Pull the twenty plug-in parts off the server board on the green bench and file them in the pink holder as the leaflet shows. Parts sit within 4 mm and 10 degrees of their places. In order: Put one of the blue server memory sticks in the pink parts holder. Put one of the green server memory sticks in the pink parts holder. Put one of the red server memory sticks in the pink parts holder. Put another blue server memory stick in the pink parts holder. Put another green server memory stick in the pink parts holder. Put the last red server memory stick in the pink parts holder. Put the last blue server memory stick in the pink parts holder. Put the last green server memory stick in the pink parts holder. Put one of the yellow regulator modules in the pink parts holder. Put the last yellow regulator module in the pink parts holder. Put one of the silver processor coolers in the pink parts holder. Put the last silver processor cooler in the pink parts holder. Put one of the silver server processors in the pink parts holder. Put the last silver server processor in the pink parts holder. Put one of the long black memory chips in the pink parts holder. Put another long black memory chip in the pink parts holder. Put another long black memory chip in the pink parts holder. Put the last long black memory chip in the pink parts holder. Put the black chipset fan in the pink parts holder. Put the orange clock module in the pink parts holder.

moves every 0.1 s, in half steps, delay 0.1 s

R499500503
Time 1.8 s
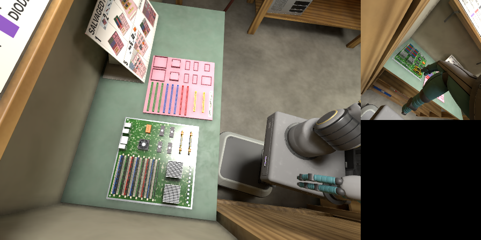C570 R585599245500600500404500527081t513490603i518589604m503590605e653563306

R491502509t500506501i500494501m500494500
R479506517t500511501i500489501m500488500
R456512534501500502500t500511501i500488501m500488500
R432518552t500512500i500489500m500488500
R412526570t500511500i500489500m500488500
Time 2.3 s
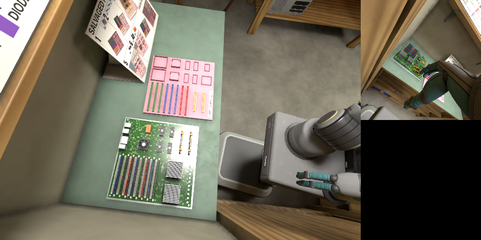C570 R581600248500600500404499527065t513500605i518577606m503578605e654563306

R397530582502500504500t500512500i500489500m500488500
R388534586500500504500t500513500i500489500m500488500e486492493
R382538587t500511500i500488500m500488500
R379542581500500504500t500510500i500487500m500488500
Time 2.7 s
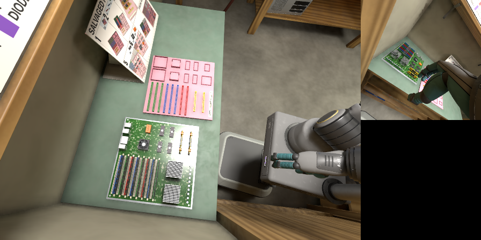C570 R565605261498600500404498527037t513514605i518564606m503564605e652562305

R377546576t500510500i500487500m500488500
R372548567502500504500t500510500i500493500m500494500
R369552560503500505500t500507500i500494500m500494500
R367556552
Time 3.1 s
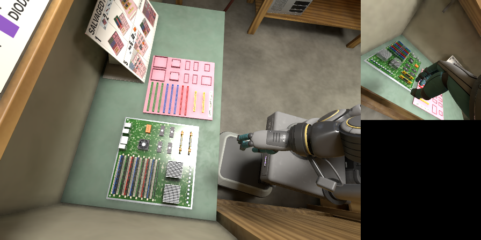C570 R545612272498600501404497527014t513525605i518551606m503552606e642558298

R366558544t500504499i500495499m500498499
R366560539501500506500t501513496i499491497m500495498
R364560535t500502500i500500499m500499500
R364562535501500506500
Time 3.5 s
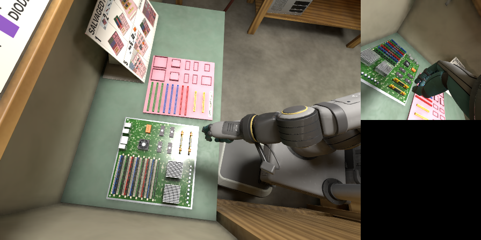C570 R527620279496600501404496527004t513531604i518546605m503549605e628556290

R363562534
R367560532501500506500i500502501
R373558531
R393550526
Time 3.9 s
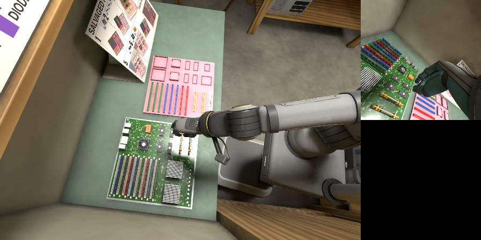C570 R503631285494600502404494527006t513530605i518549605m503548605e603561280

R416540520500500504500
R446526512
hold
hold
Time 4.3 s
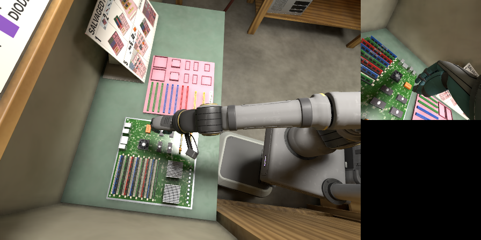C570 R490637288493600502404492527006t513530605i517549605m503548605e593567279

hold
hold
B501500502
B506500513
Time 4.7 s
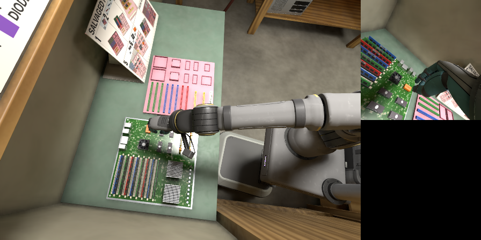C570 R489638288492600502404492527006t513530605i517549605m503548605e592567279

B514500530
B521501544
B524501548
B521501542
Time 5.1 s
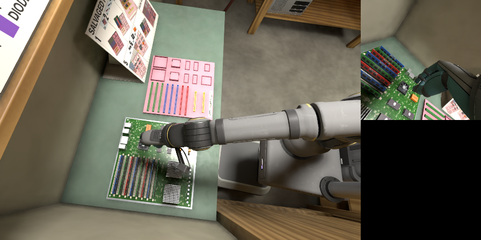C570 R482638272492600501402492516006t513530605i517549605m503548605e586567275

B513501526
hold
hold
hold
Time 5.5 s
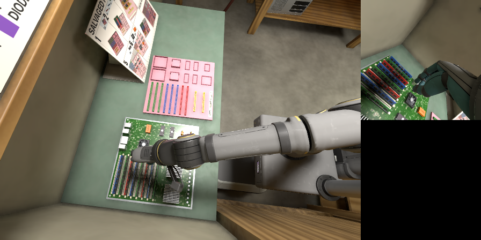C570 R479638265492600501401492512006t513530605i517549605m503548605e583567273

hold
hold
hold
R491506498
R479514492
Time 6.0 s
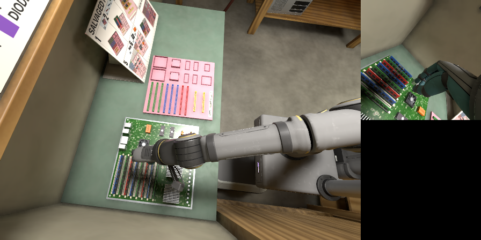C570 R479638265492600501401492512006t513530605i517549605m503548605e583567273

R455532482
R436546473
R415560466
R405568461
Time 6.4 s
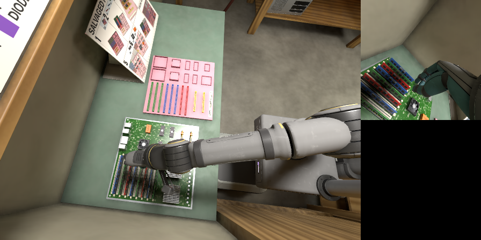C570 R470644261492600501401492512006t513530605i517549605m503548605e574575270

R403568459
R410564462
R429552471
R451538481
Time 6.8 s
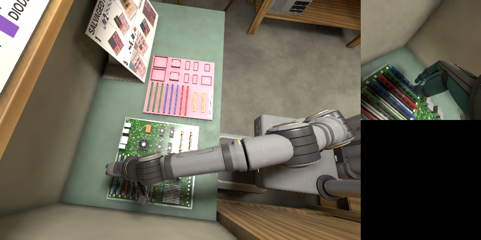C570 R457653256493600501401493512006t513530605i517549605m503548605e563589268

R472520489
hold
R496502499
hold
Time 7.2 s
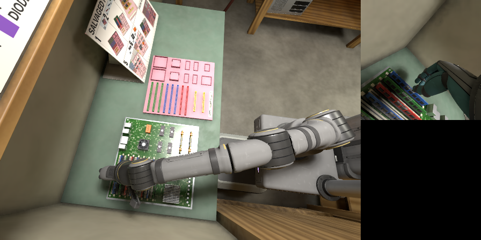C570 R452657254492600501401492512006t513530605i517549605m503548605e558600268

hold
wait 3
R501496502
hold
hold
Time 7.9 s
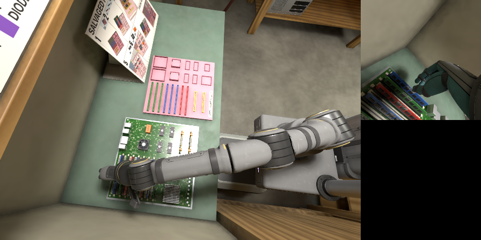C570 R452657254492600501401492512006t513530605i517549605m503548605e558600268

hold
hold
R497508505501500502500
R494518508
R494534508
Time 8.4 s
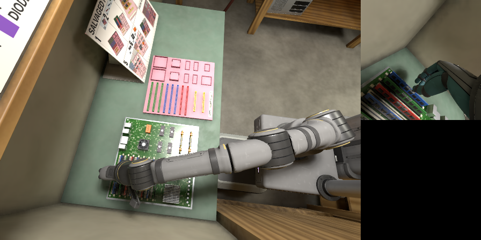C570 R451658254491600501401491512006t513530605i517549605m503548605e558601268

R496542507
R499540504
R501532504
R501518502
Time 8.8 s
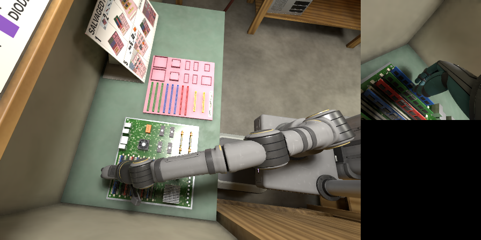C570 R451664255491600501401491512006t513530605i517549605m503548605e557604268

hold
hold
hold
Rt500503500i500497500m500497500
Rt500505500i500495500m500495500
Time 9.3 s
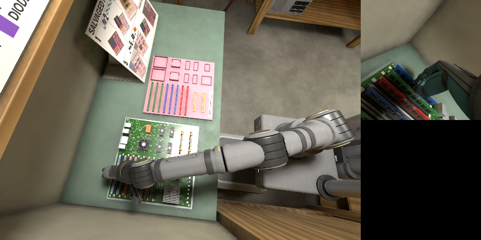C570 R451666255491600501401491512005t513530605i517548606m503548605e557604268

Rt500506500i500494500m500495500
Rt500504499i500498499m500499499
Rt502514494i499492496m500497497
Rt503524487i499486492m501493495
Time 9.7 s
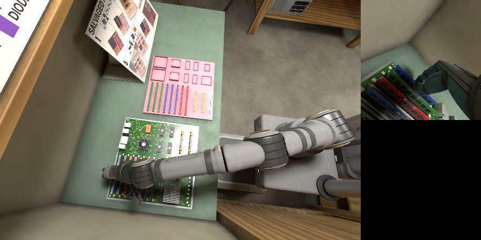C570 R451665255491600501401491512000t513532605i518544606m503545605e557604268

Rt504529484i499483490m501492495
Rt504527485i500484491
Ri500484491m500492496
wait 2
R500492500
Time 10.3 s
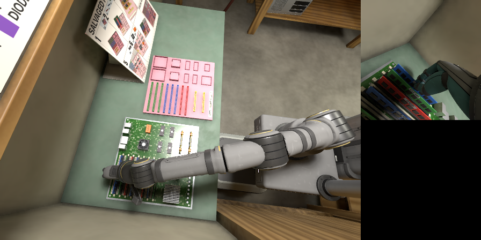C570 R451666255491600501401491512000t513535604i518543604m505544604e557604268

R500486500
R500484500
R501482502
R501480502
R501478502
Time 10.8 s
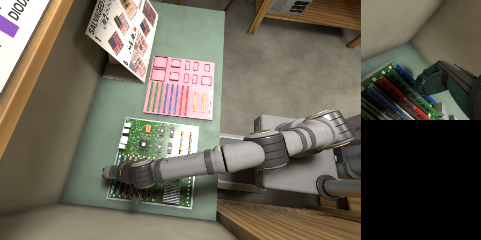C570 R451665255492600501401492512000t513535604i518543604m505544604e557603268

R502482501
R502492501
R501484502
R501472502
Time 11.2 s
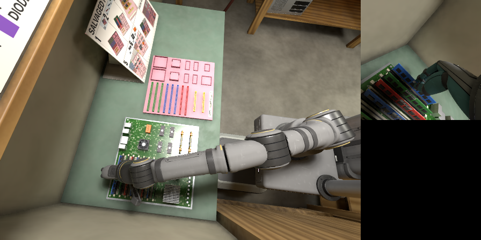C570 R451662255491600501401491512000t513535604i518543604m505544604e557602268

R501462502
R499460502
R501470502
hold
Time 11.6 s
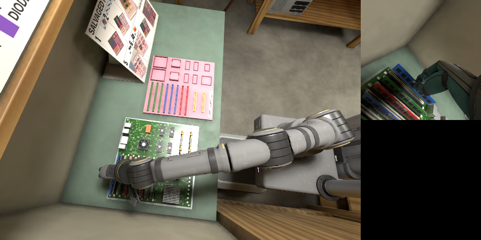C570 R451657255491600501401491512000t513535603i518543604m505544604e558600269

hold
hold
hold
R508498512
R516496527
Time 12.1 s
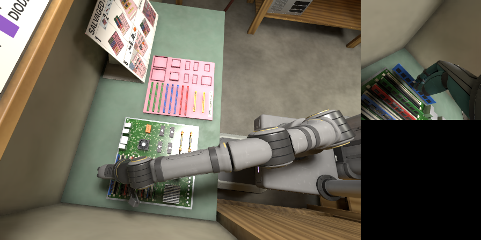C570 R451656255491600501401491512000t513535603i518543604m505544604e558600269

R534492553502498499500
R549488575
R565486596
R575486609502500499500
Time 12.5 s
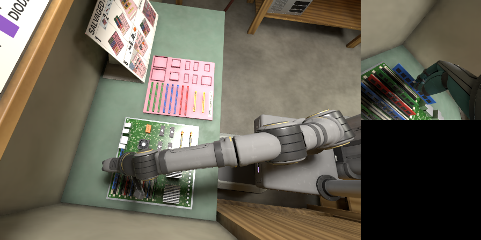C570 R456654263491600502401491511000t513535603i518543604m505544604e563587272

R580486616
R580488618502500499500
R580490618502500499500
R581492620
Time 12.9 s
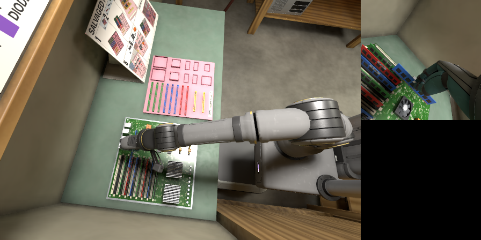C570 R469652281490599503401490511000t513535603i518543604m505544604e572574281

R581496620
R580500618501500498500
R580504618504500499500
R580508618
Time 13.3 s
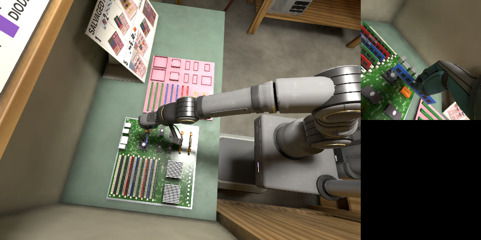C570 R480652298490599503401490511000t513535603i518543604m505544604e578568290

R580510618
R578512617
R574512612
R568512605502500499500
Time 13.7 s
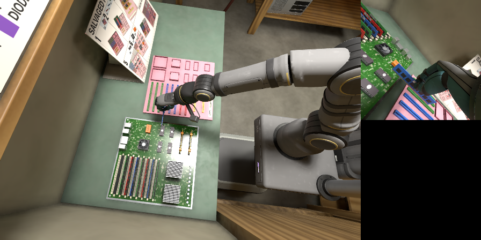C570 R495654319490599505401490510000t513535603i518543604m505544604e590565306

R556508584
R541506561
R523504535
hold
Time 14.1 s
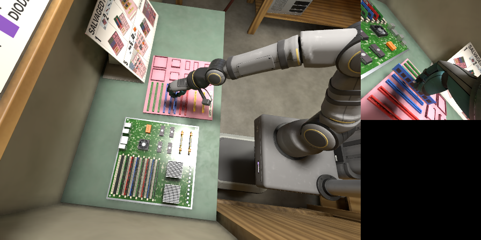C570 R504655332490599506401490510000t513535603i518543604m505544604e596565314

hold
hold
R501500502
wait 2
R499510504
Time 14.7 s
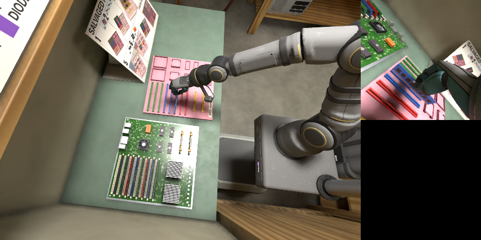C570 R504656333491599506401490510000t513535603i518543604m505544604e596566315

R496522507t504526486i498484492m500491495
R496532509499500502500
R497536505
R499532502
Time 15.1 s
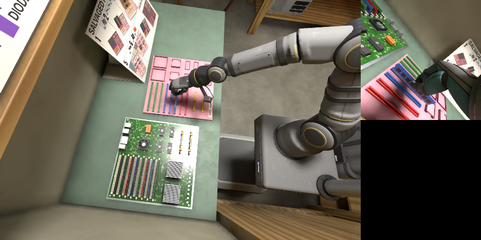C570 R504659334490599506401490510000t514535604i518543605m506544604e595568317

R500524500
R500514500
hold
hold
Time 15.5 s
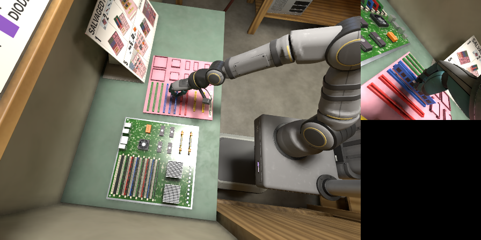C570 R504663334490599505401489510000t514535604i518543605m506544604e594569319

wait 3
R500502500
Rm498490494
hold
R498500501
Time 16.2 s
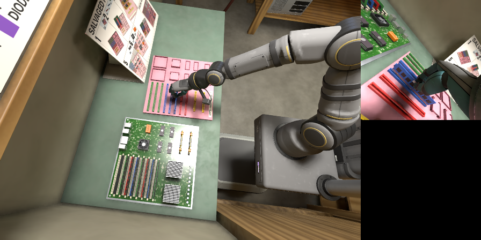C570 R504663334490599505401489510000t514535604i518543605m506544604e594569319

hold
hold
hold
R502500499504500507500
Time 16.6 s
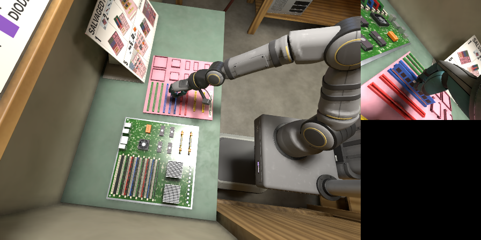C570 R504663334490599505401489510000t514536603i518544605m506543604e593569319

R502500499506500515500
R502502499506498515500
R502504499
R499506498
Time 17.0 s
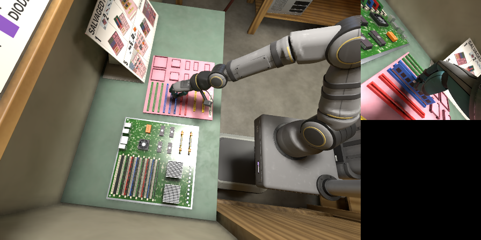C570 R504664334483598508402482509000t514536603i518544605m506543604e595570321

R500508500
R498506499502500499500
R499506498
hold
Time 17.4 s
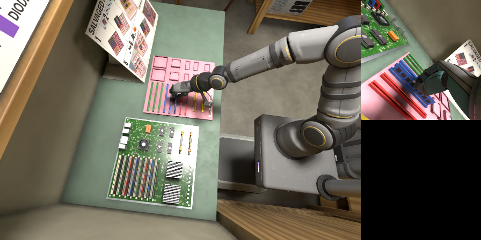C570 R504665334483598509402482509000t514536603i518544605m506543604e594570321

R499504496502500501500
hold
R499504498500500500500
R500506500
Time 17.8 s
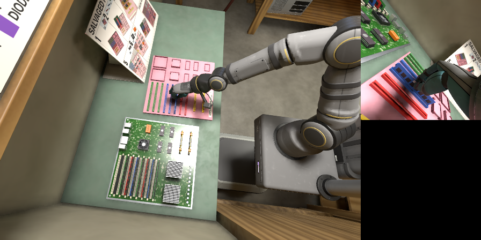C570 R504665334482598510402481509000t514536603i518544605m506543604e594570320

R501506502496500499500
hold
hold
hold
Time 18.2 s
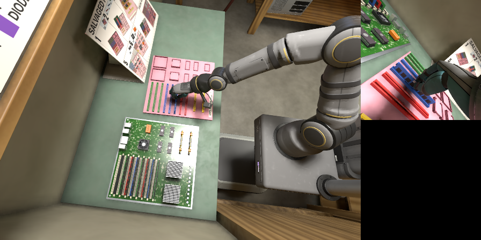C570 R504666334482598508402482509000t514536603i518544605m506543604e594571322

hold
Rt503519491i499487494m499492496
Rt501507498i500495498m499498499
Rt500499500i500501500m500501500
Rt500499500i501501500
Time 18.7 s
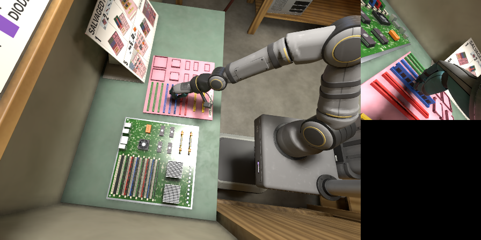C570 R504666334482598508402482509000t513534604i518544605m505545604e594571322

Rt500499500i500502500m501501500
hold
Ri500501500
R498490501t500500499m500501499
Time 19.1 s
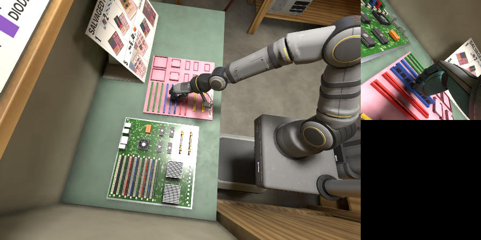C570 R504666334482598508402482509000t513533604i518546605m506546605e594571322

R498478501
R494454493
R488438481
R471440450m500499500
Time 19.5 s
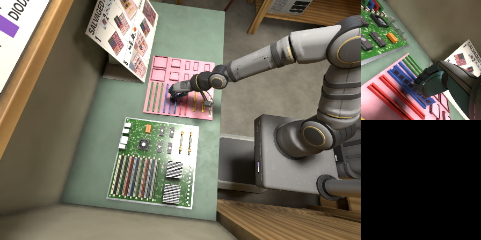C570 R503660333483598508402482509001t513533603i518546605m506547604e596568319

R451454418t500498501i500501500m499500501
R436474396499500498500i500502500m499501501
R431486385497502497500t499497501m499502501
R428494381497502497500m498502501
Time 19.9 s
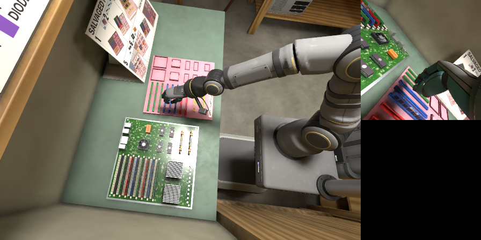C570 R496655321483598508402483509003t513531604i518548605m506547604e592565309

R428498379497500497500
R429502377497500497500
R429502379499500496500
R429502379499500496500
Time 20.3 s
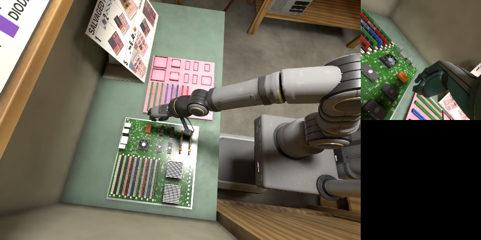C570 R483656300486599505402486511006t513530604i518548605m504549605e579568288

R429502377499500496500
R429504377497500497500
R429504377
R429504379497500497500
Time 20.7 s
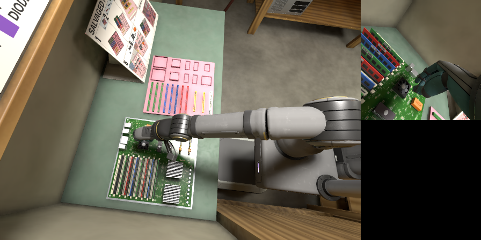C570 R471656280489599504401488511006t513530604i518548605m504549605e572576272

R430504381497500497500
R434506388497500497500
R439506397497500497500
R454504420
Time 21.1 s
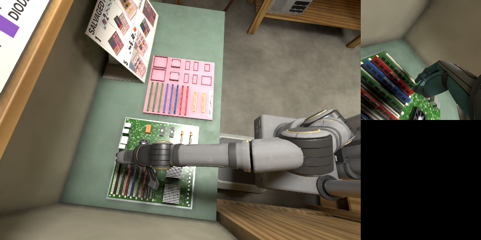C570 R460657262491600502401491512006t513530604i518548605m504549605e566589263

R466502441498498501500
R482500466
hold
hold
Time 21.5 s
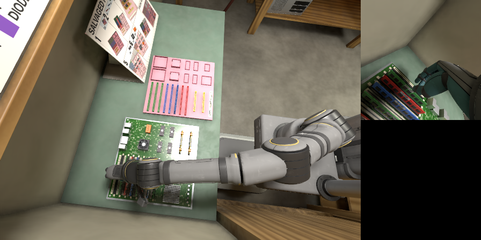C570 R456658254492600501401491511006t513530604i518548605m504549605e563596261

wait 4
R501498504
hold
hold
hold
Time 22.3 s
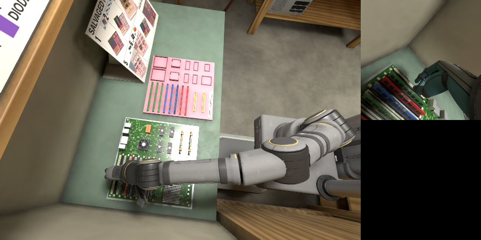C570 R456657254491600501401491511006t513530604i518548605m504549605e563596261

R499508504
R499518504
R499532504
R501540502
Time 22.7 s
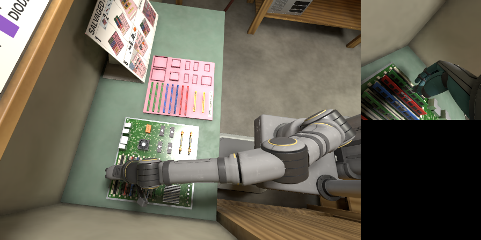C570 R456660254491600501401491511006t513530604i518548605m504549605e562597261

R501538502
R502530501
R501516502
hold
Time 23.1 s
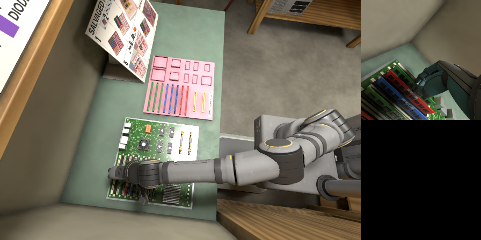C570 R456665254491600501401491511006t513530604i518548605m504549605e562598261

R500502500
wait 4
Rt501499501
R502500501
hold
hold
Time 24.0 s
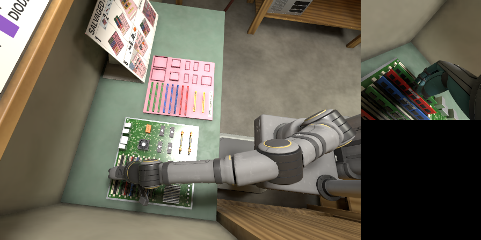C570 R456666254491600501401491511005t513531605i518548605m504549605e562599261

R500500500
hold
R500500500500502500500
Rt500505500i500496500m500495500
hold
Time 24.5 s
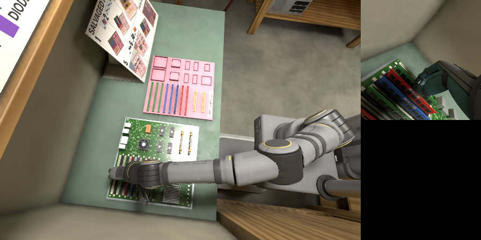C570 R456666254491600501401491511005t513531605i518548605m504549605e561599260

Rt500506500i500496500m500495500
Rt500502499i500496500m500499499
Rt502513495i499494497m500496497
Rt503524488i498487493m500492495
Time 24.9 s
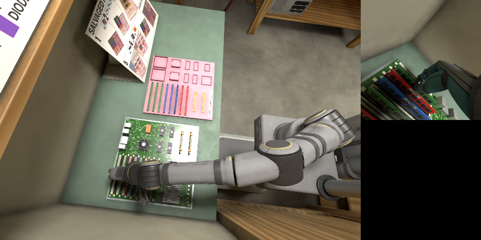C570 R456666254491600501401491511000t512533606i518545606m504545606e562599260

Rt504531483i498483490m500490494
Rt504529484m501490495
hold
hold
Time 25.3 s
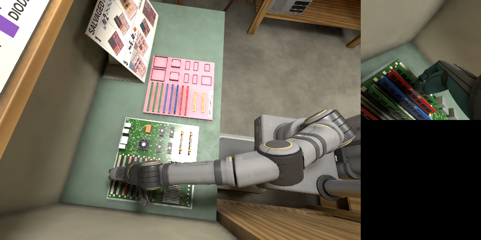C570 R456666254491600501401491511000t512536604i517544604m503544605e562599260

Rt504527485
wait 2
R501494502
R501488502
R501484502
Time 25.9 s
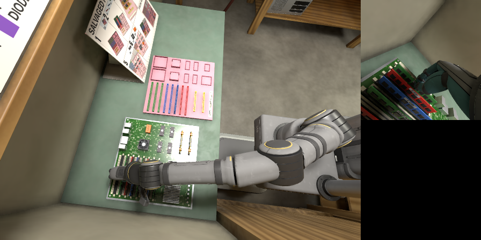C570 R456666254492600502401491512000t513536604i518544604m505544605e562599260

R501482502
hold
R501480502
R501478502
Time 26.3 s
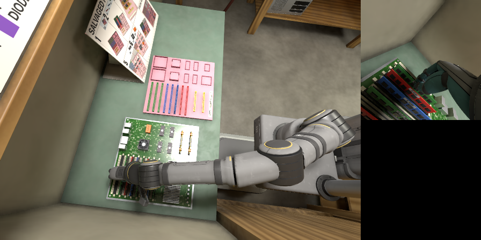C570 R456663254491600501401491512000t513536604i518544604m505544605e562598260

R502490501
R501484502
R501472502
R501464502
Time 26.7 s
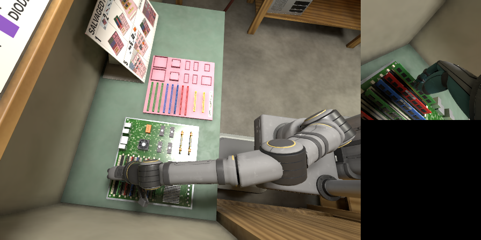C570 R456661254491600501401491512000t513536604i518544604m505544605e562597261

R499462502
R499470502
hold
hold
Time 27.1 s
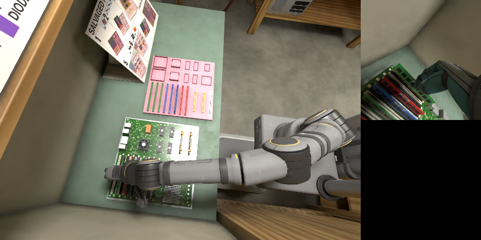C570 R456656254491600501401491512000t513536604i518544604m505544605e563595261

hold
hold
R506498515
R511496532
R522492562502498499500
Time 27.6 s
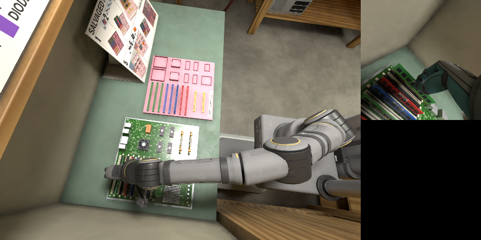C570 R457656256491600502401491512000t513536604i518544604m505544605e563594262

R532488591
R543486612504498499500m499489494
R548484630
R552486635
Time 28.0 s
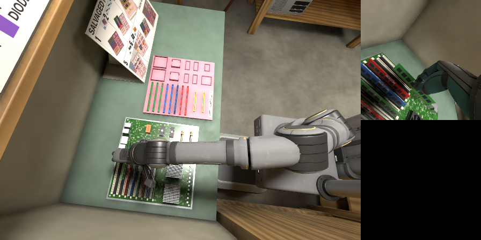C570 R462654269491600503401491511000t513536604i518544604m505544605e566586266

R552488637504500499500
R553494639
R553496639
R551502639501500498500
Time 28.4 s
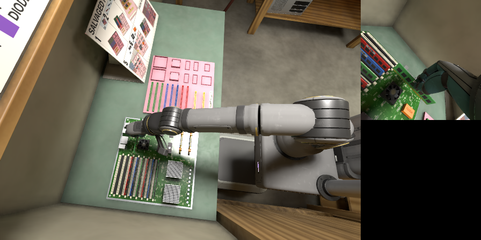C570 R471653294491600505401491510000t513536604i518544604m505544605e571575281

R551504639
R551510639504500499500
R550512637
R549514632
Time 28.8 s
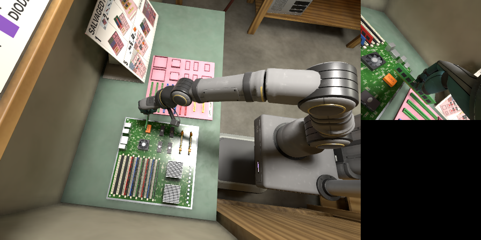C570 R479654316492599506401491510000t513536604i518544604m505544605e575571295

R546512622502498499500e524500574
R537510598e519504559
R526508569
R516504541
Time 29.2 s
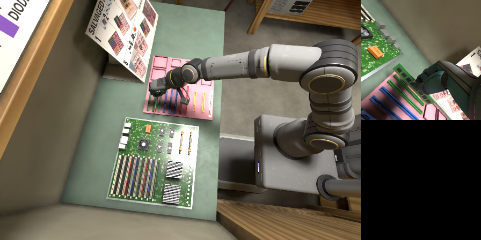C570 R486656333492599507401491509000t513536604i518544604m505544605e579572306

hold
R502500508
hold
hold
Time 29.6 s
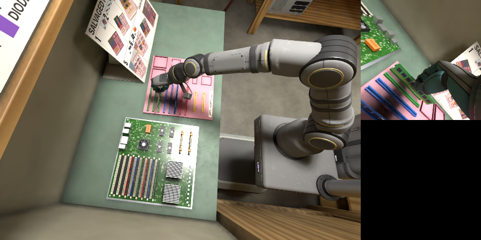C570 R487656336492599507401491509000t513536604i518544604m505544605e580572308

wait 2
R500510500
R500520500
R500530500
R500532500
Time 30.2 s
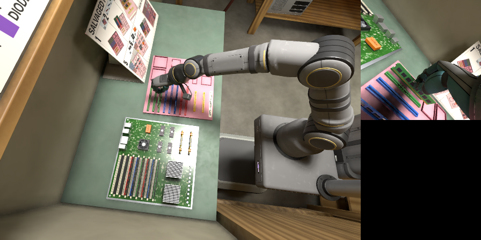C570 R487659336492599507401491509000t513536604i518544604m505544605e579573309

R501530502
R501522502
R500514500
hold
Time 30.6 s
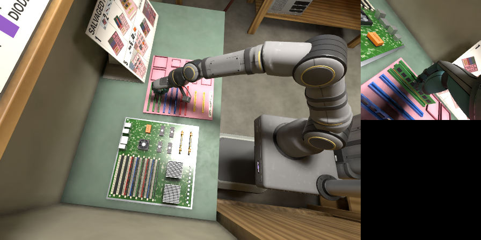C570 R487663336492599507401491509000t513536604i518544604m505544605e578574310

hold
hold
Rt503526486i498484492m499488493
hold
R500500500501500502500
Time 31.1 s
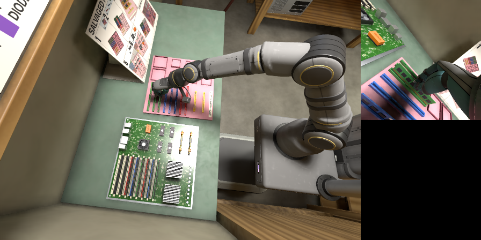C570 R487663336492599507401491509000t513536604i518544605m505544605e578575311

R500502500i497485492m500489494
R501504502
R500506500
R500508500i496486493
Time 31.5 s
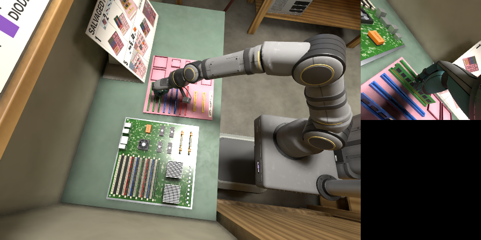C570 R487664336491599507401491509000t513536604i520543604m505544605e578575312

R500506500502500499500
R499506498504500499500
R499508496
hold
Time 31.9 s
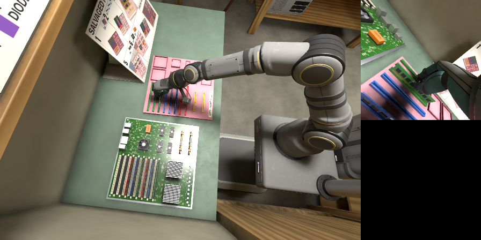C570 R487664336491599509401490509000t513536604i520543605m505545605e578575311

R499510496
R499512498498498499500
R500514500
R500514500496500499500
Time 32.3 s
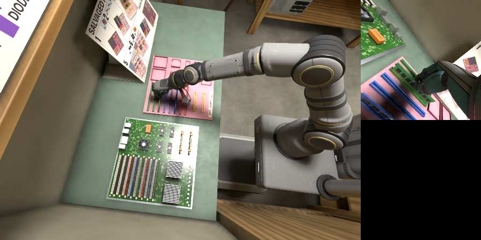C570 R487664335491599509401490509000t513536604i520543605m505545605e577575311

hold
hold
hold
R500508500
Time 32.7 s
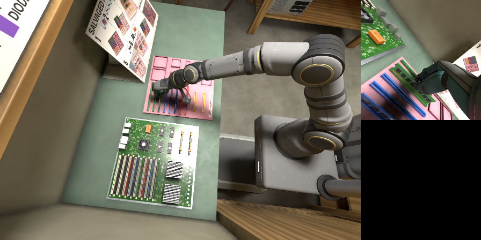C570 R487664336491599508401490509000t513536604i520543605m505545605e578575312

R500502500
R500494500
R500488500
hold
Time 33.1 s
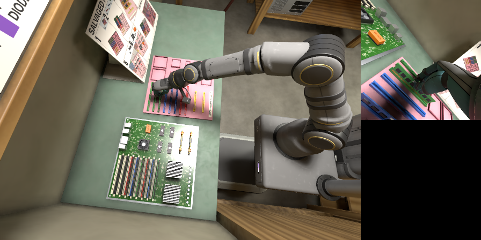C570 R487664336492599507401491509000t513536604i520544605m505545605e578575311

Rt504526486m499488493
R500496500
hold
Rm497487492
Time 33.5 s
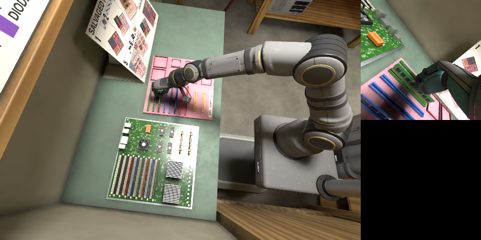C570 R487663335491599507401491509000t515536604i521544605m507544605e578574311

hold
R500500500502502501500
R499502502502506501500
R499504504504508501500
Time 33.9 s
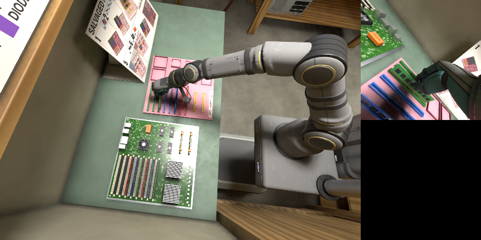C570 R487663335491599508401490510000t513536604i520544605m506544605e578574310

R499506504502506501500
R501506502
R501508502
R500508500
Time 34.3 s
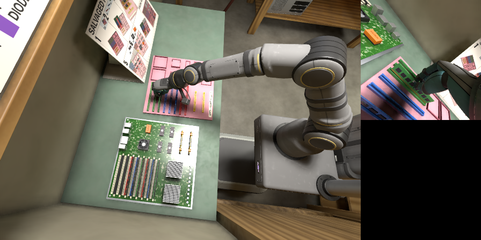C570 R487664336491599509401490513000t514536604i521544605m505544605e578574310

R499506498502500499500t504526486i496485492m499489493
R499506498504500499500
R501504496
Ri498483491m502491495
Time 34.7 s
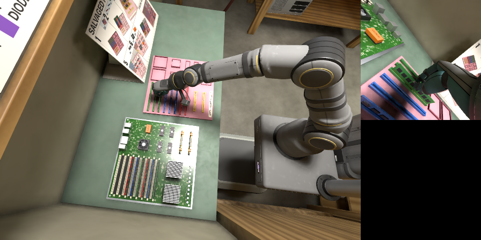C570 R487665335491599511401490512000t512536604i517544604m501544604e577575309

R500504500
R500504500498502501500
R501506502
R501504502496500501500i497484491m500489494
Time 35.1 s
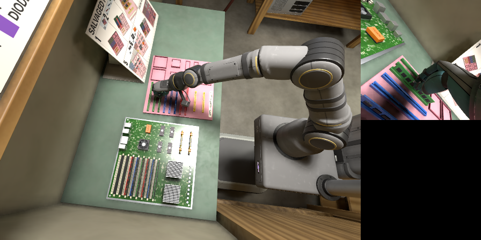C570 R487665335491599511401490513000t513536604i519544604m504545605e577575309

hold
hold
R501500502i497485492m503492496
hold
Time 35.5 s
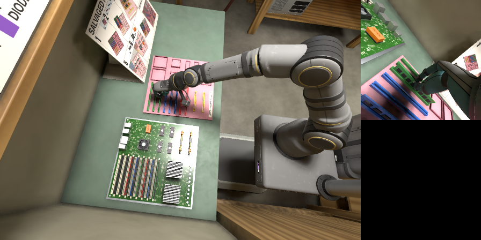C570 R487666336491599509401489513000t513536604i519543604m501544604e577575311

hold
Rt503520490i498488494m501493496
Rt501507498i499496499m499497499
Rt499500500i499501500m499500500
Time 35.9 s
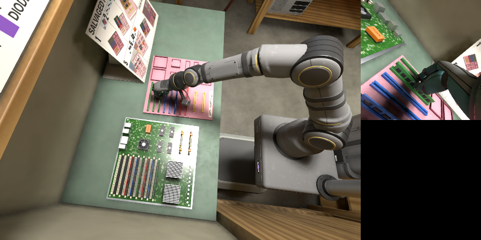C570 R487666336491599509401489513000t514535604i522543604m503544604e577575311

Rt499499500m499502500
Rt499499500i499502500m500502500
Rt500498500i500502500m500503500
Rt500499499i500502500
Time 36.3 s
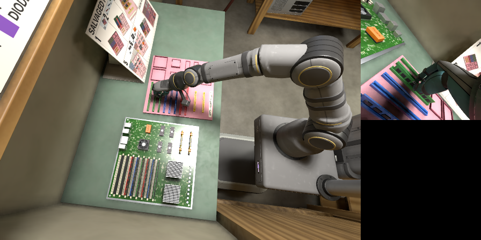C570 R487666336491599509401490513001t513533605i519546605m503547605e577575311

Rt500499499m500501500
R498498501t500498500
R500488500i499501500
R499474498m501500500
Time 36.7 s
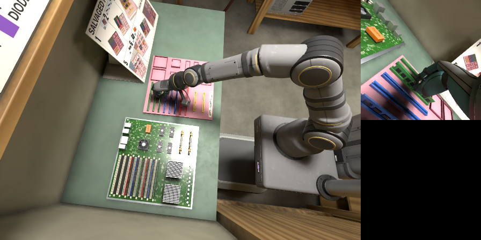C570 R487665336491599509401490513004t513531604i519547605m503548605e577575311

R497452488
R490436474m501501500
R480442439i499501501
R470456405
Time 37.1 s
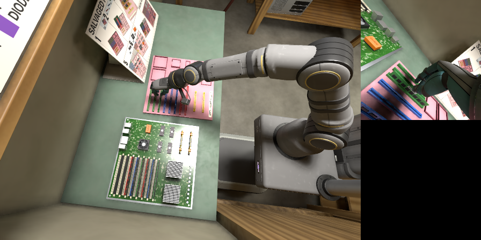C570 R486658333491599509401489513005t513530605i518548605m504548605e578573307

R462478378498500499500
R459490366
R459500364496498499500
R459502364
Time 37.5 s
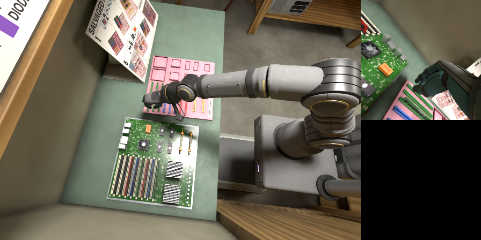C570 R479655312491599508401490513006t513530605i517549606m504549605e575571290

R459504364496498501500
R458504362496498501500
R458506362496498501500
R458506362496500499500
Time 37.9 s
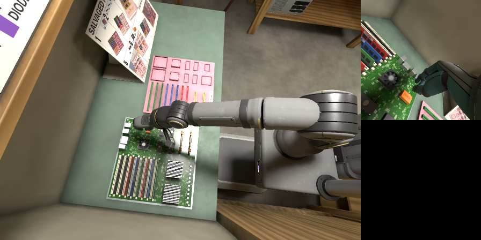C570 R473655292491599506401490512006t513530605i517549606m504549605e572574279

R458506362496500499500
R460506364496498501500
R462506369496498501500
R465506381496498501500
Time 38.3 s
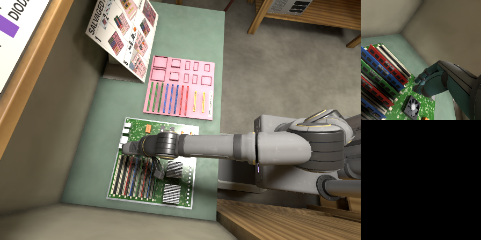C570 R465657267491600503401491512006t513530605i517549606m504549605e569584263

R472504404
R480504431
R489502462498500501500
hold
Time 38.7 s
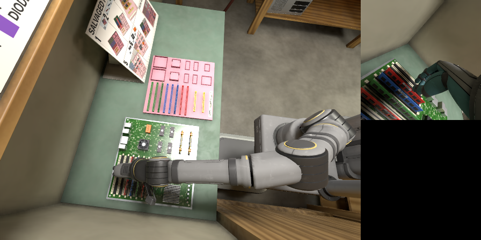C570 R462657255491600502401491511006t513530605i517549606m504549605e567590258

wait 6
R499498502
hold
hold
hold
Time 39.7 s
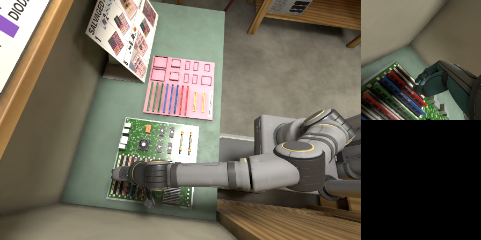C570 R461657253491600501401491511006t513530605i517549606m504549605e567592258

R499508502
R499518502
R499532502
R501538502
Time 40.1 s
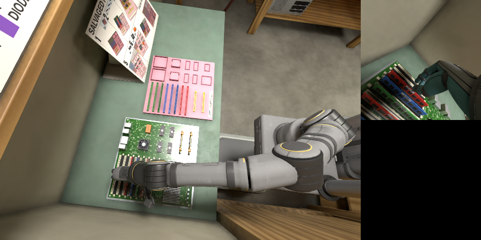C570 R461660254491600501401491511006t513530605i517549606m504549605e566593258

R501538502
R501530502
hold
R501508502
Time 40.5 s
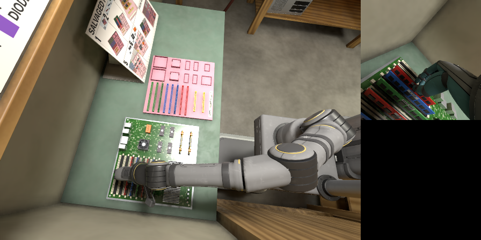C570 R461665254491600501401491511006t513530605i517549606m504549605e565595257

hold
hold
hold
Ri500496500m500498501
R501498502i500494500m500496501
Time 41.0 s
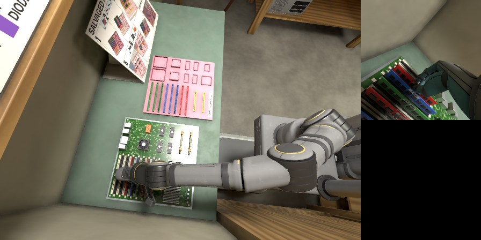C570 R461666254491600501401491511006t513530605i517548606m504549605e565595257

Ri500493499m500495500
Ri500495499m500494499
Rt500509497i500493497m500497498
Rt502520492i499487494m500495497
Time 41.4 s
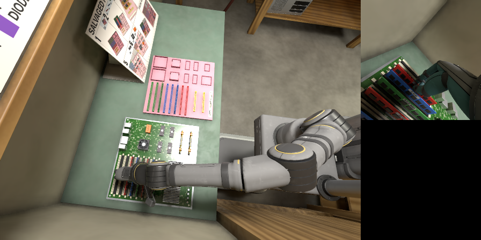C570 R461666254491600501401491511000t513531604i518543606m504544605e565595257

Rt503529486i498481490m500493495
Ri497481490m500492496
hold
Ri497481490
Rt504526486m502493496
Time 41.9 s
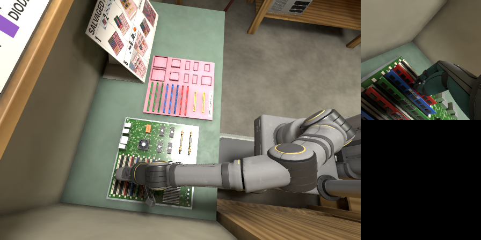C570 R461665254491600501401491511000t513534604i518542605m502543604e565595257

R501496502
R501490502
R501486502
R501482502
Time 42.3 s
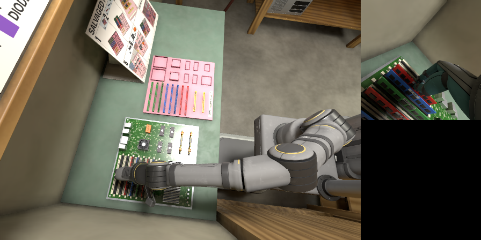C570 R461665254491600501401491511000t513534604i518542605m504543604e565595257

R501482502
R501480502
R501478502
R502492501
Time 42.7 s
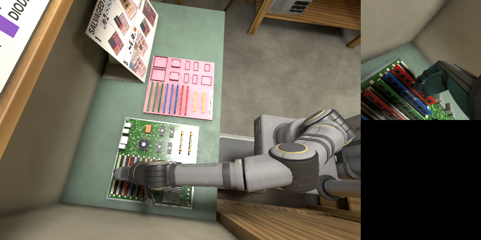C570 R461663254491600501401491511000t513534604i518542605m504543604e566593258

R501490502
R501478502
R501466502
R501460502
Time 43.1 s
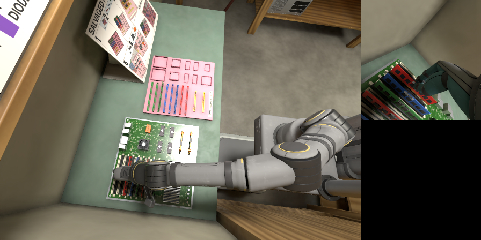C570 R461660254491600501401491511000t513534604i518542605m504543604e566592258

R501464502
hold
hold
hold
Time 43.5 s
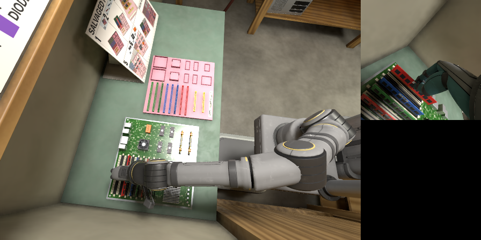C570 R461656254491600501401491511000t513534604i518542605m504543604e567591258

hold
R508496512e507492496
R519496528501500502500
R536492552i497480489
R551490577
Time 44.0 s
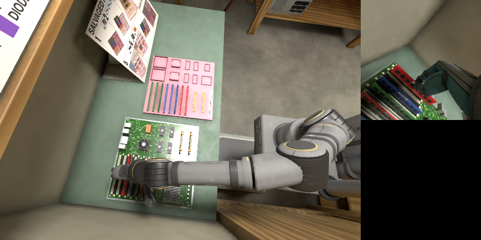C570 R462655256491600502401491511000t513534604i518542605m504543604e569588258

R566486598499500502500
R574486612
R580486616
R583488620500502500500
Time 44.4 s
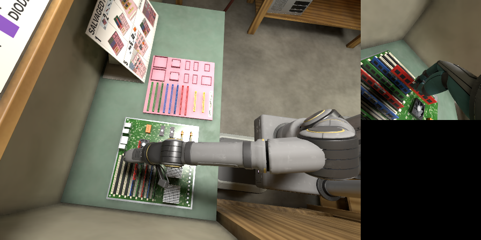C570 R472653271489599501401489511000t513534604i518542605m504543604e576574268

R583490620
R581494620501502502500
R581498620
R581500620
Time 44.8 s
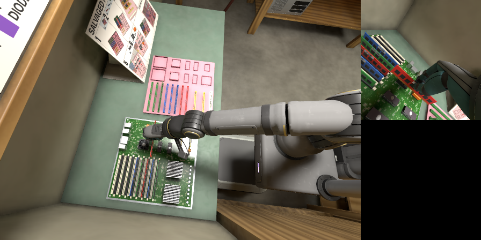C570 R486652290488599501402488512000t513534604i518542605m504543604e584565283

R577502613
R570504607
R567506601501500502500
R564508600
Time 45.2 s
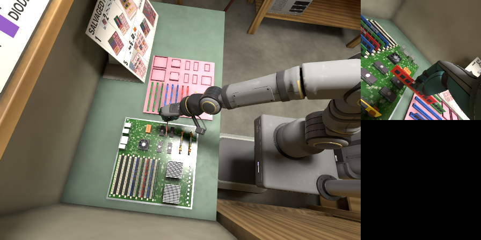C570 R498653308488599502402488512000t513534604i518542605m504543604e592562299

R567508601
R567508601t505526487
R564508598
R551506581501502502500
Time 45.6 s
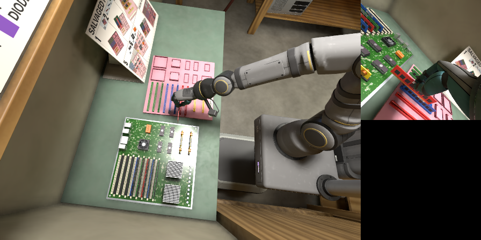C570 R508655322487599502402487512000t513534604i518542605m504543605e600562310

R538504558
R522502533
hold
hold
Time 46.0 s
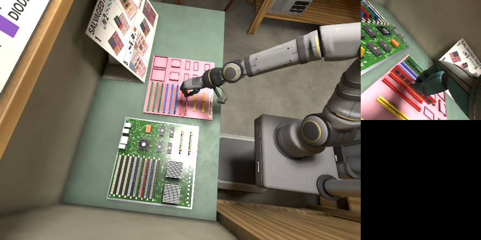C570 R515655333486599503402486513000t513534604i518542605m504543605e607564318

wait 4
R498500501
R498502499
hold
hold
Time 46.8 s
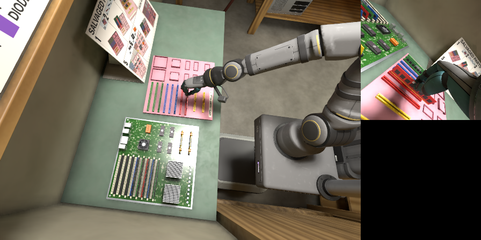C570 R515656333486599502402486513000t513534604i518542605m504543605e607564318

hold
hold
R501510502499500502500
R501520502
R499532502
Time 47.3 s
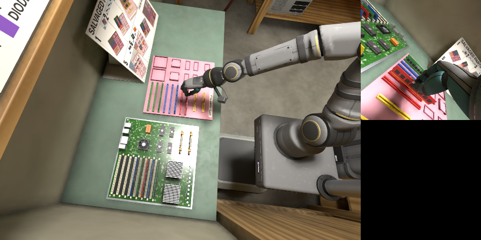C570 R515657333485599502402485513000t513534604i518542605m504543605e607565319

R499536502
R498532501
R500524500
R500514500
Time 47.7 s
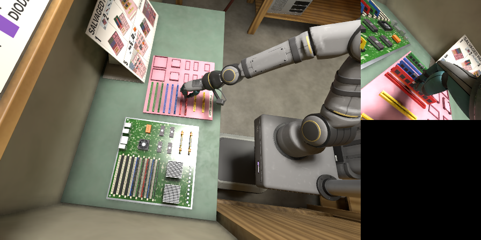C570 R515662333485599502402485513000t513534604i518542605m504543605e606567323

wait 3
R500500500
hold
R500502500500502500500
R501504502
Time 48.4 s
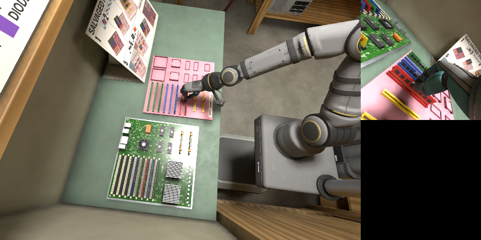C570 R515663333485599502402485513000t513534604i518542605m504543605e606568324

R499506502
R498506501
R498506501502500499500
R499506498504500499500
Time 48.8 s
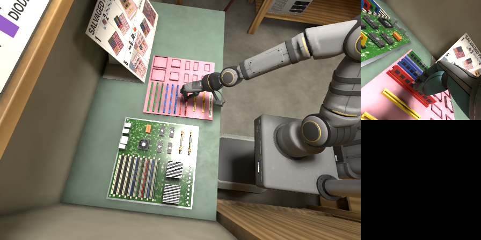C570 R515664333485599502402485514000t513534604i518542605m504543605e605569324

R499506498
R499506496t506526486
R499504496
R499504498
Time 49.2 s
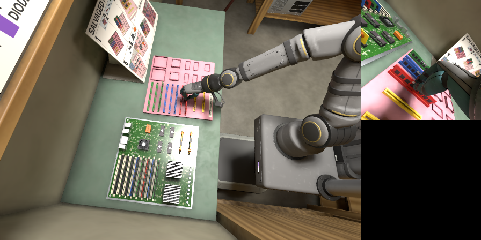C570 R515665333486599504402485514000t514534604i518542605m504543605e604569324

R500504500
R501506502498500499500
hold
hold
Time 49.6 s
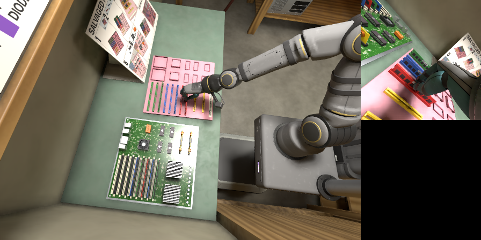C570 R515666333486599503402486514000t514534604i518542605m504543605e604569325

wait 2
Rt503514494i498489495m500496498
Rt499500500i500499500m500499500
Rt500499500i501501500m500501500
Rt501499500i502501500m500502500
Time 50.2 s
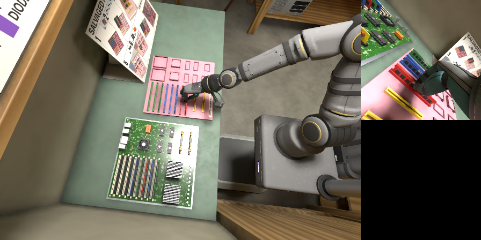C570 R515666333486599503402486514000t513533604i516543606m504544605e604569325

R498502501t501499499i501504500m500502499
Rt501498500i500504500m500503500
Ri501505499m500502500
Rt501499500i501506499
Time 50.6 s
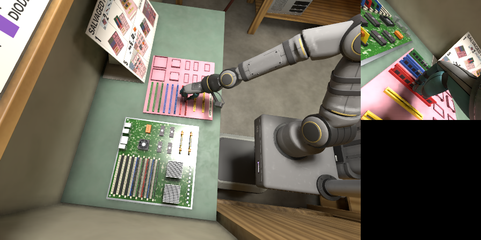C570 R515666333486599503402486514002t513530604i518543606m504546605e604569325

Ri501505498
Ri500504500
R500494500t499501500m500501500
R500482500t499500500m499501500
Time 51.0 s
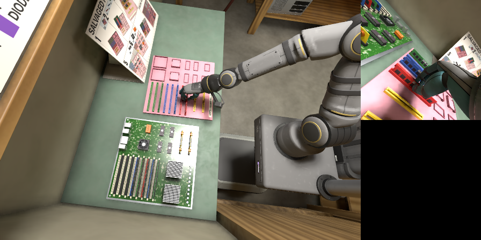C570 R515666333486599503402486514005t514530604i518549605m504547605e604569325

R497464497
R491440490
R471436471
R447448445m500501500
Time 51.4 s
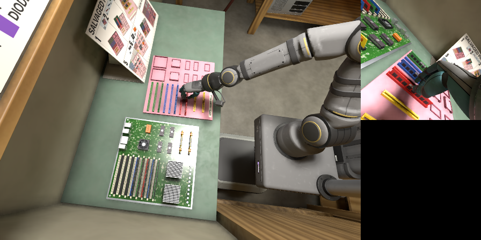C570 R514660332486599503402486514006t513530604i518549605m504548605e605565318

R425468420
R414484404
R412492398499500498500
R417498393499498498500
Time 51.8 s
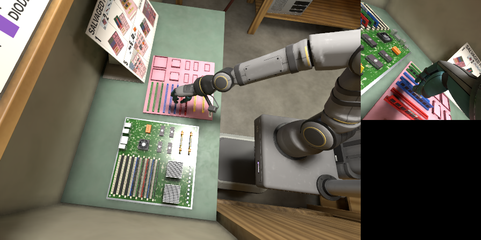C570 R503655320487599502402486514006t513530604i518549605m504549605e594563306

R421500385
R426502382
R429502377502498499500
R432504374501498498500
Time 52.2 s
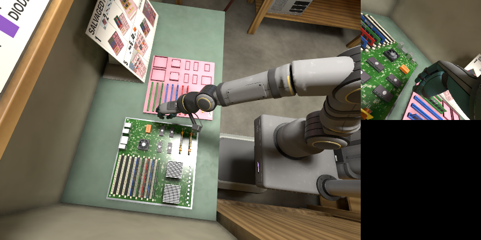C570 R490656302488599501402488514006t513530604i518549605m504549605e583565289

R436502371
R437502370
R439502370502498499500
R439504370e477566392
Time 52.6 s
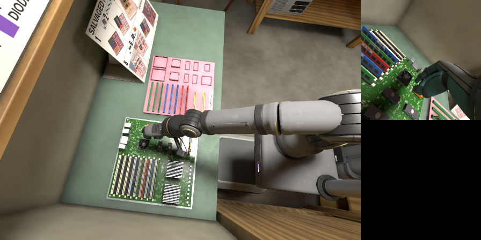C570 R480656282490599501401490513006t513530604i518549605m504549605e576573270

R440504374501498498500e478572402
R445504381499498498500e479576419
R451504396
R464504419
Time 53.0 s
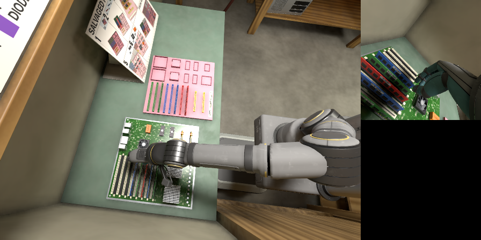C570 R470657262491600501401491512006t513530604i518549605m504549605e573584256

R476502445
R487500470
hold
hold
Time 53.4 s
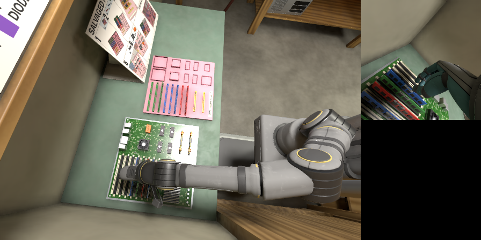C570 R466657253491600501401491512006t513530604i518549605m504549605e571589253

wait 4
R501498504
hold
hold
hold
R499508502
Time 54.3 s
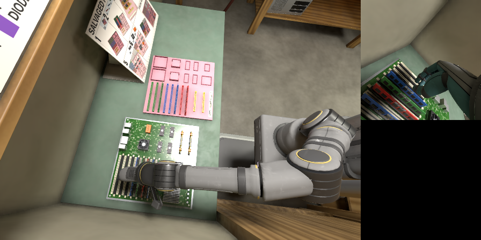C570 R466657253491600501401491512006t513530604i518549605m504549605e571589253

R499518502
R501532502
R501540502
R501538502500498500500
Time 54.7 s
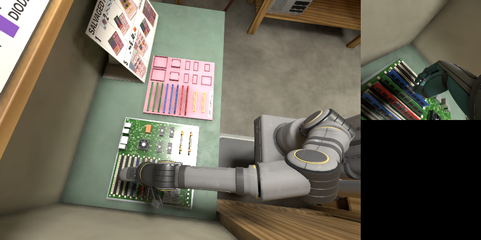C570 R466661253491600501401491512006t513530604i518549605m504549605e570591253

R501530502
R501516502
R501506502500500500500
R501502502
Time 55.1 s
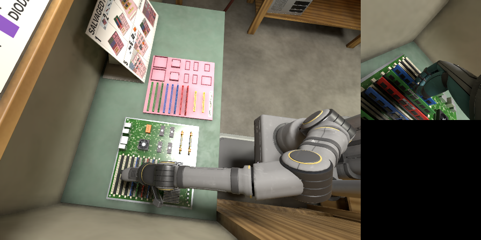C570 R466665253491600501401491511006t513530604i518549605m504549605e569592253

Rt499500501m500500501
hold
hold
Rt500504500i500496500m500495500
Rt500506500m500494500
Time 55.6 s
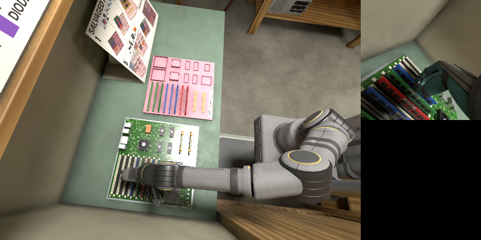C570 R466666253491600501401491511006t512530605i518549605m504549606e569592253

Ri500496500m500494499
Rt500500499i499495500
Rt501508497i499497499
Rt502519492i499491496m500494497
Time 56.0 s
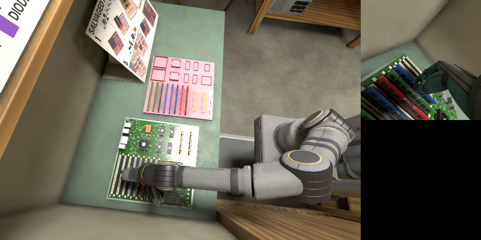C570 R466665253491600501401491511000t512532605i518544606m503544606e569592253

Rt504529485i499485491m501490494
Rt504530484i499484491m501489494
hold
Rt504528485
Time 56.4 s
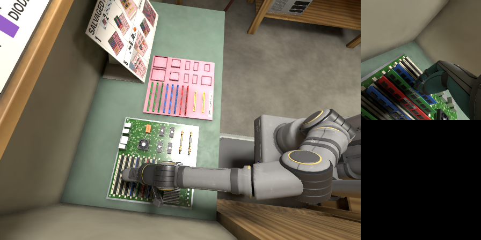C570 R466666253491600501401491511000t513535604i517543604m505544605e569592253

R499498502
R501492502
R501486502
R501484502
R501482502
R501480502
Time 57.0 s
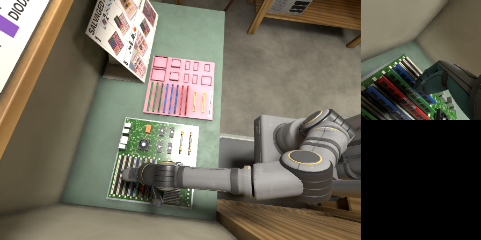C570 R466665253492600501401492511000t513535604i517543604m505544605e570592253

hold
R504490501
R501494502
R501484502m499489493
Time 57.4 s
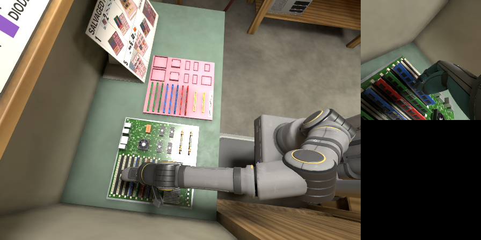C570 R466663253491600501401491511000t513536604i517544604m505544605e570591253

R501472502
R500462500
R498460501i500483491m502492496
R499470502
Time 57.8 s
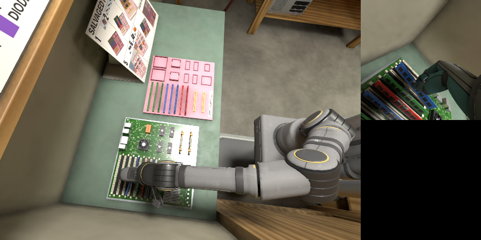C570 R466659253491600501401491511000t513536604i516544605m501542604e571589253

hold
hold
hold
Rt503527486m502491495
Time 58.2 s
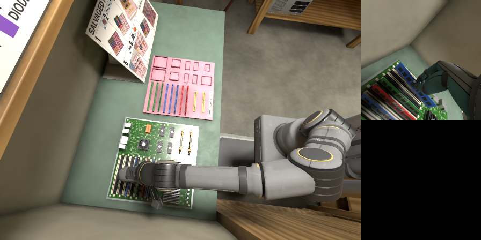C570 R466656253491600501401491511000t513536604i517544605m502543605e571588254

hold
R502498508
R508496521500498500500m499489494
R518494547500496500500
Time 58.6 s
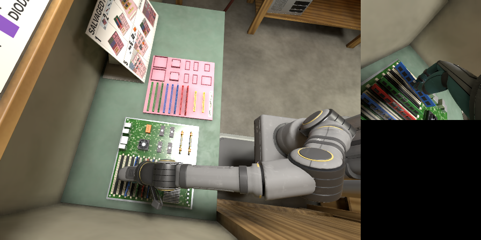C570 R466656254491600501401491511000t513536604i517544605m506543605e572588254

R529490577500494500500
R541488605499494498500
R548486623501494498500
R553486632501494498500
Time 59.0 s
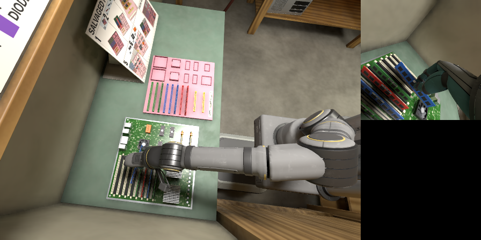C570 R471654266491600501401491508000t513536604i517544605m506543605e573581260

R552488637501494498500
R553490639499492498500
R553494639
R555498640500494500500e526468599
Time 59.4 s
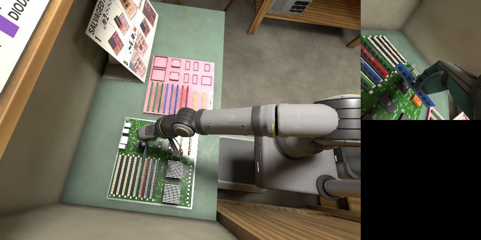C570 R480653290492600501400492504000t513536604i517544605m506543605e578569280

R555502638502494499500e527478592
R555506638502492499500e526486588
R553510641
R552512637499494498500
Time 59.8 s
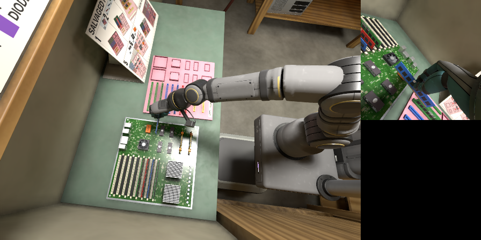C570 R489653312492600502400492501000t513536604i517544605m506543605e582566295

R550514631499494498500
R543514612
R533510586
R520506555
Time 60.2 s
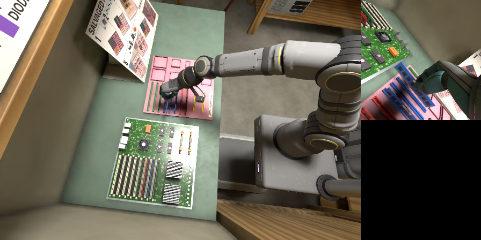C570 R497656331493600501400493498000t513536604i517544605m506543605e584567305

R511502530
hold
Rt501527485i499483491m499488493
R501500502
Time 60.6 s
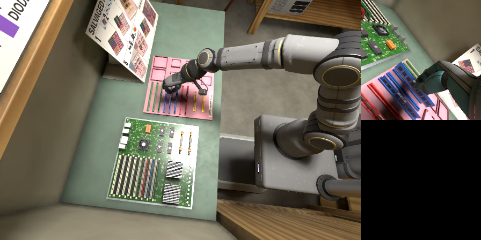C570 R498656335493600501400493498000t513536604i517544605m505543605e585568306

Rm499489493
R500502500502500501500i498484492m501492496
R500510500505500503500
R500520500507502504500i498485492m500489493
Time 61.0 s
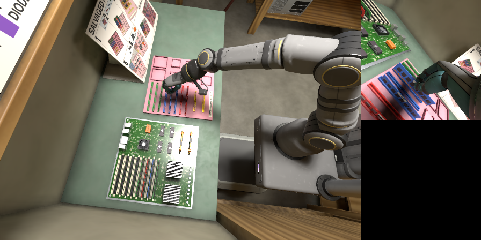C570 R498656335492600502400492498000t512536604i519544605m503544605e585568307

R502530499507502504500t502526486m501490495
R502532501m503492496
R502528501502500501500i499483491m503493497
R501522502m502492496
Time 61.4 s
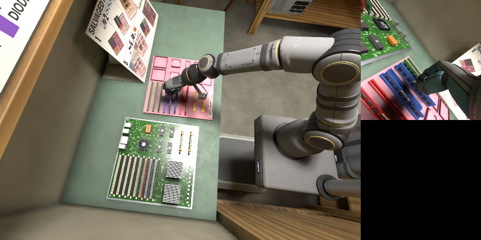C570 R498661335490599506400491499000t512536604i517544605m503544606e585569309

R500514500m501489494
hold
hold
Ri499483491m498486491
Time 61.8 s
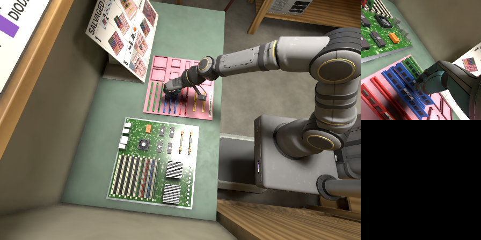C570 R498663335490599506400491498000t513536604i517544604m507544605e584570311

hold
hold
Ri498485492m500489494
R500500500m500492496
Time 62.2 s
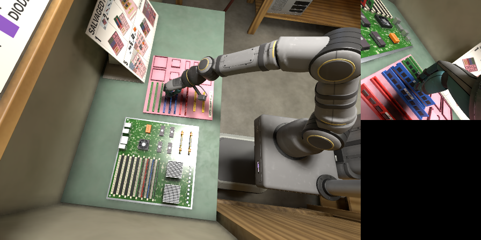C570 R498663335490599506400491498000t512536604i518544605m503542604e584570311

R499500498
hold
Rm502494497
hold
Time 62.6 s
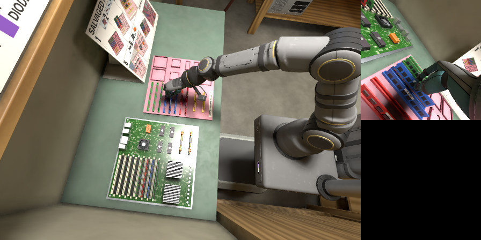C570 R498663335490599506400491498000t512536604i519544605m501543605e584570311

hold
R498502499502502506500m502492496
R499502496505504511500e521502529
R504506493506506513500i497485493m502490495e514496513
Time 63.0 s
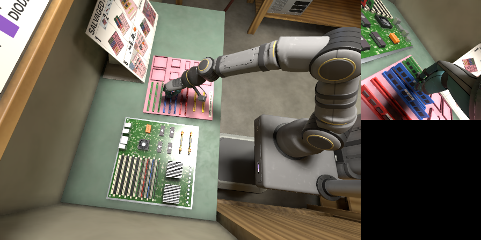C570 R498663334488599507401488499000t513536604i519544605m503544606e586570312

R505502496506508515500e499492484
R502500501505508511500m501489494
R499500504i497486493m500488493
R499504504
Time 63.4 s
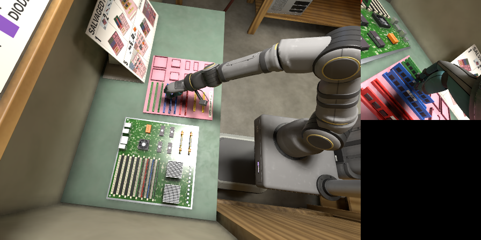C570 R498664334482598510402482502000t513536604i520544605m504544606e586569311

R499506502502500501500
R498506501i498484491
R499506498504500499500
R499506498
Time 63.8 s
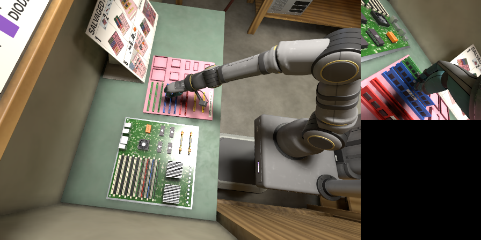C570 R498664334481598511402481502000t513536604i519544605m504544605e585569309

R499506496
R499508496i497485492m500489494
R499510496
R498512499498500501500
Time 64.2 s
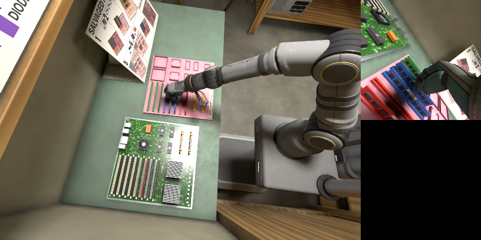C570 R499664334482598513402481503000t513536604i520544605m507543605e584569308

R498512499i497486493m498487492
hold
hold
Ri499483491m501491495
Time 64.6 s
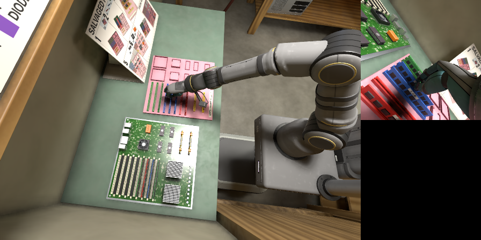C570 R498665334481598512402481503000t512536604i517544604m502543605e584569308

hold
hold
R498502501
R499498502
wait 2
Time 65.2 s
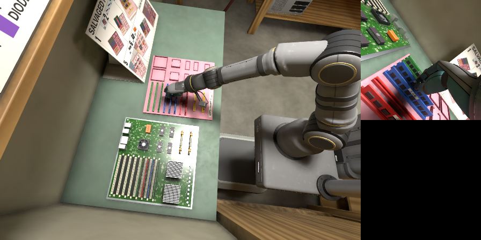C570 R499665334482598512402481503000t512536604i517544604m502544605e584569309

hold
R500502500
R500504500
R500506500
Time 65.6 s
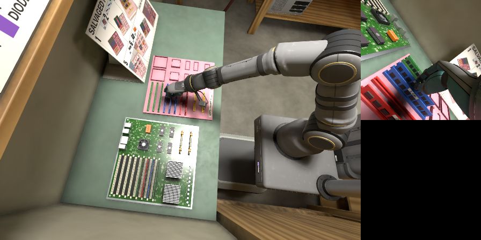C570 R498665334482598512402481503000t512536604i517544604m503544605e584569309

hold
hold
hold
Rt502520491i499487494m501493496
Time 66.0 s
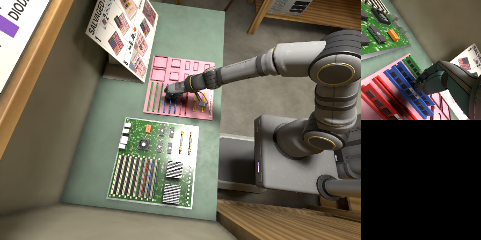C570 R499666334482598512402481503000t512536604i517544604m503544605e583569309

Rt500507498i500495499m500497499
Rt500499500i501500500m500501500
Ri503501500m500501500
Rt500499499i501502499m500502499
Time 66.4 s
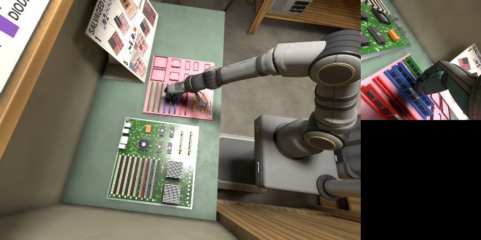C570 R499666334482598512402481503000t512534605i517546605m502545605e583569309

Rt500498500i500502500m500502500
Rt500498500i500503500m500503500
Rt500498500i500502500m500502500
Rt500498500i500501500m500502500
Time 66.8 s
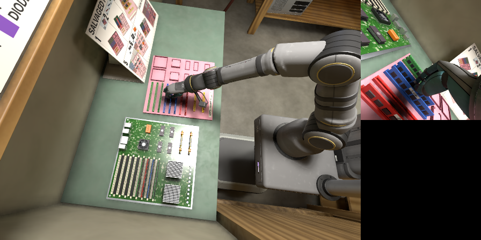C570 R499666334482598512402481503003t512532604i517548605m502548605e583569309

R500488500t501498500m501501500
R499474498
R495452489
R490438472498500499500
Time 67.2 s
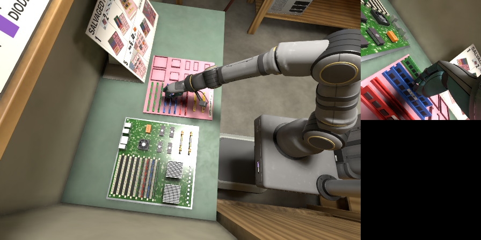C570 R498663334482598512402481503006t512530604i517549605m503549605e585568308

R478442438
R468456405
R459478379497502497500
R455492367494502495500
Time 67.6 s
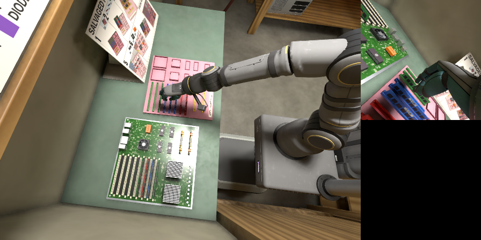C570 R494655321482598510402482503006t512530604i517549605m503549605e588565303

R454500363494504495500
R454504363494504495500
R456504363494504495500e465514423
R454504363494504495500e466518433
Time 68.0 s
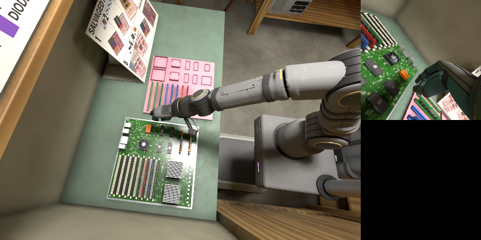C570 R486656299486599508401485506006t512530604i517549605m503549605e582566292

R456504363494504495500
R454506363494504495500
R454506363494504495500
R455506365494504495500
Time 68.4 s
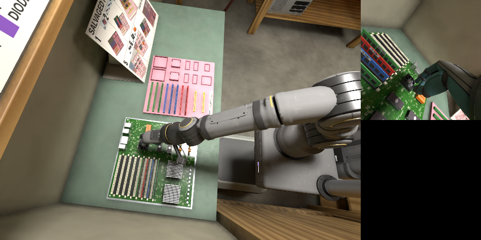C570 R480656280488599505401488508006t512530604i517549605m503549605e578569285

R458504370494504495500
R461504380493504496500e462544457
R468504405
R478502431
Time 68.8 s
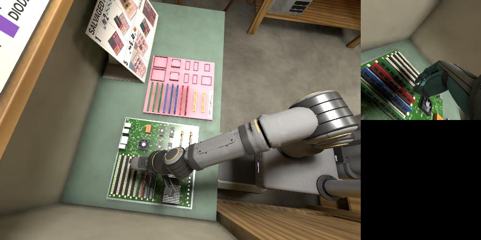C570 R473657259491600502401491511006t512530604i517549605m503549605e571576279

R489502462
R495500483
hold
hold
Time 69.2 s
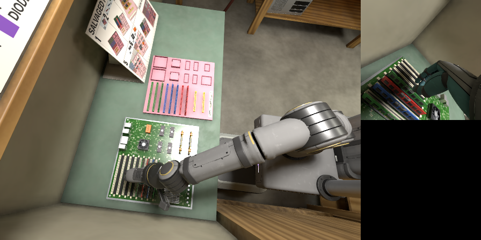C570 R471658252492600501401491512006t512530604i517549605m503549605e568579275

hold
R503492512
R508486527
R517474551
R526464574
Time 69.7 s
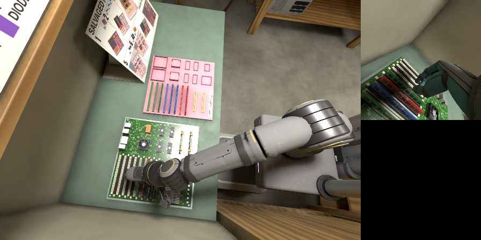C570 R472656255491600501401491511006t512530604i517549605m503549605e569577277

R534452594
R540444609
R542442617
R543440619
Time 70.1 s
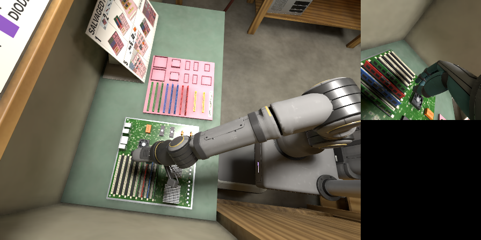C570 R478648271491600501401491511006t512530604i517549605m503549605e577569286

R543440619
R542440617e560470572
R541444611e558478571
R536448602e554486565
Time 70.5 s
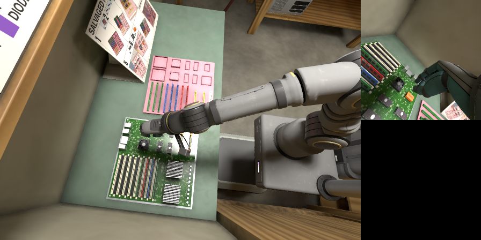C570 R484640288491600501401491511006t512530604i517549605m503549605e585565294

R528460581e542492552
R520470561e530496539
R512484536
hold
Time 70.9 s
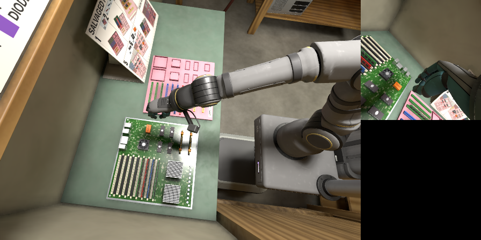C570 R489633300491600501401491511006t512530604i517549605m503549605e592563303

hold
hold
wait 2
R497498503501500502500
R494498508503502503500
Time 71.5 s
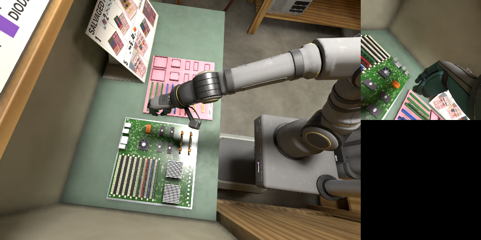C570 R489633302491600501401491511006t512530604i517549605m503549605e593562304

R487496514506504507500
R481492520508506512500e496500495
R475488522511506518500e496500493
R469484523512506521500e495500489
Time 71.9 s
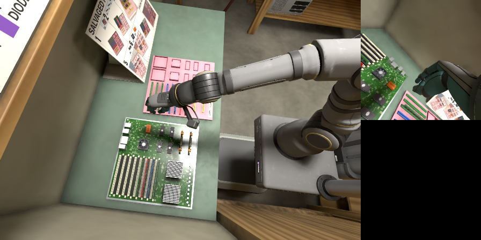C570 R486632304486599506402485514006t512530604i517549605m503549605e593563303

R464478521512504526500e493500483
R462474513511500530500e494498481
R461470503507496531500
R466470489502490529500
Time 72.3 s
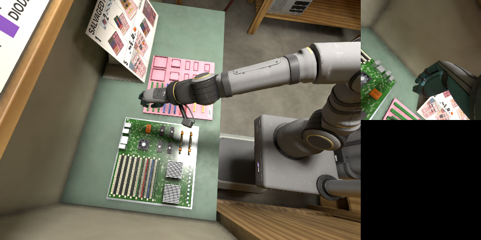C570 R480628307471595512406469513006t512530604i517549605m503549605e592562301

R471474477497486524500
R480480466492482517500e495498474
R490488459488480508500e497498474
R502498456487480498500e499496473
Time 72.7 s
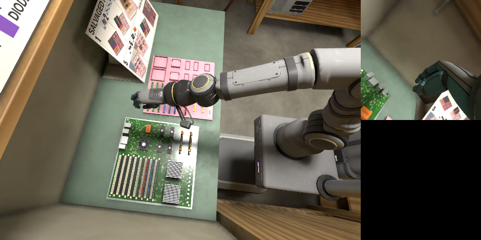C570 R476624302460591506409459506006t512530604i517549605m503549605e591562297

R514510461486482489500
R525520470488488479500e502498477
R533526484490494474500e502498477
R538528495495500468500e502498477
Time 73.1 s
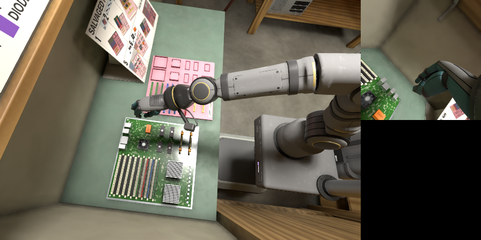C570 R479627296467594497406467501006t512530604i517549605m503549605e591561293

R540528509499506469500e503498480
R539526518502512470500e503498482
R534520524505514474500e504498486
R530514525504514478500
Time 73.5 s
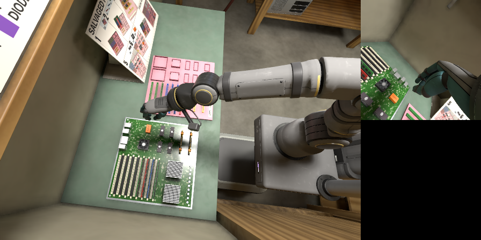C570 R485631298483599498402483505006t512530604i517549605m503549605e591561290

R524510524505514482500
R516506518505510488500
R510502512
R504500507501504498500
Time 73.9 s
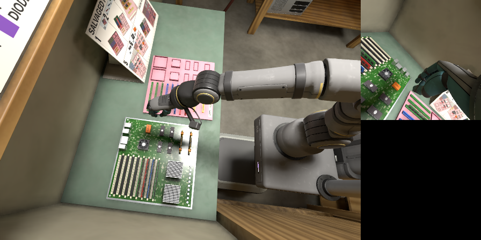C570 R489633301491600501401491511006t512530604i517549605m503549605e592561289

hold
hold
hold
hold
R495508491
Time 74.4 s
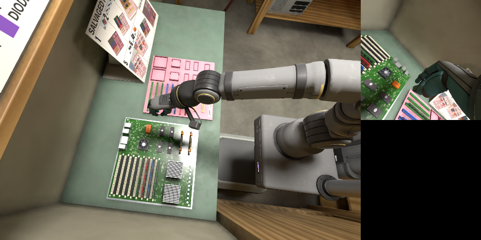C570 R489633301491600501401491512006t512530604i517549605m503549605e592561288

R491516478
R483530455
R474544433
R469558413
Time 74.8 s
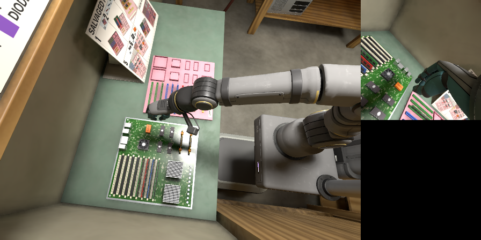C570 R487636297491600501401491512006t512530604i517549605m503549605e590561287

R464564398
R459564389
R458562385
R457558381
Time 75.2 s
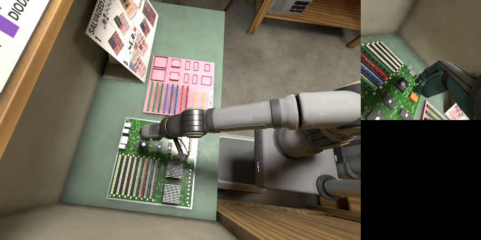C570 R480647278492600501401492512006t512530604i517549605m503549605e581568277

R457552381
R460546384500498500500
R463538394
R472530417
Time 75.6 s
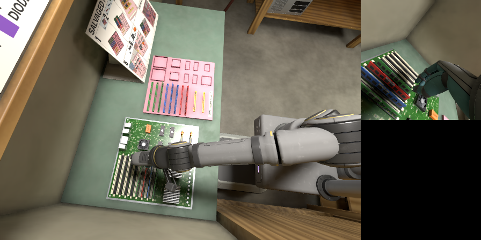C570 R474655260492600501401492511006t512530604i517549605m503549605e574577265

R479520442
R489512468
hold
hold
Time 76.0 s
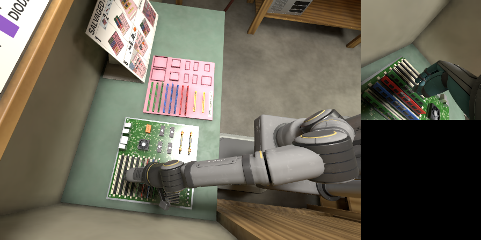C570 R471658252492600501401492511006t512530604i517549605m503549605e572581261

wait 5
R501498504
hold
hold
hold
R499508502
R499518502
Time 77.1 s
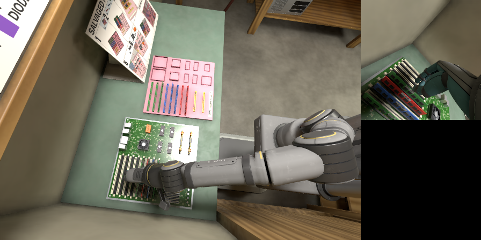C570 R471658252492600501401492511006t512530604i517549605m503549605e572581261

R499532502
R499538502
R501536502
R501528502
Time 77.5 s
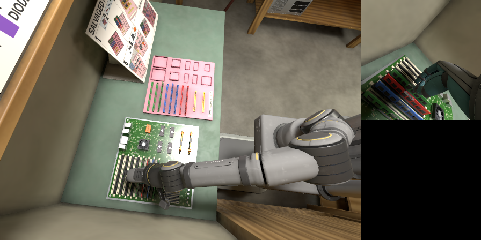C570 R471663252492600501401492511006t512530604i517549605m503549605e571584260

R501518502
hold
hold
hold
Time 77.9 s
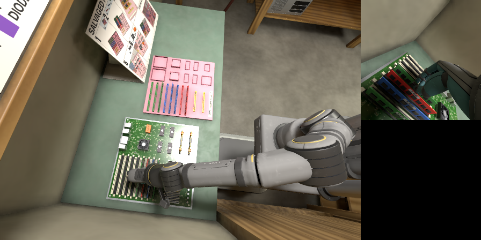C570 R471666252492600501401492511006t512530604i517549605m503549605e570585260

hold
Rt500504500i501497500m500495500
hold
Rt500501500i500496500m500495500
R501498502t500498500i500496501m500496500
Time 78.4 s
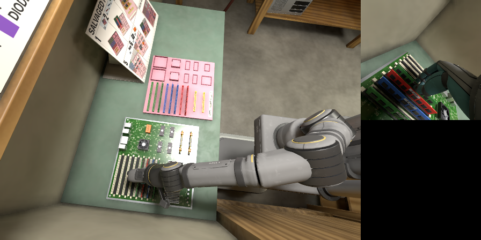C570 R471666252492600501401492511001t512532605i518546605m503545606e570585260

Ri500496501m500499500
Rt501507498i500498498m501498498
Rt502518493i499491494m501494496
Rt504527487i498485491m501490494
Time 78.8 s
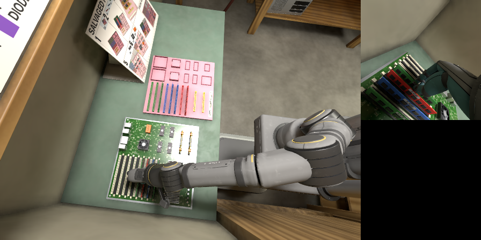C570 R471666252492600501401492511000t513533604i518544605m504544605e570585260

Rt504528486i498484491m501490495
Rt503526487
Rm500490495
R500492500m498489494
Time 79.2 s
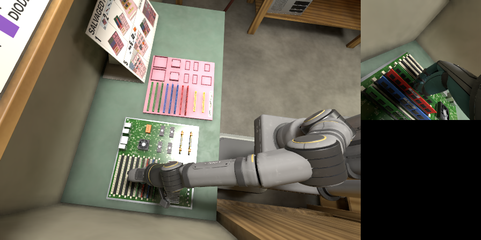C570 R471666253492600501401492511000t513535604i519543604m507543605e570585260

R500488500
R501484502
R501482502t504526486m502490495
hold
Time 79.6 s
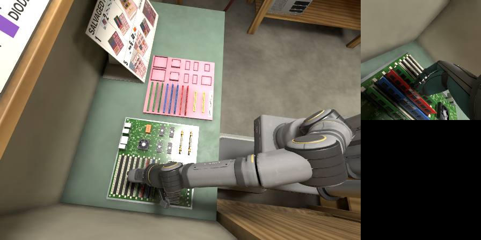C570 R471665252492600501401492511000t512535604i519543604m501543605e570584260

R501480502
R503484503
R503492503
R501484502
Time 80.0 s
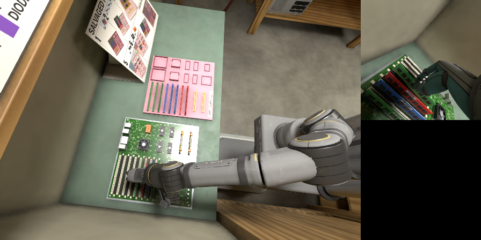C570 R471663252491600501401491511000t513535604i519543604m501543605e571583260

R501472502
R501464502
R499460502
R499470502
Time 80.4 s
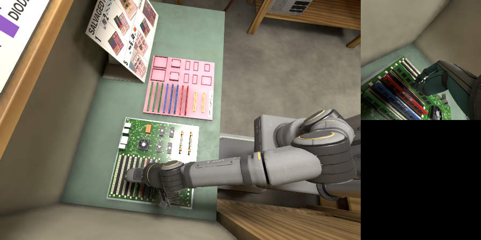C570 R471658252492600501401492511000t513535604i519543604m501543605e572581261

hold
hold
hold
Rt503526486m503490494
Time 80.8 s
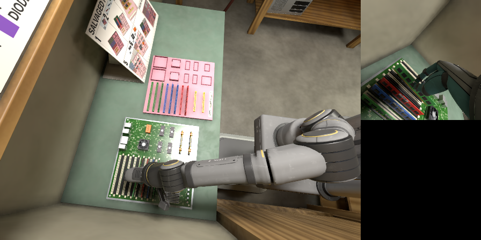C570 R471656252492600501401492511000t513535604i519543604m502543605e573580262

hold
R502498508
R504496522502500499500
R505494546
R508492577502498499500
R512488605502496499500
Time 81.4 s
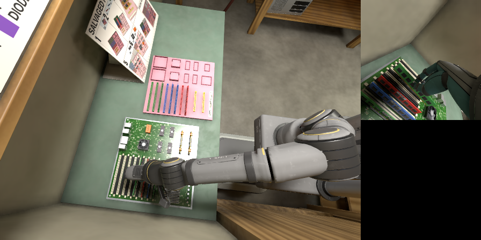C570 R471655255492600502401492511000t513535604i519543604m502542605e573579263

R513486625
R516484635502498499500
R516486641502498499500
R516490643502498499500
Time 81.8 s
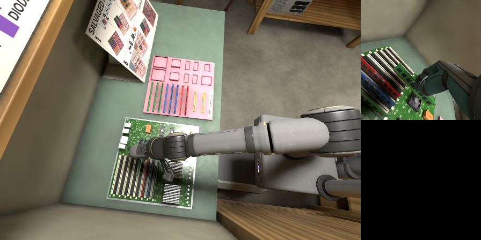C570 R474653276492600503401492509000t513535604i519543604m502542605e574573277

R517494645502496499500
R517498645
R517502645502496499500
R515506644502498499500
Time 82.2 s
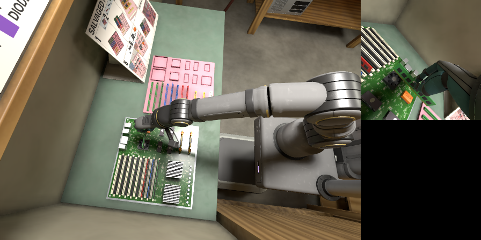C570 R476653299492600504401492507000t513535604i519543604m502542605e575571292

R515510644502498499500i498486492m502489493
R515514639502498499500
R516514633
R512512613i500485493m499491495
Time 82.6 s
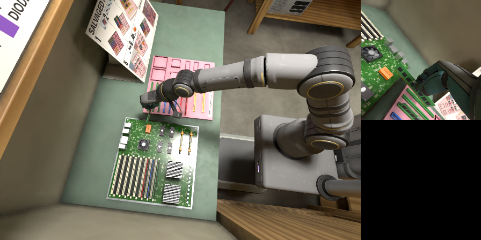C570 R479654322493600505400492506000t513535604i516543604m506542604e577574307

R510508586
R506506557
hold
hold
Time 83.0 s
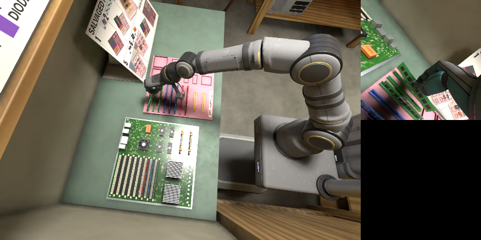C570 R481656335492600505400492506000t513535603i515544605m503542604e578577314

hold
hold
Rt502526486i501484492m502491495
hold
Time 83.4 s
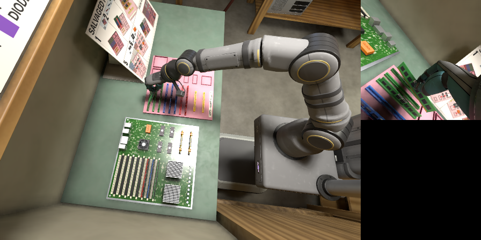C570 R481656336492600505400492506000t513535603i515544605m502542604e578577314

hold
R499500498
hold
hold
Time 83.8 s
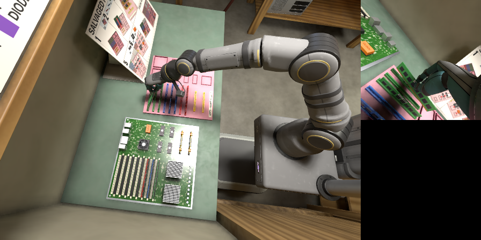C570 R481656336492600505400492506000t513535603i517544605m502541604e578577314

hold
R502504499499488502500
R502510499497478505500
R503514503493472506500
R501516504494472508500t501526486
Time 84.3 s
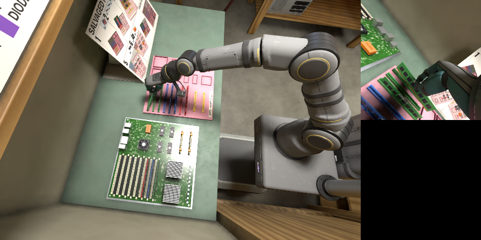C570 R481657335491600504400491499000t513535603i517544605m502541604e579579319

R501520502495478506500
R501526502
R500526500
R500522500
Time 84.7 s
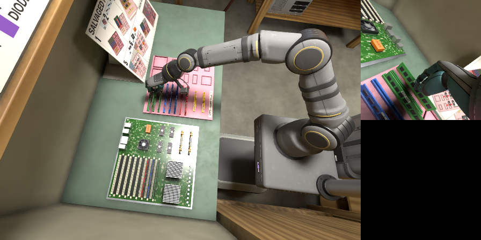C570 R481661336488599500401488488000t512535603i517544605m502542604e580583325

R500514500498500501500
hold
hold
hold
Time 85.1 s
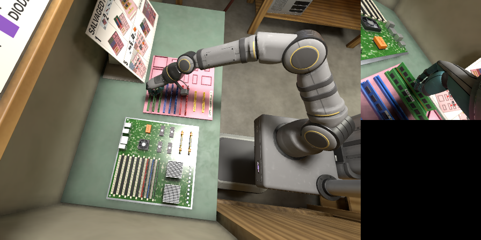C570 R481663336488599500402488488000t512535603i517544605m502542604e580584326

hold
R501502502500502500500
R501504502
R501506502
R501508502t500526486
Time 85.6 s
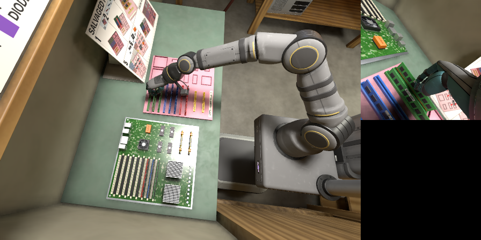C570 R481664336488599500401488488000t512535603i517544605m502542604e580584326

R500506500502500501500
R501506498504500501500
hold
R501502496
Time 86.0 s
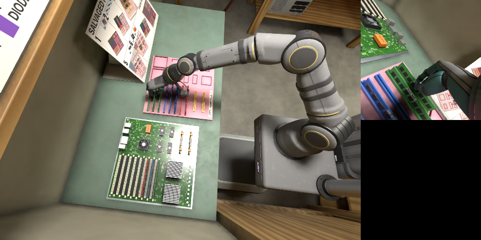C570 R481665336487599501401488488000t512535603i517544605m502542604e580584326

R499504498
R499504498
R500506500498500499500
R501504502
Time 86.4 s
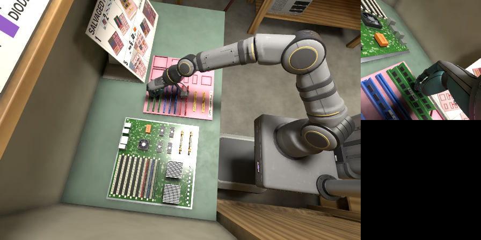C570 R481665335487599502401488488000t512535603i517544605m502542604e580585326

R501504502
R501502502498500501500
hold
hold
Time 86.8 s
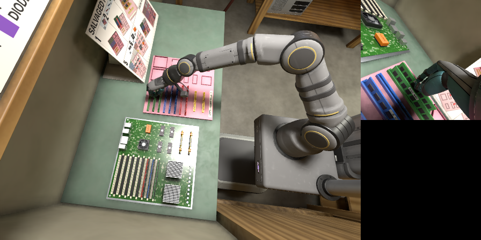C570 R481666336488599500401488489000t512535603i517544605m502542604e579585326

hold
Rt499520490i499487494m502492496
Rt499507497i500496498m501498499
Rt500499500i501501500m500501500
Rt501499500m500501500
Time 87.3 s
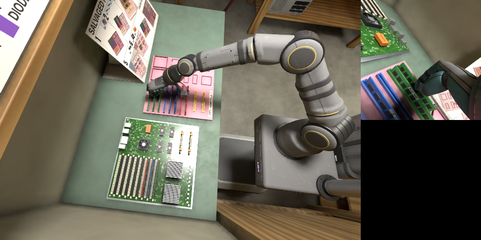C570 R481666336487599500401488489000t511535603i514544604m501542604e580585327

Rt500498500i501502500m500502500
Rt500498500i500502500m500502500
Ri500502500
hold
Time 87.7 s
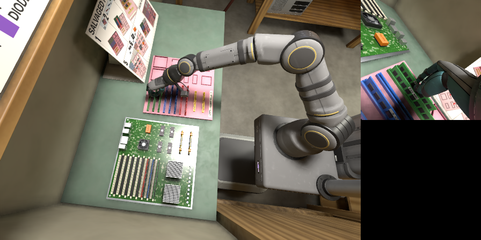C570 R481666336488599500401488489001t512532604i517547605m501544605e580585327

R498498501m500502500
R500488500i501500500m501503500
R499474498t501499500m501503500
R499452490t501499501
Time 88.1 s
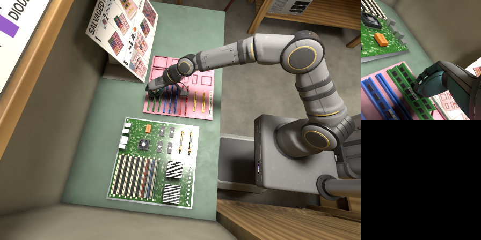C570 R481665336488599500401488489004t512531604i517548605m502547604e580585326

R499436473m501501501
R497440438500502500500m501501501
R495456404500504500500i500501500
R493476375499508498500
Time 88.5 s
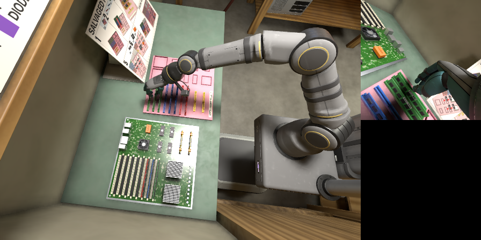C570 R480656328487599500401487489005t513530605i518548605m503549605e581578320

R494490364499510498500
R493500360499512498500
R493504360499512498500t500499500
R492504359499512498500
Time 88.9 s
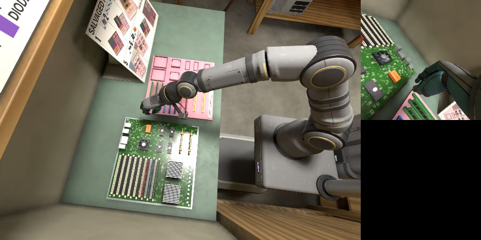C570 R479655306489599500401489495006t513530605i518549605m503549605e578572304

R492504359499512498500
R492504359499512498500
R492504359499512498500
R492502357499512498500
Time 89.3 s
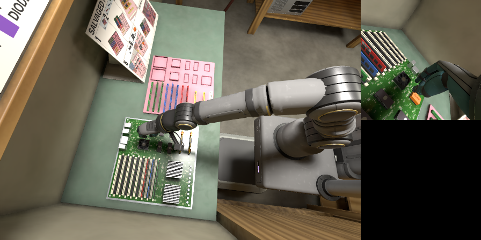C570 R478656283490600500401490502007t512530605i518549605m503549605e575571284

R492502359500512500500
R494502364502512499500
R495502374502512499500
R496502399
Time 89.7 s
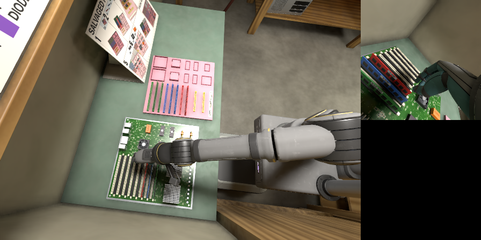C570 R476657261491600501401491509007t512529605i518549605m503549605e576576264

R496502428
R499502461500502500500
hold
hold
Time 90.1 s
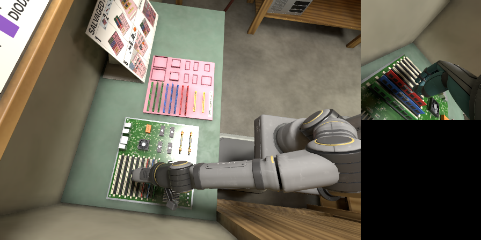C570 R476658252491600502401491511007t512529605i518549605m503549605e577579257

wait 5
R499498504
hold
hold
hold
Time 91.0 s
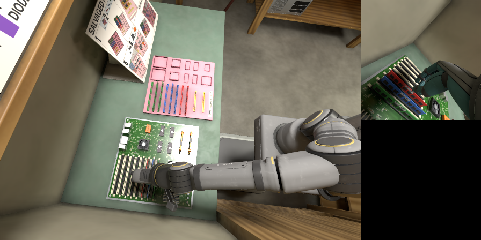C570 R476657252491600502401491511007t512529605i518549605m503549605e577579258

R499508502
R499518502
R498532501
R500540500
R500538500
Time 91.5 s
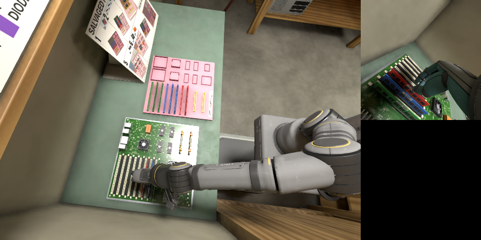C570 R476662252491600502401491511007t512529605i518549605m503549605e575581257

R501530502
R501518502
hold
hold
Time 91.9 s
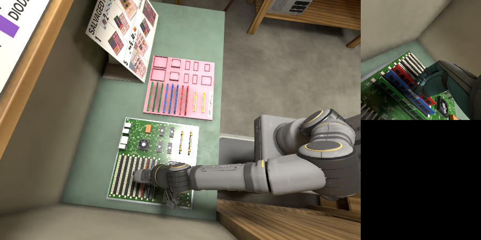C570 R476665252491600502401491511007t512529605i518549605m503549605e574582256

hold
Rt500503500i500499501m500497500
Rt500505500i500496501m500495500
Rt500505500m500494500
Rt500500499i500493500m500495500
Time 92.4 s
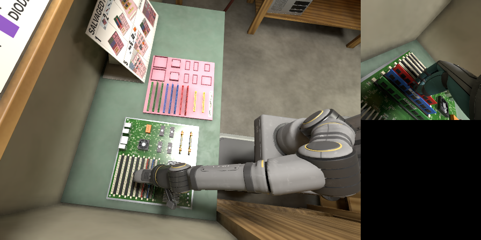C570 R476666252491600502401491511002t512532605i518547606m503545606e574583256

Rt501509496i500494497m500498498
R501500502t502520491i499488494m501495496
Rt504530485i498484491m501492494
Rm501491495
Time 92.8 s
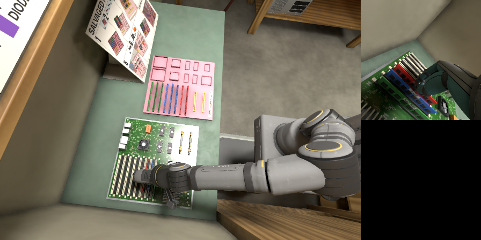C570 R476666252491600502401491511000t513534604i518543605m504544605e574583256

Ri498484491
Rt504526486
hold
R499496502
R501490502
R501486502
R501482502
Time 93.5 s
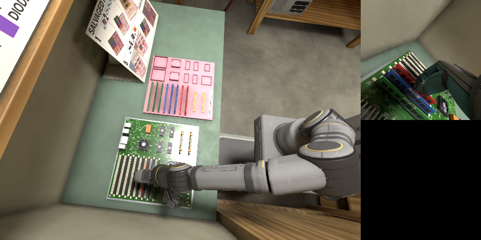C570 R476665252492600502401492511000t513535604i518543604m505544605e575582256

R501482502
R501480502
R502488501
R501496502
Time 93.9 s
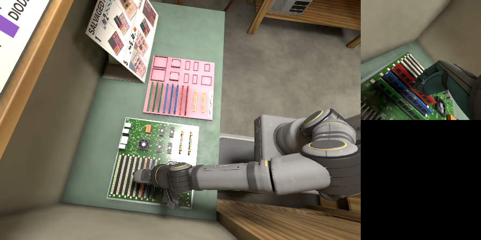C570 R476663252491600502401491511000t513535604i518543604m505544605e575581256

R501488502
R501478502
R499466502
R499460502
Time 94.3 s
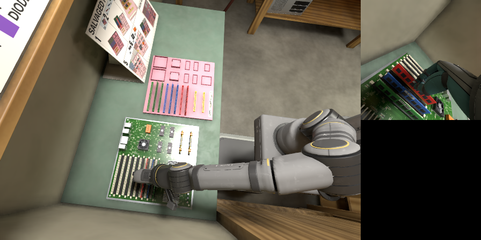C570 R476660252491600502401491511000t513535604i518543604m505544605e576580257

R499464502
hold
hold
Rm500490494
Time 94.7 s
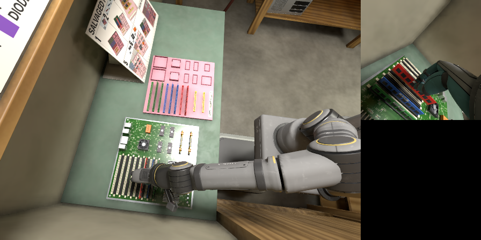C570 R476656252491600502401491511000t513535604i518543604m505544605e577578258

hold
hold
R504496515
R511496532
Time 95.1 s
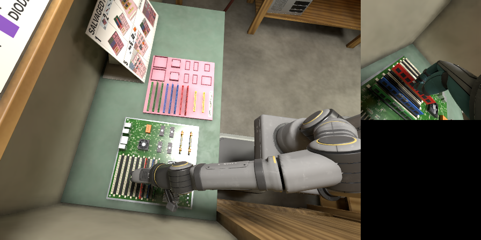C570 R476656252491600502401491511000t513535604i518543604m507543604e577578258

R521494565i498485492m497490493
R532492595
R540490617502500501500
R547488632t506525487m500492496
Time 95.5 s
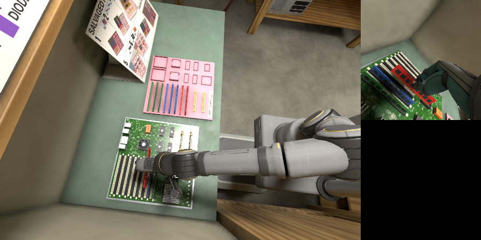C570 R480655265491600502401491511000t512536603i519543605m504543604e579572265

R548488638
R549488642
R549488642502498499500
R551490641m499490495
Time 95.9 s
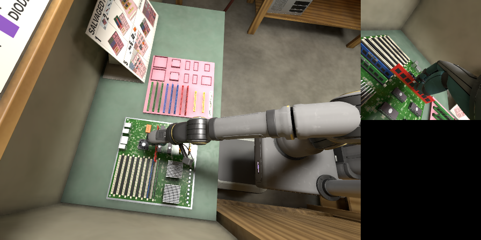C570 R487653284490600503401490511000t513536603i519543605m505544604e583567276

R553492641
R555496640
R557502640t505526486m503494497
R561508639502500499500
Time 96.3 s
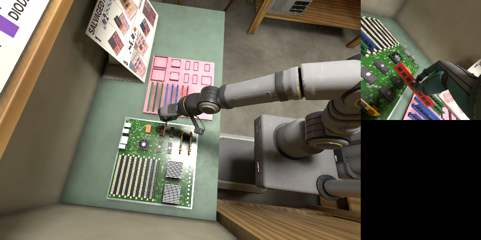C570 R497653309491599504401490510000t513535604i519543605m502543604e590562297

R563514630
R562516620m501491495
R551514596
R537510570
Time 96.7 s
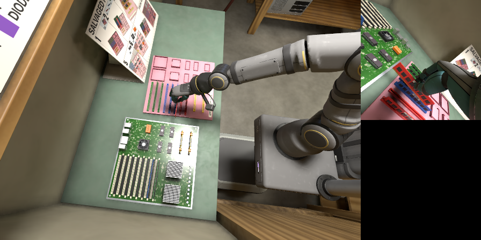C570 R507655328491599505401490510000t514535604i519543605m504543605e598564311

R520506542
hold
hold
R501500502
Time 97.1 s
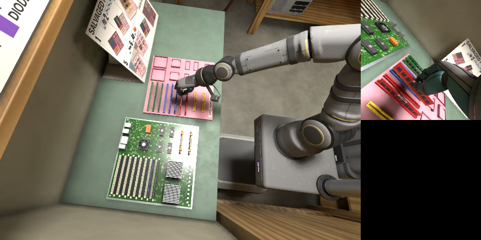C570 R510656333491599504401490510000t514535604i519543605m504543605e600565315

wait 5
R499500498
hold
hold
hold
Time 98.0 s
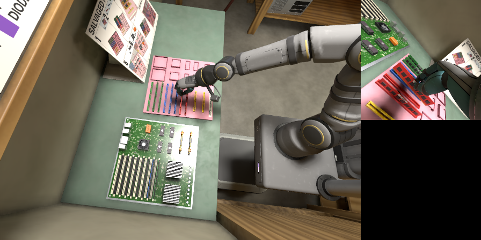C570 R510656333491599504401490510000t514535604i519543605m504543605e600564315

R500512500507496504500
R500522500513492509500
R500530500
R501532502508496506500
R500530500
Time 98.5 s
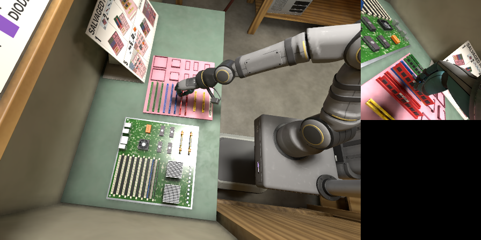C570 R510659333488599509401487507000t514535604i519543605m504543605e600566317

R500524500
R498514501
hold
hold
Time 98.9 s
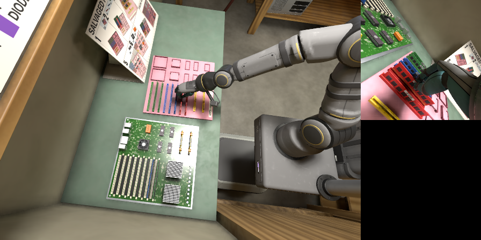C570 R510663333486599510401486506000t514535604i519543605m504543605e599568320

hold
R501502502499500498500
R499506502
R499508502
R498508501
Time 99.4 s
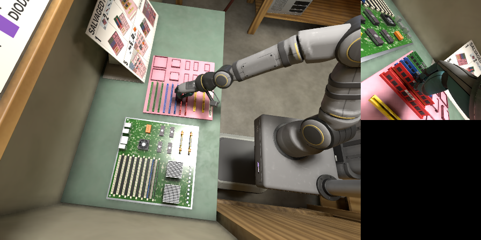C570 R509664334487599510401486506000t514535604i519543605m504543605e598568320

R500506500502500499500
R499506498504500499500
R499506496
R498504494t503525486m500490494
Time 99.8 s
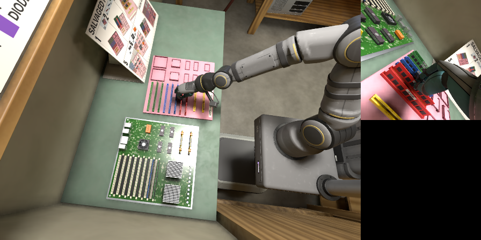C570 R510665334488599511401487506000t514535604i519543605m504543605e597568320

R499502498
R500504500
R501506502498500501500
R499506504m503492495
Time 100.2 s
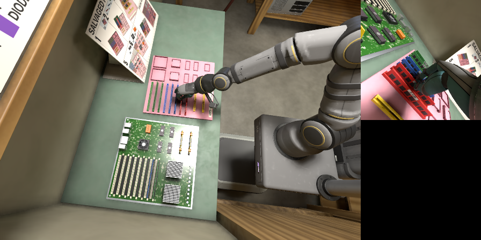C570 R509665333488599512401487506000t513535604i519543605m501543604e597568320

hold
hold
Rm500490495
hold
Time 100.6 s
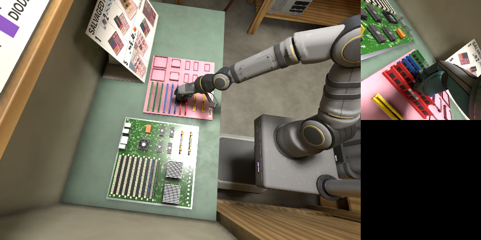C570 R509666334487599511401487506000t514535603i519543605m506543604e597569321

hold
Rt501514495i498492497m497494497
Rt499500500i499500500m499500500
Rt500499500i500501500m500501500
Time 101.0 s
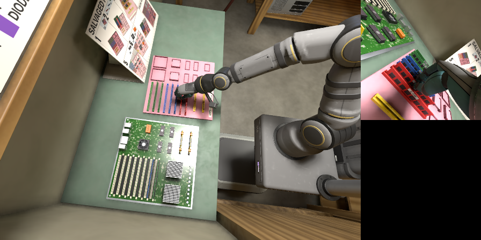C570 R509666334487599511401487506000t514535604i519544605m506543604e597569321

Rt500499500i501502500m501502500
Rt500499499m501502499
hold
R500494500
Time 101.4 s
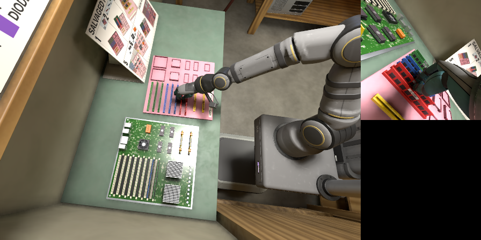C570 R509666334487599511401487506000t514533604i519546605m507546605e597569321

R500484500i500501499
R496462495
R490438486
R474434462498500499500t499498501i498502501m498501501
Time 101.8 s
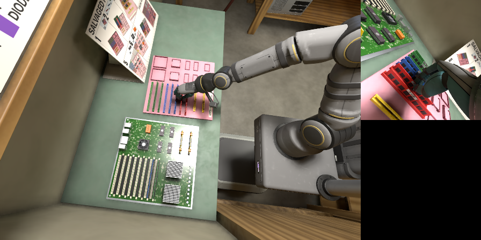C570 R509663333487599511401487506001t514532603i519546604m507546604e599566318

R452448428t500503499i498499500m496501500
R438470399498502499500t499498501i499502501m497502501
R430486381496502499500
R434496371496502499500
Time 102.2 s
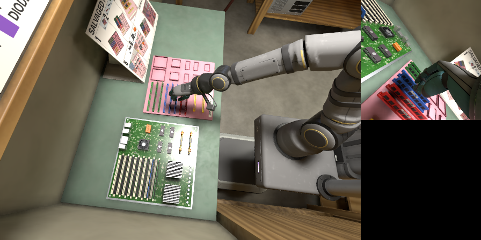C570 R502655322488599510401488507003t513532604i518547605m504548604e592563304

R440500365496502499500
R449502361496502499500
R456502356496502499500
R461502357496502499500
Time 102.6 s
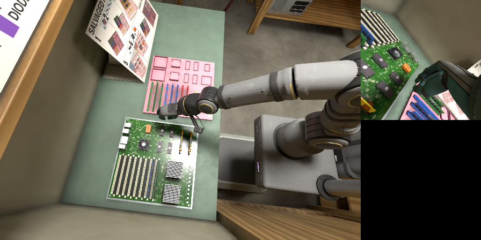C570 R494656304490599507401489508006t513530604i518549605m504548605e586564291

R465504356
R466504356496502499500
R468504353
R469504357496502499500
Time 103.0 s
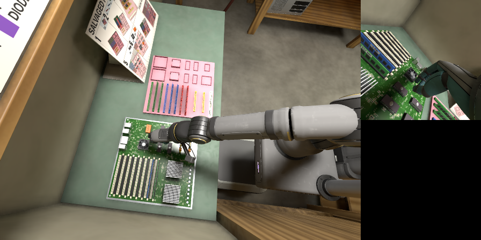C570 R487656281491599504401490510006t513530604i518549605m504548605e582568272

R471504365496502499500
R477504384
R483502411
R488502443498500501500
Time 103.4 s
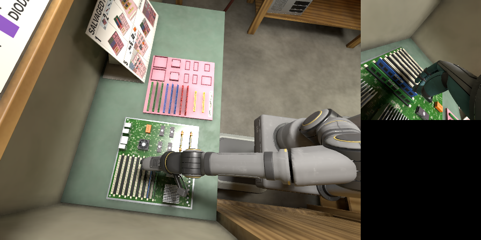C570 R482657259492600502401491511006t513530604i518549605m504548605e581575257

hold
R497500490
hold
hold
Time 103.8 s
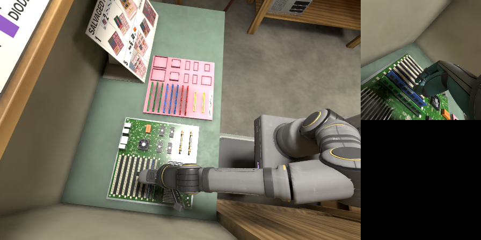C570 R481658251491600501401491511006t513530604i518549605m504548605e581578252

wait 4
R501498504
hold
hold
hold
R499508502
R499518502
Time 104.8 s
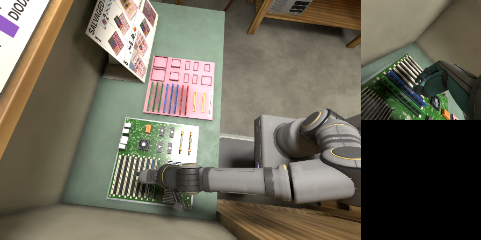C570 R481657251491600501401491511006t513530604i518549605m504548605e581578253

R499532502
R501540502
R501538502
R501530502
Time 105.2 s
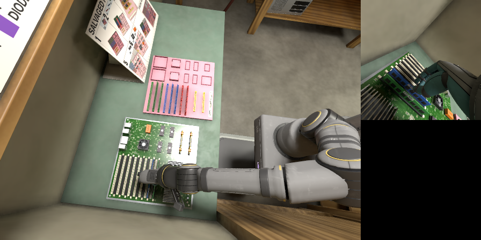C570 R481662251491600501401491511006t513530604i518549605m504548605e580580252

R501518502
hold
R501502502
hold
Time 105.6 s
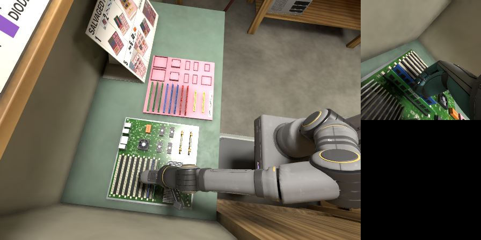C570 R481666251491600501401491511006t513530604i518549605m504548605e579581252

hold
Rt500504500i500496500m500496500
hold
R501500502t500504500i500495500m500495500
Rt500501500i500496500m500498500
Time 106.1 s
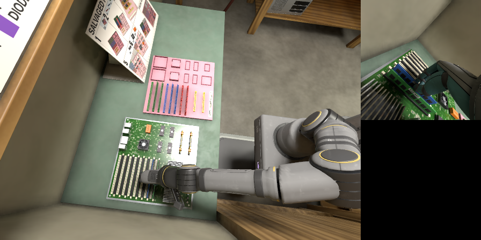C570 R481666251491600501401491511000t513532605i518545605m504545605e579581252

Rt501511496i499494497m500498498
Rt503522490i498488493m500494496
Rt504529484i498483490m500491495
Rt504527485
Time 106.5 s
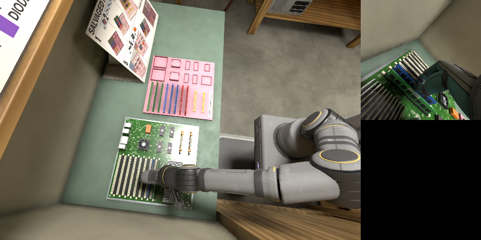C570 R481666251491600501401491511000t512535604i516543604m503544604e579581252

Rt504526486
hold
R499498502
R501492502
R501486502
R501484502
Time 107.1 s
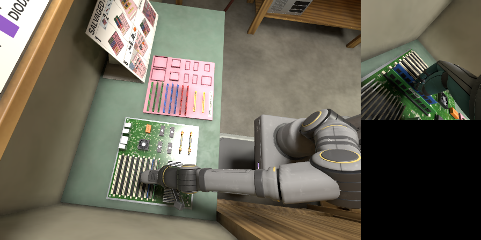C570 R481666251491600501401491511000t513535604i518543604m503544605e579581252

R501482502
R501482502
R501480502
hold
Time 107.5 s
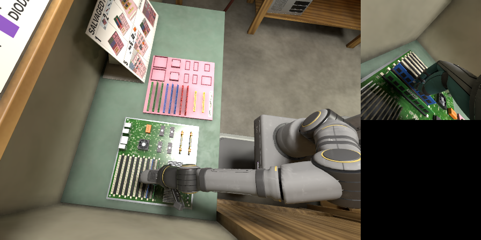C570 R481663251491600501401491511000t513535604i518543604m503544605e580580252

R500492500
R501482502
R501472502
R499464502
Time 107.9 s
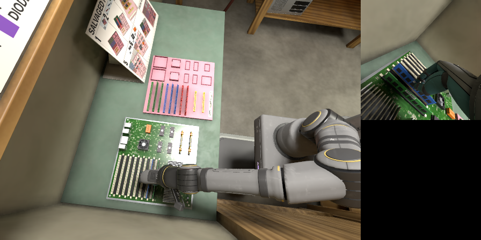C570 R481661251491600501401491511000t513535604i518543604m503544605e581579252

R499462502t503525486m501491494
R499470502
hold
hold
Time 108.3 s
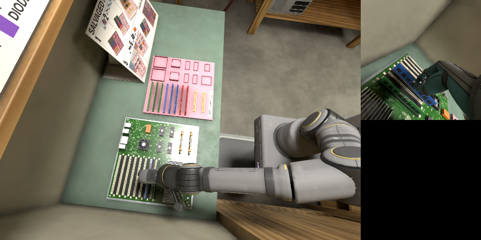C570 R481656251491600501401491511000t513535603i518544604m501543604e582578253

hold
hold
R503498516
R504496534500498500500
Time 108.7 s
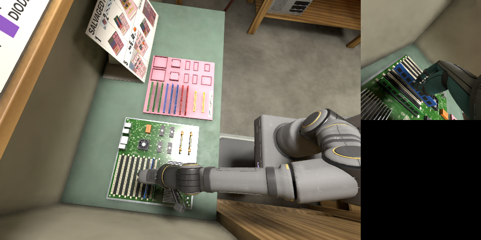C570 R481656252491600501401491511000t513535603i518544604m501543603e582577253

R508492564500496500500
R512490592501496502500t502525487m503492496
R516486618501496502500
R518486632501496502500
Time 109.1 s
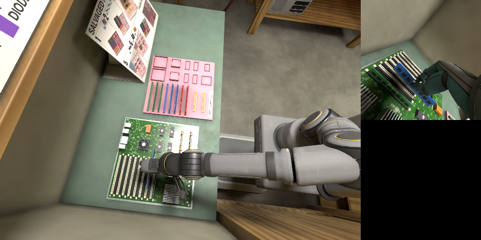C570 R482655262491600501401491510000t513536603i518544604m503543604e582574259

R518486641500496500500
R518488643500496500500
R519490644500496500500
R519494644501496502500
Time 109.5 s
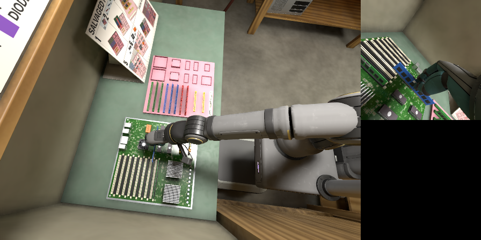C570 R485653284490600501401490507000t513535604i518543604m505544604e582567275

R519498646501496502500
R518504647501496502500e511502609
R518508647e512510605
R517512645498496501500e511516601
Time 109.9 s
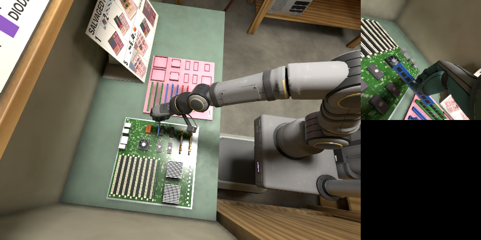C570 R489654309490599502401489505000t513535604i518543604m505544604e584566298

R517512639
R516512629499496502500
R515510602
R511508574
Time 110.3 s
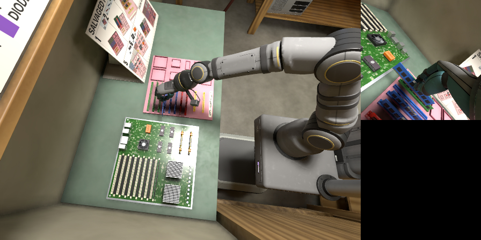C570 R491655328489599501401489503000t513535604i518543604m505544604e585568309

R506504542
hold
hold
hold
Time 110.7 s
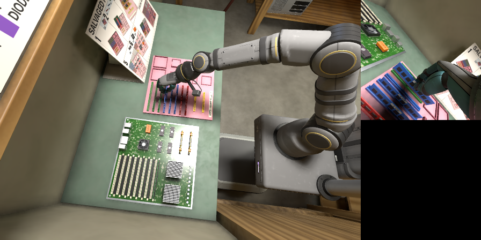C570 R492656335488599501401488503000t513535604i518543604m505544604e586571315

hold
hold
hold
R499500498
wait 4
R500510500511506501500
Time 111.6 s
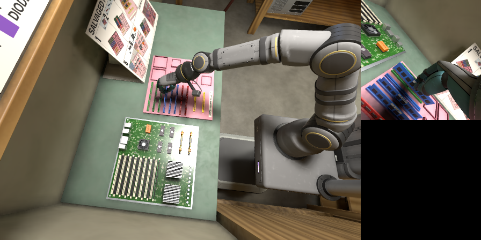C570 R492656335488599501401488503000t513535604i518543604m505544604e586571315

R500522500520512503500
R502530499518512503500
R502530499
R500528500
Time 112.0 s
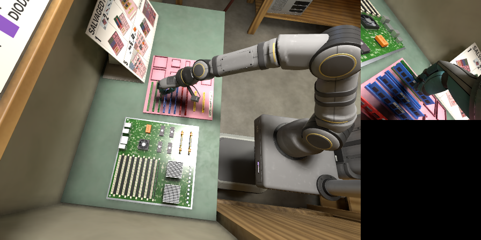C570 R492660335487599510401487507000t513535604i518543604m505544604e585571314

R500522500
R500514500502500499500
R500506500
hold
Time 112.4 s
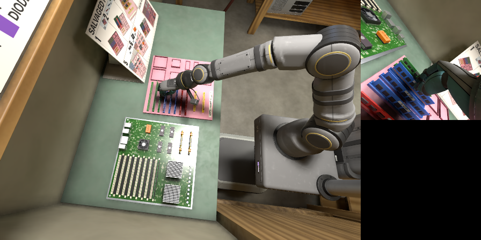C570 R492663335488599511401487507000t513535604i518543604m505544604e584572315

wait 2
R500502500
R500506500499500498500
R501508502
R500508500
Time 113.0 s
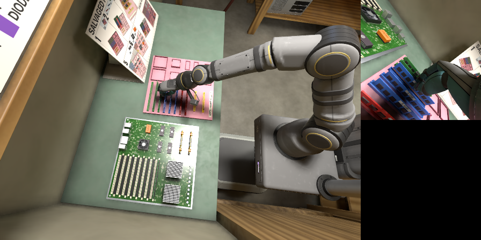C570 R492663335488599511401487507000t513535604i518543604m505544604e584572315

R500506500502500499500
R499506498
R499504496
R499504496502500499500
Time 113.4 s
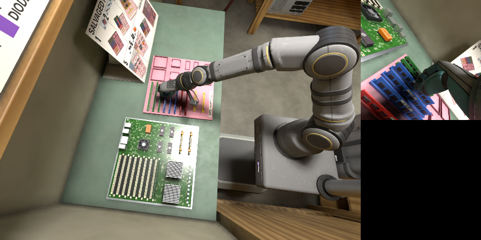C570 R492665335488599512401488507000t513535604i518543604m505544604e583573315

hold
R499504498500500500500
R500504500498500501500
R501506502496500501500
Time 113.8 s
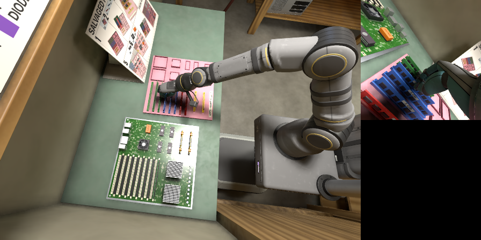C570 R492665335489599512401488507000t513535604i518543604m505544604e583573315

hold
R501502502
hold
hold
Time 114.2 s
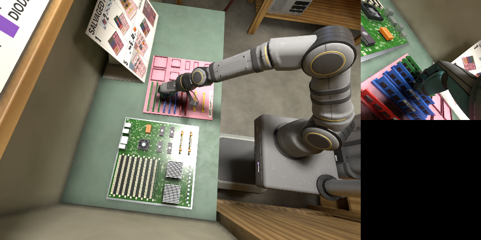C570 R492666335488599511401487507000t513535604i518543604m505544604e583573316

hold
Rt500514494i499492496m500496498
Rt499500500i500499500m500499500
Rt500499500i500501500m500501500
Rt500498500i500502500m500501500
Rm500502500
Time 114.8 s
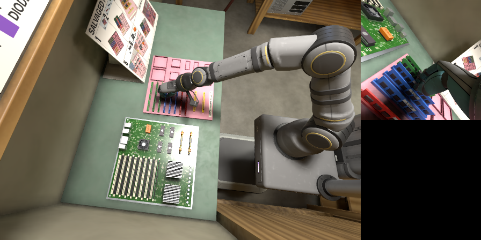C570 R493666335488599511401487507000t513533604i518545605m505545605e583573316

hold
R498494501i500501500
R498484501
R498464494
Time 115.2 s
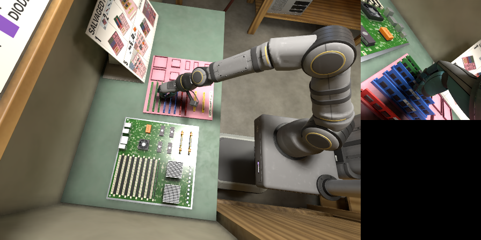C570 R492666335488599511401487507001t513533604i518546605m505546605e583573316

R499442484t500499500
R498436457m499501500
R496446420t500498500i500501500m499502500
R492466388498500499500
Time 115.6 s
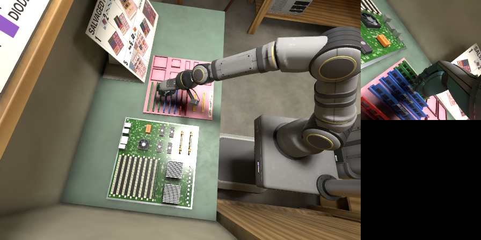C570 R492658331488599511401487507002t513532604i518547605m504547605e585568307

R491484369495502497500i500502501
R489494362t500499501
R489502360495502497500
R490504359496502499500
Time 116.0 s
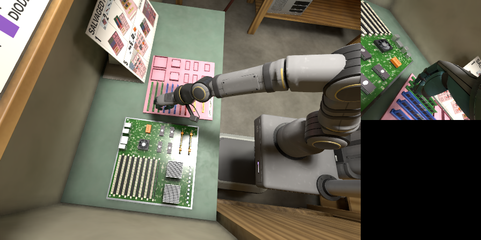C570 R491655311489599509401488508006t513530604i518549605m504548605e583565291

R490506357496502499500
R490504357496502499500
R490504357494500500500
R490504357494500500500
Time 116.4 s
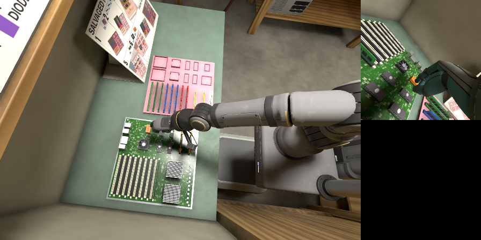C570 R489656288490599506401490510006t513530605i518549606m504548605e583567273

R490504357496500499500
R489504362495502497500
R491504367495502497500
R492504388
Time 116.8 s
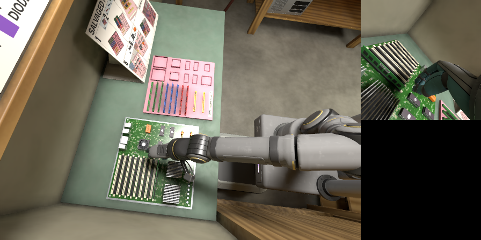C570 R487657265491600503401491511006t513530605i518549606m504548605e584573256

R496504414
R496502445498500501500
hold
hold
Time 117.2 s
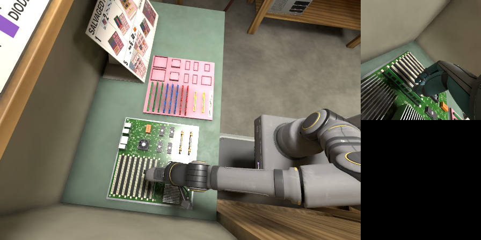C570 R486658252492600502401492511006t513530605i518549606m504548605e586577250

hold
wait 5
R501498504
hold
hold
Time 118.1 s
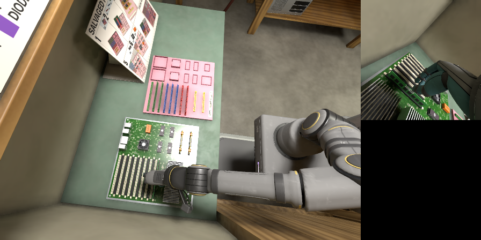C570 R486658251492600501401491511006t513530605i518549606m504548605e586577249

hold
R499508502
R499520502
R499532502
R499540502
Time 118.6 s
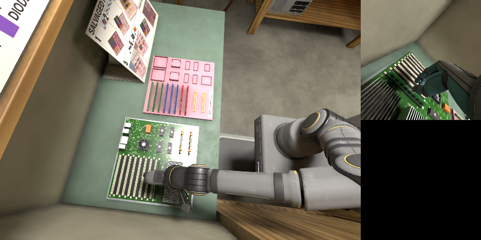C570 R486659251492600501401492511006t513530605i518549606m504548605e585578249

R499538502
R501530502
hold
R501508504
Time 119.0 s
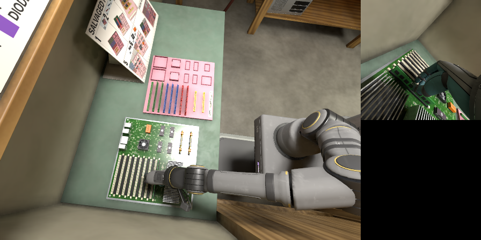C570 R486665251492600501401491511006t513530605i518549606m504548605e583580249

hold
hold
hold
Rt500504500i500496500m500498501
Rt500506500i500494500m500496501
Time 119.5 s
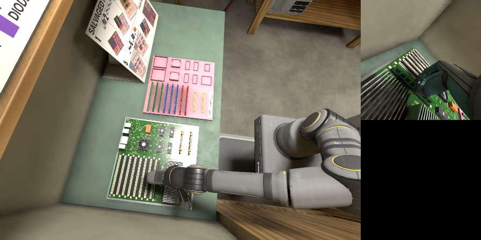C570 R486666251492600501401491511006t513530605i518549606m504548605e583580249

Rt500506500i500494500
Rt500503499m500497499
Rt501513495i499492496m500497498
Rt503524489i498485493m500494496
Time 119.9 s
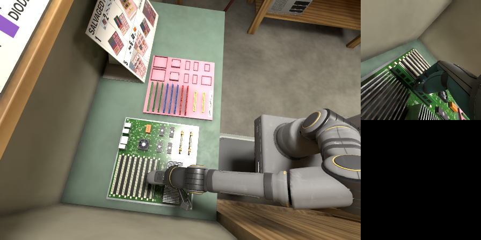C570 R486666251492600501401491511000t512532605i518545606m504545606e583580249

Rt504531483i498481489m500491495
Rt504529484i498482490m500492495
Ri497481490m500491496
Rt504528485
hold
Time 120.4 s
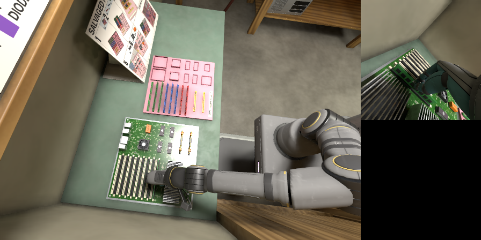C570 R486666251492600501401491511000t512535604i518543605m502544605e583580249

Rm502491495
hold
R499496502
R501490502
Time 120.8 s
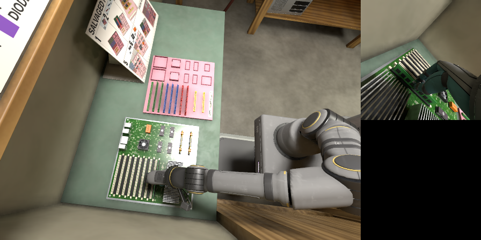C570 R486666251492600501401491511000t512535604i518543605m504544605e583580249

R501486502
R501484502
R501482502
R501482502
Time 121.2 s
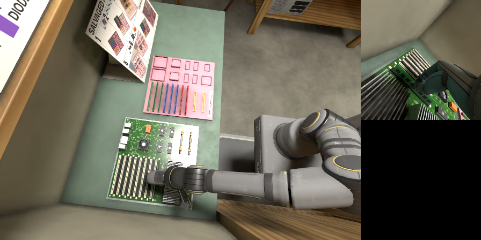C570 R486665251492600501401492511000t512535604i518543605m504544605e583580249

R502486501
R500494500
R500488500e507500494
R501476502e511498495
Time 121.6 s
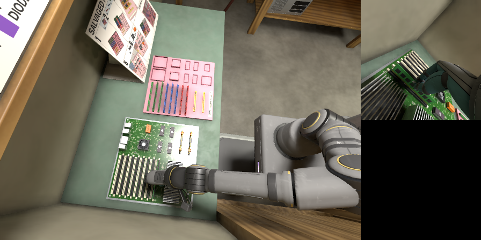C570 R486663251491600501401491511000t512535604i518543605m504544605e584579249

R499468502
R499462502
R499466502
R501476502
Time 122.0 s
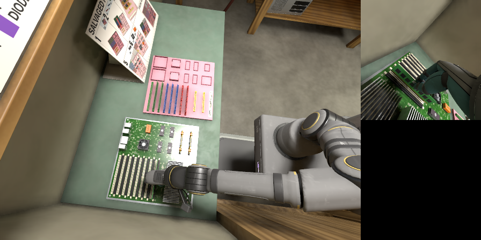C570 R486657251492600501401491511000t512535604i518543605m504544605e586578249

hold
hold
hold
hold
R498498515
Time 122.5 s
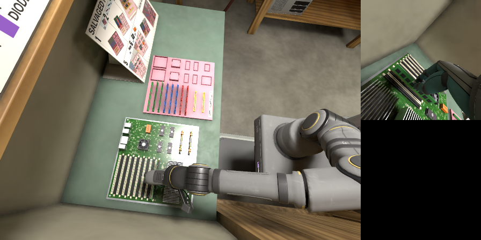C570 R486656251492600501401491511000t512535604i518543605m504544605e587577249

R495496535
R490492567501500502500
R486490596
R483486621
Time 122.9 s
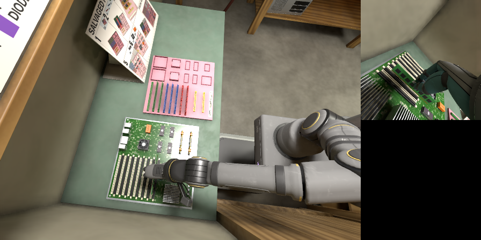C570 R485655257491600501401491511000t512535604i518543605m504544605e586576251

R483484636
R484486644502500499500
R482486647
R480490647
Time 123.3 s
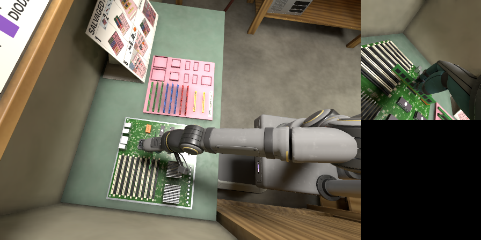C570 R482653281491600502401491511000t512535604i518543605m504544605e580570269

R480496647
R480500647
R481504649501500502500e471514586
R483508649
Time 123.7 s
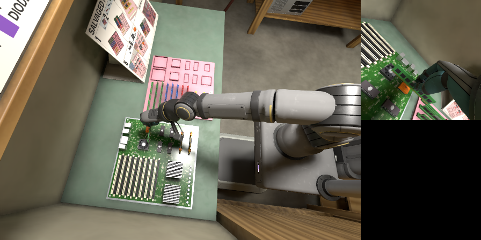C570 R479653305491600503401491511000t512535604i518543605m504544605e575571284

R482512647
R482514640
R483514630
R488512603
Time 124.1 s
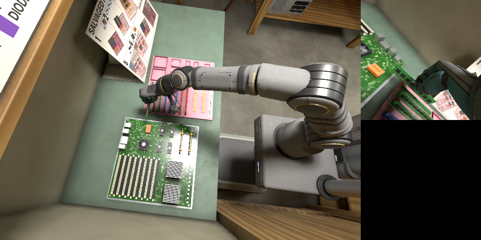C570 R476655327491600503401491511000t512535604i518543605m504544605e571576296

R491508576
R496504543
hold
hold
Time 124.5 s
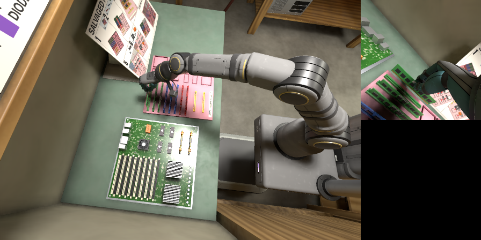C570 R475656337491600503401490511000t512535604i518543605m504544605e569580302

R499498502
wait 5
R501500498
hold
hold
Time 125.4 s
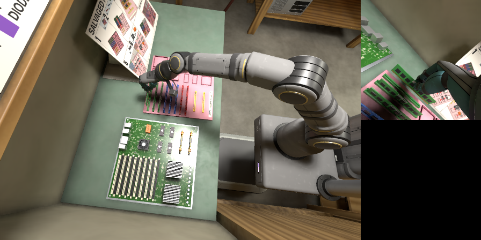C570 R475656337490599503401490511000t512535604i518543605m504544605e569580302

hold
Ri498480489
hold
hold
R499510502501502502500
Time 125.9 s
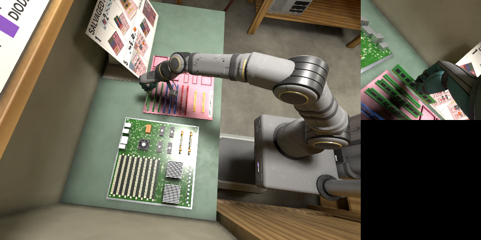C570 R475656337490599503401490511000t512535604i517543605m504544605e569580301

R499520502
R501530502
R501534502
R501530502
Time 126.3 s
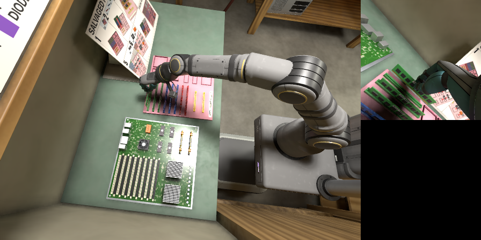C570 R475659337490599503401489512000t512535604i517543605m504544605e568581303

R501524502
hold
hold
R500502500
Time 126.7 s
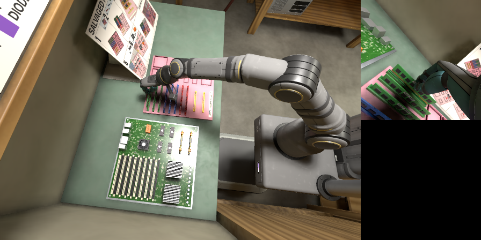C570 R475663337490599503401489512000t512535604i517543605m504544605e568582304

hold
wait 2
R500502500
R502504499500498500500
R502506499
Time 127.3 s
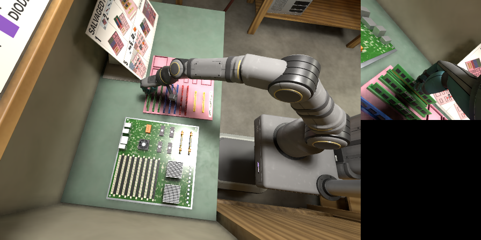C570 R475663337490599503401489512000t512535604i517543605m504544605e568582304

R500508500
R499508498502500499500
hold
R501504496504500499500
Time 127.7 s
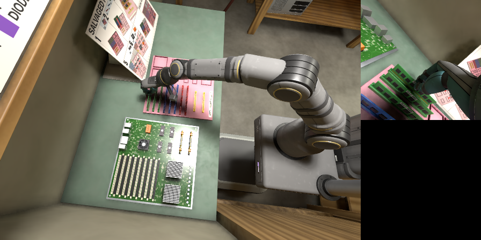C570 R475665337490599504401489511000t512535604i517543605m504544605e567583304

R501502496
R499502496
R499504498498500501500
R500504500
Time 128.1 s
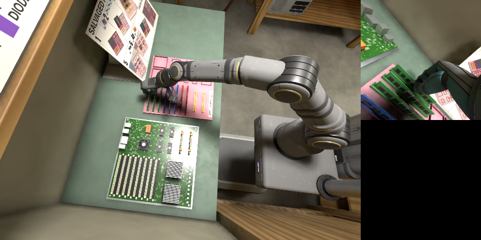C570 R475665336490599505401490511000t512535604i517543605m504544605e567582304

R501506502496500501500
hold
R501502502
hold
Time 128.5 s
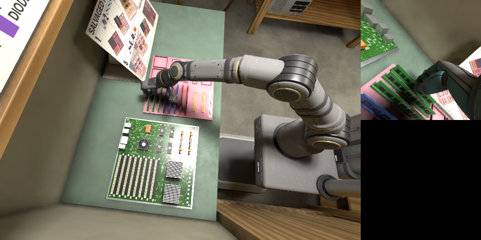C570 R475666336490599504401489511000t512535604i517543605m504544605e567583305

hold
Rt502515494i499490495m500496498
Rt499500500i500499500m500499500
Rt500499500i500501500m500501500
Rt500499500i501501500m500502500
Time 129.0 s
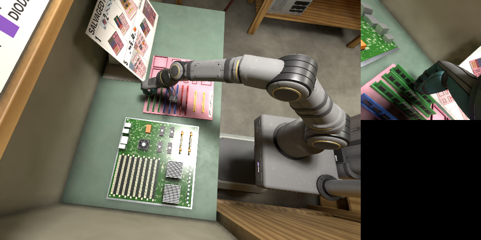C570 R475666336490599503401489511000t512535604i516544605m504545605e567583305

Rt500499499i500502499m500502499
Rt500498500i500503500m500503500
Rt500497500i500503500
hold
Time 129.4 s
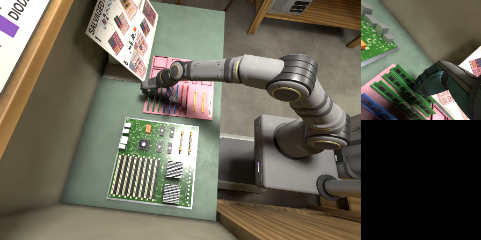C570 R475666337490599503401489511001t511533604i517546605m504547605e567583305

R500492500t501498500
R500482500
R501462496
R502438485i501500500
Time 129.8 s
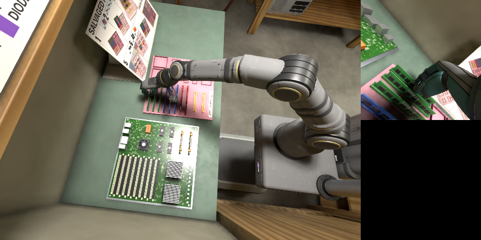C570 R475665336490599503401489511006t512530604i517548605m504548605e568582304

R506432457499500498500
R512442418
R517464385
R521484365499500498500
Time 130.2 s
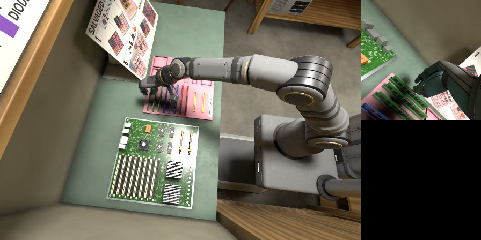C570 R476655328490599503401490511006t512530604i518548605m504548605e571575296

R521496358497500497500
R523500356
R521502358497500497500
R521502365499500496500
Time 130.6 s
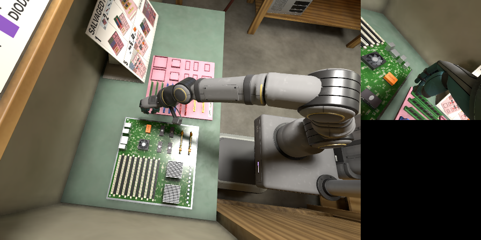C570 R479654306491600502401491512006t512530604i518548605m504548605e576571284

R519502386
R512500413
R507500446
R504500472
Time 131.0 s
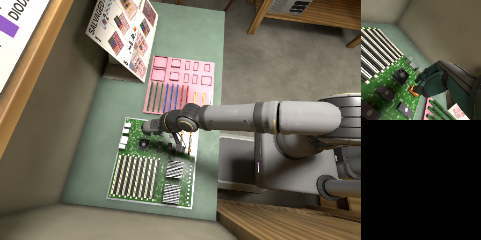C570 R482654288493600502401492512006t512530604i518548605m504548605e578570273

hold
hold
hold
hold
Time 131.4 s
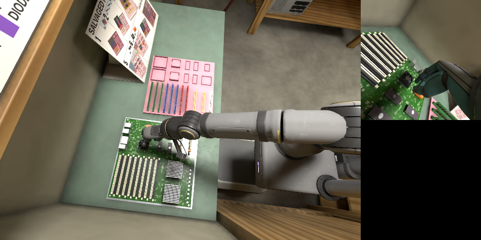C570 R482654285493600502401493512006t512530604i518548605m504548605e579570272

B496499500
B484498500
B468495500
B455493500
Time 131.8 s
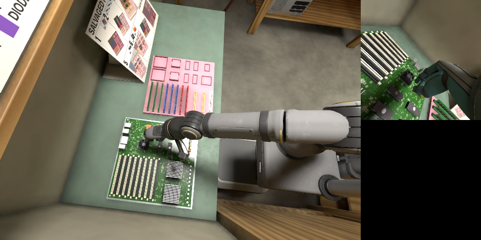C570 R488655285493600502401493512006t512530604i518548605m504548605e585570272

B451493501
B454494501
B465495500
B481497500
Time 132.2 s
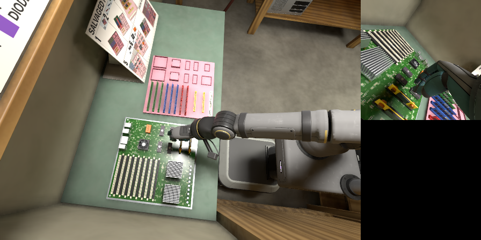C570 R509654285492600502401492511006t512530604i518548605m504548605e604570273

hold
hold
hold
hold
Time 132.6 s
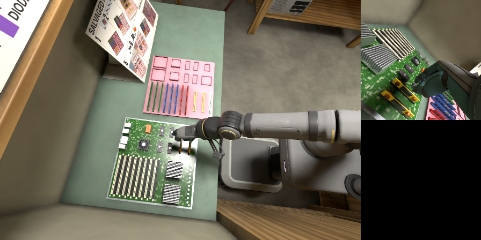C570 R509655286493600502401493511006t512530604i518548605m504548605e606570273

hold
hold
R499512502t500496500i500504500m500504500
R499528502t500495500i500506500m500506500
R499548502498500499500
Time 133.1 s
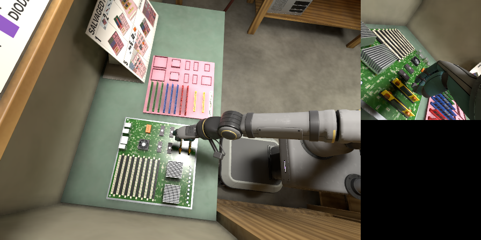C570 R509655286493600502401493511009t512528604i518550605m504550605e605571273

R498558501
R499554502
R501542502
hold
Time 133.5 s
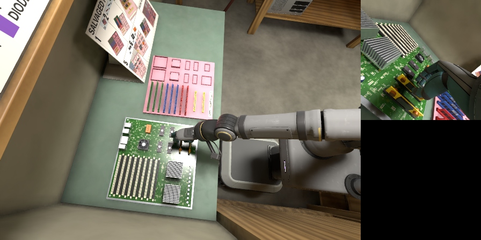C570 R509664286493600501401493511016t512525604i518554605m504554605e601573276

hold
R500504500
hold
hold
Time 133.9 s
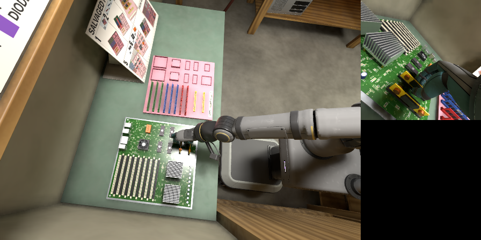C570 R509666286493600501401493511017t512525604i518554605m504554605e600574277

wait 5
Rt500505500i500495500m500495500
hold
Ri500495500m500495500
Rt500504500i500494500m500495500
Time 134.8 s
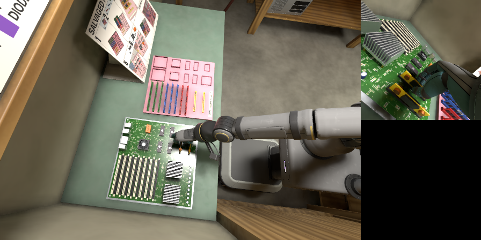C570 R509666286493600501401493511009t512529604i518550606m504550605e600574277

Rt500504500i500494500m500495500
Rt500501500i500496500m500499500
R501500502t501508497i499494497m500497498
Rt502516493i499489494m500495496
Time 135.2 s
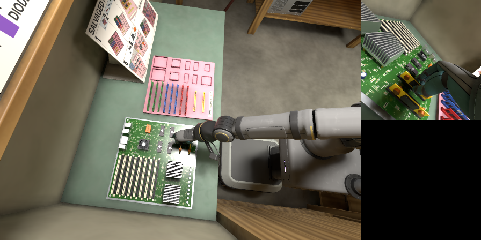C570 R509666286493600501401493511005t512530605i518547606m503548606e600574277

Rt503522490i499486493m500493496
hold
R501498502i498486494m501493497
hold
hold
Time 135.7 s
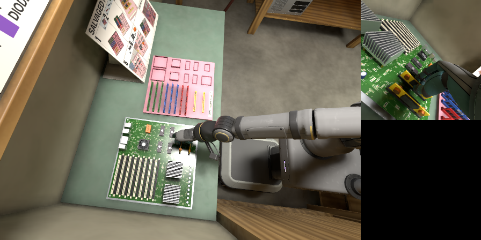C570 R509666286493600501401493512003t513532604i519547605m504547605e600574277

R501494502
R501490502
R501488502
R501486502
R501484502
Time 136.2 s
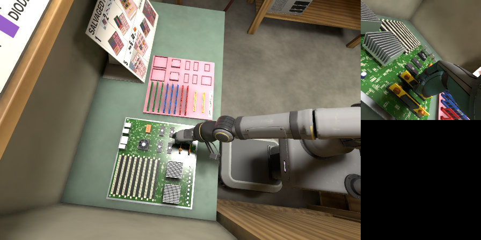C570 R509666286494600501401494511003t513532604i518547605m504548605e601573277

R501484502
R504488501
R502494499
R501488502
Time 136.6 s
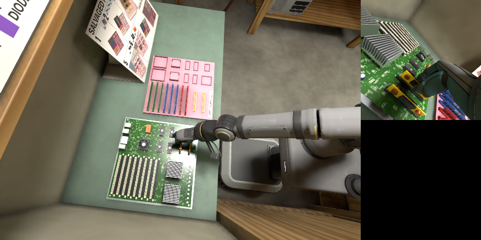C570 R509664286493600501401493511003t513532604i518547605m504548605e602573276

R501480502
R499468502
R500458500
R500458500
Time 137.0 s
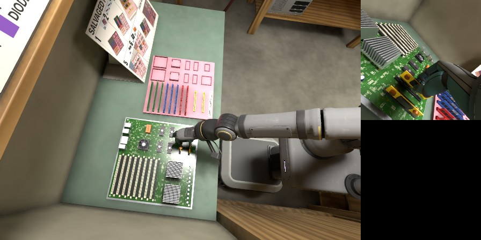C570 R509661286493600501401493512003t513532604i518547605m504548605e603572276

R501466502
R499480502
hold
hold
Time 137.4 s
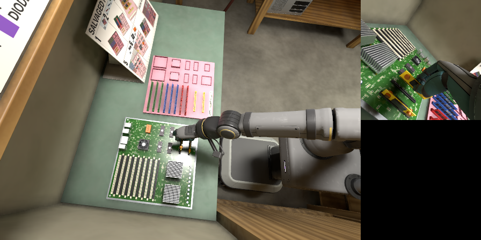C570 R509655286493600501401493511003t513532604i518547605m504548605e605570274

R501498502
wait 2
R506498515t502517493i499487494
R515496529501500502500t501514494i499489495m500494497
R529490558t501513496i499490496
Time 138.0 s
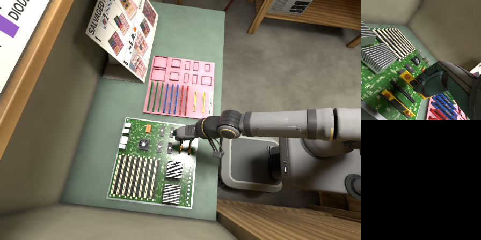C570 R510655287493600501401493511003t513532604i519547605m504548605e606570275

R545488583t501512496i498491497m500495498
R558488608t501511496i498492497
R564490621m500496498
R568498628t501511496
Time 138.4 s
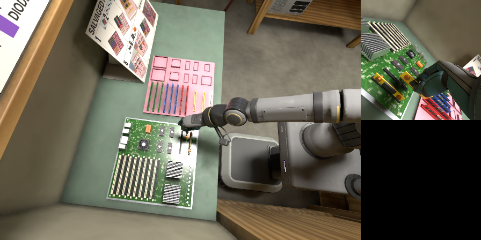C570 R517654300492600501401492512003t512531604i517547605m504547605e611565287

R569506630i500493497
R566514627501500502500t502510496e538492581
R560518616t502510497e531498572
R547516593
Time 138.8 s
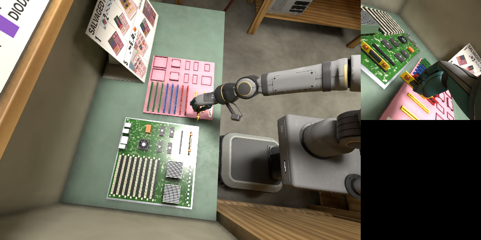C570 R528655320492600501401492512004t512531604i518547605m504547605e617563301

R536514567
R522508540
hold
hold
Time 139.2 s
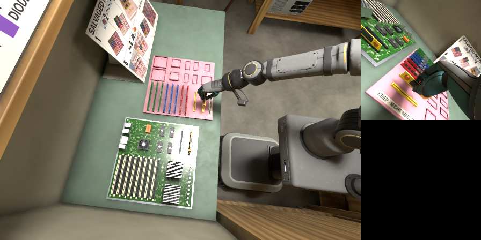C570 R533657330491600501401491511004t513531604i518546605m504547605e619563306

hold
hold
R499510502500500494500i500494498m500497499
R499520504501500487500
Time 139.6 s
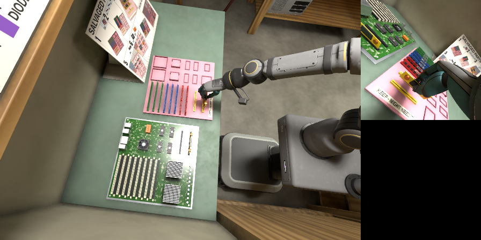C570 R534657331492600501401491511004t513531604i518546605m504547605e619563306

R499530504501500487500
R499532502t501510497
R501530502
R501522502
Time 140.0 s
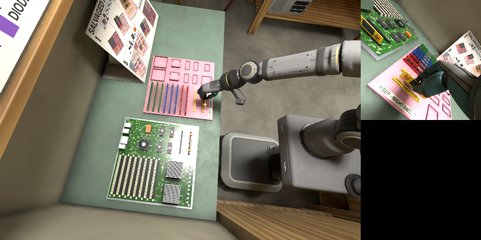C570 R534662331497600501401497511004t513531604i519547605m504548605e615565306

R501516502
R500512500
R500508500
R499508498
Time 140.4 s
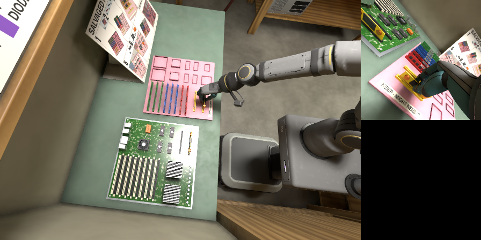C570 R534665331498600501401497512004t513531604i519547605m504548605e615566308

R499506498502498499500
R499506498504500499500
R499504498504500499500
R499504496
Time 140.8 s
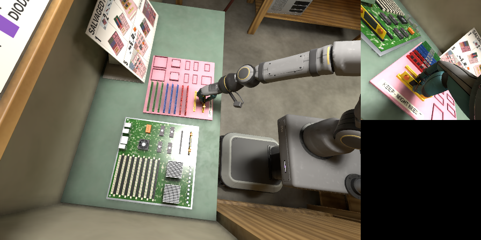C570 R534666331498600503401498511004t513531604i519547605m504548605e614566308

R499504498
R499506498498500501500
R501506502
R501504504496500501500
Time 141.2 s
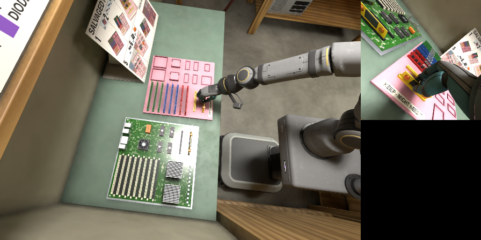C570 R534666331498600503401498511004t513531604i519547605m504548605e614567309

R499502504
hold
hold
hold
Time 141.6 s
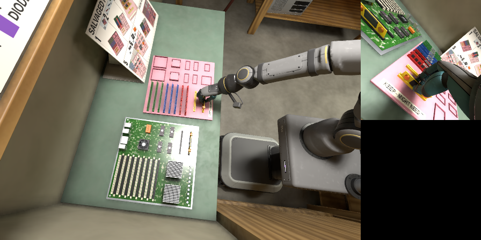C570 R534667331498600502401497511004t513531604i519547605m504548605e614567310

Rt501508497i499495498
Rt500503499i500498499m500499499
Rt500499500i500501500m500501500
Rt500499500m500502500
Rt500498500i500502500m500502500
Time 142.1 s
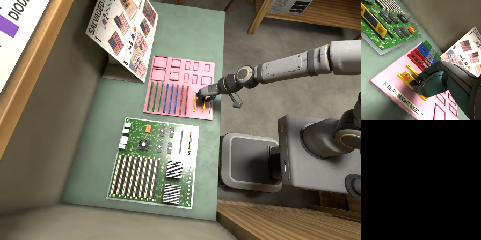C570 R534667331497600502401497511006t513530604i519548605m504549605e614567310

Rt500498500i500503500m500503500
Rt500496500i500504500m500503500
R500500500t500498500m500503500
hold
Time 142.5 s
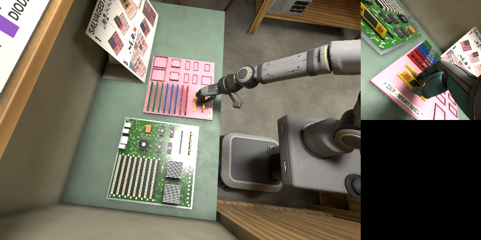C570 R534667331498600501401497511013t512526604i519552605m504552605e614567310

Ri499501500
R501498502
R501490502
R500476500
R498450492
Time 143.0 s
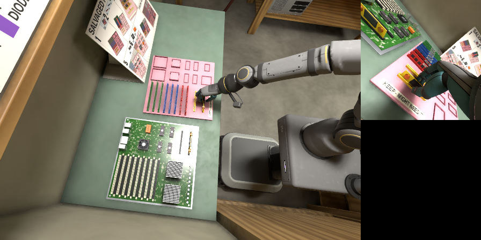C570 R534666331498600501401497511014t512526604i518553605m504553605e615566309

R495430483
R483434449
R471452413499500502500
R461478384
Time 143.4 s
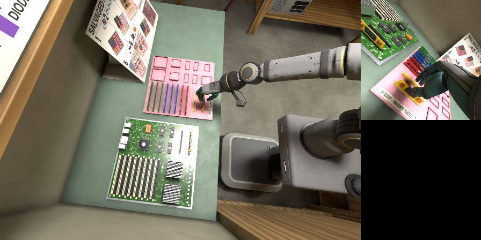C570 R532656325497600501401497511014t512526604i518553605m504553605e617563299

R457496373499500504500
R456506367
R457510367501500504500
R459510370501500504500
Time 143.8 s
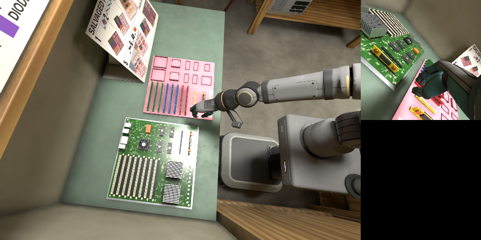C570 R524656304495600501401495511014t512526604i518553605m504553605e614563289

R461508380499500504500
R469506405
R478504431
R487502462501500502500
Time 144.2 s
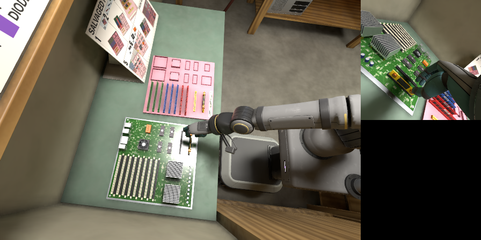C570 R519657288494600501401494511014t512526604i518553605m504553605e611565280

hold
R498500494
hold
hold
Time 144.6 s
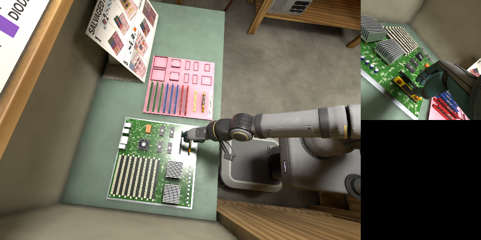C570 R518658285493600501401493511014t512526604i518553605m504553605e610566276

hold
R500508500t500498500i500501500m500501500
R500520500
R500534500
R499542502i500501500
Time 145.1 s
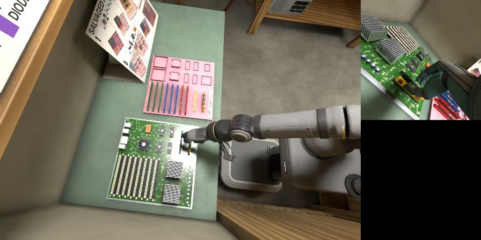C570 R518660285493600501401493511016t512525604i518554605m504554605e609567276

R499540502
R500532500
R500518500
hold
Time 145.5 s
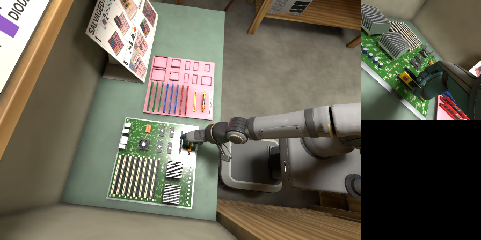C570 R518665285493600501401493511017t512525604i518554605m504554605e606568278

hold
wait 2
Rt500505500i500495500m500495500
hold
R501500502i500494500m500495500
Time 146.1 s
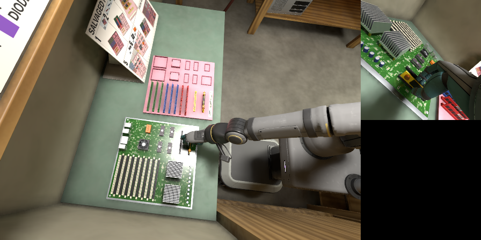C570 R518666285493600501401493511016t512525604i518554606m504553605e606569279

Rt500504500i500494500m500495500
Rt500504500i500494500m500495500
Rt500504500i500499500m500499500
Rt501505498i500495498m500498498
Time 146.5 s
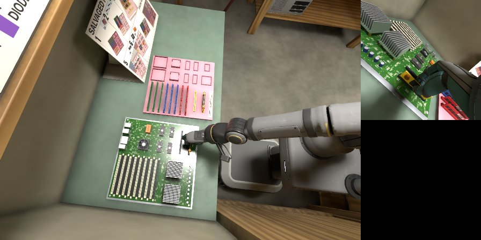C570 R518666285493600501401493511005t512530605i518548606m504548606e606569279

Rt502513495i499490495m500495497
Rt503520491i499484493m500492496
Rt502521491i499484493m500492496
Rt502521491i498484493m500492496
hold
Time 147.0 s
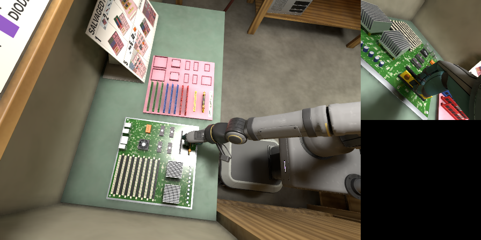C570 R518666285493600501401493512002t514531604i523546605m504547605e606569279

hold
R501494498t501522490
R499490498
R499488498i493484492
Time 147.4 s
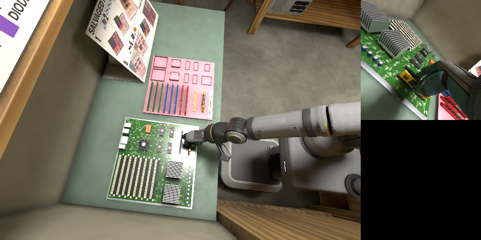C570 R518666285493600501401493512002t514531604i524545605m503546605e606569278

R499486498
R499486498
R499484502i500485493
R501484502
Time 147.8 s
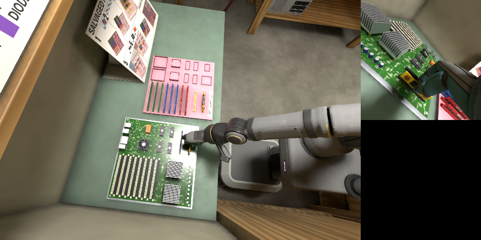C570 R518665285493600501401493511002t512531604i514546605m503547605e606569278

R501492502
R500490500
R501482502
R502468501
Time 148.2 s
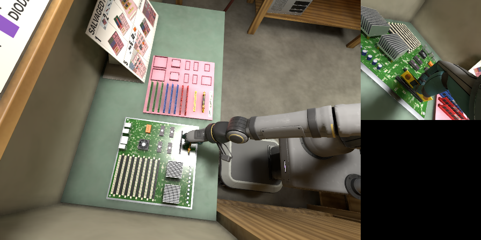C570 R518663285493600501401493511002t512531604i514546605m503546604e607568277

R502458501
R501458502
R501466502
R500478500
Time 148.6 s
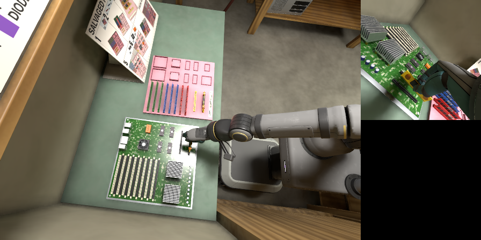C570 R518657285493600501401493511002t512531604i514546605m503546604e611566275

R500488500
hold
Rt502522490m501494498
hold
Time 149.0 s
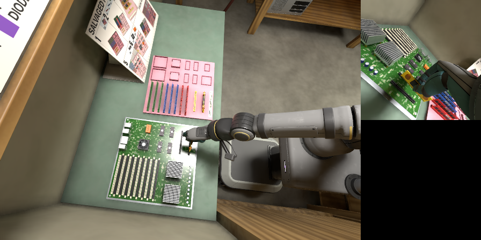C570 R518655285493600501401493511002t512531604i514546605m503546605e611566275

hold
R500498515498496499500t501518492i503486495m500495498
R503496530497494497500t501516493i503488495m500496498
R505490561496492495500t500514494i502489496
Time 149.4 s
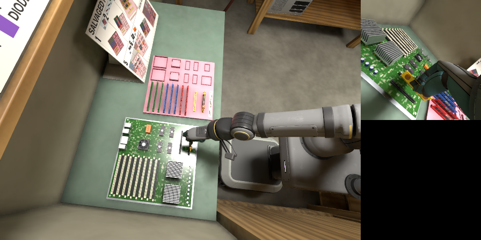C570 R518655285494600501401493511003t512531604i517546606m504547605e611566275

R509486589498492492500t500513495i499492497e500494558
R514486613498492492500m500495498e500496565
R516490629496490493500t501512496i499493497e497500568
R516498637496490493500m500496498e491506569
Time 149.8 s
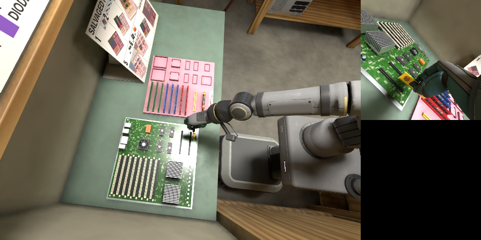C570 R520653302498600499400498506003t511531604i518546605m503548606e611564287

R515506639496490493500
R515516631496492493500t502512496i500494498
R515520618496492495500
R513518594499494496500
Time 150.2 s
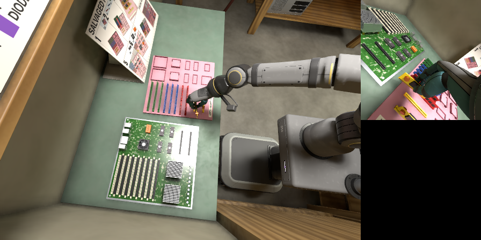C570 R523655323502600497400502500004t511531604i518546606m503548606e608567298

R509512568499496498500
R505506540
hold
hold
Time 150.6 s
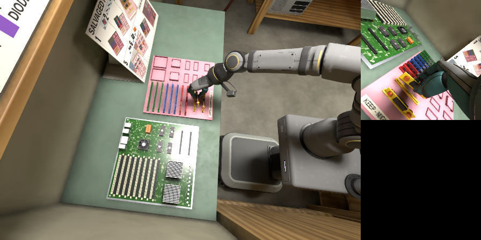C570 R524657332503600496400503499004t511531604i518546606m503548606e607569302

hold
hold
R500506500504510505500t502511496
R500510500505522511500
R500514500509530516500
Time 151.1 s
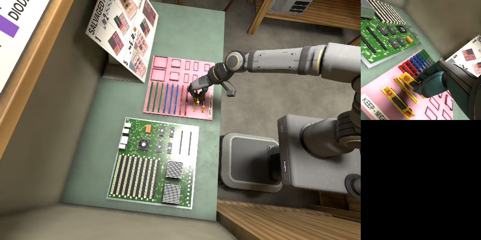C570 R524658332501600498400501503004t512531604i519546606m503548605e607569302

R501516502509532518500i499493497
R502522501508524512500
R503526503
R502526501
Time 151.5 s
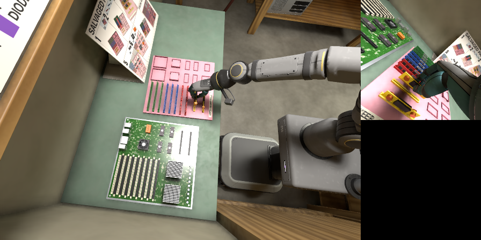C570 R524661332493600502402492517004t512531604i518546605m503547605e609568303

R501522502
R500514500
hold
hold
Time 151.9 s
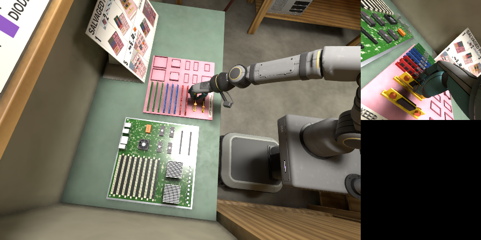C570 R524664332493600503402492518004t512531604i518546605m503547605e609569306

hold
hold
R500504500501500502500
R500506500503498503500
R502508499
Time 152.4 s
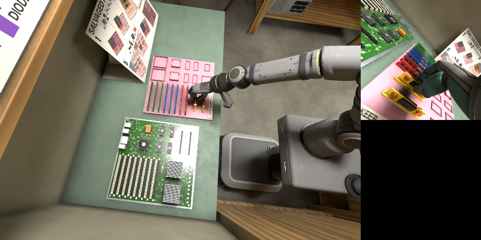C570 R524664332492600503402492518004t512531604i518546605m503547605e610569307

R500506500t503511497
R499506498504500501500
hold
R499504496504500501500
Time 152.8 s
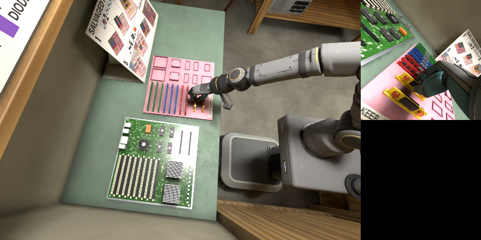C570 R524665332491599505402491517004t512530604i518546605m503547605e611570311

R501504496
R499504496
R499504498498500501500
R498504501
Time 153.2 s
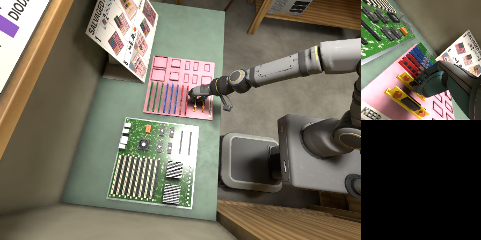C570 R524666331491599506402490517004t512530604i518546605m503547605e612570314

R501504504496500499500
hold
R501502502
R499502502498500501500
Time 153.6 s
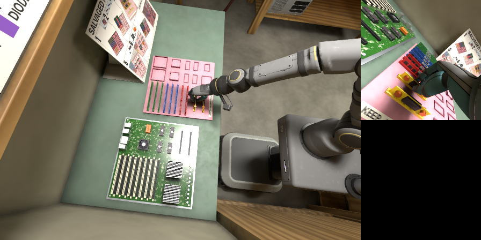C570 R524667332491600504402491517004t512530604i518546605m503547605e611571314

hold
hold
hold
hold
Rt501506498i499497499m500498499
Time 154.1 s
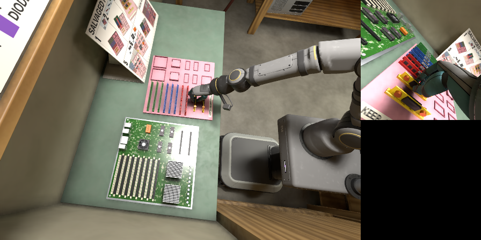C570 R524667332491600504402490517004t512530604i518546605m503547605e612571314

R500500500t500501500i500499500m500499500
Rt500499500i500501500m500501500
Rt500498500i500502500m500502500
Rt500498500i500502500m500503500
Rt500497500i500503500m500503500
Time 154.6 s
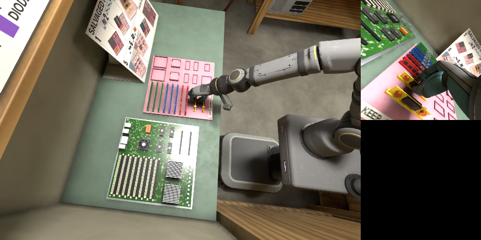C570 R524667332491600504402490517008t512528605i518548606m503549605e612571314

Rt500497500i500503500m500503500
Rt501498500i500504500
hold
Rm500501500
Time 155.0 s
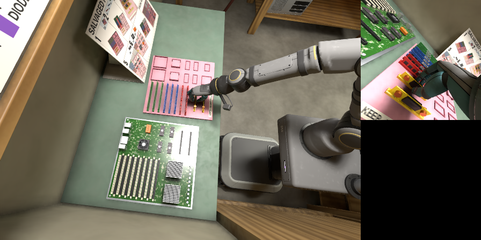C570 R524667332491600504402490517014t513525605i518552606m503552605e612571314

hold
hold
R501494502t500496500i500505500m500505500e491492467
R500476500t500490500i500510500m500510500e486482437
R495446489t500485500i500515500m500515500
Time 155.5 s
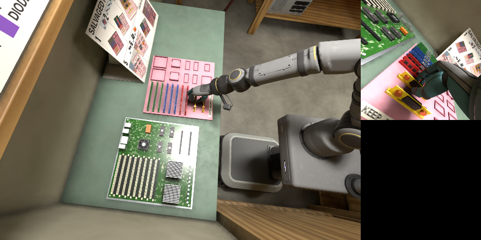C570 R525666332491600504402491517022t513522605i518557606m503557605e611570311

R490424474t500482500i500518500m500518500
R482430438499500498500t500482500i499518500m500518500
R472448404
R465472377499498496500
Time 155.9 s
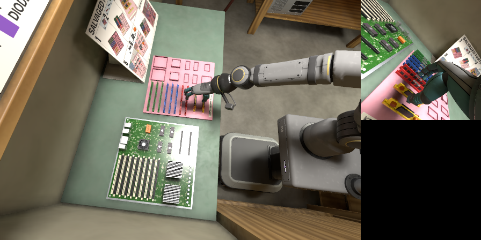C570 R523657326491600504402491516059t513504605i518576606m503575606e611566299

R461486364499498496500
R460496360498496494500
R459500356498496494500
R459502356498496494500
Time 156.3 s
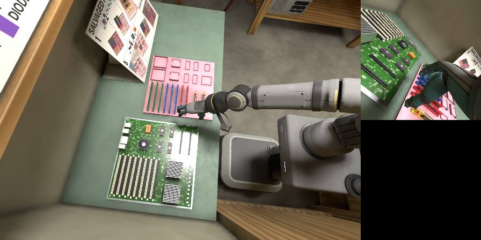C570 R516654302494600502401494515067t513500605i517579606m503579606e608567281

R459502356498496494500
R459502356
R461502357496498495500e489550405
R463502363496498495500
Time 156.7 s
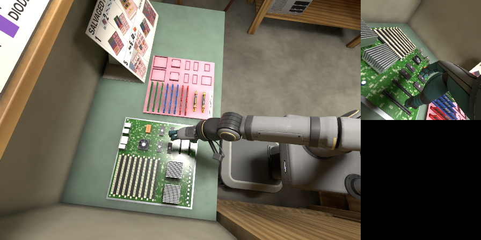C570 R509655279497600501401497513067t513500605i517579606m503579606e605573265

R466502375498496494500
R471502400
R480502429
R488500460
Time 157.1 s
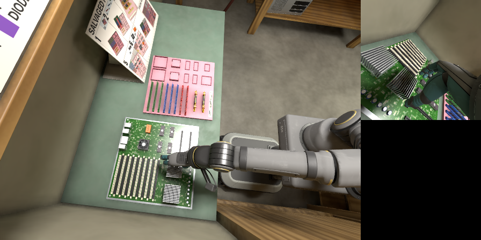C570 R504655261500600501401500512067t513500605i517579606m503579606e603581255

hold
R498498494498500501500
hold
hold
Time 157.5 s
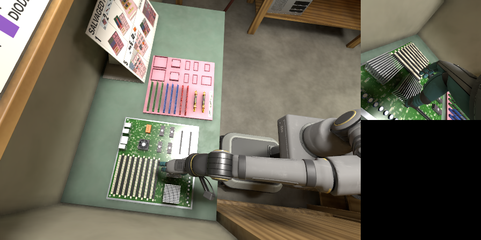C570 R503655259500600500401500512067t513500605i517579606m503579606e603582254

hold
R501510502
R501520502
R501534502
R499542502
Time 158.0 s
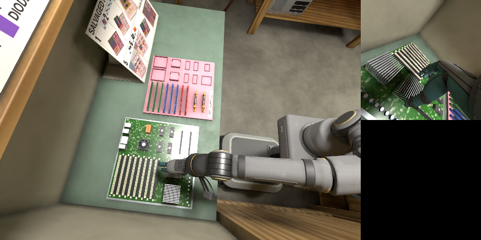C570 R503657258500600500401500512067t513500605i517579606m503579606e603583254

R499540502
R499532502
R501518502
hold
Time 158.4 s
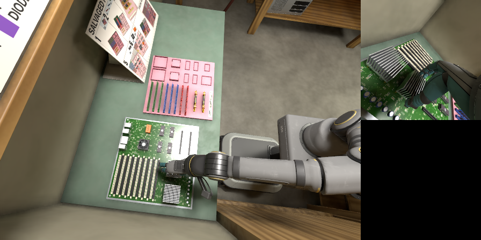C570 R503663259500600500401500511067t513500605i517579606m503579606e601585254

hold
hold
hold
Rt500504500i500497500m500495500
hold
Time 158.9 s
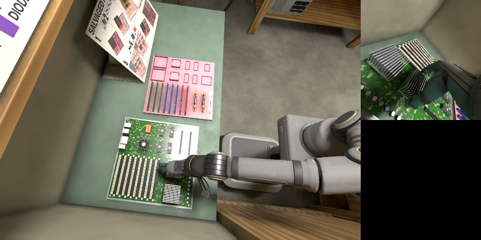C570 R503664259500600500401500511067t513500605i517579606m503579606e601585254

hold
Rt500504500i500497500m500495500
Rt500504500m500495500
Ri501497500m500495500
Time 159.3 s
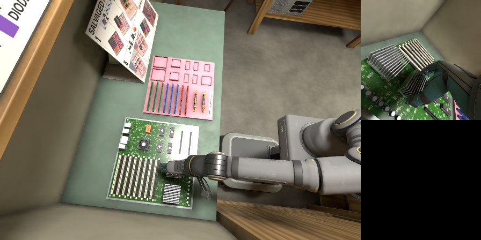C570 R503664259500600500401500511055t513505605i517574606m503572606e601585254

Rt500504500i501497500m500500499
R501500502t500499500i500497500
Ri500497500
Rt500499500i500501500
Rt500513499i500493500m500495500
Rt501526496i499485498m500491499
Rt502534493i499479497m500488499
Rt502532493m500489498
R499496502t503534492i500478496m501486498
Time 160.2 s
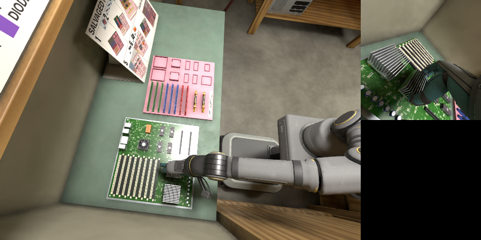C570 R503664258500600500401500511050t513508605i517571605m503571605e601585254

R499492502
R499490502
R500488500
R500486500
R500484500
R501482502
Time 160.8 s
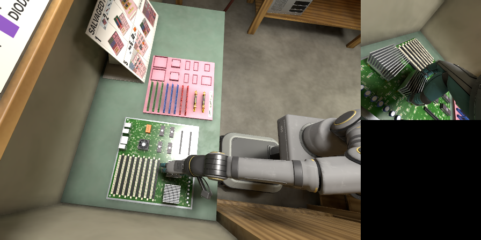C570 R503663259500600500401500512050t513508605i518570605m504571605e601585254

hold
R501488502
R501480502
R501470502
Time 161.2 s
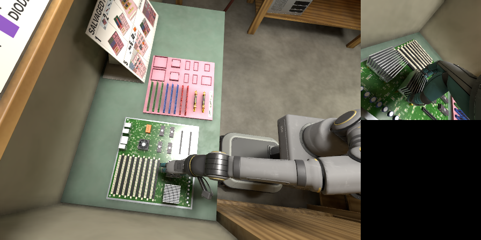C570 R503661258500600500401500512050t513508605i518570605m504571605e602584254

R501464502
R501468502
R501478502
hold
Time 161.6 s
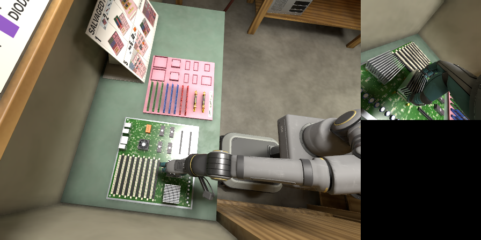C570 R503656259500600500401500512050t513508605i518570605m504571605e603582255

hold
hold
hold
R500496515t502531493i499481497m499488497
R499494534t502528495i499483498m499489498
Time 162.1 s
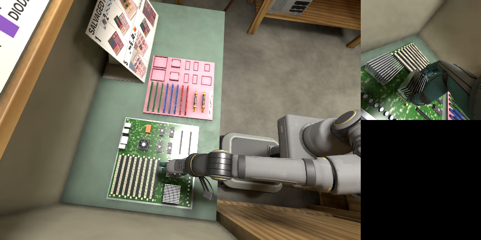C570 R503655258500600500401500511050t513508605i518570605m504571605e603582255

R500492565t502526495i499484498m500490498
R497490592502500499500t502525496i499485498
R498488617t501524496i499486498m500491498e486478554
R498486632t501523496m500491498e483480563
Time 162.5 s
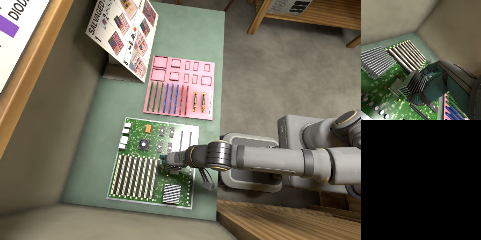C570 R503654269500600501401500511050t514508605i518570605m503571605e602579261

R499486642t500522496e483480571
R500486644500498500500t500522497i500486499e482486574
R498486644502498499500t500522497i500487499m501492499e480490576
R498488644e480498574
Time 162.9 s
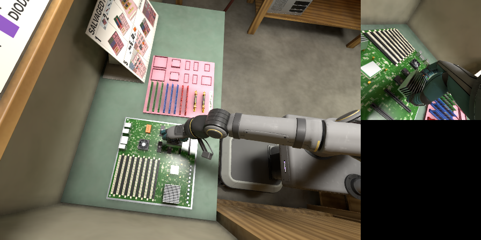C570 R503653291500600501401500511050t514507605i517570605m503570605e599576273

R498490644
R500494644t500521497
R498498644
R498500644
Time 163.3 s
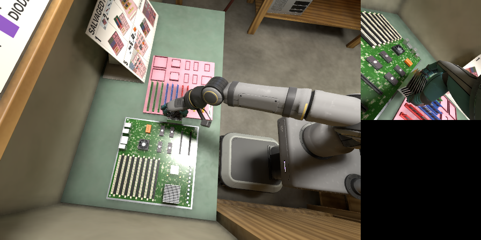C570 R502651314501600502401500510051t513507604i518570605m504571605e595578285

R498504644502500501500
R498506644
R500508644
R499508642502500499500
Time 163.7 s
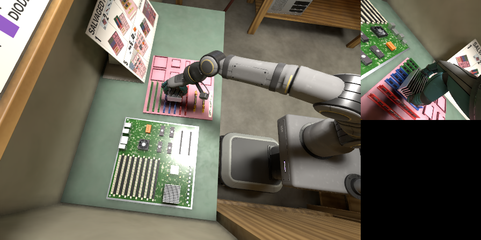C570 R502652337501600503401500510051t513507604i518570605m504571605e592584298

R499508635
R500506625
R500506600
R500504573
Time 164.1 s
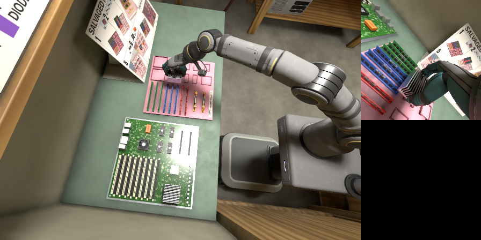C570 R502653358501600503401501510051t513507604i518570605m504571605e589595312

R501502541
hold
hold
hold
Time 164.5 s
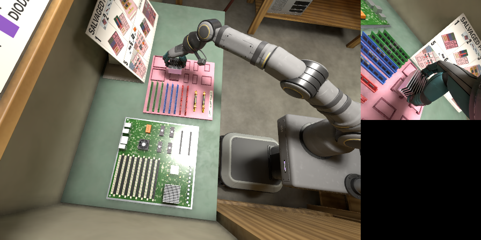C570 R502654365501600503401501510051t513507604i518570605m504571605e589599316

hold
B503497500
B513490500
B526480500
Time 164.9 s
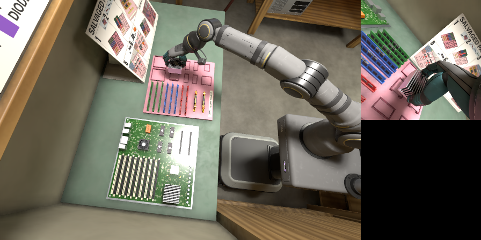C570 R502653366501600504401500510051t513507604i518570605m504571605e589599316

B536473501
B538472501
B533476500
R501496498 B522483500
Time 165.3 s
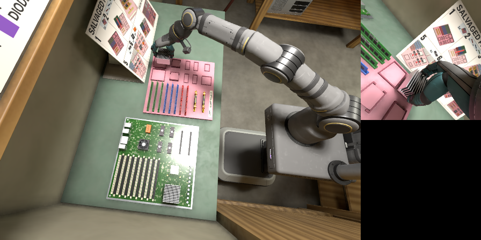C570 R488654379501600503401501510051t513507604i518570605m504571605e577599327

hold
hold
hold
hold
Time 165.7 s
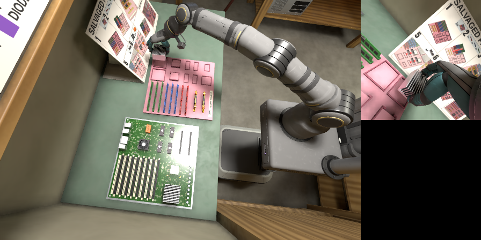C570 R485654382501600504401500510051t513507604i518570605m504571605e572600332

hold
hold
hold
R502504499i500488499m500491498
R502514499
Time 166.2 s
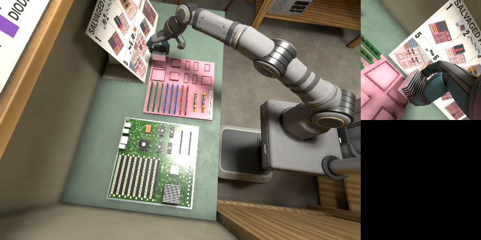C570 R485654382501600504401500510051t513507604i518570605m504571605e572600332

R502530499
R500542500500498500500
R500550500
R501546502
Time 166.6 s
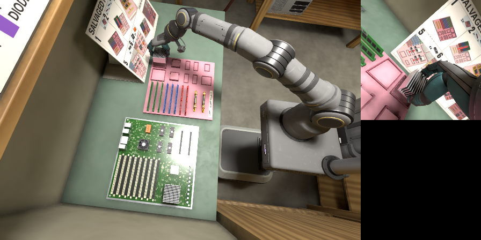C570 R485660382501600504400500509051t513507604i518570605m503571605e571601333

R501536502
R500520500
R500510500
R502506499
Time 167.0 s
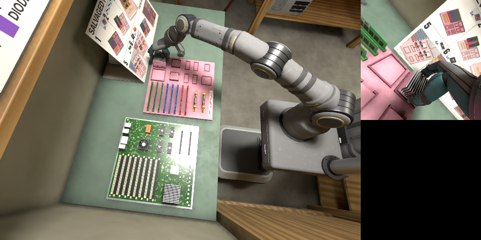C570 R485665382501600504400500509051t513507604i518570605m503571605e571603333

R502506499
R500506500
R500508500
R500508500
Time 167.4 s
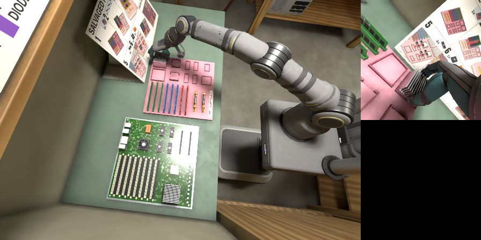C570 R485666382501600504400500509051t513507604i518570605m503571605e571603333

hold
hold
R499504498500500500500
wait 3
R502498499
R502496499
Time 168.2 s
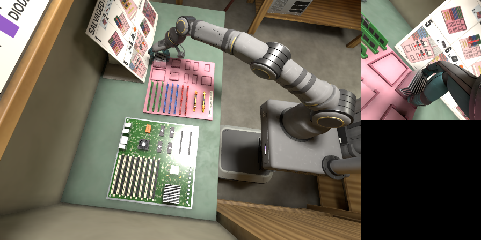C570 R485666382500600503400500510051t512507604i518570605m503571605e571604333

R502494499
hold
R501498502
R501502502
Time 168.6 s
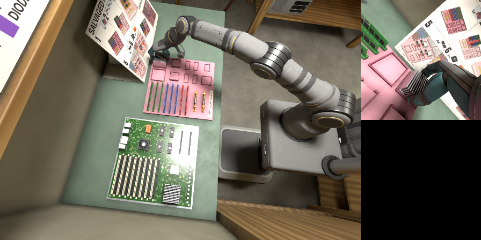C570 R485666382500600503400500509051t513508604i518571605m503571605e571603333

R502504501
R502504499
Rt502521497m500491498
R502502499
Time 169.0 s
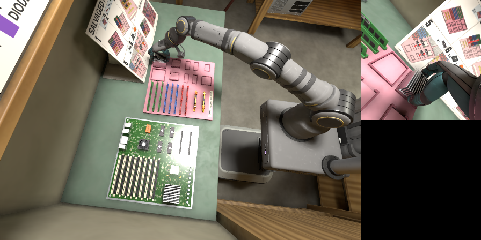C570 R485666382500600503400500509051t513508604i518571605m503571605e571603333

hold
hold
hold
R500492500
R500486500
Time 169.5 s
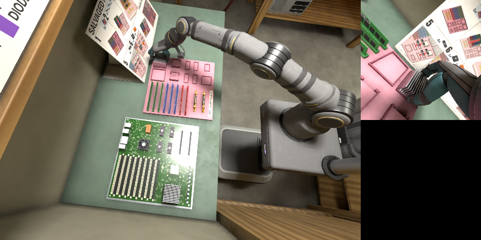C570 R485667382500600504400500509051t513508604i518571605m503571605e571603333

R500480500
R502476499
R502482499
hold
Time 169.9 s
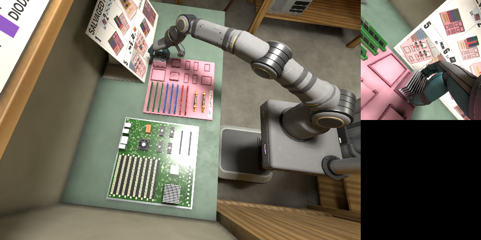C570 R485664382500600504400500509051t514508604i518571605m503571605e571602333

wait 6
R500498500
hold
Rt500521497i500487499
hold
hold
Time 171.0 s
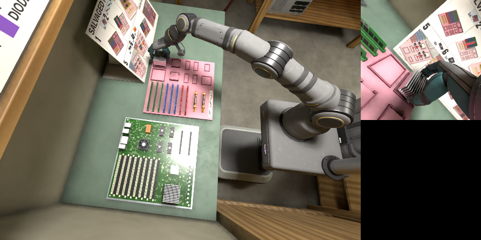C570 R485663382501600504400500509051t513508604i518571605m503571605e571602333

R498502494502500499500
R496506493502498499500
R496508493
R497508497502498499500
R499506498
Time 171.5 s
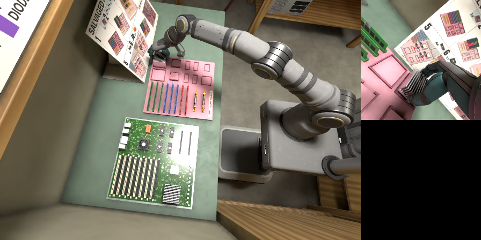C570 R484665381501600504400500509051t513508604i518571605m503571605e571603333

R499504498
R502506499
R500506500
R500508500
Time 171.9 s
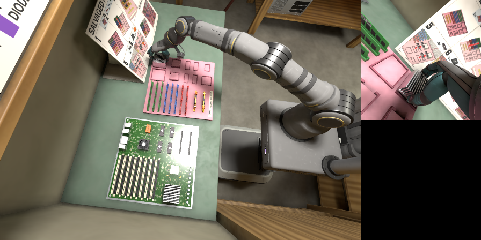C570 R484665381501600505400500508051t513508604i518571605m503571605e571603332

R500508500
hold
hold
R499506498
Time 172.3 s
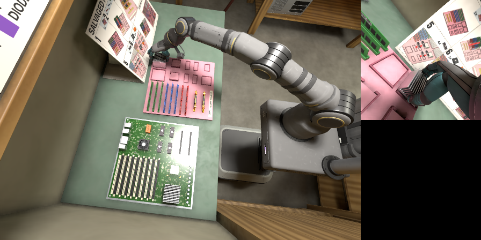C570 R484666381501600505400500509051t513508604i518571605m503571605e571603333

hold
hold
R502500499
R502494499
hold
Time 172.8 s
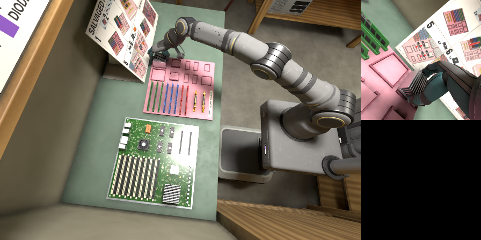C570 R484666381501600505400500509051t513508604i518571605m503571605e571603333

hold
R501500502
R501504502
R500506500
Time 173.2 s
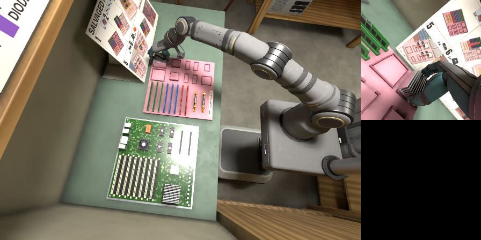C570 R484666381501600505400500508051t513507604i518571605m503571605e571603333

R500508500
hold
hold
hold
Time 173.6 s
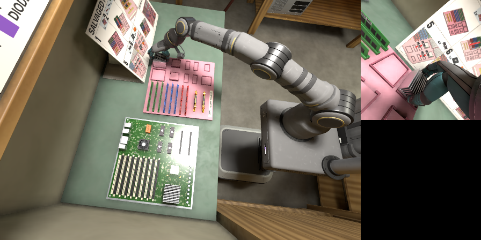C570 R484666381501600505400500508051t513507604i518571605m503571605e571603333

R500496500504500499500
R502490499510502499500
R502490499516502498500
R502490499520502498500
hold
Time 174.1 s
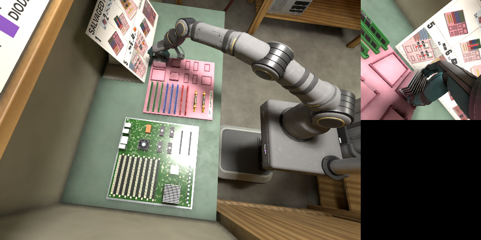C570 R485665381502599512400501509051t513507604i518571605m503571605e570600330

R500496500510500499500
hold
hold
hold
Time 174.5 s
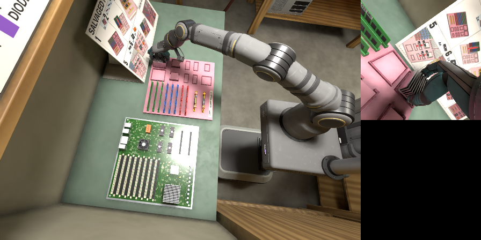C570 R485665382502599516400501509051t513507604i518571605m503571605e570599328

R500500500
R501502502498502501500
R499504502496502501500
R500504500
R500502500496500501500
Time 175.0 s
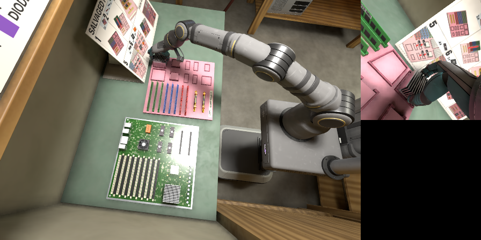C570 R485665382502599515401500510051t513507604i518571605m503571605e570599329

R499500498496500501500
R500500500492500500500
R501502502490500501500
R502504506486500502500
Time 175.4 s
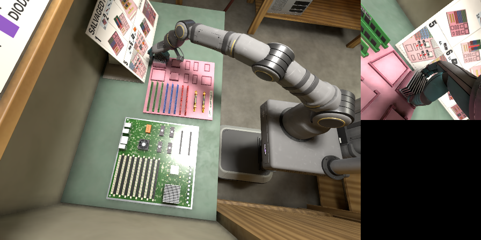C570 R485666382502599511401501510051t513507604i518571605m503571605e570601330

R502504506486500502500
hold
hold
hold
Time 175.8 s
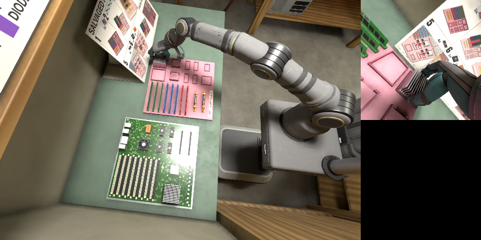C570 R485667382501600505401500510051t513507604i518571605m503571605e571603333

R500500500498500501500
hold
hold
hold
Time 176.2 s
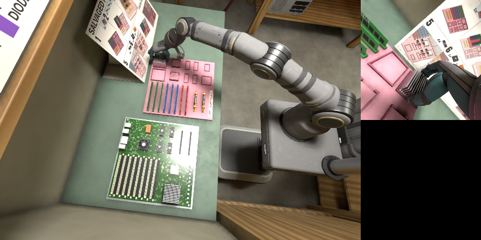C570 R485667382501600504401500510051t513507604i518571605m503571605e571603333

Rt501511500i500494500m500495499
Rt501500500i500499500m500499500
Rt500499500i500501500m500501500
Rt500499500i500502500m500502500
Rt500499500i500502500m500503500
Rt500498500i500503500m500503500
Rt500494500i500506500m500506500
Rt500495500m500504500
Rt500497500
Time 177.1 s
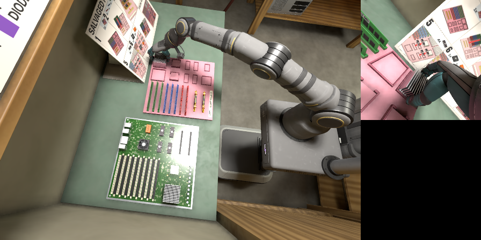C570 R485667382501600504401500510062t513502605i518576606m503577605e571603333

hold
R500492500
R500482500i499500500
R501462496
R502438485
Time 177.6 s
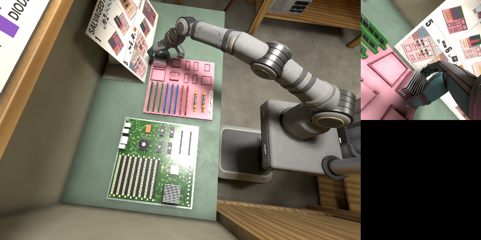C570 R485665382501600504401500510065t513500604i518579605m503578605e571602333

R504430457
R510438418
R515458385e516406412
R518478366
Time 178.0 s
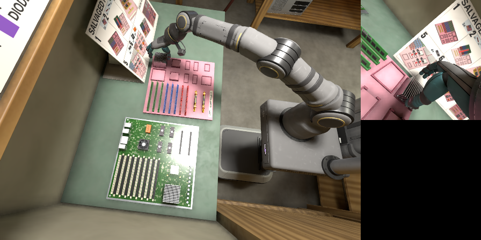C570 R485656374500600504401500510066t513500604i517579605m503578605e573590324

R520490359498500499500
R520496357496500499500
R520500357492500500500
R519500357491500498500
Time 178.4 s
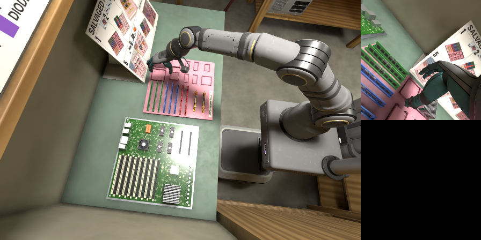C570 R488654352500600503401500510066t513500604i517579605m503578605e578579311

R519502357489500499500
R518500358492500500500
R518502358492500500500
R518500358490500501500
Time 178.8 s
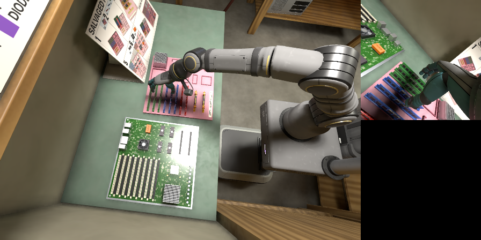C570 R491654328500600499401500511066t513500604i517579605m503578605e583573301

R518502358490500501500
R518500360490500501500
R518500360492500500500
R518500358492500500500e526498430
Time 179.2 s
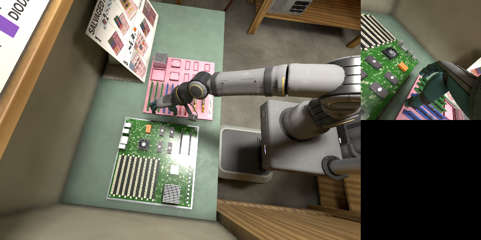C570 R493654305499600493401500511066t513500604i517579605m503578605e588570292

R518502360492500500500
R518502358490500501500
R518502360490500501500
R518500360492500500500
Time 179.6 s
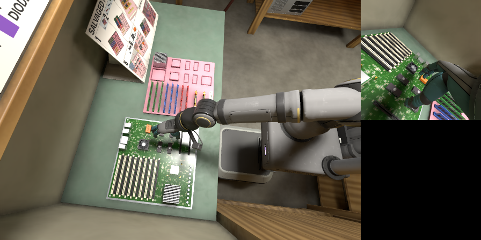C570 R496655282498599489401500511066t513500604i517579605m503578605e592571281

R518500360492500500500
R518500358492500500500
R519500362492502500500
R516500368492500502500
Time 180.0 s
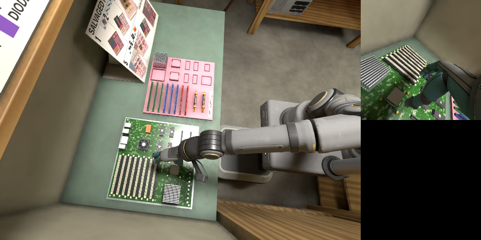C570 R498655262498599485401500511066t513500604i517579605m503578605e595573273

R516500387494500502500
R511500414
R507500444
hold
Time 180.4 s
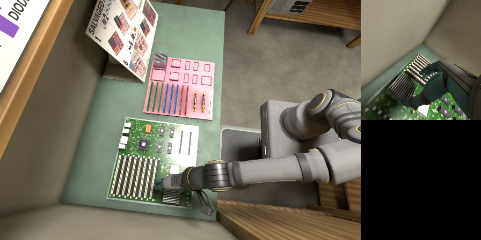C570 R500655241498598481401500511066t513500604i517579605m503578605e599579263

hold
hold
hold
hold
hold
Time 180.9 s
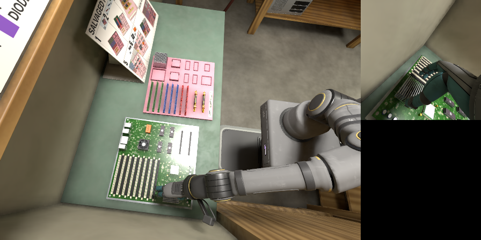C570 R501655238498598481401500511066t513500604i517579605m503578605e599579262

hold
R499500504
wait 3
R499508504t500499500i500501500m500502500
R499518504
R500534506e493516491
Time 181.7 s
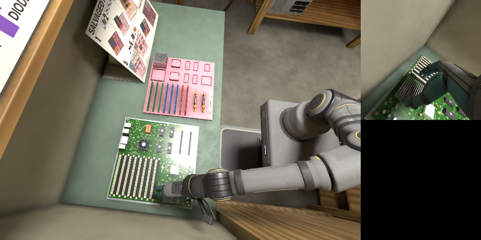C570 R501656239498598481401500511067t513499604i517579605m503579605e599580262

R499542504e491518490
R499540504
R501530502
R501520502
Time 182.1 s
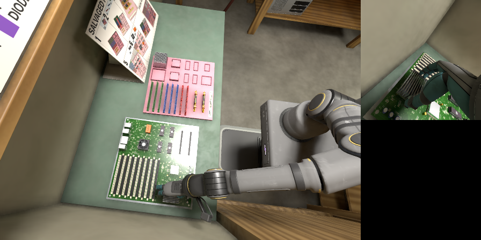C570 R501663239498598481401500511068t513499604i517579605m503580605e597582261

hold
hold
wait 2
Rt500505500i500496500m500494500
hold
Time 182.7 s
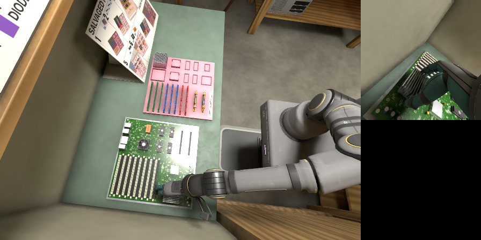C570 R501664239498598481401500511068t513499604i517579605m503580605e597583261

Rt500505500i500496500
Rt500505500i500496500m500495500
Rt500505500i500496500m500495500
Rt500505500i500496500m500495500
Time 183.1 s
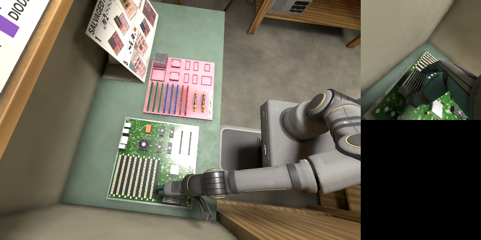C570 R501664239498598481401500511056t513505604i517574605m503573605e597583261

Rt499500500i500496500m500500501
Rt500499500i501500500m500501500
Rt500512500i500493500m500496500
Rt502526497i500486499m500491499
Rt502535493i499479497m501487498
hold
R499496502t503534491i499478496m501487497
R499492502
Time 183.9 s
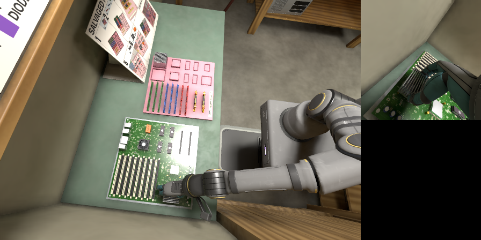C570 R501664239498598481401500511050t513508605i517571605m504571605e597583261

R499488502
R499486502
R499486502
R499484502
R501492502
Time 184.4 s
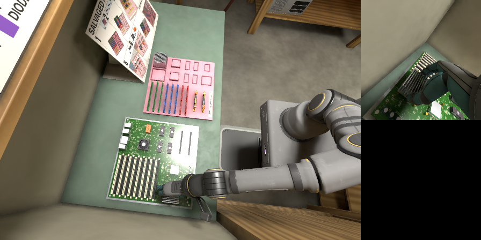C570 R501662239498598481401500511050t513508605i517571605m504571605e597582261

R501494502
R501488502
R501478504
R499468504
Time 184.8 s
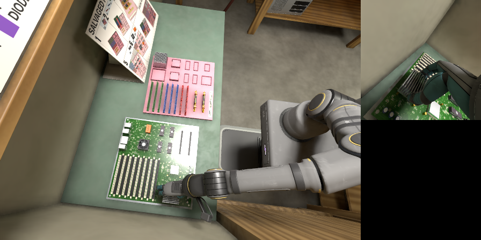C570 R501660239498598481401500511050t513508605i517571605m504571605e598581261

R501464502
R501468502
R501478502
hold
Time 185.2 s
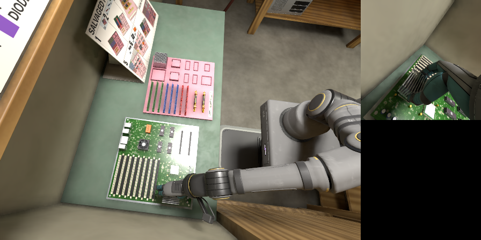C570 R501656239498598481401500511050t513508605i517571605m504571605e599580262

hold
hold
R498496515t502531493i500480497m500488498
R494496531t501528494i500482497m500489498
R490494561t501526495i500483498m500490498
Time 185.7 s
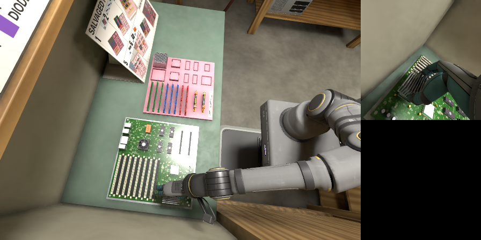C570 R501655240498598481401500511050t513508605i517571605m503571605e599579263

R486494589t501524496i500484498
R483492615t501523496i500485498m500491498
R481492630i500486499m500491499
R481490637500498500500t501522497m500492499
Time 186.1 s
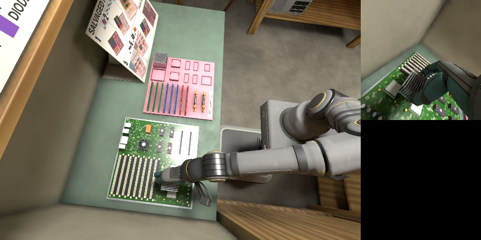C570 R499655251498598481401500511050t513508604i518570605m503571605e596575269

R479490639i500487499
R480490641t501521497
R480490641
R480492641e474494570
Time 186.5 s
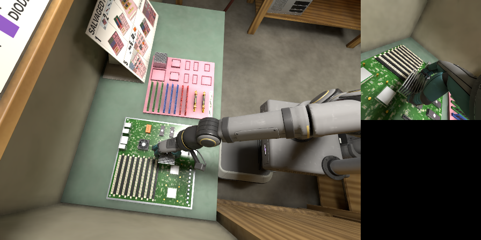C570 R495653276498598481401500510051t513508604i518571606m503571605e591570286

R480492641
R480496641500498500500
R480498641
R480502641
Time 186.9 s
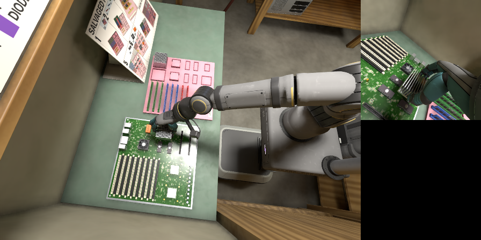C570 R492653298498598481400500510051t513508604i518571606m503571605e587570296

R480504641
R480506641
R480508641
R481508638
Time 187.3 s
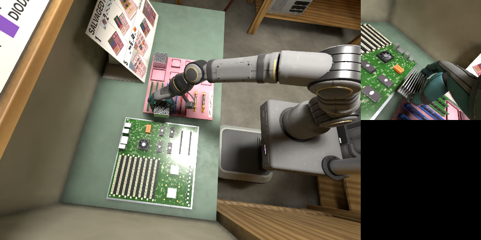C570 R489653318498598481400500509051t513508604i518571606m503571605e583573304

R481508638e463548560
R481510638e462558563
R481510638501498502500
R482510632
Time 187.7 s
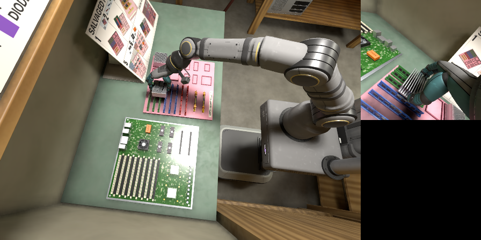C570 R486655343498598481400500509051t513508604i518571606m503571605e575583317

R483508623
R488506597
R491504569
R495502539
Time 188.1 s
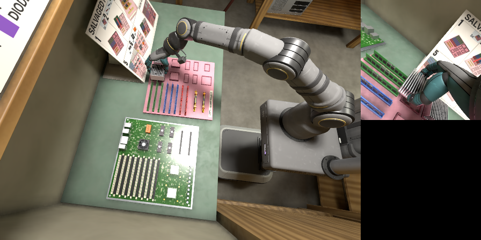C570 R483656362498598481400500508051t513508604i518571606m503571605e572594328

hold
hold
hold
hold
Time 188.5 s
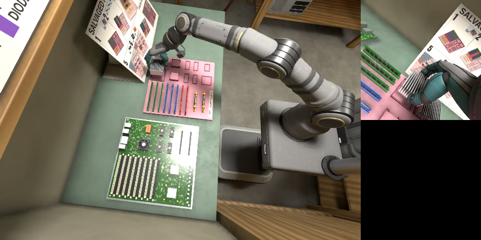C570 R483657365498598482400499509051t513508604i518571606m503571605e572596329

hold
hold
hold
R501498498
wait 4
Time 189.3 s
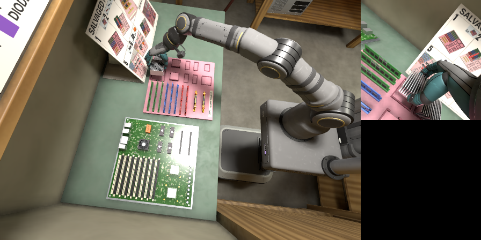C570 R483657365498598482400499509051t513508604i518571606m503571605e572595329

R500506500504502499500
R501514498506502498500
R501524498508502498500
R501528498508500500500
R499530498508500500500t502520498i499487499
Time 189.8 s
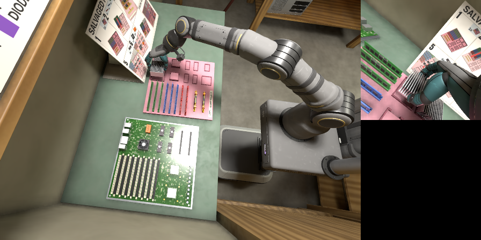C570 R483660365498599485400500509051t513508604i518571606m503571605e572595328

R499528498508500500500
R500522500
R500516500
R500510500
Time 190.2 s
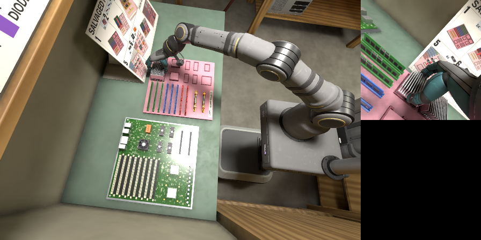C570 R483664365499599488400500509051t514507605i518571606m503571605e571596327

R500508500
R501506498
R501504498498500501500
R500502500496500501500
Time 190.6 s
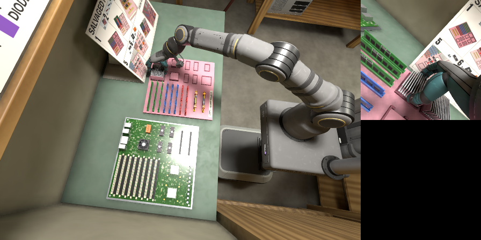C570 R483666365499599489400500509051t514507605i518571606m503571605e571596327

R501502502492500500500
R501504502490500501500
R501504504488500501500
hold
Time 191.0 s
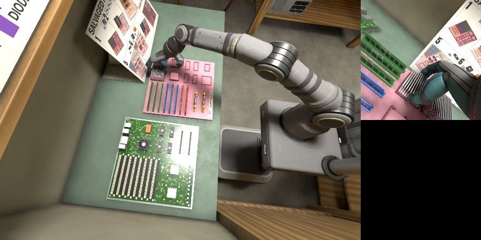C570 R483666365498599485400500509051t513507605i518570606m503571605e571597328

R501502502
hold
Rt501521497
hold
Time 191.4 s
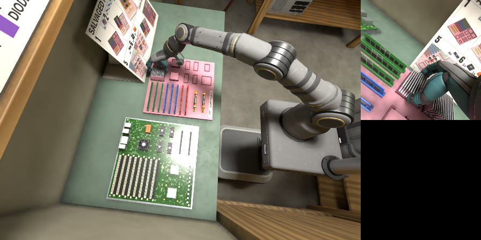C570 R483667365498598482400499509051t513507605i518571606m503571605e571599330

hold
Rt500511499i500494499m500496499
Rt501500500i500499500m500499500
Rt500499500i500501500m500501500
Rt500499500i500502500m500502500
Rt500499500i500502500m500502500
Rt500498500i500503500m500503500
Rt500494500i500505500m500506500
Rt500495500m500505500
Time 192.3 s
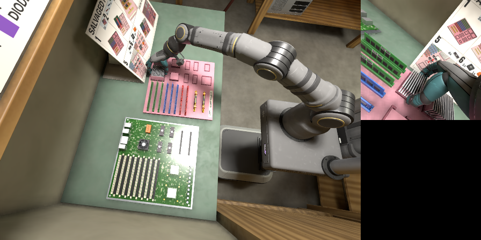C570 R483667365498598482400499509056t513504605i518574605m503574605e571599330

Rt500497500
hold
R500496500
R500490500
R500476500
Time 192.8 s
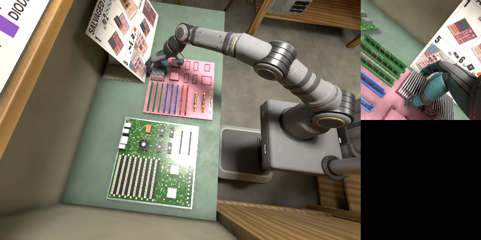C570 R483667365498598482400499509065t513500605i518578605m503578605e571599330

R500460500
R500452500
R500456500
R500466500
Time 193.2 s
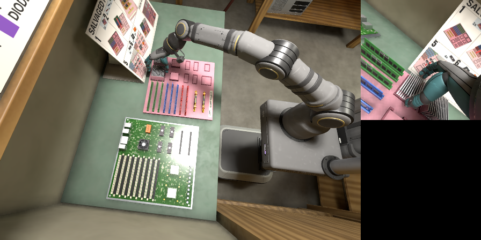C570 R483662365498598482400499509065t513500605i518578605m503578605e572597329

hold
hold
hold
hold
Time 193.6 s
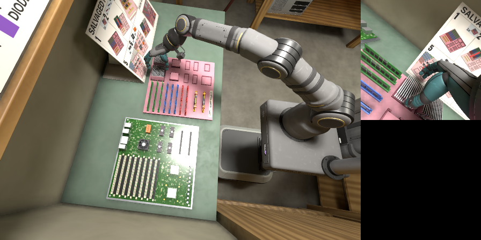C570 R483658365498598482400500509065t513500605i518578605m503578605e572595329

hold
Rt500499500i500502500m500495499
Rt500496500i498506500m501480493
Rt500492499i496509499m501463475
Rt500491499i496509499m502465462
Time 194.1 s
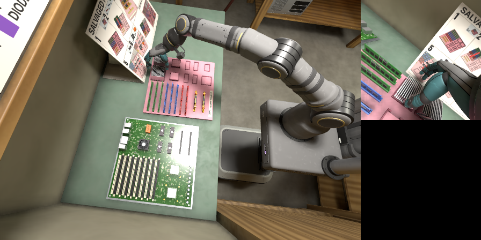C570 R483657365498598482400499509062t513496604i516584605m504558598e572595329

Rt500493499m501479465
Ri498502499m500494482
Rm501498492
Rm500499497
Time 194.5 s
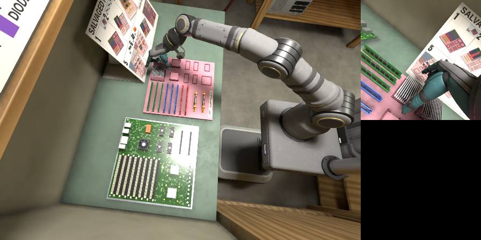C570 R483657365498598482400499509059t513490603i513586605m505537565e572595329

R502500499t500502501i500497501
R504498486502500499500t500507501i500493497
R508496469504500499500t500510498i500488491
R512494438506500498500t500512494i500490489
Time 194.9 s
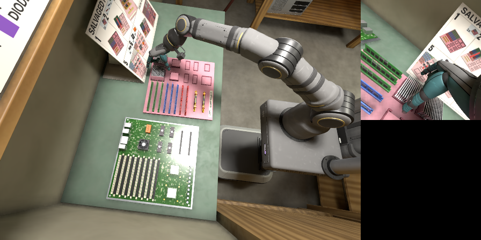C570 R483657364498598482400499509053t513493604i513580605m505536562e572595328

R518494410506502498500i500491488e516432431
R523492385506502498500i500497494e524424418
R527492370506500500500t497498492i500496496e532426414
R529492363508500498500e539434418
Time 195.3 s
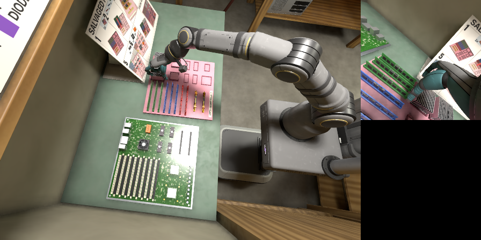C570 R486656347498599486401499510032t514508605i513569592m505536562e576582316

R530492358508500498500t499499487e542442421
R530492358508500498500t499501493e543452423
R528494359506500498500t500504495e541460424
R529496361506500498500t500503499i500499500
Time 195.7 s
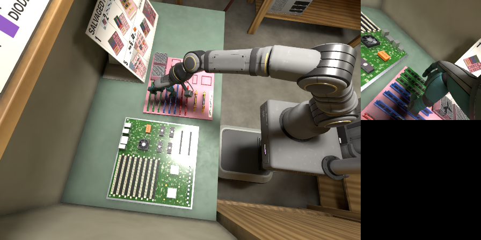C570 R490655327498599490401499510032t513508593i513567591m505536562e581575306

R528498359506500498500t500505500i501494499m500500498
R528500359506500498500t499500500i500499500m501500500
R528502359506502498500t500501499i500502501
R528504359506502498500m500500501
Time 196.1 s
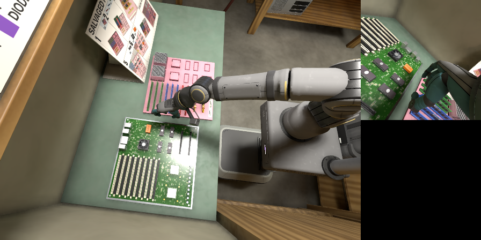C570 R495655301499600494401500511028t513511592i513565591m506536562e588570291

R528504359506500498500
R528506359508500500500
R527506361508500500500
R526506366
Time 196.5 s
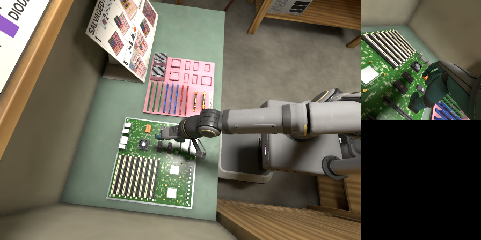C570 R499656278500600497401500511028t513511591i513568592m505536562e594572275

R525506376506500500500e543540411
R520504401
R515502429
R507500460
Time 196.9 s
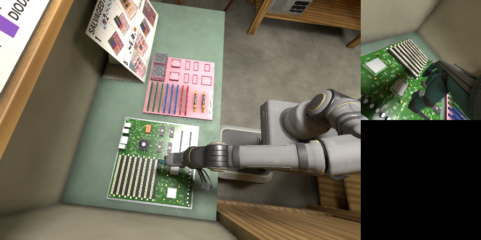C570 R502657261500600500401500511028t513511591i513568592m505536562e600578263

hold
hold
hold
hold
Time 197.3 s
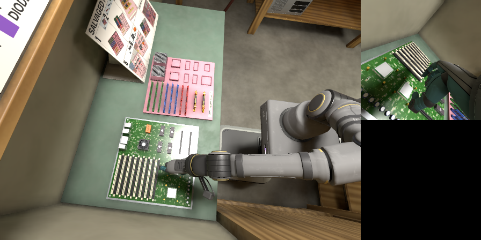C570 R503657258500600500401500511028t513511591i513568592m505536562e601578262

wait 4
R499500504
hold
hold
hold
R501510502
R501522502
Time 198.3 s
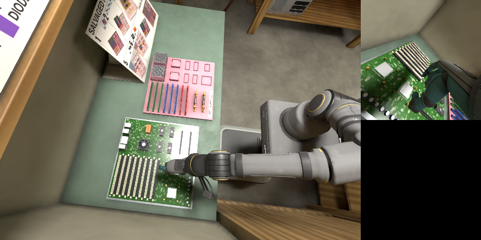C570 R503658259500600500401500511028t513511591i513568592m505536562e601578262

R501542502
R499554502
R501562502
R499562502
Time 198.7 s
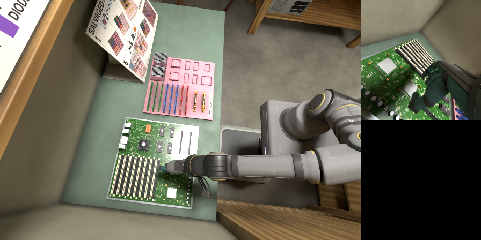C570 R503666259500600500401500511028t513511591i513568592m505536562e598581261

R501550502
R501538502
hold
hold
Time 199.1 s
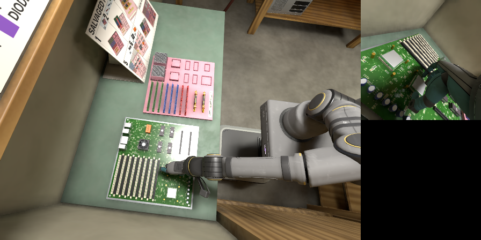C570 R503672259500600500401500511028t513511591i513568592m505536562e596583261

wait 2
R499500502
hold
Rt501506500i501495500
hold
Ri500495500
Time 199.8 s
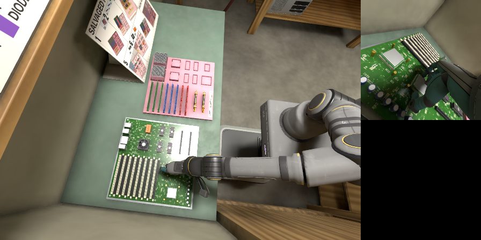C570 R503673259500600500401500511027t513512591i513567592m505536562e595584261

Ri500495500
Rt499497500i500495500
Ri500497500
Rt500503498i501494497m500500499
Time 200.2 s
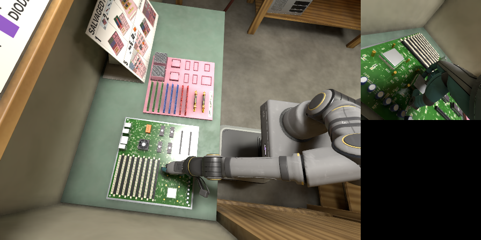C570 R503673259500600500401500511021t513515591i514561592m505536562e595584261

Rt501511497i502488495m500500497
Rt502517495i503484492
Rt501515496m500500497
R502498501t501517495i503482492m500500497
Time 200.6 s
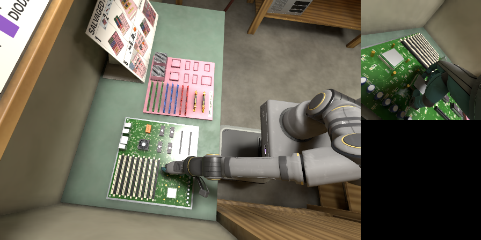C570 R503673259500600500401500511019t513516590i514560591m505536560e595584261

R501494502
R501492502t502517494m500500497
R501490502
R501488502
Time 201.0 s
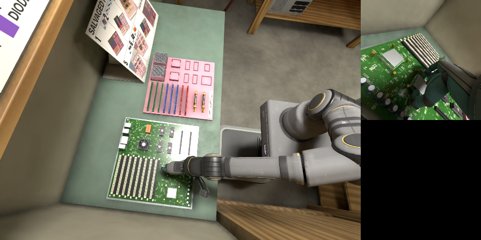C570 R503673259500600500401500511019t513517591i514560592m505537556e595584261

Rm500500498
R501486502
R501484502
R501482502i504482490m500501498
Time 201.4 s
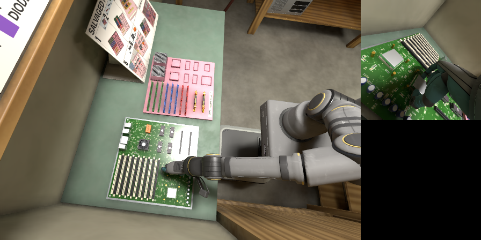C570 R503672259500600500401500511019t514517591i514560593m505537554e596583261

R501476502
R501472502500502500500
R499464502
R501460502
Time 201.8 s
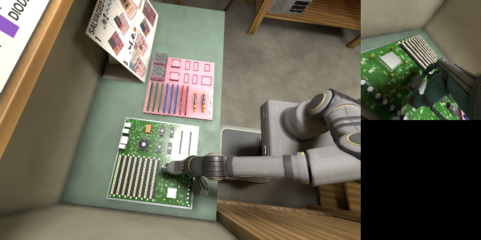C570 R503669259500600500401500511019t514517591i516559592m505538553e597582261

R501462502
R501474502
hold
hold
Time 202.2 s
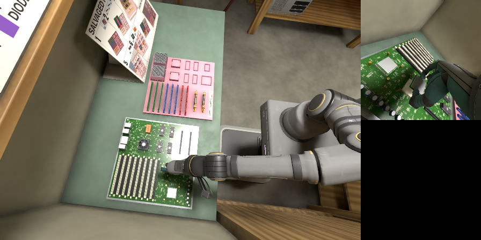C570 R503663259500600500401500512019t514517592i516559592m505538553e599580261

hold
hold
R501498516t501514495i500486493
R500496535499500502500t501512495i500487494
R499494569497500503500t501510496i500489495
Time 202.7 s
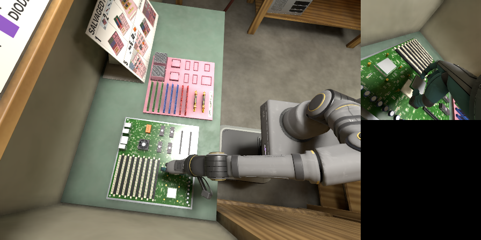C570 R503663260500600500401500512019t514517592i515559592m505538553e599579262

R498490596497500505500i501490496
R500488623497500505500t499509496i501491496
R499488635497500505500t499508496
R499488644
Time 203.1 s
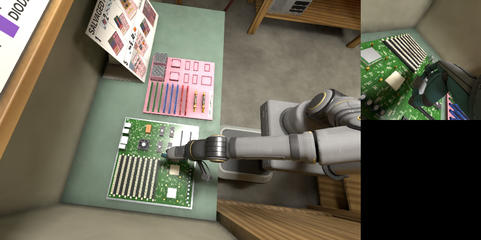C570 R503662275497600499401497512019t515517592i514559592m505538553e596572275

R499488648497500503500t499507497i501492496
R499486648497500503500
R499486648495502505500i501492497
R499488650
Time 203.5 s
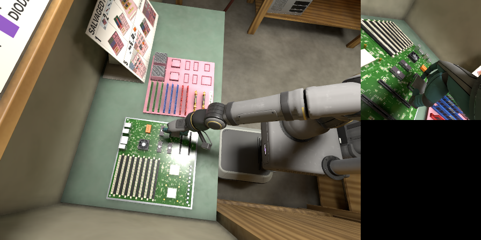C570 R503660298496600497401496512019t514517591i514559592m505538553e593566295

R499490650497502505500t499506497
R499492650497500505500
R499494650498500507500
R500498652e507518606
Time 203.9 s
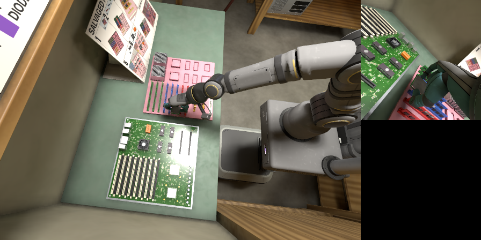C570 R503659318493600496401494513019t514517591i514560592m505538553e593565310

R500500652495502505500e506524594
R499504650495502505500e502530587
R499506650495502505500e500536581
R499508650498502507500e499540575
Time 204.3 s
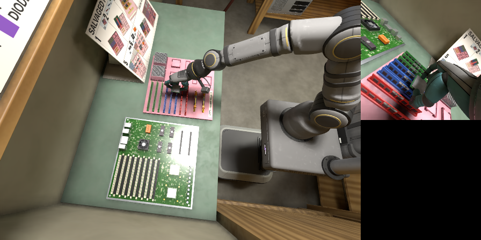C570 R503659342491599494401491513019t514517591i514560592m505538553e594569326

R501508648497500505500
R501508641499500504500
R499508629
R501506604
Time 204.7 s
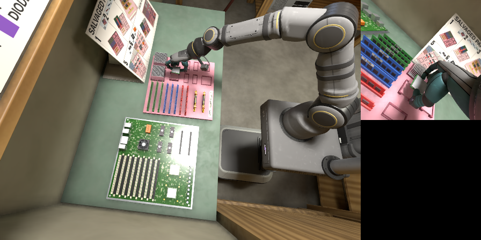C570 R503661369488599493402489513019t514517591i514560592m505538553e592578339

R501504575
R500502544
hold
hold
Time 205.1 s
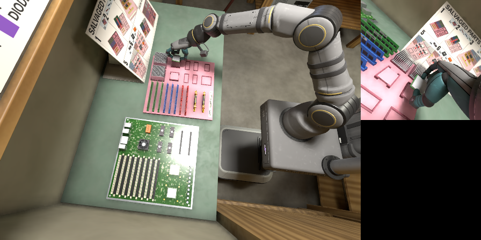C570 R503661380487599493402488513019t514517591i514560592m505538553e591582343

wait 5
R499498498
hold
hold
R499506498501496502500
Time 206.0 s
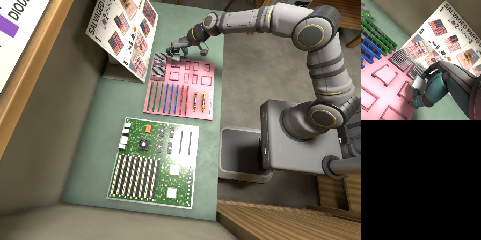C570 R503661381487599493402488514019t514517591i514560592m505538553e591582343

R499514498503492503500
R499526498503492503500
R499534498502494501500
R502536499
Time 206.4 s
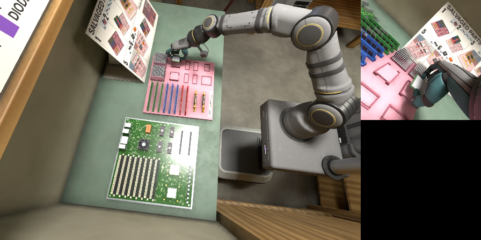C570 R503665380486599494401487510019t514517591i514560592m505538553e592584345

R500534500
R500524500
R500516500
R500508500
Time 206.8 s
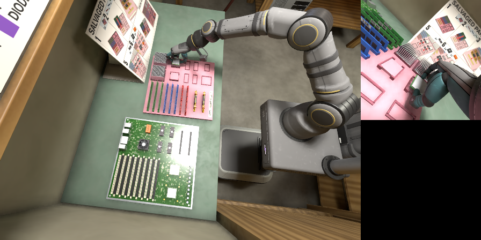C570 R503669380486599494401487509019t514517591i514560592m505538553e591586347

R500506500
R500508500
R500508500
R500506500t499505498i502491496
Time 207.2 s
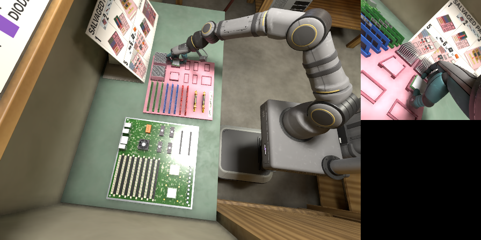C570 R503671380486599494401487509019t514517591i514560592m505538553e591587347

hold
R500502500
hold
hold
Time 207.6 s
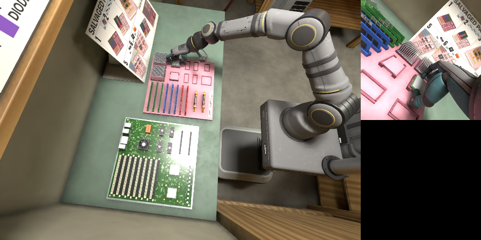C570 R503671380486599494401487509019t514517591i515560592m505538553e591587347

R502502499t499503499i500495498
Rt500500501i500499500
Rt500499500i500501500
R502500501t500498500i500502500
Rt500497500
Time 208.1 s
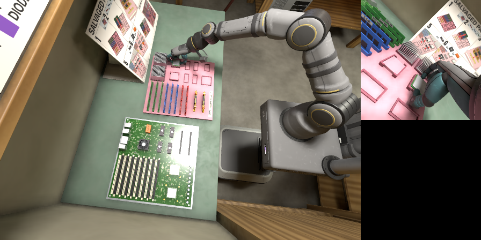C570 R503671380486599494401487509019t513517591i514561592m505538553e591587347

Rt500499500i500502500m500499502
R500488500m500499506
R499472498t500501500m500498506
R499444496i499500499m500499506
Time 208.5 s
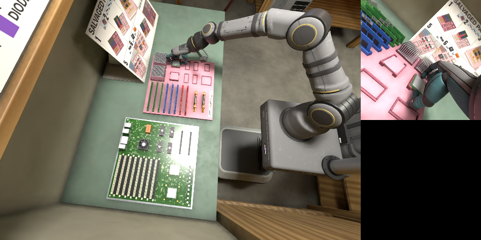C570 R503670381486599494401487509021t513515591i514563592m505536556e592586347

R497422488m500500505
R498416455
R497426418m500501502
R498450384
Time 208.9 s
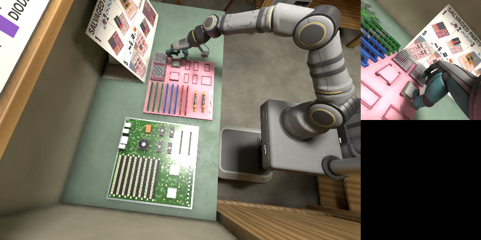C570 R503659377486599494401487509021t513516591i514562591m505536562e593578341

R497472366
R499490359497500497500
R498498355
R500502354496500495500
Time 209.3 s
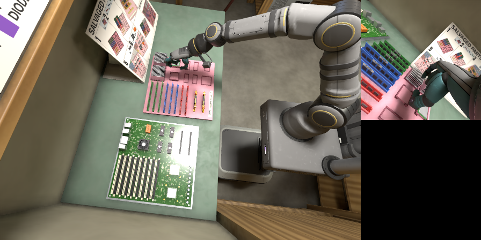C570 R502654356486599494401487510021t513516591i514562591m505536562e596570331

R500502354496500495500
R501504356496500495500
R499504357495500495500
R499504357495500495500
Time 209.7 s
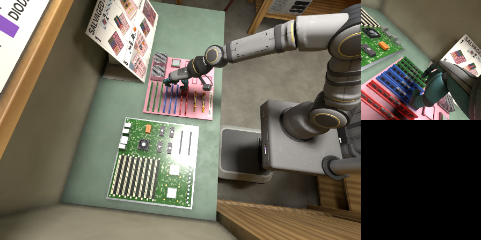C570 R502655332489599492401490510021t513516591i514562591m505536562e596566321

R498504355495500495500
R500502354496500495500
R499502357496500495500
R499502357496500495500
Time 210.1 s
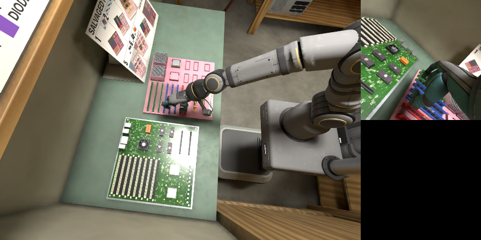C570 R502656309492599489401493510021t513516591i514562591m505536562e594564307

R498502355495500495500
R500502354
R499502352495500497500
R499502352497500497500
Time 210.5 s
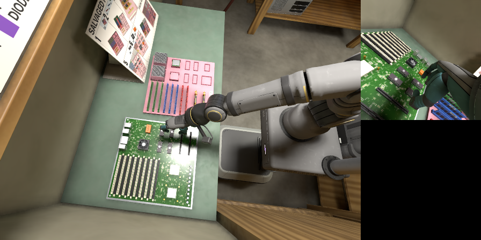C570 R501656289494599487401495511021t513516591i514562591m505536562e594565295

R499502352496502495500
R498502355496502495500
R498502355
R500502361495500497500e516550410
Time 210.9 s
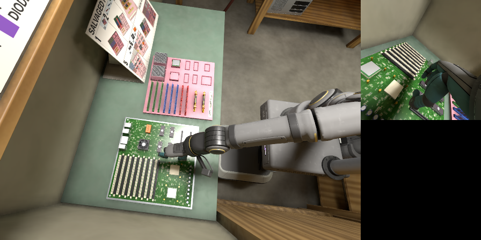C570 R501657265497599485401498512021t513516591i514562591m505536562e595570278

R501502371
R502502398
R500502427
R501500458
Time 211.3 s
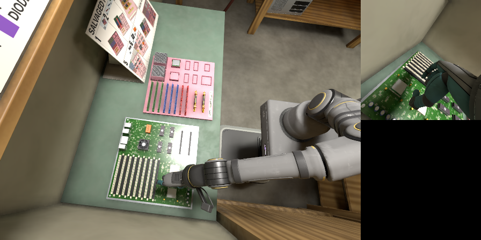C570 R501657244498599483401500512021t513516591i514562591m505536562e598578265

hold
hold
hold
hold
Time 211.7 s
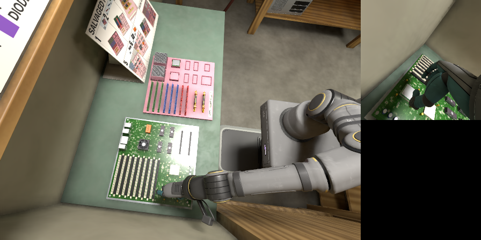C570 R501657238498598483401500512021t513516591i514562591m505536562e598580262

hold
hold
R499500504
hold
R499500504
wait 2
R499510502t499495500i499505500
R501522502
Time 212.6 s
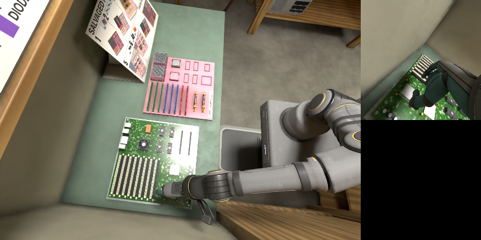C570 R501658239498598483401500512022t513515591i513563591m505536562e598580262

R501542502
R501554502
R501562502t500499500
R499560502
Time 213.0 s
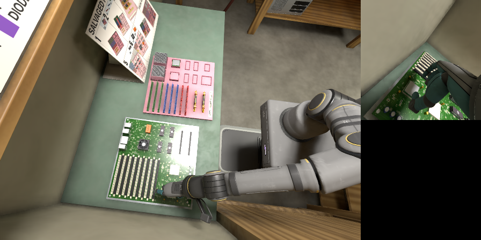C570 R501666239498598483401500512028t513511591i513567591m505536562e596583261

R499550502
R501536502
R501520502
R501510502
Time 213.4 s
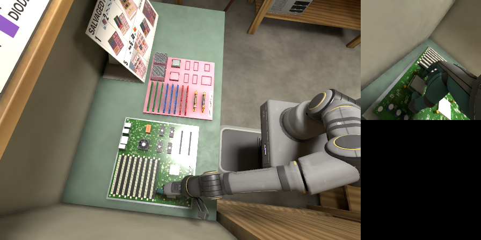C570 R501673239498598483401500512028t513511591i513567591m505536562e593586260

hold
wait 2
Rt500503500i500497500
Rt501506500i501495500
hold
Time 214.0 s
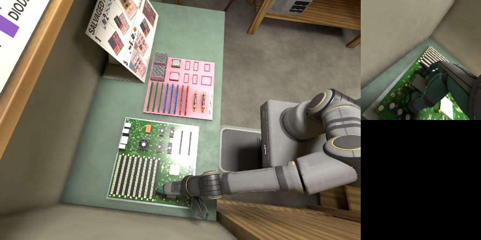C570 R501673239498598483401500512027t513512591i513566591m505536562e593586260

Ri501495500
Ri500495500
Rt499496500i500495500
Rt500500499i500497499
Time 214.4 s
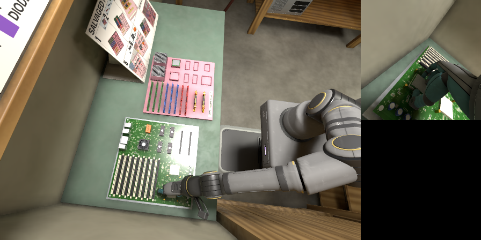C570 R500673239498598483401500512021t513515591i514560592m505536562e593586260

Rt500508498i501492497m500500498
Rt501515496i502486494m500500497
Rt501515496i503485493
Rt502517495i504482492m500500497
R501496502t502517494m500500497
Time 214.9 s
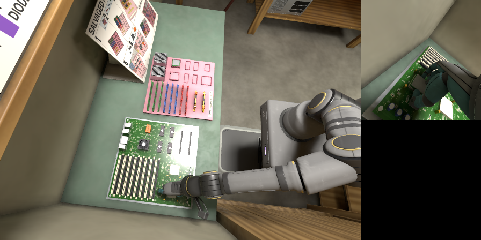C570 R500673239498598483401500512019t513517591i514560592m505536559e593586260

R500494500
R501492498m500500497
R501490498
R501488498
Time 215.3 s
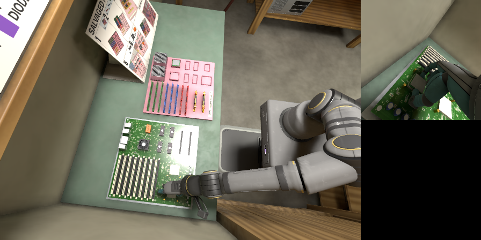C570 R501673239498599483401500512019t515517591i517560592m505537556e594586260

R501486498t500517493i500482490m500500498
R499486498
R499484498
R501478502m500501499
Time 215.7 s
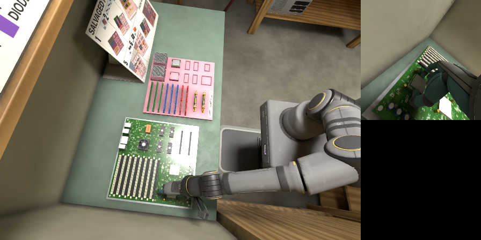C570 R501672239498599483401500512019t513517592i515560593m505537554e594586260

R501472502
R502464501
R501462502
R499462502
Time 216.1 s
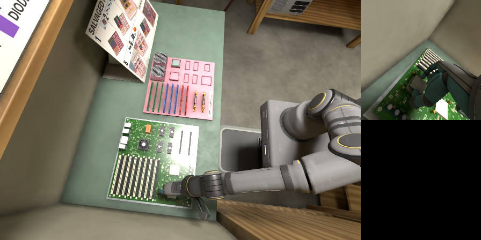C570 R501668239498598483401500512018t514517592i514559592m505538553e595583261

R501468502
hold
R499488502
hold
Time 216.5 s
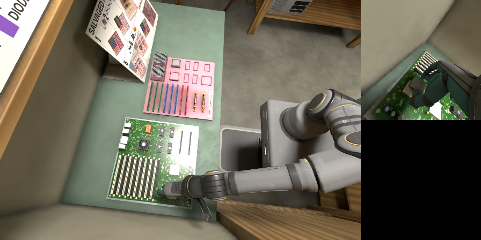C570 R501663239498598483401500512019t514517592i514559592m505538553e596582261

hold
hold
hold
R501498516t501515494i502486494
R500496535499500502500t501512495i502488495
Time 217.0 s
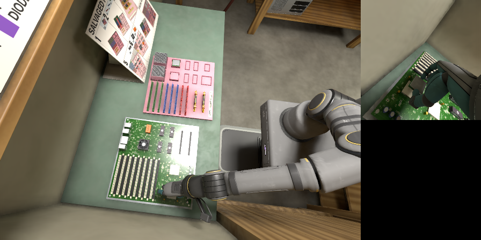C570 R501663239498598483401500512019t514517592i514559592m505538553e596582262

R501494568499498502500t501511495i502489495
R499490598499498504500t500510496i502490496
R500490625499498504500t499509496i501491496
R500488639
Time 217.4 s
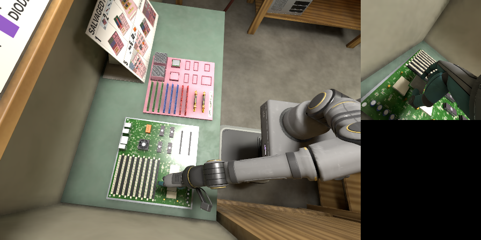C570 R501662247497598482401499511019t515517591i514559592m505538553e595577267

R501488648497498503500t499508497
R499486650497498503500t500507497i502491497
R499486650497498505500
R499486650499498504500i501492497
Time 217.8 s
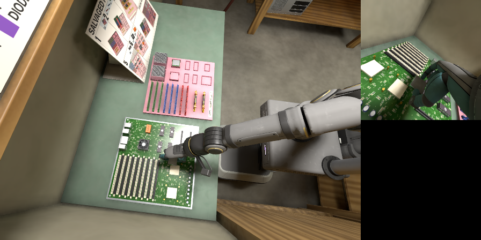C570 R501661273495598481401496510019t514517591i514559592m505538553e591568292

R500488652499498504500
R500490652499498504500
R498492654497498505500
R498496652497498505500
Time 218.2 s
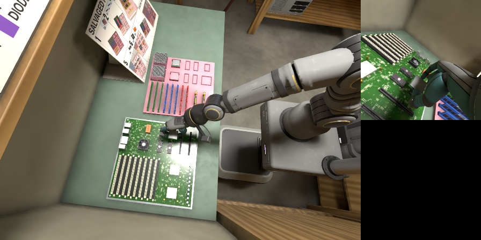C570 R501659297492598481401494509019t514517591i514559592m505538553e592567313

R498498654
R500502654497498505500
R500504654
R500508652497500505500e519538588
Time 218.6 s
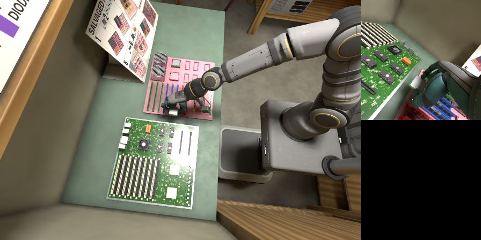C570 R501659318491598480401492508019t514517591i514559592m505538553e594569327

R500508652497500505500t499506498e514542577
R499510650497500505500e512544570
R500510646e507546560
R501510633e502544549
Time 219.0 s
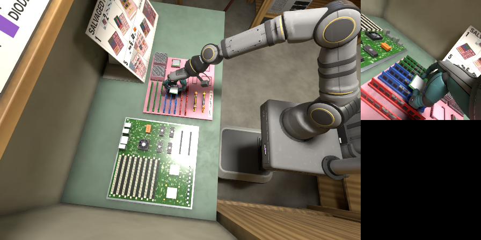C570 R501661345488597478401489507019t514517591i514559592m505538553e597578343

R502508608501500502500e498538538
R501504577
R501502546
hold
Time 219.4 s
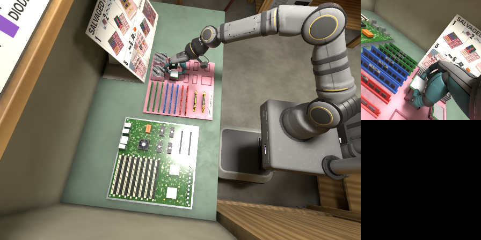C570 R501662361487597478401489507019t514517591i514559592m505538553e597582347

hold
hold
hold
hold
hold
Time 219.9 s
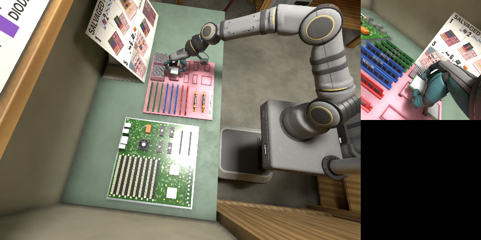C570 R501662363487597478401488507019t514517591i514559592m505538553e597583348

R499500498
R499500496
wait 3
R500498500
hold
R500500500
R500506500499498502500
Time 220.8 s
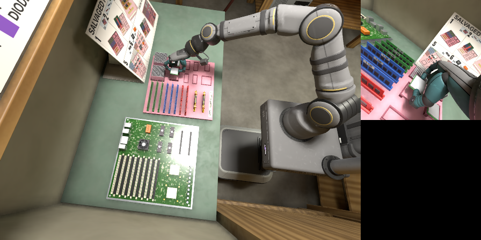C570 R501662363487597478401488507019t514517591i514559592m505538553e596583348

R501514502498496507500
R501524502
R501530502
R500532500
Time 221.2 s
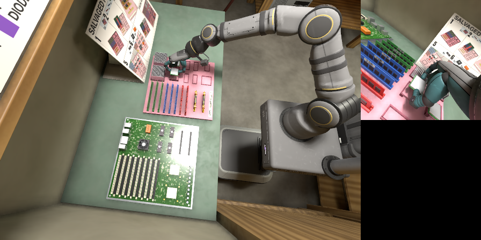C570 R501665363485596477401486506019t514517591i514559592m505538553e597586351

R500528500
R500522500
R500514500
R500508500
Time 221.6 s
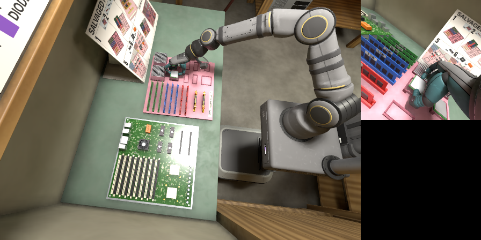C570 R501669363485596477401485506019t514517591i514559592m505538553e597588352

R500506500
R500506500
R500508500t499506497
hold
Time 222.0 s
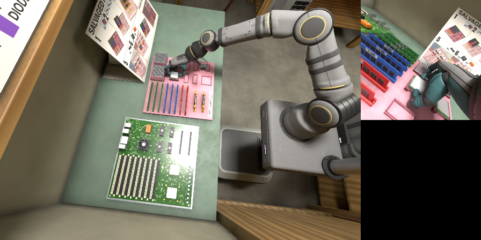C570 R501670363484596477401485506019t514517591i514559592m505538553e597589353

R500504500
hold
hold
hold
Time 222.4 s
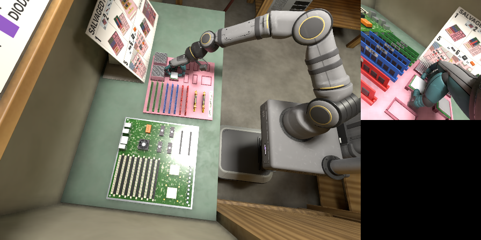C570 R501671363484596477401485506019t513517591i514560592m505538553e597589353

R502500499t500503499i501496499
R504500499t500500501i500499500
Rt500499500i500501500
Rt500498500i500502500
Rt500497500
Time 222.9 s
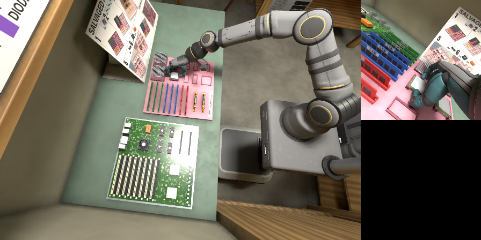C570 R501671363484596477401485506020t513516591i514560592m505538553e597589353

R500498500t500499500i500503500m500499504
R500488500m500500505
R498476501t500501499i499501499m500500505
R498452501i500500499m500500505
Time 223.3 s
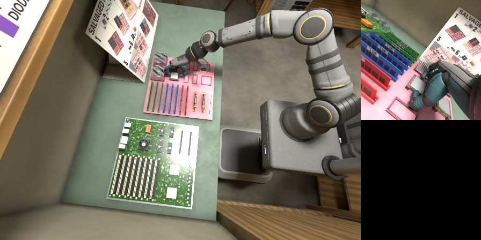C570 R501670363484596477401485506022t513515591i514563592m505537558e597588353

R496434501m500500504
R498432501m500500503
R498442499m500500502
R498464501
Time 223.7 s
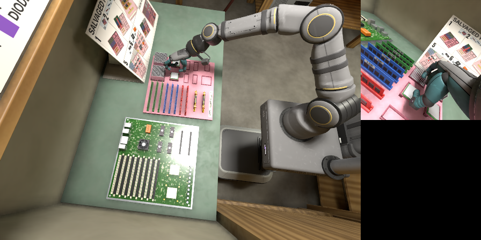C570 R501660363484596477401485506021t513516590i514563591m505537562e598583349

R498480501
hold
hold
hold
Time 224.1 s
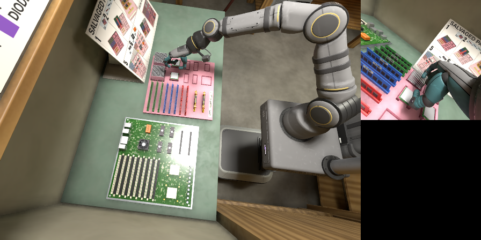C570 R501657363484596477401485506021t513516590i514563592m505537562e598582348

hold
Rt500500501i500501502m500500501
Rt501496507i500506508m500500510
Rt502487513i501516513m499511529
Rt500478512i502521511m498537540
Rt501478506i504517505m499549532
Rt498485501m500538515
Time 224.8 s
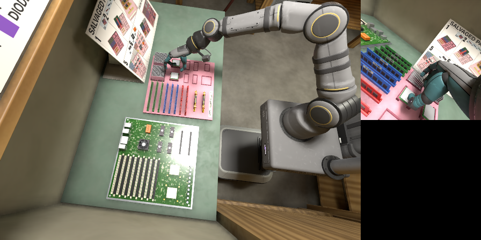C570 R501657363484596477401485506056t514500604i515583605m504555598e598582348

Ri502504499m500524502
Ri501503499
Rm500506500
hold
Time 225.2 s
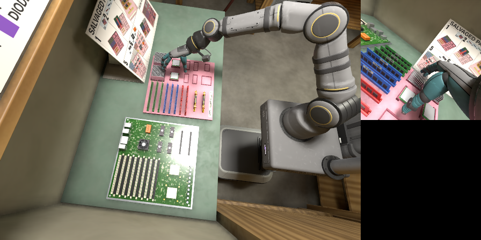C570 R501657363484596477401485506081t513490603i518588604m504588605e599582348

Rm500501500
R500500492502500499500t500510501i500494501m500494500
R496498480505502496500t500515501i500489501m500488500
R492496459509502493500t500515501i500488501m500488500
R487492433510504493500t500512500i500492499m500488500
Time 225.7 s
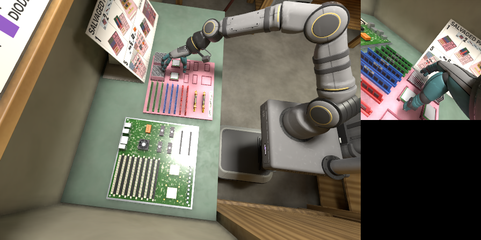C570 R501657362485597479401486506068t513500605i518580606m504582605e598580346

R483490405510504493500t500512500i500492499m500488500
R482488385512504492500t500513500i500490500m500488500
R480490373512504490500t500513500i500488500m500488500
R479492369512504490500i500488500m500488500
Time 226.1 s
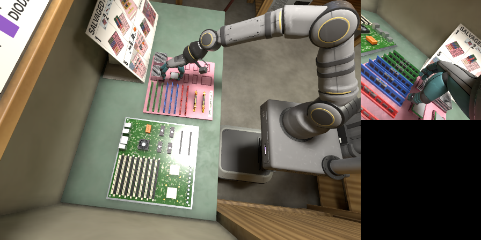C570 R498656347489598485401490507041t513514605i518569606m504567606e594573335

R479494367510504493500t500503500i500492500m500495500
R478496365510504493500t500502500i500494500m500495500
R478500365512504492500t500503499i500497499m500498499
R478504365512504492500t501514496i500492498m500494498
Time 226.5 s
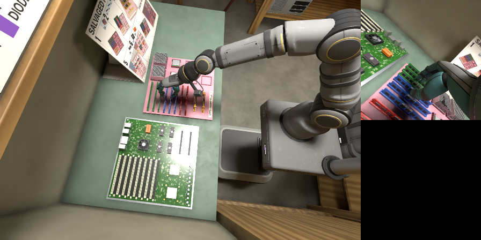C570 R495656326494599491401495509026t513520605i517559606m504559606e589569317

R477506369512502492500t500503499i500497499m500499499
R479506377512502492500t501508498i500494499m500497499
R483506397510502493500t499493502i500503501m500502501
R488504420
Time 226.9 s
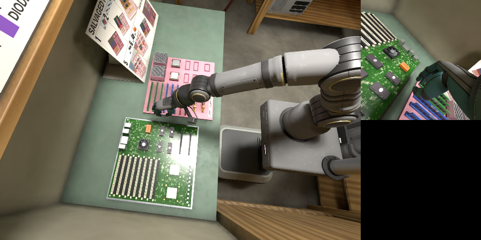C570 R491657305499600497401499510013t513528603i517553604m504555604e585571299

R492502450
R497500474502502499500
hold
hold
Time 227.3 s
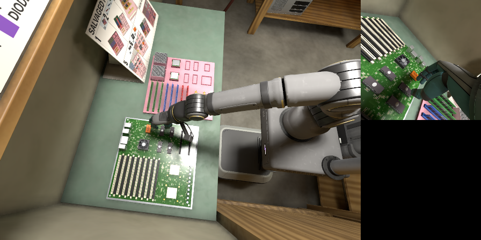C570 R490657297500600500401500511023t512522605i518557605m504557605e585572294

R500500500
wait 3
R501500504
hold
R501500504
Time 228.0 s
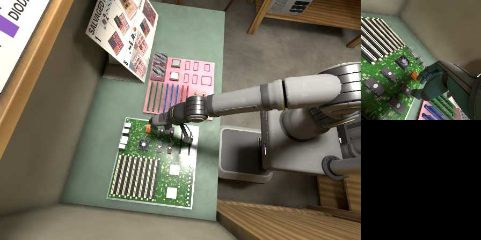C570 R490657297500600500401500512023t512521605i518557605m504557605e584572293

hold
hold
R501514502
R499528502
R499548502
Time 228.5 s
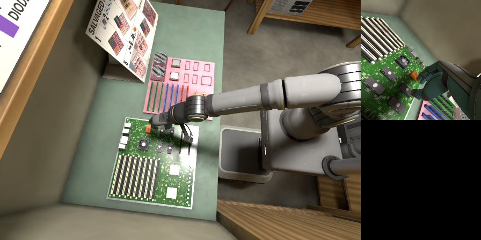C570 R490659297500600500401500512023t512521605i518557605m504557605e584573294

R499558502
R500556500
R501542502
R501526502
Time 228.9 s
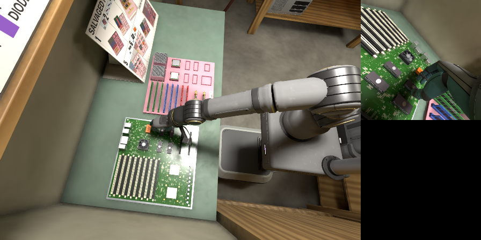C570 R490667297500600500401500512023t512521605i518557605m504557605e580576293

hold
hold
hold
hold
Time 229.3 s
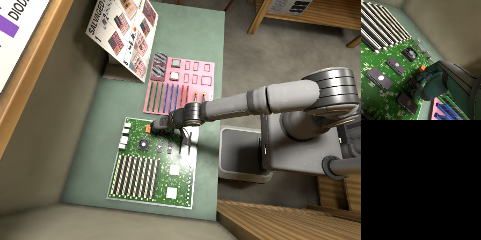C570 R490670297500600500401500512023t512521605i518557605m504557605e580577293

Rt501504500i500498500m500498500
Rt501506500i500496500m500495500
Ri500496500
Rt500505500i500496500m500495500
Rt500501500i500496500m500495500
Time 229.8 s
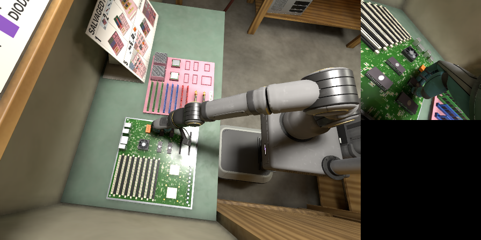C570 R490670297500600500401500512014t513526605i517553605m504553605e580577293

Rt500499500i500496500m500495500
Rt500502500i501500500m500499500
Rt501509498i500497499m500498499
Rt501516495i500494498m500497498
Rt502518493i499490496m500495497
R500498500t501517494m500494497
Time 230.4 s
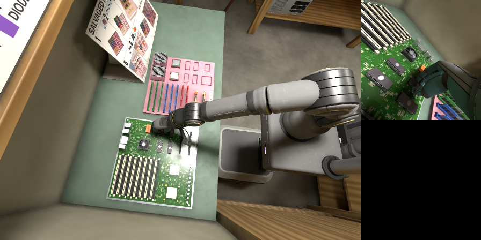C570 R490670297500600500401500512011t513528605i518551605m504552606e580577293

R498494501i499490496m500493497
R500492500
R500490500
R501488502
R501488502
R501486502
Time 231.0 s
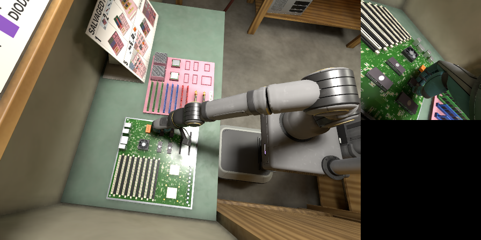C570 R490669297500600500401500512010t512528604i517551605m503551605e580576293

R501488502
R500480500
R501466502
R501456502
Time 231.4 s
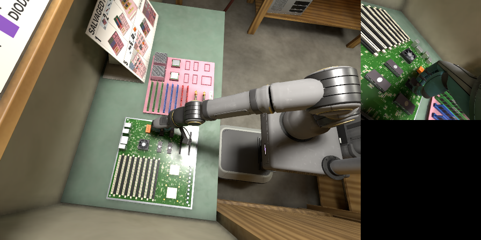C570 R490666297500600500401500512010t512528604i517551605m503551605e581575293

R501456502
R500464500
R500478500
hold
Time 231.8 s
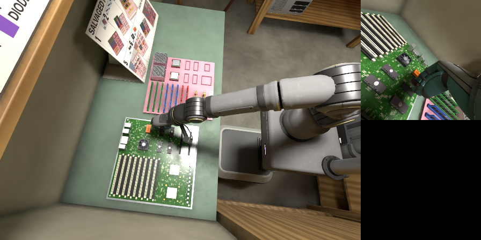C570 R490660297500600500401500512010t512528604i517551605m503551605e583573294

hold
hold
hold
R504498515500498500500
R509496533
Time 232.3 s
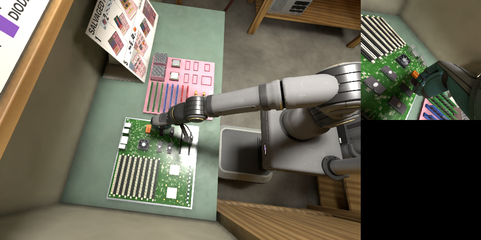C570 R490659297500600500401500512010t512528604i517551605m503551605e584573294

R521494565
R528492592500498500500
R537490616
R541490630498498501500
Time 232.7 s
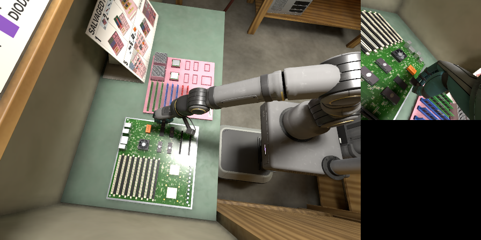C570 R493658307500600500401500511010t512528604i517551605m503551605e586570302

R545492637
R546492641498498501500
R544494641
R545498643500498500500
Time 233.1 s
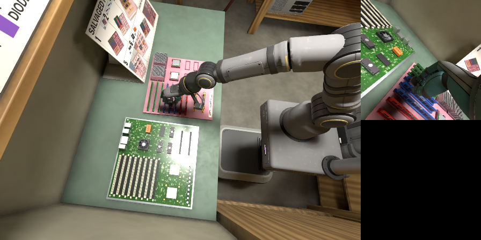C570 R500657329499600499400499510010t512528604i517551605m503551605e592567317

R545502643500498500500
R547506643
R546510641498498501500
R546514639
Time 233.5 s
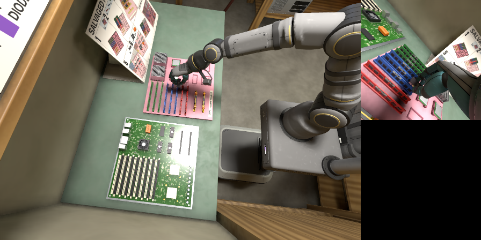C570 R508657352499600500400499509010t512528604i517551605m503551605e597569331

R542514634
R540514624
R532512599501500502500
R525510572
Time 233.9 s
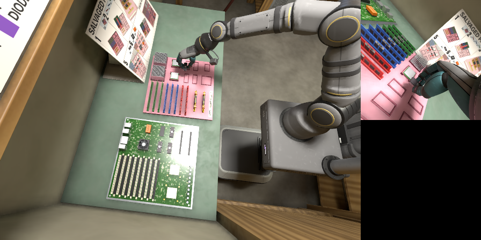C570 R515660373499600499400499508010t512528604i517551605m503551605e600574341

R514506542
hold
hold
hold
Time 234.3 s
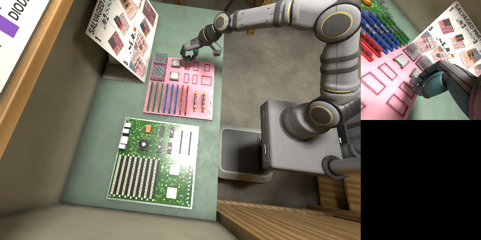C570 R517661380498600499400498508010t512528604i517551605m503551605e601576344

hold
hold
hold
R499498498
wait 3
R498506499
R498514499
R498526499
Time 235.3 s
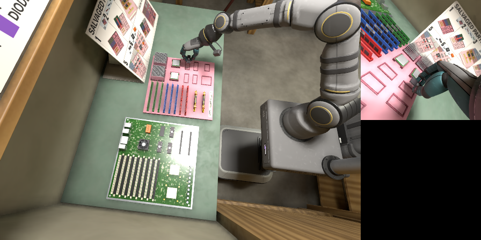C570 R517661379498600499400498508010t512528604i517551605m503551605e601576344

R499534498
R500536500
R500534500
R500524500
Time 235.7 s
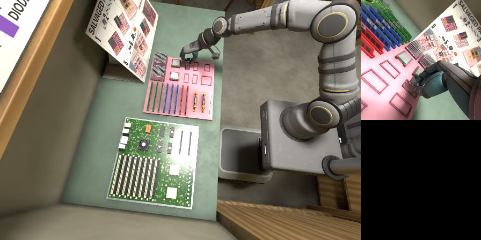C570 R517666379498600499400499508010t512528604i517551605m503551605e600578346

R500518500
R500510500
R500508500
hold
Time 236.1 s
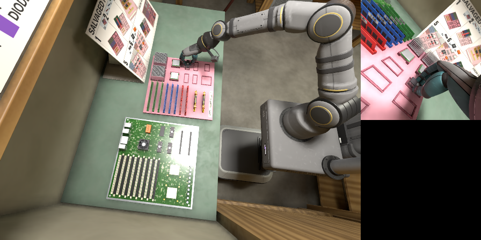C570 R517669379498600499400498508010t512528604i517551605m503551605e600579347

hold
hold
Rt501513496i500493498m500495498
Rt500504499i500498499m500498499
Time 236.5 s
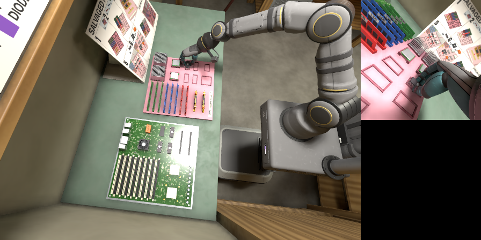C570 R517669379498600499400498508010t512528604i517551605m503551605e600580347

Rt500499500i500501500m500501500
Rt500499500i500501500m500502500
Rt500499500i500502500m500502500
Rt500498500i500503500m500503500
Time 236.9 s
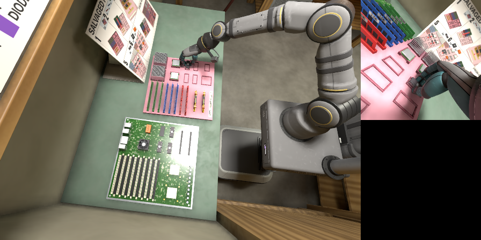C570 R517670379498600499400498508014t512526605i517552605m503552605e600580347

Rt500497500m500504500
Rm500502500
hold
hold
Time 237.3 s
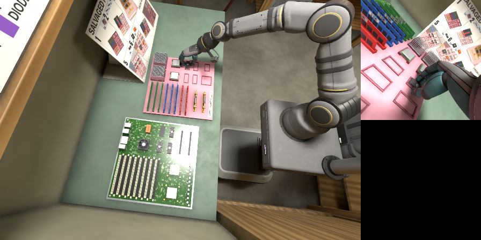C570 R517670379498600499400498508019t512524605i517555605m503555605e600580347

R500498500
R500488500
R500474500
R499450498
R497430488
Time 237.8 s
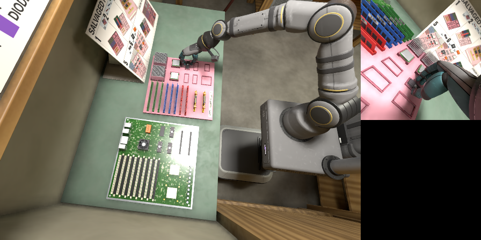C570 R517666379498600499400498508020t512523605i517555605m503555605e600578346

R488426458
R477434421
R466456389
R462476374
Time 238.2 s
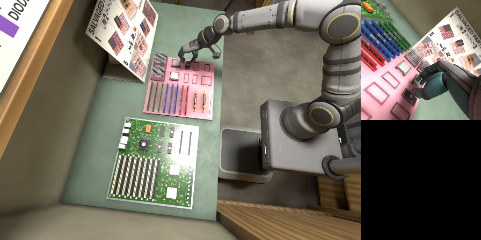C570 R514656369498600499400498508020t512523605i517555605m503555605e601571338

R462492367
R462500367499502498500
R462502365
R462504365
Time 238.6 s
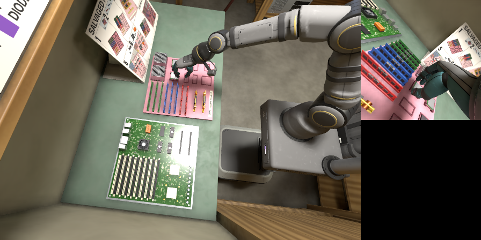C570 R508655348499600499400499509020t512523605i517555605m503555605e597567327

R462504365
R462504365502502499500
R462504365
R462504365
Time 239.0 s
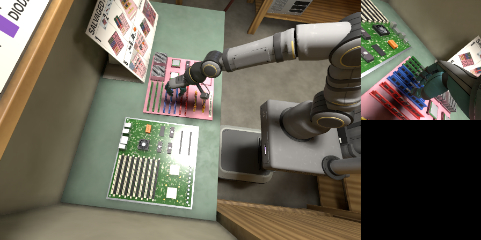C570 R501656326500600500400500509020t512523605i517555605m503555605e592566314

R462504365500502500500
R462504365
R461504363500502500500
R462504365
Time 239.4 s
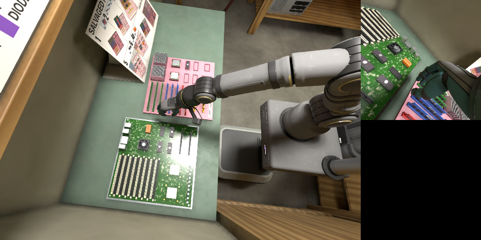C570 R495657305500600500401500510020t512523605i517555605m503555605e588569300

R463504371
R466504383
R474502408
R481502433
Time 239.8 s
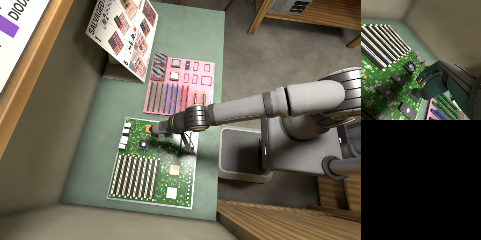C570 R489657285500600500401500511020t512523605i517555605m503555605e585574288

R490500463
R495500483
hold
hold
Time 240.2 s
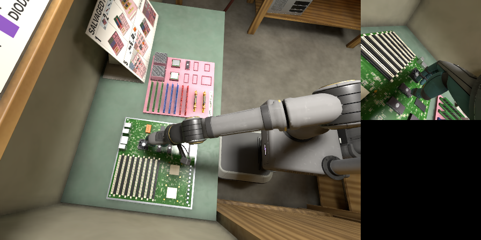C570 R488658281500600500401500511020t512523605i517555605m503555605e584575286

R501500502500502500500
hold
hold
R501498502500500500500
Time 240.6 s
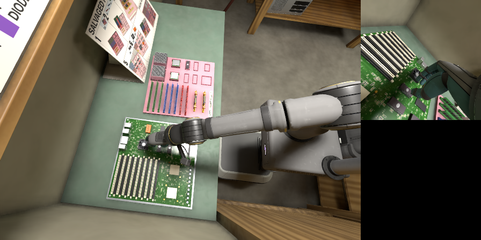C570 R488658280500600500401500511020t512523605i517555605m503555605e584575285

hold
R501500502t500498499i500502500m500502500
R501512502
R501528502t500499500
R501546502
R501558502
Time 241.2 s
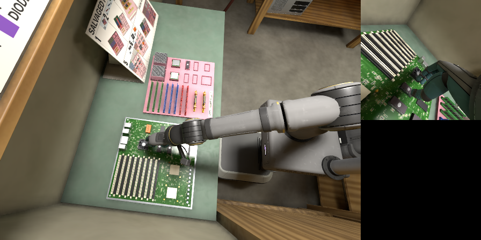C570 R488661281500600500401500511023t512521604i517557605m503557605e583577285

R501554502
R501542502
R501524502
hold
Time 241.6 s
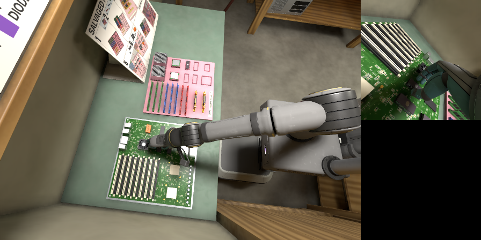C570 R488669281500600500401500511023t512522605i517557605m503557605e580580284

hold
hold
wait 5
Rt500506500i500496500m500495500
hold
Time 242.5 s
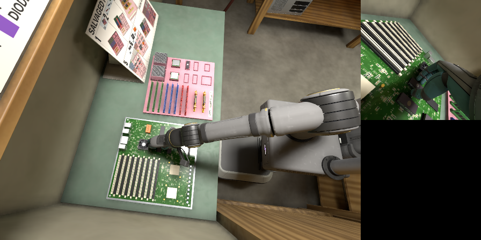C570 R488669281500600500401500511023t512522605i517557605m503557605e580580284

hold
Rt500505500i500496500m500495500
Rt500500499i500496500m500495500
Ri500496500m501500500
Rt501505498i500499499m501499499
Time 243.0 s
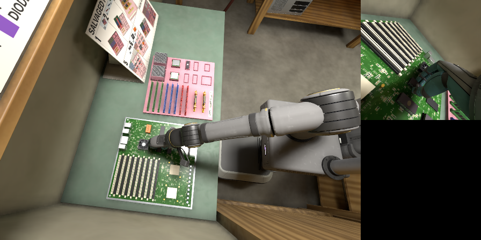C570 R488669281500600500401500511013t512526605i517552605m503551606e580580284

Rt501513497i500496498m501497498
Rt502518495i500493497m500495498
Rt502518495i500491497m500494498
R499496502
R499494502t502516494
R499492502
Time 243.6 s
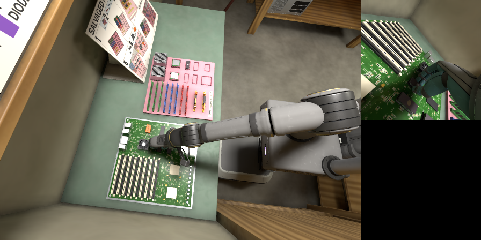C570 R488669281500600500401500511010t513529605i518551605m504552605e580580284

R499490502
R499488502
R499488502
R501484502
R502486501
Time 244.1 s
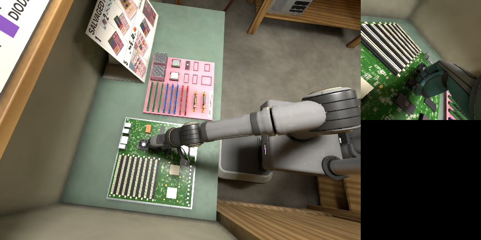C570 R488667281500600500401500511010t513529604i518551605m504552606e581579284

R501474502
R501462502
R501456502
R500460500
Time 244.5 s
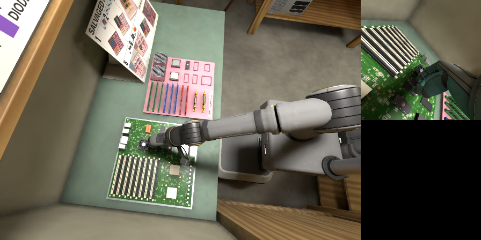C570 R488662281500600500401500511010t513529604i518551605m504552606e582577285

R500470500
hold
hold
hold
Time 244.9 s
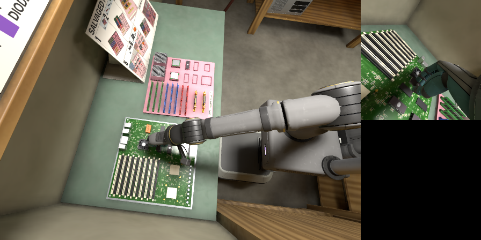C570 R488659281500600500401500511010t513529604i518551605m504552606e584576285

hold
R504498515m500493497
R511496532500498500500
R520494563
R530492589
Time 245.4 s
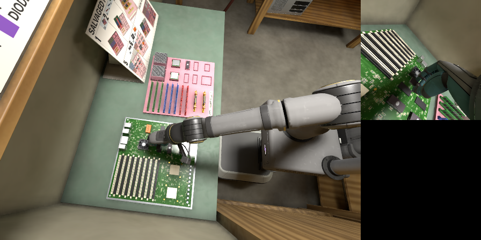C570 R489659283500600500401500511010t513529604i518551605m503552605e584574288

R537490614501498502500
R543488627
R545490635
R546490639
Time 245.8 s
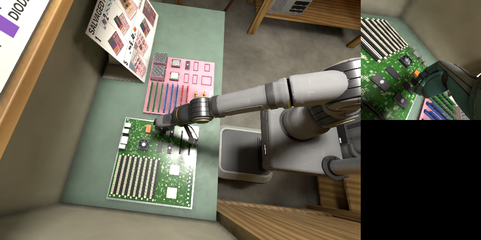C570 R494657298499600500401499510010t513529604i518551605m503552605e587570296

R546494639500498500500
R546498639
R548502638500498500500
R546506641
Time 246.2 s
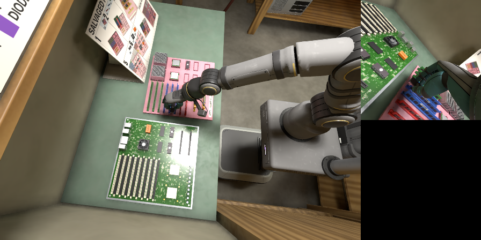C570 R502657323499600500400499509010t513529604i518551605m503552605e593566315

R546510641501498502500
R546514639
R544514633e531516579
R541512623
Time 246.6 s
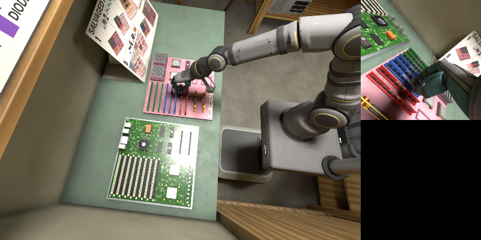C570 R510658345498600501400498508010t513529604i518551605m503552605e599567329

R532510599
R525508572
R513506540
R505502519
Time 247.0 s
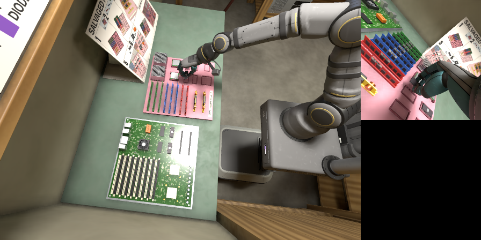C570 R515660360498600501400498508010t513529604i518551605m503552605e602569336

hold
hold
hold
hold
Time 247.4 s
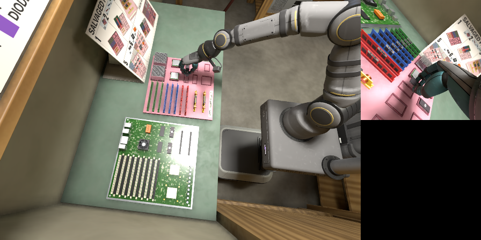C570 R515660362498600501400498508010t513529604i518551605m503552605e602570336

hold
hold
R499500498
Rt501515495m500493496
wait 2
R500506500499498498500
R498514499501498496500
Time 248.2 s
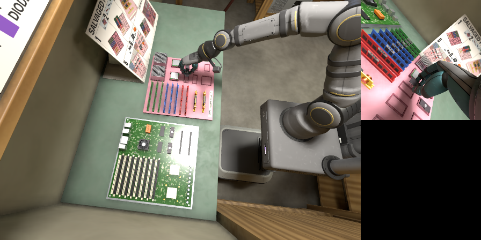C570 R515660361498600501400498508010t513528604i518551605m503551604e602570336

R498526499
R498534499501500496500
R501538502
R500536500
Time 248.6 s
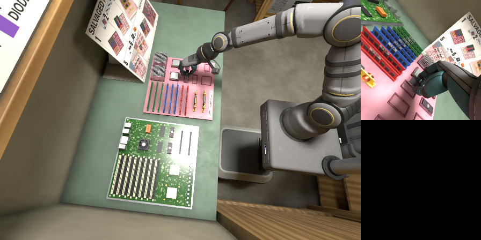C570 R515664361500600501400500507010t513528604i518551605m503551604e599572338

R500528500
R500520500
R500512500
hold
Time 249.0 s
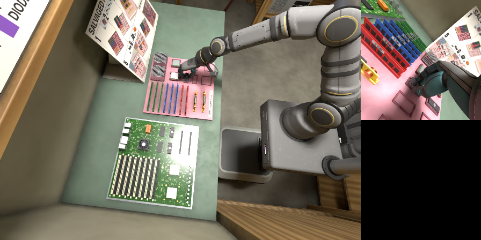C570 R515669361501600501400501508010t513528604i518551605m503551604e598573339

R500504500
hold
hold
hold
hold
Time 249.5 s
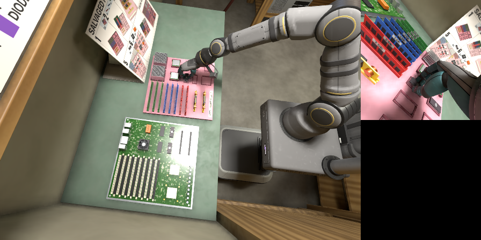C570 R515670361501600501400500508010t513528604i518551605m503551604e598574339

R500500500
hold
Rt501512496i499493497m501495498
Rt500504499i500497499m500498499
Rt500499500i500501500m500501500
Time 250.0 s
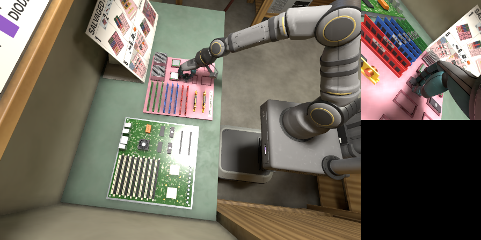C570 R515670361501600501400501508011t513528605i518552605m503551604e598574340

Rt500499500i500501500
Rt500499500i500502500m500502500
Rt500498500i500503500m500503500
Rm500503500
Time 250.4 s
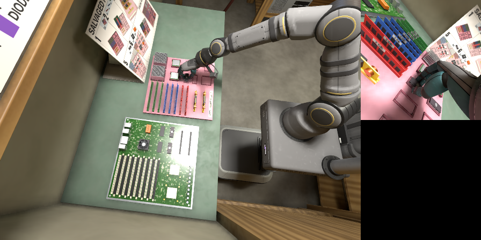C570 R515670361501600501400501508015t513526605i518554605m503553604e598574339

hold
R500498500t500498499i500500501
R500490500t500498500
R500476500m500500501
R499450498
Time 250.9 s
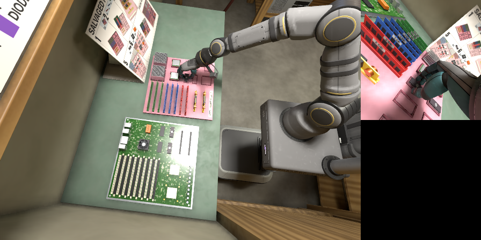C570 R515669361501600501400501508019t513523604i518555606m503555605e599573339

R497430490
R491424461
R483434426i500501500
R476458395500502500500
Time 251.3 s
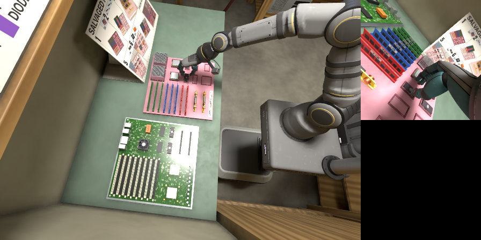C570 R515660360500600501400500508020t513523605i518555606m503555606e600569334

R471478377
R469494370498502501500
R468502366498502501500
R468506366
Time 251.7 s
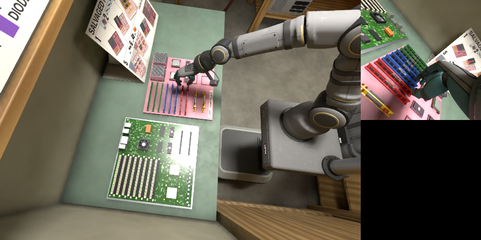C570 R510655339501600501400500509020t513523605i518556606m503555606e598564320

R470508365500502500500
R470508365
R470506365501502502500
R470506371
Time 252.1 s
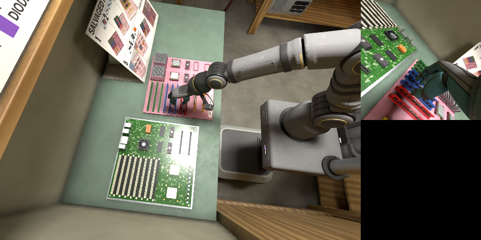C570 R505656320501600501400501510020t513523605i518556606m503555606e595564310

R473504383499502502500
R477504407
R485502434500502500500
R491502463
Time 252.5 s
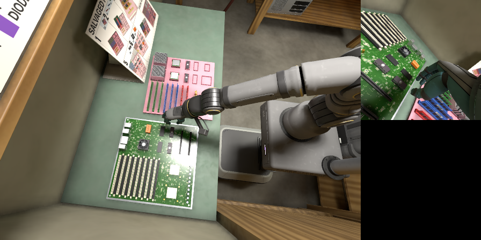C570 R500657299500600500401500511020t513523605i518556606m503555606e591567296

hold
hold
hold
hold
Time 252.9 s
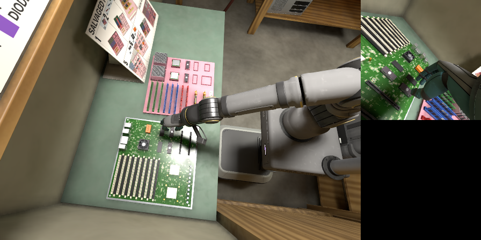C570 R500658296500600500401500511020t513523605i518556606m503555606e591567294

R500514500t500499500i500501500m500502500
R500528500
R500548500
R500558500
R501554502
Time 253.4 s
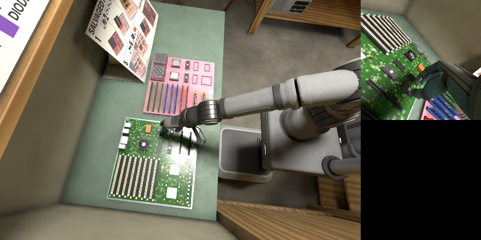C570 R500662296500600500401500511022t512522605i518557606m503557606e588569293

R501542502
R501526502
hold
hold
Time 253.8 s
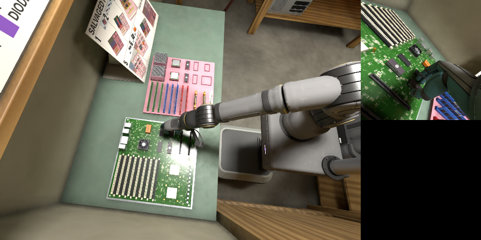C570 R500669296500600500401500511023t512522605i518557606m503557606e586571293

hold
hold
Rt500506500i500493500m500494500
hold
Rt500506500i500492500m500494500
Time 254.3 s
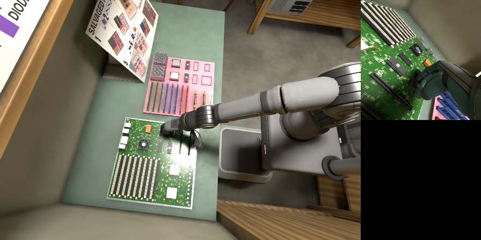C570 R500669296500600500401500511015t512525605i518552606m503553606e585572293

Rt500506499i500492499m500494499
Rt500502499i499496499m500499499
Rt501508497i499493497m501497498
Rt502514495i499490496m501496498
Rt502518494i499487495m501494498
R501496502
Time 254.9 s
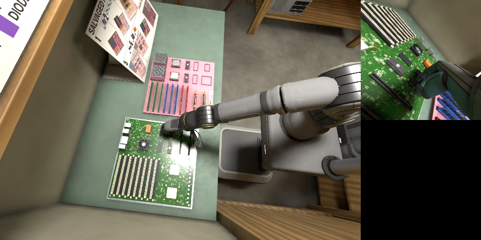C570 R500670296500600500401500511010t513528604i518550606m504551605e585572293

R501492502
R501490502
R501488502
hold
R501488502
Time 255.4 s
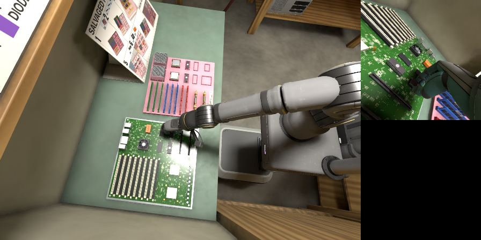C570 R499668296500600500401500511010t513528604i518550606m504551606e586571293

R500490500
R500486500
R500474500
R501460502
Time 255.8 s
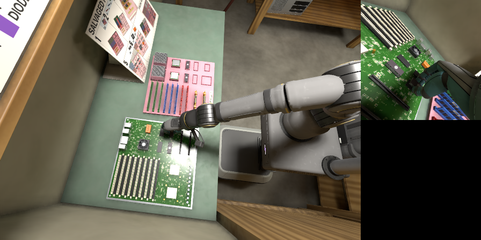C570 R500666296500600500401500511010t513528604i518550606m504551606e587570293

R501454502
R501460502
R501472502
hold
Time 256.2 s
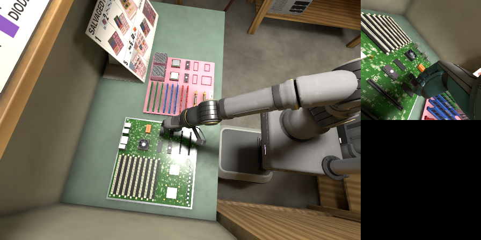C570 R500660296500600500401500511010t513528604i518550606m504551606e590568294

hold
hold
hold
R504498515
R509496533
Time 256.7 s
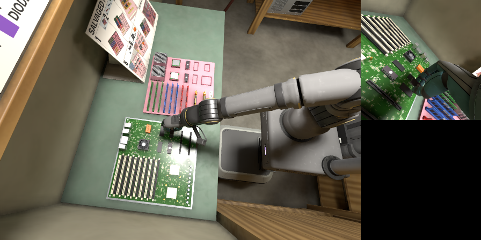C570 R500659296500600500401500511010t513528604i518550606m504551606e591567294

R520494563499500502500
R528492590
R535490615
R541488630
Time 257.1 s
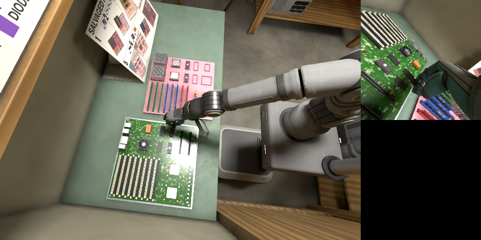C570 R503658306499600500401499511010t513528604i518550606m504551606e593565303

R543490637501498502500
R546492641
R545494643
R545498643
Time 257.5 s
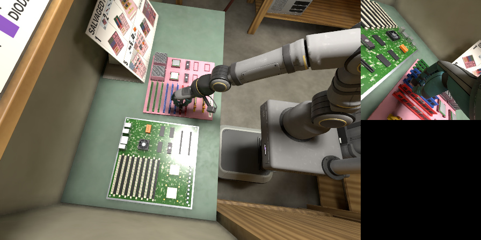C570 R509657324498600500401498510010t513528604i518550606m504551606e598563314

R545502643
R545506643499500502500
R547510643
R545512643
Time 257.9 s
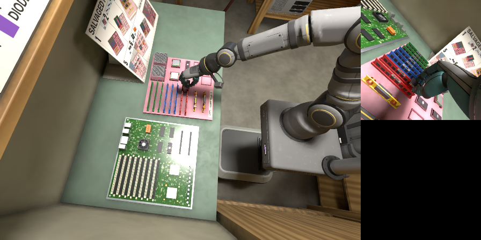C570 R517658350498600500401498510010t513528604i518550606m504551606e606566332

R545514635501500502500
R540514624
R532512599
R523508573
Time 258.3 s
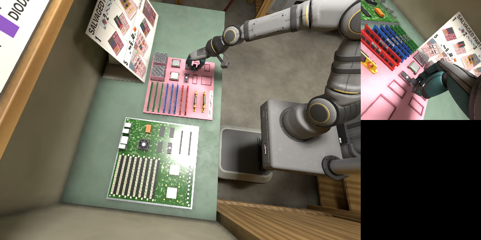C570 R524660371497600500401497510010t513528604i518550606m504551606e611571344

R514506542
hold
hold
hold
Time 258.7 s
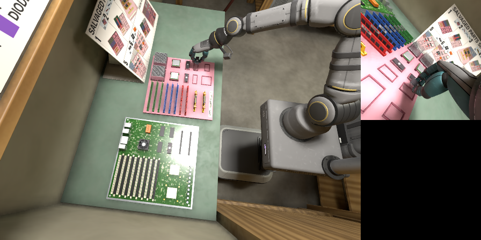C570 R527661378497600500401497510010t513528604i518550606m504551606e612573346

hold
R499506502
R499514502501500498500
R499524502
R498532501
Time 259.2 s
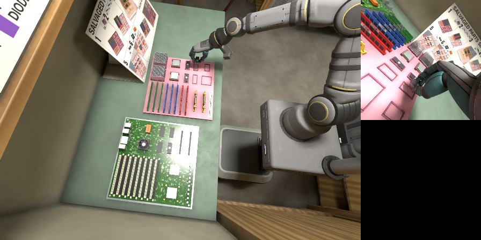C570 R527662378497600501401497510010t513528604i518550606m504551606e612573347

R500536500
R500534500
R500526500
R500518500
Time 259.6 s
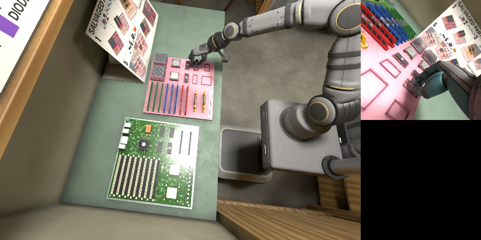C570 R527667378498600501401498510010t513528604i518550606m504551606e611576349

R500512500
hold
hold
hold
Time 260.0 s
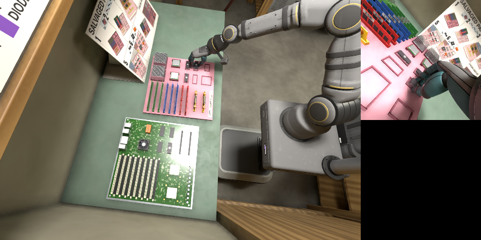C570 R527669378498600501401498510010t513528604i518550606m504551605e610577350

hold
hold
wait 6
Rt501508498i500494498m500497499
Rt500501500i500499500m500499500
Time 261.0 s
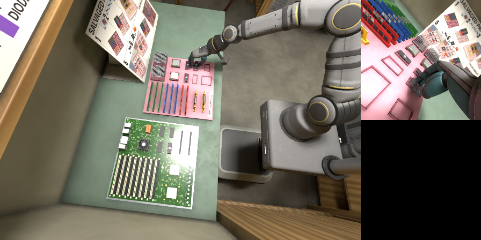C570 R527669378498600501401498510010t513528604i518550606m504551605e610577350

Rt500499500i500501500m500501500
Rt500499500i500502500m500502500
Rt500499500i500502500m500503500
Rt500498500i500503500m500504500
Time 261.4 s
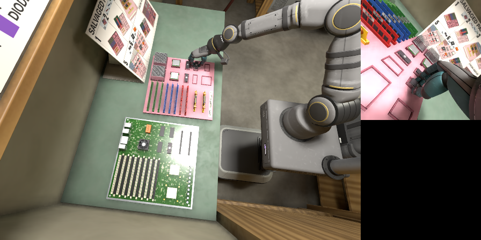C570 R527669378498600501401498510014t512525605i518552606m504552606e610577350

Rt500497500i500503500m500504500
Ri500504500m500502500
Rt500499500
Ri500501500
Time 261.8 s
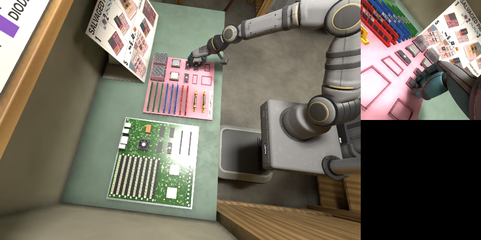C570 R527669378498600501401498510021t512523605i518556606m504556606e610577350

R500494500i500500499
R500484500i500499499
R499464498
R499438496
R492426473
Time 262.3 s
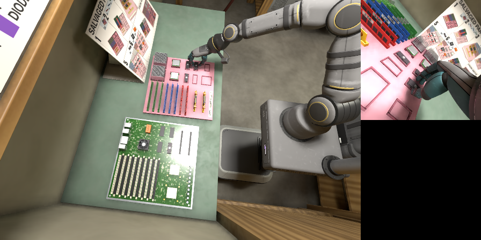C570 R527666378498600501401498510020t512523605i518556605m504556606e611574347

R480428439
R470446402
R464468381
R463486369498500499500
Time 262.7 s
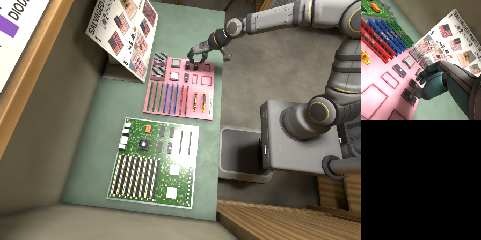C570 R524656368498600501401498510020t512523605i518556605m504556606e610567337

R462496367
R462502365499500498500
R462504365
R462504365
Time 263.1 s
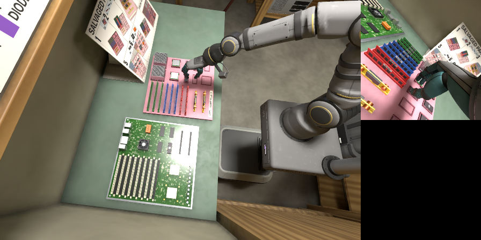C570 R518655347499600500401499510020t512523605i518556605m504556606e605563326

R462504365
R462504365
R461504363500500500500
R461502363
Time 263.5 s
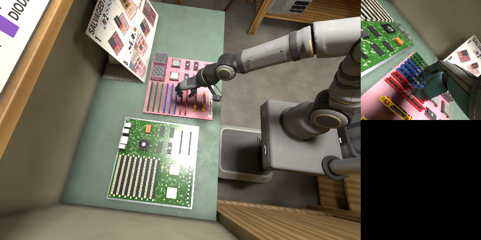C570 R512656328499600501401499510020t512523605i518556605m504556606e601562317

R461504363500502500500
R461504363
R460504362
R463504365500500500500
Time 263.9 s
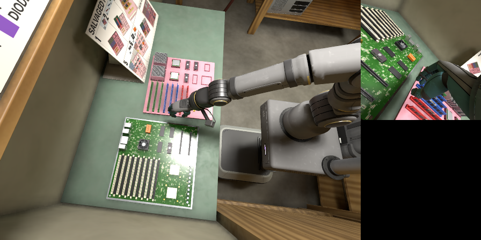C570 R505657304499600500401499511020t512523605i518556605m504556606e594564299

R466504373
R472502394
R477502419500500500500
R485502448
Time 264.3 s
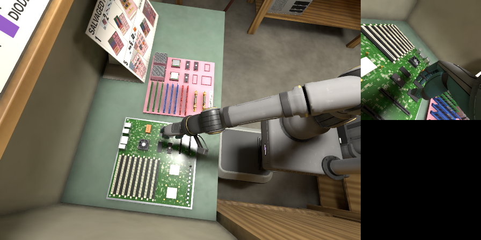C570 R499657284500600500401500511020t512523605i518556605m504556606e591569288

hold
hold
hold
hold
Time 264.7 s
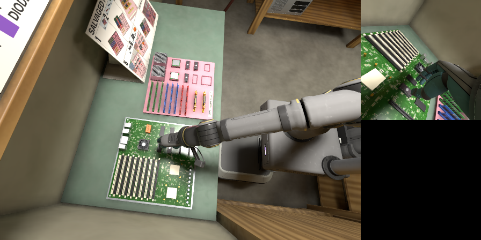C570 R498658279500600500401500511020t512523605i518556605m504556606e591570285

hold
hold
hold
R501498504
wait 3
R499512502t500499500i500502500m500501500
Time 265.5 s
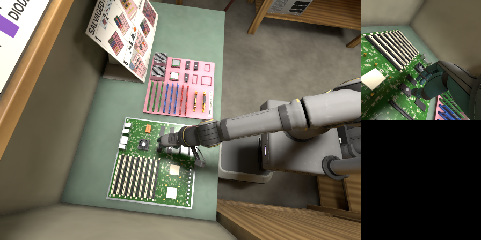C570 R498658280500600500401500511020t512523605i518556605m504556606e591570286

R499528502
R501548502
R501558502
R501554502
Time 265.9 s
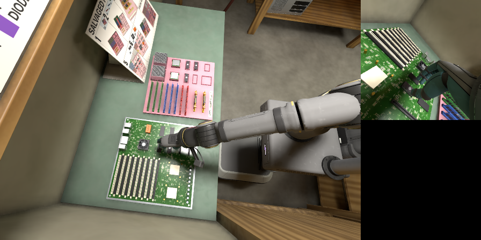C570 R498662280500600500401500511022t512522605i518557605m504557606e589571285

R501542502
R501526502
hold
hold
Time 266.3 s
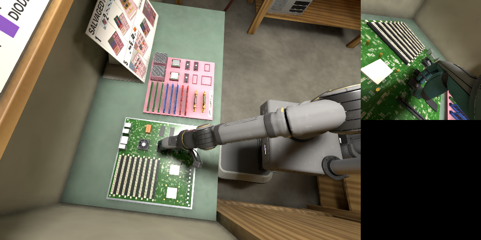C570 R498669280500600500401500511023t512522605i518557605m504557606e586574283

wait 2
Rt501507500i500495500m500494500
hold
Rm500494499
Rt500504499i500495500m500494499
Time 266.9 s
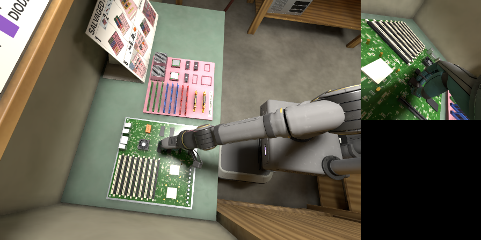C570 R498669280500600500401500511014t513527605i518553605m504552606e586574283

Rt500501499i500495500m500499499
Rt500502499i500498500
Rt501509498i500497499m500497499
Rt501515495i499494497m500495498
Rt502519493i499490496m500493497
Rt501518494
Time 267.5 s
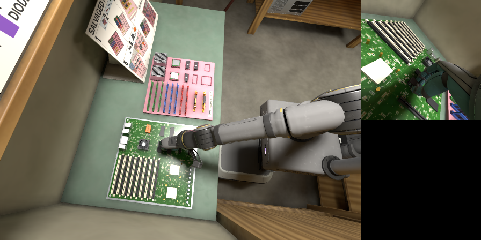C570 R498669280500600500401500511011t513528605i518551605m504552606e586574283

R499496502
R499492502
R499490502t502517494
R499488502
R499488502
R501486502
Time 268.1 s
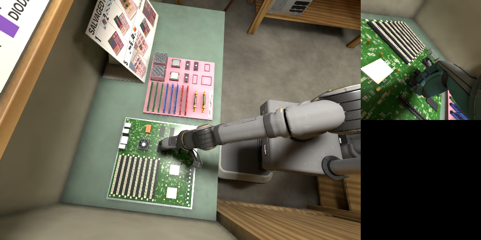C570 R498669280500600500401500511010t513528605i518551605m504551605e586574283

R501490502
R501486502
R501474502
R500462500
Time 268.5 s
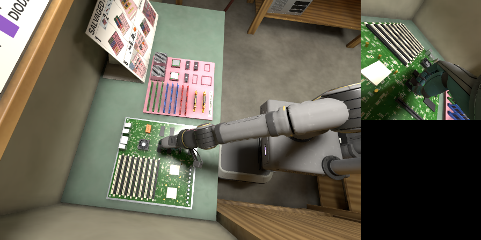C570 R498666280500600500401500511010t513528605i517551605m504551605e587573284

R500456500
R501460502
R501470502
hold
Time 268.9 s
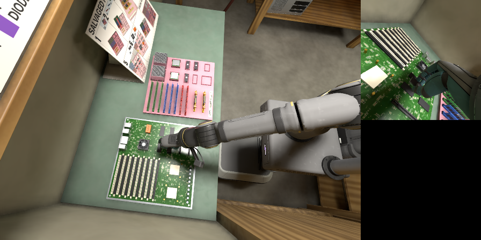C570 R498660280500600500401500511010t513528605i517551605m504551605e590570285

hold
hold
hold
R502498516
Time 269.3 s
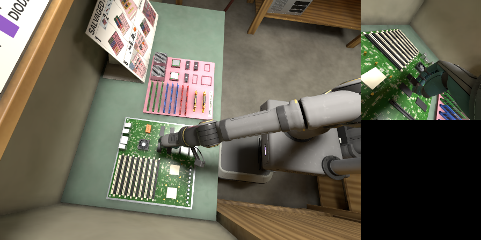C570 R498659280500600500401500511010t513528605i517551605m504551605e590570285

R507498533
R516496564498498501500
R522494591
R529492616
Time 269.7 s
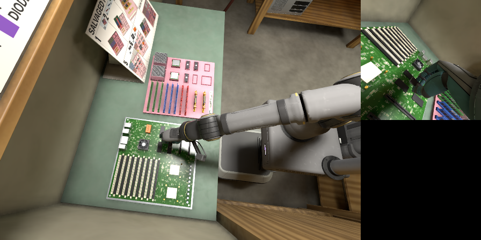C570 R500658288499600500401500511010t513528605i517551605m504551605e591568291

R534490632500498500500
R536490640
R536490641500498500500
R537492643
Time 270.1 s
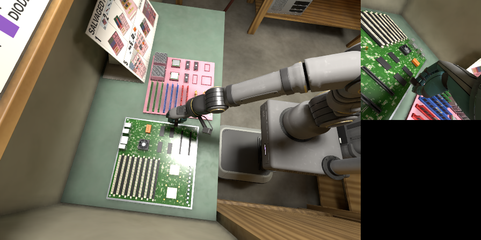C570 R505657309499600500400499510010t513528605i517551605m504551605e595564305

R539494643498498501500
R543496644
R545500643498498501500
R551506641
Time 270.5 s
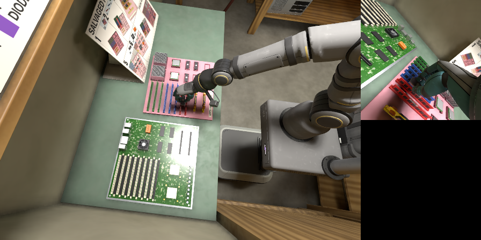C570 R512657331499600499400499509010t513528605i517551605m504551605e601563321

R554512637
R556516630500498500500
R554516618
R546514595
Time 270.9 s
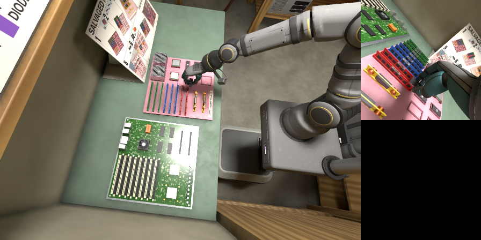C570 R521659352499600499400499507010t513528605i517551605m504551605e608566334

R534510567
R520508540t501517494m500494498
hold
R502502508
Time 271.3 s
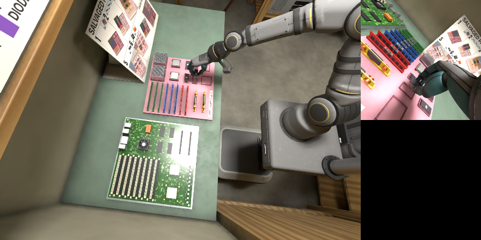C570 R525661361499600499400499507010t513529605i517551605m503551605e611568339

hold
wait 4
R499500498
hold
hold
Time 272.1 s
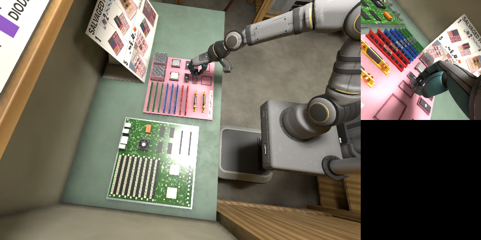C570 R525661361499600499400499507010t513529605i517551605m503551606e611568339

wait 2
R498506499
R498514499
R499526498
R499534498
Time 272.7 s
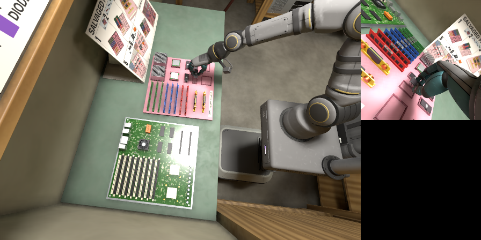C570 R525662361499600499400499507010t513529605i517551605m503551606e610569340

R500536500
R500534500
R500526500
R500518500
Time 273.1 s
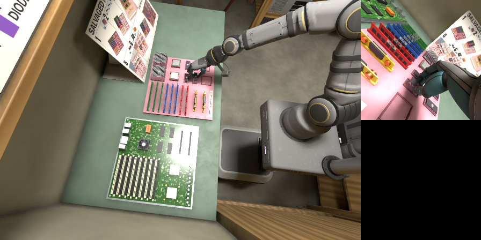C570 R525667361499600499400499508010t513529605i517551605m503551606e609571343

R500510500
R500506500
R498504501
hold
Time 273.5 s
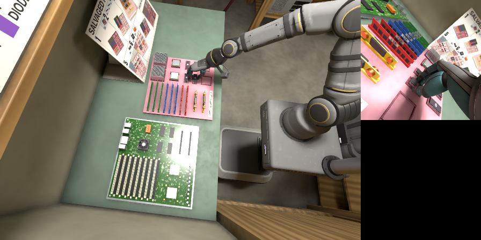C570 R525669360499600499400499507010t513529605i517551605m503551606e609572343

hold
hold
hold
hold
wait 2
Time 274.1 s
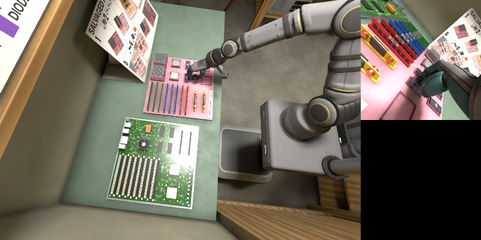C570 R525669361499600499400499507010t513528605i517551605m503551605e608572344

hold
hold
Rt500516494
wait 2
R500500500t500508498i500495499m500497499
Rt501500500i500500501m500499500
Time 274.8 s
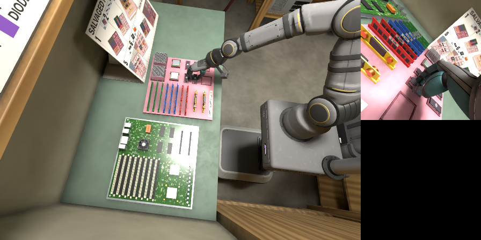C570 R525669361499600499400499507010t512528605i517551605m503551605e608572344

Rt500499500i500501500m500501500
Rt500499500i500502500m500502500
Rt500499500i500502499m500503500
Rt500498500i500503500m500504500
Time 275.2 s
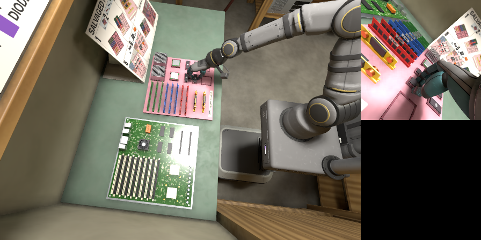C570 R525669360499600499400499507014t513526605i518553605m503553605e608572344

Rt500497500i500503500m500504500
Ri500502500m500502500
hold
hold
hold
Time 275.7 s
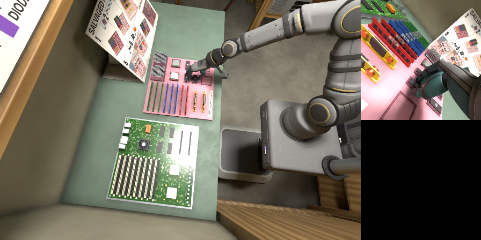C570 R525670360499600499400499507020t512523605i518556605m503556605e608572344

R500500500
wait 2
R500488500t500495500i500504500m500504500
R500474500t500490499i500510500m500510500
R497448497t500486499i500514500m500514500
R490428488
R472424460
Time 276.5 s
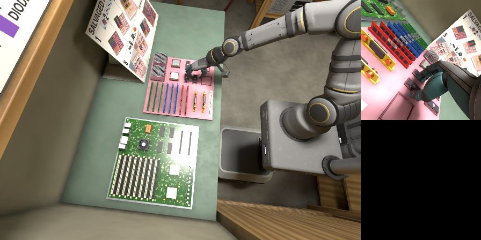C570 R525665360499600499400499507041t512513604i518567605m503567606e610569340

R452436428
R434460400
R424478388500502500500
R421492383
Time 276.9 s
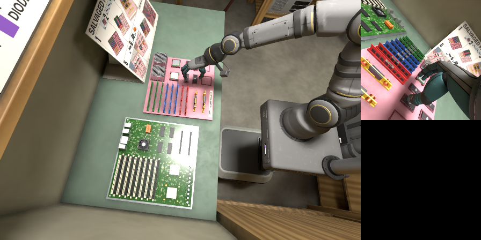C570 R518655349499600499400500507049t512509604i518570605m503571605e605565330

R420500381500502500500
R420504379500502500500
R420506379
R420504379
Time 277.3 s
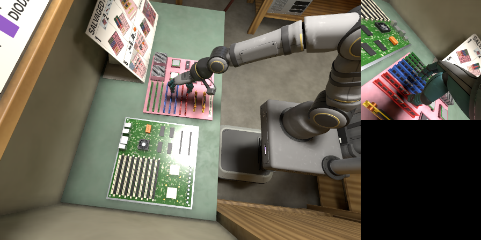C570 R505655330500600499400500509049t512508604i518570605m503571605e594566319

R422504379502502501500
R422504379
R421504377
R420506379500502500500
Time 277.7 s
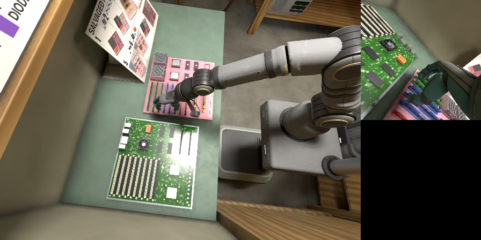C570 R492656311500600499400500510049t512508604i518570605m503571605e585571306

R420506381
R424506387500502500500
R432504395502502501500
R447504415
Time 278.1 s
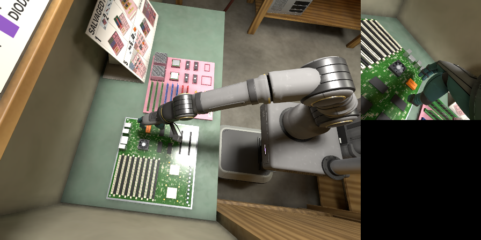C570 R479657292501600499401501511049t512508604i518570605m503571605e576581296

R462502438
R478500467
hold
hold
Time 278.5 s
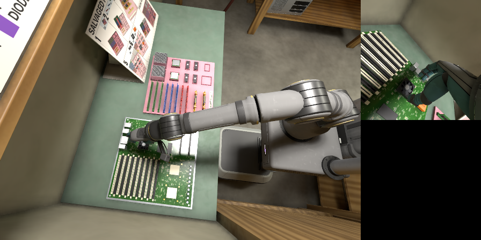C570 R473658283500600500401500511049t512508604i518570605m503571605e573586291

hold
hold
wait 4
R501510502
R501524504
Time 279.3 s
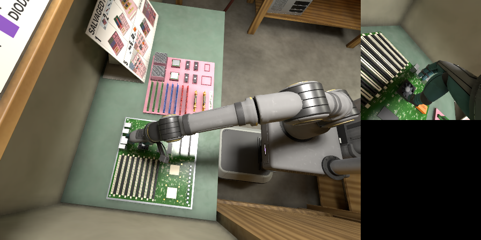C570 R472658282500600500401500511049t512508604i518570605m503571605e573586291

R501544504
R501554502
R502550501
R501538502
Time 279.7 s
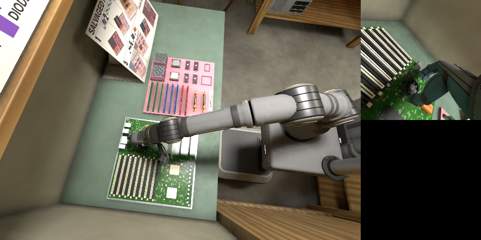C570 R472665283500600500401500511049t512508604i518570605m503571605e571589291

R501522502
hold
hold
hold
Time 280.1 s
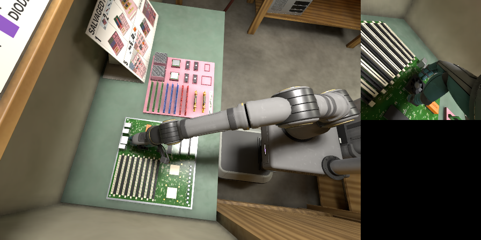C570 R472668283500600500401500511049t512508604i518570605m503571605e571591290

hold
Rt500506500i500495500m500495500
hold
Rt500506500i500495500m500495500
Rt500504500i500495500m500495500
R501500502t500500501i500495500m500494500
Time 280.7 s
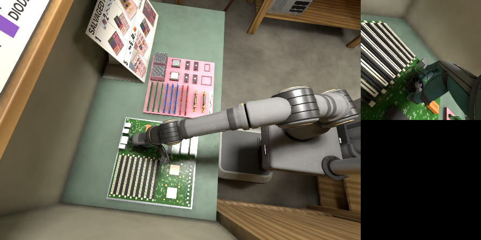C570 R472668283500600500401500511039t512513604i518565605m503566606e571591290

Rt500499500i500495500
Rt500504500i500498500m500499500
R502500501t501511498i500495499m500498499
Rt501518497i500491498m500496498
Rm500495498
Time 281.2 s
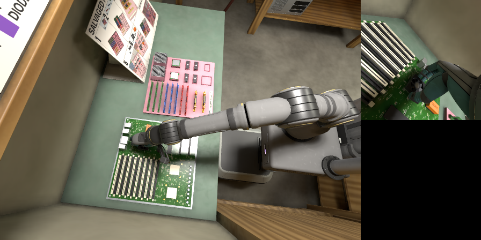C570 R472668283500600500401500511036t513515604i518563605m503564606e571591290

R501498502t501517497i500488498m500493498
R501494502
R501490502
R500490500
R500488500
R500486500
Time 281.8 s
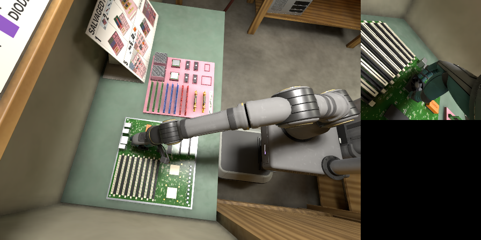C570 R472668283500600500401500511035t513516605i518563606m503563605e571590290

R501482502
R502482501
R501476502
R501464502
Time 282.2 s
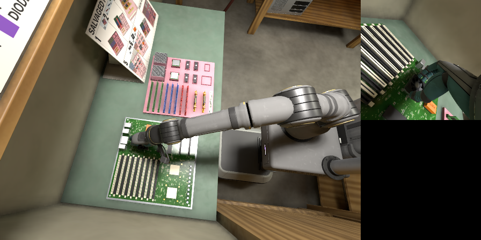C570 R472666283500600500401500511035t512515605i518563606m503563605e571589291

R501458502
R501464502
R501472502
hold
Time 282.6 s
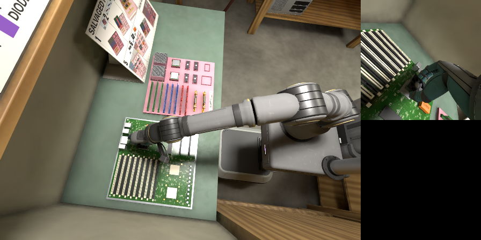C570 R472660283500600500401500511035t512515605i518563606m503563605e573587291

hold
hold
hold
R510498514
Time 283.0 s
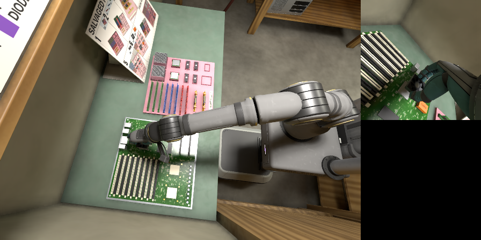C570 R473658283500600500401500511035t512515605i518563606m503563605e573586291

R521498529
R541494557
R559494581
R573492604
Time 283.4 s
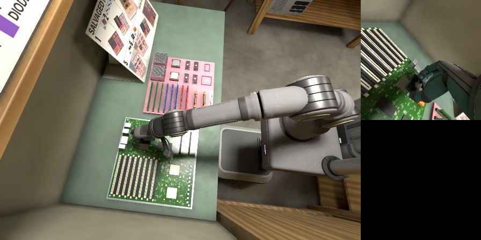C570 R476658288500600500401500511035t512515605i518563606m503563605e575583293

R582492614498498499500
R587490621
R589490622
R589490622
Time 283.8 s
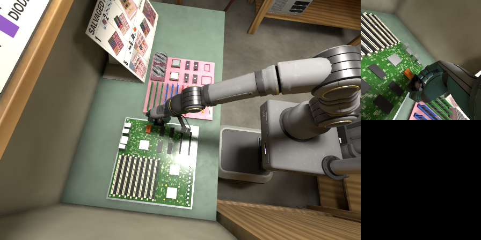C570 R491657308499600499401500511035t512515605i518563606m503563605e585570305

R591492622
R591492622500500500500
R593496621
R596498618
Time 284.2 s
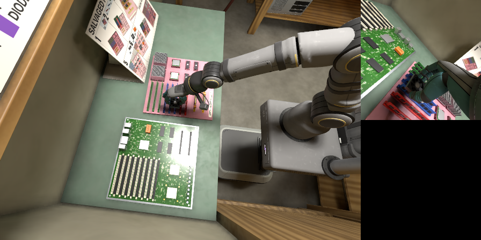C570 R506656328499600499401499511035t512515605i518563606m503563605e596565317

R599502615
R603508612
R606512609
R606516601
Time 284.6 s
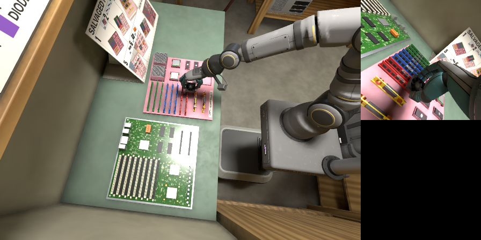C570 R522657345499600500401499511035t512515605i518563606m503563605e609563328

R601518590
R581514573500498500500
R561510553
R534506532
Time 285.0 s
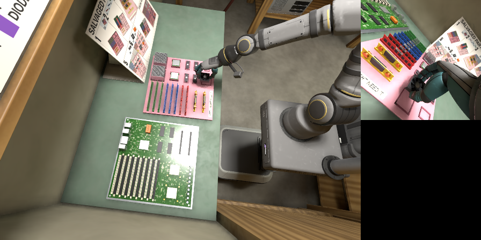C570 R536659358499600500400499510035t512515605i518563606m503563605e620564335

hold
Rt502517496i499489497m501494499
R501500502
hold
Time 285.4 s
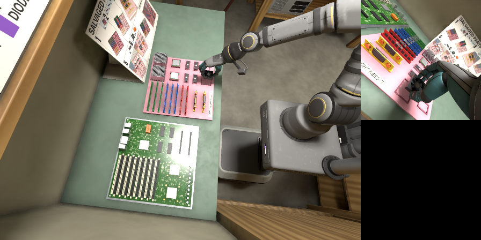C570 R539660360499600500400499510035t513515604i518563605m504563605e621564336

hold
R500506500499502498500
R500514500
R500528500
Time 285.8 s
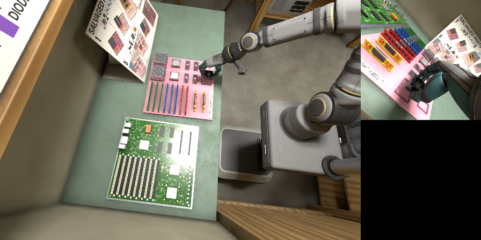C570 R539660360500600500401500510035t513515604i518563605m504563606e621564336

R500536500498500499500
R500540500
R500538500
R500528500
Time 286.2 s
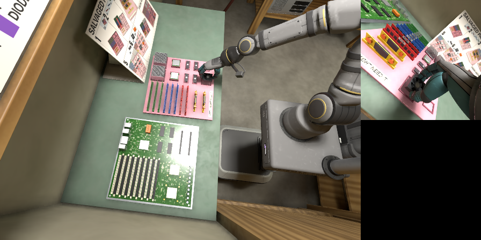C570 R539666360500600498401500510035t513515604i518563605m504563606e619567340

R498520501
R498512501
hold
R500504500
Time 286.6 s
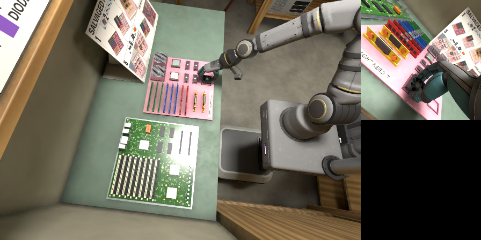C570 R539669360500600498401500510035t513515604i518563605m504563606e619568342

R500502500
hold
hold
hold
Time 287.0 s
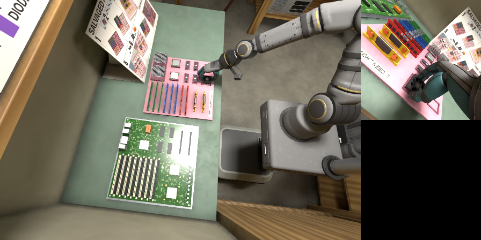C570 R539669360500600499401500510035t513515604i518563605m504563606e618568342

hold
hold
R499500498
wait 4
Rt501513498i499492499m500495499
Rt500504500i500497500m500498500
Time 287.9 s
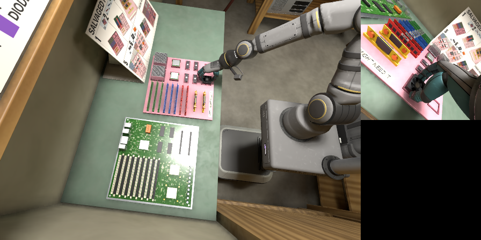C570 R539669359500600499401500510035t513515604i518563605m504563606e618568342

R499500502t500499500i500501500m500501500
Rt500499500i500501500
Rt500499500i500502500m500502500
Rt500498500i500502500m500503500
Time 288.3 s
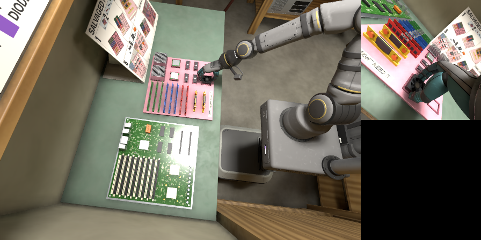C570 R539669360500600498401500510039t513513605i518564605m504564606e618568342

Rt500496500i500504500m500504500
Ri500503500
R500500500t500498500
hold
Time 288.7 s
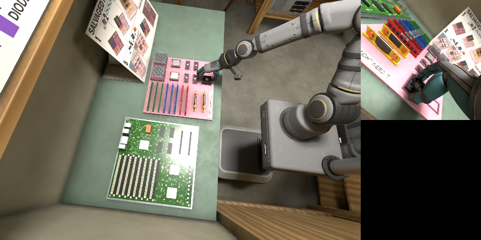C570 R539669360500600498401500510046t513510605i518568605m504568606e618568342

R500498500
R500488500
R498472499
R495444495
R484422488
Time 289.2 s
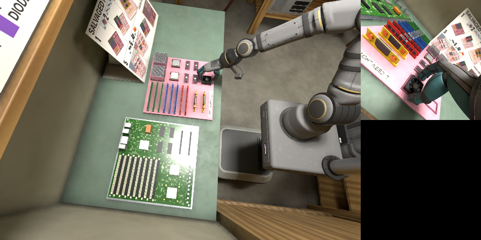C570 R539666359500600499401500510046t513510605i518568605m504569606e619566340

R457422466
R425440442
R399466423
R387486412
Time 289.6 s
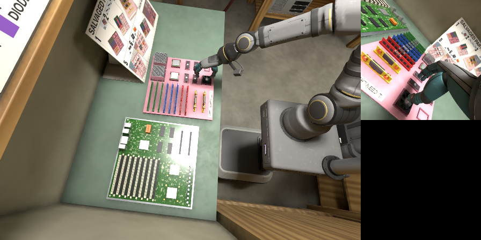C570 R529655352501600498401501510046t513510605i518568605m504569606e614562331

R387498403502502499500
R390504398
R392504391
R393504389
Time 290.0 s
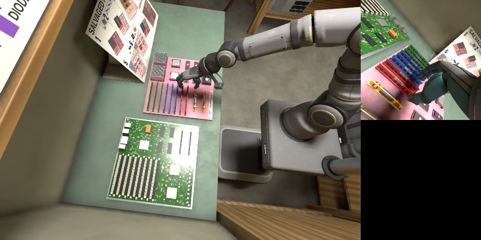C570 R511655337501600499401501511046t513510605i518568605m504569606e600564323

R395506387
R397506386501500504500
R399506385
R401506387
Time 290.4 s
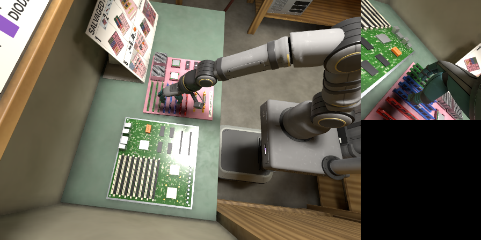C570 R494656319501600499401501511046t513510605i518568605m504569606e587569313

R405506392502500501500
R413506398
R431506418
R449504440
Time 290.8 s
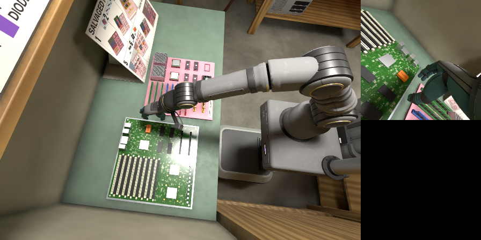C570 R480657303501600500401501511046t513510605i518568605m504569606e577578303

R472502466
R485500485
hold
hold
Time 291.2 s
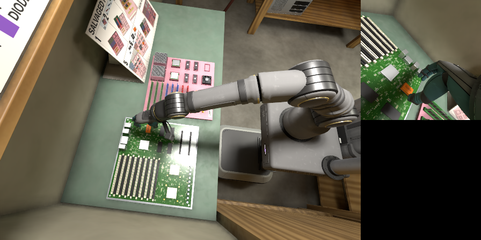C570 R476658299500600500401500511046t513510605i518568605m504569606e575581301

hold
hold
R501512502t500506500i500495500m499495500
R500526500
R500546500i500495500m500494500
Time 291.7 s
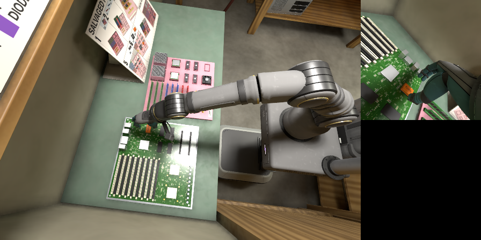C570 R476659298500600500401500511039t513513605i518565605m503565606e574582300

R500556500t500505500i500495500m500494500
R499552502t500504500i500495500
R501540502t500500499i500499500m500499500
R501522502t501509498i500494499m500496499
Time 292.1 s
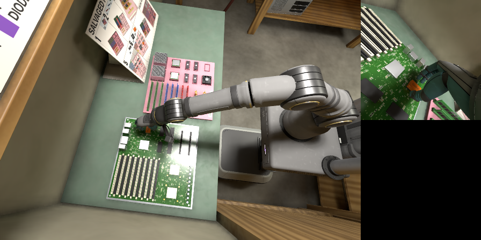C570 R476667298500600500401500511030t513518605i518560605m503560606e572585300

Rt500502500i500499500m500499500
Rt500507499i500495499m500497499
Rt499498501i500502500m500501500
hold
hold
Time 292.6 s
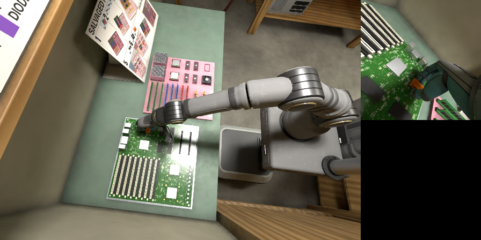C570 R476669298500600500401500511023t513522604i518557605m503558605e572586300

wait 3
R501498502
hold
hold
Rt500506500i500496500m500495500
hold
Rt500506500m500495500
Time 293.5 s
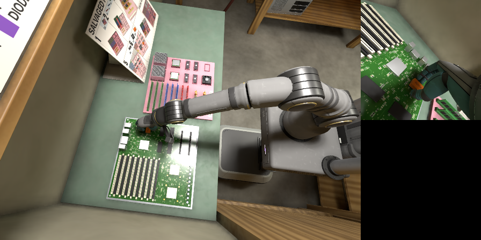C570 R476669298500600500401500511023t512522605i518558605m503557605e572586300

Rt500505500i500496500m500495500
Rt500500499m500495500
Ri500496501m500499500
Ri500496500m500500499
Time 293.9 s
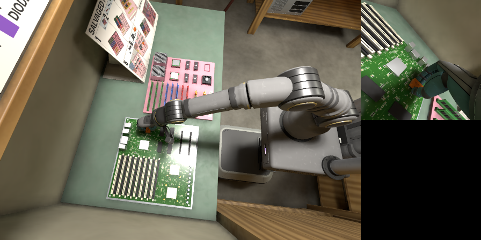C570 R476669298500600500401500511016t512525605i518554605m503553606e572586300

R501500502t500501500i500500499m500498499
Rt501507499i500497499m500496499
Rt501513496i500493497m500494498
Rt502517495i499490497m500493498
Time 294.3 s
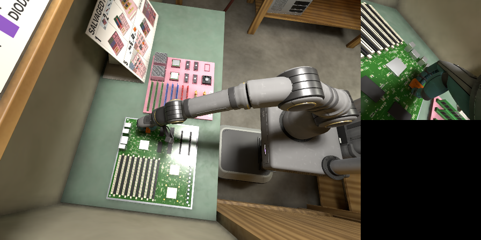C570 R476669299500600500401500511013t513526604i518552605m503552605e572586300

hold
R501496502
R501494502m501493497
R501490502
Rt501515495
R501488502
R501486502
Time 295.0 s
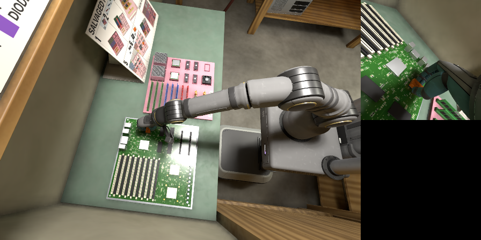C570 R476669299500600500401500511013t513526604i517552605m504552606e572586300

R501482502
R501486502
R500476500
R500460500
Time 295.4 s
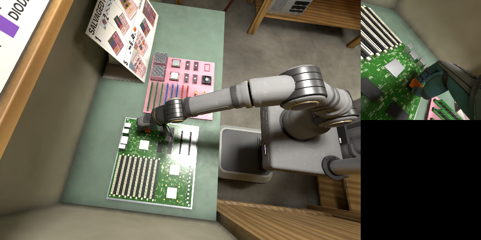C570 R476666299500600500401500511013t513526604i517552605m504552605e573584300

R500454500
R501458502
R501472502
hold
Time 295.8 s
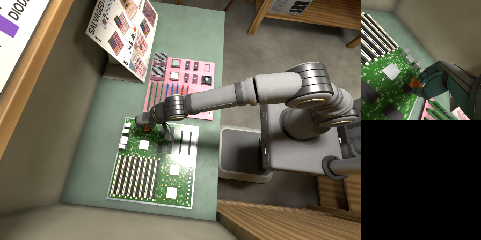C570 R476659299500600500401500511013t513526604i517552605m504552605e574582301

hold
hold
hold
R510498512
R522496527
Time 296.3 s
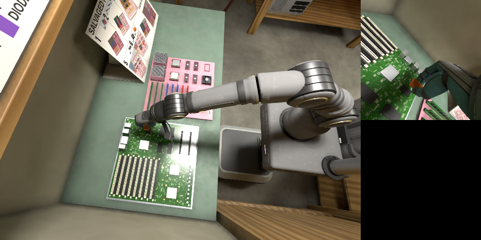C570 R476658299500600500401500511013t513526604i517552605m504552605e575582301

R545494554
R564492577500498500500
R578490598
R588488610502498499500
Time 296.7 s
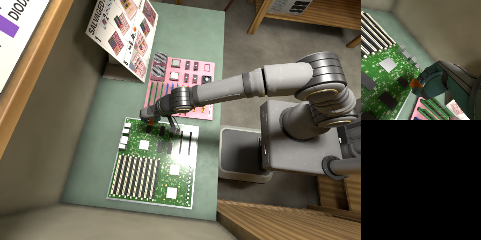C570 R483658307500600500401500511013t513526604i517552605m504552605e581575307

R593490615
R596490618
R596494618
R596496618499498498500
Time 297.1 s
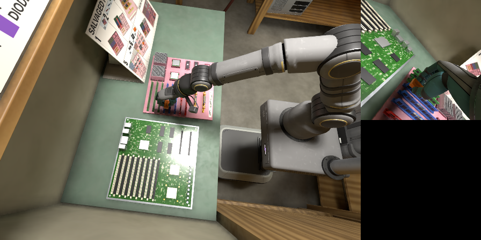C570 R498656325500600501401499510013t513526604i517552605m504552605e592567317

R596500616
R594502617502498499500
R594506619502498499500
R594508619
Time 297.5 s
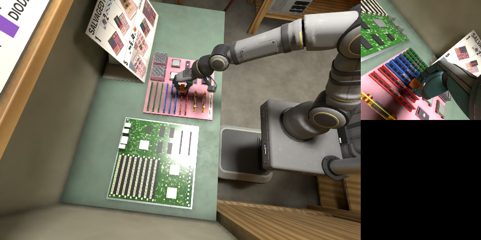C570 R513656344500600501400500509013t513526604i517552605m504552605e603565328

R596512618
R594512619
R591512613500498500500
R584512605
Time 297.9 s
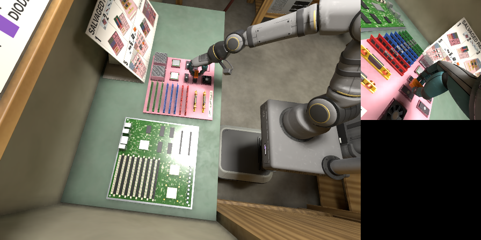C570 R528658363500600502400500509013t513526604i517552605m504552605e615566338

R568510585
R549508563
R529504535
hold
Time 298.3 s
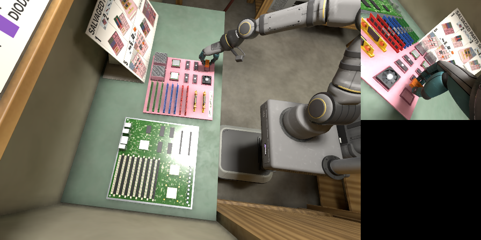C570 R539660376500600502400499508013t513526604i517552605m504552605e622569344

hold
R501500502
hold
hold
hold
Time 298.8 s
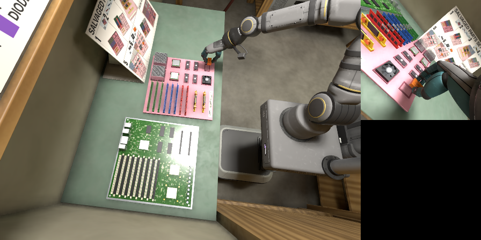C570 R540660377500600502400500508013t513526604i517552605m504552605e622569344

Rt500515495i500491497m500494498
hold
hold
R498508499498498501500
R498516499496494501500
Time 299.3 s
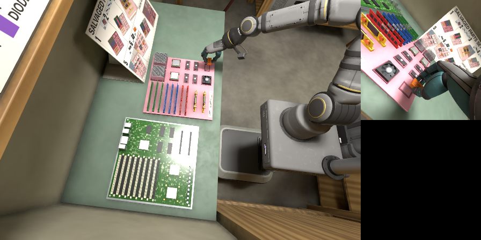C570 R540660377500600502400500508013t512526604i517552605m503552606e622569344

R498528501
R498536501
R498538501
R499536498
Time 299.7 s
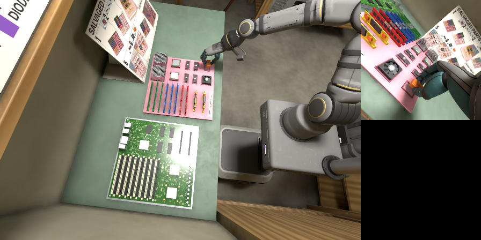C570 R540665377499600500400499505013t512526604i517552605m503552606e622572348

R500528500
R500520500
R500512500
R498508501
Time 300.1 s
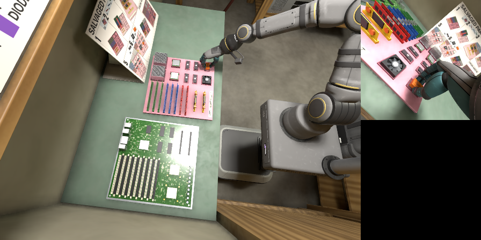C570 R540669377499600500400499505013t512526604i517552605m503552606e622574350

hold
hold
hold
hold
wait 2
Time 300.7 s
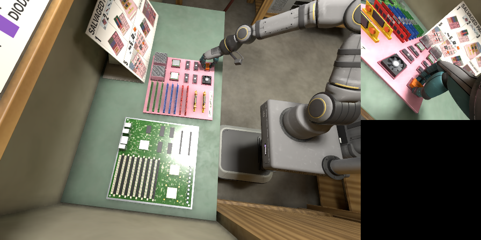C570 R540669377499600500400499505013t512526604i517552605m503552606e621574350

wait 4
Rt500507498i500495499m500497499
Rt500499500i500499500m500499500
Ri500501500m500501500
Rt500499500i500502500m500502500
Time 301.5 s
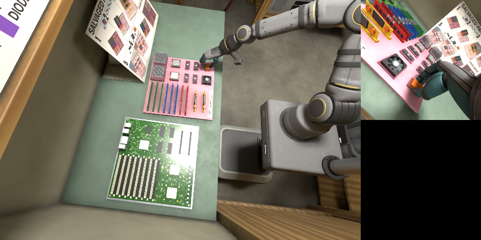C570 R540669377499600500400499505016t512524604i518552605m503552606e621574350

Rt500499500i500503500m500503500
Rt500498500i500503500m500503500
Rt500497500m500503500
Rt500498500m500503500
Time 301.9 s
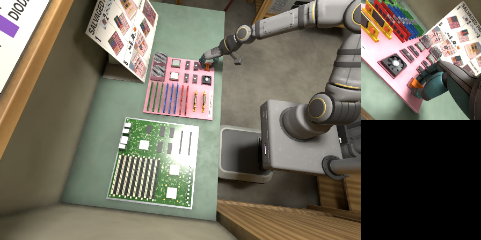C570 R540670377499600500400499505020t512523604i518556605m503556606e621575350

Ri500501500
hold
R500494500i500501500
R500484500
R500464500
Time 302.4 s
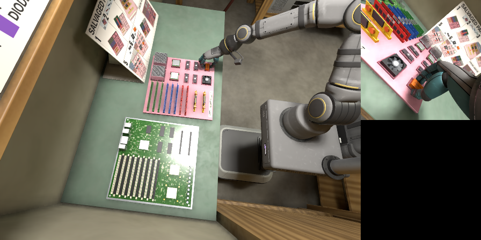C570 R540669377499600500400499505023t512522604i518557605m503558606e621574350

R502440499
R506416498
R512402497t501500500
R514406498
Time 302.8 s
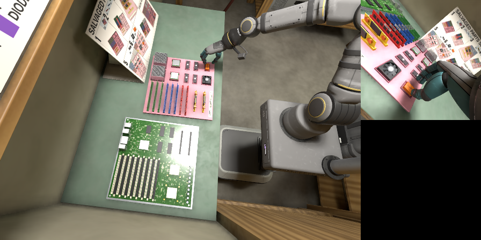C570 R541657377499600500400499505023t512522604i518557605m503558606e624568343

R514424498
R510450499498500499500
hold
hold
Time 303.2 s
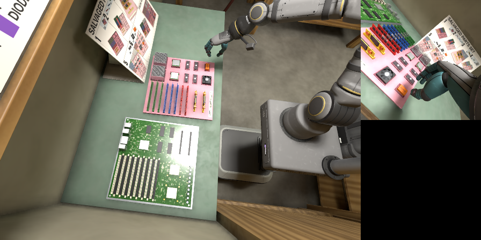C570 R543647377500600500400500505023t513522604i518557605m503558606e626564338

hold
hold
hold
hold
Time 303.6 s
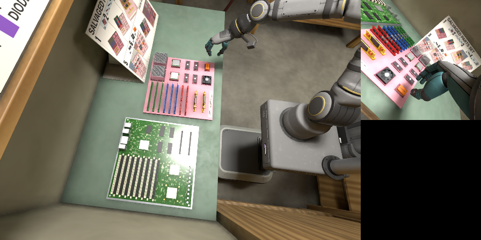C570 R543647377500600500400500505023t513522604i518557605m503558606e626564337

hold
hold
hold
hold
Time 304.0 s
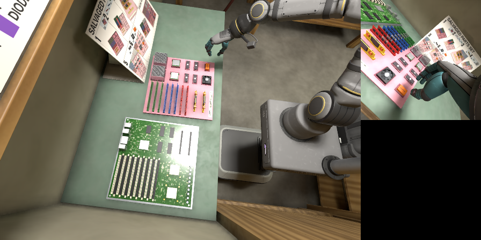C570 R543647377500600500400500505023t513522604i518557605m503558606e626564337

done
